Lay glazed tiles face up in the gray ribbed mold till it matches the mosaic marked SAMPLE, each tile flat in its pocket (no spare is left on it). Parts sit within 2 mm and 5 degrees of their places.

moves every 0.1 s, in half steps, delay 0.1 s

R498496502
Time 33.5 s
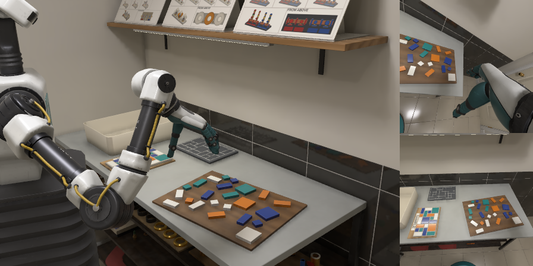C520 R490606498500600500596500528096t515488623i521606624m504606625r487607622l472604602e443617446

hold
R497496505502500500500
R495498507504500499500
R496498511508502501500
R497498515510502500500
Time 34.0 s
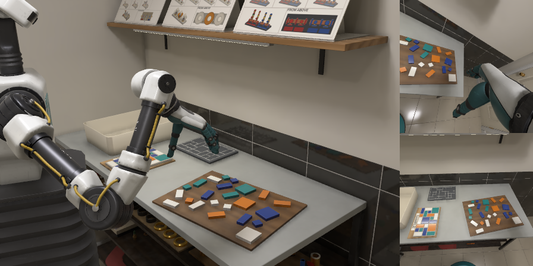C520 R490606498500600502596500528096t515488623i521606624m504606625r487607622l472604602e443617445

R497496519514502501500
R496496523519502503500
R494496525521502502500
R491494528525504504500
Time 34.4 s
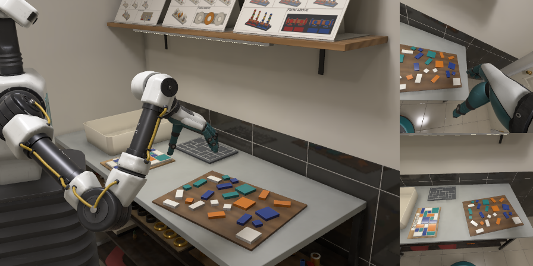C520 R490606503498599513596498526096t515488623i521606624m504606625r487607622l472604602e442618445

R489492532529504505500
R488490535532506509500
R486486537536506510500
R483484540541506513500
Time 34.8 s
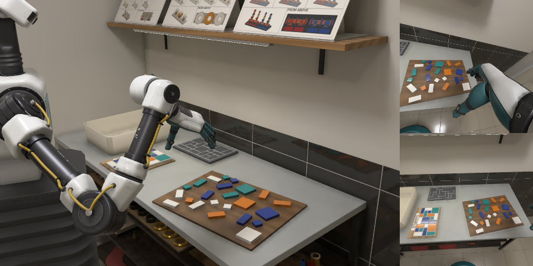C520 R488605510495594534597497522096t515488623i521606624m504606625r487607622l472604602e440619443

R479480540544506519500
R479474540547508522500
R477468541551508525500
R474464539554508531500
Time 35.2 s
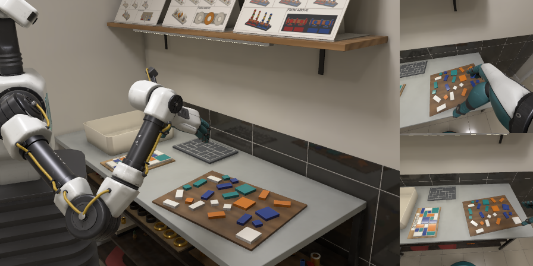C520 R484600519486577562598504517096t515488623i521606624m504606625r487607622l472604602e437620440

R472458535557510537500
R473452529558510542500
R476446523561510548500
R481440518565510556500
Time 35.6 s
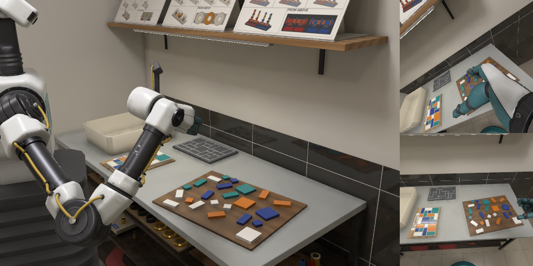C520 R478590526475539588596524516096t515488623i521606624m504606625r487607622l472604602e432621436

R485436509566510561500
R493432497567510567500
R506434487568508571500
R518436476569508577500
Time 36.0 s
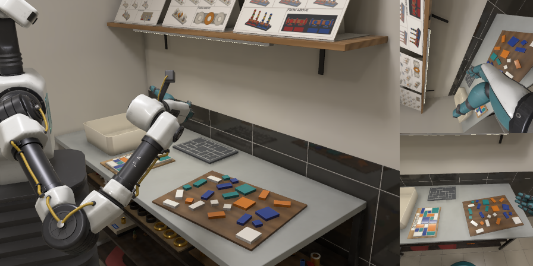C520 R476575527477483596579555529096t515488623i521606624m504606625r487607622l472604602e427622431

R530442464570510583500
R543452454573510589500
R555464444573508591500
R566480437575508592500
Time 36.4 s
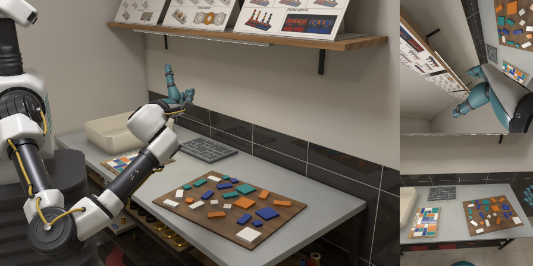C520 R485562517511433573542570558096t515488623i521606624m504606625r487607622l472604602e421622427

R575498432576508594500
R578516427578508596500
R578532423580510595500
R573548422584512593500
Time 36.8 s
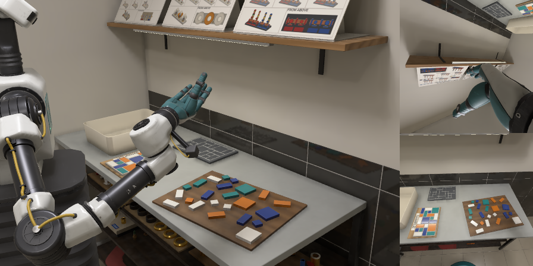C520 R503563500564430531504543590096t515488623i521606624m504606625r487607622l472604602e415621424

R572562422589514592500
R566572423595516589500
R560578426598520584500
R552578436597522576500
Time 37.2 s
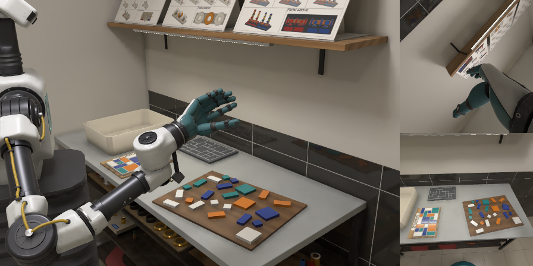C520 R519578481597480491505480598096t515488623i521606624m504606625r487607622l472604602e411623422

R544572450593522567500
R536564465588520562500
R532556484580518559500
R524546508567512555500
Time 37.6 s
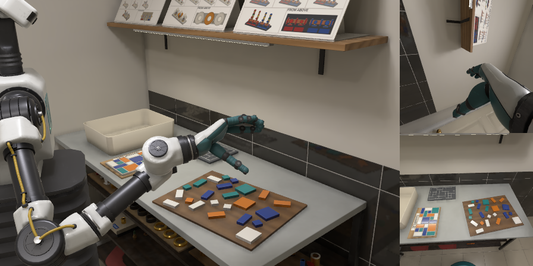C520 R527596470591538483539435565096t515488623i521606624m504606625r487607622l472604602e412630429

R516540532556504553500
R509536549548496552500
R501530563541490550500
R493522572533484547500
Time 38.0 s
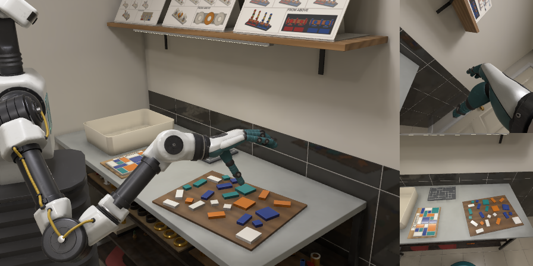C520 R530607478568573504566435537096t515488623i521606624m504606625r487607622l472604602e420634440

R484516582524478546500
R482512584518476542500
R484508584511476537500
R489510577504478532500
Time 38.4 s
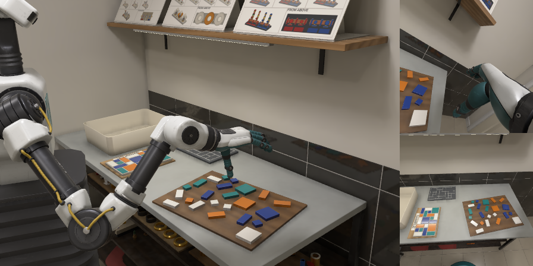C520 R527612495540588526579452539096t515488623i521606624m504606625r487607622l472604602e431635453

R498510567498482525500
R506514556493488519500
R510516547490494514500
R512520543488496512500
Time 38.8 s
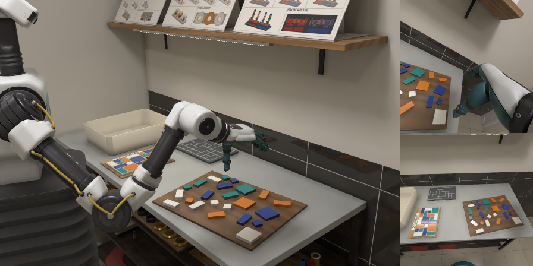C520 R526616508521594528581467549096t515488623i521606624m504606625r487607622l472604602e440634470

R509520539486498511500
R507518537486498511500
R503516538485498509500
R498514537485498509500
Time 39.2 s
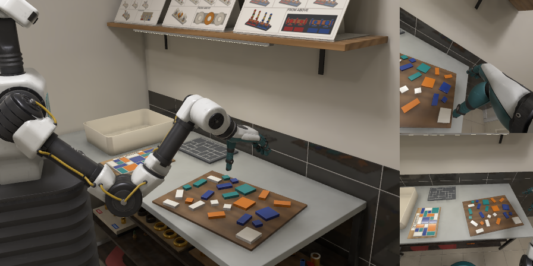C520 R528621516512597519582479553096t515488623i521606624m504606625r487607622l472604602e444632486

R496512537485496509500
R494510536487496508500
R492506534487496506500
R491504530489496506500
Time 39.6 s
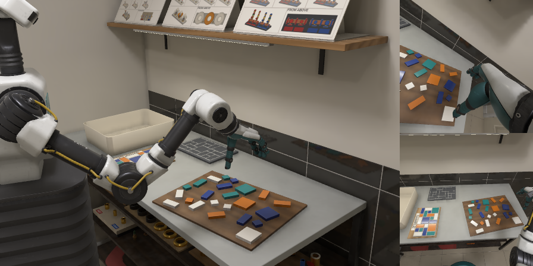C520 R528624523506599510582490557096t515488623i521606624m504606625r487607622l472604602e445629498

R491502528491496506500
R490502524491496506500
R491500520492496503500
R493498516494496503500
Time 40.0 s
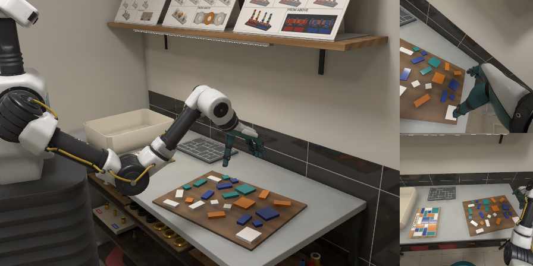C520 R526625528501600503580497560096t515488623i521606624m504606625r487607622l472604602e445626505

R492498514496498503500
R494498509496498501500
hold
hold
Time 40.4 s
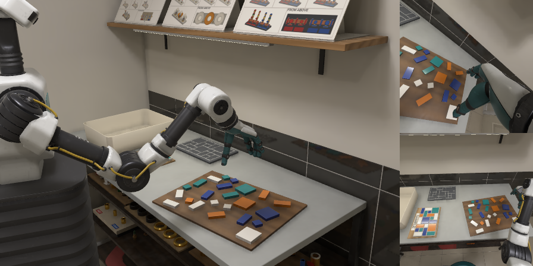C520 R525626530500600500579500561096t515488623i521606624m504606625r487607622l472604602e445625508

hold
hold
R496494503
R494492503
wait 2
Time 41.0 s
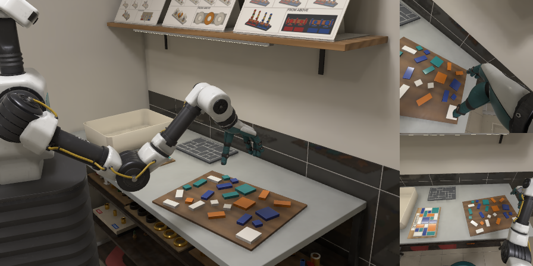C520 R525625530500600500579500561096t515488623i521606624m504606625r487607622l472604602e445625509

hold
Rm500499500
Ri498500500m500488501r500494501l500499501
Ri496500500m500457488r500467498l502482507
Ri495500500m501442464r502439474l505451500
Rm502457455r502445453l507438474
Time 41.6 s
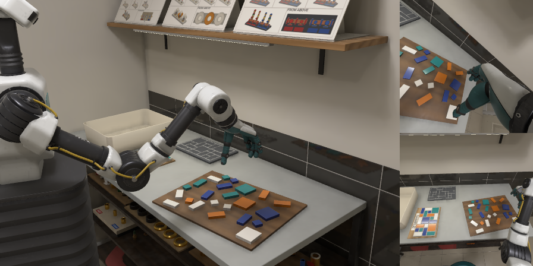C520 R525625530500600500579500561087t515488623i518605624m504575620r487584622l473593607e445625509

Ri498500500m502481466r505471452l505458454
Rm501496486r502495473l503486461
Rm500498493r500499491l501500483
Rm500500495r500500495l501500494
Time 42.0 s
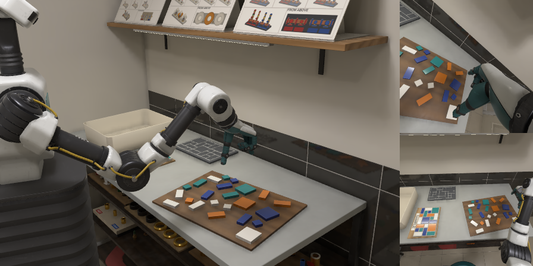C520 R525625530500600500579500561072t515488623i515605624m506544579r491541570l478539564e445625509

R498500502t500510501i500490501l501500496
R498508502500498500500t500512501i500489501l500500497
R500526500500494500500t500514501i500487501
R504552499500490500500t500505501i500496501
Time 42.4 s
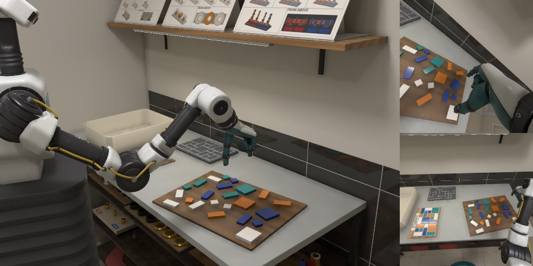C520 R525627530500600500579500562056t515498624i515595625m506544574r490540566l479539560e445625509

R506574499500486500500t500512501i500486501m500500499r500500498l500500499
R508586499500484500500t500502500i500498500m500499500r499500500l501500500
R508592499500482500500t500513500i500488500m500500499r500500498l500500499
R508596499502482500500t500498499i500502499m500500501r500500501l500500501
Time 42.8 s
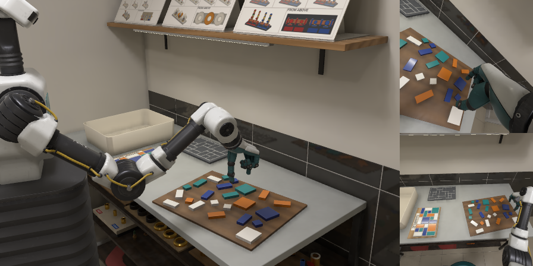C520 R527643530499600500572501570043t515507625i515586626m506543574r490540566l479539559e442630505

R508594499502484498500t500505499i500493499m500500499r500500499l500500499
R508588499500484498500t500496499i500505499m500500501r500500501l500500501
R504572499500486498500
R502550500
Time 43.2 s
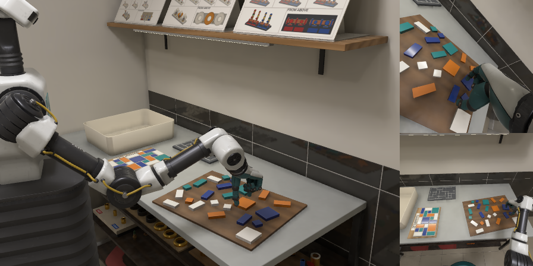C520 R530663529500600500562500578039t515509624i515583625m506544574r490540566l479539559e440633501

R500530500
R498512502500498500500
R496506503
hold
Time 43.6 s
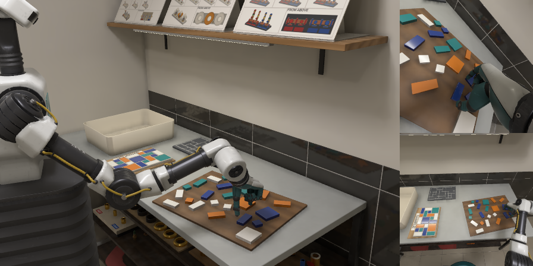C520 R530669529500600500560500580043t515507624i515587625m506544574r490540566l478539560e440634500

R498500500
hold
hold
hold
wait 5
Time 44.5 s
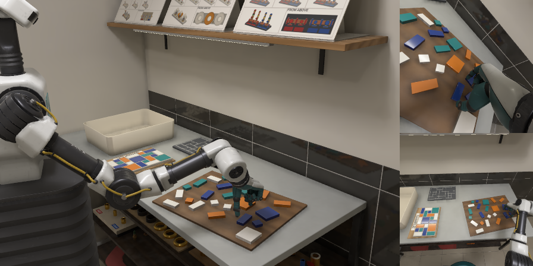C520 R530670529500600500560500580043t515507624i515587625m506544574r490540566l478539560e440634499

R498504500
R500514500
R500528500
R498532502
R496526503
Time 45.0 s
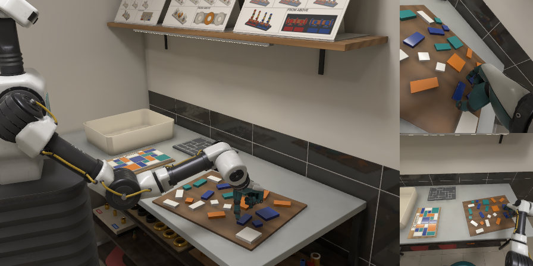C520 R530673529500600500560500580043t515507624i515587625m506544574r490540566l478539560e440634499

R496514503
R498508500
R498504500
hold
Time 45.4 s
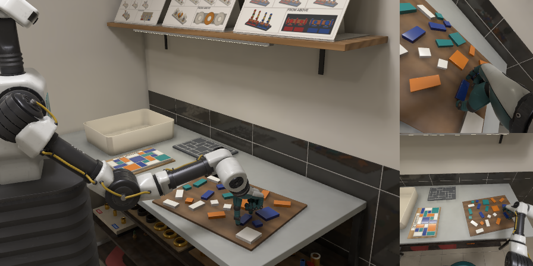C520 R530678529500600500560500580043t515507624i515587625m506544574r490540566l478539560e439634499

hold
hold
Rt500506500i500494500
R496498503
Rt500506500i500494500
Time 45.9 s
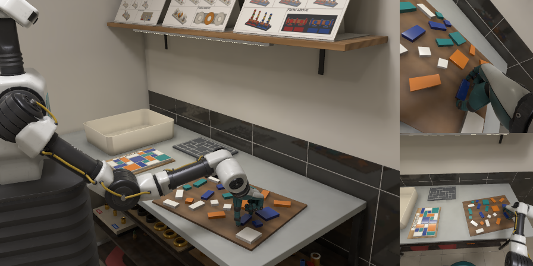C520 R530678529500600500560500580039t515510624i515584625m506544574r490540566l478539560e439634499

Rt500504500i500495500
Rt500502500i500497500
Rt500506500i500493500m500500498r500500498l500500498
Rt501510499i501490499m500500497r500500497l501500497
Rm500500497
Rt501511499i501489499m500500497r500500497l501501497
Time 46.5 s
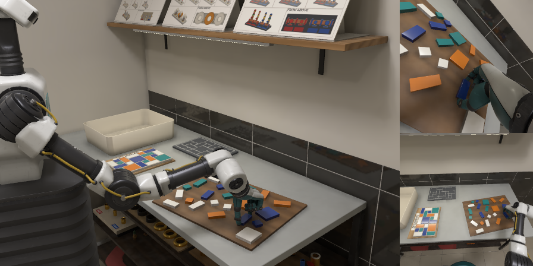C520 R530678529500600500560500580034t515513624i515580625m506544572r490540564l479539558e439635499

Rm500500497r500500497
R498492500m500500497r500500497l501500498
R498486500m500500497r500500497l500500498
R498474498500504498500
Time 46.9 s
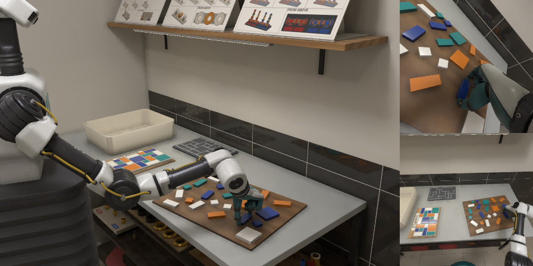C520 R530678529500600500560500580034t515513624i515580625m506544568r490540560l479540555e439635499

R500462498500510500500m500500497r500501497l500500498
R504456489500516500500
R514454473500522500500m500500497l500501498
R522462451500530500500m500501498r499501499
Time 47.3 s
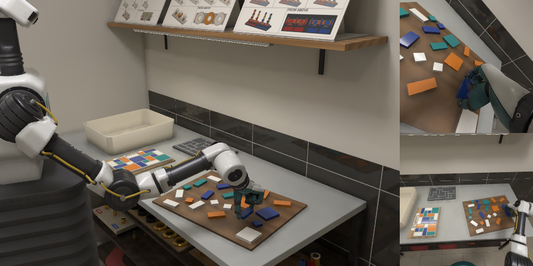C520 R531671527500600500567500574034t515513624i515580625m506544565r491541557l479540553e439635499

R529474436500536500500
R534486427498538500500
R536494427498538500500m500501499r500501499l500501499
R533496435500534498500
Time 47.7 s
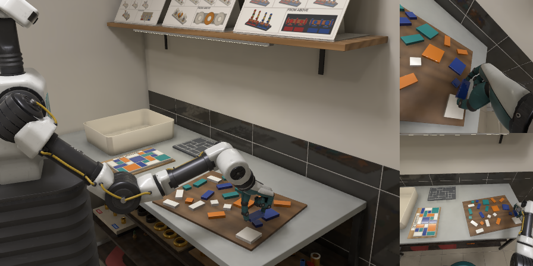C520 R538667514499600500583501555035t515513624i515580625m506545563r490542557l478541551e441634494

R524496451500526498500
R511496472500516498500
hold
hold
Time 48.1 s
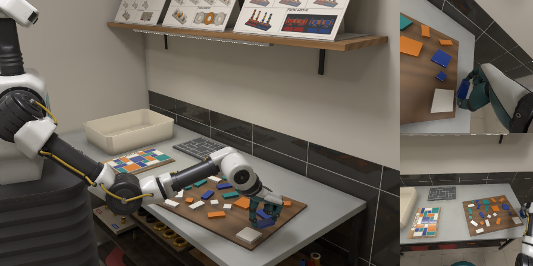C520 R543667505500600501591500541035t515513624i515580625m506546563r490542556l478542551e443632490

hold
B500502504
B501510516
B502520532
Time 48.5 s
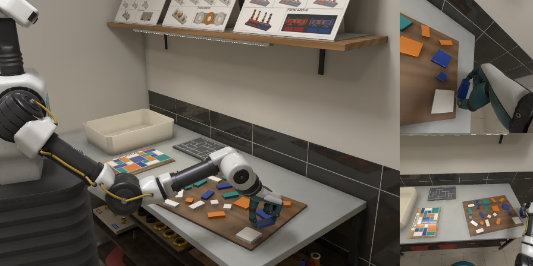C520 R543667506500600501591499542035t515513624i515580625m506546563r490542556l478542551e443633490

R497494509498500500500 B503529548
B503537560
B503542567
B503543569
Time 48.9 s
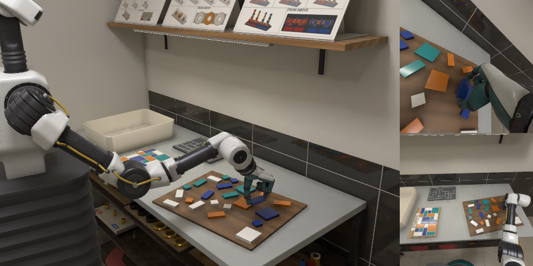C520 R541667546500600500584500555035t515513624i515580625m506546563r490542556l478542551e444632512

B503540567
B503536560
R499496494 B503529549
B502520533
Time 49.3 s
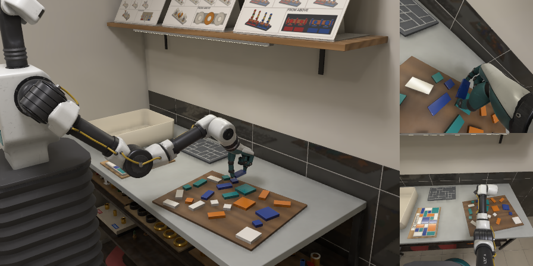C520 R530667595500600500572500569035t515513624i515580625m506546563r490542556l478542551e442633543

B501510516
B502506510
B506510520
B510519536
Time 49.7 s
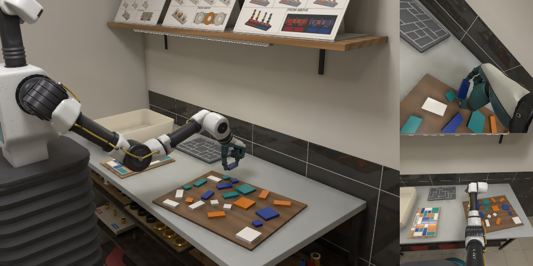C520 R525667608500600500568500573035t515513624i515580625m506546563r490542556l478542551e440633555

B514528551
B518535562
B519539568
B519539570
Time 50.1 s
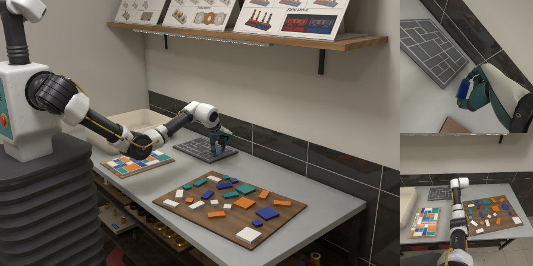C520 R512667649500600500555500583035t515513624i515580625m506546563r490542556l478542551e436632579

B518536566
B516531557
B512525545
B508516530
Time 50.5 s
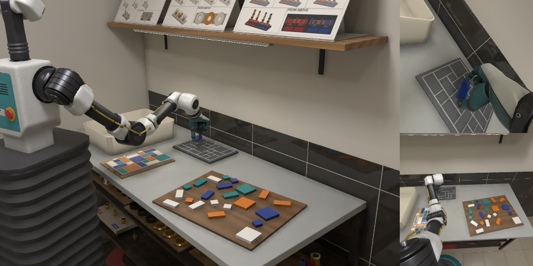C520 R489667692500600500539500592035t515513624i515580625m506546563r490542556l478542551e427633610

hold
hold
hold
hold
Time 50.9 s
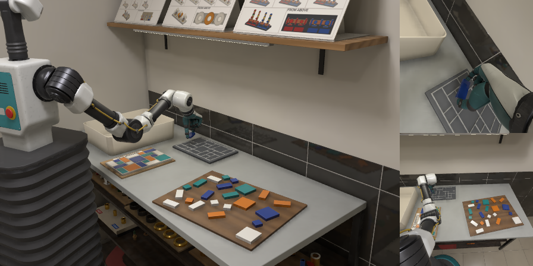C520 R483667699500600500536500593035t515513624i515580625m506546563r490542556l478542551e423633618

hold
hold
hold
hold
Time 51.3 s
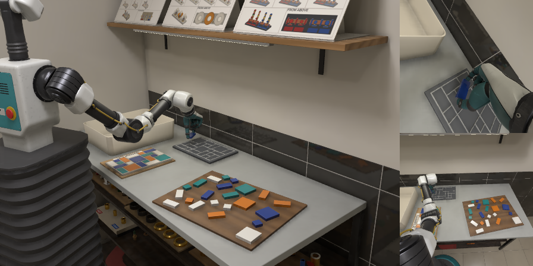C520 R483667700500600500536500593035t515513624i515580625m506546563r490542556l478542551e423632619

hold
R509496494500506500500
R525496492500514500500
R546496484500524500500
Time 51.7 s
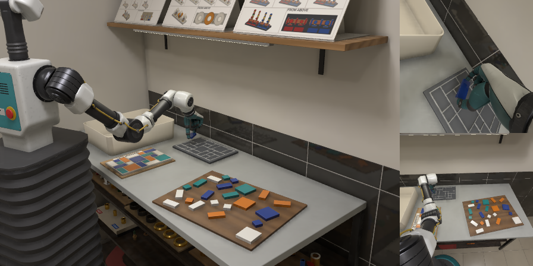C520 R485667699500600500539500592035t515513624i515580625m506546563r490542556l478542551e424632619

R561496479500534500500
R571494475500538498500
R572494473500538498500
R570494473500538498500
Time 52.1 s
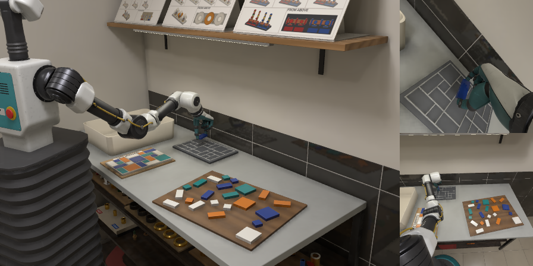C520 R499667695500600500559500581035t515513624i515580625m506546563r490542556l478542551e428629619

R565496476500536498500
R544502484500526498500
R523508490500514498500
R507508495
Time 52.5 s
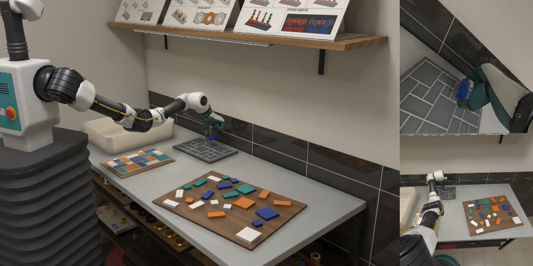C520 R511668690500600500575501566035t515513624i515580625m506546563r490542556l478542551e433623621

R500504498
hold
R496500501
hold
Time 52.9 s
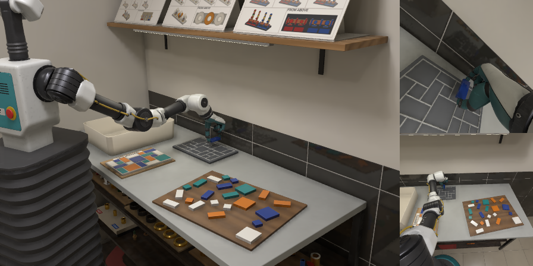C520 R511669690500600500576500565035t515513624i515580625m506546563r490542556l478542551e433622621

hold
hold
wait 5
R495514497500502500500
R493532497
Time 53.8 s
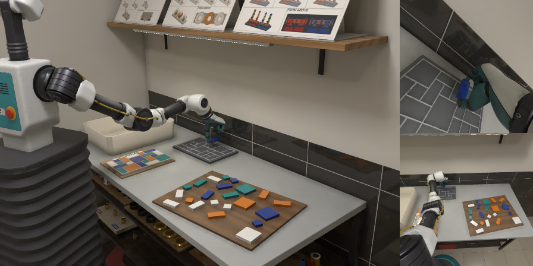C520 R511670690500600500576500565035t515513624i515580625m506546563r490542556l478542551e433622621

R491532497
R494518499502500500500
R496508499
R498504498
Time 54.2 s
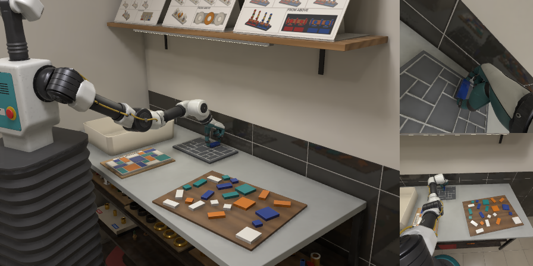C520 R511676690500600500577500564035t515513624i515580625m506546563r490542556l478542551e432623621

hold
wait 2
Rt500505500i500495500
Rt500499500i500499500
Rt500498500i500502500
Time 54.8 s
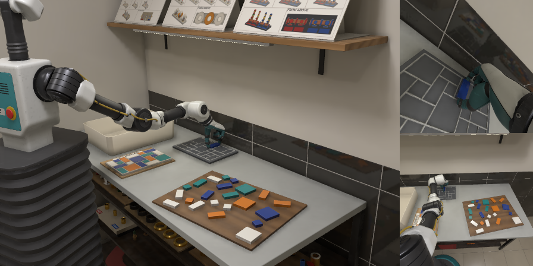C520 R511677690500600500576500564035t515512624i515580625m506546563r490542556l478542551e432622621

Rt500496500i500504500
Rt500495500i500506500m500499503r500499502l500499501
Rt500496500m500498507r500497503l501498505
Rt500498500m500498507r500499506l500499504
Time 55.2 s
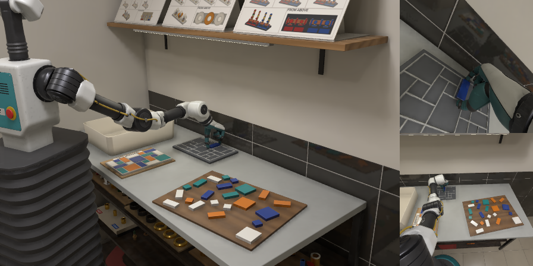C520 R511677690500600500576500564041t515508624i515584625m506545563r490542556l478541551e432622621

Rm500499507r500499504l501498504
R496490499m500500505r500500503l500499504
R496480499r500500502l501499504
R497466496500504500500r500500502
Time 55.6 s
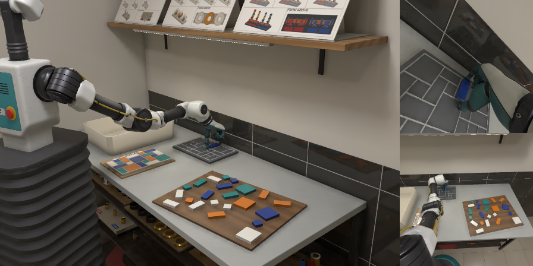C520 R511677690500600500576500564044t515506624i515587625m506543572r490540562l479539556e432622621

R499450492500514500500m500500501r500500502
R504442475500522500500r500500502
R507438450500530500500r500500502
R515450426498536500500
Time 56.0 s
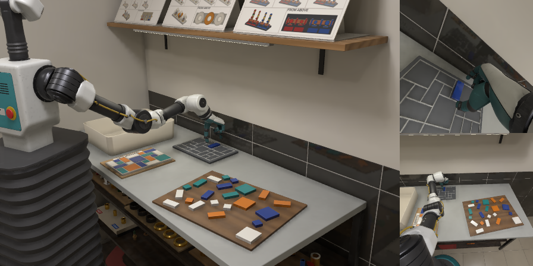C520 R511668688500600501582500558044t515506624i515587625m506543574r490540564l479539559e432624620

R519466411498538500500
R521482401500538500500
R519492399500538500500
R519496401498538500500
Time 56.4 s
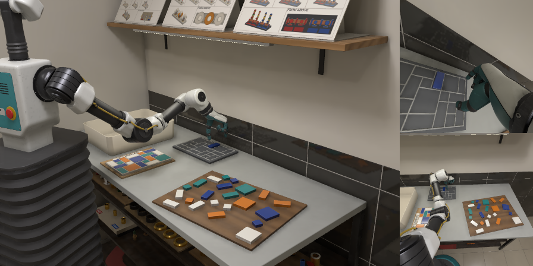C520 R515661671500600501594500534044t515506624i515587625m506543574r490540566l479539559e434631609

R521496401498538500500
R521496401498538500500
R521496401500538500500
R521496401500538500500
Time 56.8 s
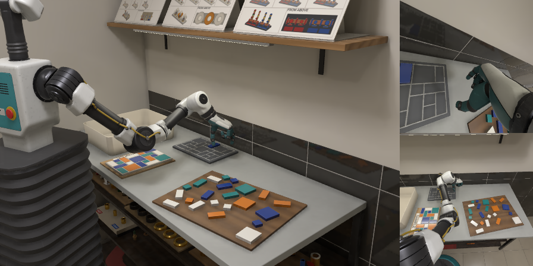C520 R520661650500600500600500507044t515506624i515587625m506543574r490540566l479539559e438635595

R521496401498538500500
R521496399498540500500
R521494399498540500500
R521494399500538500500
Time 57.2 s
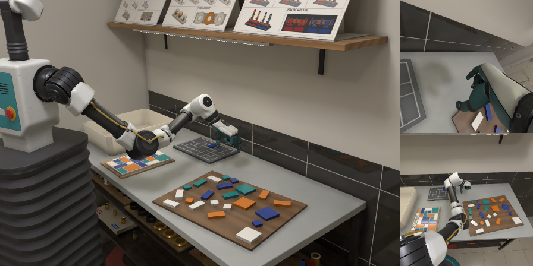C520 R525661629500600500598500479044t515506624i515587625m506543574r490540566l479539559e442634582

R521496401500538498500
R519496401498538498500
R519496401498538500500
R521496401500538500500
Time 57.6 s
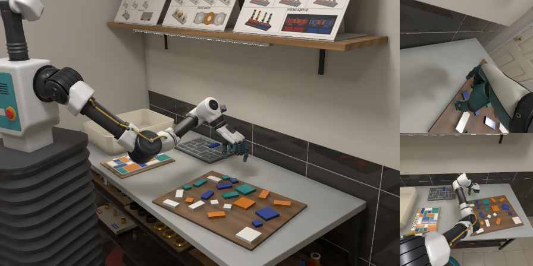C520 R530661608500600500588500452044t515506624i515587625m506543574r490540566l479539559e447630568

R521498401500540500500
R518508407498538500500
R516528418498536500500
R510542441500530500500
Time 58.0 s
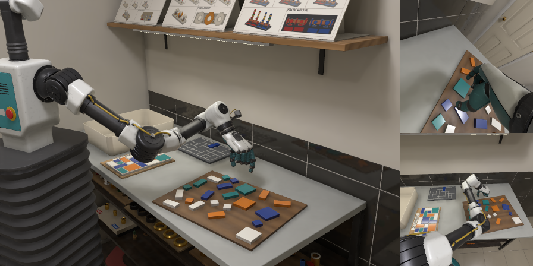C520 R535662588500600500571500430044t515506624i515587625m506543574r490540566l479539559e450623557

R503542471500520500500
R499530494500510500500
R496516501
R498506500
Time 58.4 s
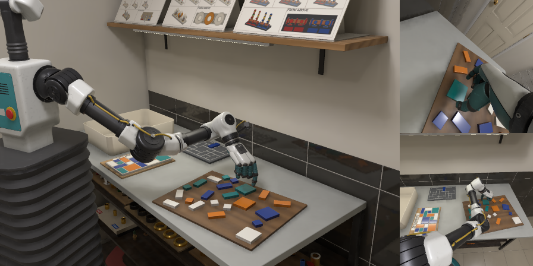C520 R537671580500600501559501420044t515506624i515587625m506543574r490540566l479539559e450625559

R498502500
hold
hold
hold
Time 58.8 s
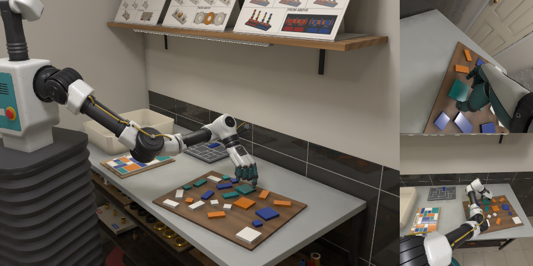C520 R537673580500600500559500419044t515506624i515587625m506543574r490540566l479539559e450625560

hold
R496508499
R495520497
R495524497
R498516498
R496510501
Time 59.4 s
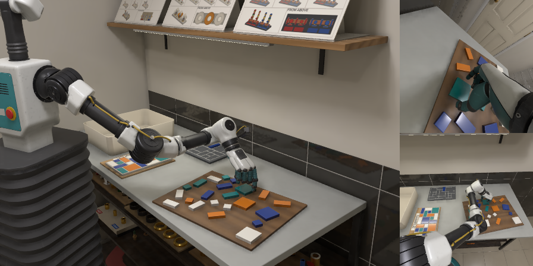C520 R536676580500600500559501419044t515506624i515587625m506543574r490540566l479539559e449627561

hold
R498498500
hold
hold
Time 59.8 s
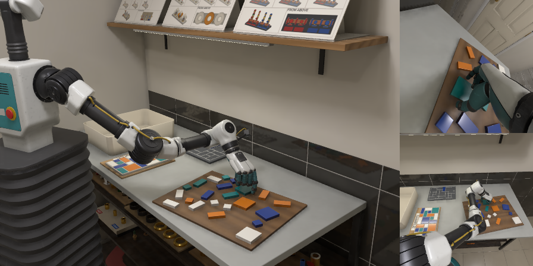C520 R536678580500600500559500419044t515506624i515587625m506543574r490540566l479539559e448627562

hold
Rt500505500i500495500
hold
R496498501i500495500
Rt500504500i500495500
Rt500504500i500495500
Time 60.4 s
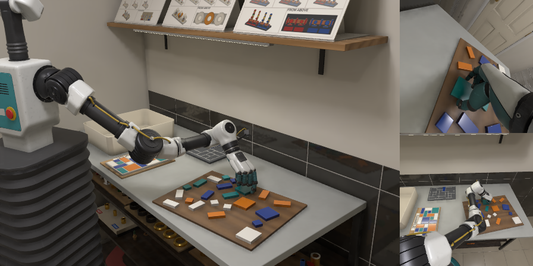C520 R536678580500600500559500419037t515510624i515582625m506543574r490540566l479539559e448627562

Rt500499500i500499500
Rt500504500i500495500m500500499r500500499
Rt501509499i501491499m500500497r500500497l500500498
R498492498t501510499i501490499l501500497
R498486500t501511499i501489499m500500497r500500497
R496476501500498498500m500500497r500500497l501501497
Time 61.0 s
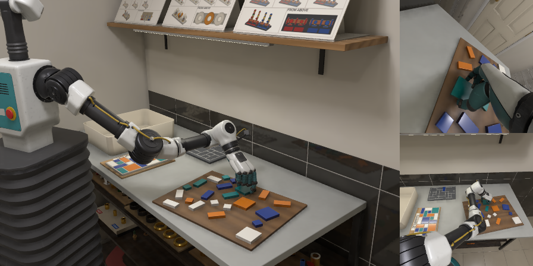C520 R536678580500600500559500419035t515512624i515579625m506543572r490540563l479539557e448627562

R494466503500494500500m500500497r500500497
R491456508500488500500m500500497r500500497l500500498
R485452519500480500500m500500497r500500497l500500498
R472460535500474500500
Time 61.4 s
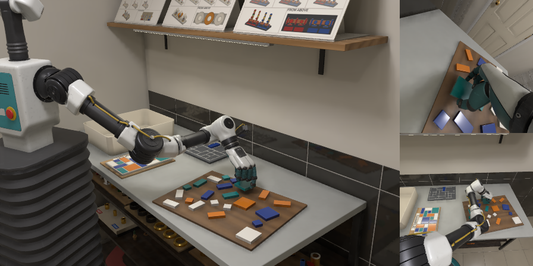C520 R536673581500600500563500422034t515512624i515579625m506543568r490540560l479540554e449625558

R458472552500470500500t500511499m500500497r500501498l500501498
R451482566500468500500
R449490570500466500500
R450496572500464502500m500501498r499501499l500501499
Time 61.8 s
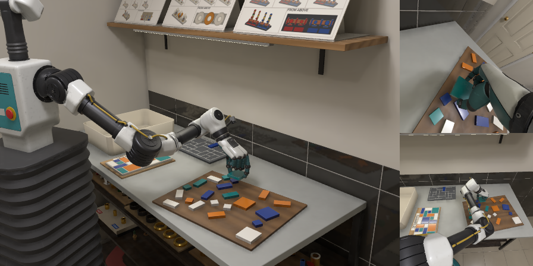C520 R529667590501600500577499437034t515512624i515579625m506544565r491540557l479540552e448625552

R448498572500464502500
R448496572500464500500
R449496570500466500500r500502499
R458498560500472500500
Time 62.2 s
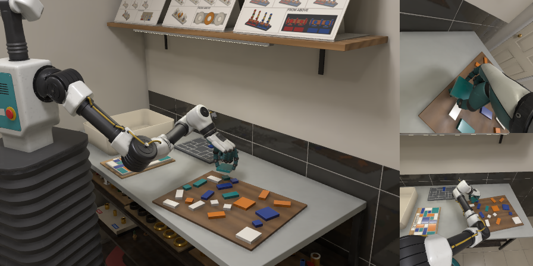C520 R518667605500600500591500459035t515512624i515579625m506545563r490541557l478541551e443631554

R469498544500480500500
R482496526500488500500
R492496510502494502500
R496496503
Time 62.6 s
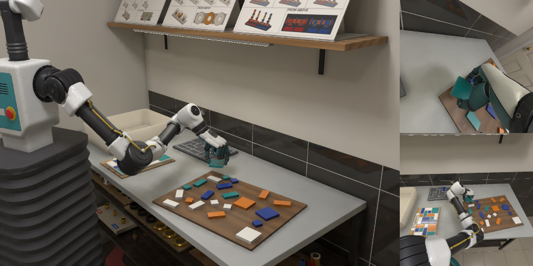C520 R512667615500600499596499473035t515512624i515579625m506545563r490543556l478541551e439637559

hold
hold
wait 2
R498496502
hold
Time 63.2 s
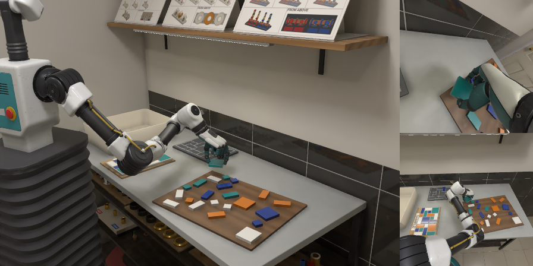C520 R512667615500600500597500474035t515512624i515579625m506545563r490543556l478541551e439636558

hold
hold
B500500505
B500500518
B501499535
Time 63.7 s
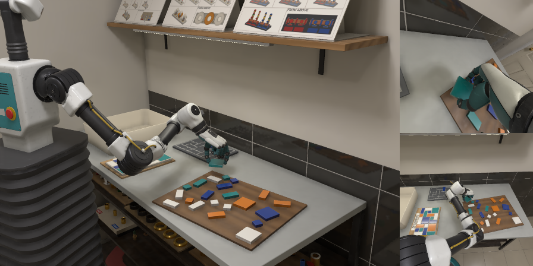C520 R512667616500600500597500475035t515512624i515579625m506545563r490543556l478541551e439636559

B501499550
B501499561
B501498564
B501498561
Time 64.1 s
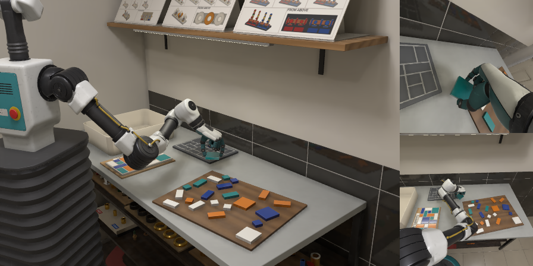C520 R507667639500600500599500488035t515512624i515579625m506545563r490543556l478541551e443636572

B501499550
B501499535
B500500517
R498496498
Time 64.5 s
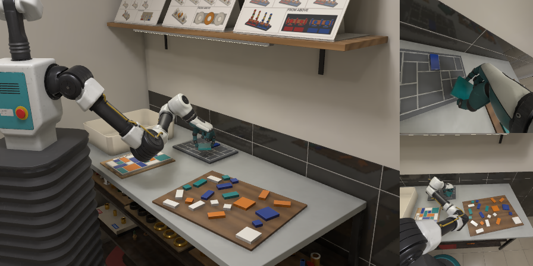C520 R499667663500600500600500503035t515512624i515579625m506545563r490543556l478541551e445636588

hold
hold
hold
hold
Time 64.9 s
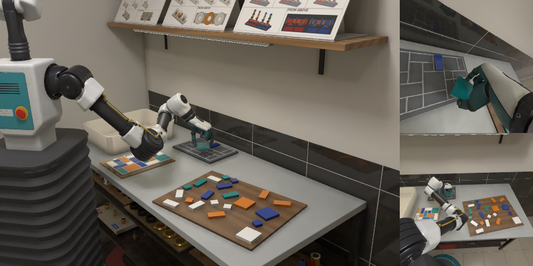C520 R498667664500600500600500504035t515512624i515579625m506545563r490543556l478541551e445636589

hold
hold
R496496513500494500500
R495496527500488500500
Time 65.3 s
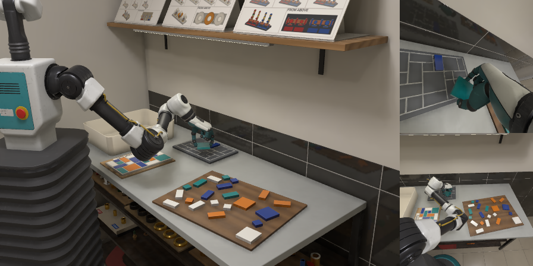C520 R498667664500600500600500504035t515512624i515579625m506545563r490543556l478541551e445636588

R493496550500480500500
R490496571500472500500
R488496583500468500500
R489496585502466500500
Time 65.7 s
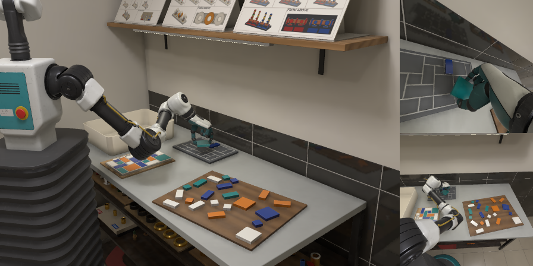C520 R497667674499600500598501517035t515512624i515579625m506545563r490543556l478541551e441639597

R489496585502466500500
R488496583502466498500
R488494583502466498500
R488496583502466500500
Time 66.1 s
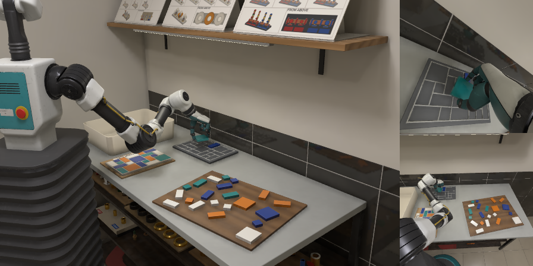C520 R495667692499600500591501541035t515512624i515579625m506545563r490543556l478541551e436639613

R490498579502466500500
R490502571502470500500
R494510544500480500500
R497516515500490500500
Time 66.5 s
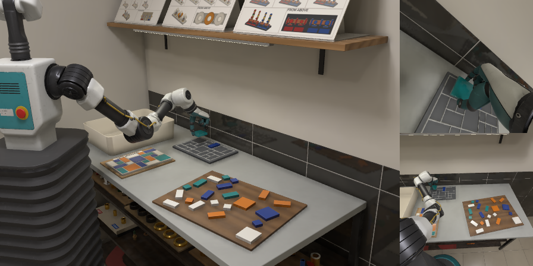C520 R494667709499600500579501561035t515512624i515579625m506545563r490543556l478541551e432634626

R498516498
R497508496
R498502498
hold
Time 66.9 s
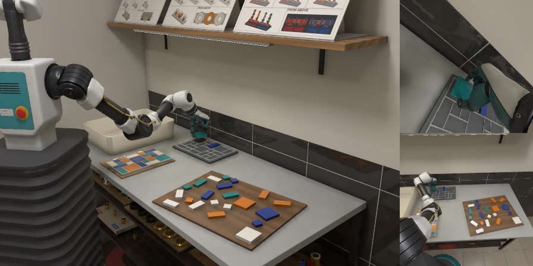C520 R493671711499600499576501565035t515512624i515579625m506545563r490543556l478541551e431633628

hold
R498496498
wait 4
R497494496
hold
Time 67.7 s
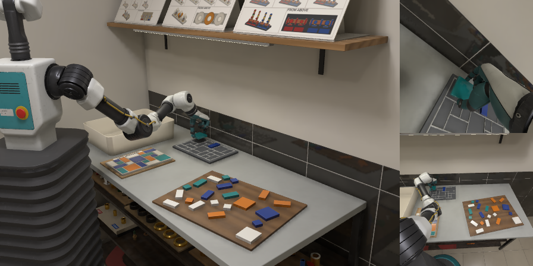C520 R493671711499600500576501565035t515512624i515579625m506545563r490543556l478541551e431633628

hold
hold
R498508498502500498500
R497520496
R497524496
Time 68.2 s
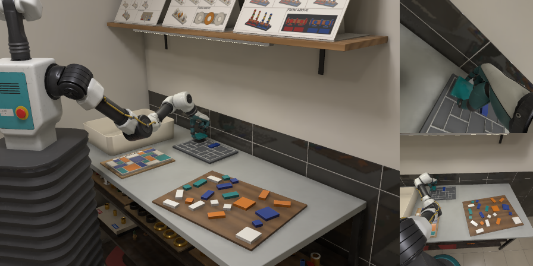C520 R493673711500600500576500565035t515512624i515579625m506545563r490543556l478541551e431633628

R500514498
R498508498
R498502498
hold
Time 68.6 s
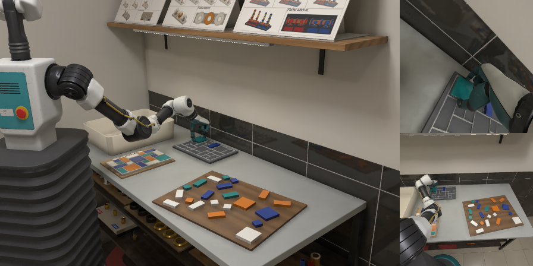C520 R493677711500600500576500565035t515512624i515579625m506545563r490543556l478541551e430634627

hold
Rt501505500i501494500
Rt500499500i500499500
R498496498t500498500i500502500
Rt500496500i500504500
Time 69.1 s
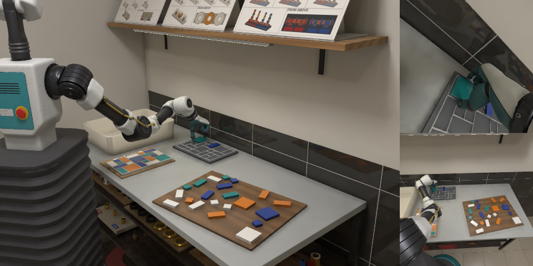C520 R494677711500600500576500565036t515511624i515580626m506545563r490543556l478541551e430634627

Rt500495500i500507500m500499503r500499502l500499502
Rt500495500m500499506r500497503l501497503
Rt500498500i500503500m500500506r500498506l500498505
Rm500500506r500499504
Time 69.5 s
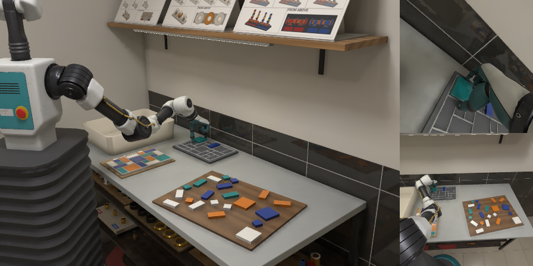C520 R494677711500600500576500565044t515506624i515586626m506544566r490541558l478540553e430634628

R498492498t500501500m500500506l501500503
R498486498r500500502l501500502
R499472496500498500500r500500502
R498458490500496500500r500500502l500500502
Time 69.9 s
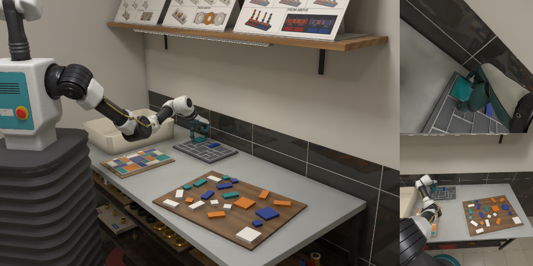C520 R494676711500600500576500565044t515506624i515587626m506543573r490540562l479539557e430634627

R502452475500492500500r500500502
R503460451500488500500r500500502
R506472440500486500500r500500502l500500501
R503484449500490500500
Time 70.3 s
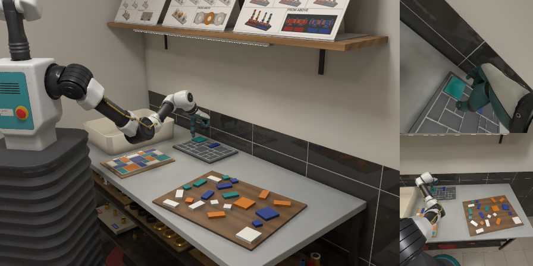C520 R494668706500600500573500569044t515506624i515587626m506544574r490540565l479539559e435635621

R500492467500494500500
R498496486
hold
hold
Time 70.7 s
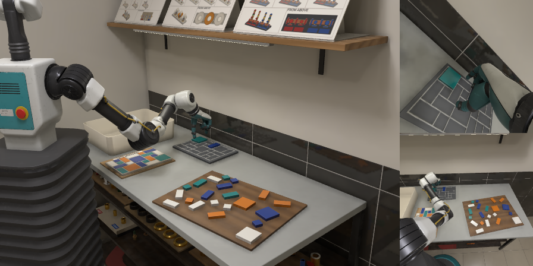C520 R495667698501600500569499572044t515506624i515587626m506544574r490540566l479539560e439636612

hold
B499500497
B498499488
B496498474
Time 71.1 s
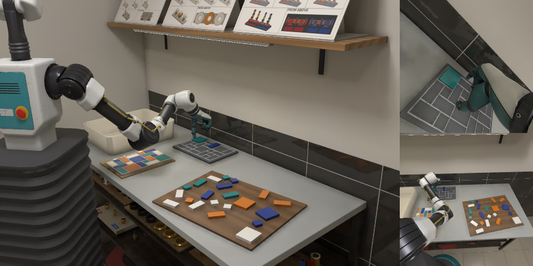C520 R495667698500600500569500572044t515506624i515587626m506544574r490540566l479539560e439636612

B494498460
B491497448
B490496439
B489496431
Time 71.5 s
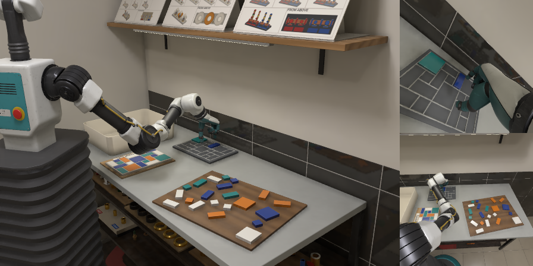C520 R506667679500600500577500564044t515506624i515587626m506544574r490540566l479539560e441636598

B488496426
B487496423
B488496424
B488496429
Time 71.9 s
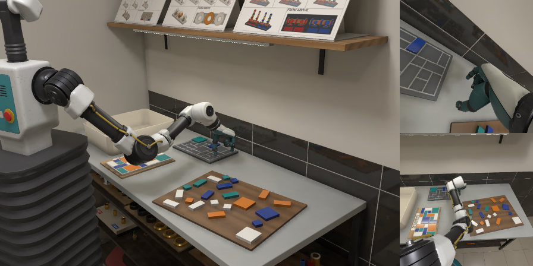C520 R522667636500600500589500546044t515506624i515587626m506544574r490540566l479539560e441636572

B489496434
B491496443
B493497454
B495498467
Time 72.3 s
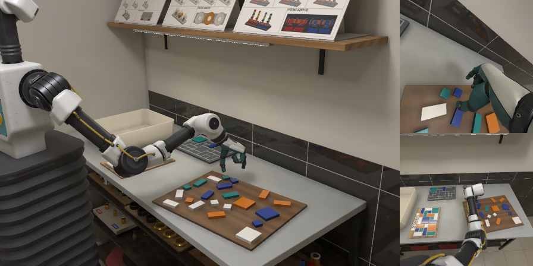C520 R527667596500600500596500528044t515506624i515587626m506544574r490540566l479539560e436636549

B497499480
hold
hold
hold
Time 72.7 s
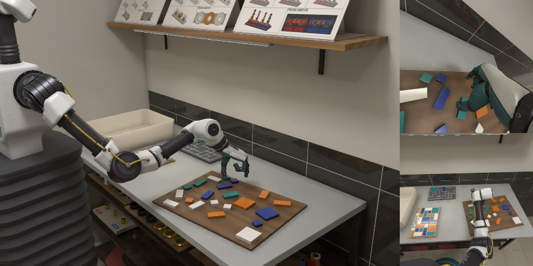C520 R527667582501600500598499522044t515506624i515587626m506544574r490540566l479539560e433636541

hold
hold
hold
R489496486500496500500
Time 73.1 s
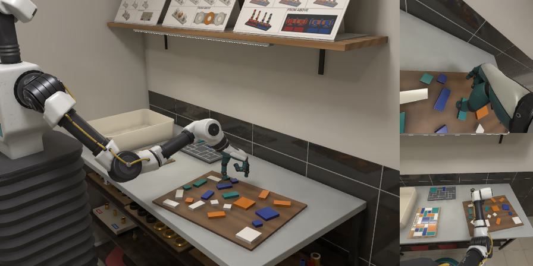C520 R528667582500600500598500522044t515506624i515587626m506544574r490540566l479539560e433636541

R482496469500494500500
R476500443500490500500
R470504432500486500500
R475516450500488500500
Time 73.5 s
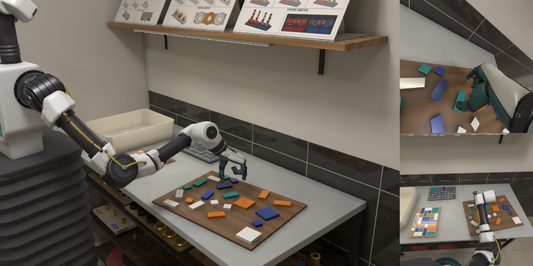C520 R524667574501600500596500527044t515506624i515587626m506544574r490540566l479539560e432636532

R486522480
R495520497500498500500
R498510502500498500500
R498504502
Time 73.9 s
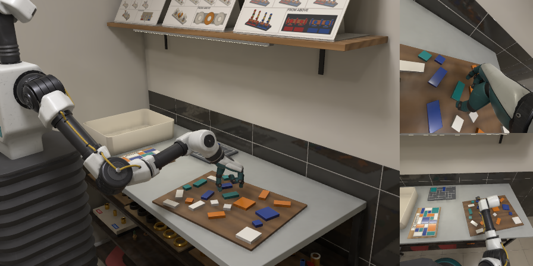C520 R522672569501600500595499531044t515506624i515587626m506544574r490540566l479539560e429634521

R498500500
hold
hold
hold
R498510502
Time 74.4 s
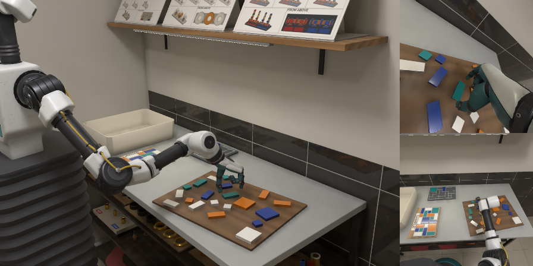C520 R522672569501600500595499532044t515506624i515587626m506544574r490540566l479539560e429634521

R496522503
R496524501
R498516500
R498510500
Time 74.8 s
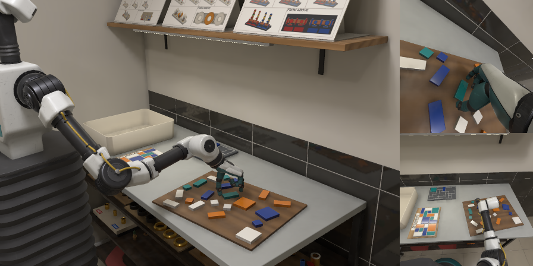C520 R522676570500600500595500532044t515506624i515587626m506544574r490540566l479539560e428636522

R498504500
hold
hold
hold
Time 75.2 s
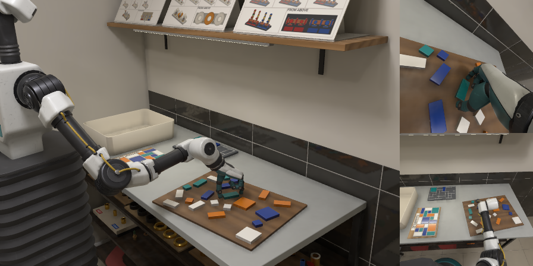C520 R522678569501600500595499532044t515506624i515587626m506544574r490540566l479539560e428637523

Rt500505500i500496500
hold
R498498500t500505500i500496500
Rt500504500i500496500
Ri500495500
Rt500499500
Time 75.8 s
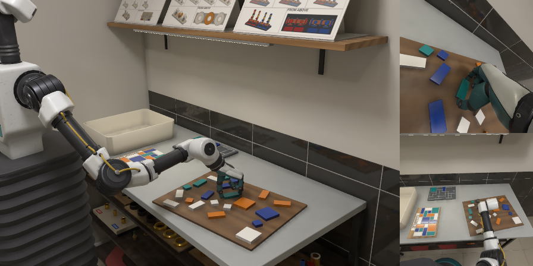C520 R522678569501600500595499532036t515512624i515582626m506544574r490540566l479539560e428637523

Rt500502500i500497500
Rt501508500i501494500m500500498r500500498l500501498
Rt501512499i501492499m500500497r500500497l501500497
Rm500500497l501501497
R496492503t500511499i500490499m500500497r500500497l501501497
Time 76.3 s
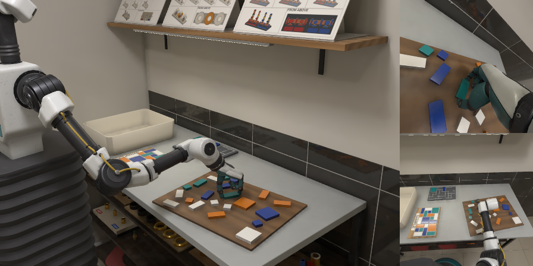C520 R522678569501600500595499532034t515513624i516580626m506544572r490540564l479539558e428637523

R496486503i500489499m500500497r500500497
R500474500500502500500m500500497r500500497l500500498
R502462498i501489499m500500497r500500497l500500498
R513454496500504500500
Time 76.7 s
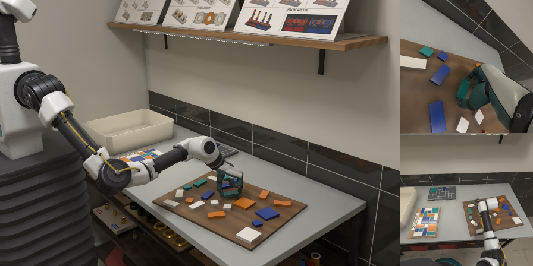C520 R522676570500600500595500531034t515513624i515581625m506544568r490540561l479540555e428636523

R531450492500506500500m500500497r500501497l500501498
R543460488500506500500
R543476488500504500500
R529490491500504500500m500501498r499501499l500501499
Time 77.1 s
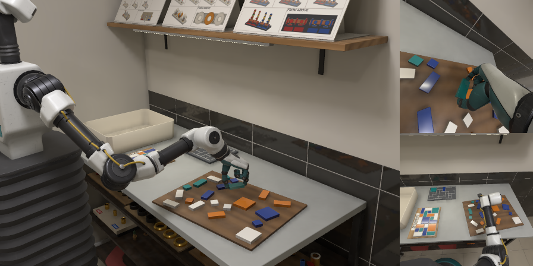C520 R528668568500600500596500528034t515513624i515581625m506544565r490541558l479541552e433632524

R511494496
hold
Rr500501499l500500499
hold
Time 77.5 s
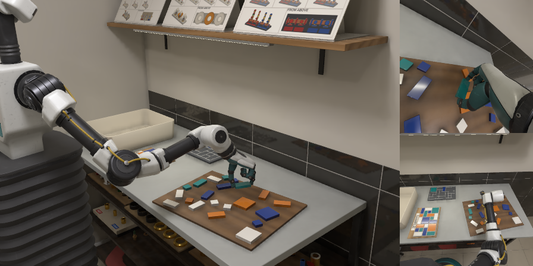C520 R532667567500600500597500526034t515513624i515581625m506545563r490542557l478542551e435631527

B501500503
B502501514
B505503529
R499496504 B508505543
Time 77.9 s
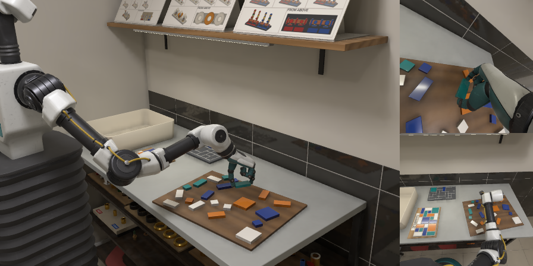C520 R532667570500600501596500528034t515513624i515581625m506545563r490543556l478542551e436631529

B510506555
B511507564
B512508571
B512508573
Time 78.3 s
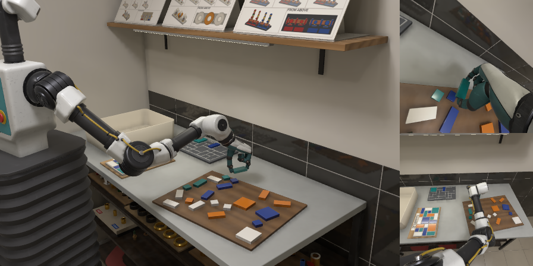C520 R532667604500600501591500542034t515513624i515581625m506545563r490543556l478542551e443631548

B512508572
B511507568
B510507561
B509505548
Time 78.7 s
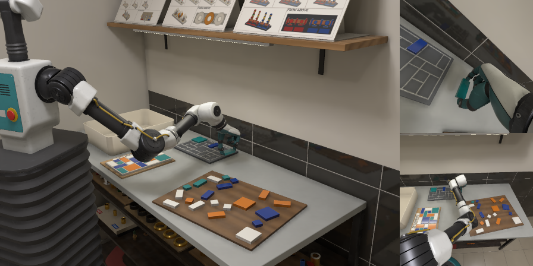C520 R523667649500600500580500560034t515513624i515581625m506545563r490543556l478542551e448631576

B507504535
B503502521
hold
hold
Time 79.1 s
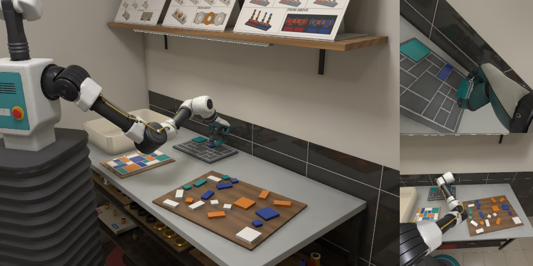C520 R515667673500600500573500569034t515513624i515581625m506545563r490543556l478542551e448631591

hold
hold
hold
hold
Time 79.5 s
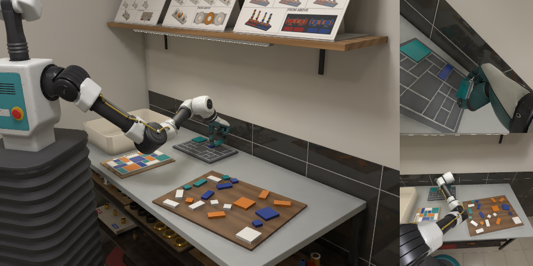C520 R515667672500600500573500569034t515513624i515581625m506545563r490543556l478542551e448631591

hold
hold
R510496498500502500500
R526496499500504500500
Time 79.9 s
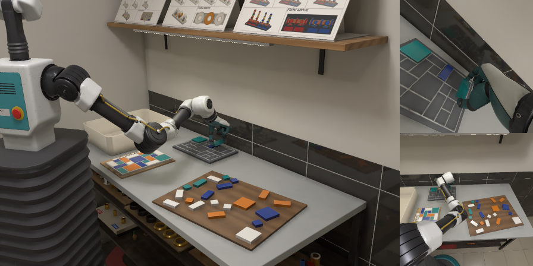C520 R515667672500600500573500569034t515513624i515581625m506545563r490543556l478542551e448631591

R547498502500506500500
R556502504500506500500
R539510503500506500500
R514516501
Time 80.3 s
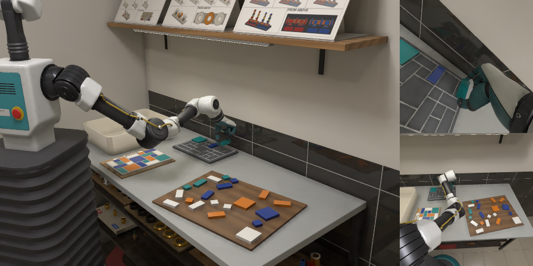C520 R524667672500600500575500566034t515513624i515581625m506545563r490543556l478542551e450628598

R502514498
R497506496
R498502498
hold
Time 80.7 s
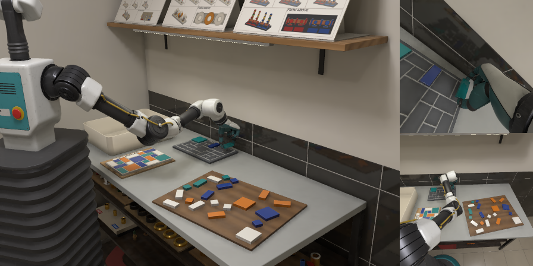C520 R526671673500600500576500565034t515513624i515581625m506545563r490543556l478542551e449627601

hold
hold
R495508497
R495520497
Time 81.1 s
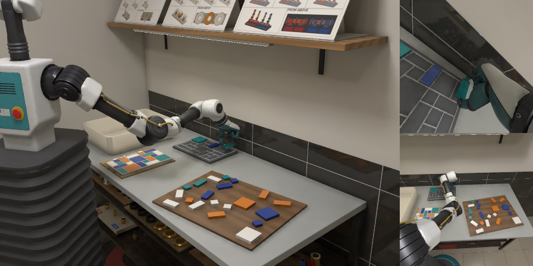C520 R526672673500600500576500565034t515513624i515581625m506545563r490543556l478542551e449627601

R495524497
R498514498
R498508498
R498502498
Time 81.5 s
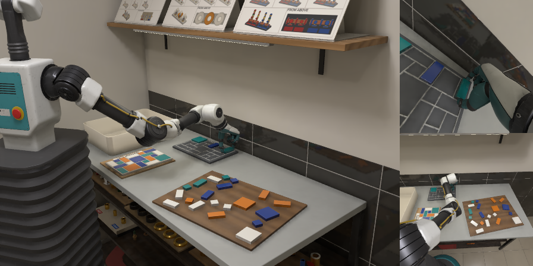C520 R526677672500600500576500565034t515513624i515581625m506545563r490543556l478542551e448628602

hold
hold
Rt500508499i501492499
Rt500503500i500497500
Rt500499500i500501500
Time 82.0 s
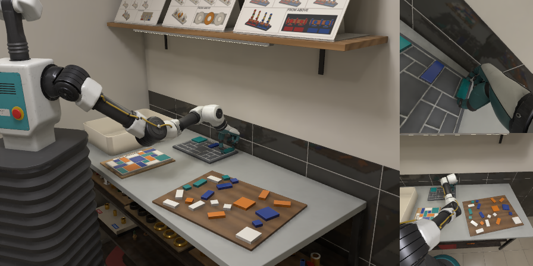C520 R526677672500600500576500565035t515513624i515581625m506545563r490543556l478542551e448629602

Rt500497500i500503500
Rt500495500i500505500
Rt500494500i500506500m500499505r500500503l500499504
Rt500496500i500503500m500498507r500499504l500499503
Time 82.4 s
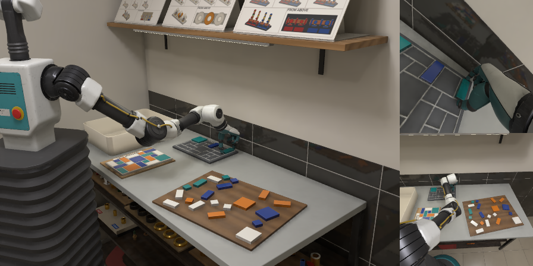C520 R526677672500600500576500565041t514509624i515585625m506545563r490543556l478542551e448629602

Rm500498507r500498507l501498505
Rm500500506r500499504l500500503
R498488498t500501500m500501504r500501503l500501503
R496480499m500501503r500500502l500500502
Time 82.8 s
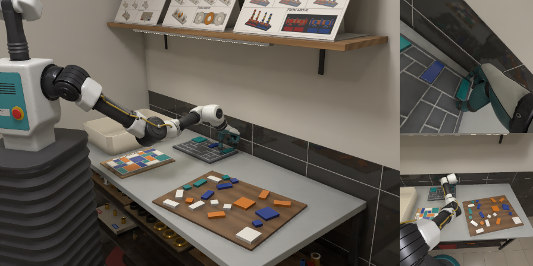C520 R526677672500600500576500565044t515506624i515587625m506543572r490541563l478540556e448629602

R496472499500494498500r500500502
R495466497500486500500
R495462497500478500500r500499501l501500501
R491460495500474500500r500499501
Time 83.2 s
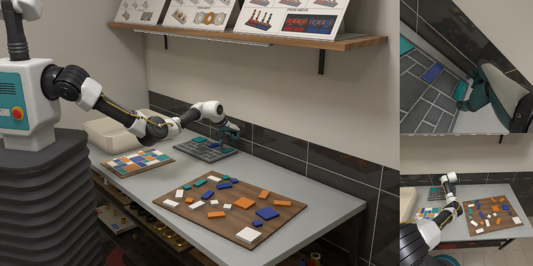C520 R526672672500600500572500570043t515507624i515587625m506544574r490541565l478540558e449628601

R489470494500476500500r500499501
R487480494500482500500r500500501l500499501
hold
hold
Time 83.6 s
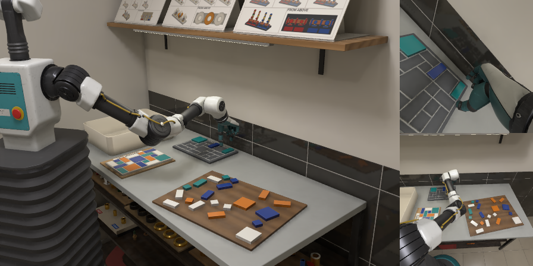C520 R524667672501600500560500580043t515507624i515587625m506544574r490540566l479539559e452625596

hold
hold
B500498493
B499495481
B498492468
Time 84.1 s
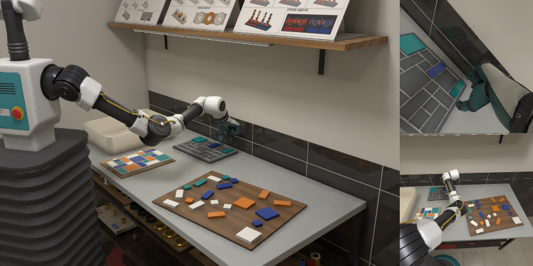C520 R526667669500600500561500579043t515507624i515587625m506544574r490540566l478539559e453625595

B496490456
B495487445
R495494497 B495484436
B495482428
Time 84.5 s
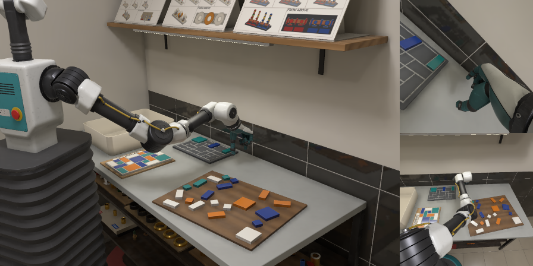C520 R539667640500600500572500570043t515507624i515587625m506544574r490540566l478539559e456625579

B494482424
B494482423
B494482423
B494482426
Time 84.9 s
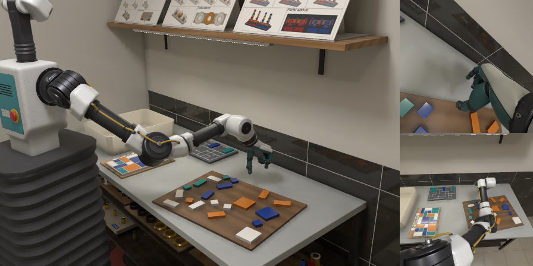C520 R551667590500600500585500552043t515507624i515587625m506544574r490540566l478539559e457625550

B495484433
B495486441
B496488452
B497491463
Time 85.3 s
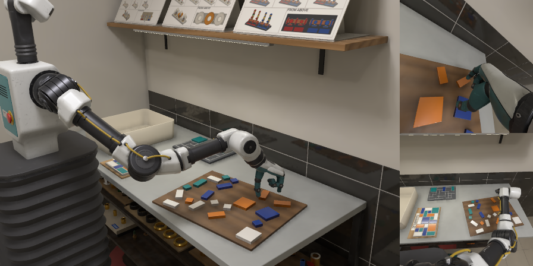C520 R553667546500600500594500535043t515507624i515587625m506544574r490540566l478539559e452625524

B499494476
R496496503500500500500 B500497489
hold
hold
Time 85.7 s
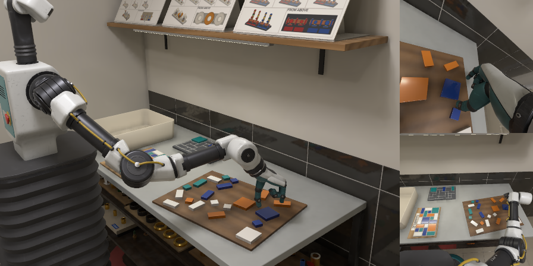C520 R551667532500600500596500529043t515507624i515587625m506544574r490540566l478539559e449625513

R498496500
hold
hold
R496496503500496500500
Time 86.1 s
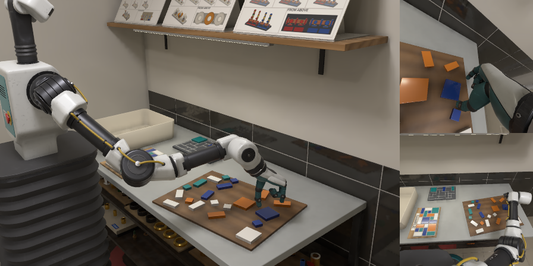C520 R552667533500600500596500529043t515507624i515587625m506544574r490540566l478539559e449625514

R495496509500490500500
R492498514500482500500
R491502518500476500500
R493506516500474498500
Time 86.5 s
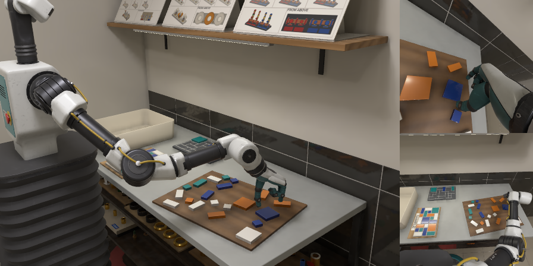C520 R551667535500600500593500538043t515507624i515587625m506544574r490540566l478539559e449625514

R494510511500476500500
R495514505500484500500
R496514503
R496512501500498500500
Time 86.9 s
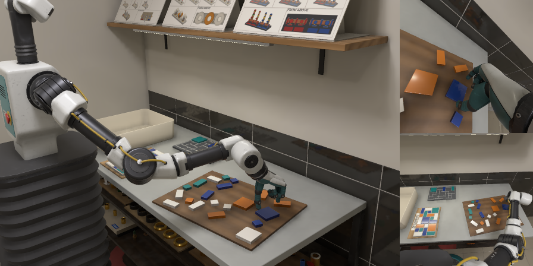C520 R551670536500600500586500551043t515507624i515587625m506544574r490540566l478539559e450624515

R496506501
hold
R496498501
hold
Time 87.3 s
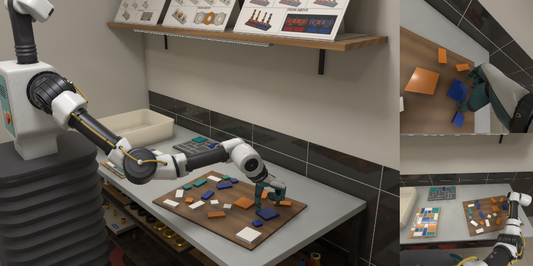C520 R550672536500600500586500551043t515507624i515587625m506544574r490540566l478539559e450625516

hold
R496510501
R494522503
R494522503
R496516501
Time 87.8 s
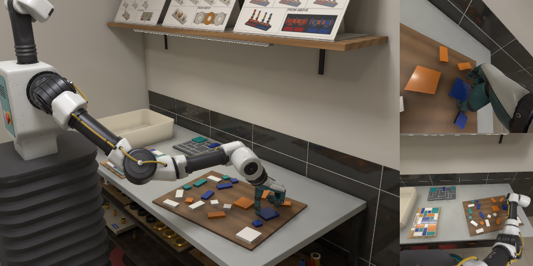C520 R550676537500600500586500551043t515507624i515587625m506544574r490540566l478539559e450625517

R496508501
R496504501
hold
hold
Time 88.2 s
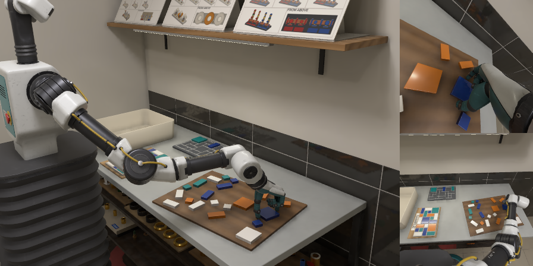C520 R550679537500600500586500551043t515507624i515587625m506544574r490540566l478539559e450626518

hold
R496494501t500504500i500495500
R496492501
Rt500504500i500495500
Rt500504500i500495500
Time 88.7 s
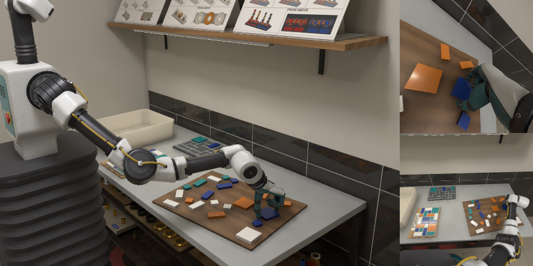C520 R550678537500600500586500551038t515510624i515583625m506544574r490540566l478539559e450626518

R496490501i500495500
R496482501t500499500i500499500
R496474501500494500500t501504500i501496500m500500499r500500499
R496468501502488500500t501509499i501491499m500500497r500500497l501500497
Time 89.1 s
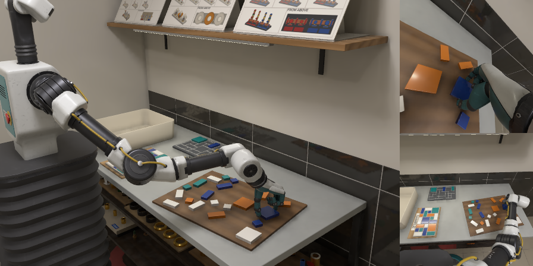C520 R550676537500600500586500551036t515510624i515580625m506544574r490540566l478539559e450626517

R494466503500482500500t501511499i501489499
R491466506500476500500t500510499i500490499m500500497r500500497
R481468509500470500500t499502501i499497501m500500503r500500502l500500502
R481476507500476500500t499501501i499498501r500500503l500500503
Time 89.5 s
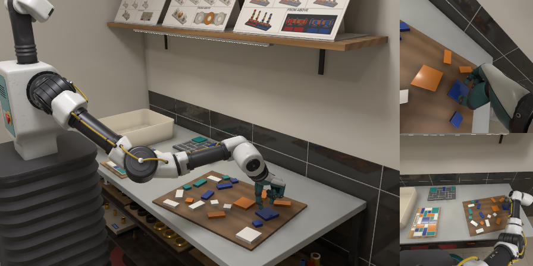C520 R549670538500600500578500563018t515522623i516568625m506544571r490540563l479539557e451623516

Rt500502501i500497501
Rt500505500i500495500
R498496500502500500500t500506500i500494500
Rt500506500i500494500
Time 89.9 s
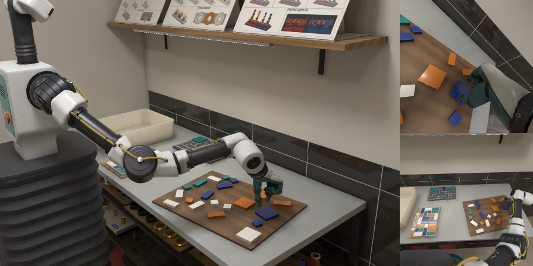C520 R547669538500600500572500569014t515525625i515565626m506543574r490540566l479539560e451622514

Rt500505500i500494500
Rt500505500i501494500
Rt500505500i501494500
Rt500505500i501494500
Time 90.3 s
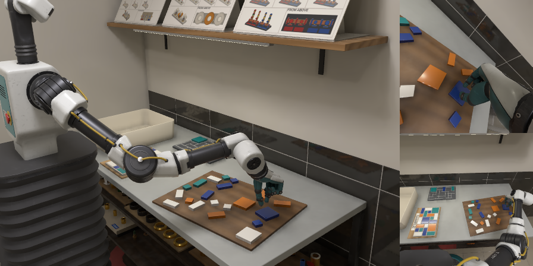C520 R548669538500600501572500569004t515531625i516558626m506544574r490540566l479539560e452622514

Rt500505500i501494500
Rt500505500
Rt500505500i500497499
Rt500505500
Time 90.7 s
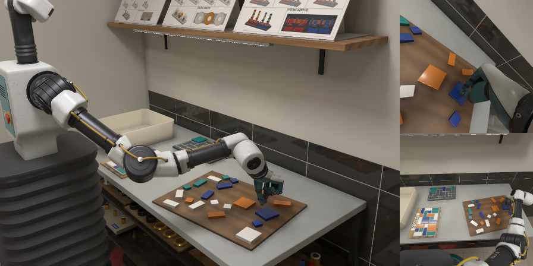C520 R548669538500600501572500569000t515537625i517550625m506544574r490540566l479539560e452622514

Rt500504499i500499500
Rm500500499
Rt500505498i500497499r500500499l500500499
Rt500506498i500495498m500500497r500500498l500500498
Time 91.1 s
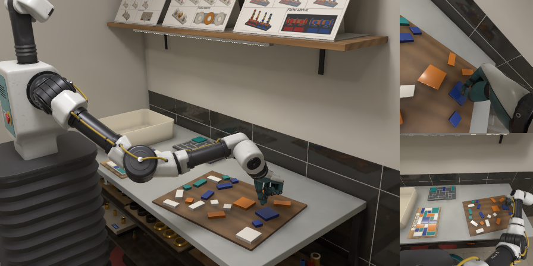C520 R548669538500600501572500569000t515539625i517551626m506544574r490540566l479539559e452622514

R496490501t500502499i500499499m500500498
R496482501500504500500t500488501i499514502m500500499l501500500
R500470498500510500500t500472501i498526502m500500502r500500501l500500501
R507460493500516500500t500469500i499528500r500500502l500500502
R509478492500522500500i499521499
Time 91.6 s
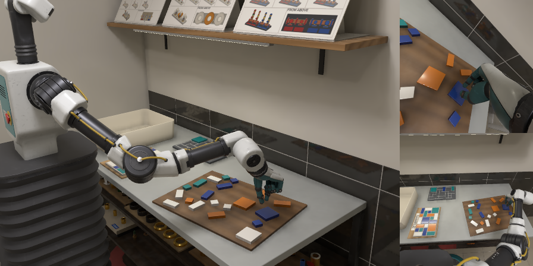C520 R548666538500600501574500567010t515528625i516563627m506544572r490540564l479539558e451621513

R507520495500524500500i500513498
R502546498500520500500
R500538498
R498520500498504498500
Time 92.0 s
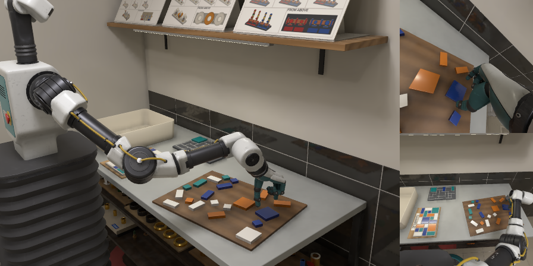C520 R550668537500600501584500555042t515507624i515586625m506544574r490540566l479539560e451623514

R496510501
R496504501
R496500501
hold
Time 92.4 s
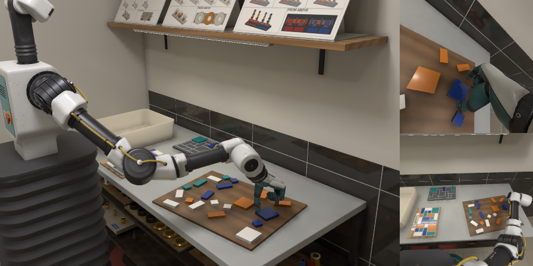C520 R550672536500600500585500553043t515507624i515586625m506544574r490540566l479539560e450624515

hold
R496510501500502500500
R496522501500504500500
R496522503
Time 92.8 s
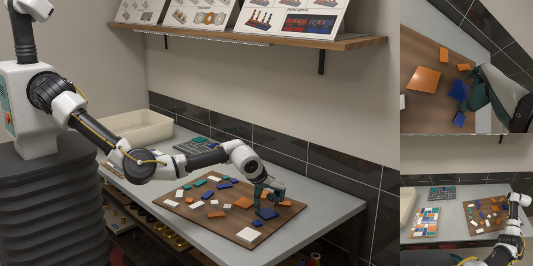C520 R550674537500600500585500552043t515507624i515586625m506544574r490540566l479539560e450625516

R496514503
R496508501
R496504499
hold
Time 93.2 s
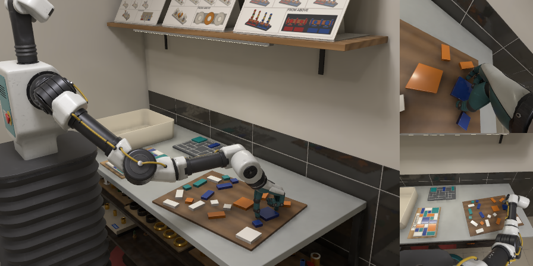C520 R550678537500600500586500552043t515507624i515587625m506544574r490540566l479539560e450626517

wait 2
Rt500506500i500494500
hold
Ri500494500
Rt501504500i500495500
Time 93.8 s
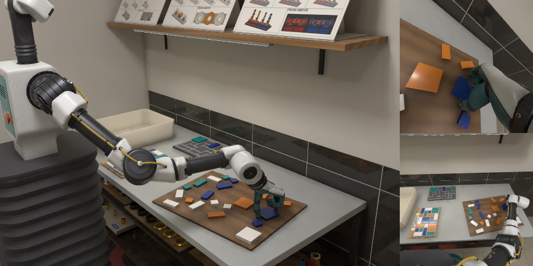C520 R550678537500600500586500552037t515511624i515582625m506544574r490540566l479539560e450626517

Rt500501500i500497500
Rt501506500i501494500m500500498r500500498l500500498
Rt501509499i501490499m500500497r500500497l501500497
Rm500500497r500500497
R498492500t500511499i500489499m500500497r500500497l501501497
R496484501m500500497r500500497
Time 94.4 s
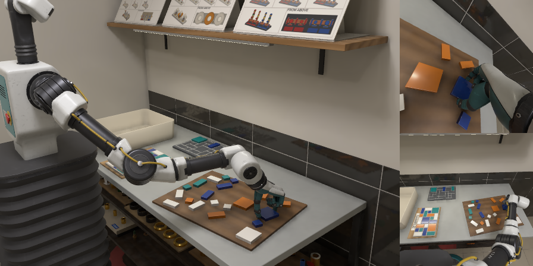C520 R550678537500600500586500552035t515512624i515580625m506544571r490540563l479539557e450626517

R496476501500498500500m500500497r500500497l501500498
R496472501502492500500m500500497r500500497l500500498
R496468503502486500500
R492466503500478500500m500500497r500501497l500500498
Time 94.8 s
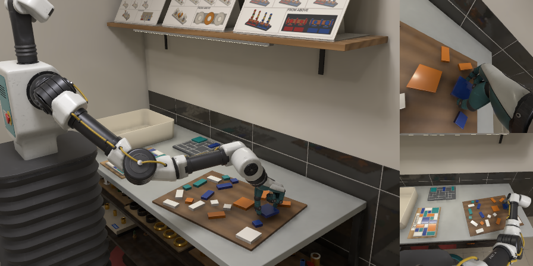C520 R550675537500600501584500555034t515512624i514579625m506544567r490540560l479540554e450625516

R485466509500472500500
R478466512500468500500m500500497l500501498
R470470515500464500500m500501498r499501499
R465478518500464500500
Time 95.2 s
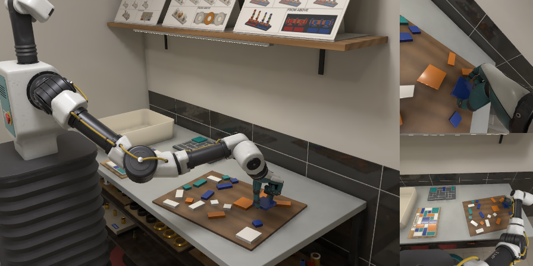C520 R547669539500600500571500571034t515512624i514579625m506544564r491541557l479540552e451622514

R469484518502468500500
R474490515502478500500r500501499l500501499
R483494509500488500500
hold
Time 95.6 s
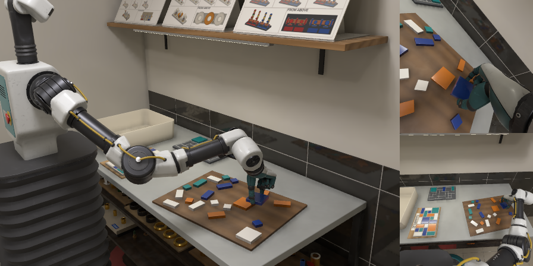C520 R542667542500600501555499583035t515512624i514579625m506545563r490542556l478541551e451621511

R496496501500498502500
hold
hold
hold
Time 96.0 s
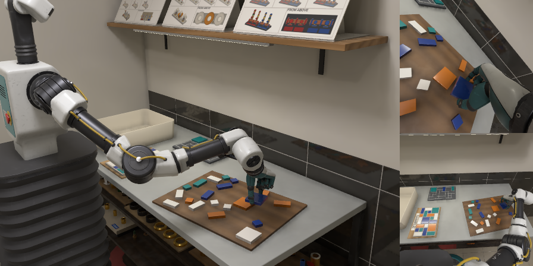C520 R541667542499600501554500584035t515512624i514579625m506545563r490542556l478542551e451621511

B500500502
B500500510
B500500521
B500500532
B500500543
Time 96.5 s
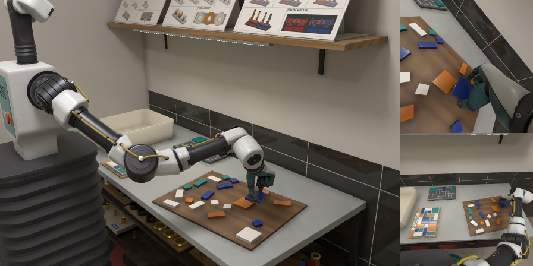C520 R542667547499600501551500586035t515512624i514579625m506545563r490542556l478542551e453621514

B500500552
B500501560
R496494501500500498500 B500501567
Rt499511499i502489499r500501500 B500500573
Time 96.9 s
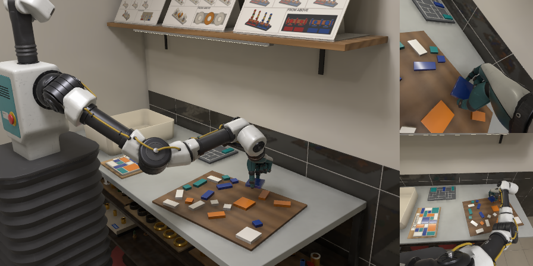C520 R544667575499600501538500592035t515512624i514579625m506545563r490542556l478542551e461621529

B500500577
B500500580
B499500581
B499501580
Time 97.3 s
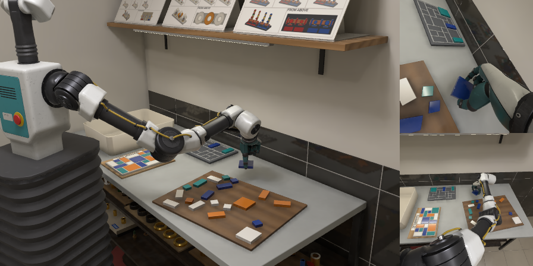C520 R539667617500600500517500599035t513512624i516579625m506545563r490543556l478542551e468621552

B500501577
B500500573
Rt502511499 B500500569
B500500560
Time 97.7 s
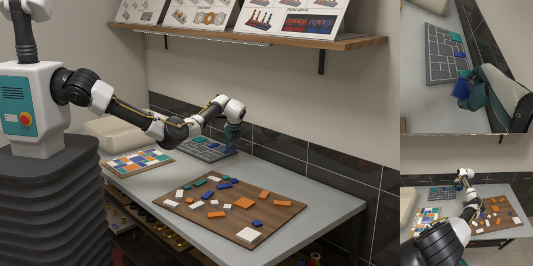C520 R524667657500600500493500600035t513512624i516579625m506545563r490543556l478542551e470621578

B500500553
B500500543
B500500533
B500500522
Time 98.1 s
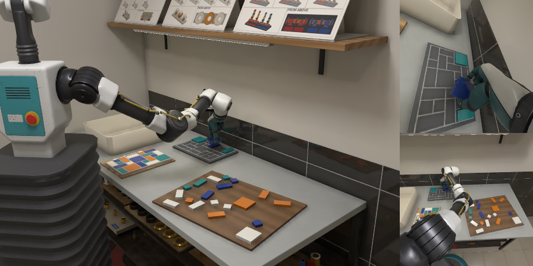C520 R509667683500600500477500597035t514512624i516579625m506545563r490543556l478542551e468621596

B500500511
hold
hold
R493496495500494500500
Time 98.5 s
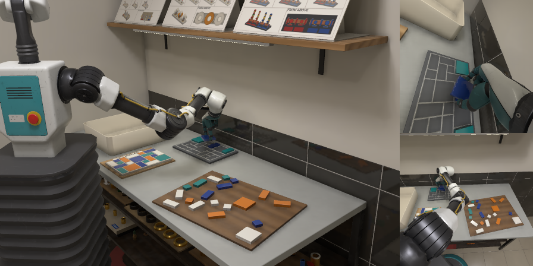C520 R504667689500600500473500596035t514512624i516579625m506545563r490543556l478542551e467621601

R488496492500488500500
R482494489500478500500
R479494483500470500500
R476494480500466500500
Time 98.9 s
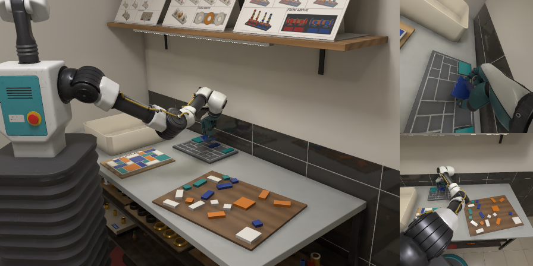C520 R502667688500600500465500594035t514512624i516579625m506545563r490543556l478542551e467621601

R474496480500466500500t502511499i500489499
R476502482500466500500
R479506485500468502500
R486512490500478502500
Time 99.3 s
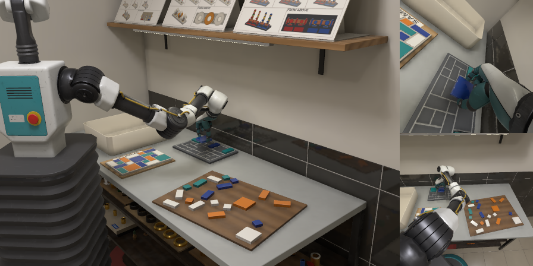C520 R498667684500600500444500583035t515512624i515579625m506545563r490543556l478542551e467620601

R493514495500488500500
R497512496
R498506498
hold
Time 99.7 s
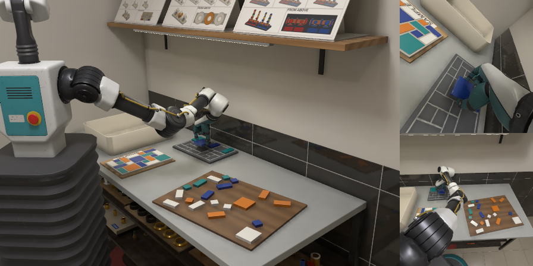C520 R497671683500600500435500576035t515512624i515579625m506545563r490543556l478542551e466620604

R498498498
hold
hold
hold
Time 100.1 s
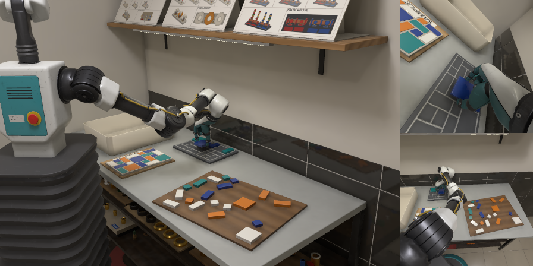C520 R497671683500600500435500576035t515512624i515579625m506545563r490543556l478542551e466620604

hold
Rt499511499
R495494497
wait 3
R495508497
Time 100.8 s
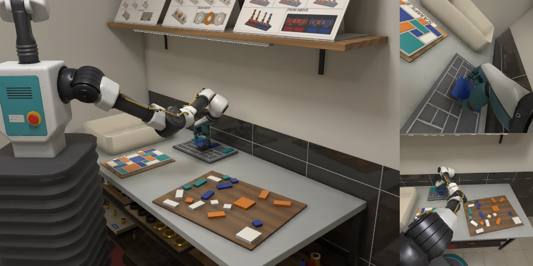C520 R497671683500600500435500576035t514512624i515580625m506545563r490543556l478542551e466620604

R493520497
R493524497
R496516499
R498508498
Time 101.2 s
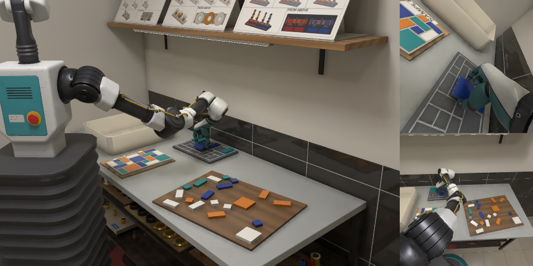C520 R496675683500600500435500576035t514512624i515580625m506545563r490543556l478542551e465621605

R498502498
R497498496
hold
hold
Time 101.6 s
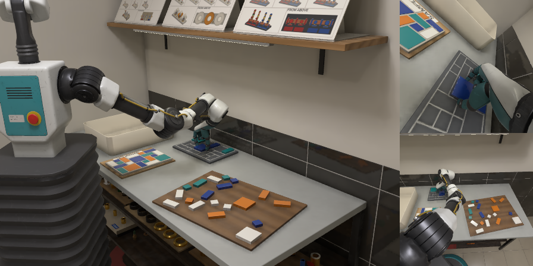C520 R496677683500600500435500576035t514512624i515580625m506545563r490543556l478542551e464622605

hold
Rt501505500i501495500
Rt500501500i500499500
Rt500498500i500502500
Rt500496500i500504500
Rt500494500i500507500m500499503r500499502l500499501
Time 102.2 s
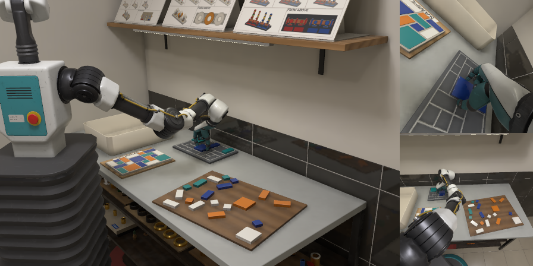C520 R496677683500600500435500576037t514510624i515581625m506545563r490543556l478542551e464622605

Rt500496500i500507500m500500506r500500504l501498505
Rt501498500i501506500m500500506r500499504l500499504
Rt501500500m500500506r500498506l501498504
R496492499m500499505r500498505l500499504
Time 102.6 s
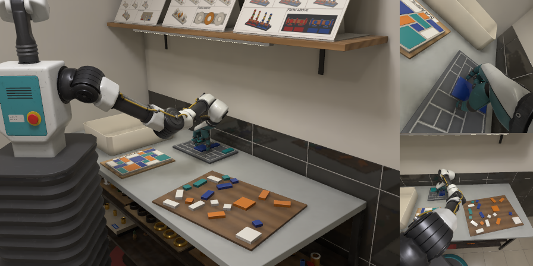C520 R496677683500600500435500576045t515506624i515588626m506544569r490542560l478540555e464622605

R496484499t500502500i500501500m500499504r500499505l501499505
R498476498500504500500t500506500i500495500m500500501r500500502l500500502
R498470498500508500500t500511500i500489500m500500497r500500498l501501498
R500466502500516500500t500501500i499498500m500500501r500500501l500500501
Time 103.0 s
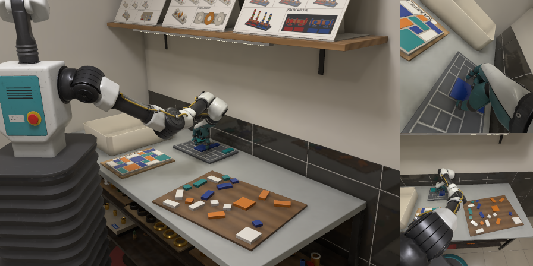C520 R496674683500600500436500577040t515510624i516586626m506544573r490540565l479539559e465622604

R506462509500522500500t500495500
R509466519500528500500i500505500l500500502
R512474530502530500500
R512484530500528500500
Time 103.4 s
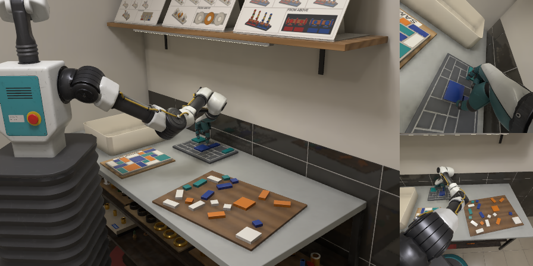C520 R498668686499600500450500587042t515507624i515586626m506543574r490540566l479539560e466621602

R508490523500520498500
R504494513500512498500
hold
hold
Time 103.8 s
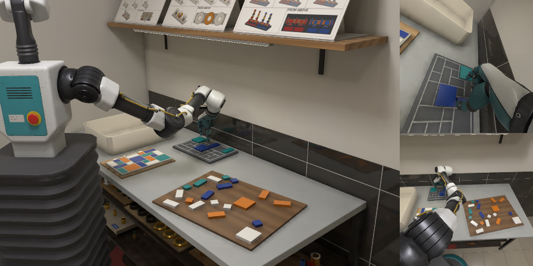C520 R500667691500600500462500592043t515507624i515587626m506543574r490540566l479539560e465621605

hold
B500500498
B500501491
B499503479
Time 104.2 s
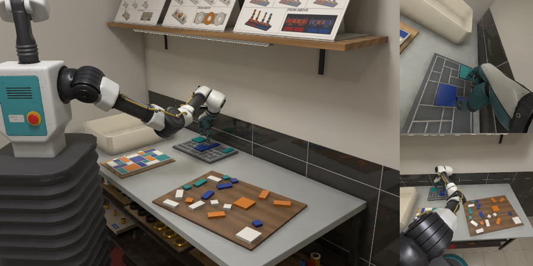C520 R500667690500600500462500593043t515507624i515587626m506543574r490540566l479539560e465621605

B498504467
B498505457
B498507448
B497508439
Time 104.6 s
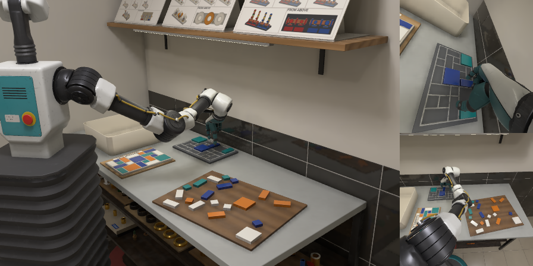C520 R510667674500600500472500596043t515507624i515587626m506543574r490540566l479539560e466621595

B497509431
B497509426
B497510422
B497510420
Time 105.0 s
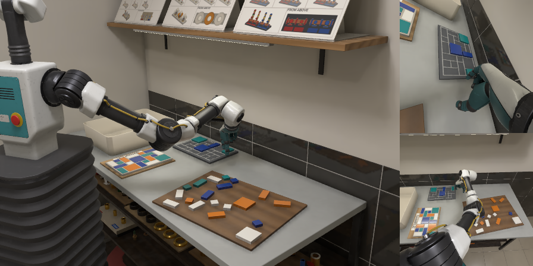C520 R523667640500600500492500600043t515507624i515587626m506543574r490540566l479539560e464621573

B497510419
B496510421
B496510424
B497509429
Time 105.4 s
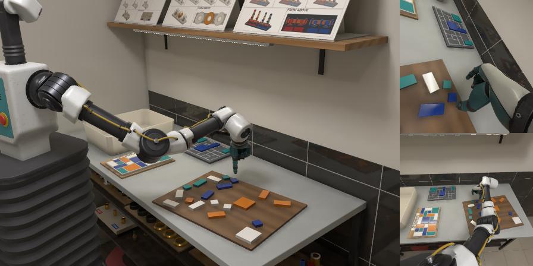C520 R530667598500600500516500599043t515507624i515587626m506543574r490540566l479539560e456621547

B498508434
B498507442
B498506451
B498505462
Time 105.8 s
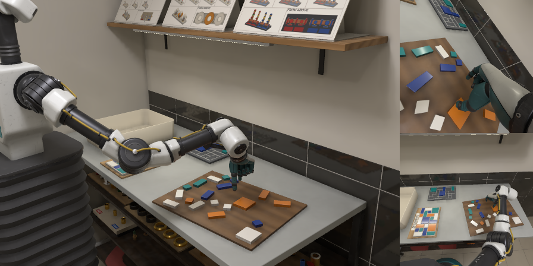C520 R528667565500600500534500594043t515507624i515587626m506543574r490540566l479539560e445621527

B498503471
B499502482
hold
hold
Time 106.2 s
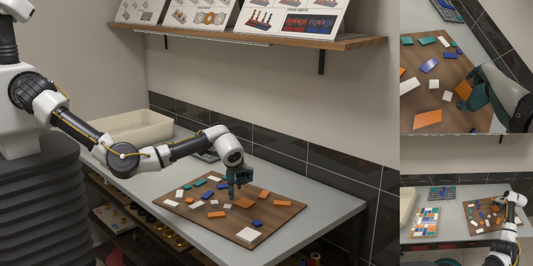C520 R525667552500600500541500591043t515507624i515587626m506543574r490540566l479539560e439621519

hold
hold
hold
hold
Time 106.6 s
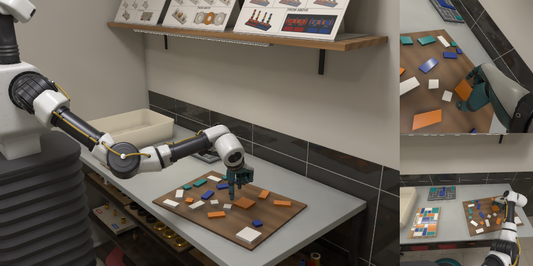C520 R525667552500600500541500591043t515507624i515587626m506543574r490540566l479539560e438621519

R502496502500506500500
R509496503500512500500
R519496507500522500500
R526496510500530498500
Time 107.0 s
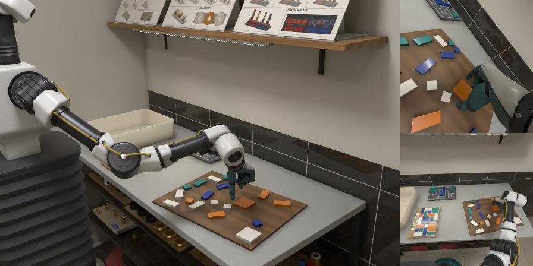C520 R527667553500600500546500589043t515507624i515587626m506543574r490540566l479539560e439621520

R526504510500532498500
R521512506500530500500
R511516502500522500500
R502516502500512498500
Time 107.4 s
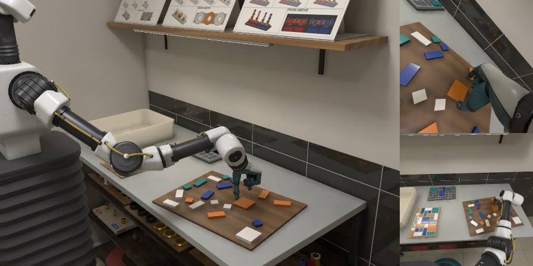C520 R533669554499600501564500577043t515507624i515587626m506543574r490540566l479539560e439622525

R498514500
R496508501
hold
R496498501
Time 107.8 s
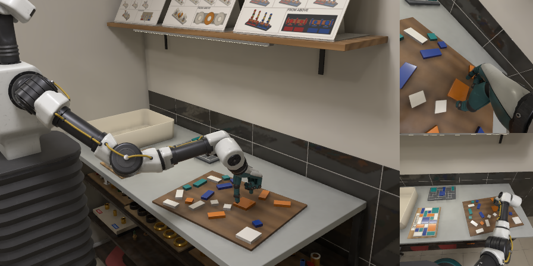C520 R533672554500600501567500575043t515507624i515587626m506543574r490540566l479539560e439624526

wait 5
R496496499
R495496497
hold
hold
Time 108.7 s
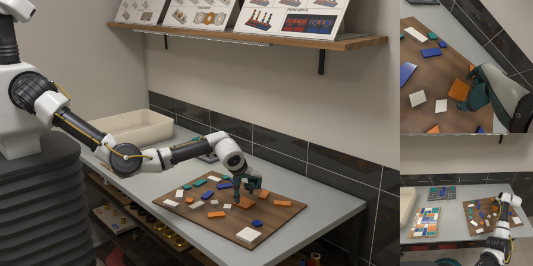C520 R533672554500600500567500575043t515507624i515587626m506543574r490540566l479539560e439624526

hold
R498508500
R498520500
R498524502
R496516503
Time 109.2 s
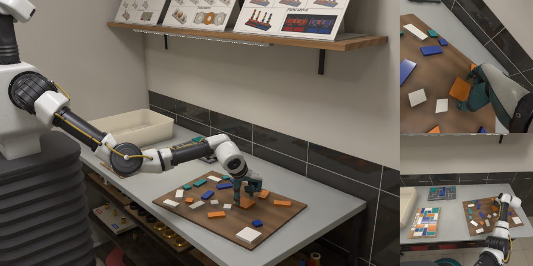C520 R533676554500600500567500575043t515507624i515587626m506543574r490540566l479539560e439624527

R496508501
R496504499
hold
hold
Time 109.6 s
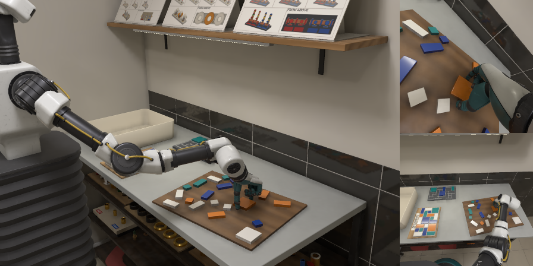C520 R533678554500600501567500575043t515507624i515587626m506543574r490540566l479539560e439624528

hold
Rt500506500i500496500
R496494501
Ri500496500
Rt500504500i500496500
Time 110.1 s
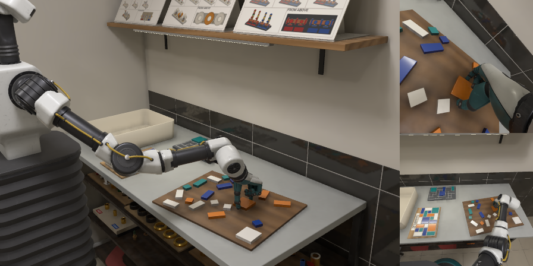C520 R533678554500600500567500575037t515511624i515583626m506543574r490540566l479539560e439624528

Ri500496500
Rt500499500i500499500
Rt500504500i500495500m500500499r500500499l500500499
Rt501509499i501491499m500500497r500500497l500500497
Rt501510499l501500497
Rt501511499i501489499m500500497r500500497
R496490501m500500497r500500497l501501497
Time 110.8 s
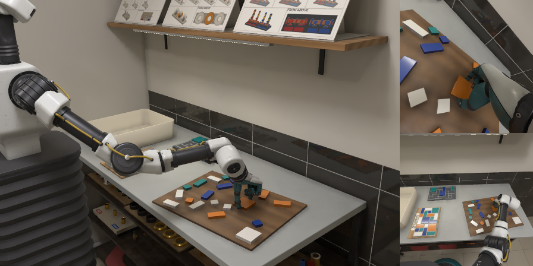C520 R533678554500600500567500575034t515513624i516581625m506543572r490540564l479539557e439624528

R496484501m500500497r500500497
R496474501500504500500m500500497r500500497l500500498
R494466501500508500500m500500497r500500497l500500498
R487458504498514500500
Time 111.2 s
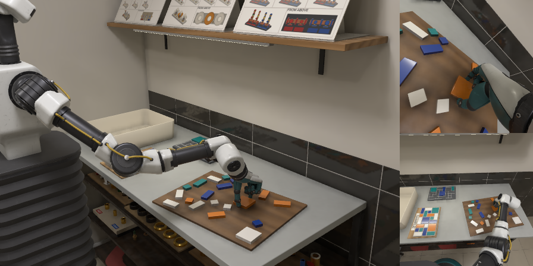C520 R533676554500600500567500574034t515513624i516580626m506543568r490540560l479540554e439624527

R473456509498522500500m500500497r500501497l500501498
R456460518500528500500
R441470525500530500500
R439482525500528500500m500501498r499501499l500501499
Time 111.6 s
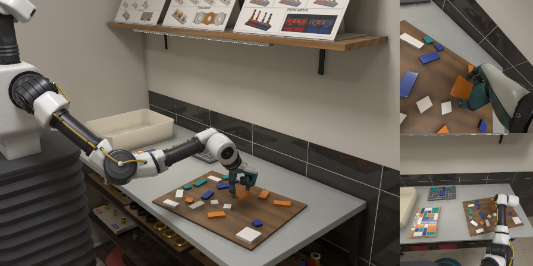C520 R528668556500600500577500563034t515513624i516580626m506544565r491541557l479541552e433628520

R453492521500522500500
R472496513502514500500
R487498506m500501500r500502499
hold
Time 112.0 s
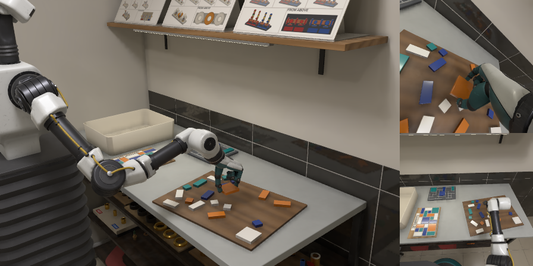C520 R519666560500600500586499550034t515513624i516580626m506545563r490542556l478541551e426633515

R498496500
hold
hold
hold
B501501508
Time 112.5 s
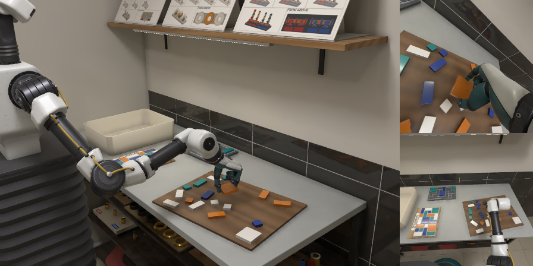C520 R519666560500600501587499550035t515513624i516580626m506545563r490543556l478542551e426633515

B504503521
B507505536
R499498506498500500500 B509507550
B511509560
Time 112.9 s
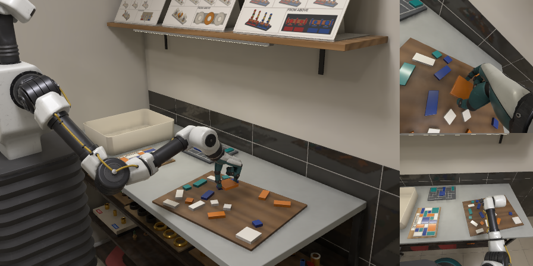C520 R519666571500600501584499555035t515513624i516580626m506545563r490543556l478542551e430633521

B512510568
B513511572
B513511575
B512511572
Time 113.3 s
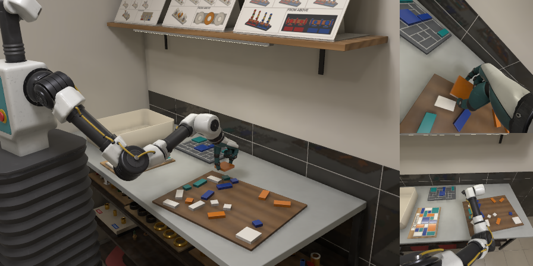C520 R518667613500600500571500570035t515513624i516580626m506545563r490543556l478542551e439634546

B511510565
B510508555
B508506544
B505504530
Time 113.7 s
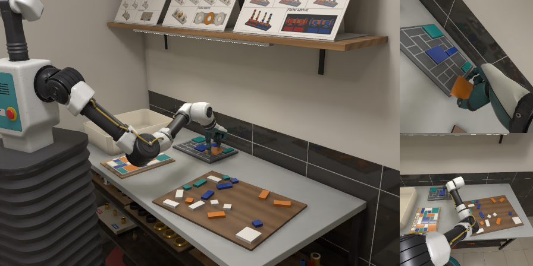C520 R509667652500600500557500582035t515513624i516580626m506545563r490543556l478542551e444634571

B502502514
hold
hold
hold
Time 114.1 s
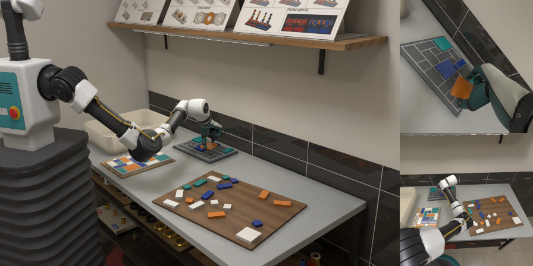C520 R505667663500600500552500586035t515513624i516580626m506545563r490543556l478542551e445633579

hold
R504496513500506500500
R517496525500512500500
R533496547500522500500
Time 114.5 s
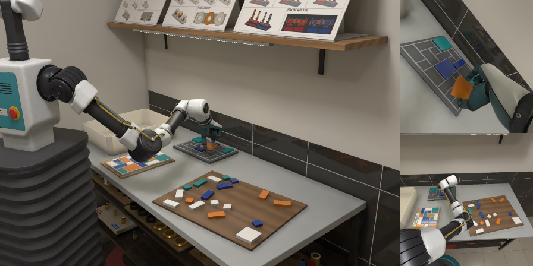C520 R505667664500600500553500585035t515513624i516580626m506545563r490543556l478542551e445634580

R546498563500530498500
R549498572500534498500
R545500569500532498500
R526508546500522498500
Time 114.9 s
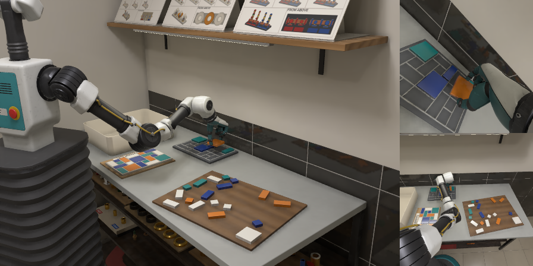C520 R514667675499600500568500573035t515513624i516580626m506545563r490543556l478542551e442632602

R509518519500512498500
R502516500
R500508498502502498500
hold
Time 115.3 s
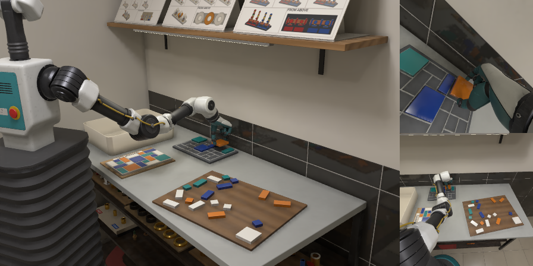C520 R518671682499600500576501565035t515513624i516580626m506545563r490543556l478542551e440628612

R496500501
hold
hold
hold
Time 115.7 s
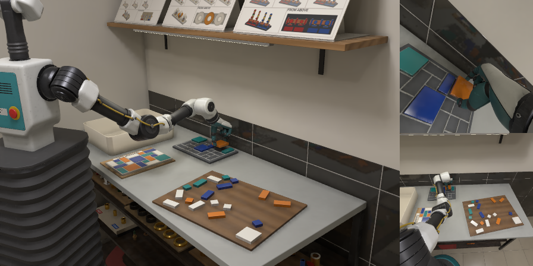C520 R518672682500600500576500565035t515513624i516580626m506545563r490543556l478542551e440628612

R499506494
R501516492
R501520494
R497516496
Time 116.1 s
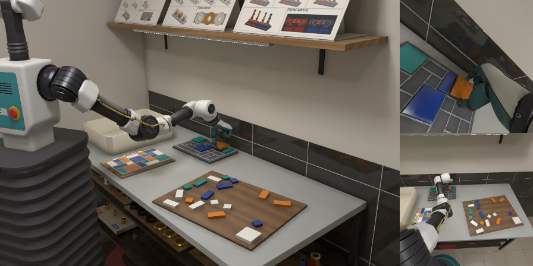C520 R519674681500600500576500565035t515513624i516580626m506545563r490543556l478542551e440628612

R496508501
R496504499
hold
hold
Rt500505500i500495500
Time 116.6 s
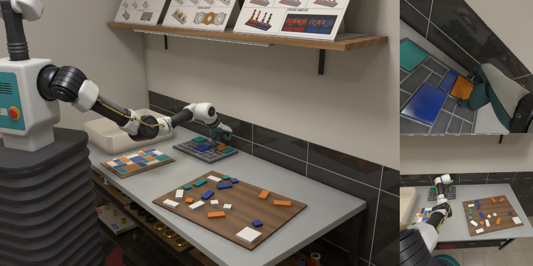C520 R519677681500600500576500565035t515513624i516580626m506545563r490543556l478542551e439628612

Rt500499500i500499500
Rt500497500i500502500
Rt500495500i500504500
Rt500495500i500504500
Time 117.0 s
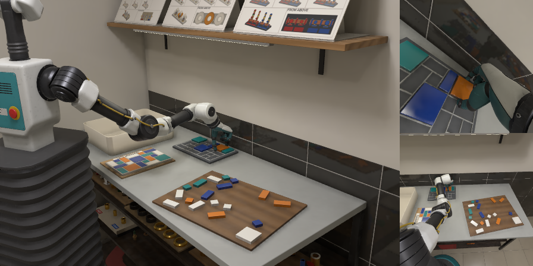C520 R519677681500600500576500565037t515511624i515582626m506545563r490543556l478542551e439628613

hold
Rt500497500
hold
R498492498
R498484498
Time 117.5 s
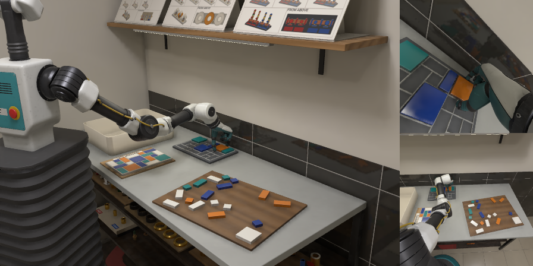C520 R519677681500600500576500565043t515507624i515586626m506545563r490543556l478542551e439628612

R498468498m500499503r500499502l500499501
R498454498i500501500m500498507r500496504l501497503
R498448498t500501500m500498508r500499505l500498505
R498454498m500500506r500499503
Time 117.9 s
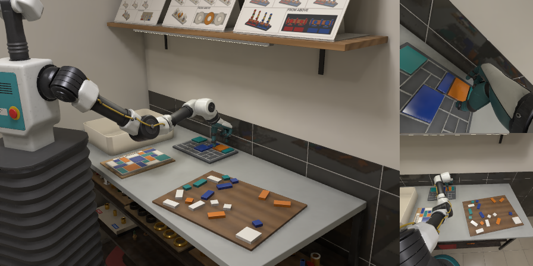C520 R519671681500600500576500565043t515506624i515586626m506543568r490541559l479539553e440628612

R496466501m500500504r500501504l500500502
Rm500500503l500501503
Rm500500502r500501503
R498496498r500500502l501500502
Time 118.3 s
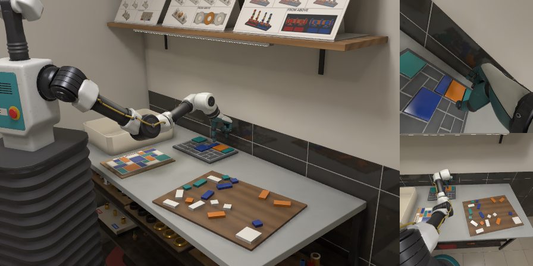C520 R519666681500600500576500565043t515507624i515586626m506543574r490542563l478540557e441627611

Rl501500501
Rt500499500i500501500
Rt500495500i500506500
Rt500489501i500513500r500499501
Rt500484499i500513499l500500501
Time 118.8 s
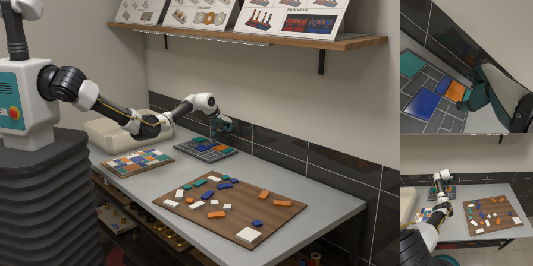C520 R519666681500600500576500565048t515504625i515590626m506543574r490541565l479540559e441627611

Rt500486498i500512498
Rl500499501
hold
hold
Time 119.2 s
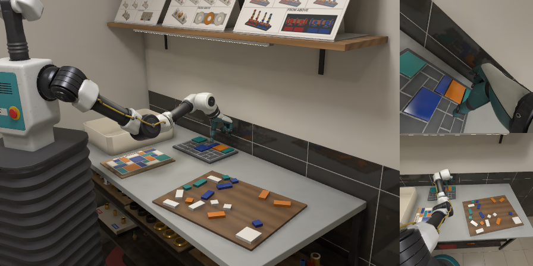C520 R519666681500600500576500565071t515488623i515605624m506543574r490540566l479539560e441627611

hold
R488494488500504500500t500511501i500484501
R477494474500508500500i500484500
R458498448500516498500t500513500i500486495
R443498429500524498500t500510496i501487483
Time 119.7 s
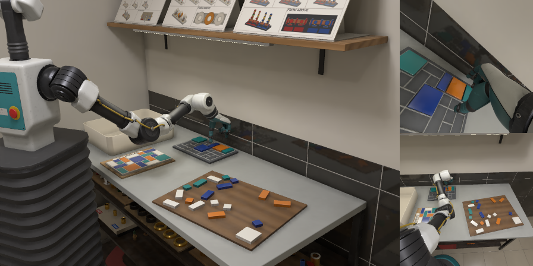C520 R516666678500600500579500562054t515498624i515590624m506543574r490540566l479539560e440630608

R432500417500528500500t500512489i501489484
R430500417498528502500t501512483i501490489
R443502433498522502500t501510486i501491497
R462500456498516500500t501512493i501495500
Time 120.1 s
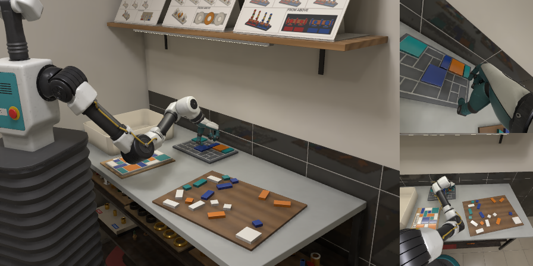C520 R503666661501600500589499546030t516514611i516575608m506543574r490540566l479539560e436640588

R482498479t500506499i500499500
R493498495t499502499i500497499m500500499l500500499
R498498500500500502500t500500499i500498500m500500501l501500500
Rt500502499m500500501
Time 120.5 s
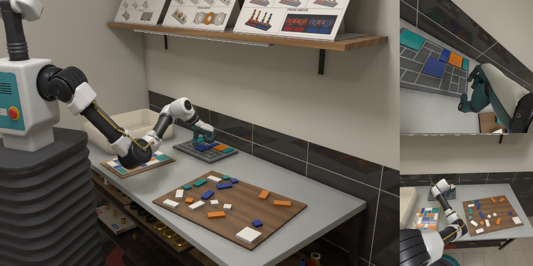C520 R499667657501600500591500541021t516521607i517570607m506544574r490540566l478539559e435642582

Rt501503500
Rt500501500i500498500m500500499
Rt500503499i500496499m500500497r500500498l500501498
Rt500501500i500501500m500500499r500500501l499500500
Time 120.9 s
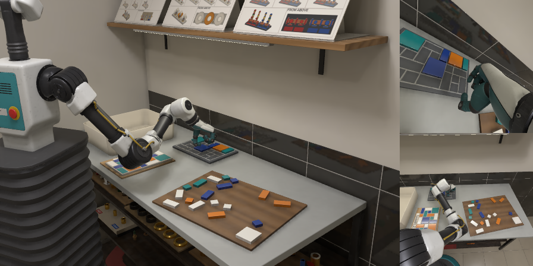C520 R500667657500600500591500541018t517523606i517568608m506543574r490540566l479539560e435642581

R498498502i500502500m500500501r500500501
Rl500500501
hold
hold
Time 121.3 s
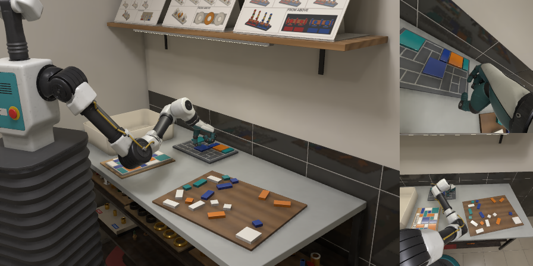C520 R500667657500600500591500541017t517524606i517570607m506543574r490540566l478539560e435642582

B499500496
B496498485
B492496469
B489494453
B485492440
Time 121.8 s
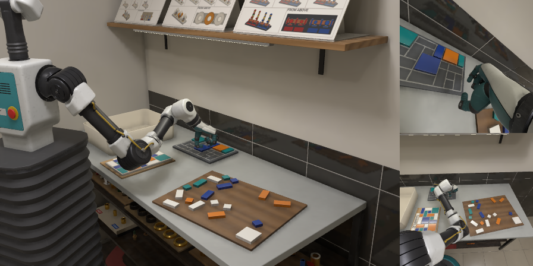C520 R502667649500600500593500537017t517524606i517570607m506543574r490540566l479539560e435642576

B483491433
B482491430
B483492433
B485493439
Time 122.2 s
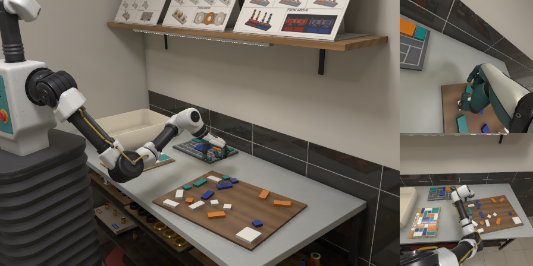C520 R511667609500600500598500519017t517524606i517570607m506543574r490540566l479539560e430642551

B488494449
B491496463
B495498480
hold
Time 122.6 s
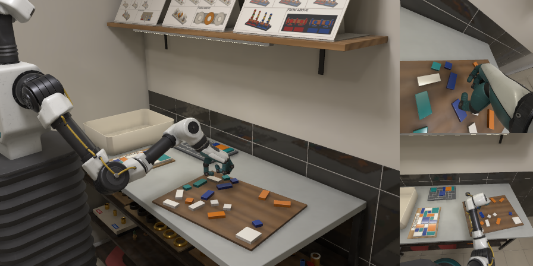C520 R511667578500600501600500504017t517524606i517570607m506543574r490540566l479539560e423642532

hold
hold
hold
hold
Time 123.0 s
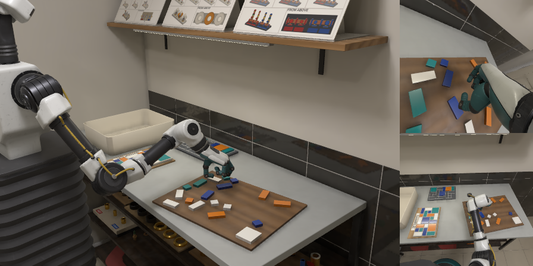C520 R511667576500600500600500503017t517524606i517570607m506543574r490540566l479539560e422642531

R495496497
R484496493500504500500
R471496487500508500500
R449496475500514500500
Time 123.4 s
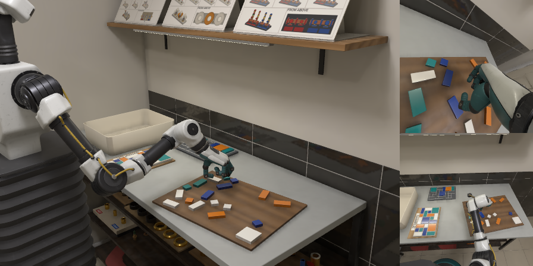C520 R510667575500600500600500502017t517524606i517570607m506543574r490540566l479539560e422642530

R428496462500518500500
R417496454500522500500
R414498452500524500500
R422512459500524500500
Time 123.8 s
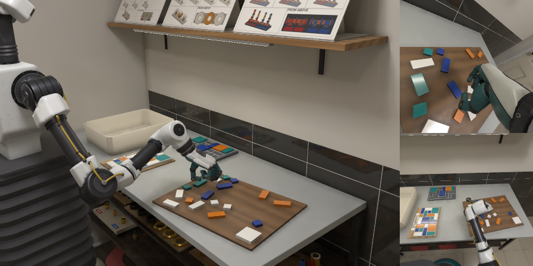C520 R497667568500600500599500489017t517524606i517570607m506543574r490540566l479539560e415642518

R437528466498522500500
R462534482498514502500
R485530495500506502500
R496520503
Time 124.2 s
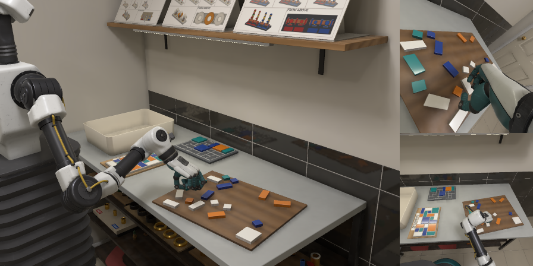C520 R485672561501600500597500475017t517524606i517570607m506543574r490540566l479539560e406643509

R500512502
R500504502
hold
hold
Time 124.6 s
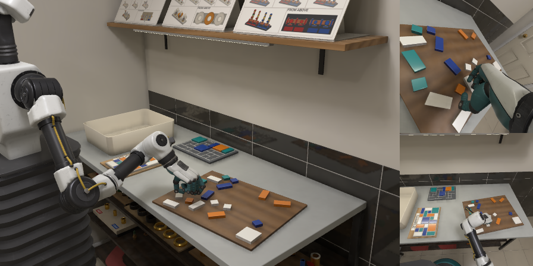C520 R484675561500600501597500474017t517524606i517570607m506543574r490540566l479539560e405644510

R501512504
R501524506
R501526506498502500500
R501518504
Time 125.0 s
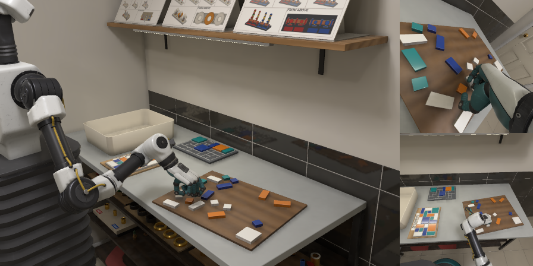C520 R485678561500600501597500474017t517524606i517570607m506543574r490540566l479539560e403646512

R500510502
R498504500
R498502500
hold
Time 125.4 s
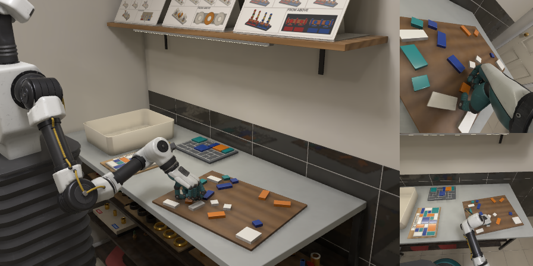C520 R485681561500600500596500474017t517524606i517570607m506543574r490540566l479539560e402647514

hold
hold
R498496502t501505500i501495500
hold
R500494502i500495500
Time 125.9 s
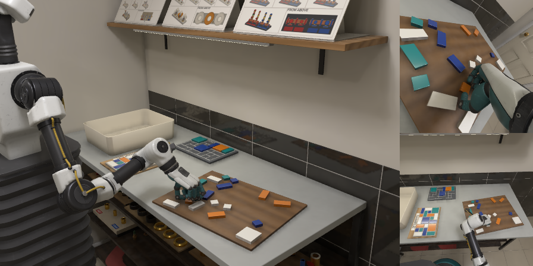C520 R485681561500600500596500474014t517527606i518567607m506543574r490540566l479539560e402647514

Ri500495500
Rt500498499i500499499
R498498502t500501498i501497498m500500498r500500498l500500498
Rm500500497r500500497l501500497
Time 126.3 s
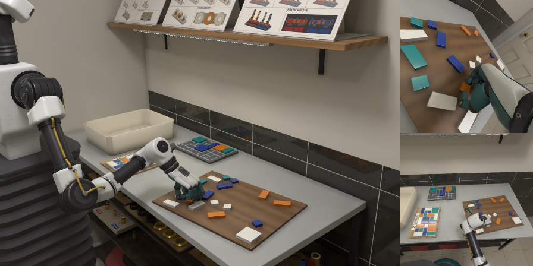C520 R485681561500600500596500474012t518527606i518564607m506543574r490540566l479539560e402647514

Rt500504499i500497499m500500497
Ri500496499m500500497r500500497l501501497
Rm500500497r500500497
Rm500500497r500500497l500500498
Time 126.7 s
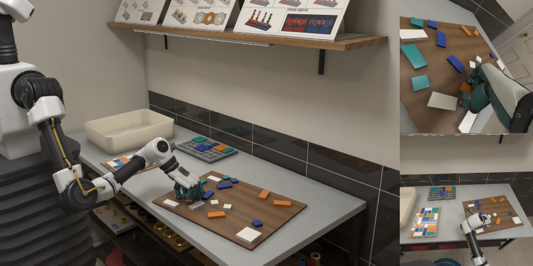C520 R485681561500600500596500474011t518528606i517565608m506544570r490540562l479540556e402647514

Rm500500497r500500497l500500498
hold
Rm500500497r500501498l500501498
R498494500
R498486500
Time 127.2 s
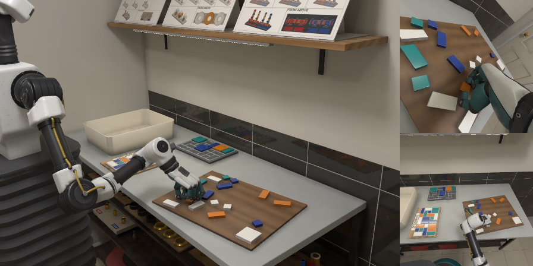C520 R485681561500600500596500474011t518528606i517565608m506544566r490541559l479540553e402647514

R499472504500498500500m500501499r499501499
R499458508500494500500
R502448522500490500500
R503444542500486500500
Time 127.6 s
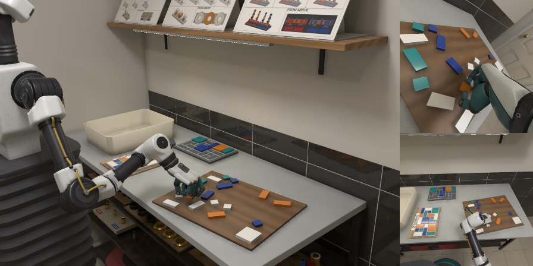C520 R485676562500600500597500475011t518528606i517565608m506544564r490542558l479541552e404646512

R508452570500482500500
R511468596500478500500
R513484609500476500500
R514494615500476500500
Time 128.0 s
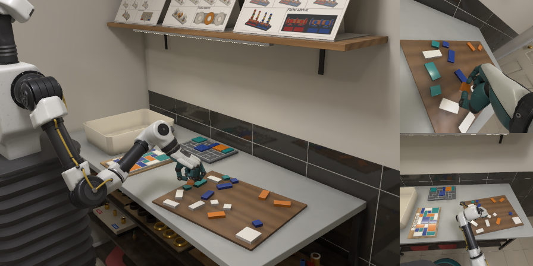C520 R487667575500600500599500488011t518528606i517565608m506545564r490542558l479541552e407650528

R514498613500476500500
R512498612500476500500
R509496596502480498500
R507496572502486498500
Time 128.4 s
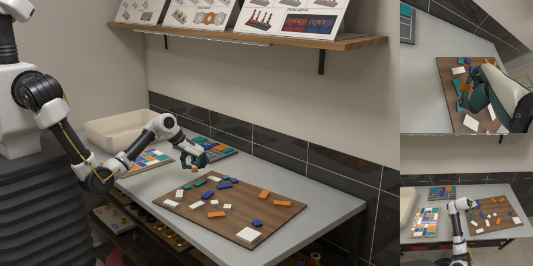C520 R490667598499600500600501505011t518528606i517565608m506545564r490542558l479541552e406652555

R503496542502492500500
R499496518500496500500
hold
hold
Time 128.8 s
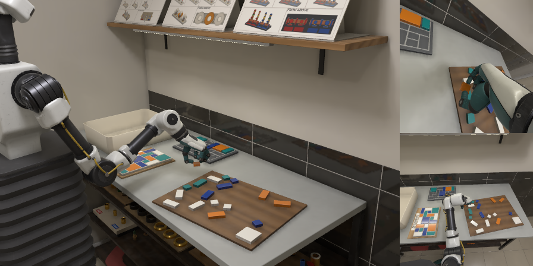C520 R491667609499600500599501513011t518528606i517565608m506545564r490542558l479541552e406650565

R498496498
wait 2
R498498498
Rt498502499i501495498
R498496498
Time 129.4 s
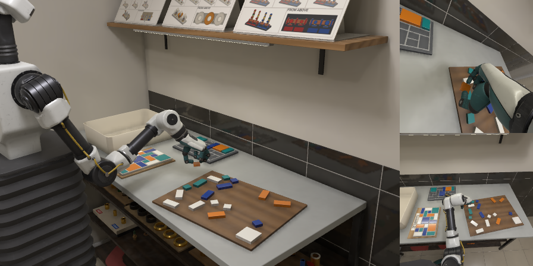C520 R491667609500600500599500513011t518528606i517565608m506545564r490542558l479541552e406650564

hold
hold
B500500501
B500499511
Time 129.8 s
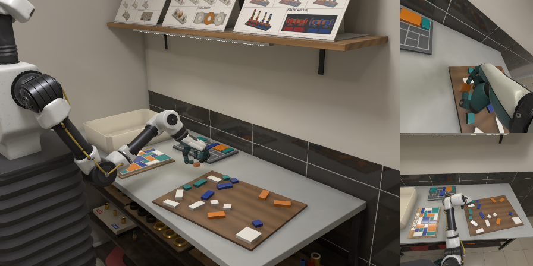C520 R491667609500600500599500513011t516528607i518565608m506545564r490542558l479541552e406650564

B501498528
B501498545
B501497554
B501497553
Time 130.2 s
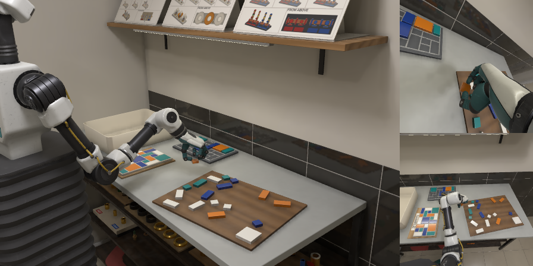C520 R489667619500600500598500520011t516528607i518565608m506545564r490542558l479541552e407650569

B501498542
R498496498 B501499524
hold
Rt501503498
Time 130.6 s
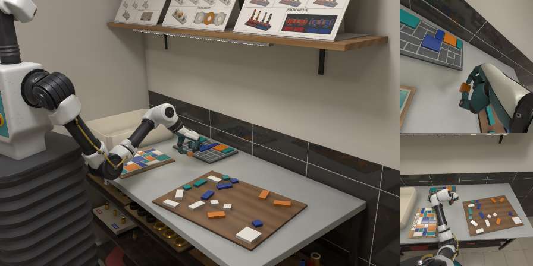C520 R484667637500600500595500532011t516528607i518565608m506545564r490542558l479541552e409650577

hold
hold
hold
hold
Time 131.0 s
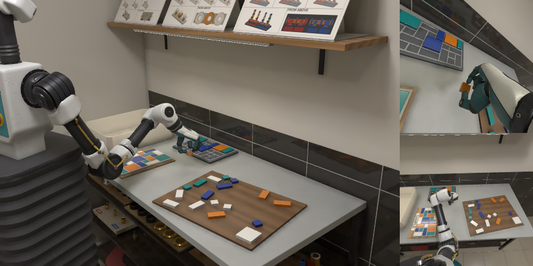C520 R484667637500600500595500532011t517528607i518565608m506545564r490542558l479541552e409650577

R497496517500496500500
R494496538500492500500
R491496567500486500500
R490498591500480500500
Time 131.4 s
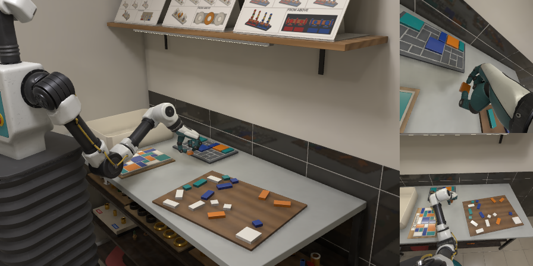C520 R484667640500600500594500534011t517528607i518565608m506545564r490542558l479541552e409650579

R490498603500476500500
R490496605502476500500
R490496605502476498500
R490498605502476498500
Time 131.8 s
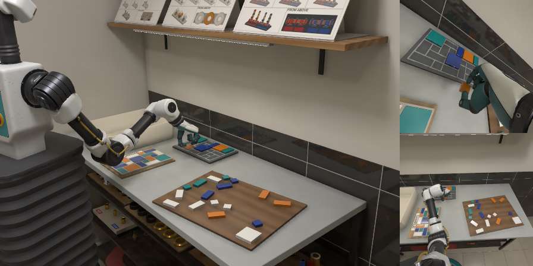C520 R482667661499600499587501549011t517528607i518565608m506545564r490542558l479541552e408643594

R491506599502478500500
R491514589502480500500
R494524556502486500500
R496528523502492500500
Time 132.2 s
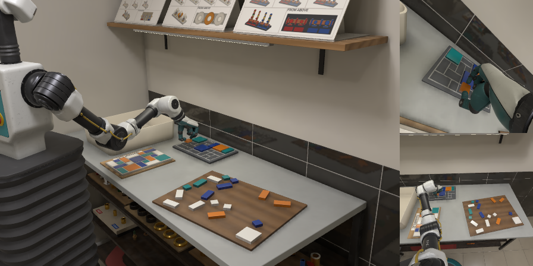C520 R481669681500600499578501562011t517528607i518565608m506545564r490542558l479541552e410632607

R496522503
R497510496
R498502498
R498500500
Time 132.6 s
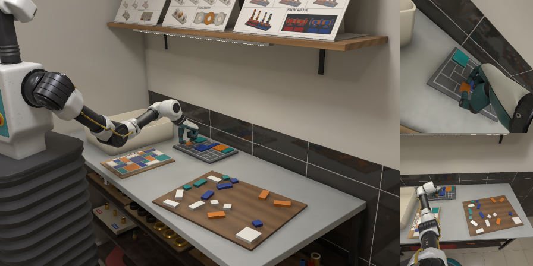C520 R480674684499600500576500565011t517528607i518565608m506545564r490542558l479541552e410631608

hold
hold
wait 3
R496496499
hold
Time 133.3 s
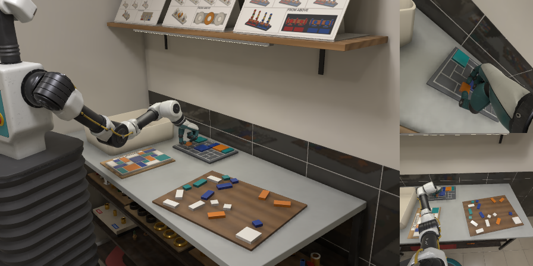C520 R481674684500600500576500565011t517528607i518565608m506545564r490542558l479541552e410631608

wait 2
R496508501
R496520501
R496524499
R498516498
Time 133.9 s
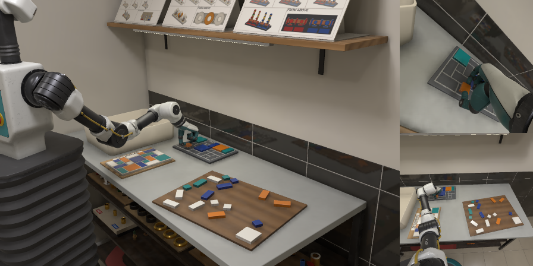C520 R480677685500600500576500565011t517528607i518565608m506545564r490542558l479541552e410632607

R498510498
R498504498
hold
hold
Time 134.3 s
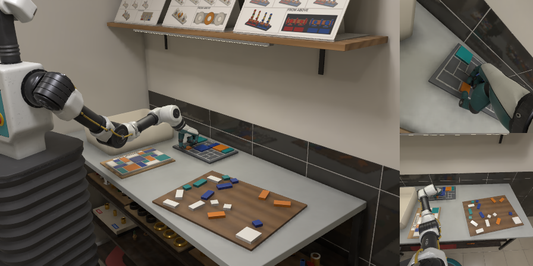C520 R480680684500600500576500565011t517528607i518565608m506545564r490542558l479541552e410632607

hold
Rt500501499i501497499
Rt499500500i500499500
Rt500498500i500502500
Rt499495502i499504500
Rt500496500i499505500
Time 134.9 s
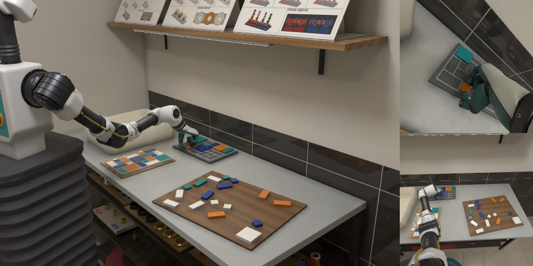C520 R480680684500600500576500565013t517527607i518566608m506545564r490542558l479541552e410632607

R498496500m500499505r500499504l500498502
Rt500500499m500500506l501497503
Rm500500506l500499505
R498490498m500500505r500500502
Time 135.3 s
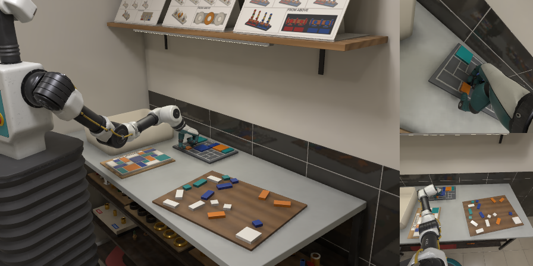C520 R480680684500600500576500565018t517524607i517570608m506544569r490541561l479538555e410632607

R498480498r500500502l500501503
R497466496500504498500m500500503r500500502
R498450490500510500500r500500502l501500502
R502444467500518500500m500500501r500500502
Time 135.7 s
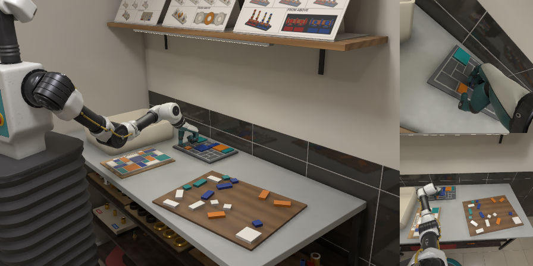C520 R480675684500600500578500563018t517524607i517570608m506544574r490541564l478539558e410632607

R509448437500524500500
R515466410498528500500r500499501
R518480395498532500500
R519492389498532500500r500500501
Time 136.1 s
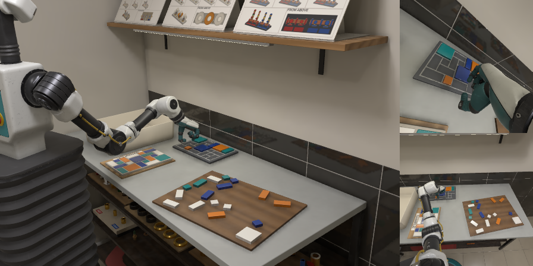C520 R483667670500600500587500548018t517524607i517570608m506544574r490540565l479539560e409637602

R517498389498532500500
R519498389498532500500
R519498389498534500500
R519496389500532500500
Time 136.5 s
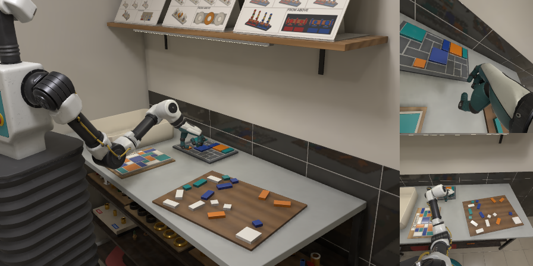C520 R487667647500600500596500527018t517524607i517570608m506544574r490540566l479539560e410645589

R519498389500532500500
R519496389498532500500
R517496391498532500500
R517496389498532498500
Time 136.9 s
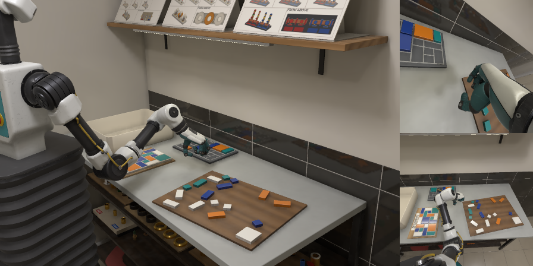C520 R491667624500600501600500504018t517524607i517570608m506544574r490540566l479539560e414650572

R517496389498532500500
R517496391498532500500
R520496393500532500500
R519496391500532500500
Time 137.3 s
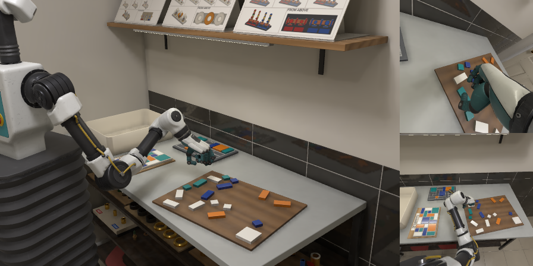C520 R495667601500600500598500481018t517524607i517570608m506544574r490540566l479539560e421649551

R519496391498532500500
R516502396498532500500
R515514404498532500500
R511526427500526500500
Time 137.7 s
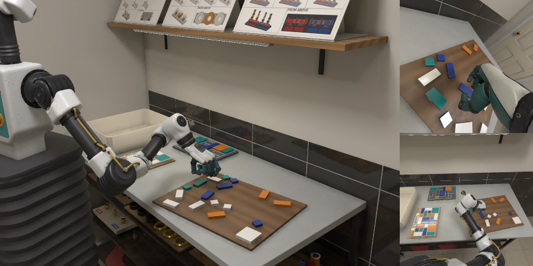C520 R500668578500600500591500459018t517524607i517570608m506544574r490540566l479539560e430638526

R506534462500516500500
R500530490500508500500
R498518502
R498506502
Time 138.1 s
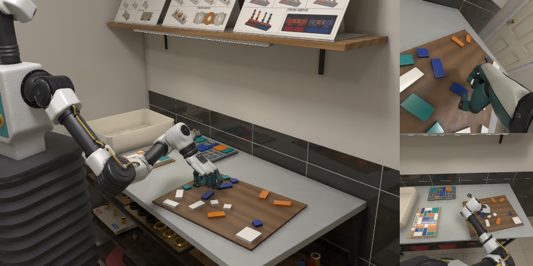C520 R501674571499600501586501449018t517524607i517570608m506544574r490540566l479539560e431633518

R500502502
hold
hold
hold
hold
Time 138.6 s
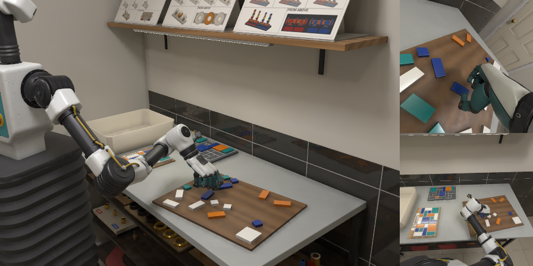C520 R501675571499600500586501449018t517524607i517570608m506544574r490540566l479539560e430634519

hold
R498498502
R499498504
hold
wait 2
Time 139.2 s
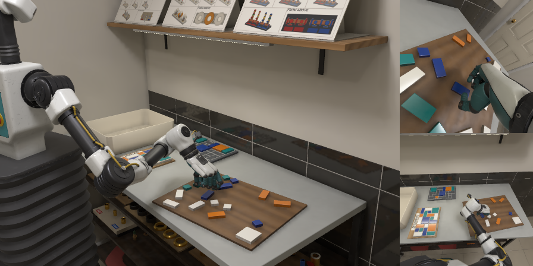C520 R501675571500600500586501449018t517524607i517570608m506544574r490540566l479539560e430635520

R498510502
R498522502
R498524502
R498516502
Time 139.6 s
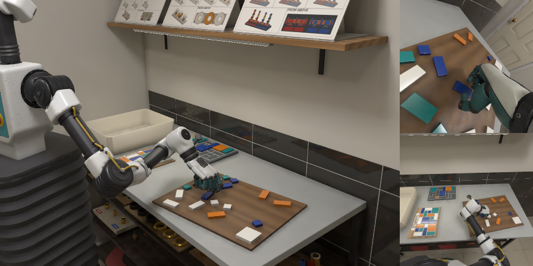C520 R501679571499600500586501449018t517524607i517570608m506544574r490540566l479539560e428636521

R498510502
R498504502
hold
R498498500
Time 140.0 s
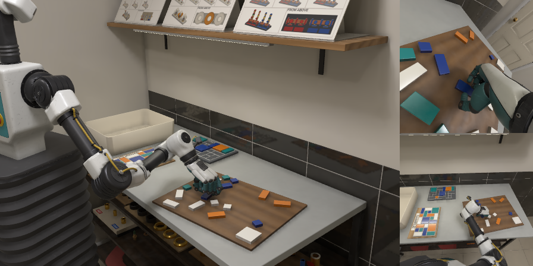C520 R501681572499600500586501449018t517524607i517570608m506544574r490540566l479539560e427638522

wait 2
Rt501505500i501495500
hold
Ri501495500
Ri500495500
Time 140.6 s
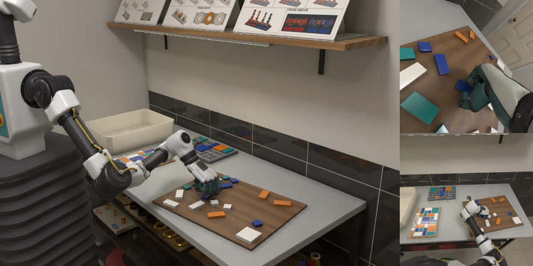C520 R501681572499600500586501449012t518528607i518566608m506544574r490540566l479539560e427638522

Rt500498499i500499499
Rt499500498i500497498m500500499r500500499l500500499
Rt500502498i501497498m500500497r500500497l500500497
R498490502
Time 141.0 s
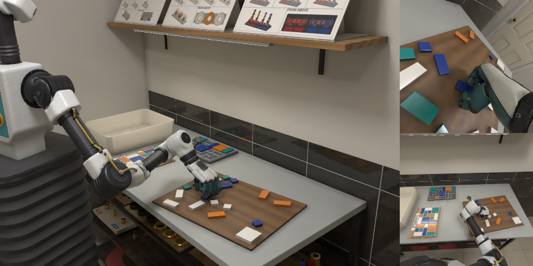C520 R501681571499600500586501449012t517527606i518564607m506544574r490540566l479539559e427638522

R498478502500498500500t500503499i501495499m500500497r500500497l501500497
R499464504500494500500m500500497r500500497l501501498
R498452511500490500500m500500497l501501498
R491446530500484500500m500500497r500500497l500500498
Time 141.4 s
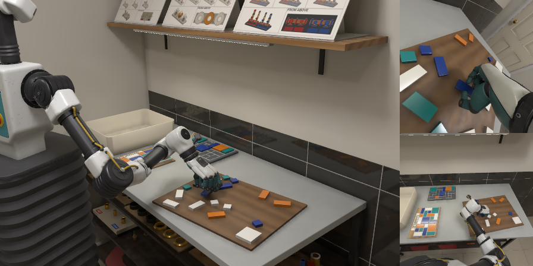C520 R501676572499600500587501451011t518528607i518564609m506544570r490540562l479540556e428636520

R485446553498480500500
R480460581500476500500m500500497r500501498l500501498
R477476600500472500500
R473490610500470500500
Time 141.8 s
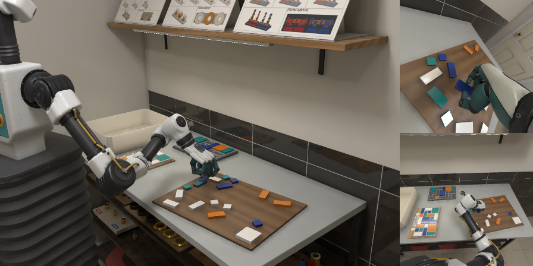C520 R498667584499600500594501465011t518528607i518564609m506544566r490541559l479540553e429639527

R473496612500470500500m500501499r500501499
R473498612500470500500
R473498610500470500500
R473498610502468500500
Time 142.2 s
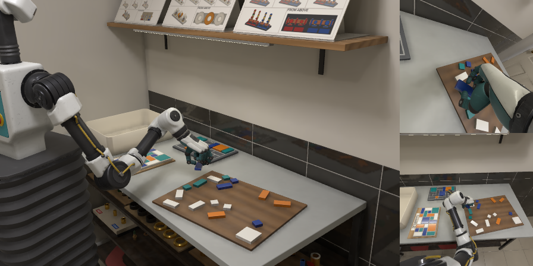C520 R493667608499600500599501487011t518528607i518564609m506545565r490542558l479541553e420649553

R473496608502468498500
R473496608502470498500
R471496611500470500500
R471498611500470500500
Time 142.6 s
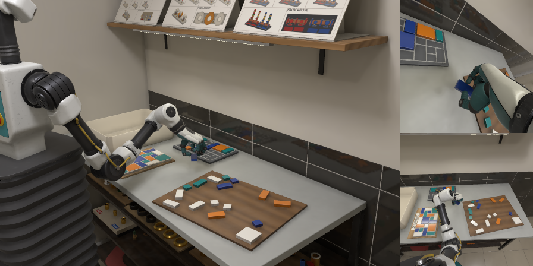C520 R488667631500600500600500509012t518528607i518564609m506545565r490542558l479541553e412650574

R473496608502470500500
R473498608502470500500
R473496608502470500500
R471496609502470500500
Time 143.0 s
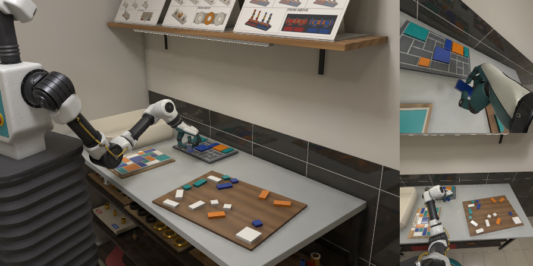C520 R482667654499600499595501531012t518528607i518564609m506545565r490542558l479541553e407645590

R473496608502470500500
R471496609502470500500
R473498608502470500500
R474504604502470500500
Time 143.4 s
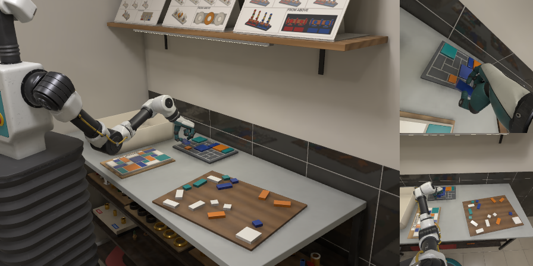C520 R477667677500600499586501550011t518528607i518564609m506545565r490542558l479541553e405637604

R476512594502472500500
R482524560502480500500
R490530524502490500500
R496524503
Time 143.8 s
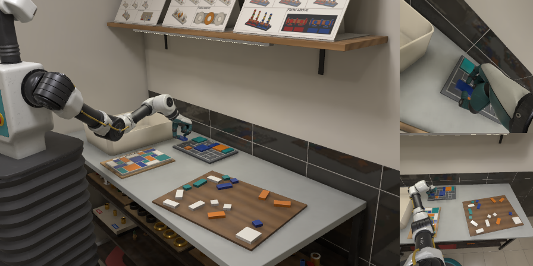C520 R473671693500600499576501565011t518528607i518564609m506545565r490542558l479541553e407627613

R500512498
R500504498
hold
hold
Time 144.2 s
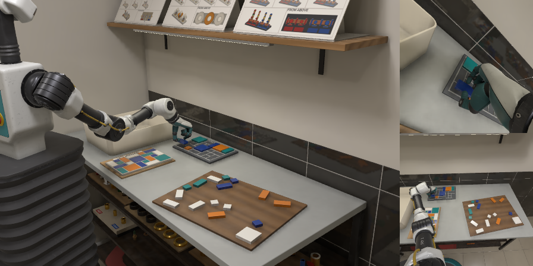C520 R473674693500600500576500565011t518528607i518564609m506545565r490542558l479541553e407627613

hold
hold
hold
R497496496
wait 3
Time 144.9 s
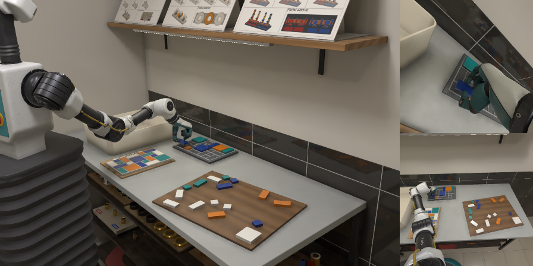C520 R473674693500600500576500565011t518528607i518564609m506545565r490542558l479541553e407628613

R494508501500498500500
R494520501500496500500
R494522501i501494496r499501499l500500499
R496516501
R496508501
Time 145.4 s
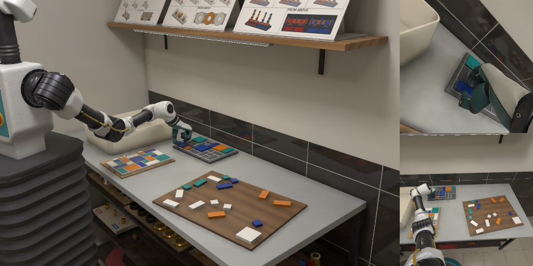C520 R473678693500600500575501566012t518528607i518564609m506545565r490542558l479541553e407628613

R498504498
hold
R498498498
hold
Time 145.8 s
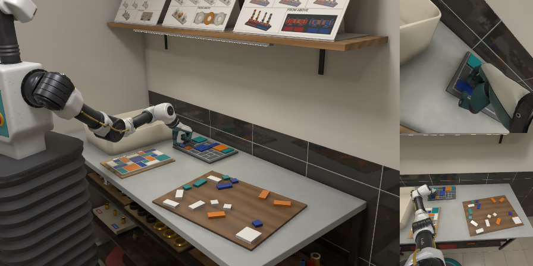C520 R473680693500600500575500566012t518528607i518564608m506545565r489543557l478541552e407628613

hold
Rt499501500i500497499
Rt500500501i500499500
Rt500498500i500502500
Rt500495500i500505500
Rt500496500
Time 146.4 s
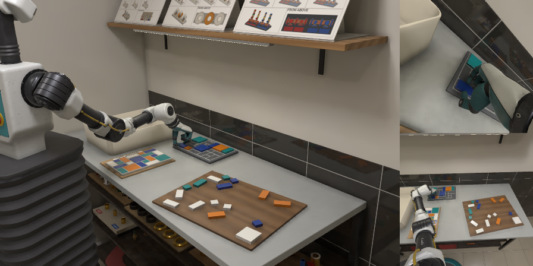C520 R473680693500600500575500566012t518527607i518565608m506545565r489543557l478541552e407628613

Rt499498500m500499504r500499504l500499502
Rt499500499i499501500m500500506l500498505
Rm500500506r500500504
R496490501m500499505r500501503l500500503
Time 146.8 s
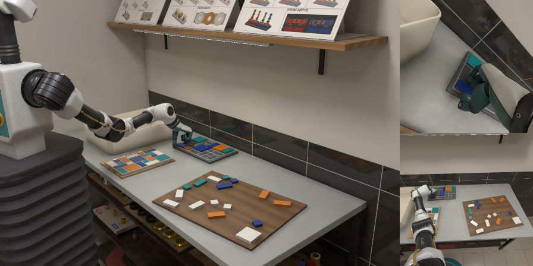C520 R473680693500600500575500566018t517524607i517569608m506544568r490542560l478540554e407628613

R496482501r500500502l501501503
R499468496m500499502r500500502l501500502
R500454490m500500501
R509446472500498500500r500499501l500500501
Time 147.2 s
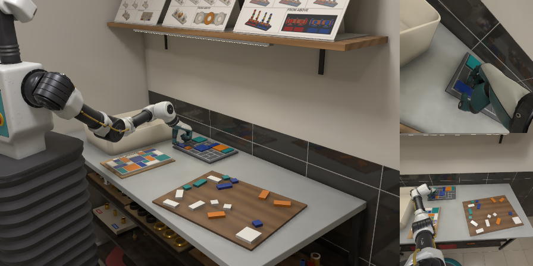C520 R473677693500600500575500566017t517524606i517569608m506543573r490542564l479540558e407628613

R519450446500496500500r500499501l500500501
R529462422500496500500
R533480409500496500500r500499501
R535492402498496500500
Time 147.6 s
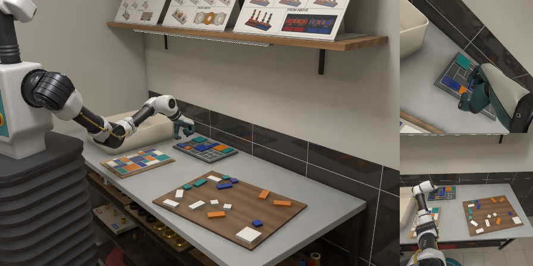C520 R477667683500600500574500568017t517524606i517569608m506543574r490541565l478539559e408634607

R537496402498496500500
R537496402500496500500
R537496402500496500500
R537496400498496500500
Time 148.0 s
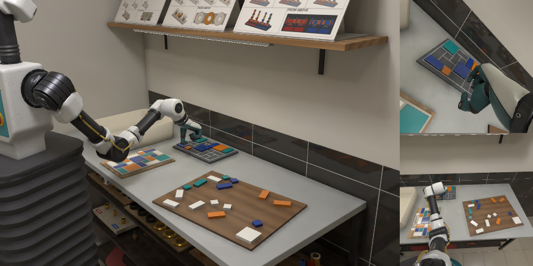C520 R485667663500600500572500570017t517524606i517569608m506543574r490540566l478539560e413642592

R537496400498496500500
R537496400500496500500
R537496400500496500500
R537496400500496502500
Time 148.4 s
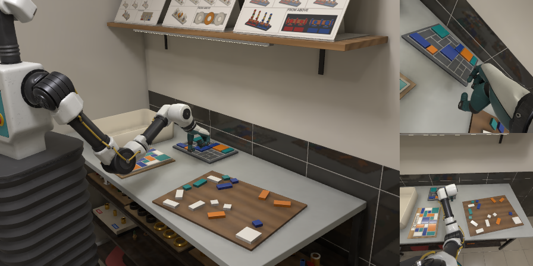C520 R493667642500600500570500572017t517524606i517569608m506543574r490540566l478539560e422646572

R537496402500496502500
R537496402500496500500
R535496402500496500500
R534504407500496500500
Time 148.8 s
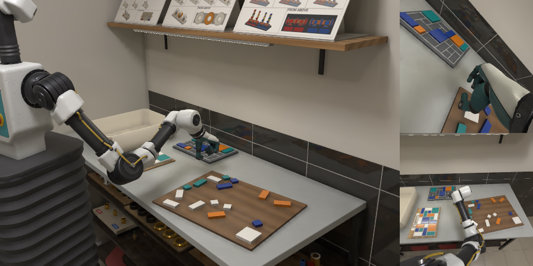C520 R501667621500600500568500574017t517524606i517569608m506543574r490540566l478539560e433641546

R533516413500496500500
R523528437
R511532468500498500500
R501528492
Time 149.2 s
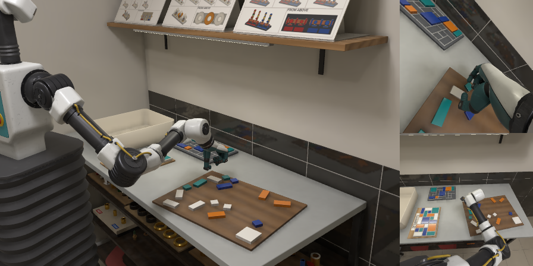C520 R508670604500600500566500575017t517524606i517569608m506543574r490540566l478539560e439629525

R498518500
R498508502
R498502500
hold
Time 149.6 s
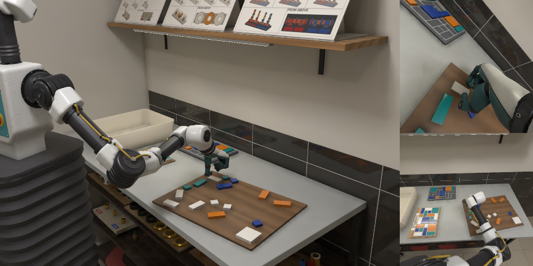C520 R509675603500600500565500576017t517524606i517569608m506543574r490540566l478539560e438631525

hold
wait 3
R498498502
hold
R498498502
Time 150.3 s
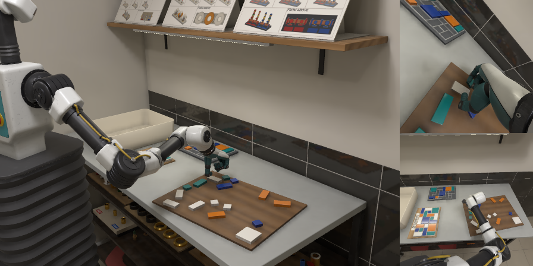C520 R509675602500600500565500576017t517524606i517569608m506543574r490540566l478539560e438631526

R498496502
hold
R498498500
R496508501
R496520503
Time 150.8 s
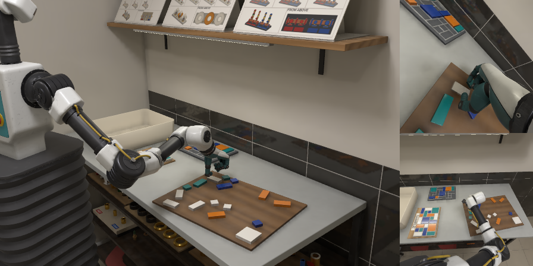C520 R509676603500600500565500576017t517524606i517569608m506543574r490540566l478539560e437631526

R496522503
R498516502
R498508500
R498504500
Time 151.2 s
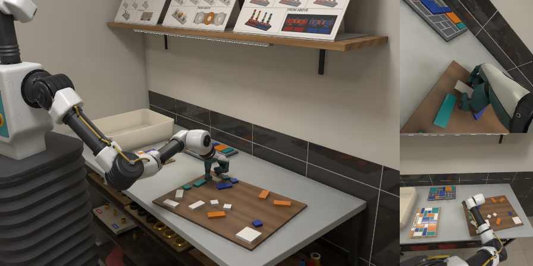C520 R509680603500600500565500576017t517524606i517569608m506543574r490540566l478539560e436634528

hold
R498498500
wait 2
R498498500t501505500i501495500
hold
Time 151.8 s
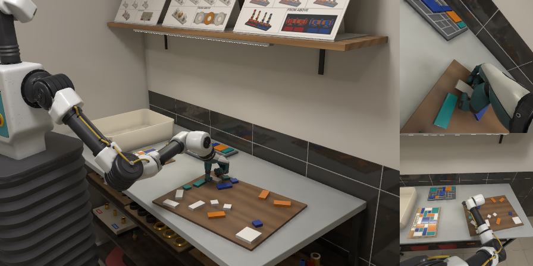C520 R509681603500600500565500576017t517524606i517569608m506543574r490540566l478539560e435634528

Rt500504500i500495500
Rt500502500i500495500
Rt499498499i500499499
Rt500501499i501497498m500500498r500500498l501500498
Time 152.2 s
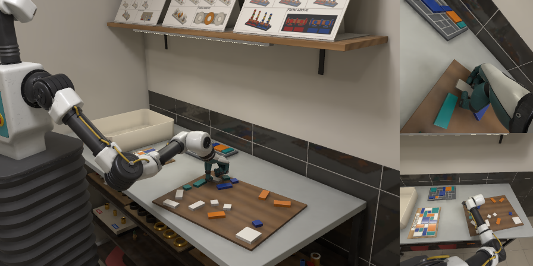C520 R509681603500600500565500576011t517528607i517564609m506543574r490540566l478539560e435634528

Ri501497498m500500497r500500497
Rt501504499i501496499m500500497l501500497
R498494500m500500497r500500497
R498486500m500500497r500500497l501500498
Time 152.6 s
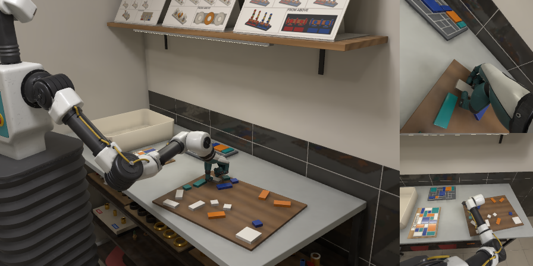C520 R509681603500600500565500576011t518528607i518564608m506543571r490540563l479539557e435634528

R498472502500502500500m500500497l500500498
R497458505t499503498m500500497r500501497l500500498
R493448518500502500500
R486444537500504500500m500501498r500501498l500501498
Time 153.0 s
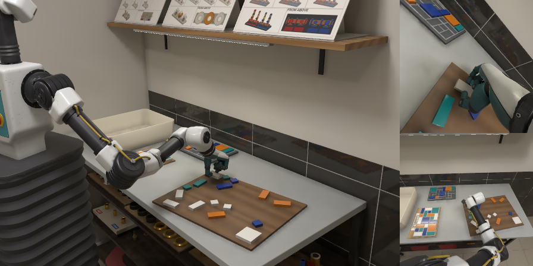C520 R509675603500600500566500575011t518528607i518565608m506543567r490541559l479539554e437632527

R481452564500504500500
R475466586500506500500
R470482603500506500500m500500499r500501499l500501499
R468492607500506500500
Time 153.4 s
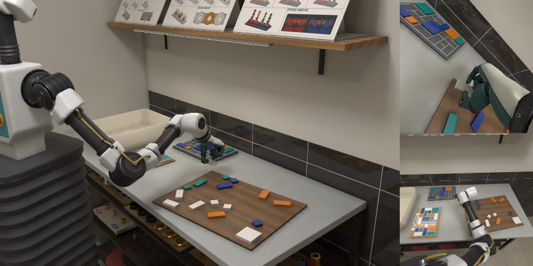C520 R504667618500600500569500573011t518528606i518565609m506544565r490541558l478540553e436637540

R467496610500506500500
R466496608500506498500
R466496606500504498500
R466496606500506498500
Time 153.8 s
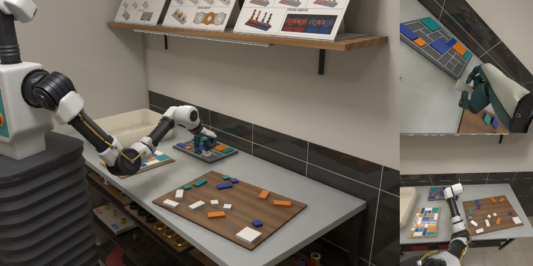C520 R498667640500600500572500570011t518528606i518565609m506544565r490542557l478541552e427644568

R468496607500506500500
R466496608500506500500
R468500603500506498500
R468508597500506498500
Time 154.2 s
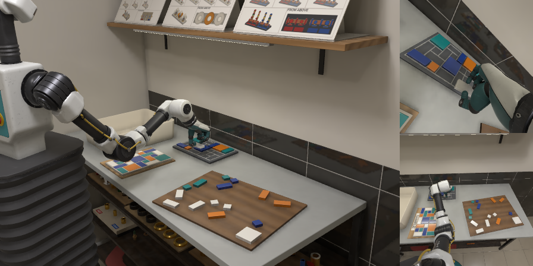C520 R492667663499600500574501567011t518528606i518565609m506544565r490542557l478541552e419639591

R476518573
R487526539
R494528511502502500500
R498518498
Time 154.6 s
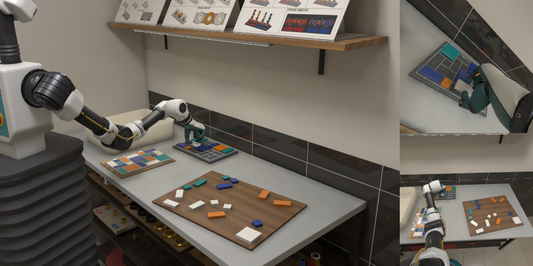C520 R488672676499600499576501565011t518528606i518565609m506544565r490542557l478541552e415633602

R497508496
R498500498
hold
R498496500
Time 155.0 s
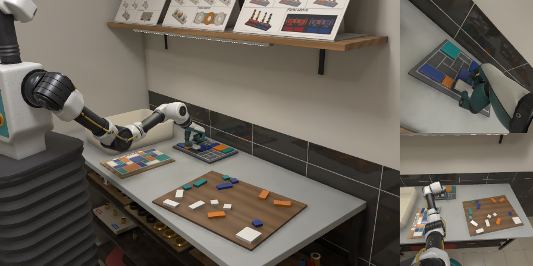C520 R488674676499600500576501565011t518528606i518565609m506544565r490542557l478541552e415634602

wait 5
R498496498
hold
hold
R496496499
Rt500502499i500494497
R496498499
R496508499
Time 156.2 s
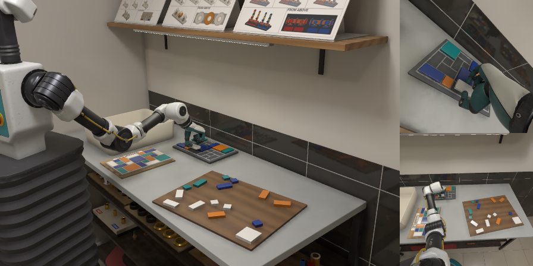C520 R488674676499600500576500565011t518528607i518565609m506544565r490542557l478541552e415634602

R496518499
R496520499
R496514499
R496510501
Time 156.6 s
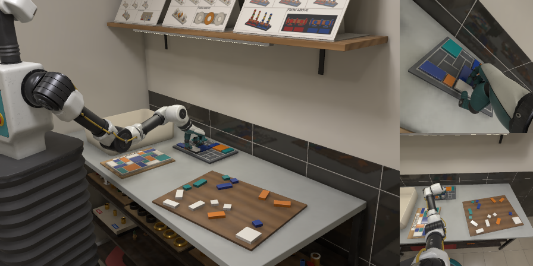C520 R488678675499600500576501565011t518528607i517564608m506544565r490542557l478541552e415635602

R498504500
hold
R498498498
hold
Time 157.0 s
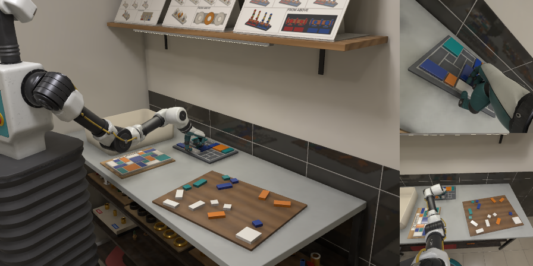C520 R488679676499600500576500565011t518528607i518564608m506544565r490542557l478541552e415635602

hold
Rt500501499i501498499
Rt499500500i500499500
Rt500498500i500502500
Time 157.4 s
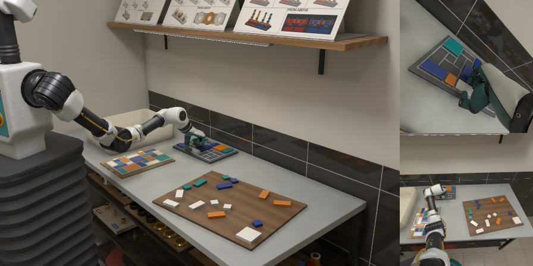C520 R488679676500600500576500565011t518528607i518564608m506544565r490542557l478541552e414635601

Rt499495500i499505500
Rt500496500
hold
hold
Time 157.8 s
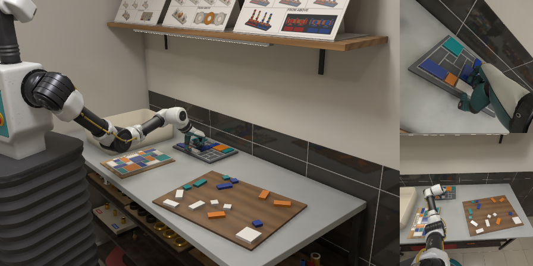C520 R488679675500600500576500565018t518523607i517568607m506544565r490542557l478541552e414635601

Ri500502501
R498492500
R498484500
R499468496
R501450492500504498500m500499505r500500502l500500502
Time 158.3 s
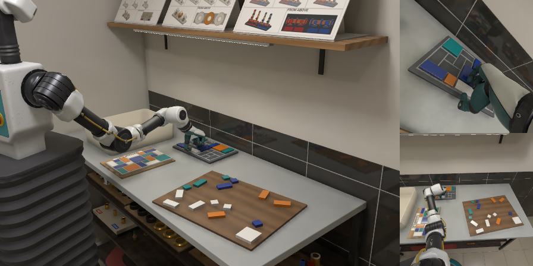C520 R488678675499600500576501565019t518523607i517570608m506544565r490542557l478541552e415635601

R510446474500506498500t500501499m500500506r500497504l500500503
R523450449500508500500t499501499m500500506r500498506l501498505
R537464424500510500500m500500505r500500504l500499503
R545478411500512500500r500501503
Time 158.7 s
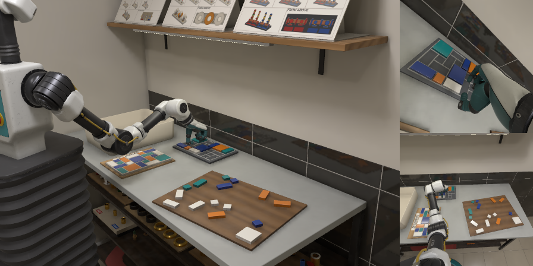C520 R492668668500600500579500561018t517524606i517570608m506544571r490540562l478540556e416636599

R546492404498512500500r500500502l500500502
R546496404498512500500r500500502
R546496406500510500500m500500501r500500502
R546496404500510500500
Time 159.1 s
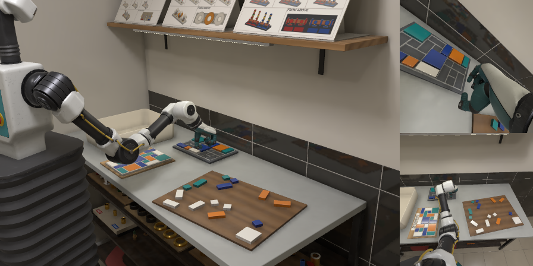C520 R502667648500600500584500554017t517524606i517570608m506543574r490540565l478540559e423640585

R546496406500512500500l501499501
R548496404500512500500
R546496406500512500500
R548496404500512500500
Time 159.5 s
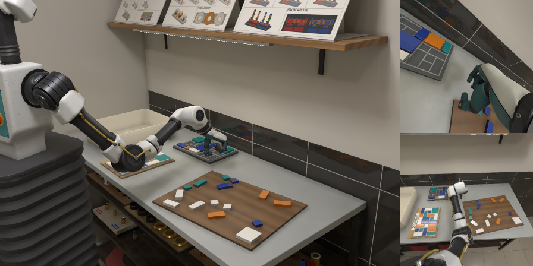C520 R512667628500600500588500547017t517524606i517570608m506543574r490540566l479539560e431641568

R548496404500512500500
R546494404500512500500
R543502409500510500500
R540516416500510500500
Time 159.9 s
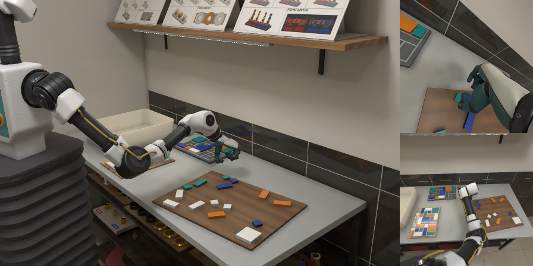C520 R522667609500600500592500539017t517524606i517570608m506543574r490540566l479539560e438637551

R530528438500510498500
R515532469
R501528492
R496516501
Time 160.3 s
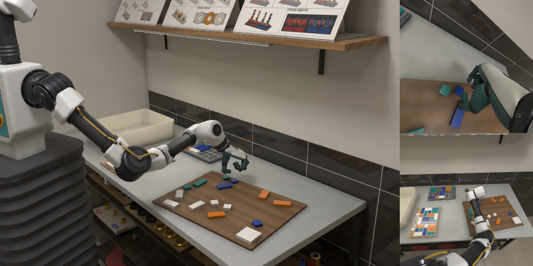C520 R528673598500600500594500534017t517524606i517570608m506543574r490540566l479539560e440634541

R498506500
R500500500500502500500
R498498500
R496498501500500500500
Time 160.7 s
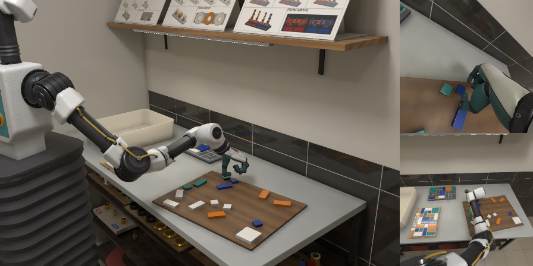C520 R528675598500600500594500534017t517524606i517570608m506543574r490540566l479539560e439634542

hold
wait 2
R498508500
R496518501
R496520501
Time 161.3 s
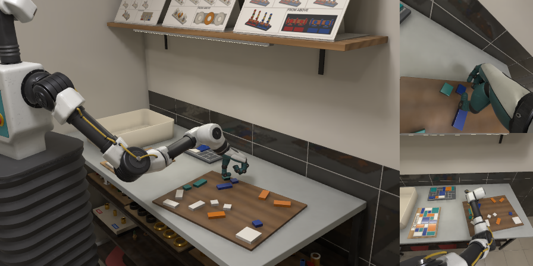C520 R528676598500600500594500534017t517524606i517570608m506543574r490540566l479539560e439635542

R496516501
R498510500
R498504500
hold
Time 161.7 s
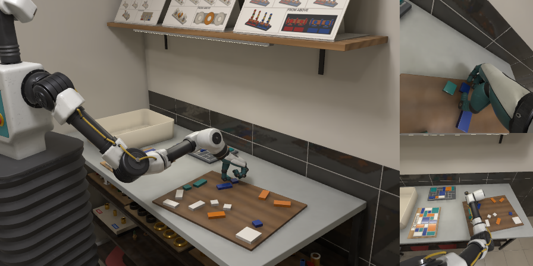C520 R528681598500600500594500534017t517524606i517570608m506543574r490540566l479539560e438636543

hold
hold
Rt500505500i500494499
R498498498
Rt501504500i501495500
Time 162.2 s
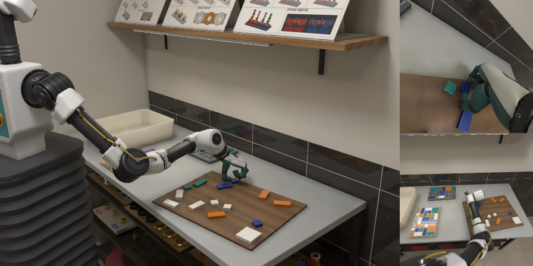C520 R528681598500600500594500534014t517526606i517567608m506543574r490540566l479539560e438636544

Ri501495500
Rt500498499i500499499
Rt500501499i500497498m500500497r500500497l500501498
R496494501l501500497
R496486501t500504499i500497499m500500497r500500497l501500497
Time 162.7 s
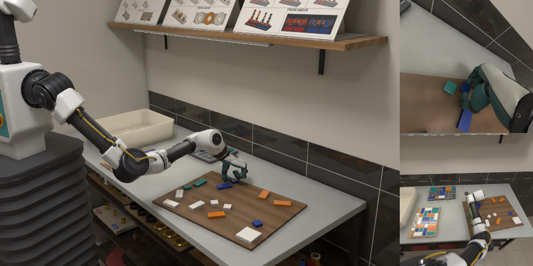C520 R528681598500600500594500534012t517527606i518564607m507543574r490540566l479539559e438636544

R498474500500498500500i501496499m500500497r500500497l500500498
R498462502500496500500i501495499m500500497r500500497l500500498
R494450513500494500500m500500497r500500497l500500498
R485446527500492500500
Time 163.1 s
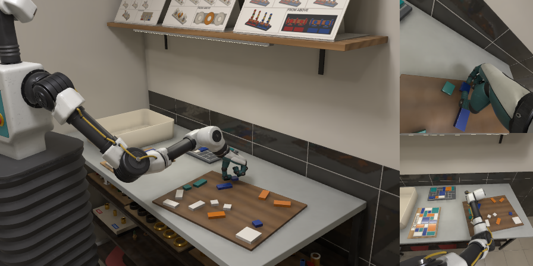C520 R528677598500600500594500535011t518528607i518565608m507543569r490540561l479539556e439635542

R476448549500490500500m500500497r500501498l500501498
R468462569500488500500
R460476586500488500500
R458488593500486500500m500501498r499501498l500501499
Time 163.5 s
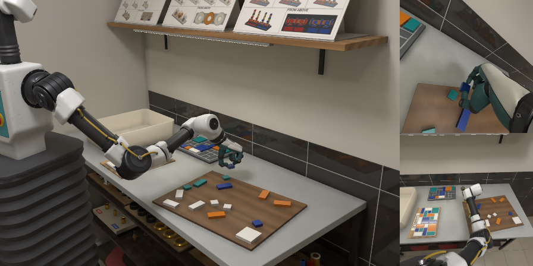C520 R524668607500600500591500542011t518528607i518564608m507544566r490541559l479540553e439635547

R456494597500486500500
R456498595500486500500
R456496595500486500500
R456496595500486500500
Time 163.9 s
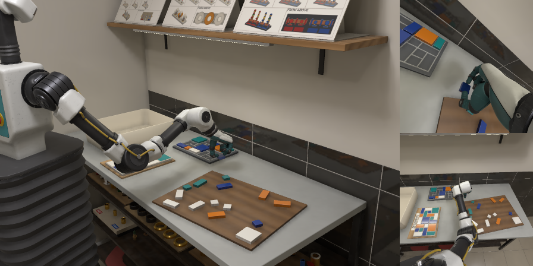C520 R515667627500600500586500550011t518528607i518565608m507544564r490542557l478541552e434639565

R456496595500486500500
R456496595500486500500
R457500591502486500500
R460510584502486500500
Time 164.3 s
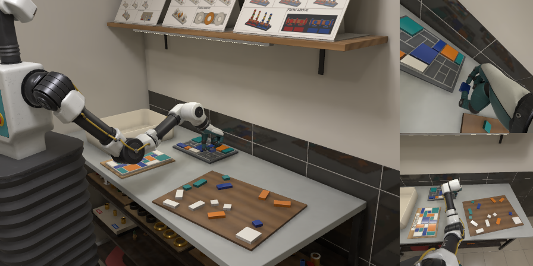C520 R506667647499600499581501559011t518528607i518565608m507544564r490542557l478541552e428638582

R468522562500490498500
R483526531500494498500
R494524509
R498516498
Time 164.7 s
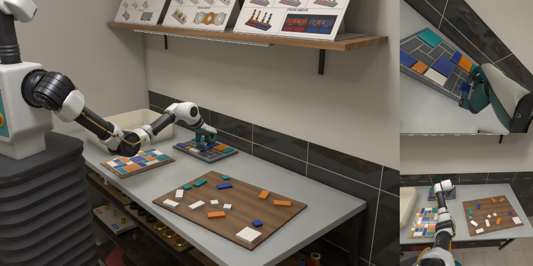C520 R501671661500600499576500565011t518528607i518565608m507544564r490542557l478541552e424636592

R498506498
R498500498
hold
hold
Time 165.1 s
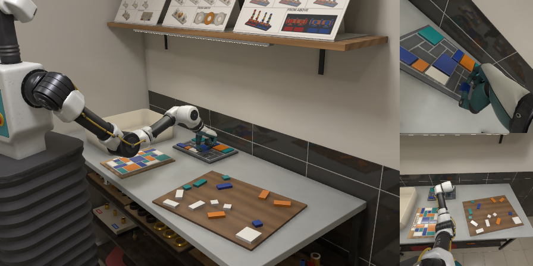C520 R501674661500600500576500565011t518528607i518565608m507544564r490542557l478541552e423636592

R496510499
R496522499
R496524499
R498516500
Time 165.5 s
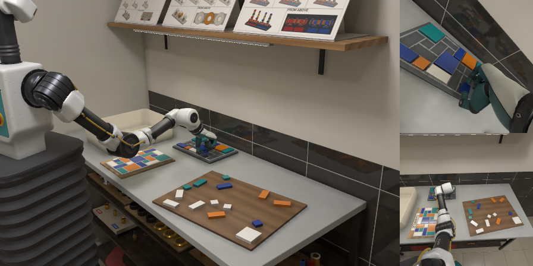C520 R500677661500600500576500565011t518528607i518565608m507544564r490542557l478541552e423637592

R498510498
R498504498
hold
hold
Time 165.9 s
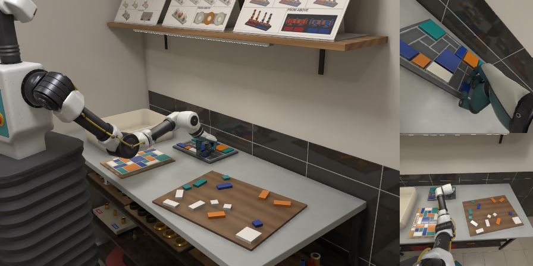C520 R500680661500600500576500565011t518528607i518565608m507544564r490542557l478541552e423637591

Ri500496498
Rt500501500i500499500
Rt500499500i500501500
Rt500496500i500503500
Rt500495501i500505500
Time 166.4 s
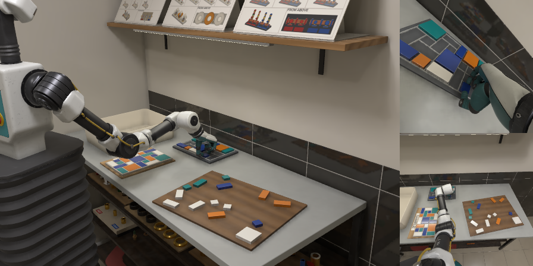C520 R500680661500600500576500565012t518528607i518565608m507544564r490542557l478541552e423637591

Rt500497500m500500502r500499502l500500501
Rm500499505r500499504l501498503
Ri499501499m500499507l501497503
R496494501m500500506l501498503
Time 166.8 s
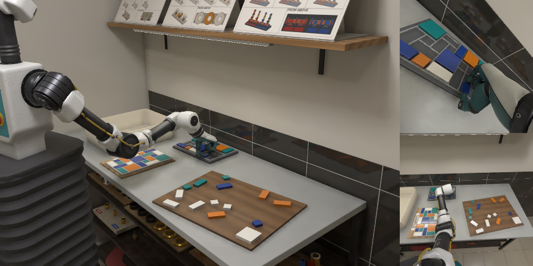C520 R500680661500600500576500565018t518524607i518569608m507544566r490541559l478540554e423637591

R496486501m500500505r500500502
R498474498t499501500r500500502l500500502
R501456492500504500500r500500502
R505444481500508500500r500500502l500500502
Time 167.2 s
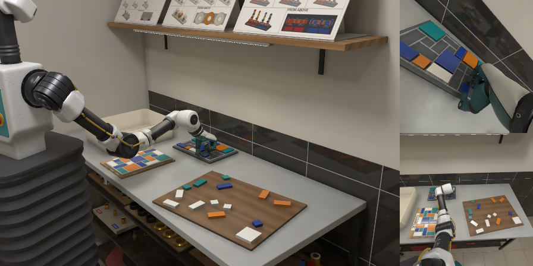C520 R500678661500600500576500565018t517524607i517570607m507543574r490541562l479538557e423637591

R516444452500512500500r500500502
R525456422500514500500r500500502
R531474401500516500500l500501501
R534486394500518500500
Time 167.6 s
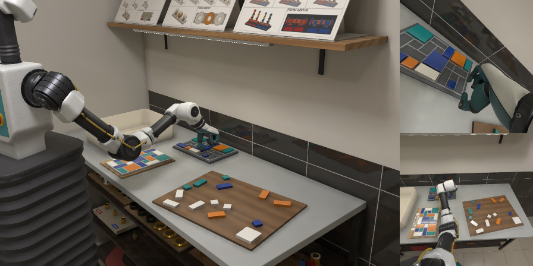C520 R504668651500600500581500559017t517525607i517570607m507543574r490540565l479538559e426638585

R536494392500518500500
R536496394500518500500
R534496394498518500500
R534498396498516500500
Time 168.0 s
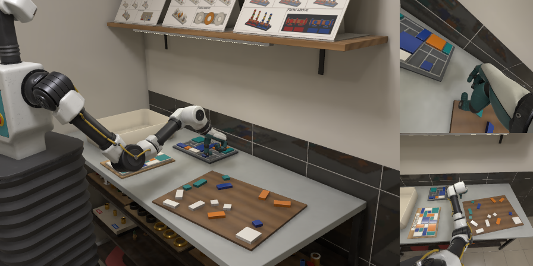C520 R512667629500600500588500548017t517525607i517570607m507543574r490541566l478539559e432641566

R533508401500516500500
R529520412500516500500
R516532442500512500500
R506534477500506500500
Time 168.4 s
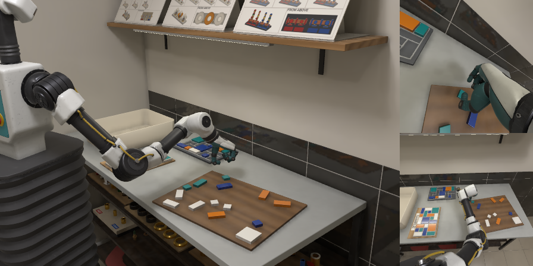C520 R519669609500600500593500537017t517525607i517570607m507543574r490541566l478539559e436638547

R497524496
R498510500
R498504500
hold
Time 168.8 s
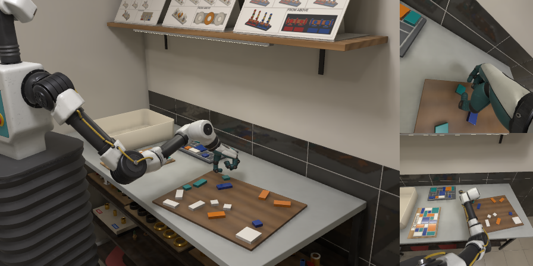C520 R520675605500600500594500535017t517525607i517570607m507543574r490541566l478539559e435639545

hold
hold
R498508500
R498520500
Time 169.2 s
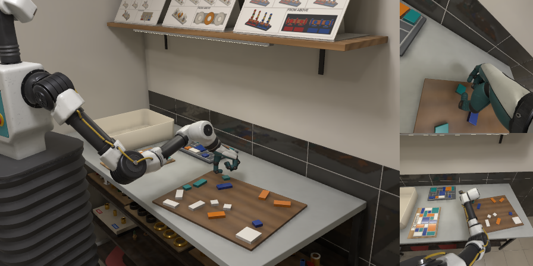C520 R520676605500600500594500535017t517525607i517570607m507543574r490541566l478539559e435639545

R498524500
R498518500
R498510500
R498504500
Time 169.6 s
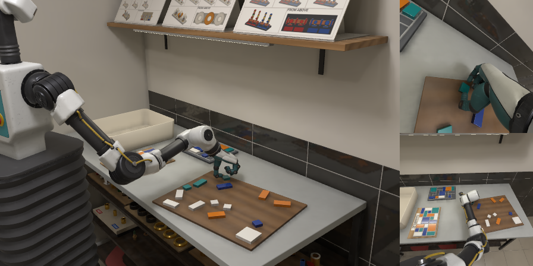C520 R520681606500600500594500535017t517525607i517570607m507543574r490541566l478539559e434640547

hold
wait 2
Rt501505499i501495500
hold
Rt501504500i501495500
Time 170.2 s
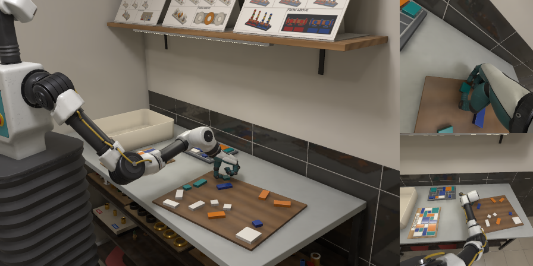C520 R520681606500600500594500535015t517526607i517569607m507543574r490541566l478539559e434640547

Ri500495500
Rt500498500i500499500
Rt499501498i500497498m500500498r500500498l501500498
R496494501t500502498m500500497r500500497
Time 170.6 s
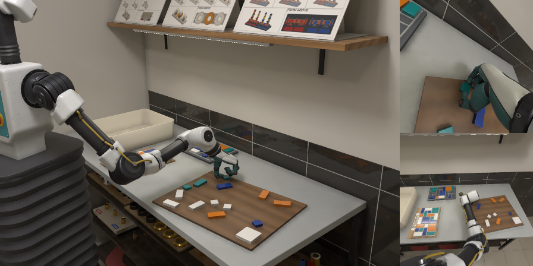C520 R520681606500600500594500535011t518528607i517565608m507543574r490541566l478539559e434640547

R496488501t500504499i501496499m500500497l501501497
R498478500500502500500m500500497r500500497
R500468498m500500497r500500497l500500498
R506456499500504500500m500500497l500500498
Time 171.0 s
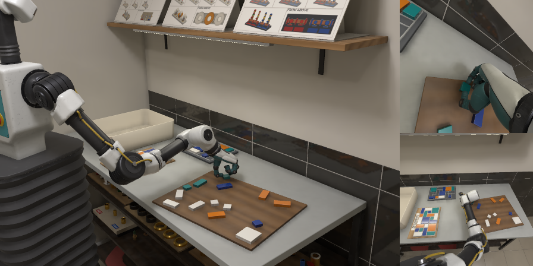C520 R520679606500600500594500534011t517528607i518565608m507544570r490541562l479540556e434640547

R516446497500508500500i500495498m500500497r500500497l500500498
R534446496500510500500
R554456493500510500500m500500497r500501498l500501498
R557472492500508500500
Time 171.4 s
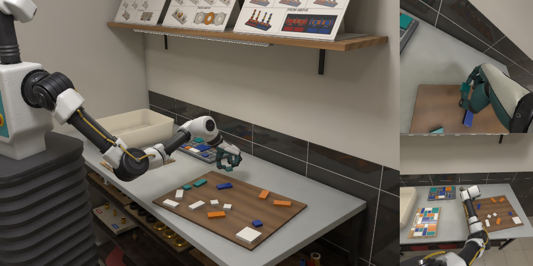C520 R524670605500600500596500530011t517528607i517564608m507544567r490540559l479540554e438636548

R547484492500506500500
R528492495500506498500m500501499r500501499
R509494496
hold
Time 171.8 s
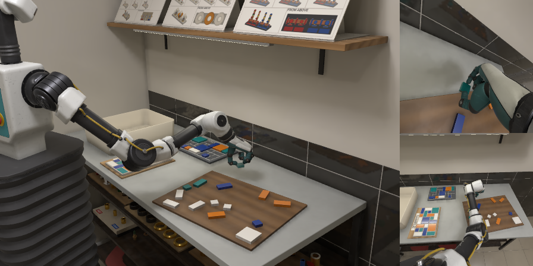C520 R534667603499600500597501525011t517528607i517564608m507544564r490542558l478541553e443632554

hold
hold
B500500504
B500500514
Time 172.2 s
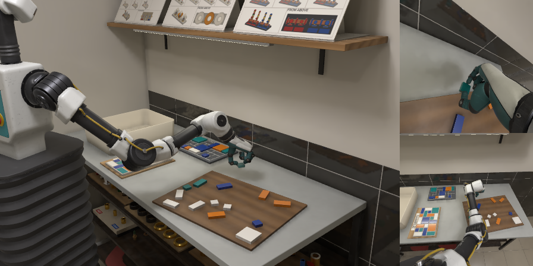C520 R534667603500600500597500524011t517528607i517564608m507545564r490542558l478541552e443632554

B500500528
B499501543
B499501555
B499501564
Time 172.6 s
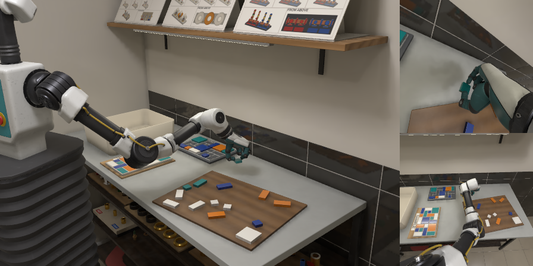C520 R532667618500600500595500532011t517528607i517564608m507545564r490542558l478541552e444632562

B499501570
B499501573
B499501572
B499501568
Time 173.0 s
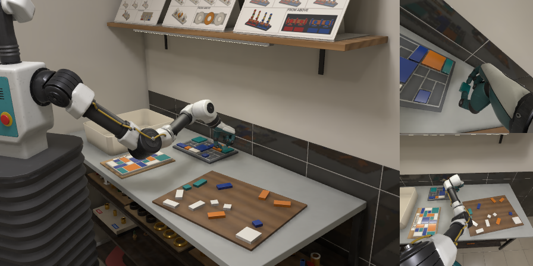C520 R519667655500600500587500550011t517528607i517564608m507545564r490542558l478541552e444632582

B499500560
B500500550
B500500537
B500501522
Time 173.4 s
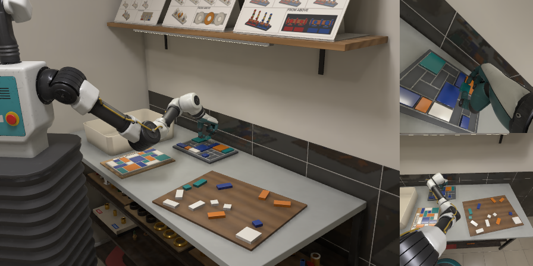C520 R501667685500600500576500565011t517528607i517564608m507545564r490542558l478541552e441632601

hold
hold
hold
hold
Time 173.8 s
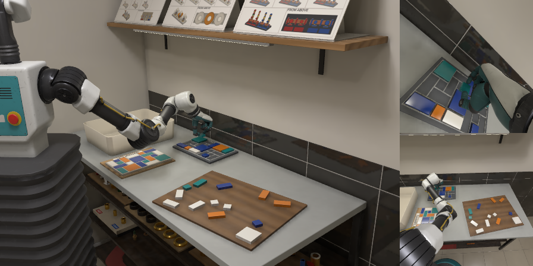C520 R497667691500600500574500568011t517528607i517564608m507545564r490542558l478541552e440632604

hold
hold
hold
R506496501
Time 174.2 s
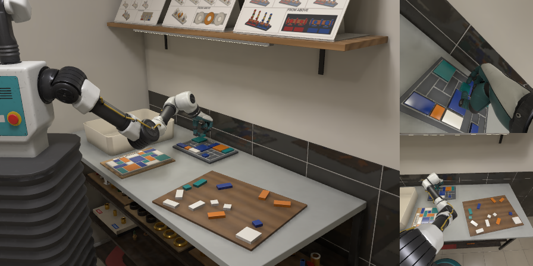C520 R497667691500600500574500568011t517528607i517564608m507545564r490542558l478541552e440632604

R517500505500502500500
R526510510500504500500
R528522511500506500500
R518524507
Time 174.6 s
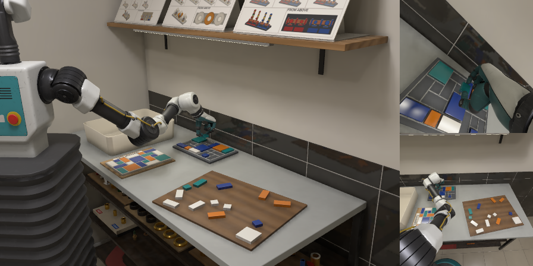C520 R501669693500600500575500566011t517528607i517564608m507545564r490542558l478541552e440630608

R504520501
R497512496
R497506496
R498502498
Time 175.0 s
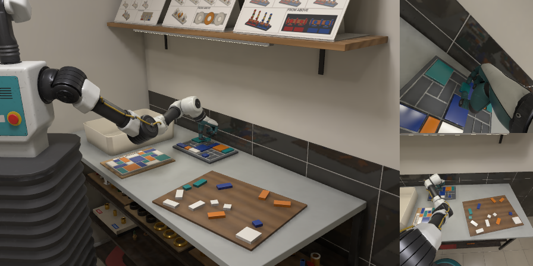C520 R503673693500600500576500565011t517528607i517564608m507545564r490542558l478541552e438629611

hold
hold
hold
R497508496
R497520496
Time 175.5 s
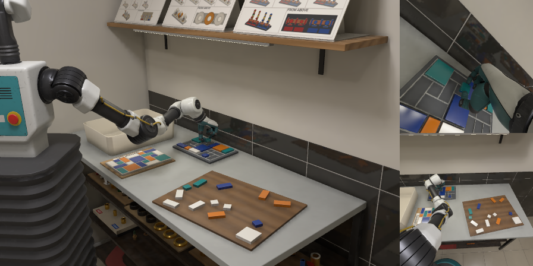C520 R503674694500600500576500565011t517528607i517564608m507545564r490542558l478541552e438629611

R495522497
R496514499
R498508498
R498504498
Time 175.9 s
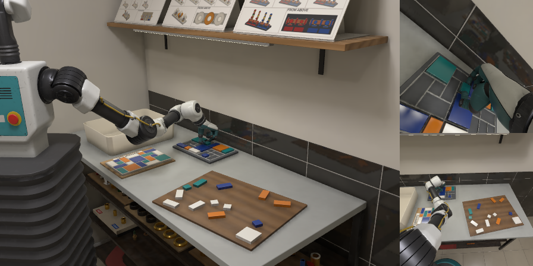C520 R503679693500600500576500565011t517528607i517564608m507545564r490542558l478541552e437630612

hold
hold
hold
Rt500502499i500498499
Rt499500500i500499500
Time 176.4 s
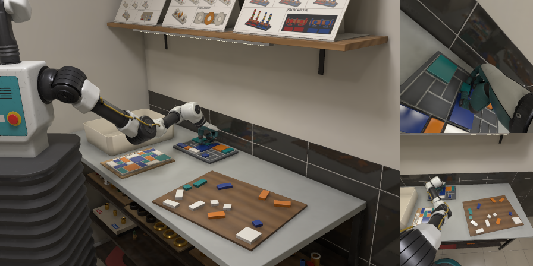C520 R503680694500600500576500565011t518528607i517564608m507545564r490542558l478541552e437630612

Rt500498500i500502500
Rt500495502i500504500
Rt500495500
hold
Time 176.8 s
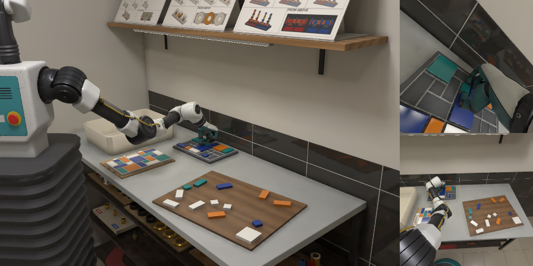C520 R503679694500600500576500565015t517526607i517567608m507545564r490542558l478541552e437630612

Ri499501500
R498496498
R498490498
R498482498t499499500
R499470496500496500500t500501500i500501500m500499503r500500502l500500502
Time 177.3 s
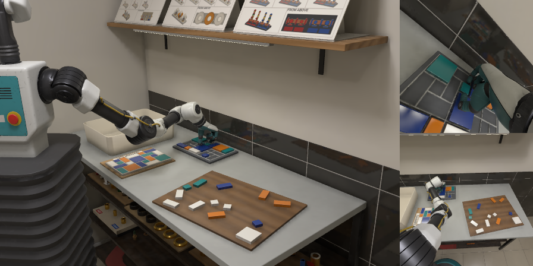C520 R503679694500600500576500565019t517523607i517569608m507545564r490542558l478541552e437630612

R501456496500488500500t500501500m500500506r500497503l501498503
R510448488500480500500m500500506r500498506l501497503
R524446473502474500500t500501500m500500506l501498503
R533456466502474500500m500499504l500500502
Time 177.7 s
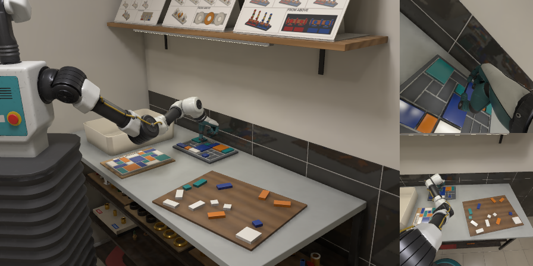C520 R504672693500600500571500571018t517524607i517570608m507544569r490540561l479539555e440629609

R529474468500478500500m500500503r500500502l500500502
R519488478500486500500r500500502
Rl500500502
hold
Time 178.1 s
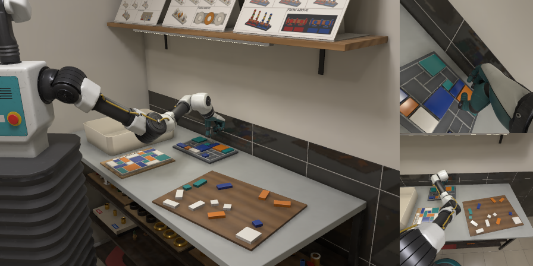C520 R510667687501600500559500581017t517524607i517570608m507544574r490540565l479538558e448625602

hold
hold
hold
B500500494
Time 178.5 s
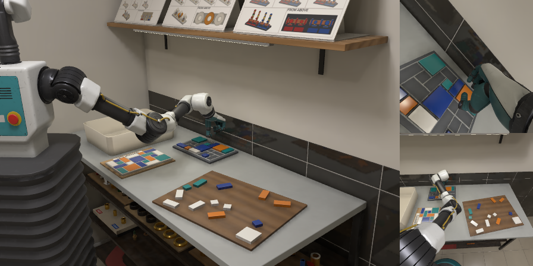C520 R510667687500600500559500581017t517524607i517570608m507544574r490540566l478538559e448625602

B500500484
B500500472
B500500462
B501500451
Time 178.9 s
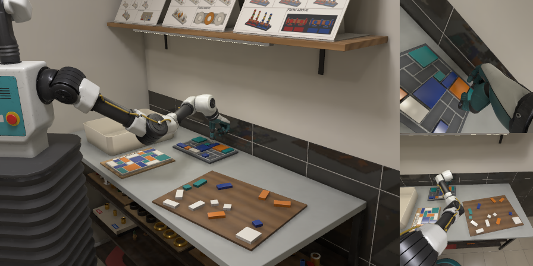C520 R517667677500600500563500577017t517524607i517570608m507544574r490540566l479538559e449625597

B501500443
B501499434
B500499429
B500500424
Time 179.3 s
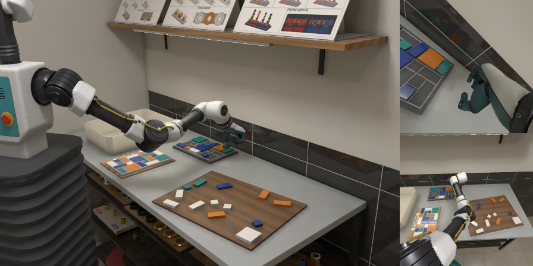C520 R532667644500600500576500565017t517524607i517570608m507544574r490540566l479538559e451625580

B500500421
B501500419
B501499420
B501499424
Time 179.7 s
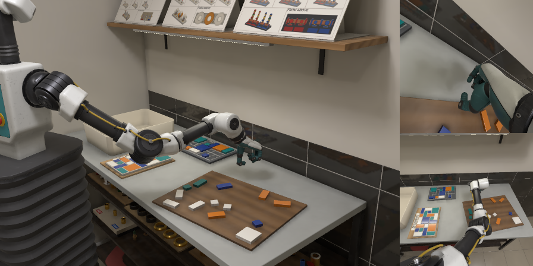C520 R543667598500600500589500546017t517524607i517570608m507544574r490540566l479538559e449625554

B501500428
B500500434
B500500440
B500500449
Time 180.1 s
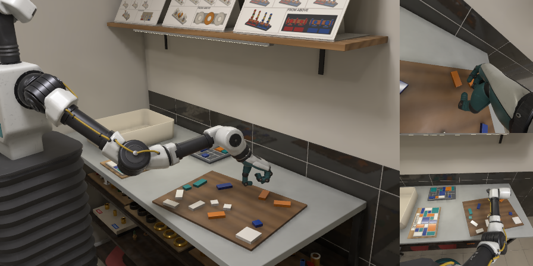C520 R544667556500600500597500526017t517524607i517570608m507544574r490540566l479538559e443625532

B501500458
B501500470
B500500482
hold
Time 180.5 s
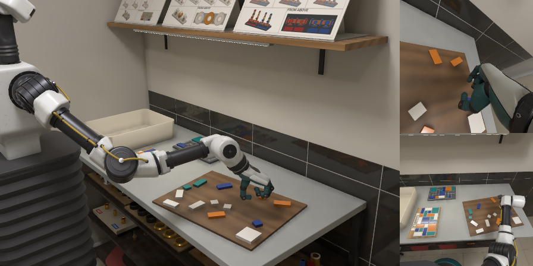C520 R540667534500600500599500515017t517524607i517570608m507544574r490540566l479538559e436625520

hold
hold
hold
R497496492500496500500
R497496482500492500500
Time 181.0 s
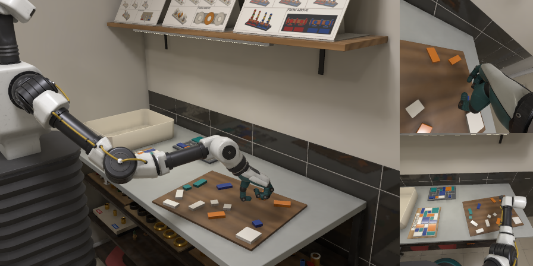C520 R540667533500600500599500515017t517524607i517570608m507544574r490540566l479538559e436625519

R498500466500484500500
R496506456500478500500
R497516458500476500500
R497526470502476498500
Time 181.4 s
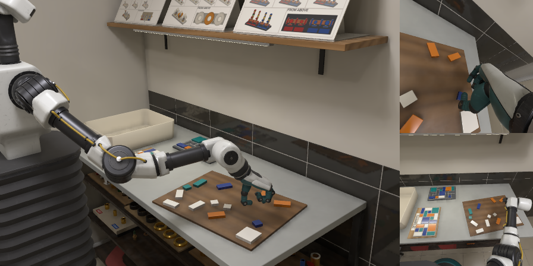C520 R540668527500600500597500525017t517524607i517570608m507544574r490540566l479538559e436622514

R497528484502484500500
R497520496500492500500
R496512503
R494506501
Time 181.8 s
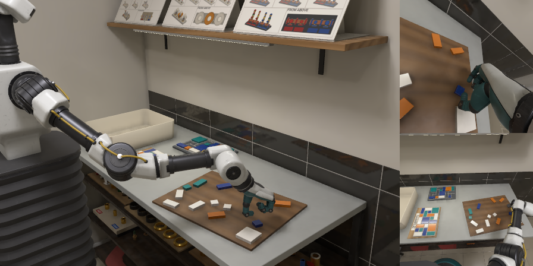C520 R540674522500600500593500536017t517524607i517570608m507544574r490540566l479538559e438620515

R496502501
hold
R496496501
hold
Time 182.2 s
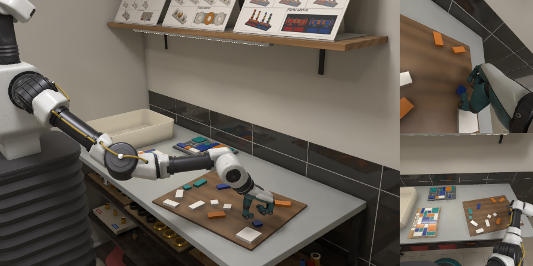C520 R540675523500600500593500537017t517524607i517570608m507544574r490540566l479538559e438620516

hold
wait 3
R494494499
hold
hold
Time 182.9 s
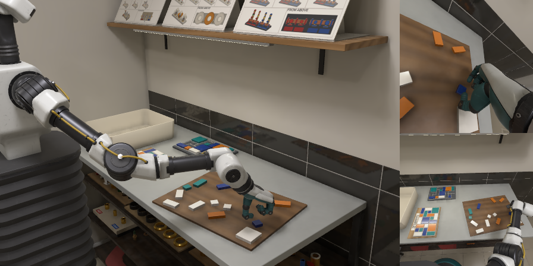C520 R540675522500600500593500536017t517524607i517570608m507544574r490540566l479538559e437620515

hold
R496508501
R494520499500502500500
R494524501
R496516501
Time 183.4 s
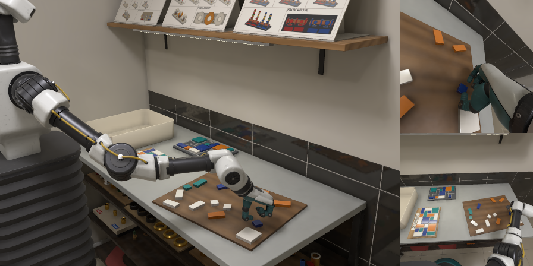C520 R540678522500600500593500536017t517524607i517570608m507544574r490540566l479538559e437621516

R496508501
R496504501
hold
hold
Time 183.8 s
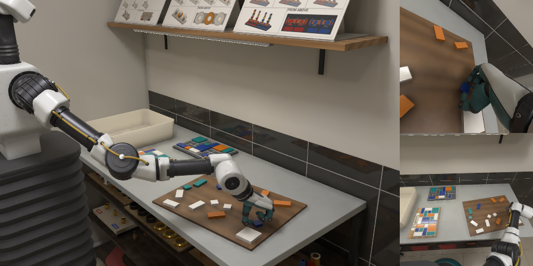C520 R540681522500600500593500536017t517524607i517570608m507544574r490540566l479538559e438621518

hold
Rt501505500i501494500
R494492501
Rt500504500i501494500
Ri501494500
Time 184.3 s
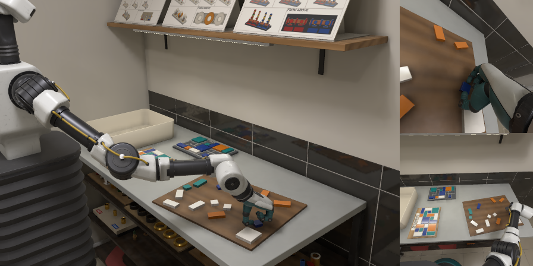C520 R540681522500600500593500536012t518528607i518565608m507544574r490540566l479538559e438621518

Rt499499499i500497498
Rt500502497i500496497m500500497r500501498l501501498
Rr500500497
R496496501t501505498i501495498m500500497r500500497l501501497
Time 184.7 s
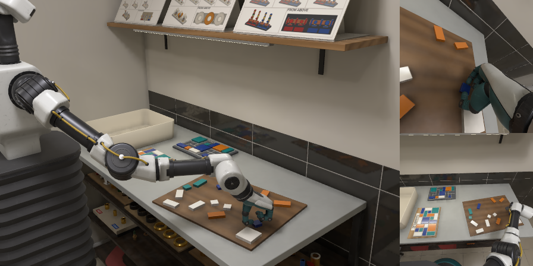C520 R540681522500600500593500536012t517527607i518563608m507544573r490540565l479539559e438621517

Rm500500497r500500497
R496494501t500504499m500500497r500500497l500500498
R496488501m500500497r500500497l500500498
R496480501
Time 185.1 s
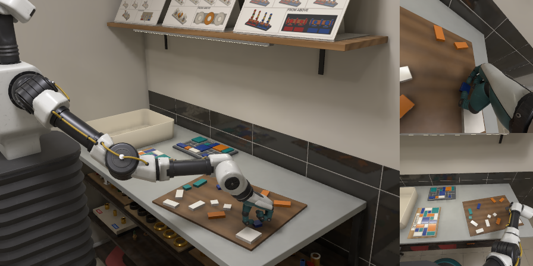C520 R540681522500600500593500536011t518528607i518564608m507544569r490540561l479540556e438621518

R494470503m500500497r500501498l500501498
R493458507500502500500
R493448518500504500500
R492444534500506500500r499501499l500501499
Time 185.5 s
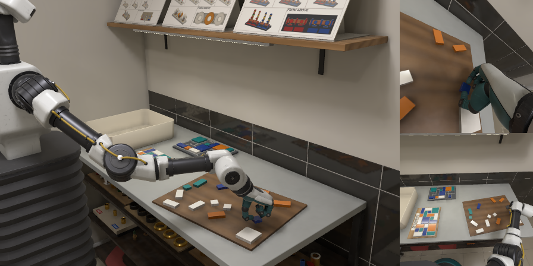C520 R540676523500600500594500535011t518528607i518564608m507544565r490541559l479540553e437621515

R490454561500508500500
R488466581500508500500
R486480594500508500500
R486490594500510500500
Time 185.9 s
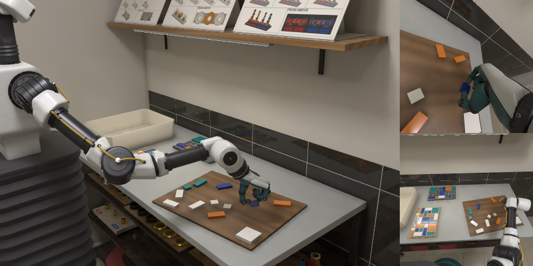C520 R538667534500600500595500530011t518527607i518564608m507544565r490542558l478541552e435624516

R489496573500508500500
R492496548
R496496523
hold
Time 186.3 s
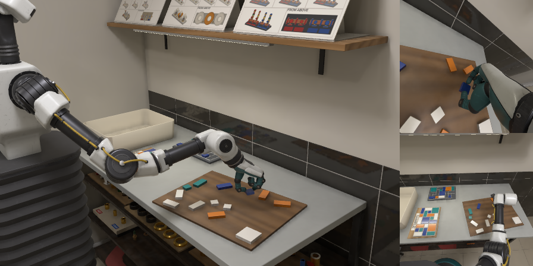C520 R536666549500600500597500525011t518527607i518564608m507544565r490542558l478541552e435628525

hold
hold
hold
hold
B500500502
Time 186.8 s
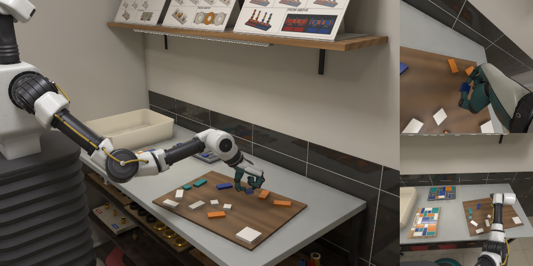C520 R536666550500600500597500526011t518527607i518564608m507544565r490542558l478541552e435629526

B500500511
B500500523
B500500536
B500500548
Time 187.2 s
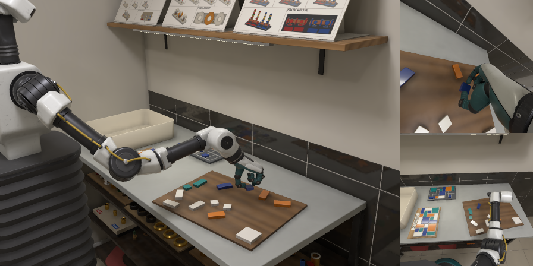C520 R537666559500600500595500530011t518527607i518564608m507544565r490542558l478541552e436629529

B500501557
B500501566
B500501572
B500500576
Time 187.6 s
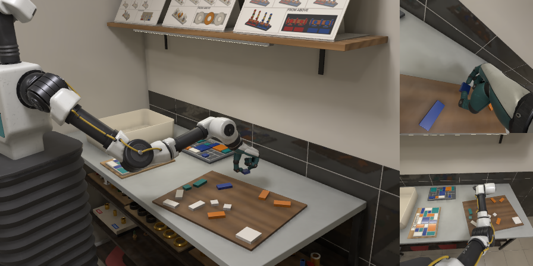C520 R537666594500600500589500546011t518527607i518564608m507544565r490542558l478541552e443629545

R496496499 B500500579
B500501578
B500501575
B500501571
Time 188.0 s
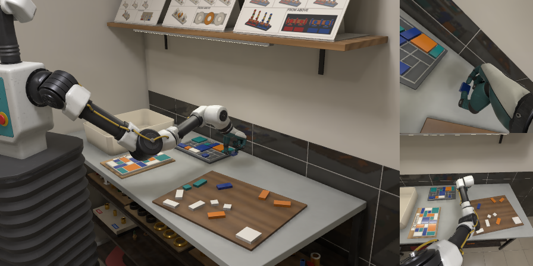C520 R528667638500600500576500566011t518528607i518564608m507544565r490542558l478541552e447629569

B500500564
B500500555
Rt499504497i501495499r500501499 B500500545
B500501534
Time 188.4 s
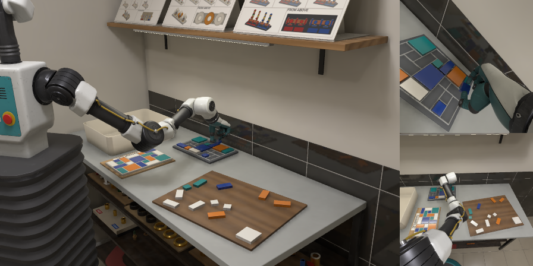C520 R513667671500600500562500578011t518528607i518564608m507544565r490542558l478541552e446629589

B500500521
B500500509
hold
hold
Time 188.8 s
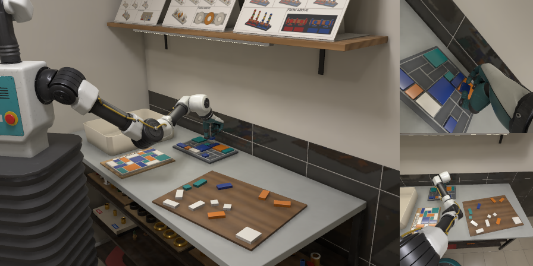C520 R508666680500600500558500581011t518529606i518565610m507544565r490542557l478541552e445629597

hold
hold
hold
R489496508500502500500
R477496518500506500500
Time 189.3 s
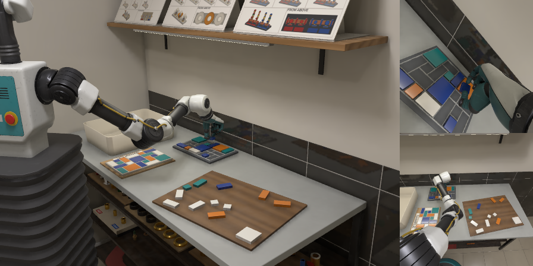C520 R508666680500600500558500581011t518529606i518565610m507544565r490542557l478541552e445629597

R458496536500512500500i501493496
R444496551500518498500
R434496561500520498500
R432498563500520500500
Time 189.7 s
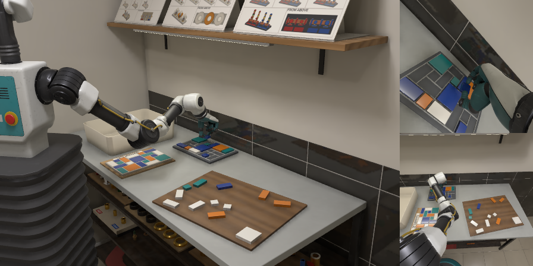C520 R501667687500600500564500576011t518528606i518565609m507544565r490542557l478541552e439631603

R439508558500518500500
R447522546500518500500
R468526526500512498500
R487524508500506498500
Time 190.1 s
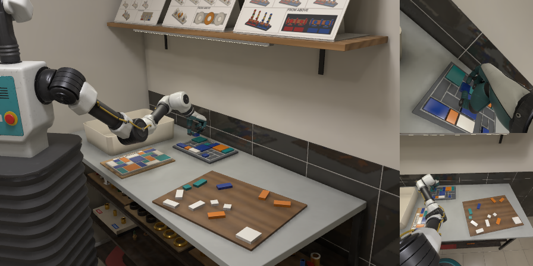C520 R488669699500600500574500567011t518528606i518565609m507544565r490542557l478541552e427632615

R498516498
R497510496
R498502498
hold
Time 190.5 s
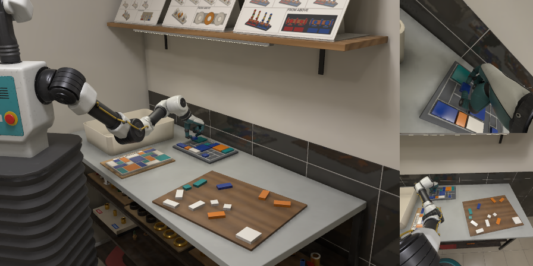C520 R487674700501600500576500565011t518528606i518565609m507544565r490542557l478541552e425633617

R498496498
hold
hold
hold
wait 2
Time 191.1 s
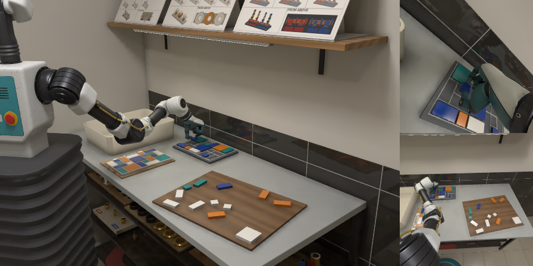C520 R487674700501600500576500565011t518528606i518565609m507544565r490542557l478541552e425633617

R498496500
hold
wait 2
R496508499502500502500
R496520499
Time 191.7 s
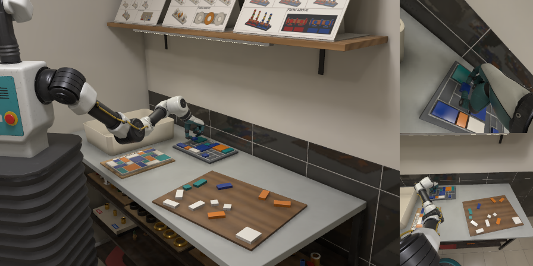C520 R487674701501600500576500565011t518528606i518565609m507544565r490542557l478541552e425633617

R496522499t500503499
R498514498500498500500
R498508498
R498504498
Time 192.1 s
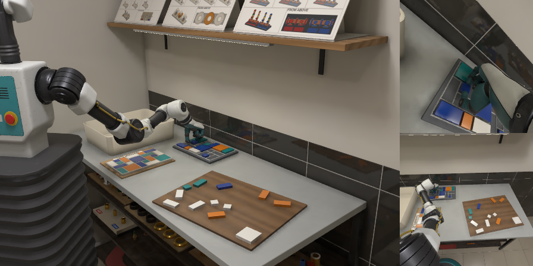C520 R487679701500600500575500566011t518528607i518564609m507544565r490542557l478541552e424633617

R498500498
hold
hold
R497498496
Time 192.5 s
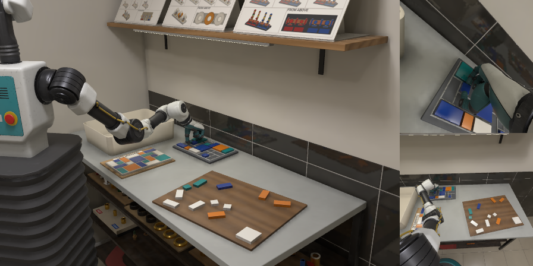C520 R487679701500600501575500566011t518528607i518564608m507544565r490542557l478541552e424633617

hold
hold
Rt500503498i500496498
Rt500501500i500499500
Rt500499500i500501500
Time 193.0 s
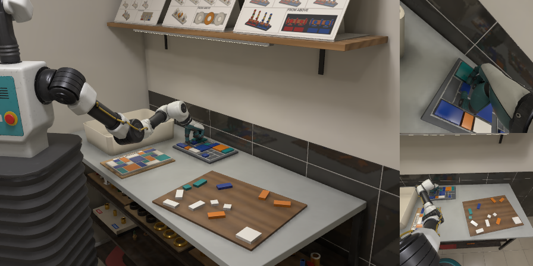C520 R487679701500600501575500566011t518527607i518564608m507544565r490542557l478541552e424633617

Rt499496501i500503500
Rt500496500i500504500
Rt500498500
R500494498
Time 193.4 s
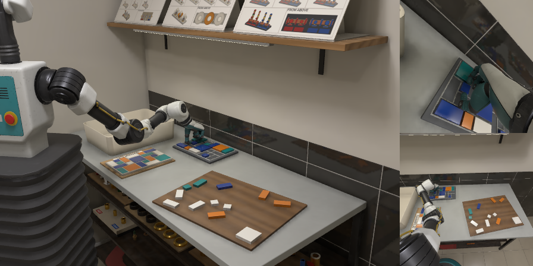C520 R487680700500600500575500566016t518524608i518566607m507544565r490542557l478541552e424633616

R500488498
R498478498
R493462495500498500500t500501499i500501500m500500503r500500502l500500502
R490448488498496498500m500499506r500500504
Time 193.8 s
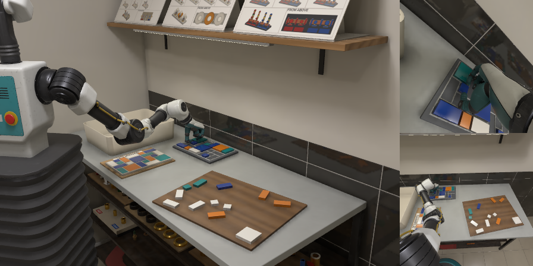C520 R487677700500600500575500566017t518524608i518568608m507544565r490542557l478541552e425633616

R476446470500492498500t499501499i499500500m500500506l501497504
R459452450500490500500m500500505r500500503l500499503
R445470431500488502500m500500503r500498504l500500503
R437482422498486502500t500501500m500500502r500498504l500500502
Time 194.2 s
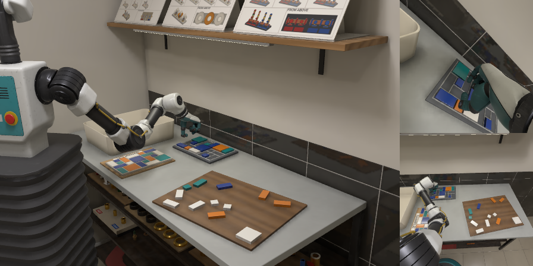C520 R481668693501600500572499570016t517525607i517568608m507544572r490542562l478540556e426638609

R435494418498486500500
R440496423500488500500m500500501r500500502l501500501
R453498439500490502500r500500501l501500501
R467498461498494502500
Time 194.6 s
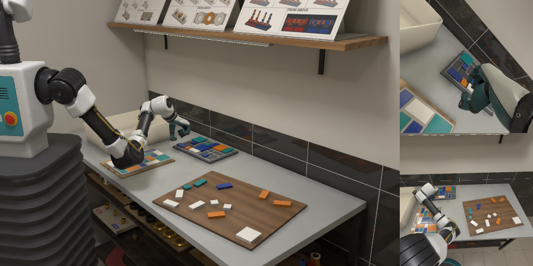C520 R469667677501600500565499576015t517526607i517568608m507543574r490540566l478540558e427646589

R482498481l500499501
hold
hold
hold
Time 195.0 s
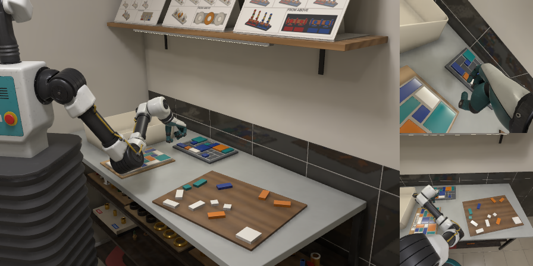C520 R466667673500600500564500577015t517526607i517568608m507543574r490540566l478539559e427647582

hold
hold
R498498500
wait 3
B500499497
B501497487
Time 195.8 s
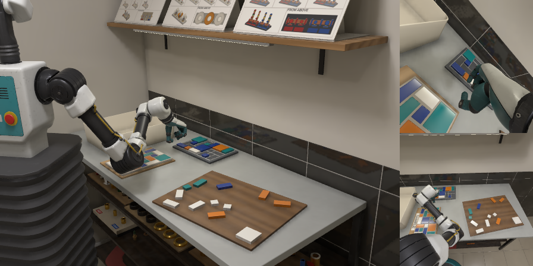C520 R466667673500600500564500577015t517526607i517568608m507543574r490540566l478539559e427647583

B502494472
B503491457
B504488445
B504486436
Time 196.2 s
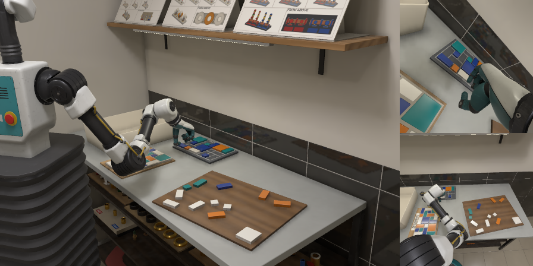C520 R478667661500600500571500571015t517526607i517568608m507543574r490540566l478539559e430647576

B504485429
B504485426
B505485427
B505485431
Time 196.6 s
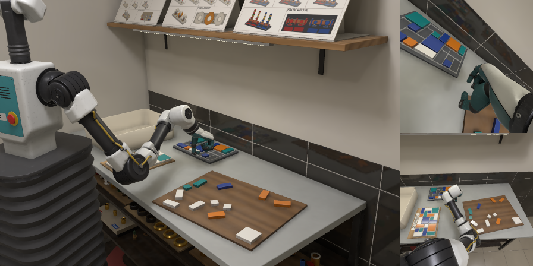C520 R499667631500600500584500554015t517526607i517568608m507543574r490540566l478539559e435647559

B504487439
B503489449
B502492462
B501495477
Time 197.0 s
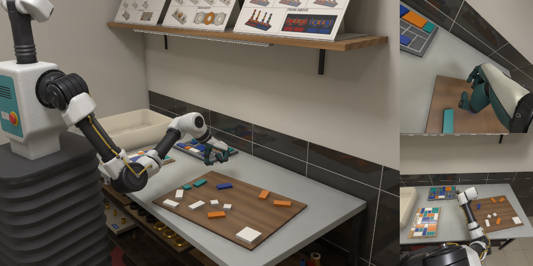C520 R512667604500600500592500540015t517526607i517568608m507543574r490540566l478539559e436647543

hold
hold
R498496502
hold
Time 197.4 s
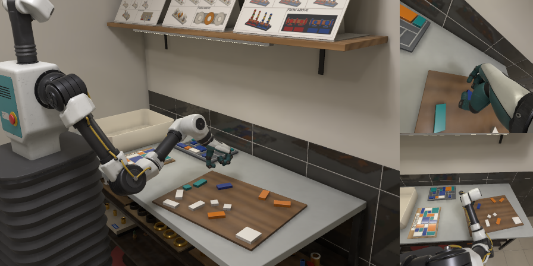C520 R513667600500600500593500537015t517526607i517568608m507543574r490540566l478539559e435647539

hold
hold
hold
hold
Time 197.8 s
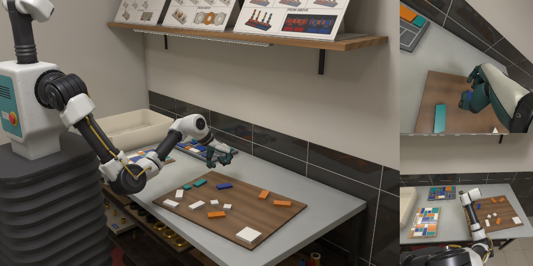C520 R513667600500600500593500537015t517526607i517568608m507543574r490540566l478539559e435647539

R483496495500498500500
R465496488500494500500
R439496476500490500500
R417496468500488500500
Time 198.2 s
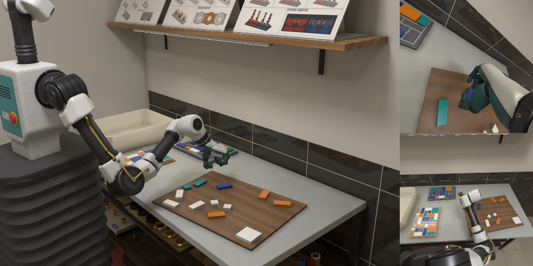C520 R509667598500600500592500540015t517526607i517568608m507543574r490540566l478539559e434647536

R406496464500486500500
R404498464500486500500
R411512467500486502500
R424526473500486502500
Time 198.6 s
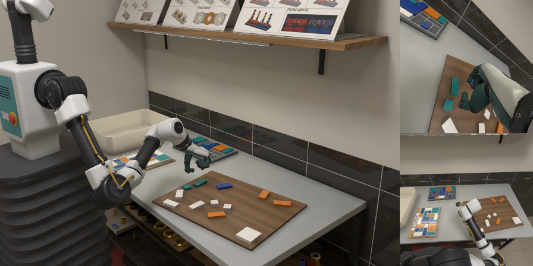C520 R490667590501600500588499548015t517526607i517568608m507543574r490540566l478539559e426646518

R455534486500490502500
R481532495
R496522503
R498512502
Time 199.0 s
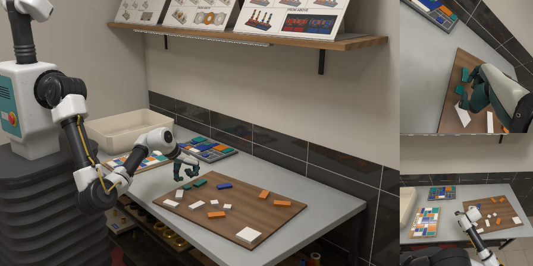C520 R482674587500600500585500553015t517526607i517568608m507543574r490540566l478539559e418645509

R500504502
R498502502
hold
hold
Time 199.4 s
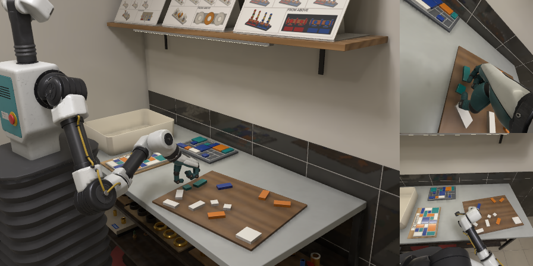C520 R482675587500600500585500553015t517526607i517568608m507543574r490540566l478539559e417646510

hold
hold
hold
R501498504
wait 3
R498512502500496500500
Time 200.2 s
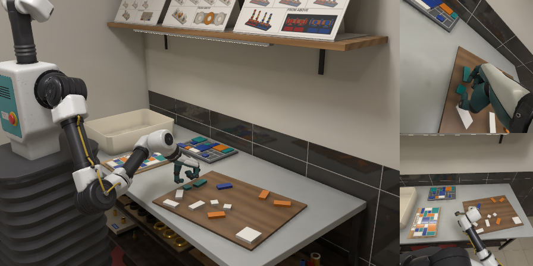C520 R482675587500600500585500553015t517526607i517568608m507543574r490540566l478539559e417646510

R499524504500492500500
R501526504
R501518504
R498510502
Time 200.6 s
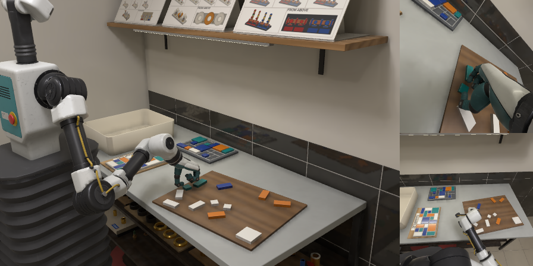C520 R482679588499600500583500556015t517526607i517568608m507543574r490540566l478539559e415647510

R498506502
hold
hold
hold
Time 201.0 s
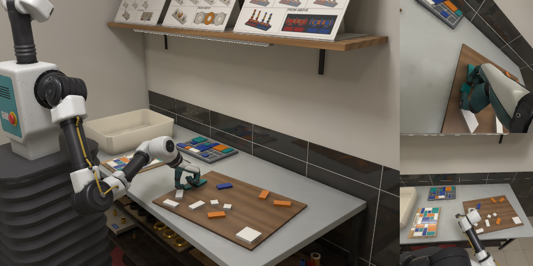C520 R482681588500600500583500556014t517526607i517568607m507543574r490540566l478539559e414647511

hold
Rt500505500i500495501
hold
Ri500495500
Rt500499499i500498499
Rt501502498i501496498m500500498r500500498l501500499
Ri501496498m500500497r500500497l501500497
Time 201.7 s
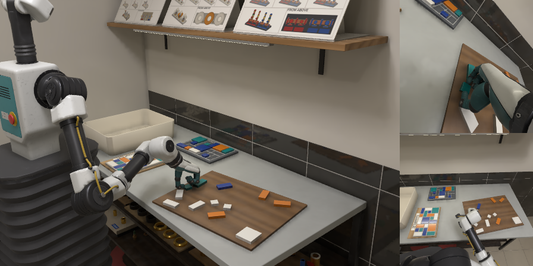C520 R482681588500600500583500556011t517528607i517565608m507543574r490540566l478539559e414647511

R498498502t501505498i501496498m500500497
R498492502t500504498m500500497r500500497l501500497
R498482502m500500497r500500497
R499468504m500500497l500500498
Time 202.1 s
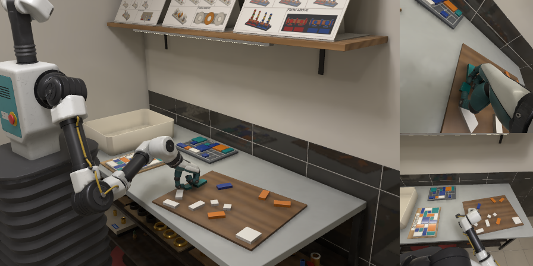C520 R482681588500600500583500556011t518528607i518565608m507543570r490540562l479539556e414647511

R502456510500498500500m500500497r500500497l500501498
R507448525
R512446543500496500500m500500497r500501498l500501498
R520458568
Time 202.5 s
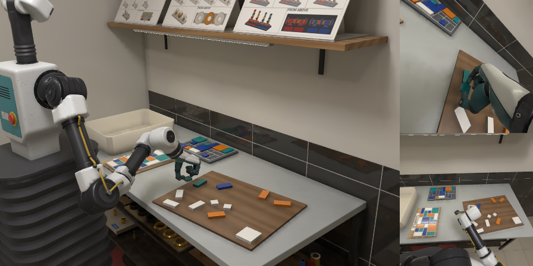C520 R483672591500600500582500557011t518528607i518565608m507544567r490540559l479540554e419646512

R526472587498496498500
R528486601498496500500m500501499r500501499l500501499
R529492607500496500500
R531496604500496500500
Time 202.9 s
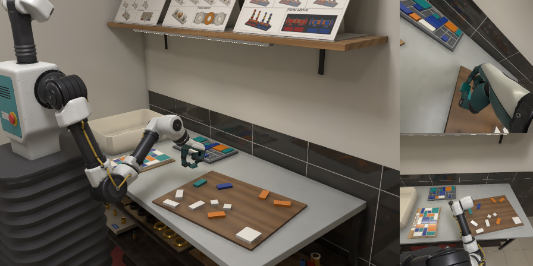C520 R489667609499600500581501559011t518528607i518565608m507544564r490541558l478541552e419654540

R530498602500496498500
R530498600500496498500
R528496603
R528496601502496498500
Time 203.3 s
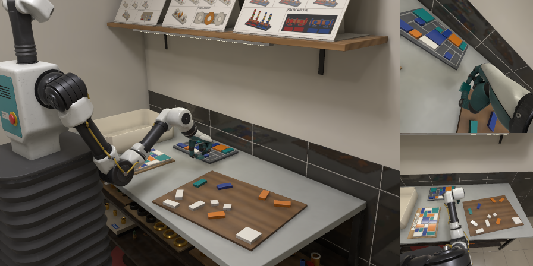C520 R495667630499600499579501562011t518528607i518565608m507544564r490541558l478541552e420652567

R528496601
R530498600502496498500
R530498600
R529506594502498500500
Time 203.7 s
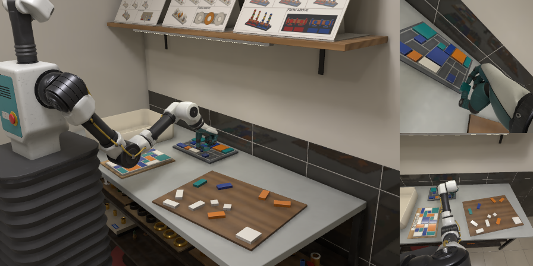C520 R502667652500600499577501564011t518528607i518565608m507544564r490541558l478541552e424643585

R525516581502498500500
R515526550
R505530519502500498500
R500524500
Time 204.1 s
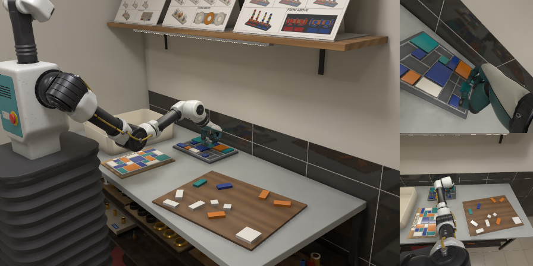C520 R506671666499600499576501565011t518528607i518565608m507544564r490541558l478541552e430632597

R497512496
hold
R498500500
hold
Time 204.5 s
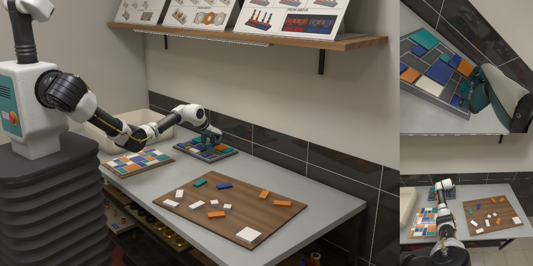C520 R507674666500600500576500565011t518528607i518565608m507544564r490541558l478541552e429632597

hold
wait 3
R497496496
R495496495
R495496497
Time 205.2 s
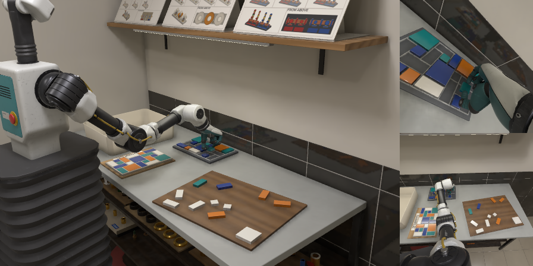C520 R507674666500600500576500565011t518528607i518565608m507544564r490541558l478541552e429632597

hold
hold
R496508501500498500500
R496518501
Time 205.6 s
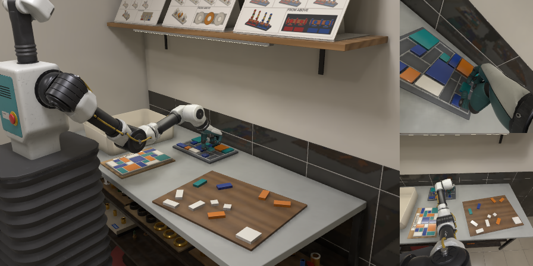C520 R506674666500600500576500565011t518528607i518565608m507544564r490541558l478541552e429633596

R496520501
R496516501
R496510501
R498504498
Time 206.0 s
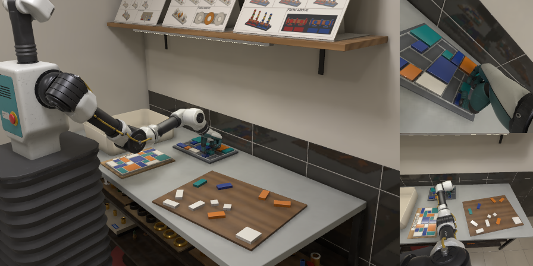C520 R506679666500600500575500566011t518528607i518565608m507544564r490541558l478541552e429633596

R498500498
hold
hold
Rt499502499i500497499
Rt500499500i500499500
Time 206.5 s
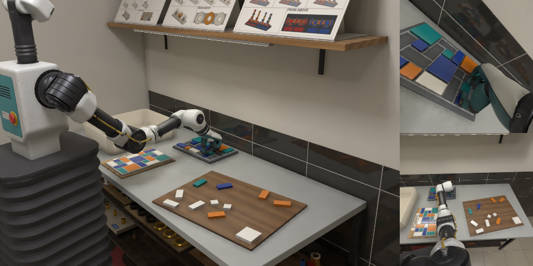C520 R506680666500600500575500566011t518528606i518565608m507544564r490541558l478541552e429633596

Rt500497500i500502500
Rt500495502i500504500
Rt500496501
Rt500497500
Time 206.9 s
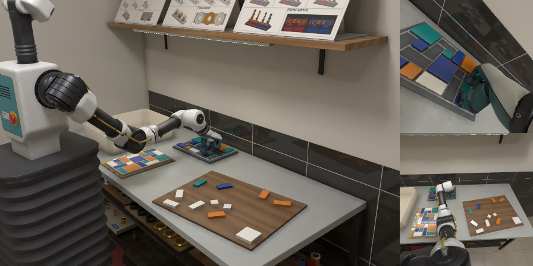C520 R506680666500600500575500566014t518526606i518567608m507544564r490541558l478541552e429633596

hold
hold
R498492500
R496482501t499499500
R498468498500496500500t499500500m500500502r500500501l500499501
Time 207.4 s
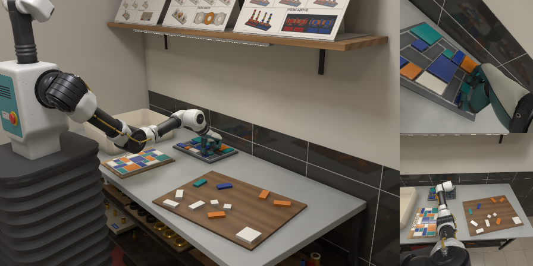C520 R506680666500600500575500566018t518524606i517569608m507544564r490541558l478541552e429633596

R497454492500488500500m500499505r500500502l501498503
R502448475500480500500t500501500m500499507r500499506l501497503
R505448450500472500500m500500506l500499505
R509460427500468500500m499500505r500499504l500500504
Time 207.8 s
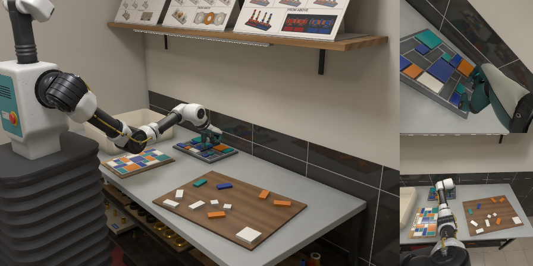C520 R506672664500600500570500571017t517524606i517569608m507543569r490541560l479539554e430634594

R511476413500464500500
R511490405500462500500m500500502r500500502l501500502
R513494402500462502500
R511496403500462502500l500500501
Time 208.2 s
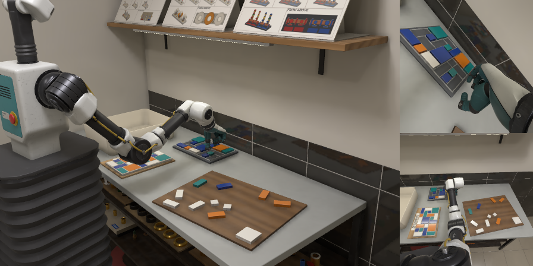C520 R509667647501600500550500586017t517524606i517569608m506543574r490540565l479539558e436639579

R513496402500462502500
R513496400500462500500
R513494402500462500500
R511496401500462502500
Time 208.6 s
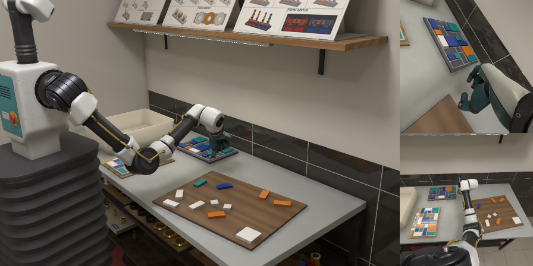C520 R512667627501600500526500597017t517524606i517569608m506544574r490540566l479539559e445640558

R511496401500462502500
R513496402500464502500
R513496402500464502500
R512504406500464502500
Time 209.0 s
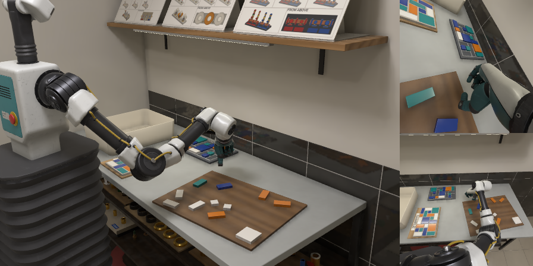C520 R515667606501600500499500600017t517524606i517569608m506544574r490540566l479539559e453633538

R512518417500464500500
R508530440500472500500
R503532469500482500500
R499526492
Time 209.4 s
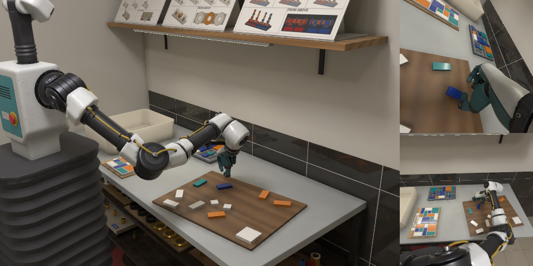C520 R517671589501600500475500597017t517524606i517569608m506544574r490540566l479539559e457626528

R496516501
R496506501
hold
R498498498
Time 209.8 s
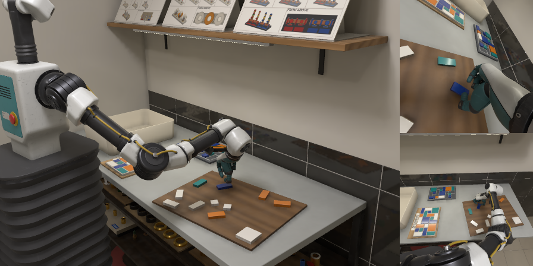C520 R517675588501600500471500596017t517524606i517569608m506544574r490540566l479539559e456627529

hold
hold
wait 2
R496510501
R496522501
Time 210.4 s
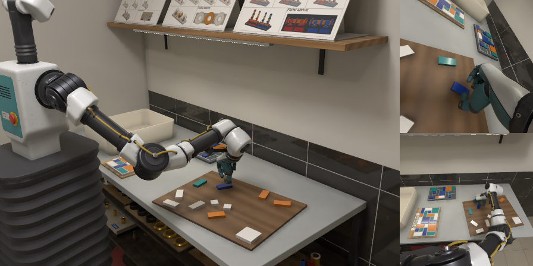C520 R518675588501600500471500596017t517524606i517569608m506544574r490540566l479539559e456627529

R496522501
R498516500
R498510500500500500500
R498504500
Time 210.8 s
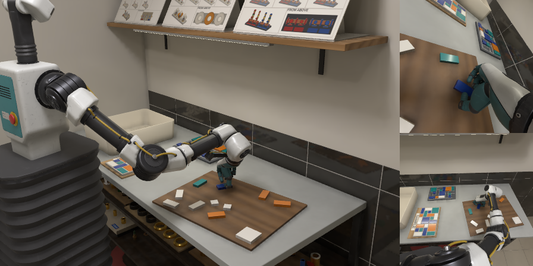C520 R517681588500600500472500596017t517524606i517569608m506544574r490540566l479539559e456629531

hold
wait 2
Rt500505500i500494499
hold
Ri500495500
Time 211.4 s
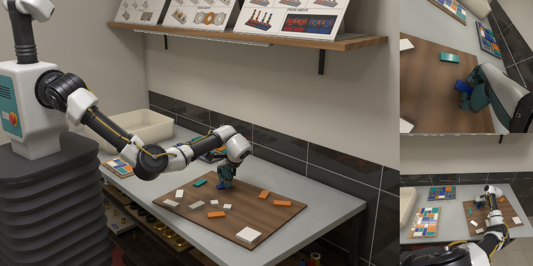C520 R517681588500600500471500596013t517527606i517566608m506544574r490540566l479539559e456629532

Rt500501500
Rt500500499i500498499
Rt500502499i501496498m500500497r500500497l501500498
R496494499
R496486501t501504499i501495498m500500497r500500497l501500497
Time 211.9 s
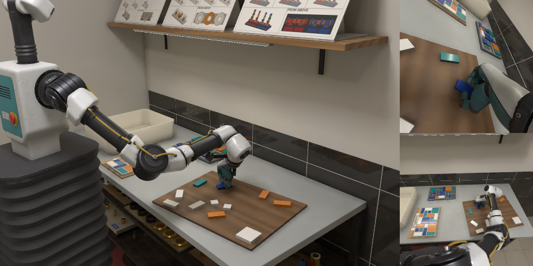C520 R517681588500600500471500596011t517527607i518564608m507544572r490540564l479539558e456629532

R496472501500502500500m500500497r500500497
R499458504500508500500m500500497l500500497
R499450514500516500500t500504498m500500497r500500497
R496446533500524500500
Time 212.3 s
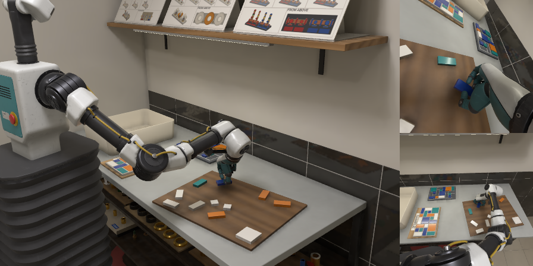C520 R517675589500600500475500597011t518528607i518564608m507544569r491540561l479539555e456628529

R494452556500528500500m500500497r499501498l500501498
R494464580500534500500
R495478596500538500500
R494490603500538498500t499503498m500501499r500501499l500501499
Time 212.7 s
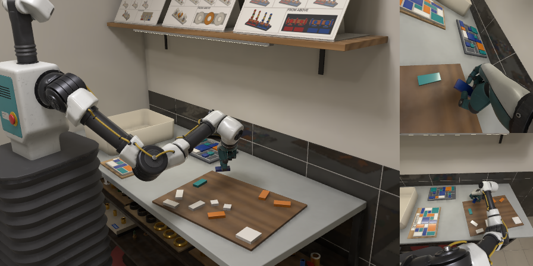C520 R517667602500600500497500600011t518528607i518564608m507544565r490541559l479540553e455630532

R494496603500538498500
R494496605500538498500
R494496605500540498500
R494496603500540498500
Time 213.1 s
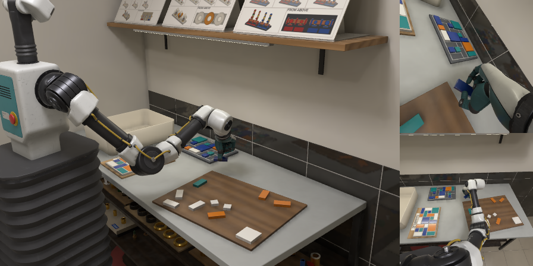C520 R516667623500600500525500597012t518528607i518564608m507545565r490542558l478541552e450637553

R493498601500538498500
R493498601500538498500
R494498603500538498500
R494496603498540498500
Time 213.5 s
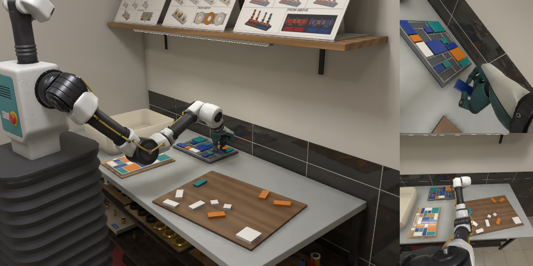C520 R516667645499600500551500586012t518528607i518564608m507545565r490542558l478541552e442637576

R493502599498538498500
R492510595500536498500
R495522572500530498500
R496528537500520498500
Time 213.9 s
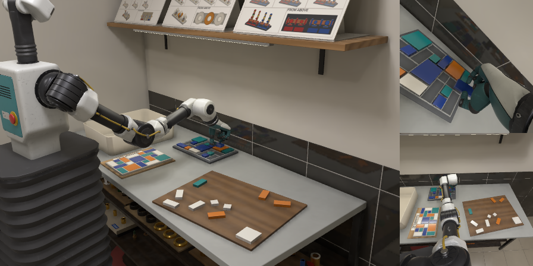C520 R515668665499600500572501570012t518528607i518564608m507545565r490542558l478541552e437628595

R497528509500510498500
R498518498
R498508498
R496502499
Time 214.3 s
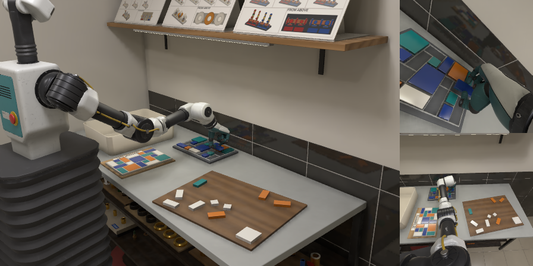C520 R515673668499600500576501565012t518528607i518564608m507545565r490542558l478541552e436624600

hold
hold
R498510498
R500520498500498500500
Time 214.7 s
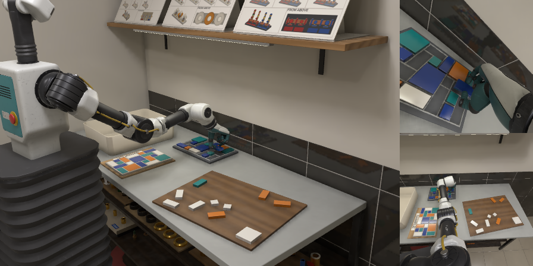C520 R515674668500600500576500565012t518528607i518564608m507545565r490542558l478541552e436624600

R500522498
R500514498
R496510499
R496504499
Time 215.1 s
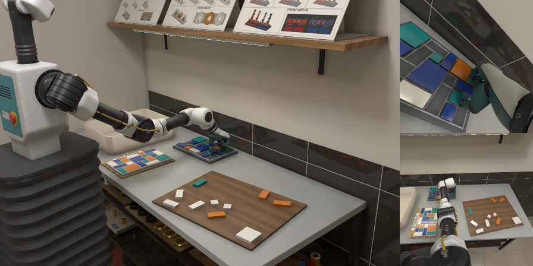C520 R515679668499600500575501566012t518528607i518564608m507545565r490542558l478541552e437624600

hold
hold
Rt500502499i501497499
Rt500499500i500499500
Rt500498500i500502500
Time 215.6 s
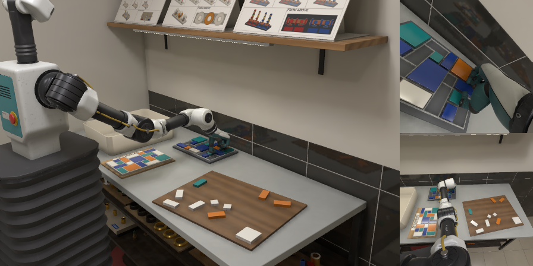C520 R515679668500600500575500566012t518528607i518564608m507545565r490542558l478541552e437624600

Rt499495501i499505500
Rt499497500
Rt500498500
hold
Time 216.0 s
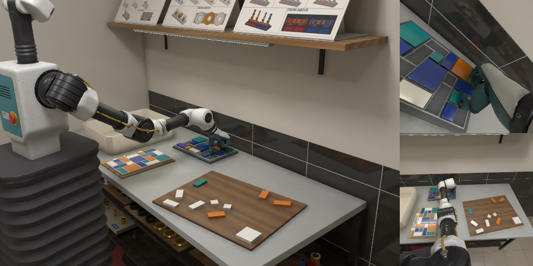C520 R515679668500600500575500566017t517524607i517567607m507545565r490542558l478541552e437624600

Ri500502501
R498492500i500503501
R498482500t500499500
R499466496500504498500
R502448487500510498500t500500499m500499504r500500502l500499502
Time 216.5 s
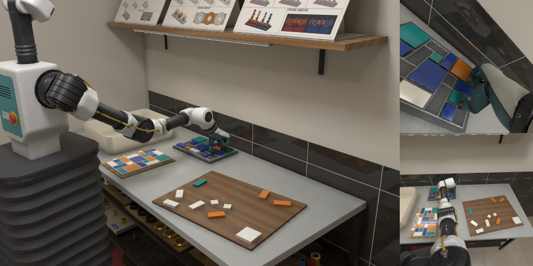C520 R515678668499600500576501565019t517523607i517570608m507545565r490542558l478541552e437624600

R510444466500518500500i500499500m500500506r500500504l500499504
R521450435500526500500m500499507r500499503l500499503
R531468409500532500500m500500505r500500502
R535484398500532500500r500500502l501500502
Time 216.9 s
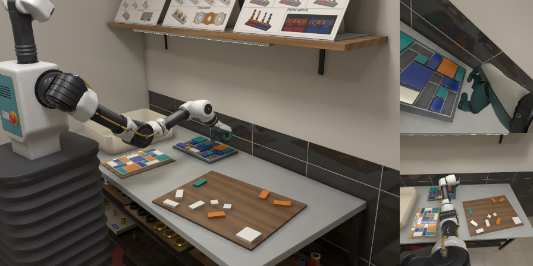C520 R518668658500600500585500553018t517524606i517570608m507544571r490541561l478540556e436628596

R538494394500532500500t500501500m500500502r500500502
R538496394498534500500r500500502
R536496394498534500500r500500502l500500502
R536496394498534500500r500500502
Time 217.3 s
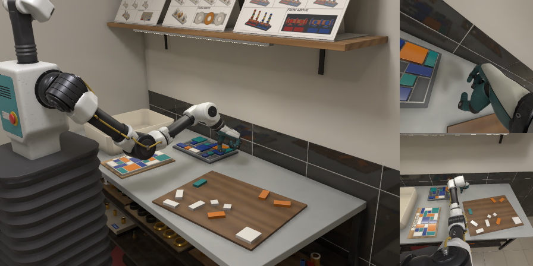C520 R527667636500600500595500532017t517524606i517570608m507544574r490541563l479540557e439635584

R538496394500534500500
R538496394500534500500r500499501l500500501
R538496394498534500500r500499501
R536496394498532500500
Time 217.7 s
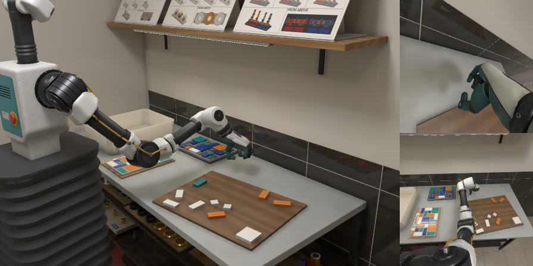C520 R535667614499600500600501507017t517525606i517570608m507544574r490541565l478539559e444638571

R536494394500532498500
R536496394500534498500
R538496394498534500500
R536496394498534500500
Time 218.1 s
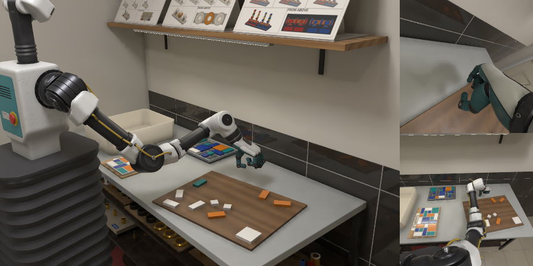C520 R543667592500600500599500483017t517525606i517570608m507544574r490540566l478539560e449637558

R536500396500532500500
R532514405500532500500
R524526427498526498500
R512534463498518498500
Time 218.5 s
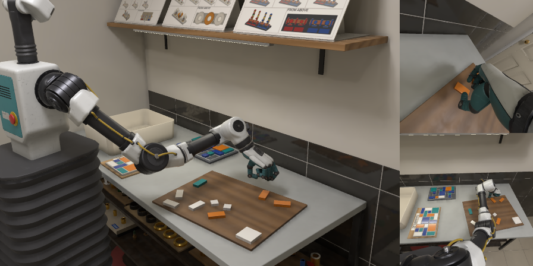C520 R551670571499600500592501461017t517525606i517570608m507544574r490540566l478539560e454633548

R502528489
R496516501
R496506499
hold
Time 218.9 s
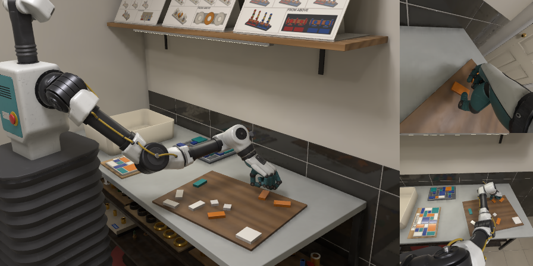C520 R552675568500600500590500456017t517525606i517570608m507544574r490540566l478539560e454633548

R498498498
hold
hold
hold
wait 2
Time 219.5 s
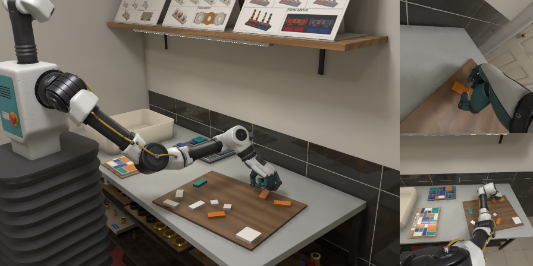C520 R552676568500600500590500456017t517525606i517570608m507544574r490540566l478539560e454633548

R496494503
hold
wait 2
R496508501
R496520501
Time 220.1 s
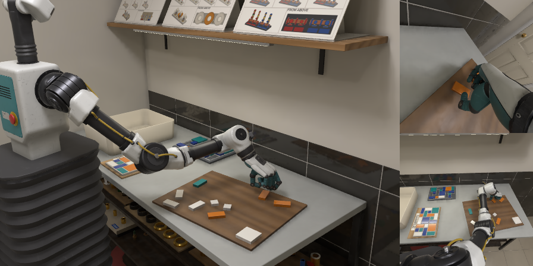C520 R552676568500600500590500456017t517525606i517570608m507544574r490540566l478539560e454633549

R498522500
R498514500
R498508500
R496504499
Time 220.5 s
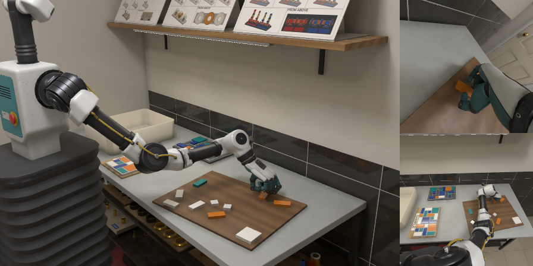C520 R552680568500600500590500456017t517525606i517570608m507544574r490540566l478539560e454633550

hold
hold
hold
Rt500505500i500495499
hold
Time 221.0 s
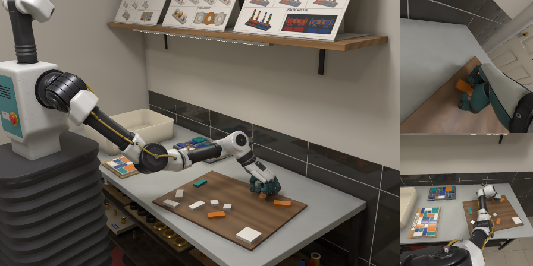C520 R552681568500600500590500456017t517525606i517570608m507544574r490540566l478539560e453633550

Ri500495500
Ri500495500
Rt500499499i500499499
Rt500501498i501497498m500500497r500500497l501500498
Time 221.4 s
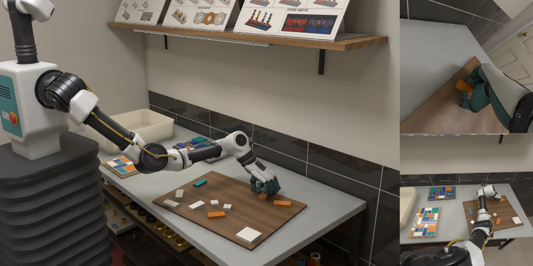C520 R552681568500600500590500456011t517528607i517565608m507544574r490540566l478539560e453633550

hold
Rt500504499i500496499m500500497r500500497l501500497
R498492500i500496499m500500497r500500497
R498486500m500500497r500500497l500500498
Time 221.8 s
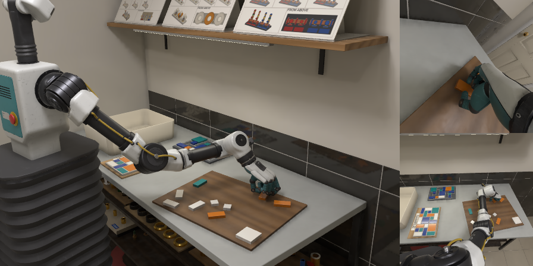C520 R552681568500600500590500456011t517528606i517565608m507544571r490540563l479540557e453633550

R498478498500502500500m500500497r500500497l500500498
R496470499500504500500
R493460505500510500500m500500497r500501498l500501498
R490452512502516500500
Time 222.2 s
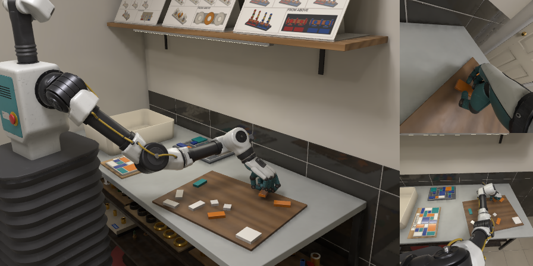C520 R552677568500600500589500454011t517528607i517565608m507544567r490540560l479540555e454633550

R480452524500520500500
R470456538500526500500m500501499r499501499l500501499
R460464552500528500500
R456478559500530500500
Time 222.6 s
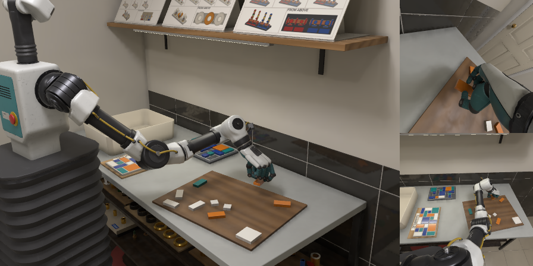C520 R548668574500600501580500440011t517528607i517565608m507544565r490541558l478541553e454632554

R459488554498526500500
R468492538498520500500
R481496520
R491496508500504500500
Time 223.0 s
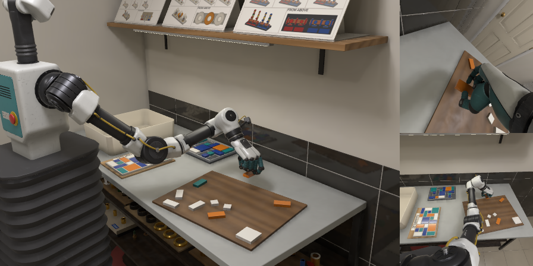C520 R541666584500600500569500428011t517528607i517565608m507545565r490541558l478541553e452632565

hold
hold
hold
hold
B500501501
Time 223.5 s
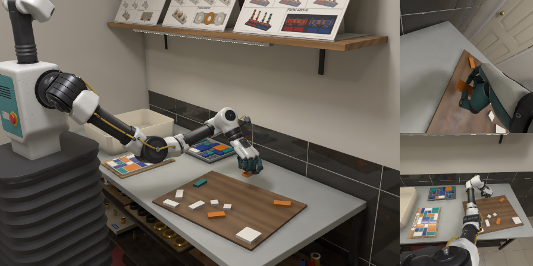C520 R540667584500600500569500427011t517528607i517565608m507545565r490541558l478541553e452632566

B502505510
B504513525
B506522542
B508529556
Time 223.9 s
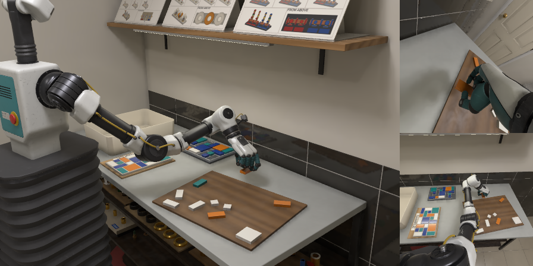C520 R538667595499600500572500431011t517528607i517565608m507545565r490541558l478541553e450632572

B509533564
B509532563
B509530558
B507524547
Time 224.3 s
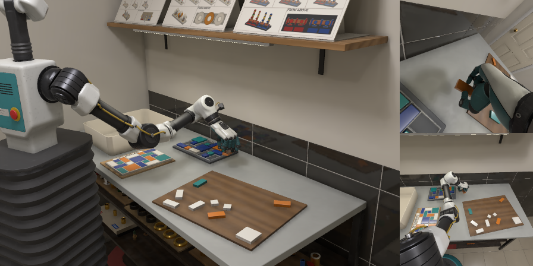C520 R522666641500600499584500445011t517528607i517565608m507545565r490541558l478541553e441632599

B504515531
B501506513
hold
hold
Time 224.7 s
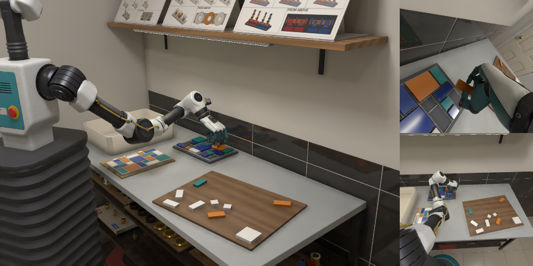C520 R514666657500600499587500452011t517528607i517565608m507545565r490541558l478541553e435632613

hold
hold
hold
hold
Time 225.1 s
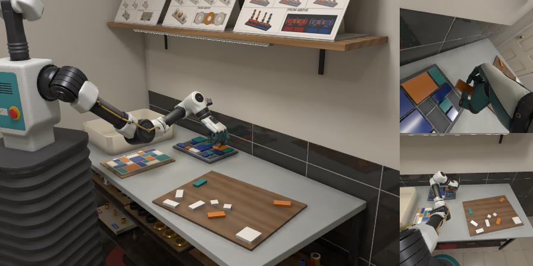C520 R514667657500600499587500451011t517528607i517565608m507545565r490541558l478541553e435632613

hold
hold
hold
R496496501
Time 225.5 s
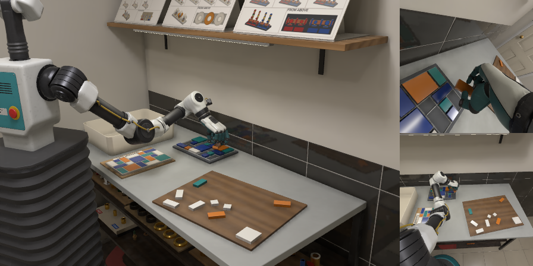C520 R514667657500600500587500451011t517528607i517565608m507545565r490541558l478541553e435632613

R485496509500506500500
R471494517500514500500
R453496533500524500500
R439498543500534498500
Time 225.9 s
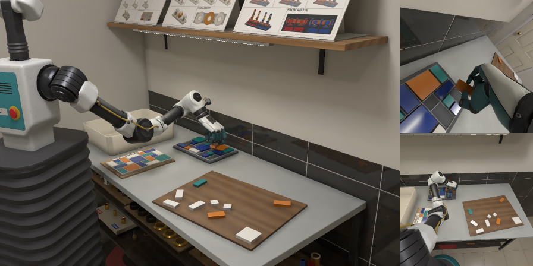C520 R511667659500600500584500446011t517528607i517565608m507545565r490541558l478541553e433632615

R433506546500538498500
R440514541500534500500
R462524525500524500500
R483526509500514500500
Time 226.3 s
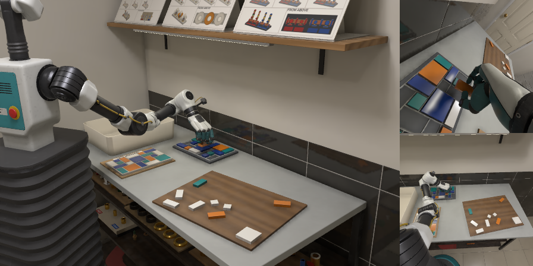C520 R499669669500600500568500427011t517528607i517565608m507545565r490541558l478541553e427628627

R496520499
R498508498
R498502498
R498500498500500500500
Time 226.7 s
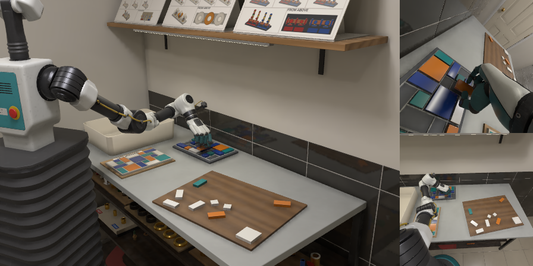C520 R498674669500600500565500424011t517528607i517565608m507545565r490541558l478541553e426627629

hold
hold
hold
R498506498
R500518498
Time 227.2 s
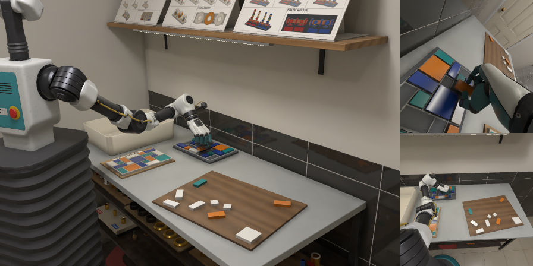C520 R498674669500600500565500424011t517528607i517565608m507545565r490541558l478541553e426627629

R500522498
R498516500
R496510499
R498504498
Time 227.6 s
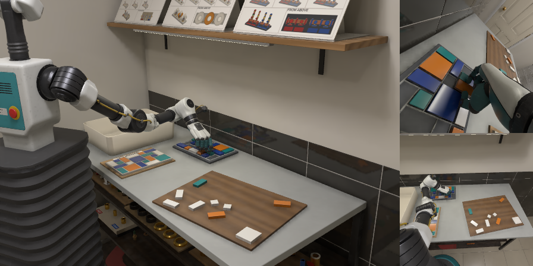C520 R498679669500600500565500424011t517528607i517565608m507545565r490541558l478541553e426626630

hold
R498496498
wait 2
Rt500501500i500497499
Rt500501500i500499500
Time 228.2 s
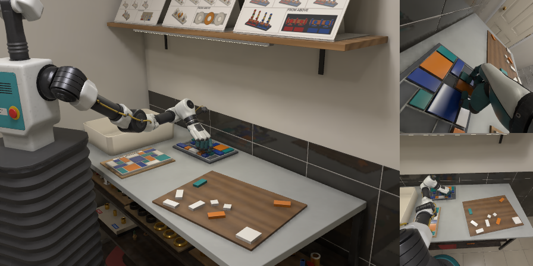C520 R498680669500600500565500424011t517528607i517565608m507545565r490541558l478541553e426626630

Rt500498500i500502500
Rt499495501i499505500
Rt500496500
hold
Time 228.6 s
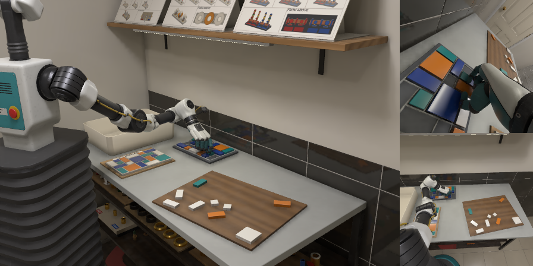C520 R498680669500600500565500424016t517525607i517568608m507545565r490541558l478541553e426626630

Ri500501500
hold
R498490498
R498482498
R495468495500494500500m500499503r500500502l500500502
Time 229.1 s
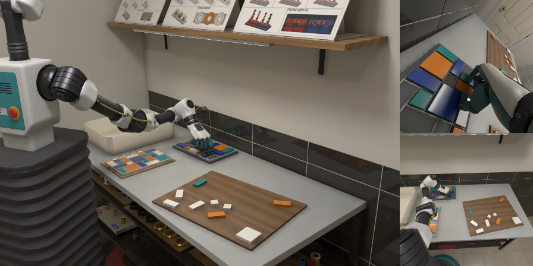C520 R498679669500600500565500424018t517524607i517569608m507545565r490541558l478541553e426626630

R492452491500486500500m500499505r500498503l501498503
R486446478500480500500m500500506r501497504l500499502
R479454459500476500500m500500506r501498503l501498503
R470466446500474500500r500500502l501498503
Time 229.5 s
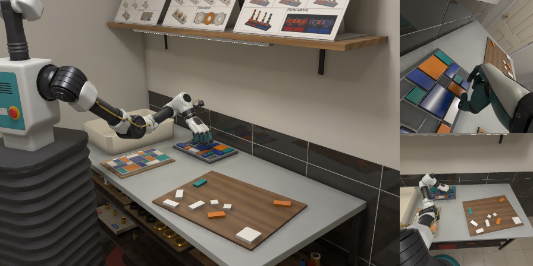C520 R497670666500600500573500431018t517524607i517569608m507544570r490539562l478540555e425631625

R471476450500478500500r500500502l501499503
R477486459500482500500m500500501
R486494476r500500502
Rr500501501l500500501
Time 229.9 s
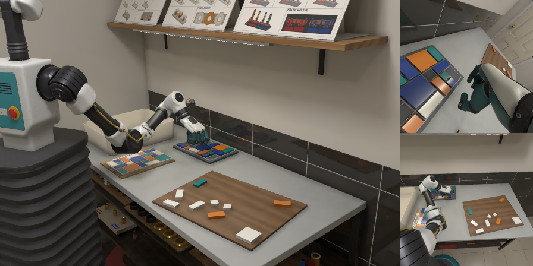C520 R492666656500600500582500443018t517524607i517569608m507544574r491539564l479539558e423642611

hold
Rr500501501
hold
hold
B500500497
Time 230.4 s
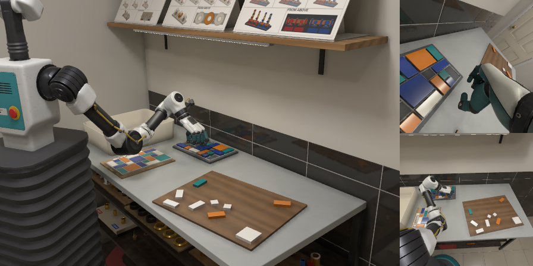C520 R492667656500600500582500443018t517524607i517569608m507544574r491540565l479539559e423642610

B498499488
B495497473
B491494459
B489493446
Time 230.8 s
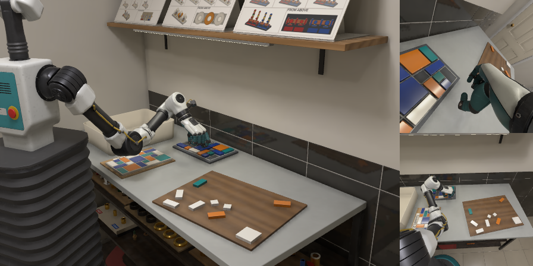C520 R494667650500600499580500440018t517524607i517569608m507544574r491540566l479539559e423642606

B487492437
R496496499500498500500 B486492430
B485492427
B486492428
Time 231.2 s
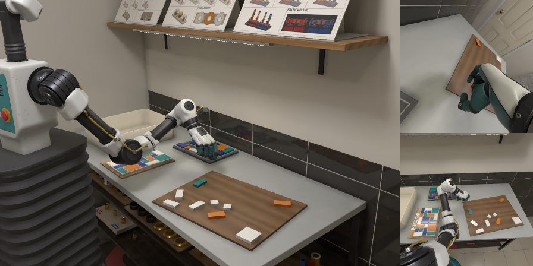C520 R503667615500600500568500427018t517524607i517569608m507544574r491540566l479539559e425642585

B486492432
B488493439
B490494450
B493495463
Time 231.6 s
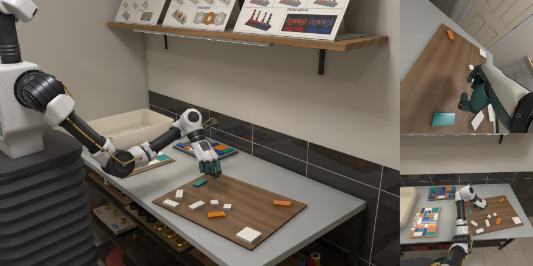C520 R504667576500600500553500415018t517524607i517569608m507544574r491540566l479539559e422642562

B495497477
hold
hold
hold
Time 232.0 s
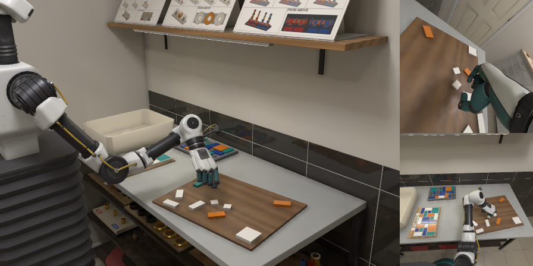C520 R502666561500600500546500411018t517524607i517569608m507544574r491540566l479539559e420642553

hold
hold
hold
hold
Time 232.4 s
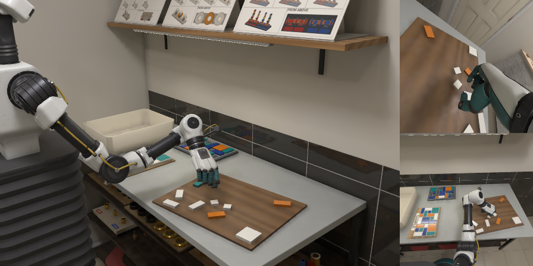C520 R503667561500600500546500411018t517524607i517569608m507544574r491540566l479539559e420642553

hold
R489496496500496500500
R478496488500490500500
R461498474500482500500
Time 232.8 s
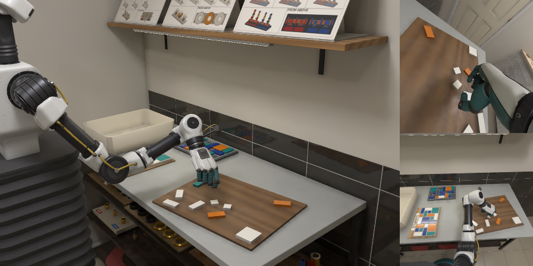C520 R502667561500600500547500412018t517524607i517569608m507544574r491540566l479539559e420643553

R451502464500476500500
R451518464500474500500
R461530472500474500500
R478532488500482500500
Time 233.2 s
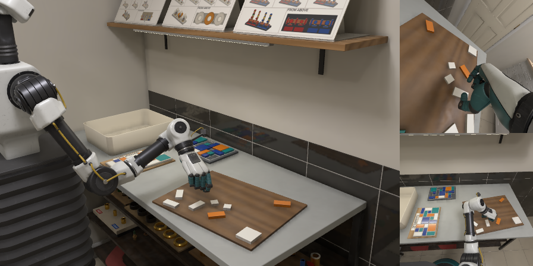C520 R494668555500600499560500420018t517524607i517569608m507544574r491540566l479539559e411649540

R491524497500492500500
R498516502
R498508502
R498504500
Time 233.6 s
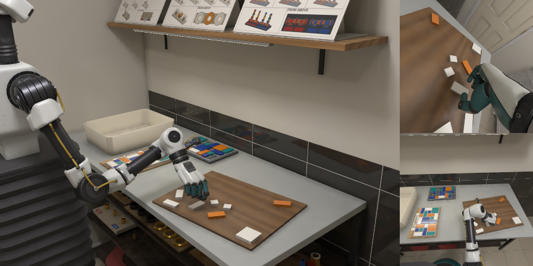C520 R491674553500600500567500425018t517524607i517569608m507544574r491540566l479539559e406651535

hold
hold
hold
hold
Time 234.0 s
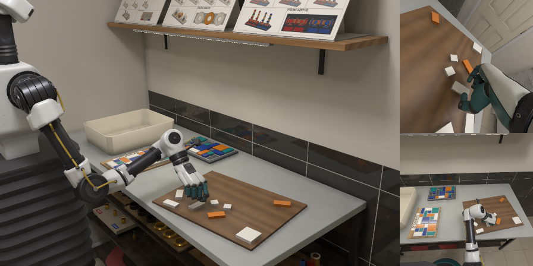C520 R491675553500600500566500425018t517524607i517569608m507544574r491540566l479539559e406651535

hold
hold
R500498502
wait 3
R500508500
R500520500502498498500
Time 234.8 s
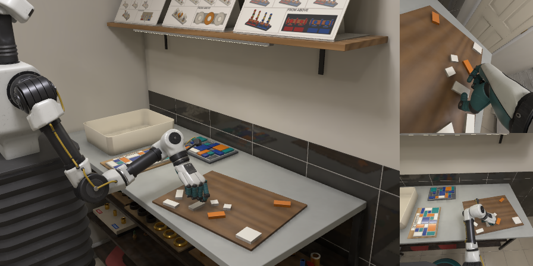C520 R491676553500600500566500425018t517524607i517569608m507544574r491540566l479539559e406651536

R500522500
R498516500
R498510500
R498506500
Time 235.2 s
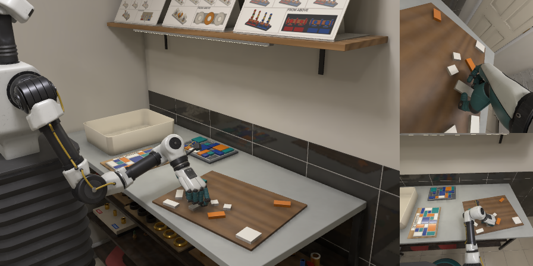C520 R492680553500600500567500426018t517524607i517569608m507544574r491540566l479539559e405651535

hold
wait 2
Rt500505500i500495500
hold
Ri501495500
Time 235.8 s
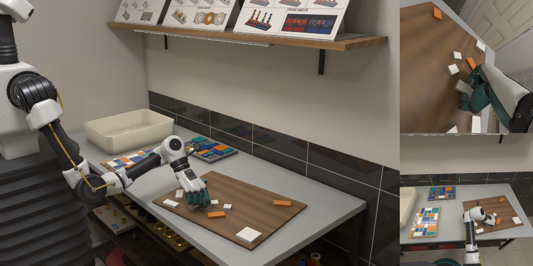C520 R492681553501600500567500426016t517525607i517568608m507544574r491540566l479539559e404652535

Rt500502500i501495500
Rt500498499i500499499
Rt500500498i500497498m500500499r500500499l500501499
Rt500502498i500497498m500500497r500500497l501500497
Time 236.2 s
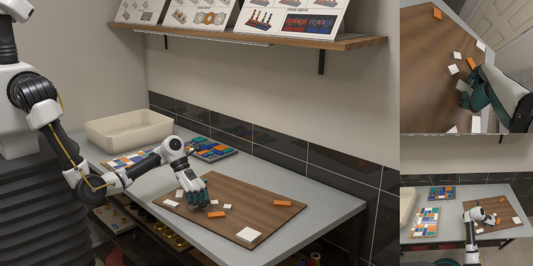C520 R492681553501600500567500426012t517527607i518564608m507544574r491540566l479539559e404652535

Rt500504499i501496499
R498494500m500500497r500500497l501500497
R498490500m500500497r500500497
R498480500500502500500m500500497l500500498
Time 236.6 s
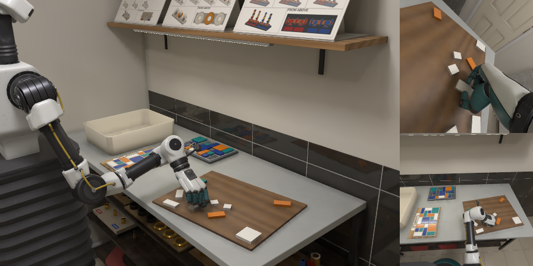C520 R492681553501600500567500426011t518528607i518564608m507544571r491540563l479539556e404652535

R498468502500506500500m500500497r499500497l500500498
R505458503500510500500
R513450502500516500500m500500497r500501498l500501499
R529448503500522500500
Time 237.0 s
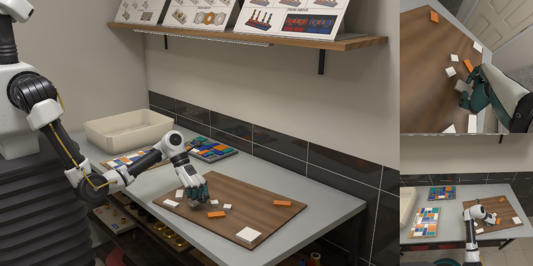C520 R492676553500600500564500423011t517528607i518564608m507544567r490540559l479539554e407651536

R547456504500528500500
R552468505498526500500m500501499r499501499l500501499
R541482505498518500500
R525492504500510500500
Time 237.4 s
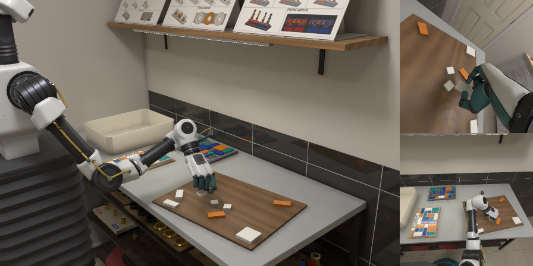C520 R501667553500600500549500413011t517528607i518564608m507544565r490541558l479540553e418645544

hold
hold
hold
hold
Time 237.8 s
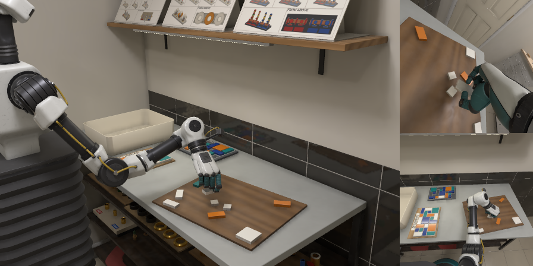C520 R504667554500600500545500411012t517528607i518564608m507545564r490541558l478541552e421642546

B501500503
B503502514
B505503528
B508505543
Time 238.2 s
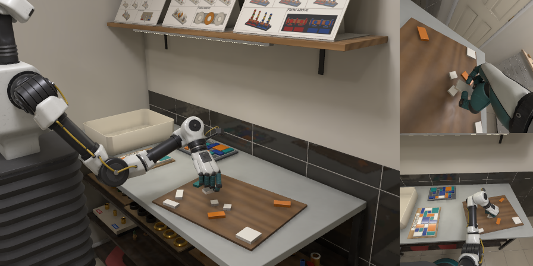C520 R505667556500600500547500412012t517528607i518564608m507545564r490541558l478541552e422642548

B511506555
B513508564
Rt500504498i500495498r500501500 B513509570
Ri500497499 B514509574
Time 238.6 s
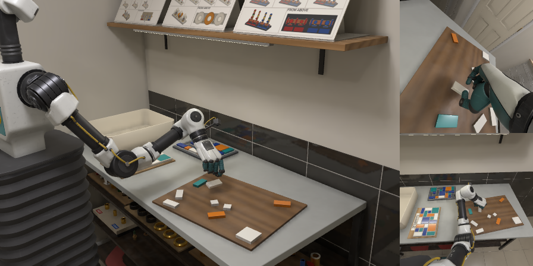C520 R507667587500600500560500420008t517530606i519561607m507545564r490541558l478541552e427642565

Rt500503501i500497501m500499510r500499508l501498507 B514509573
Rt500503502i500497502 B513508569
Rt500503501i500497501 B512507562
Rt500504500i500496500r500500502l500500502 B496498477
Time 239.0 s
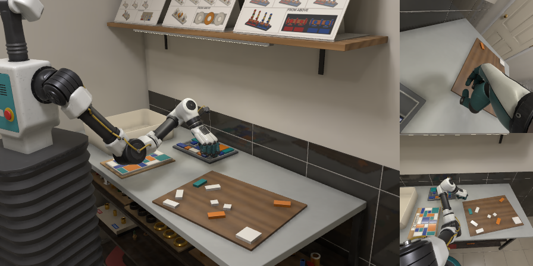C520 R503667629500600500576500435002t517533606i518557607m507543572r490540564l479539558e429642590

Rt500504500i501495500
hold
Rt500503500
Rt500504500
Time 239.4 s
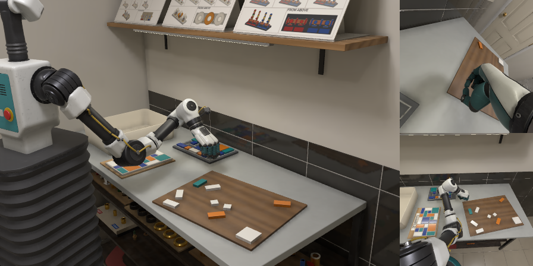C520 R505666619500600501573501431000t517538607i519552608m507544574r490540566l479539560e429643584

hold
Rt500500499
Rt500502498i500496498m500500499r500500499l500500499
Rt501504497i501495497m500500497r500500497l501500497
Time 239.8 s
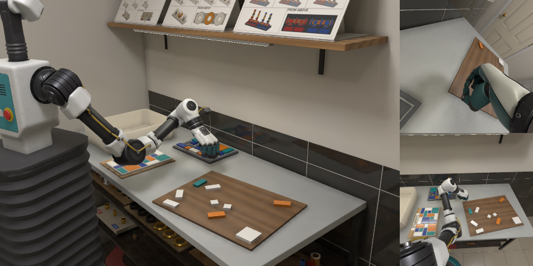C520 R505667622500600500573500432000t517540607i519552608m507544574r490540566l479539560e429642586

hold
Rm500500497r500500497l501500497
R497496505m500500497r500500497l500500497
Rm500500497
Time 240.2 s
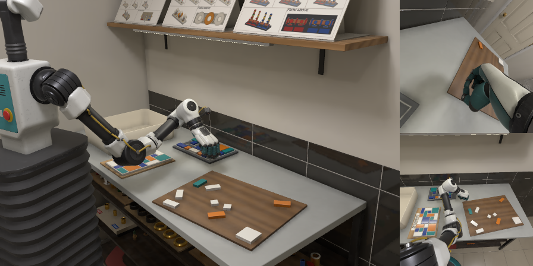C520 R505667620500600500573500432000t518540606i520550607m507544571r490540563l479539557e429642586

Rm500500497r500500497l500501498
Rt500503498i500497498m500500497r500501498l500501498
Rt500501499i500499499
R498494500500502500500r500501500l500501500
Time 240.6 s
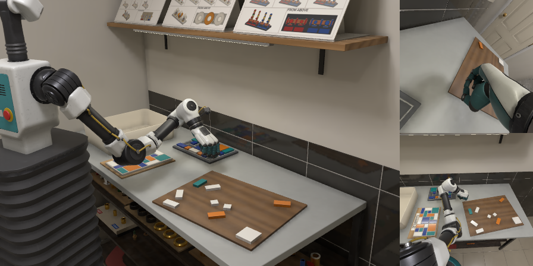C520 R505667621500600500573500432000t517540606i520550607m507544567r490541559l479540553e429642586

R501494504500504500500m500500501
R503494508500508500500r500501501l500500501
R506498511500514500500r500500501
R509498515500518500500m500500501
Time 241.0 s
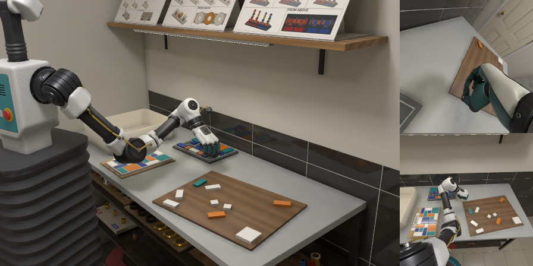C520 R506666622500600500570500428000t517539606i520551607m507544567r490541560l478540554e430641588

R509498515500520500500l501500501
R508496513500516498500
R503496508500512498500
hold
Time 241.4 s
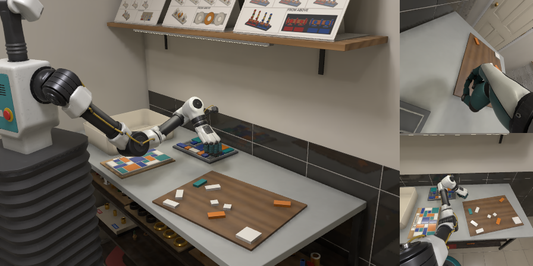C520 R508667625500600500560500420000t517539606i520551607m507544568r490541560l479540555e431637594

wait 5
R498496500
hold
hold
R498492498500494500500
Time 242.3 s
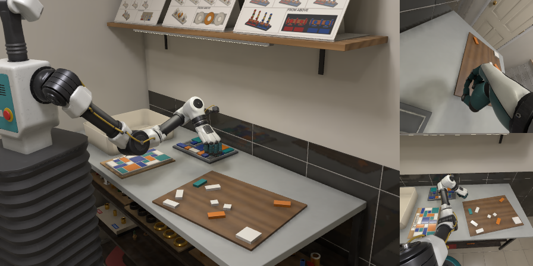C520 R508667625500600500559500419000t517539606i520551607m507544568r490541560l479540555e432637595

R498486498500488500500t500499500i499502500m500500501r500500501l500500501
R498480498500480500500t500492500i499511501m500500504r500500502l500499502
R496478501500470500500t499487500i498516500m499500506r500500504l500499504
R496474501500464500500t500487500i498516500l500499504
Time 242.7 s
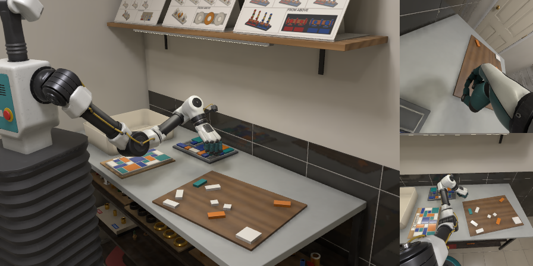C520 R508665625500600500565500424000t517537606i519554608m507544569r490541561l479540556e431638594

R496474501500462500500t500491501l500500502
R496472501500462500500i499504500m500500501r500500502l500500501
R494474501500462500500t500499500
R494472501502462500500i500499500r500499501
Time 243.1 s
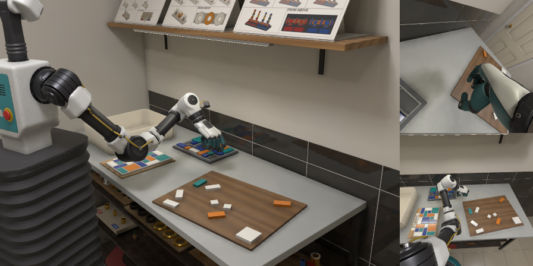C520 R508660625500600500583500444018t517524606i517570608m506544574r490541565l478539559e431640588

R492474501502462500500
R492472501500462500500
R490474502500460500500
R491474504500460500500
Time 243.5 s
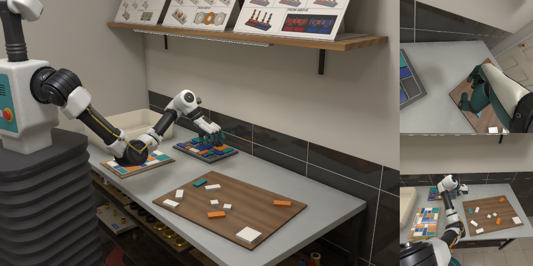C520 R507655626500600500595500469017t517524606i517569608m506544574r490540566l478539559e432642581

R489476504500462500500
R487476504500462502500
R485476505502462502500
R483478505502462500500
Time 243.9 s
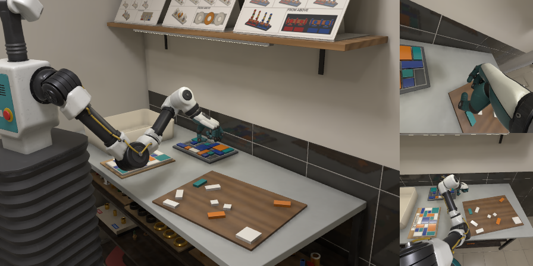C520 R505651627500600500600500497017t517524606i517569608m506544574r490540566l478539559e434641574

R481482507500462500500
R479484508500462500500
R479486510500462500500
R477488510500462500500
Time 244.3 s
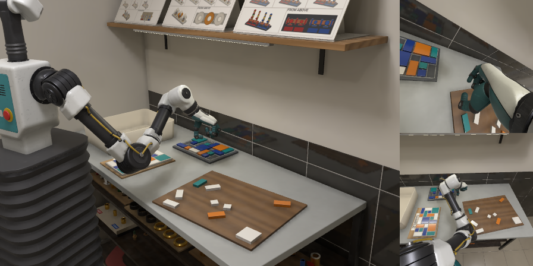C520 R502648628500600500597500525017t517524606i517569608m506544574r490540566l478539559e437640565

R479490508500464502500
R481494507502470502500
R487496506502480500500
R492496503500490500500
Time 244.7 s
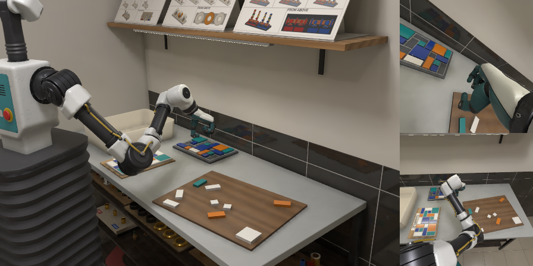C520 R498646630500600500588500548017t517524606i517569608m506544574r490540566l478539559e440637557

hold
hold
hold
B500498495
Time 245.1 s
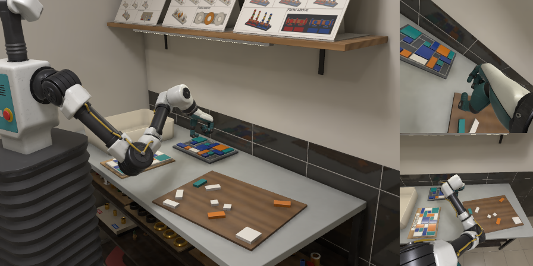C520 R497646630500600500585500552017t517524606i517569608m506544574r490540566l478539559e440636556

B499491482
B497481464
B495473449
R503500491 B495470442
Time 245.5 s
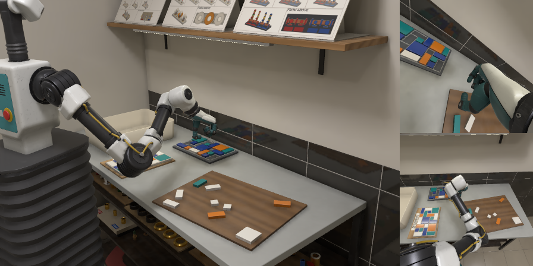C520 R502646620500600499588500547017t517524606i517569608m506544574r490540566l478539559e441636548

B495470442
B496474450
B497483466
B499493484
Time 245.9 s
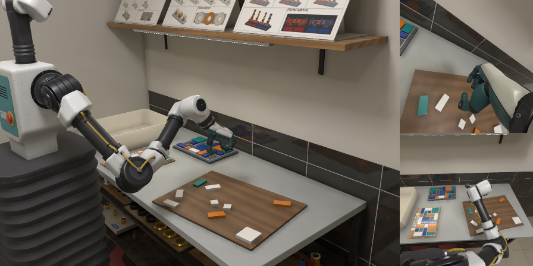C520 R515647583499600500595501532017t517524606i517569608m506544574r490540566l478539559e443636525

hold
hold
hold
hold
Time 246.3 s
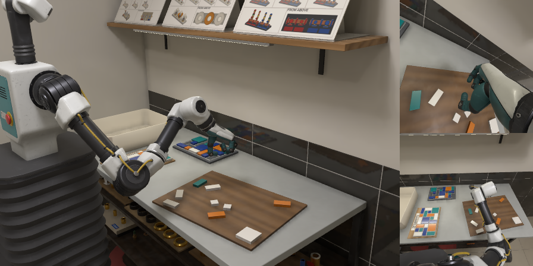C520 R515646579500600500595500530017t517524606i517569608m506544574r490540566l478539559e442637522

hold
hold
hold
hold
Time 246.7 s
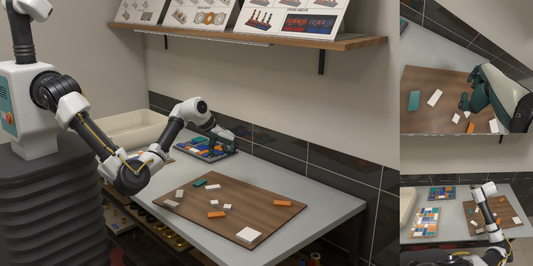C520 R516646578500600500595500530017t517524606i517569608m506544574r490540566l478539559e442636521

hold
hold
R494498503500494500500
R489498506500486500500
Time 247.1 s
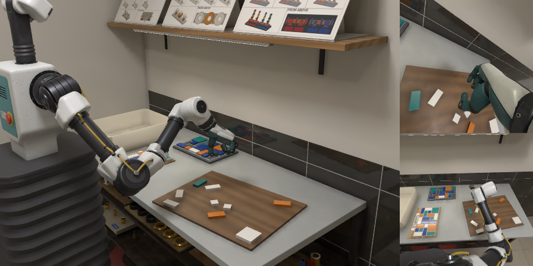C520 R516646579500600500595500530017t517524606i517569608m506544574r490540566l478539559e442636521

R484500513500474500500
R478504516500466500500
R478508516500464500500
R480512516500462500500
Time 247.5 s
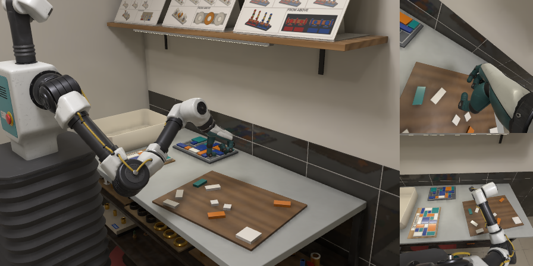C520 R513647581500600499589501545017t517524606i517569608m506544574r490540566l478539559e442635517

R482516515502460500500
R484520513502462500500
R486522511500462502500
R488522510500462502500
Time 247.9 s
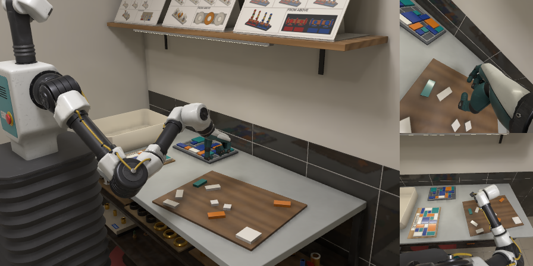C520 R509651584500600500573500568017t517524606i517569608m506544574r490540566l478539559e442632511

R491524508500462500500
R491524506502462500500
R493524505502460500500
R493524505500460500500
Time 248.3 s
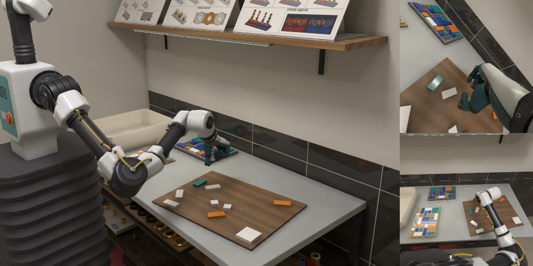C520 R508656585500600500552501585017t517524606i517569608m506544574r490540566l478539559e443630509

R495526505500462500500
R495526505500462500500
R497524505500462500500
R494524503500460500500
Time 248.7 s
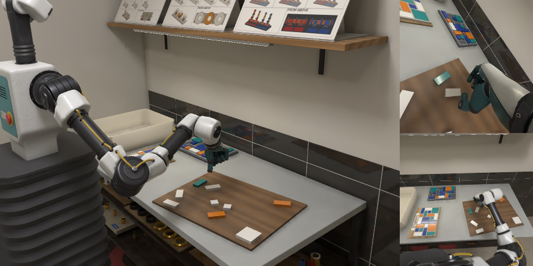C520 R507662586500600499526501597017t517524606i517569608m506544574r490540566l478539559e444630511

R496524503500462500500
R496526501500462500500
R498524500500462502500
R498524500500464500500
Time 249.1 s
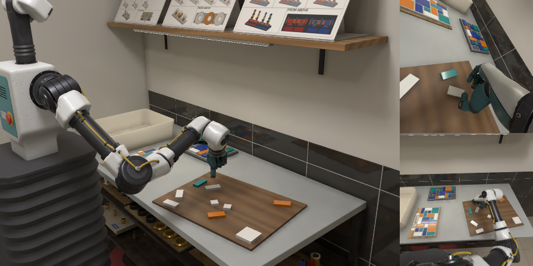C520 R506668586500600499498501600017t517524606i517569608m506544574r490540566l478539559e445632517

R496522503500474500500
R496520501500486500500
R498512500
R498506498
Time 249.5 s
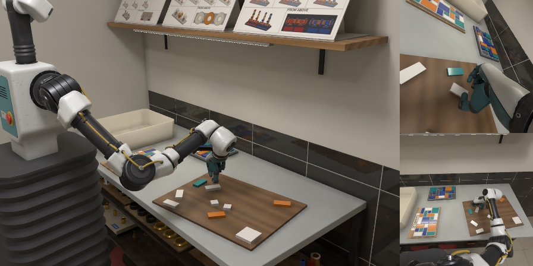C520 R506674586500600500479500598017t517524606i517569608m506544574r490540566l478539559e446633523

R498502500
hold
hold
hold
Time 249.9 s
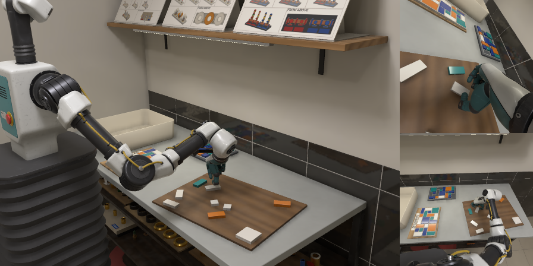C520 R507675586500600500479500598017t517524606i517569608m506544574r490540566l478539559e446634524

R496510499
R495522497
R496524499
R496516501
R498510500
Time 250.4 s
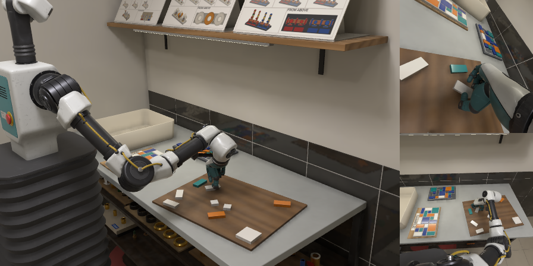C520 R506679586500600500479500598017t517524606i517569608m506544574r490540566l478539559e445635524

R498506498
R498500500
hold
hold
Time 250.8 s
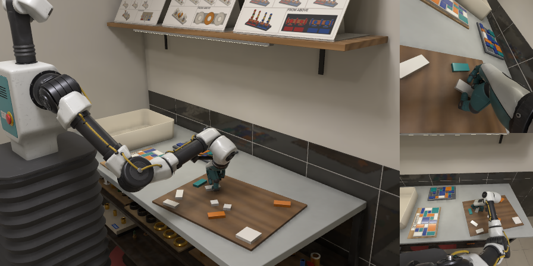C520 R506681586500600500479500598017t517524606i517569608m506544574r490540566l478539559e445636525

Rt500505500i500495500
hold
R498494500i500495500
Ri501495500
Rt500498499i500499499
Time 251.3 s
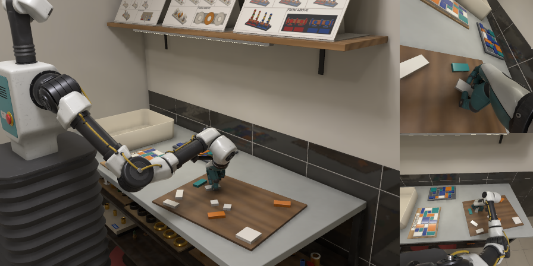C520 R506681586500600500479500598011t517528606i517565608m506544574r490540566l478539559e445636525

Rt500501499i500497498m500500498r500500498l501500498
Rt500502499i500497498m500500497r500500497
Rt501504499i501496499m500500497r500500497l501500497
Rm500500497r500500497
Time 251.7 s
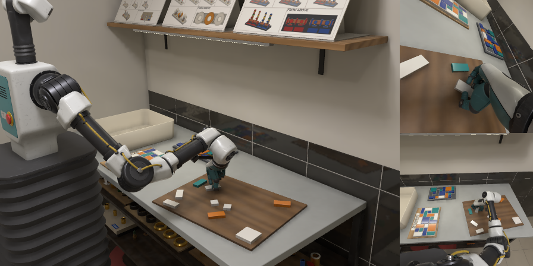C520 R506681586500600500479500598012t517527606i518564608m506544572r490540564l479539558e445635525

R498490500i501495498m500500497r500500497l500500498
R498484500m500500497r500500497l500500498
R498470500t499503499m500500497r500500497l500500498
R502460498
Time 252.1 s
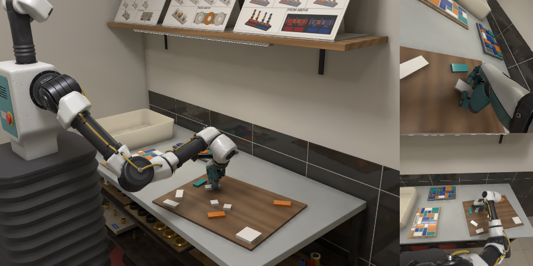C520 R506680586500600500479500598011t518528607i518564608m506544569r490540561l479539555e445635525

R513448492t499503498m500500497r500501498l500501498
R528446485
R550454473
R563468466m500501499r499502499l500501499
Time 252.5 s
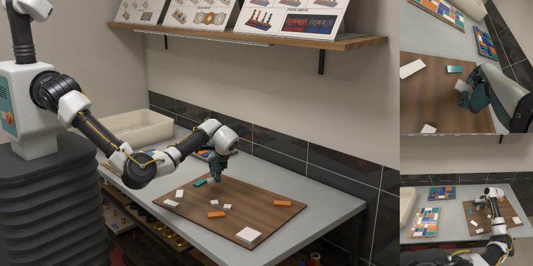C520 R509671584500600500479500598011t517528607i518565608m506544565r491541558l479540553e449631523

R556480470500502500500
R537490479
R516494489
hold
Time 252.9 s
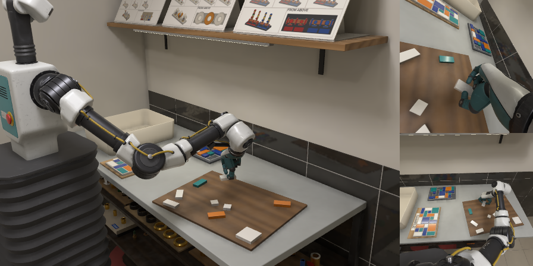C520 R521667578500600500480500598011t517528607i518565608m506545564r490542557l478541552e455625527

hold
hold
B500500501
B500500508
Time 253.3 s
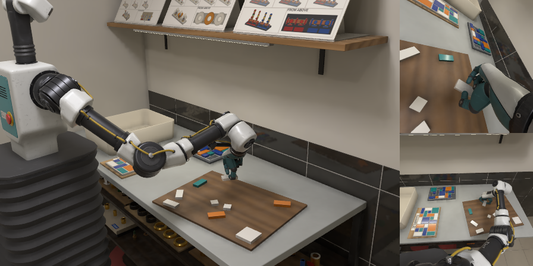C520 R522666578500600500480500598011t517528607i518565608m506545564r490542557l478541552e455625528

B500499521
B501499536
B501499549
B501499560
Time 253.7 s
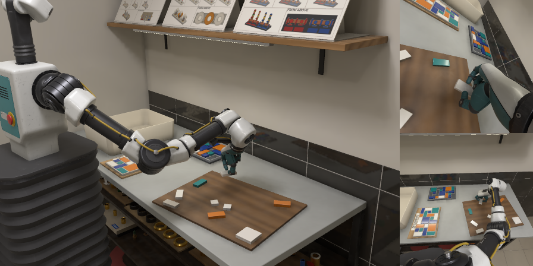C520 R521666590500600500472500596011t517528607i518565608m506545564r490542557l478541552e458625533

B502499568
B502499573
B502499575
B501498572
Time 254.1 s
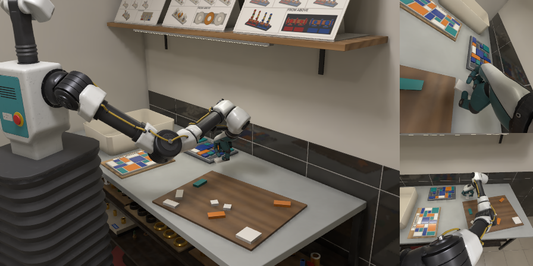C520 R515667623500600500453500589011t517528607i518565608m506545564r490542557l478541552e465625554

B501498566
R497496496 B501499556
B501500544
B501500531
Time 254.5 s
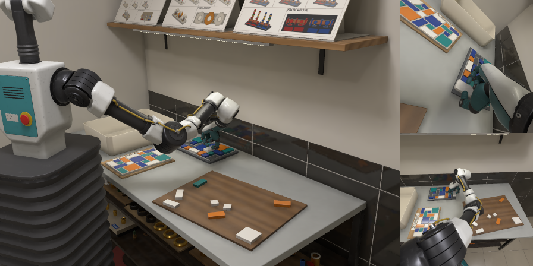C520 R505667651500600499438500578011t517528607i518565608m506545564r490542557l478541552e468625575

B500499515
hold
hold
hold
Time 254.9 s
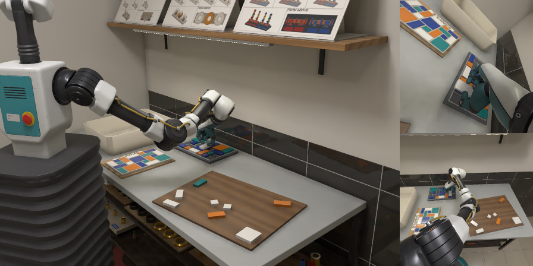C520 R501667657500600499435500576011t517528607i518565608m506545564r490542557l478541552e468625581

hold
hold
R508496501
R520500500
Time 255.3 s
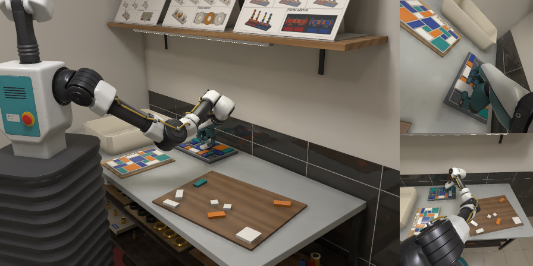C520 R502667657500600500435500576011t517528607i518565608m506545564r490542557l478541552e468625581

R529512503
R531524503
R520524500
R506520499
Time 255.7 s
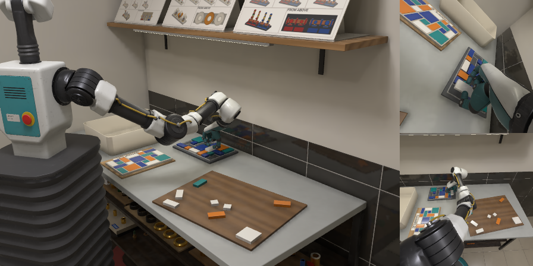C520 R508671658500600500435500576011t517528607i518565608m506545564r490542557l478541552e467622588

R498512498
R498506498
R498500498
hold
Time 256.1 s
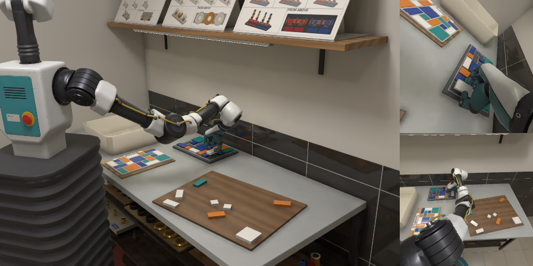C520 R509674658500600500435500576011t517528607i518565608m506545564r490542557l478541552e467622590

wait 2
R495496497
hold
R495496497
hold
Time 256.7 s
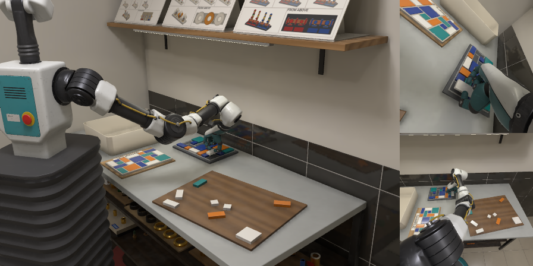C520 R508674658500600500435500576011t517528607i518565608m506545564r490542557l478541552e467622590

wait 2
R495506497
R495518495
R495522497
R496516499
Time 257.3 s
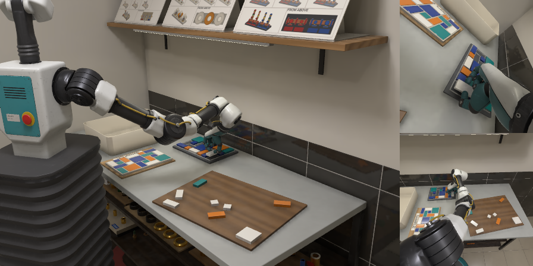C520 R508676658500600499435500576011t517528607i518565608m506545564r490542557l478541552e466623590

R496508499
R496504499
hold
hold
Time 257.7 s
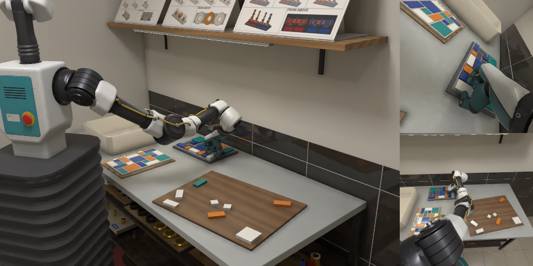C520 R508680658500600499435501576011t517528607i518565608m506545564r490542557l478541552e466623591

hold
Rt499502499i500498500
Rt499500500i500499500
Rt500498500i500502500
Rt500495500i500505500
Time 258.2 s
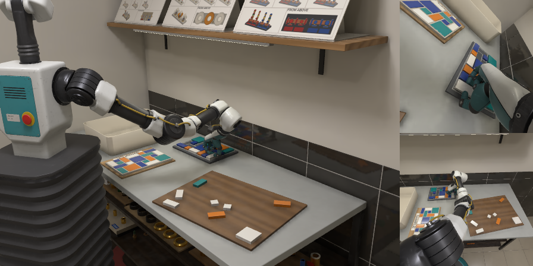C520 R508679658500600500435500576012t517528607i518565608m506545564r490542557l478541552e466623591

Rt500496500
hold
hold
Ri499501500
R497492496
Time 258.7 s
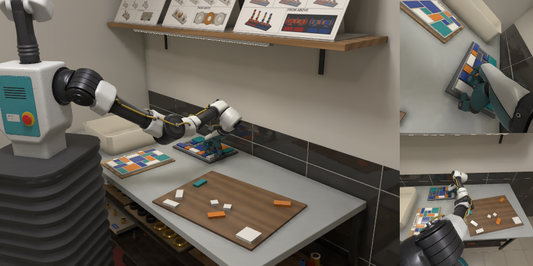C520 R508679658500600500435500576018t517524607i518569608m506545564r490542557l478541552e466623591

R497486496
R498474498500504500500m500499503r500500502l500500502
R496462499500508500500m500499506r500499504l500499504
R486452500500514500500t500501500m500500506l500499503
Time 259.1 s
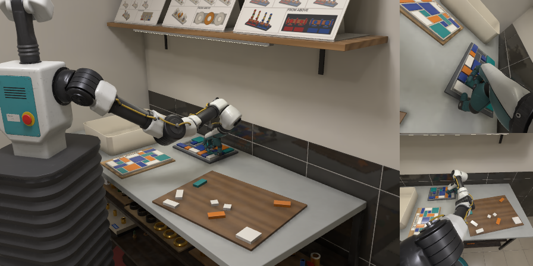C520 R508676658500600500436500577018t517524607i517570608m506544566r490542558l478541553e466623589

R472444501500520500500m500500506l501498503
R462452503500520500500m500500504r500500502l501499504
R462472503500516500500m500500503r500500502l501499503
R472488503500510500500r500500502
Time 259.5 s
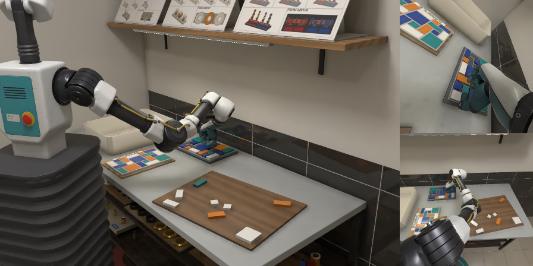C520 R503667658500600499447501585017t517524607i517570608m506544573r490541562l479539558e468625579

R486494500m500500501r500500502l500500501
Rr500500502
hold
Rr500499501
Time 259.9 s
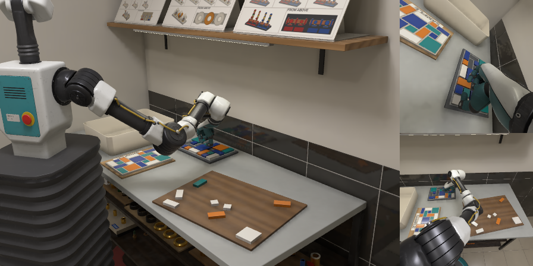C520 R500666659500600499449501586017t517525607i517570608m506544574r490541565l478539559e467627576

Rr500499501
R498496500
hold
R498498500
hold
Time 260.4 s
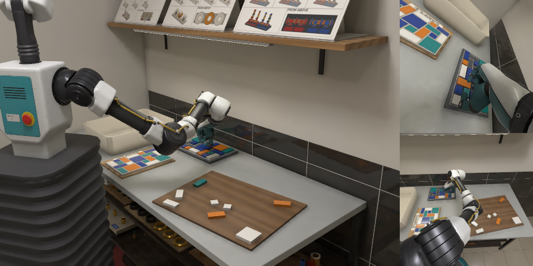C520 R500666659500600499449501586017t517525607i517570608m506544574r490540566l478539559e467627577

hold
hold
B500500497
R498496498 B500500489
B500500477
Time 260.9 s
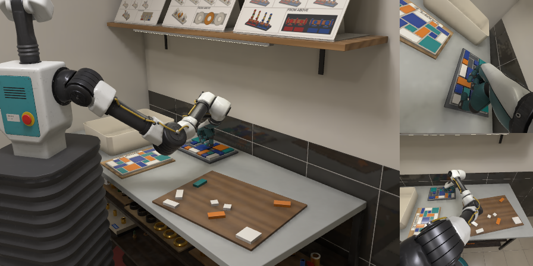C520 R501667658500600499450501586017t517525607i517570608m506544574r490540566l478539559e467627576

B500500464
B499500453
B499500443
B499500435
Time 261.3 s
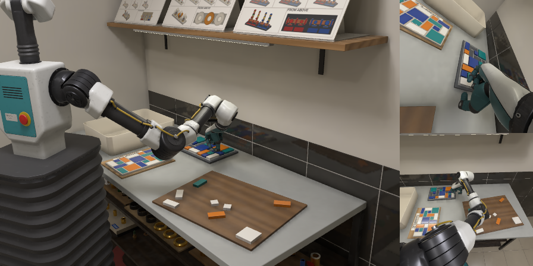C520 R510667641500600499460501592017t517525607i517570608m506544574r490540566l478539559e467627566

B499500428
B499500424
B499500422
B499500420
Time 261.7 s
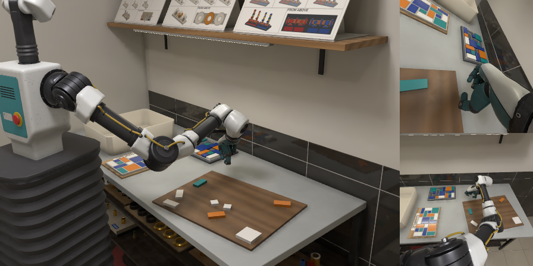C520 R520667607500600499480501598017t517525607i517570608m506544574r490540566l478539559e463627543

B499500422
B499500428
B499500434
B499500441
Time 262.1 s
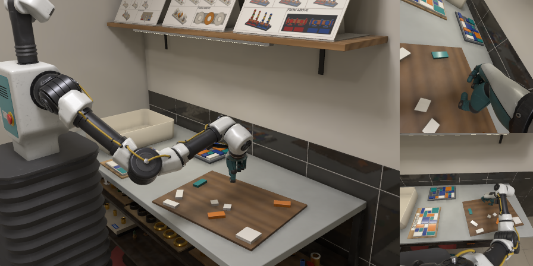C520 R523667569500600500503500600017t517525607i517570608m506544574r490540566l478539559e453627520

B500500451
B500500462
B500500474
B500500487
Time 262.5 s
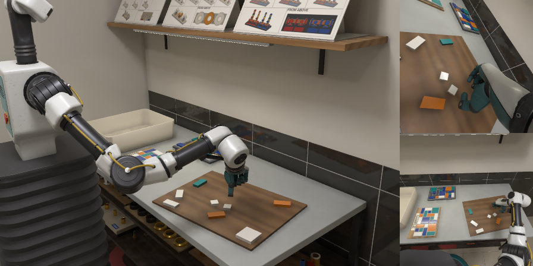C520 R521667547500600500516500599017t517525607i517570608m506544574r490540566l478539559e443627506

hold
hold
R496496503 B500500500
R494498509500502500500
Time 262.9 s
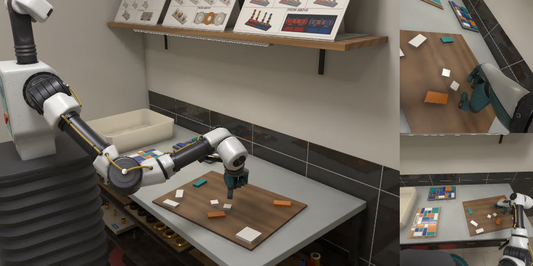C520 R521667545500600500518501598017t517525607i517570608m506544574r490540566l478539559e442627504

R487504517500504500500
R485518521500508500500
R485532521500510500500
R490532514
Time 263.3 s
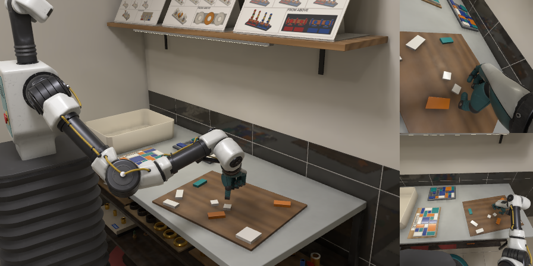C520 R519670548499600500522501598017t517525607i517570608m506544574r490540566l478539559e440629505

R495524505
R498514500
R496508501
R496502501
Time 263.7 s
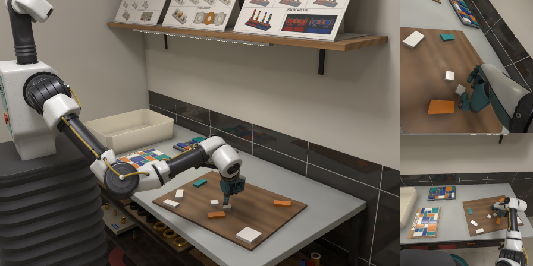C520 R518675549499600500523501597017t517525607i517570608m506544574r490540566l478539559e438631506

hold
hold
R498496502
hold
hold
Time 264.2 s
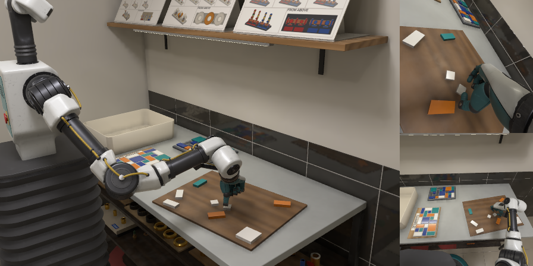C520 R518675549499600500523500597017t517525607i517570608m506544574r490540566l478539559e438632506

R496510501500502498500
R496520501
R496522501
R498516500502502500500
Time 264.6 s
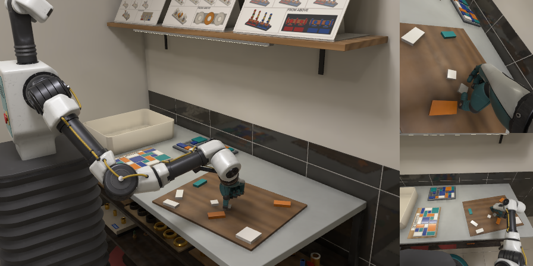C520 R518679549500600500524500597017t517525607i517570608m506544574r490540566l478539559e437633507

R498512500
hold
R496498503
hold
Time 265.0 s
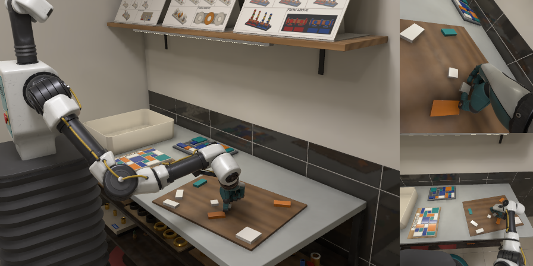C520 R518681549500600500525500597017t517525607i517570608m506544574r490540566l478539559e437633507

R496498501
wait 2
R498496500
Rt501505500i501495500
hold
Ri500495500
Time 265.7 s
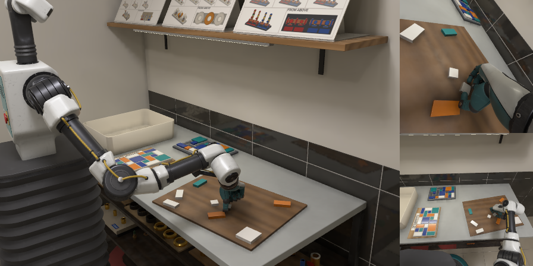C520 R518681549500600500525500597014t517527607i517567608m506544574r490540566l478539559e437633507

Ri501495500
Rt499498499i500498499
Rt500501498i501496498m500500497r500500498l501501498
R498494500t500502498r500500497
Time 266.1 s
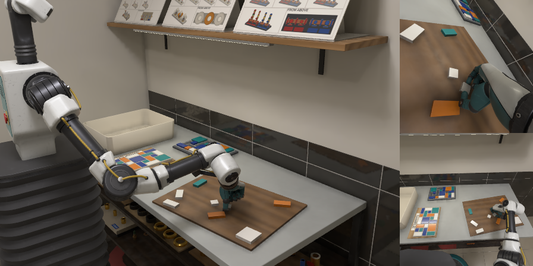C520 R518681549500600500525500597012t517527607i518564608m506544574r490540566l478539559e437633507

R498488500t500505498i500496498m500500497l501500497
R498478502500502498500m500500497r500500497l500500498
R498468502500504498500m500500497r500500497l500500498
R499458506498510500500m500500497l500500498
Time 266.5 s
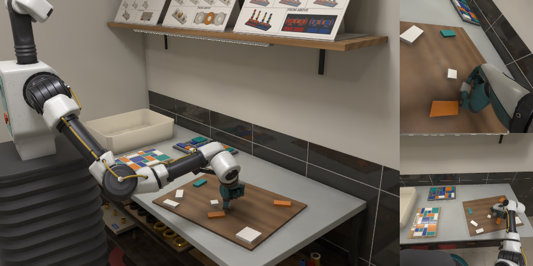C520 R518679549501600500526499597011t518528607i517565608m506544570r490540562l479539556e437633507

R501450516500518500500m500500497r500500497l501501498
R508452533500524500500
R513458551500528500500m500500497r500501498l500501498
R518468568500530500500
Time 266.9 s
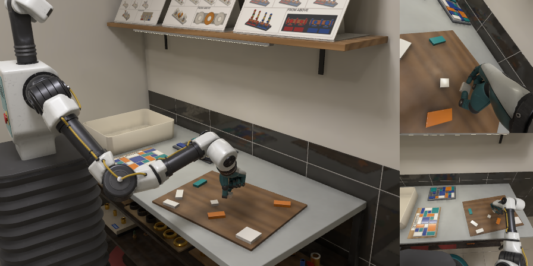C520 R519670554500600500539500592011t518528607i517565608m506544566r490540559l479540554e437633506

R522480579500532500500
R523490581498534500500m500501500r500501499
R522494579498534498500
R518496566500528498500
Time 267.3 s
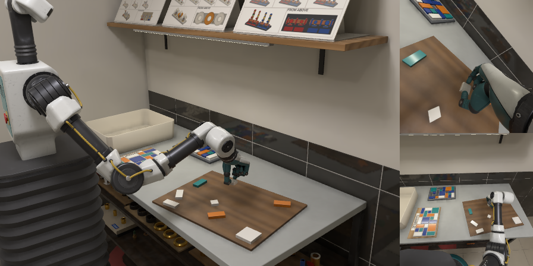C520 R524667570499600500559500580011t518528607i517565608m506544565r490541558l478541552e438638523

R513496549500520498500
R507498527500512498500
hold
hold
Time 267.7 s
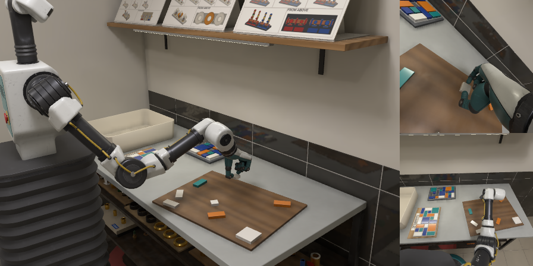C520 R527667578500600500569500572012t518528607i517565608m506545565r490542558l478541552e438639536

R496496501
hold
hold
B500500501
B500500509
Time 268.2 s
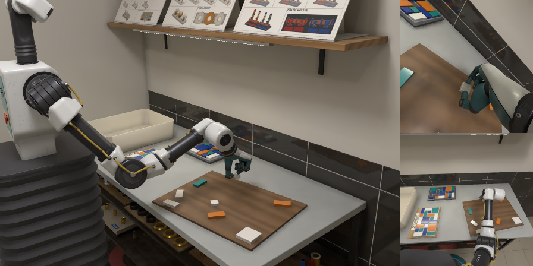C520 R527667578501600500569500572012t518528607i517565608m506545565r490542558l478541552e438639537

B500500523
B500501539
B500501552
B500501563
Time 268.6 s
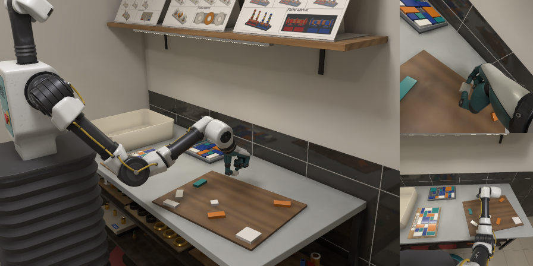C520 R526667589500600500565500576012t518528607i517565608m506545565r490542558l478541552e440639542

B500501569
B500502570
B500502567
B500501559
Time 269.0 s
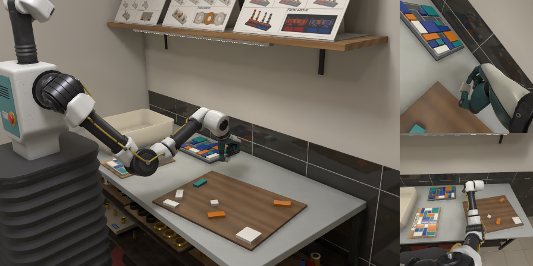C520 R520667622500600500548500587012t518528607i517565608m506545565r490542558l478541552e444639559

B500500547
B500500532
B500501516
hold
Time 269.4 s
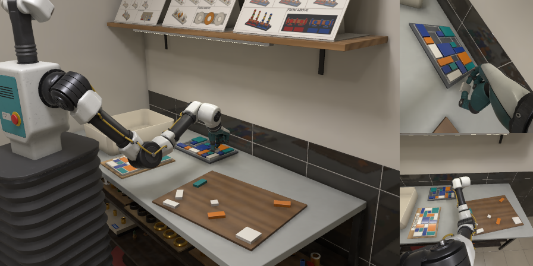C520 R511667645501600500535500594012t518528607i517565608m506545565r490542558l478541552e446639572

hold
hold
hold
R497496515500506500500
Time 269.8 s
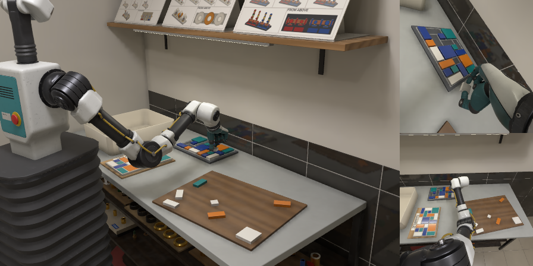C520 R510667646501600500535500594012t518528607i517565608m506545565r490542558l478541552e445639572

R493496532500514500500
R490496557500526500500
R489496575500534498500
R487496588500540498500
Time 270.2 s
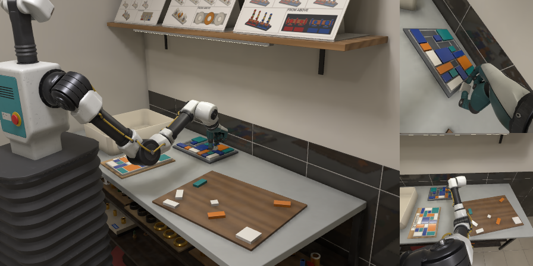C520 R510667652500600500544500590012t518528607i517565608m506545565r490542558l478541552e442639579

R487498588500540498500
R488506583500540498500
R491514573500536498500
R492522546500526498500
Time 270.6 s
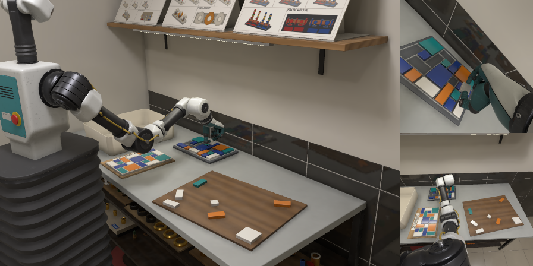C520 R508668670500600500567500574012t518528607i517565608m506545565r490542558l478541552e435633597

R495526519500516498500
R498520502
R498510498
R498504498
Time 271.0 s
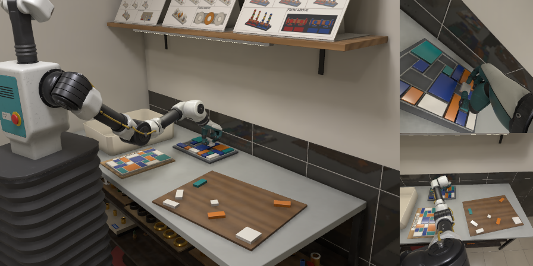C520 R507673676500600499576500565012t518528607i517565608m506545565r490542558l478541552e433629603

hold
hold
hold
hold
R496508501502500500500
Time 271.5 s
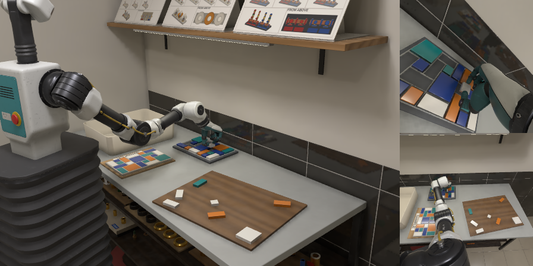C520 R507674676500600499576500565012t518528607i517565608m506545565r490542558l478541552e433629603

R494520503
R494524501
R496516501
R498508498
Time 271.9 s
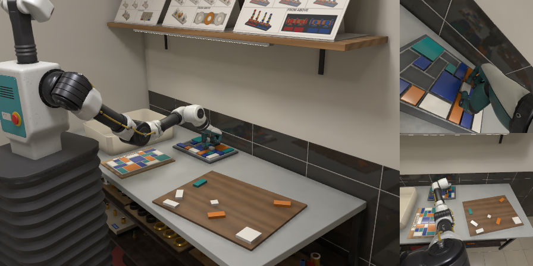C520 R507678677500600500576500565012t518528607i517565608m506545565r490542558l478541552e433629603

R498504500
hold
hold
hold
hold
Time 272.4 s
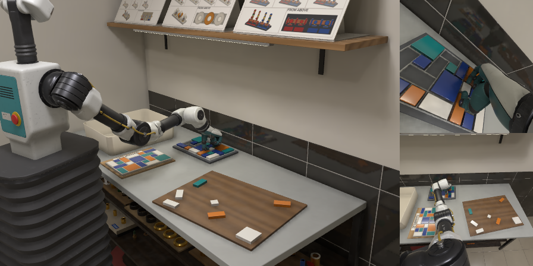C520 R507679677500600500576499565012t518528607i517565608m506545565r490542558l478541552e433629603

Rt500502499i501496499
Rt500501500i500499500
Rt500499500i500501500
Rt499496500i499503500
Rt499495501i499504500
hold
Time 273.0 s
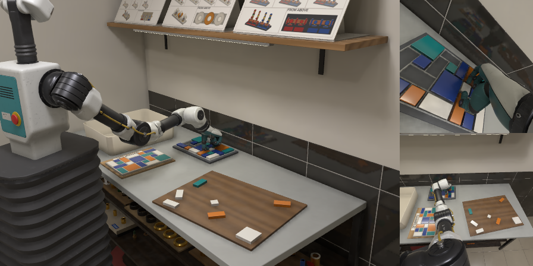C520 R507679677500600500576499565013t517527607i517565607m506545565r490542558l478541552e433629603

Rt500498500i499503500
Ri500502500
R498496498
R498488498
R498476498
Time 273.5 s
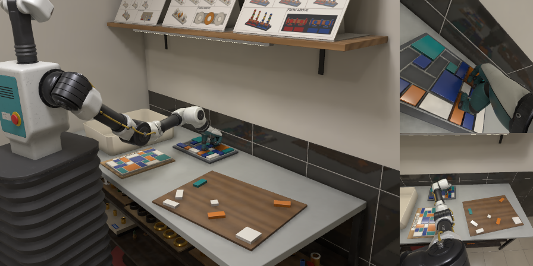C520 R507679677500600500576500565018t517524607i517569607m506545565r490542558l478541552e433629603

R497464496500492500500t500501500m500499503r500500502l500500502
R497456492500484500500m500499505r500500504l500500503
R494454479500474500500m500499507r500499503l500499503
R491456463500468500500m500500506
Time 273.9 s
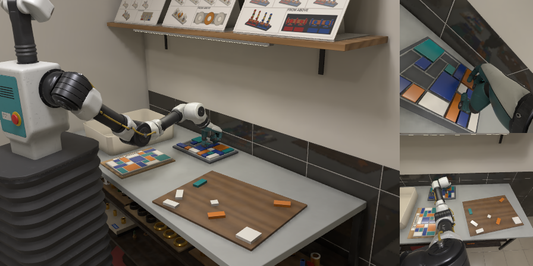C520 R507674676500600500572500569018t517524607i517570607m506544568r490542560l478541554e433630602

R491466447500464500500r500500502l500500502
R489476437500462500500m500500502r500500502l500500503
R486486433500460502500l500500502
R486492431500462502500r500500502l500500502
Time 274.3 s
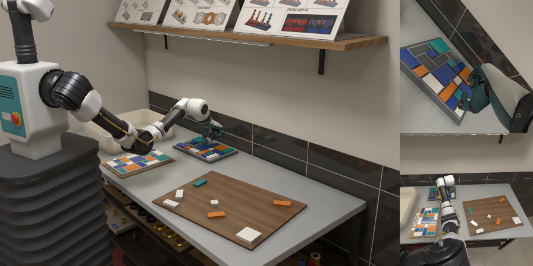C520 R505667666501600500553499584017t517524607i517570607m506544573r490541562l478540557e436636592

R488496431500462502500r500500502l501500501
R488496431500462502500
R488496433500460502500r500500502l501499501
R486496433500460500500r500499501
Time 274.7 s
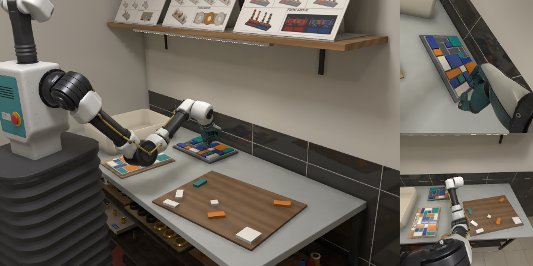C520 R503667652500600500528499596017t517524607i517570607m506543574r490541565l479540559e441641577

R488496431500462500500
R488496431500462502500
R488496431500462502500
R488498431500462502500
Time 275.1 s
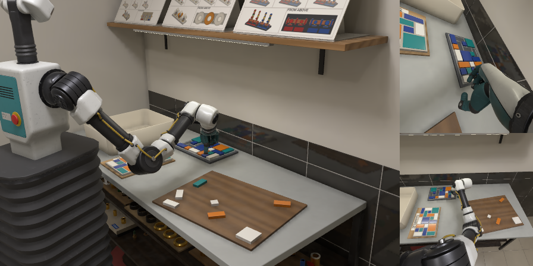C520 R501667638501600501501499600017t517524607i517570607m506543574r490540566l479539560e448640561

R488498431500462502500
R488496431500462502500
R488496433500462502500
R488496433500462502500
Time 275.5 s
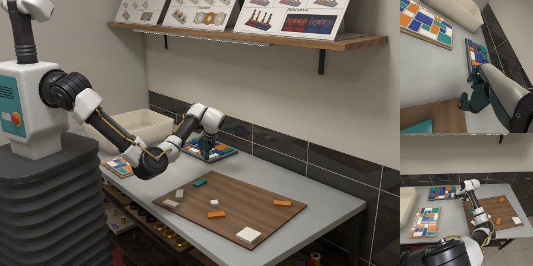C520 R498667624500600501473499596017t517524607i517570607m506543574r490540566l479539560e454635545

R488496431498462502500
R488498431498462500500
R488498433500462500500
R488502435500464502500
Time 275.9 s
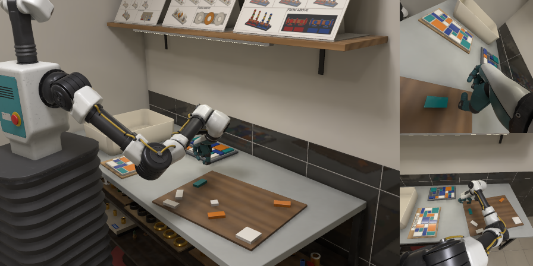C520 R496667610500600500447500585017t517524607i517570607m506543574r490540566l479539560e458628533

R490514443500464502500
R490526453500466502500
R493532473498476500500
R496528489498486500500
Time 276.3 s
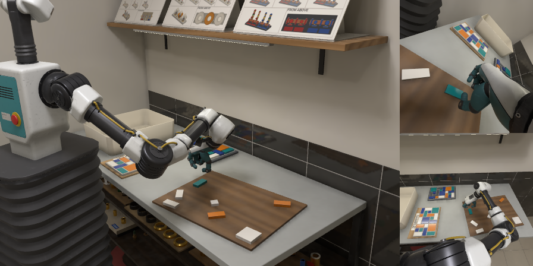C520 R494670598500600501427499569017t517524607i517570607m506543574r490540566l479539560e460623526

R498520498
R498510500
hold
R498500500
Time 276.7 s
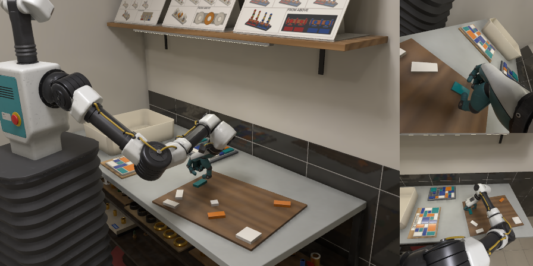C520 R494675596499600500423499564017t517524607i517570607m506543574r490540566l479539560e458626528

hold
hold
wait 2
R498508500500500498500
R498520500
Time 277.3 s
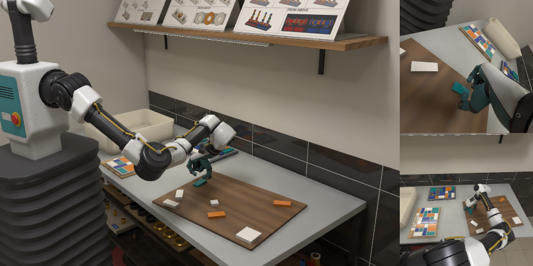C520 R494676596499600500423499564017t517524607i517570607m506543574r490540566l479539560e458626529

R496524501
R498516500
R498510500
R498504500
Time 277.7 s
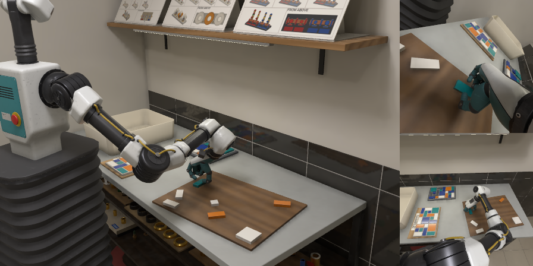C520 R494680596500600500423500564017t517524607i517570607m506543574r490540566l479539560e456629530

hold
hold
Rt500505500i500495500
hold
Ri500495500
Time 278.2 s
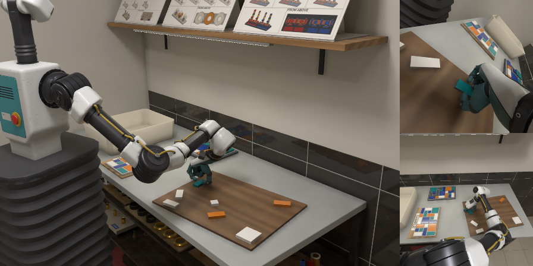C520 R494681596500600500423500564016t517525607i517569608m506543574r490540566l479539560e456629530

Ri501495500
Rt500497499i500499499
R498498500t500500498i500497498m500500499r500500499l500500499
R498496500t500502498i500497498m500500497r500500497l500500497
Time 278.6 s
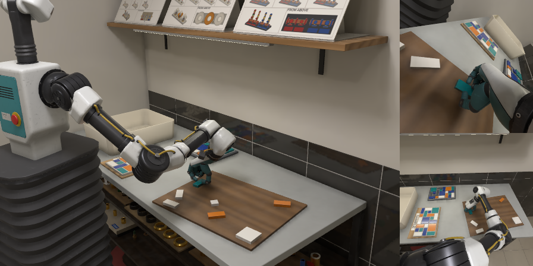C520 R494681596500600500423500564011t517527607i518564608m506543574r490540566l479539560e456629530

R498488500t501504499i501496499
R498480500m500500497r500500497l501500497
R496468503500506500500t500503499m500500497r500500497l501501497
R497458505500514500500m500500497
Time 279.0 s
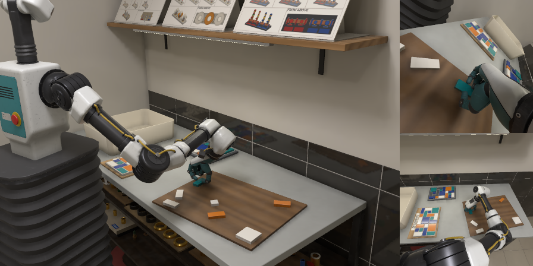C520 R494680596500600500423500564011t518528606i518565608m506543571r490540563l479539557e457629530

R496448513500520500500m500500497r500500497l500500498
R494444523500526500500m500500497r499501498l500501498
R494444544500532500500
R492448560500538500500
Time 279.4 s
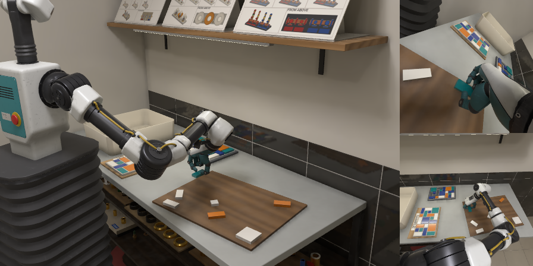C520 R494670599500600500432500574011t518528607i518565608m506543567r490540559l479540554e459623525

R489460575500540500500m500501498r500501499l500501499
R488474583500540498500
R489484585500538498500
R489490587500538498500
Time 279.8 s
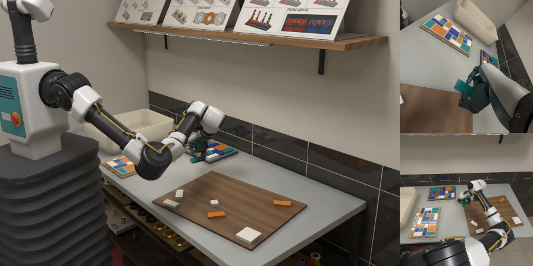C520 R492662613500600500455500589011t518528607i518565608m506544564r490541558l478541552e458628531

R489496587500540500500
R489498587502540500500
R489498585502538498500
R489498585500538498500
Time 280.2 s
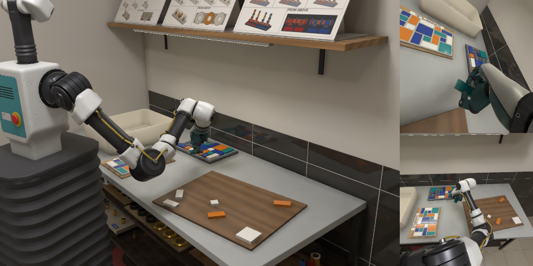C520 R490661631499600500482500598011t518528607i518565608m506544564r490542558l478542552e449640551

R489498585498540498500
R489498585500540498500
R489498585500540498500
R488498583500538498500
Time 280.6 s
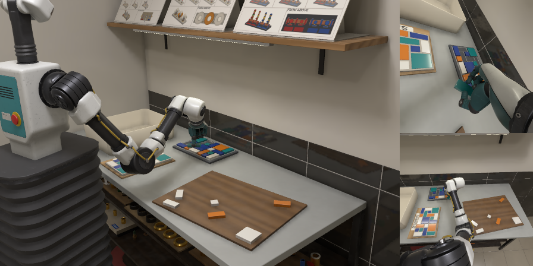C520 R489661649499600500511500599011t518528607i518565608m506544564r490542558l478542552e438644573

R489498585499538496500
R489498585499538496500
R489498585500538498500
R489500585500540498500
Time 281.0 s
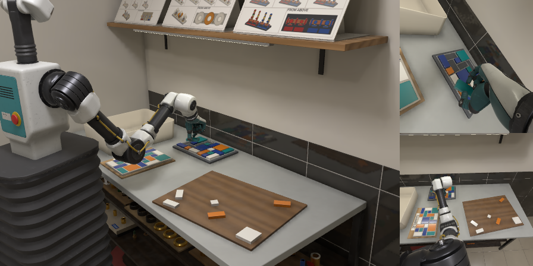C520 R487661667499600500538500593011t518528607i518565608m506544564r490542558l478542552e427641592

R488504583500540498500
R488512581500538498500
R488530569500538498500
R491548552500536498500
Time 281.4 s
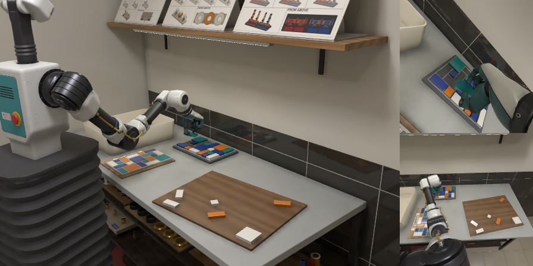C520 R485662685499600500562501578011t518528607i518565608m506544564r490542558l478542552e421632607

R495550529500526498500
R498540511500514498500
R498526498500506498500
R497514496
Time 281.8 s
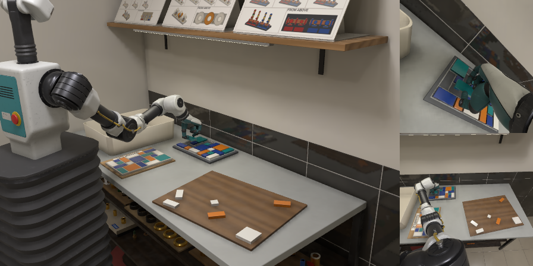C520 R484671693499600500576501565011t518528607i518565608m506544564r490542558l478542552e419628612

hold
R498502498
hold
hold
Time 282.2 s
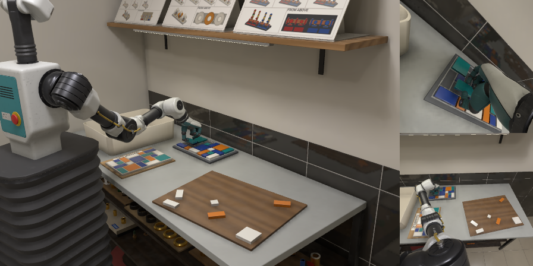C520 R484674693500600500576500565011t518528607i518565608m506544564r490542558l478542552e419628612

hold
R497508496500498500500
R497520496
R497522496500498500500
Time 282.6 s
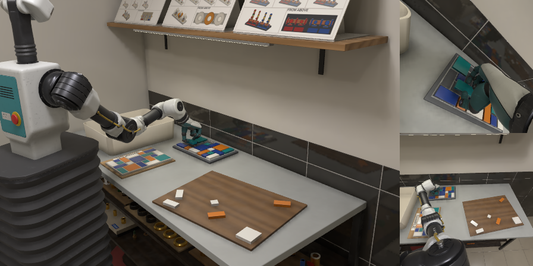C520 R484676692500600500576500565011t518528607i518565608m506544564r490542558l478542552e419628612

R498516498
R498510498
R498504500
hold
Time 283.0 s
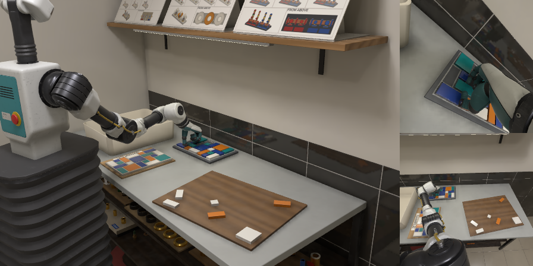C520 R484679692500600500575500566011t518528607i518564608m506544564r490542558l478542552e419629611

hold
hold
hold
Rt499502499i500497499
Rt500501500i500499500
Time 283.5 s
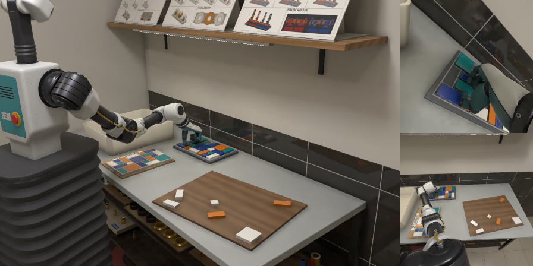C520 R484679692500600500575500566011t518528607i518564608m506544564r490542558l478542552e419628611

Rt500498500i500502500
Rt500496500i500504500
Rt500496500i500505500
hold
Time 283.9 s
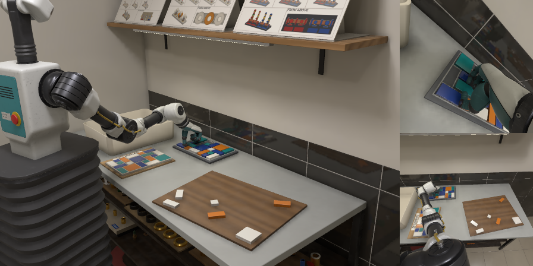C520 R484679692500600500575500566014t518526607i518566607m506544564r490542558l478542552e419628611

Rt500498500
hold
R498496498i499501501
R496488499
R498476498t500501500i499501501
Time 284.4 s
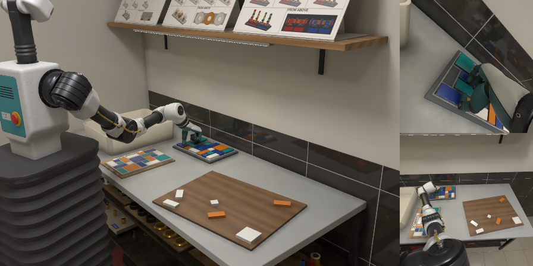C520 R484679692500600500575500566019t518523607i518569607m506544564r490542558l478542552e419628611

R497460496m500500502r500500502l500499501
R499450484500502498500m500499505r500500503
R499448460500504500500t499501500m500500506r500500504l501497503
R501454435500504500500m500500506r500500504l501498503
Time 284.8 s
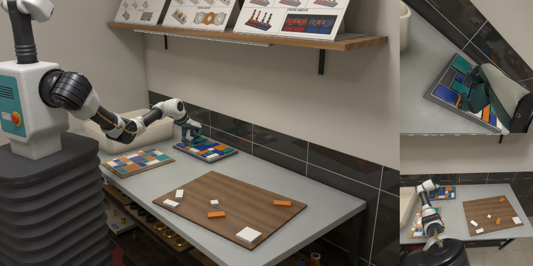C520 R484673691500600500576500565018t518524607i517570608m506544566r490541559l478541553e418630610

R505470414500504500500m500500505l501498503
R505486402498504500500i500500499r500500502l500500502
R506496395498506500500m500500502r500500502l500500502
R504496398m500500501
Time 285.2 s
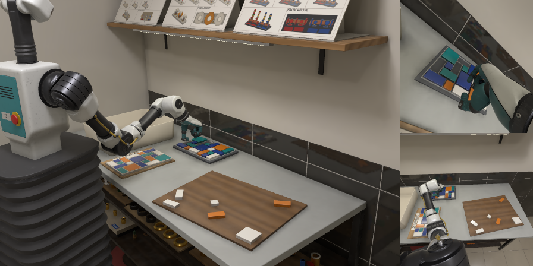C520 R485667675500600500578500563017t517524607i517570608m506544573r490541563l479538557e415639601

R506496397498506500500l500500502
R506498397498506500500r500499501
R505498400
R504498410500504500500r500499501l500501501
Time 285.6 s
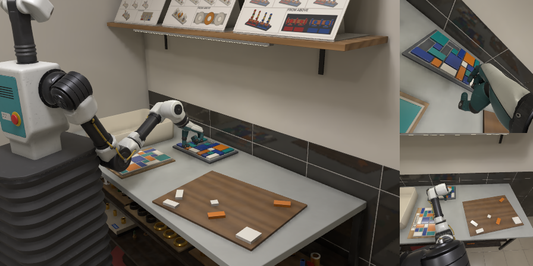C520 R487667653500600500580500559017t517524607i517570607m506544574r490541565l479538559e415649586

R502496433
R501496457
R499496482
hold
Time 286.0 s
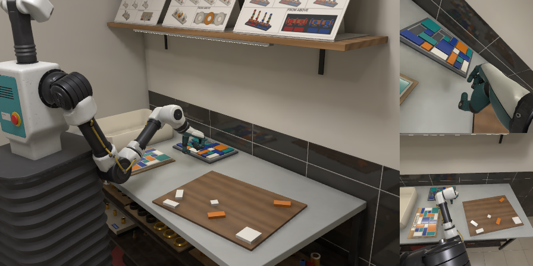C520 R488667638500600500581500558017t517525607i517570607m506544574r490540566l478539560e417653573

hold
hold
B500500498
B500499487
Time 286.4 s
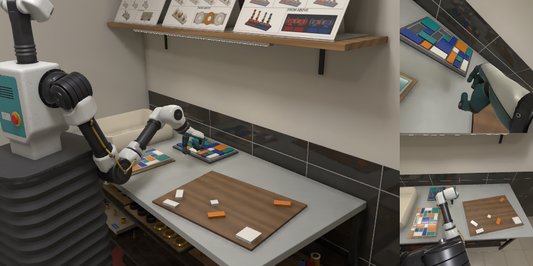C520 R488667638500600500581500558017t517525607i517570607m506544574r490540566l478539560e418653572

B501498469
B501498453
B501497445
B501497448
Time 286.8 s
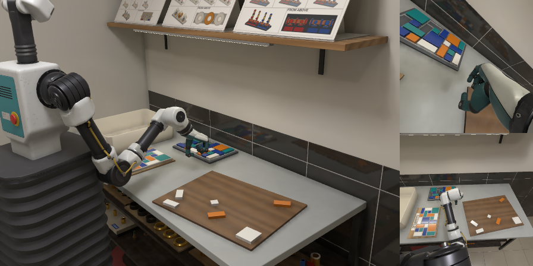C520 R493667627500600500586500551017t517525607i517570607m506544574r490540566l478539560e418653567

B501498460
B501499478
hold
hold
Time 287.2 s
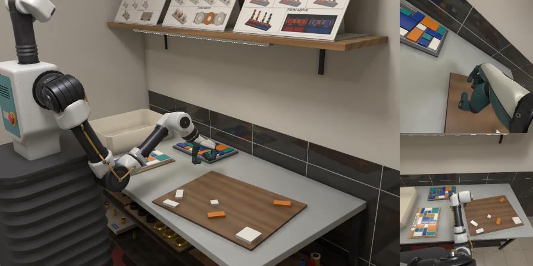C520 R499667610500600500591500541017t517525607i517570607m506544574r490540566l478539560e418653560

hold
hold
hold
R490496488500504500500
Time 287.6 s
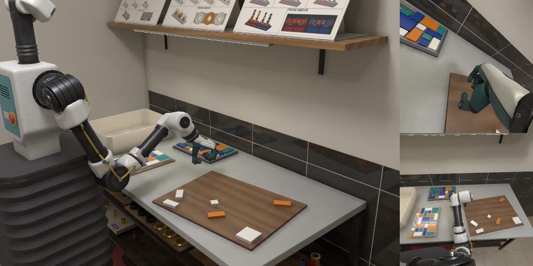C520 R499667611500600500591500541017t517525607i517570607m506544574r490540566l478539560e418653560

R479496471500510500500
R462496448500518500500
R449496430500524500500
R443496417500528500500
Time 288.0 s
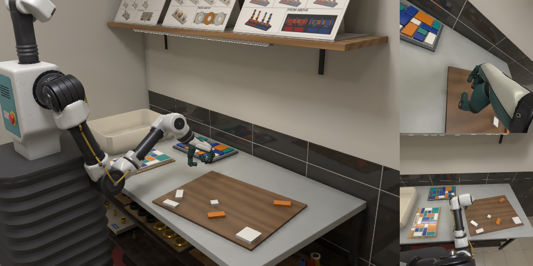C520 R494667603500600500595500532017t517525607i517570607m506544574r490540566l478539560e414655556

R442496415500530500500
R442496413498530500500
R443500417498530500500
R448512424498528500500
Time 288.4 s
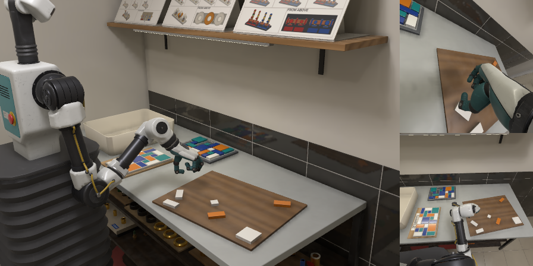C520 R482667585500600500599500511017t517525607i517570607m506544574r490540566l478539560e403658542

R456528437498526500500
R473534462498518500500
R488532488500510500500
R498522500
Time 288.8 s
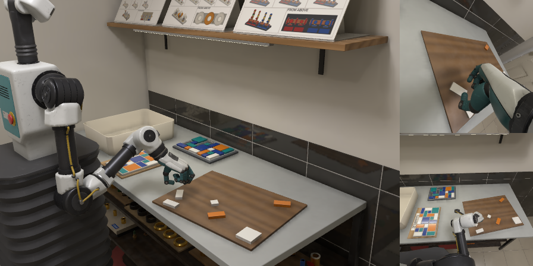C520 R475672574500600500600500496017t517525607i517570607m506544574r490540566l478539560e393657531

R500512502
R500504502
hold
R498500502
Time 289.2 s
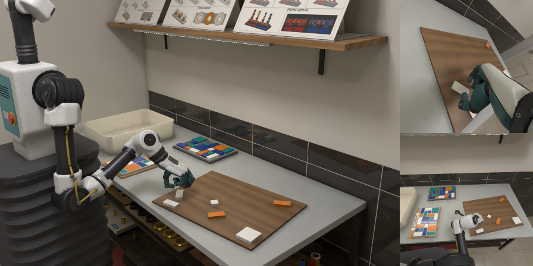C520 R475675574500600500600500495017t517525607i517570607m506544574r490540566l478539560e391657530

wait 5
R500498502
hold
hold
hold
R501510504
R501522506
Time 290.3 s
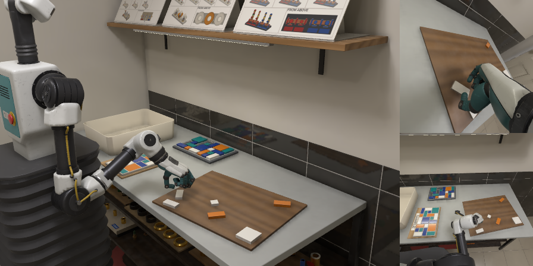C520 R475675574500600500600500495017t517525607i517570607m506544574r490540566l478539560e391657530

R501524506
R498518502
R498512502
R498506502
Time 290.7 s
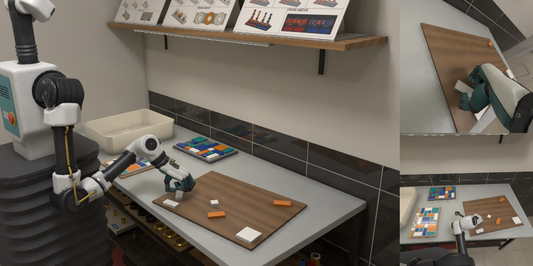C520 R475680574500600500600500495017t517525607i517570607m506544574r490540566l478539560e390657529

hold
hold
Rt501505499i501495500
hold
hold
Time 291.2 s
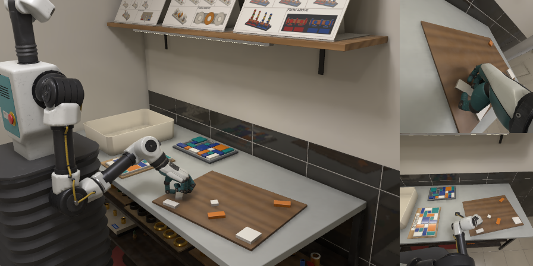C520 R475681574500600500600500495016t517525607i517569607m506544574r490540566l478539560e389657529

Rt500502500i500496500
Rt500498500i500499500
Rt500501499i500497499m500500498r500500498l501500498
Rm500500497r500500497
R500492502t500503499i501496499m500500497r500500497l501500497
R500484502t500503499i501495499m500500497r500500497
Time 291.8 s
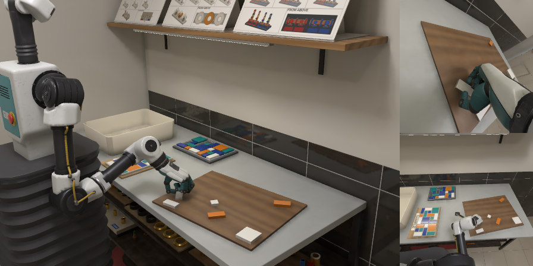C520 R475681574500600500600500495011t518528606i518565608m506544572r490540564l479539558e389657529

R500470502500498500500t500503499i501495498m500500497r500500497l500500498
R504460501500496500500m500500497r500500497l500500498
R519450503500492500500t500504498m500500497r500500497l500500498
R537446502498488500500
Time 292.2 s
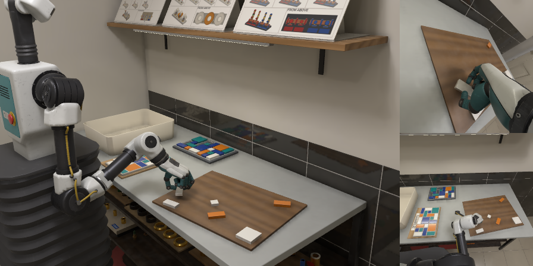C520 R476676574500600500600500496011t518528607i518564608m506544568r490540561l479539556e392657529

R562456503498486500500m500500497r500501498l500501498
R582468504500486500500
R596482503500484500500
R600490503500484500500m500501499r499501499l500501499
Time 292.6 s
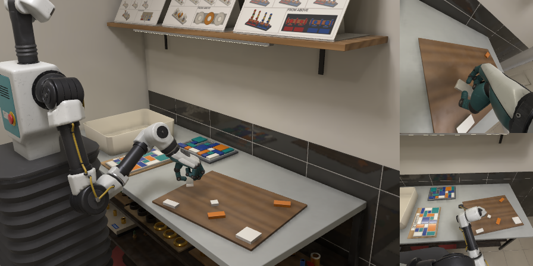C520 R488668574500600500600500506011t518528607i518565608m506544565r490541558l479540553e411654522

R598496503500484500500
R592496504502484500500
R574496503502488498500
R547496504502492498500
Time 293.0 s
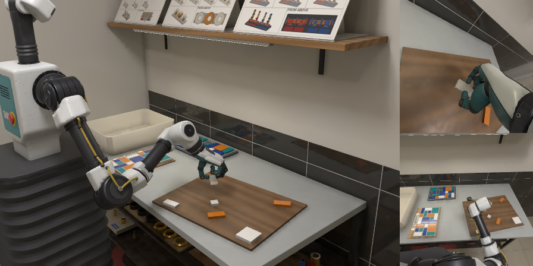C520 R509667574499600500598501517011t518528607i518565608m506545564r490541557l478541552e430645517

R521498502
hold
R498498500
hold
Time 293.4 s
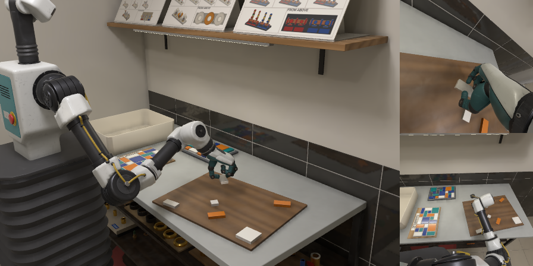C520 R515667575500600500598500521011t518528607i518565608m506545564r490541557l478541552e434643517

hold
B500500506
B500500517
B500500530
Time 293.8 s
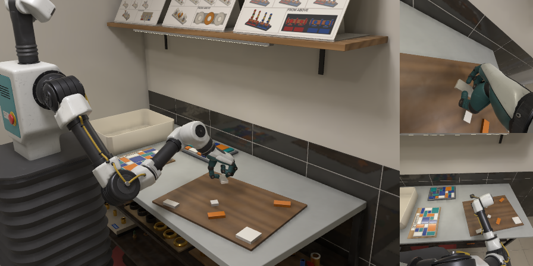C520 R515667576500600500598500522011t518528607i518565608m506545564r490541557l478541552e434643518

B500501542
B500501553
B500501562
B500501569
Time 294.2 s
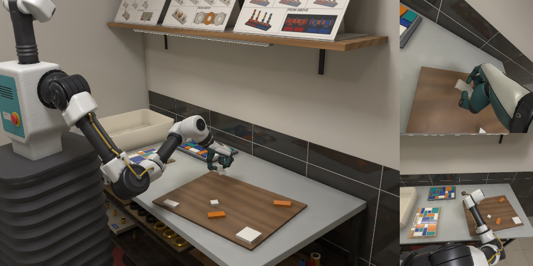C520 R513667598500600500594500535011t518528607i518565608m506545564r490541557l478541552e440643527

B500501574
B500501577
B500501579
B500501577
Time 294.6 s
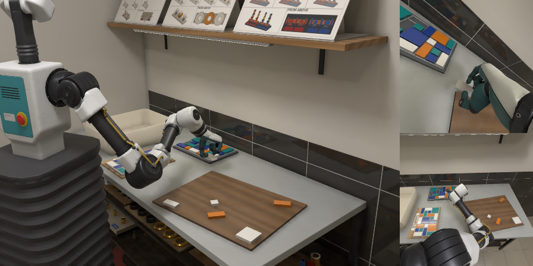C520 R504667631500600500584500555011t518528607i518565608m506545564r490541557l478541552e448643546

B500501575
B500501569
B500501560
B500501552
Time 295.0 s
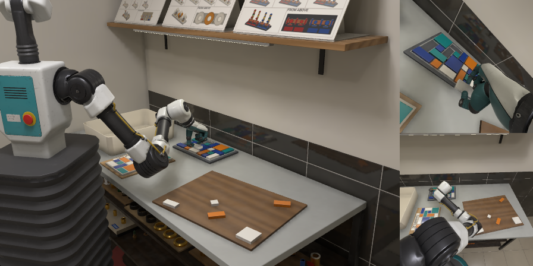C520 R488667661500600500570500571011t518528607i518565608m506545564r490541557l478541552e451643566

B500501541
B500500529
B500500516
hold
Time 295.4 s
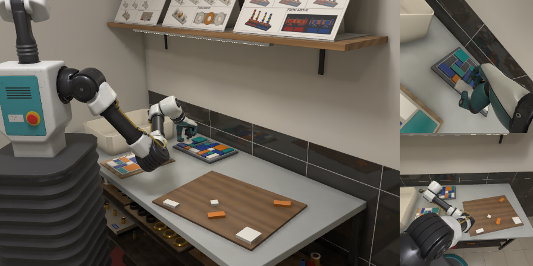C520 R478667675500600500562500578011t518528607i518565608m506545564r490541557l478541552e451643578

hold
hold
hold
R512496512500502500500
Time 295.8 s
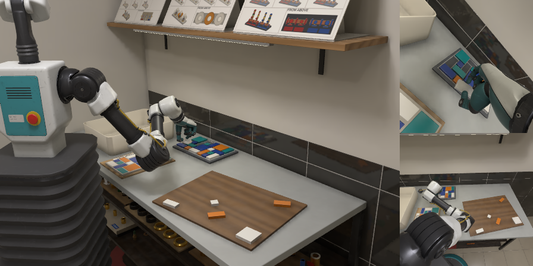C520 R477667675500600500562500579011t518528607i518565608m506545564r490541557l478541552e451643579

R529496527500506500500
R551496550500510500500
R568498565500514500500
R578496573500516500500
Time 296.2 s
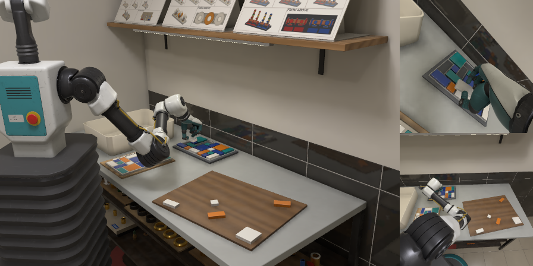C520 R485667682499600500566500575011t518528607i518565608m506545564r490541557l478541552e451642586

R580496575500516498500
R575502570502514498500
R568510563502514498500
R543520539502510498500
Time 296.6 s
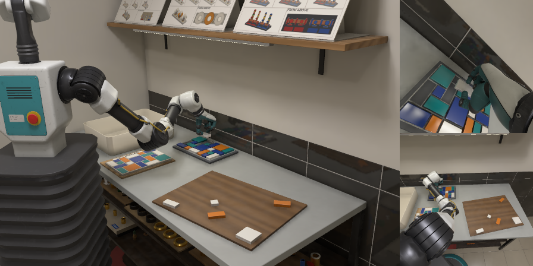C520 R502668698499600500573501568011t518528607i518565608m506545564r490541557l478541552e449636608

R519526517502506498500
R502524502
R498512498
hold
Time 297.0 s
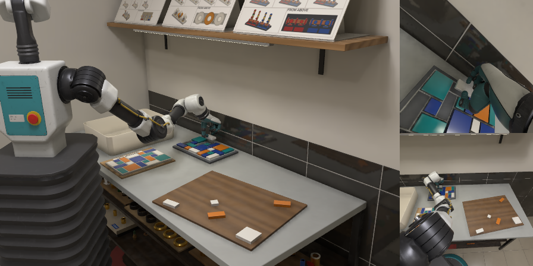C520 R507673702499600500576500565011t518528607i518565608m506545564r490541557l478541552e447632616

R498500498
R498498498500500498500
R498496498
hold
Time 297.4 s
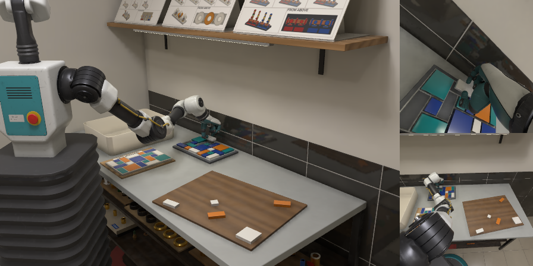C520 R507674702500600500576500565011t518528607i518565608m506545564r490541557l478541552e446632616

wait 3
R497494496
hold
hold
R498494498
hold
R498496498
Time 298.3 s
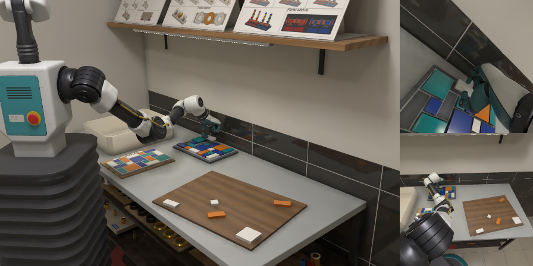C520 R507674701500600500576500565011t518528607i518565608m506545564r490541557l478541552e446632616

R496508499
R496518501
R496520499500498500500
R496516499
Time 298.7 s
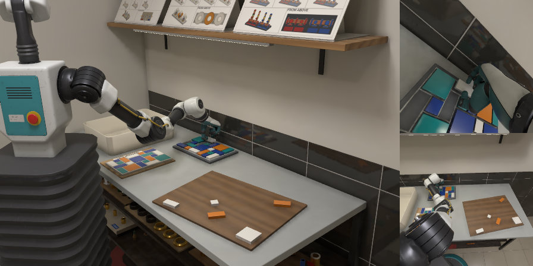C520 R506677702500600500576500565011t518528607i518565608m506545564r490541557l478541552e446632616

R498510498
R498504498
hold
hold
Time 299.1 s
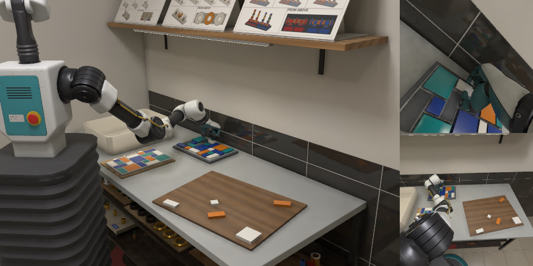C520 R506679702500600500576500566011t518528607i518565608m506545564r490541557l478541552e445632617

hold
Rt499502499i500497499
Rt500501500i500499500
Rt500498500i500502500
Rt500495501i500504500
Rt500496500i500505500m500500501r500500501l500500501
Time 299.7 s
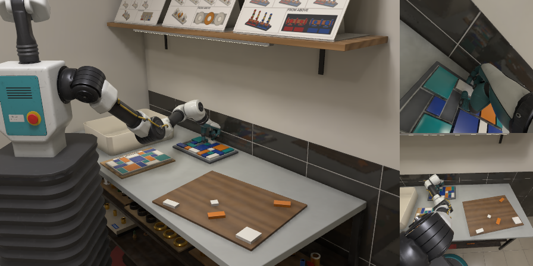C520 R506679702500600500576500566012t518528607i518565608m506545564r490541557l478541552e445632617

Ri499503500m500499505r500500503l501498503
Rm500499507r500499504l500499503
Rm500499507
R498492498i500500499m500500505r500500502l500500502
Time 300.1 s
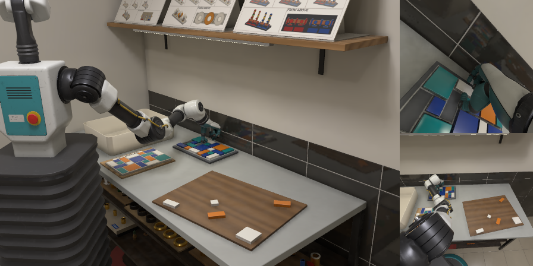C520 R506679702500600500576500566017t518524607i517569608m506544569r490541560l478540555e445632617

R498484498r500500502
R495472497500498500500t499500500m500500502r500500502l500500502
R493458493500492500500r500500502
R481450487500484500500r500500502l501500502
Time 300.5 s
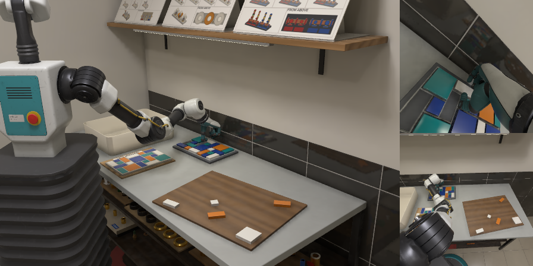C520 R506677702500600500575500566017t517524607i517569607m506544574r490540563l478540557e446632616

R461448476500476500500r500500502l501500501
R439458464500468500500r500500502
R421474453500464502500l500499501
R414488448500464502500
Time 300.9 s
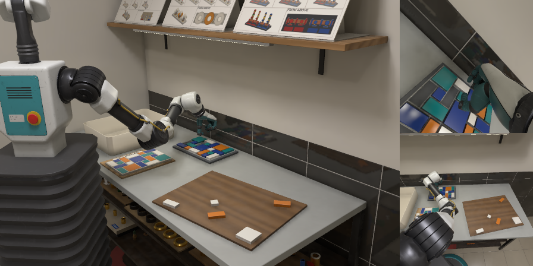C520 R499668698501600500564499577017t517524607i517569607m506543574r490540565l479540559e449636607

R411494447500464502500
R412496451498464502500
R414498450498464502500
R423498457498468502500
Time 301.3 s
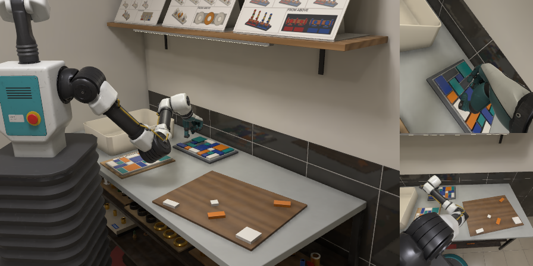C520 R481666687501600501542499591017t517524607i517569607m506543574r490540566l478539560e452641590

R443498467500478502500
R464498482500486502500
hold
R496498499
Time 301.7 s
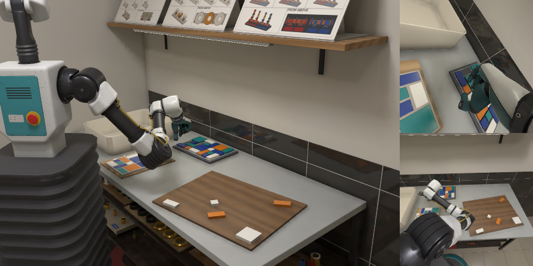C520 R469666680500600501526499597017t517524607i517569607m506543574r490540566l478539560e453641580

hold
hold
hold
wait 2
R498498500
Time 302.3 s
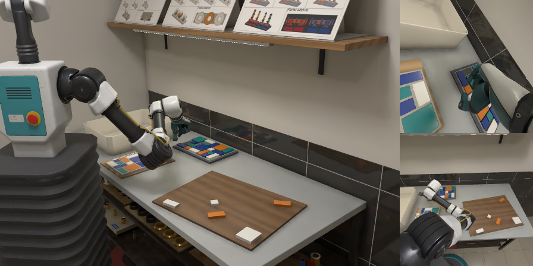C520 R469667680500600500525500597017t517524607i517569607m506543574r490540566l478539560e454641580

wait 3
B500500499
B500500493
B500500483
B500500472
B500500462
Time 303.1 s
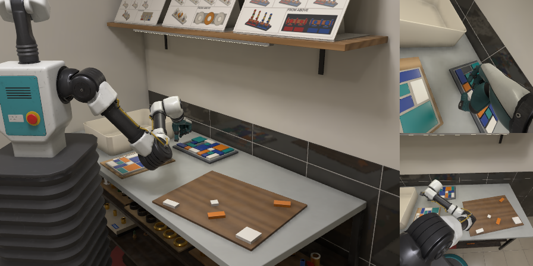C520 R472667678500600500527500596017t517524607i517569607m506543574r490540566l478539560e454641577

B500500453
B500500446
B500500439
B500500431
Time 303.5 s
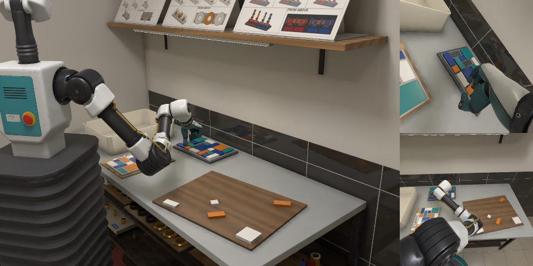C520 R484667662500600501540500592017t517524607i517569607m506543574r490540566l478539560e453641565

B500500427
B500500423
B500499419
B499499418
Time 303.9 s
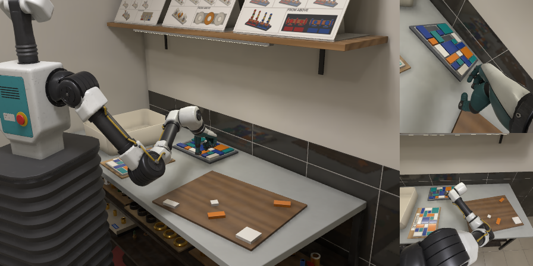C520 R500667633500600501559500581017t517524607i517569607m506543574r490540566l478539560e449641544

B499500417
B500500418
R496496503 B500500421
B500500424
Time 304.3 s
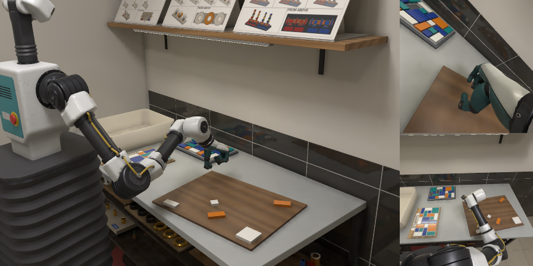C520 R510667596500600501576500565017t517524607i517569607m506543574r490540566l478539560e439641523

B500500430
B500500435
B500500442
B500500450
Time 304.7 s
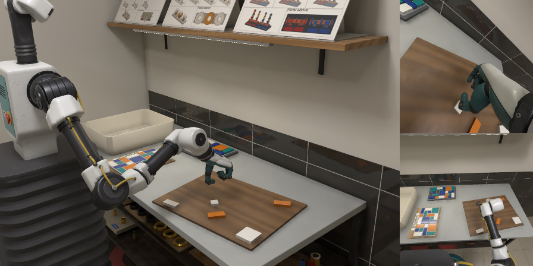C520 R511667564500600501588500547017t517524607i517569607m506543574r490540566l478539560e426641507

B500500458
B500500467
B500500477
B500500487
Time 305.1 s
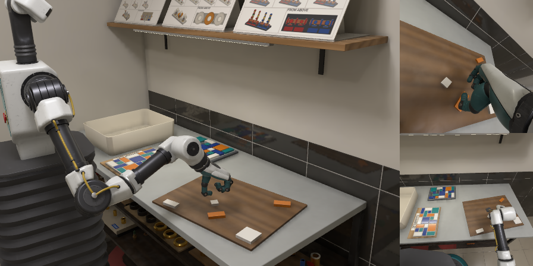C520 R508667544500600501594500535017t517524607i517569607m506543574r490540566l478539560e417641499

hold
hold
hold
hold
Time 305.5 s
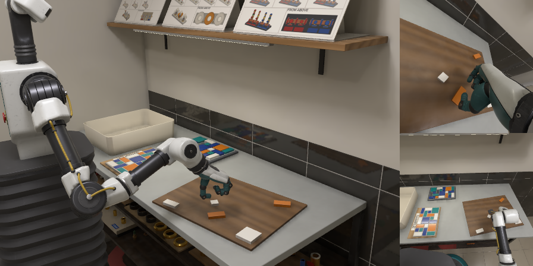C520 R508667540500600501594500533017t517524607i517569607m506543574r490540566l478539560e415641498

hold
R485496509500494500500
R466496516498488500500
R442496527498478500500
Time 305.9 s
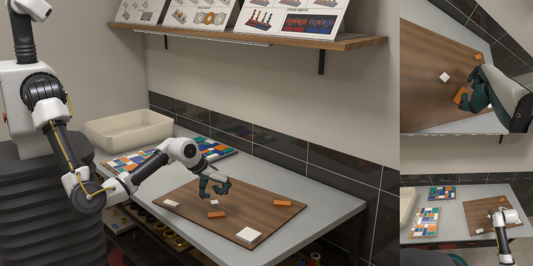C520 R506667542500600501593500536017t517524607i517569607m506543574r490540566l478539560e415641497

R423498534500470500500
R412498540500464500500
R408498541500462500500
R408498543500462502500
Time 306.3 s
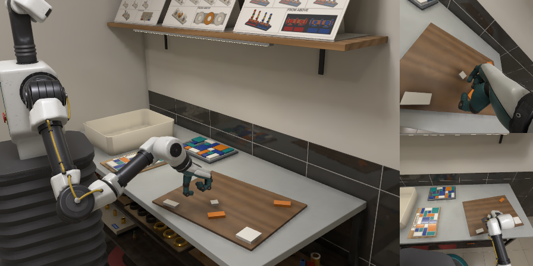C520 R490667548501600500584500555017t517524607i517569607m506543574r490540566l478539560e408641492

R410500542500462502500
R418512541500464502500
R431528533500466502500
R457534522502476502500
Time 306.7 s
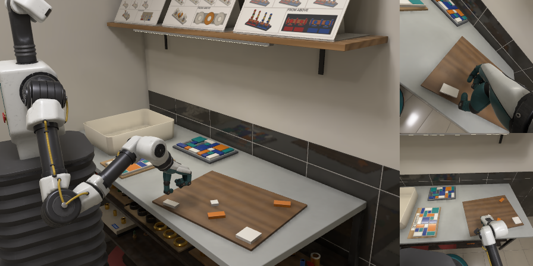C520 R472669556501600499566500575017t517524607i517569607m506543574r490540566l478539560e398643490

R484534511502488502500
R499524504500496500500
R500512502
R500504502
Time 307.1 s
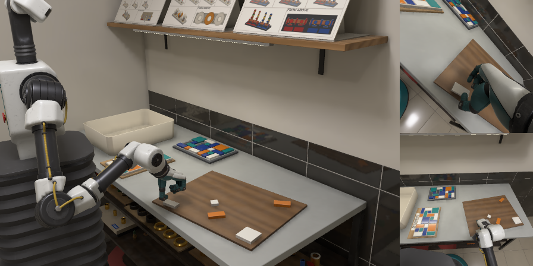C520 R469675558500600500560500580017t517524607i517569607m506543574r490540566l478539560e393646493

hold
hold
hold
R498512502
R500524500
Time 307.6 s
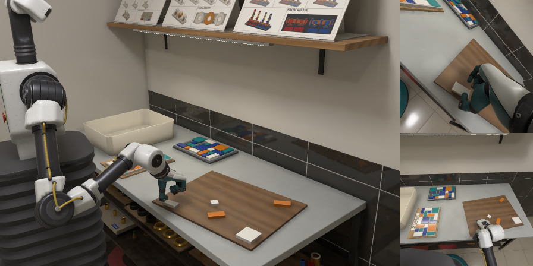C520 R469675558500600500560500580017t517524607i517569607m506543574r490540566l478539560e392646493

R498524500
R498518500
R498512502
R501506504
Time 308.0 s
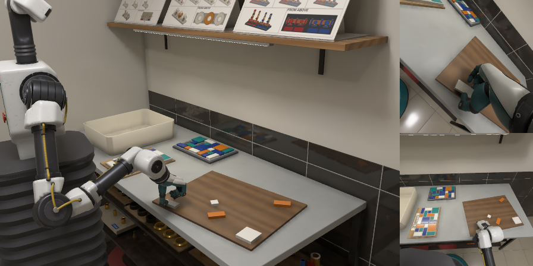C520 R469680557500600500560500580017t517524607i517569607m506543574r490540566l478539560e390647495

hold
R500498502
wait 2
Rt501505499i501495500
hold
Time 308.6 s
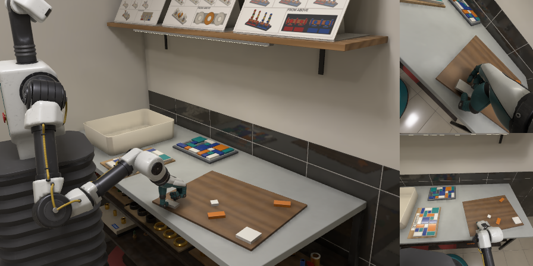C520 R469681558500600500560500580017t517524607i517569607m506543574r490540566l478539560e389648496

hold
Rt500502500i500495500
Rt500498500i500499500
Rt500501499i500497498m500500498r500500498l501500498
Rm500500497r500500497
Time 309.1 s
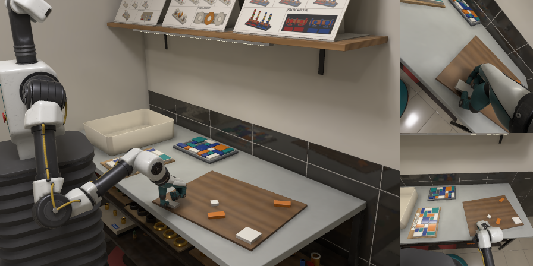C520 R469681558500600500560500580011t517527607i518564608m506543574r490540566l478539560e389648496

R500490502t500504499i500496499m500500497l501501497
R500480502m500500497r500500497
R502466502500498500500i501495499m500500497r500500497l501500498
R508454499500496500500m500500497r500500497l500500498
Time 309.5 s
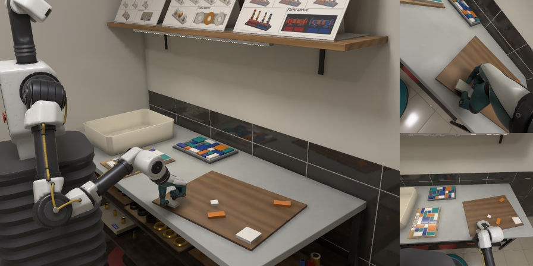C520 R469680557500600500560500580011t518528607i517564608m506543571r490540563l479540557e390647495

R527444489500494500500m500500497r500500497l500500498
R547446479500492502500
R574460469500490502500m500500497r500501498l500501498
R590476460500490500500
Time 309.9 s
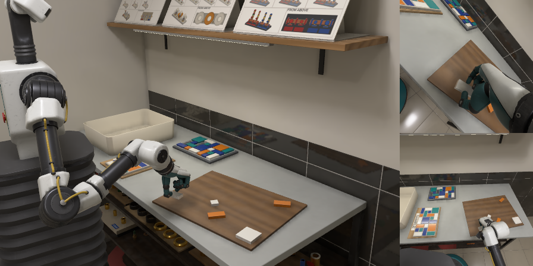C520 R474670555500600500556500583011t518528607i518564608m506543567r490540559l479540554e402637484

R599488454500490500500
R601494452500490500500m500501499r500501499
R601496454500490500500
R596498455500490498500
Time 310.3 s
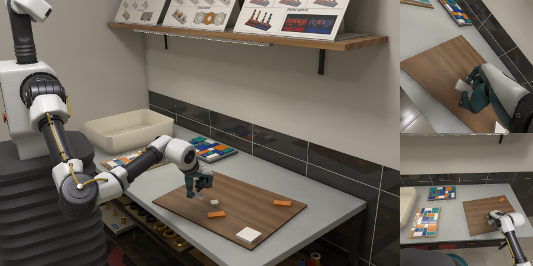C520 R494667545499600500550500587011t518528607i518564608m506544565r490541558l478541553e417628481

R575496466500490498500
R549496477
R523496490500498498500
hold
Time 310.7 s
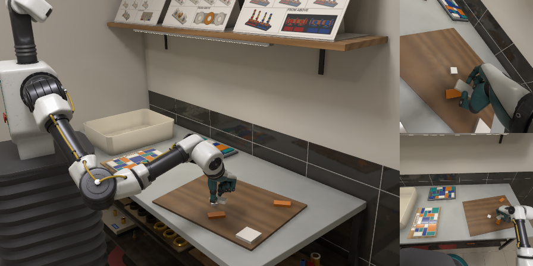C520 R511667537500600500544500590011t518528607i518564608m506544564r490542558l478541553e427628490

hold
hold
hold
hold
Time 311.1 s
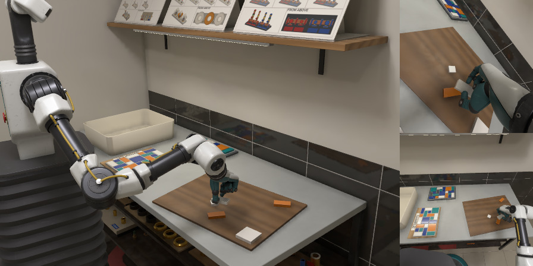C520 R511667537500600500544500590011t518528607i518564608m506544564r490542558l478541553e427628490

R498498500
R498496498
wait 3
B500500502
B500500508
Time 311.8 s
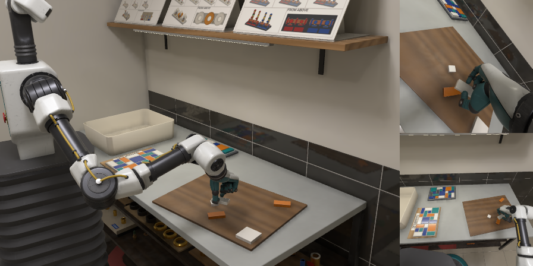C520 R511667536500600500544500590011t518528607i518564608m506544564r490542558l478541553e427628490

B500500517
R498498502 B500500527
B500500536
B500500545
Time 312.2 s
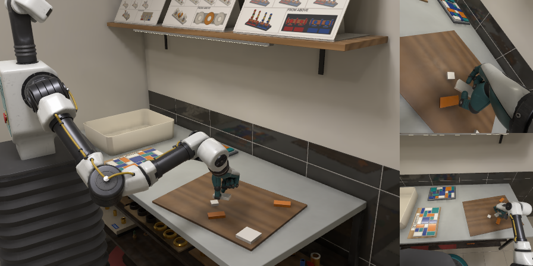C520 R513667546500600500539500592011t518528607i518564608m506544564r490542558l478541553e431628493

B500500553
B500500560
B500500566
B500500571
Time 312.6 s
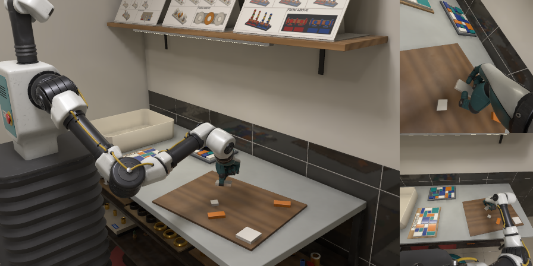C520 R516667571500600500523500597011t518528607i518564608m506544564r490542558l478541553e442628505

B500500576
B500500579
B500500582
B500500583
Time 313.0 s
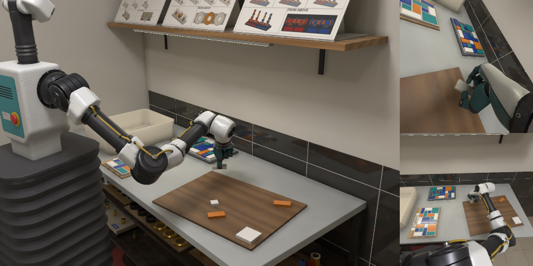C520 R512667607500600500501500600011t518528607i518564608m506544564r490542558l478541553e455628526

B500500582
B499500581
B499500580
B500500577
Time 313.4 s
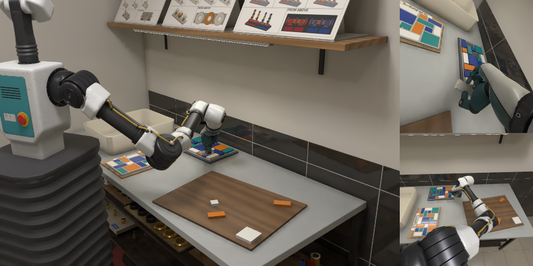C520 R500667644500600500477500597011t518528607i518564608m506544564r490542558l478541553e464628551

B500500573
B500500566
B500500561
B500500554
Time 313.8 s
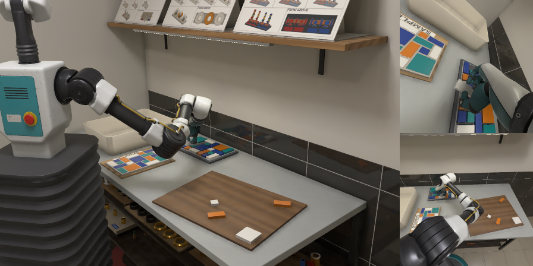C520 R482667672500600500457500590011t518528607i518564608m506544564r490542558l478541553e467628574

B500500546
B500500538
B500500529
B500500520
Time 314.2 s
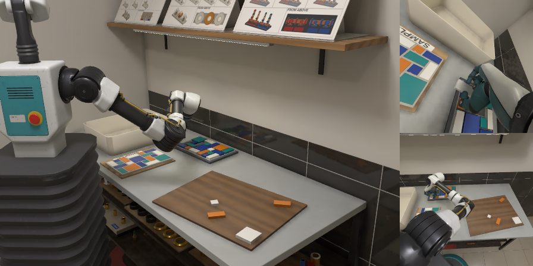C520 R468667687500600500445500584011t518528607i518564608m506544564r490542558l478541553e466628590

B500500510
hold
hold
R500496500
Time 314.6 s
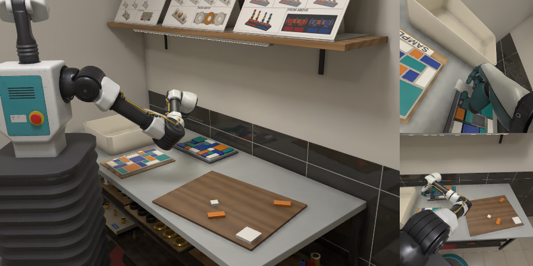C520 R465667690500600500443500582011t518528607i518564608m506544564r490542558l478541553e465628594

R506496509500498500500
R518496519500496500500
R535496538500494500500
R550496554500492500500
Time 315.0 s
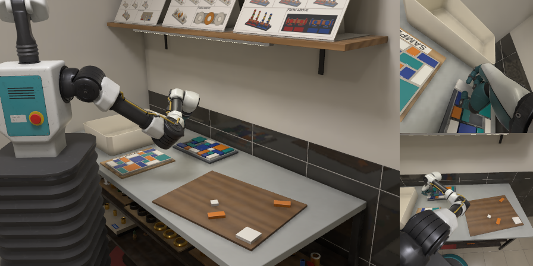C520 R468667693500600500442500581011t518528607i518564608m506544564r490542558l478541553e464628597

R551506556500490500500
R543516549502490498500
R525524528502492498500
R508522509
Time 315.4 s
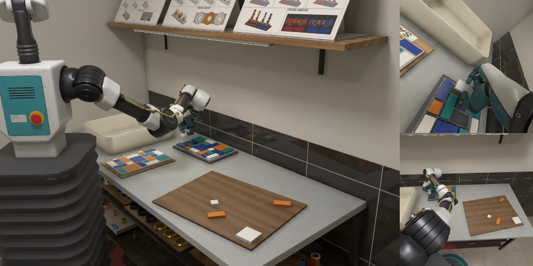C520 R479670704500600500436500577011t518528607i518564608m506544564r490542558l478541553e457625616

R499516496
R499508496
hold
R498500498
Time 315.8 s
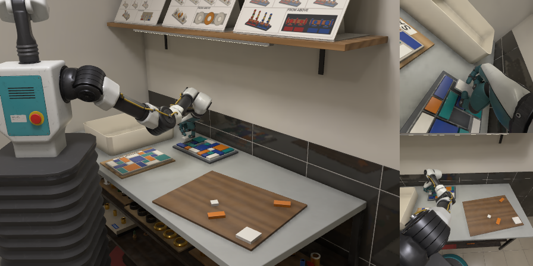C520 R479674704500600501436500577011t518528607i518564608m506544564r490542558l478541553e455624619

R498498498
hold
hold
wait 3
R495494497
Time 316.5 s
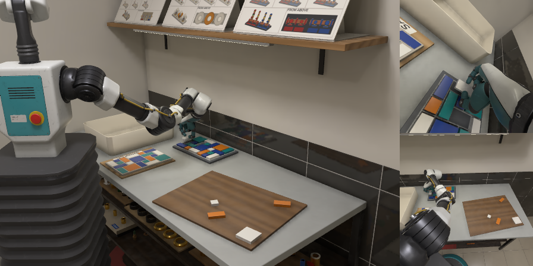C520 R479674704500600501436500577011t518528607i518564608m506544564r490542558l478541553e455624619

hold
hold
hold
R497508496498498500500
R495520495498496500500
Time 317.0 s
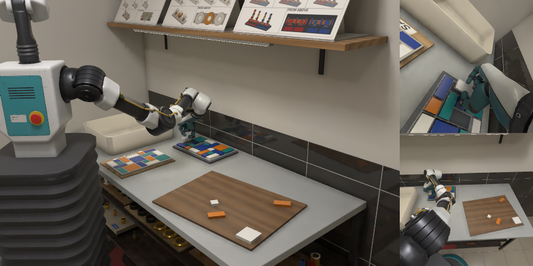C520 R479674704500600501436500577011t518528607i518564608m506544564r490542558l478541553e455624619

R495522495
R497514496
R497508496
R497502496
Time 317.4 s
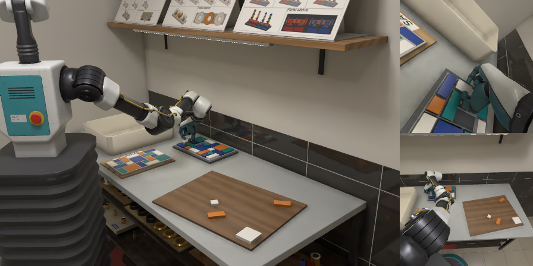C520 R479679704500600500434500575011t518528607i518564608m506544564r490542558l478541553e454624621

R497500496
hold
hold
hold
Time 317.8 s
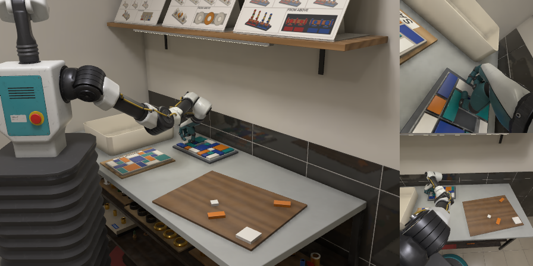C520 R479680704500600500434500575011t518528607i518564608m506544564r490542558l478541553e454624621

Rt500501499i500497499
Rt499500500i500499500
Rt500498500i500502500
Rt500495502i500505500
Rt500495500
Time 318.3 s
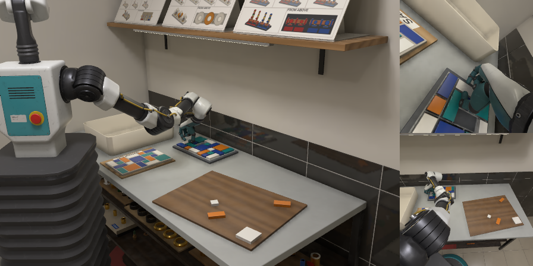C520 R479680704500600500434500575013t517527607i518565608m506544564r490542558l478541553e454624621

Rt500497500i500504500m500500501r500500501l500500501
R498496498t500499499
hold
R498490498m500500501
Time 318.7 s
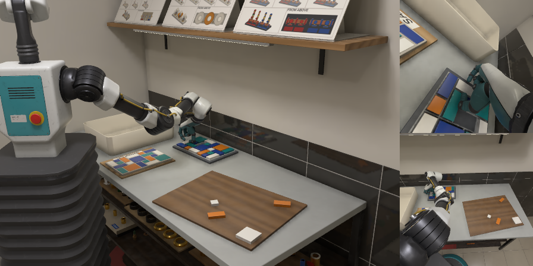C520 R479680704500600500434500576019t517523607i518570608m506544565r490542559l478541553e454624621

R497484496m500499504r500500502l500500502
R497470494500496500500t499501500i499499499m500500506l500500503
R496454491500490500500m500500506l501498505
R492444477500484500500t500501500m500500505r500500502l501498503
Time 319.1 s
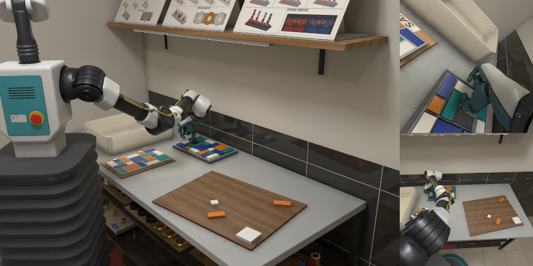C520 R479676703500600500433500574018t517524607i517570608m506544570r490542560l478541556e454624620

R485446452500478500500l501499503
R481460440500478500500r500500502
R482476446500482502500r500500502l500500501
R485490464498488502500
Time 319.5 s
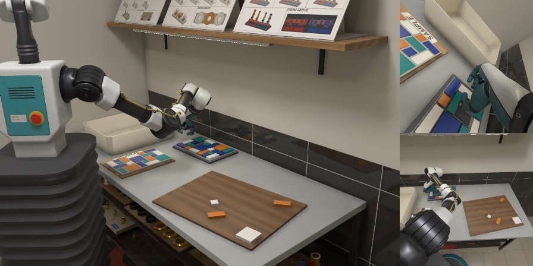C520 R476667695501600500423501564017t517525607i517570608m506544574r490541563l479539559e460624612

Rr500500502
R495498497
R498498498500500500500r500499501
Rr500499501
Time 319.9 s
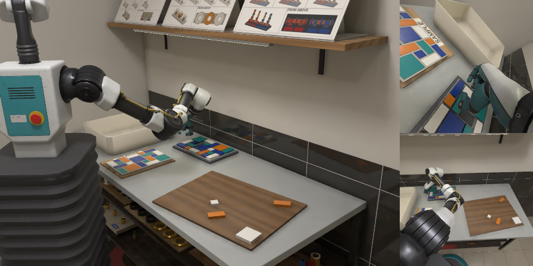C520 R475666692500600499421500561017t517525607i517570608m506544574r490541565l479539559e463624608

hold
B500500498
B500500492
B500500482
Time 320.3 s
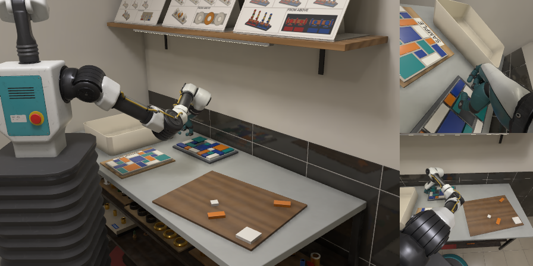C520 R475666691500600499421500561017t517525607i517570608m506544574r490540566l479539559e463624607

B500500472
B500500462
B500499454
B499499446
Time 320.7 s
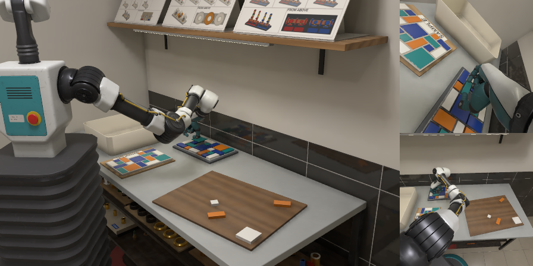C520 R486667680500600499427500568017t517525607i517570608m506544574r490540566l479539559e465624599

B499500438
B500500432
B500500427
B499499423
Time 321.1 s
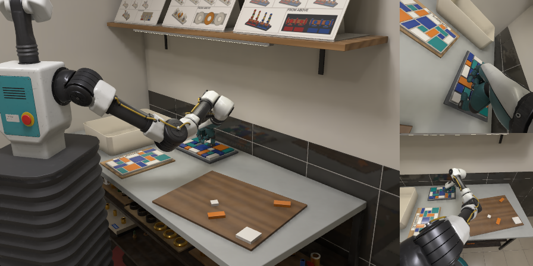C520 R503666654500600500441500581017t517525607i517570608m506544574r490540566l479539559e468624579

B499499419
B500499417
B500500417
B499500419
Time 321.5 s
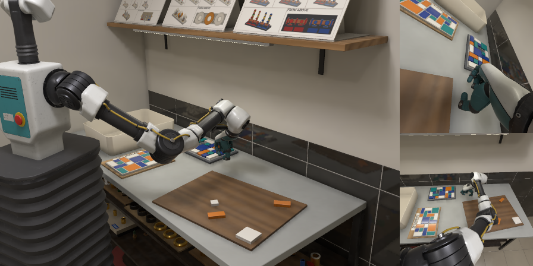C520 R519667616500600500462500593017t517525607i517570608m506544574r490540566l479539559e466624553

B499500420
B500499422
B500499428
B499500433
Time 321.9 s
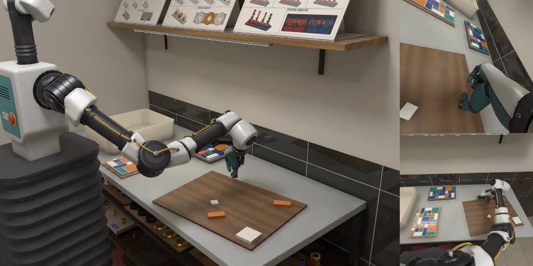C520 R524666578500600500485500599017t517525607i517570608m506544574r490540566l479539559e459624528

B499500440
B500500447
B500500455
B500500464
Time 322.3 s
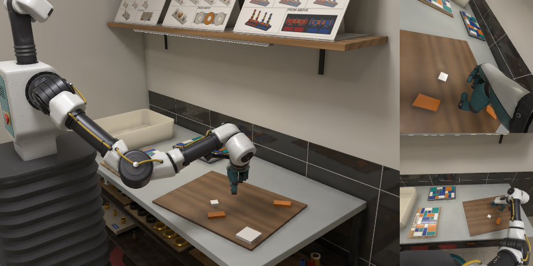C520 R522666549500600500502500600017t517525607i517570608m506544574r490540566l479539559e449624510

B500499474
B500499484
B500500493
hold
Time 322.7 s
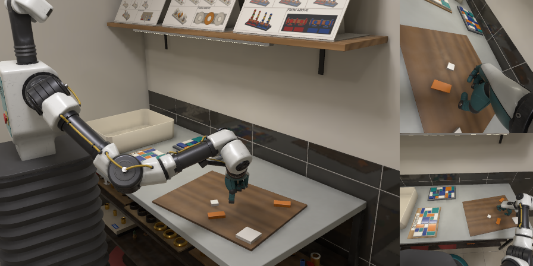C520 R520667537500600500509500600017t517525607i517570608m506544574r490540566l479539559e443624502

hold
R480496502500494500500
R462500501500486500500
R443512498500476500500
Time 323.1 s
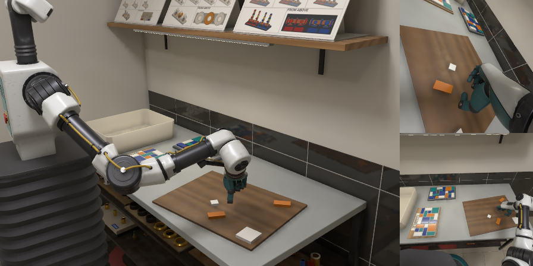C520 R518667538500600500506500600017t517525607i517570608m506544574r490540566l479539559e442624501

R433524500500470500500
R449532501500476500500
R478532500500486500500
R494522501
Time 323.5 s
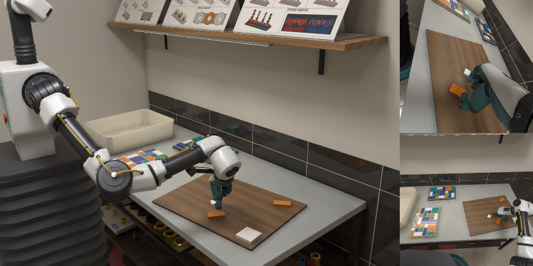C520 R508672537500600499489501599017t517525607i517570608m506544574r490540566l479539559e437626495

R498510502
R498504502
hold
R498498500
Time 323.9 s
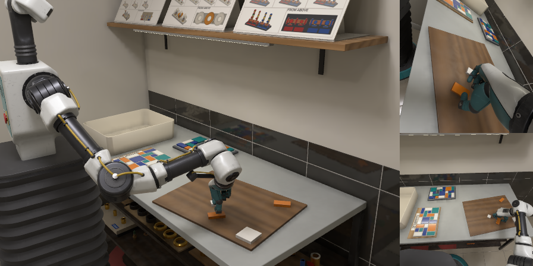C520 R508675537500600499487501599017t517525607i517570608m506544574r490540566l479539559e436627497

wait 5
R498496498
hold
hold
hold
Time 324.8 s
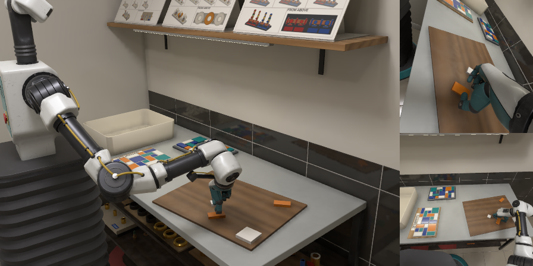C520 R508675537500600499487500599017t517525607i517570608m506544574r490540566l479539559e436627497

R498510500
R498522498
R498522498
R498516498
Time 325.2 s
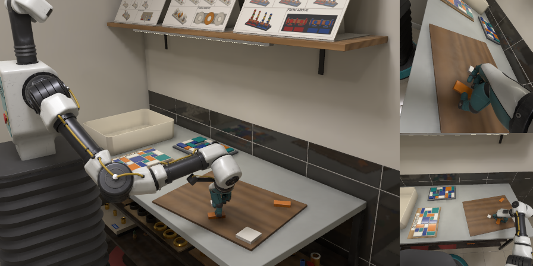C520 R508679537500600500487500599017t517525607i517570608m506544574r490540566l479539559e436628498

R498510500
R496506503
hold
hold
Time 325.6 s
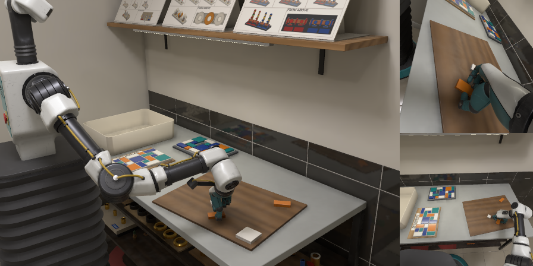C520 R508681537500600499487501599017t517525607i517570608m506544574r490540566l479539559e436629499

R498496500
hold
Rt500505500i500495500
hold
R498494500i500495500
Ri500495500
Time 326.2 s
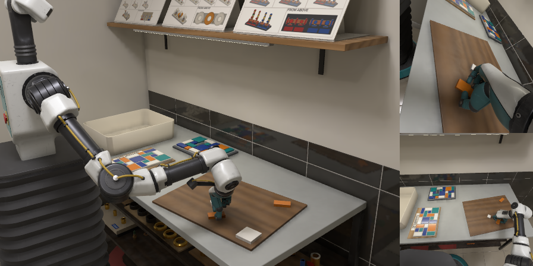C520 R508681537500600499487501599011t517528607i517566608m506544574r490540566l479539559e436629499

Rt500499499i500498499
Rt500501498i501497498m500500497r500500498l500501498
Rt500502498r500500497l501500497
R498490502t501505499i501496499m500500497l501500497
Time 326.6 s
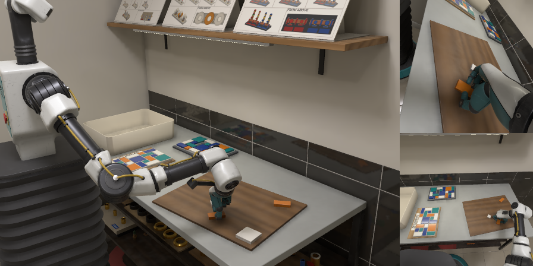C520 R508681537500600499487501599012t517527606i518564608m506544572r490540565l479539558e436629499

R498482502m500500497r500500497l501500498
R498466500500504500500m500500497r500500497l500500498
R499456494500508500500t500504498m500500497l500500498
R509446480500514500500m500500497r499500497l500500498
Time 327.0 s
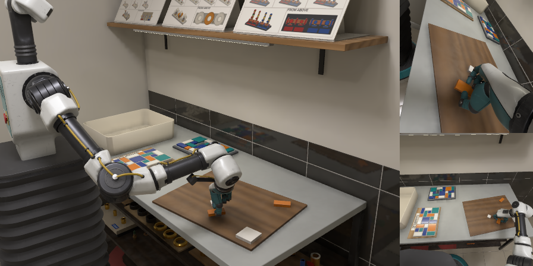C520 R508677537500600499489501599011t518528607i518564608m506544568r491540561l479539555e436628498

R520444464500520500500
R532454441500526500500m500501498r500501498l500501498
R538470430500528500500
R534484437500522500500
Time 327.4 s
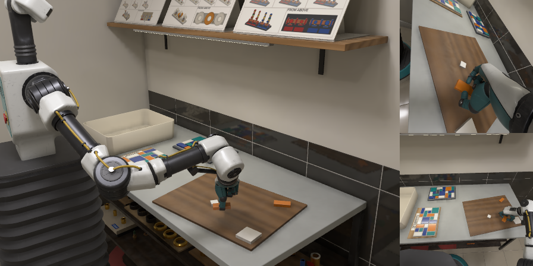C520 R513668527499600499505501600011t518528607i518564608m506544565r490541558l479540553e437621490

R523492457500516500500m500500499r499501499l500501499
R511496480
hold
R496496501500500498500
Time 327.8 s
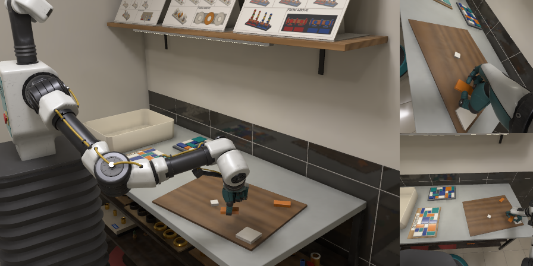C520 R518667519499600500514500599011t518528607i518564608m506545564r490542557l478541552e438617488

hold
hold
hold
B500500504
B500500512
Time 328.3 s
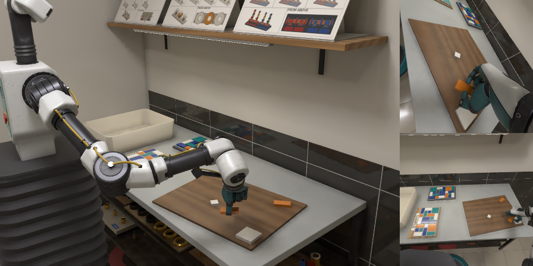C520 R518667519500600500514500599011t518528607i518564608m506545564r490542557l478541552e438616487

R498496502 B500500521
B500500530
B500500539
B501500547
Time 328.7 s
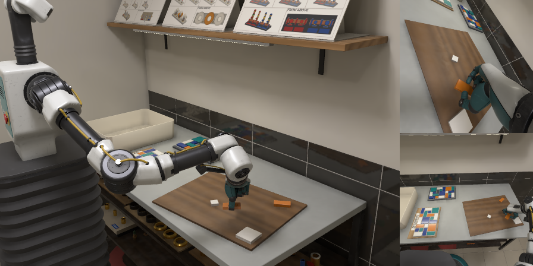C520 R520667528500600500509500600011t518528607i518564608m506545564r490542557l478541552e443616492

B501500554
B500500561
B500500567
B501500573
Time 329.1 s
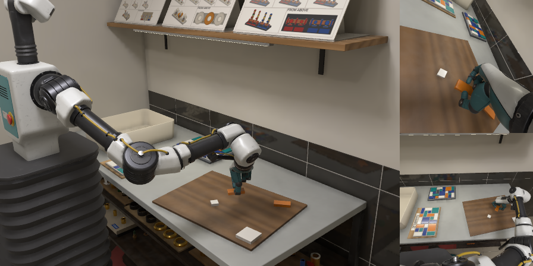C520 R526667554500600500493500600011t518528607i518564608m506545564r490542557l478541552e454616506

B501501576
B500501580
B500500582
B501500583
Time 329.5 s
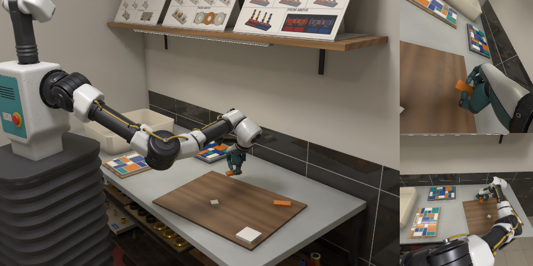C520 R526667593500600500471500596011t518528607i518564608m506545564r490542557l478541552e467616530

B501500584
B500500583
B500500581
B501500579
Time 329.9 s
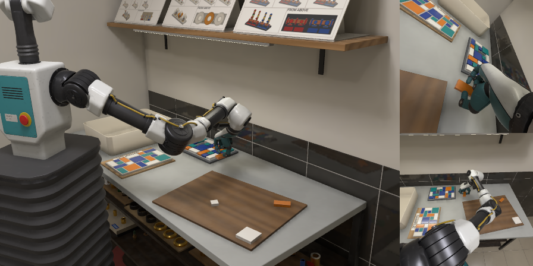C520 R516667633500600500448500586011t518528607i518564608m506545564r490542557l478541552e474616558

B501500575
B501501570
B500501565
B500500558
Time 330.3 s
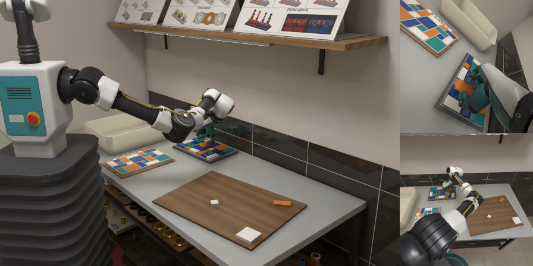C520 R499667667500600500431500572011t518528607i518564608m506545564r490542557l478541552e475617585

B500500551
B500500543
B500500535
B501500527
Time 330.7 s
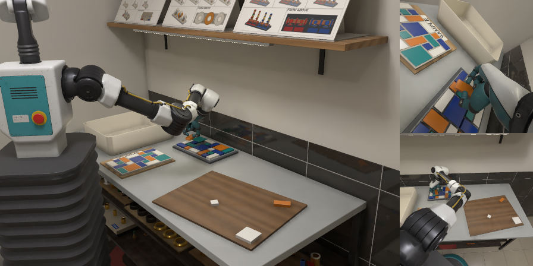C520 R482667688500600500420500560011t518528607i518564608m506545564r490542557l478541552e472617603

B501500518
B500500509
hold
hold
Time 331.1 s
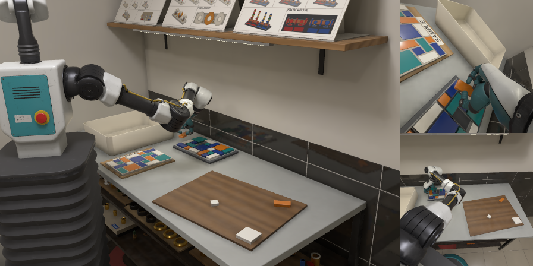C520 R475667695500600500417500555011t518528607i518564608m506545564r490542557l478541552e470616610

Rt500503499i501495497r500501500
hold
hold
R510496500500504500500
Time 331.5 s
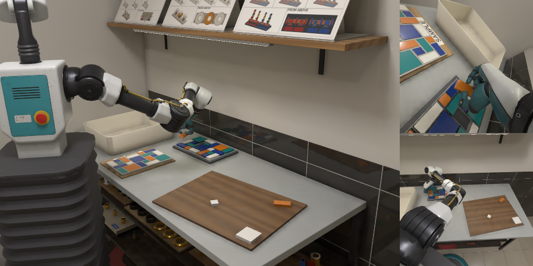C520 R476667695500600500417500556012t518528607i518564608m506545564r490542557l478541552e470616609

R527496501500510500500
R552496505500520500500
R568498506500528500500
R572508507500530498500
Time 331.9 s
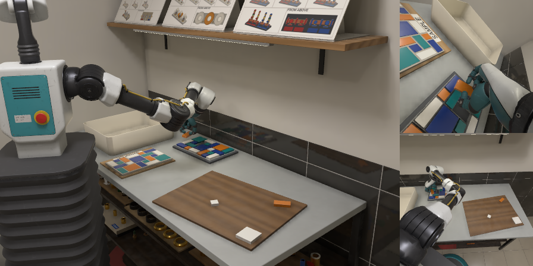C520 R481667696500600500421500561012t518528607i518564608m506545564r490542557l478541552e470615611

R564520507502528498500
R537526504502520500500
R512524500
R498516498500502498500
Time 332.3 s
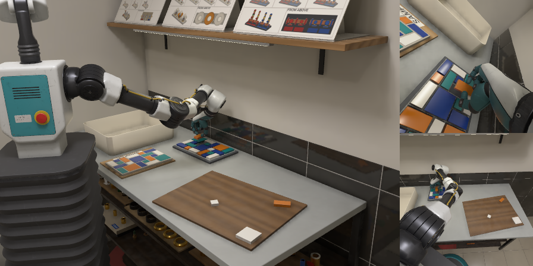C520 R495671697499600500434500575012t518528607i518564608m506545564r490542557l478541552e469614615

R496508499
hold
R497498496
hold
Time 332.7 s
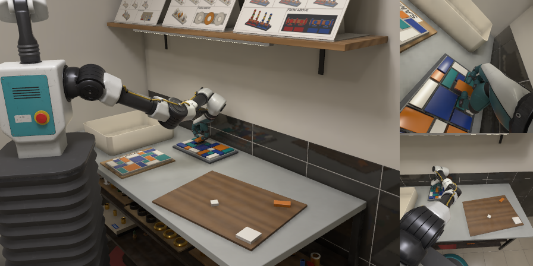C520 R495674697500600500435500576012t518528607i518564608m506545564r490542557l478541552e467615616

hold
R497496496
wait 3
R495494497
hold
hold
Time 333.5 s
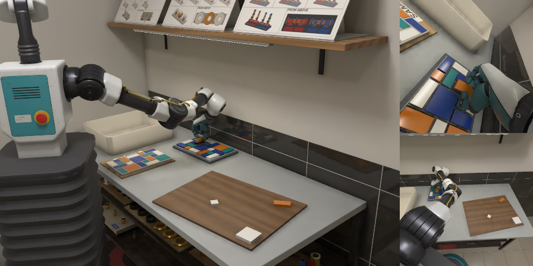C520 R495674697500600500435500576012t518528607i518564608m506545564r490542557l478541552e468615616

hold
R495508497t500504498i500496499
R495518497
R495522497
R495514497
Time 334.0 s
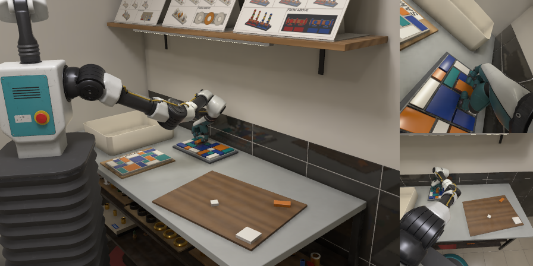C520 R495677697500600500435500576011t518528607i518564608m506545564r490542557l478541552e467616616

R497510496
R497504496
hold
hold
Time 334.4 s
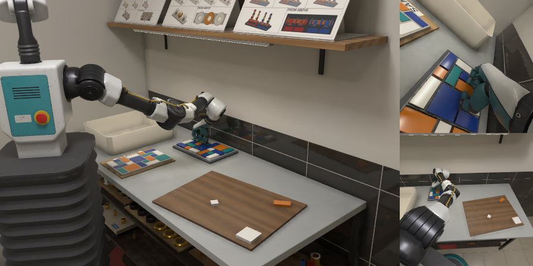C520 R495680697500600500435500576011t518528607i518564608m506545564r490542557l478541552e465617618

Rt500503498i500497498
Rt500501499i500499499
Rt500499500i500501500
Rt500496501i500503500
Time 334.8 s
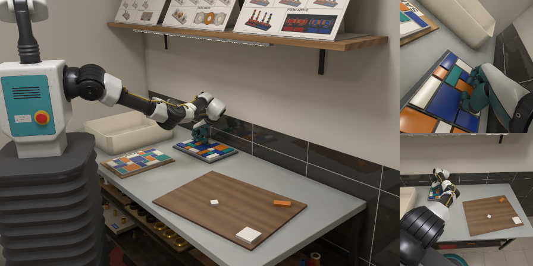C520 R495680697500600500435500576012t518528607i518565608m506545564r490542557l478541552e465617618

Rt499494500i499505500
Rt498488503i498518503m500499504r500498503l500500502
Rt498481512i497523515m500500506r500498504l500499503
Rt498472516i497540513m500500506r501497504
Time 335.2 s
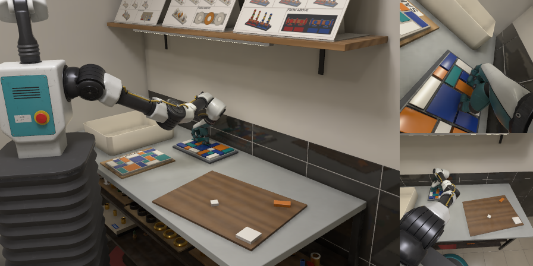C520 R495679697500600500435500576025t517519609i516574609m506544566r490541559l478541553e466617618

Rt499468510i500533510m500500506r500500505l501498504
Rt498474501i502524502r500500504
Rt500476495i502501501r500501503l501499503
Rt500484494r500500502
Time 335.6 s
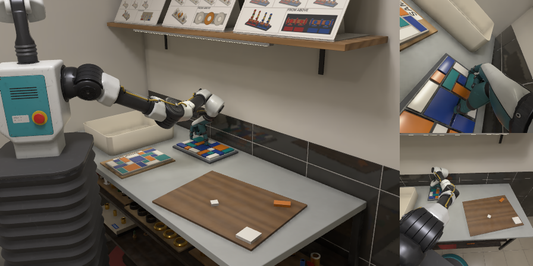C520 R493676698501600500435501576067t516494624i516608623m506544573r490540564l479539557e465616619

Rt500486494i499498501l500500502
Rt496487495i499497501
R505522485t495487495
Rt495486494
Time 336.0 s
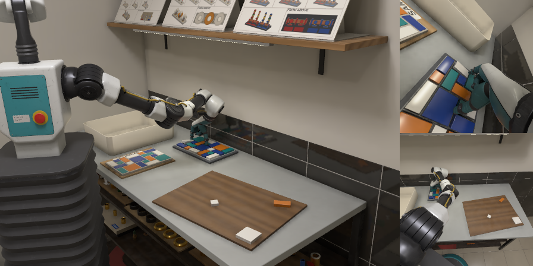C520 R493676699501600500435501576067t516494623i515607623m506544574r490540566l479539559e465616619

Rt501484494
Rt501483494i501496502
Rt501482494
Rt496482493
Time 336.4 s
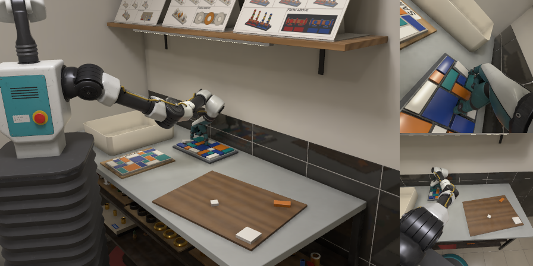C520 R493676699501600500435500576066t517494623i515606623m506544574r490540566l479539559e465616619

Rt500481493
Rt500481492
Rt499481492
Rt498481492
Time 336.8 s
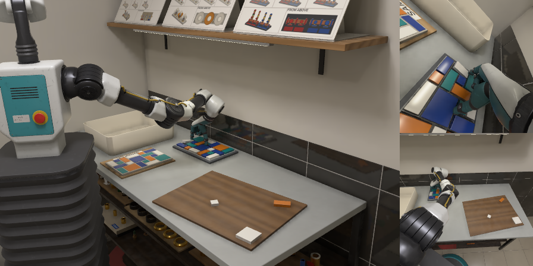C520 R493676699500600501435500576067t517492623i515605624m506544574r490540566l479539559e465616619

Rt500480492
hold
Rt500479491
Rt498479491
Rt498478490
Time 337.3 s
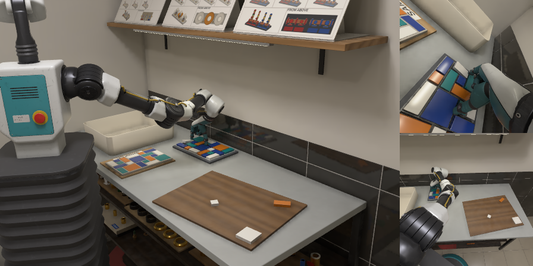C520 R493676699500600501435500576067t517492623i515605624m506544574r490540566l479539559e465616619

Rt500478490i501499500
hold
Rt500477489i501500500
Rt500477489i501501500
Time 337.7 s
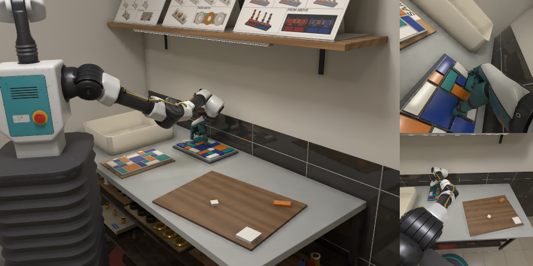C520 R493676700500600501435500576068t517491624i515603624m506544574r490540566l479539559e465616619

Rt499477489i501502500
Rt500476488
Rt501476488i501502499
Rt502475488
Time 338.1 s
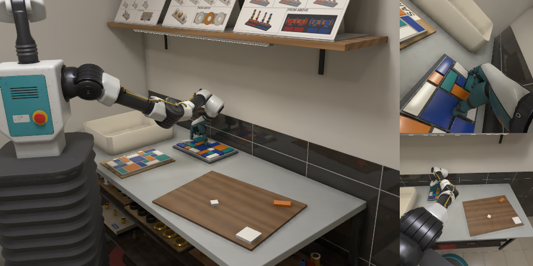C520 R493676700500600501435500576069t517490624i515604624m506544574r490540566l479539559e465616619

Rt500475488i501503499
Rt498475487
Ri501504499
Rt497474487
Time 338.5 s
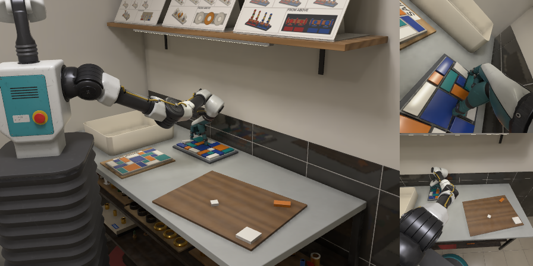C520 R493676700500600501435500576069t517490624i515604624m506544574r490540566l479539559e465616619

Ri500503499
Rt497475487
R513514479
R513502479t497475488
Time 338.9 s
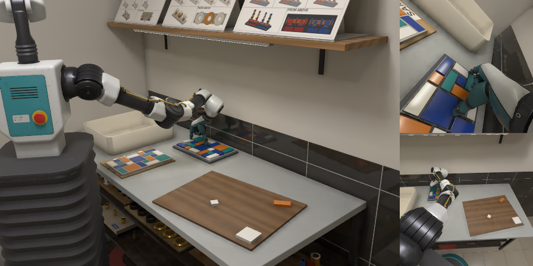C520 R493676699501600500435500576070t516490624i515607623m506544574r490540566l479539559e465616619

R513480479t498476488
R509454484t498481489i500499500
R501428492t499493496i500498501
R493412497t501513507
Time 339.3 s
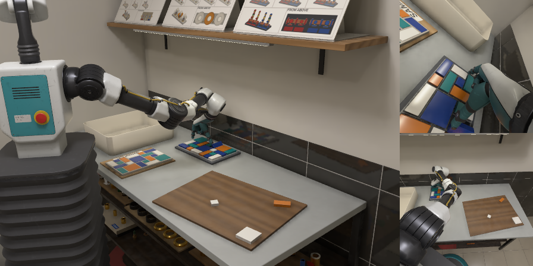C520 R495673697500600499435501576091t514469614i515607623m506544574r490540566l479539559e468615615

R491420497t501518509
R495436497t501515507
R498456498t501509504
R500470498
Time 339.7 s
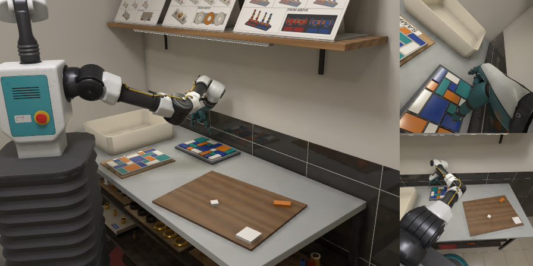C520 R494657697500600500435501576076t515484621i515606624m506544574r490540566l479539559e474609611

R498484498
hold
R496494499
hold
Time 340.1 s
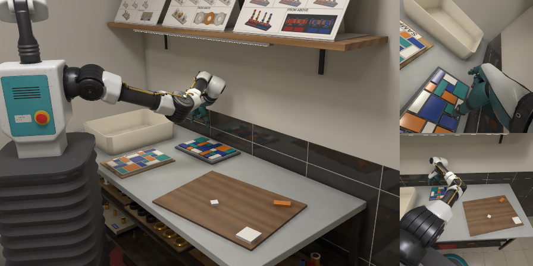C520 R495654697500600500435500576072t515488623i515606624m506544574r490540566l479539559e474607611

R497496496
hold
hold
hold
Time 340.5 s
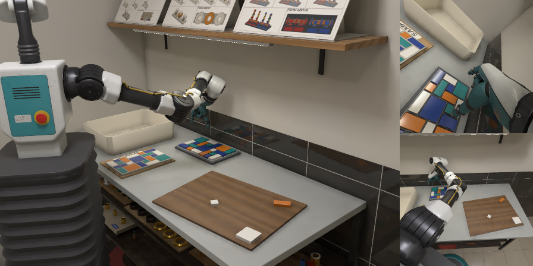C520 R495653697500600500435500576072t515488623i515606624m506544574r490540566l479539559e474607611

hold
hold
hold
hold
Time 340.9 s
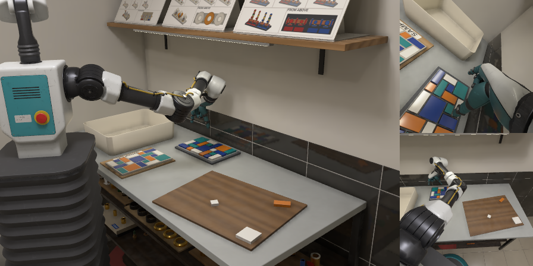C520 R495653697500600500435500576072t515488623i515606624m506544574r490540566l479539559e474607611

hold
hold
hold
hold
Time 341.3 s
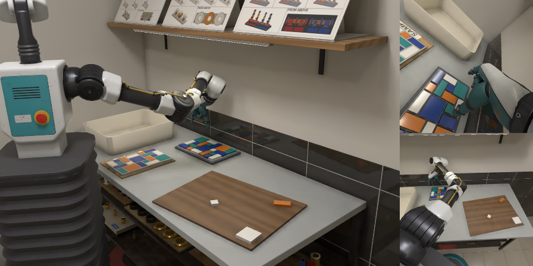C520 R495653697500600500435500576072t515488623i515606624m506544574r490540566l479539559e474607611

done
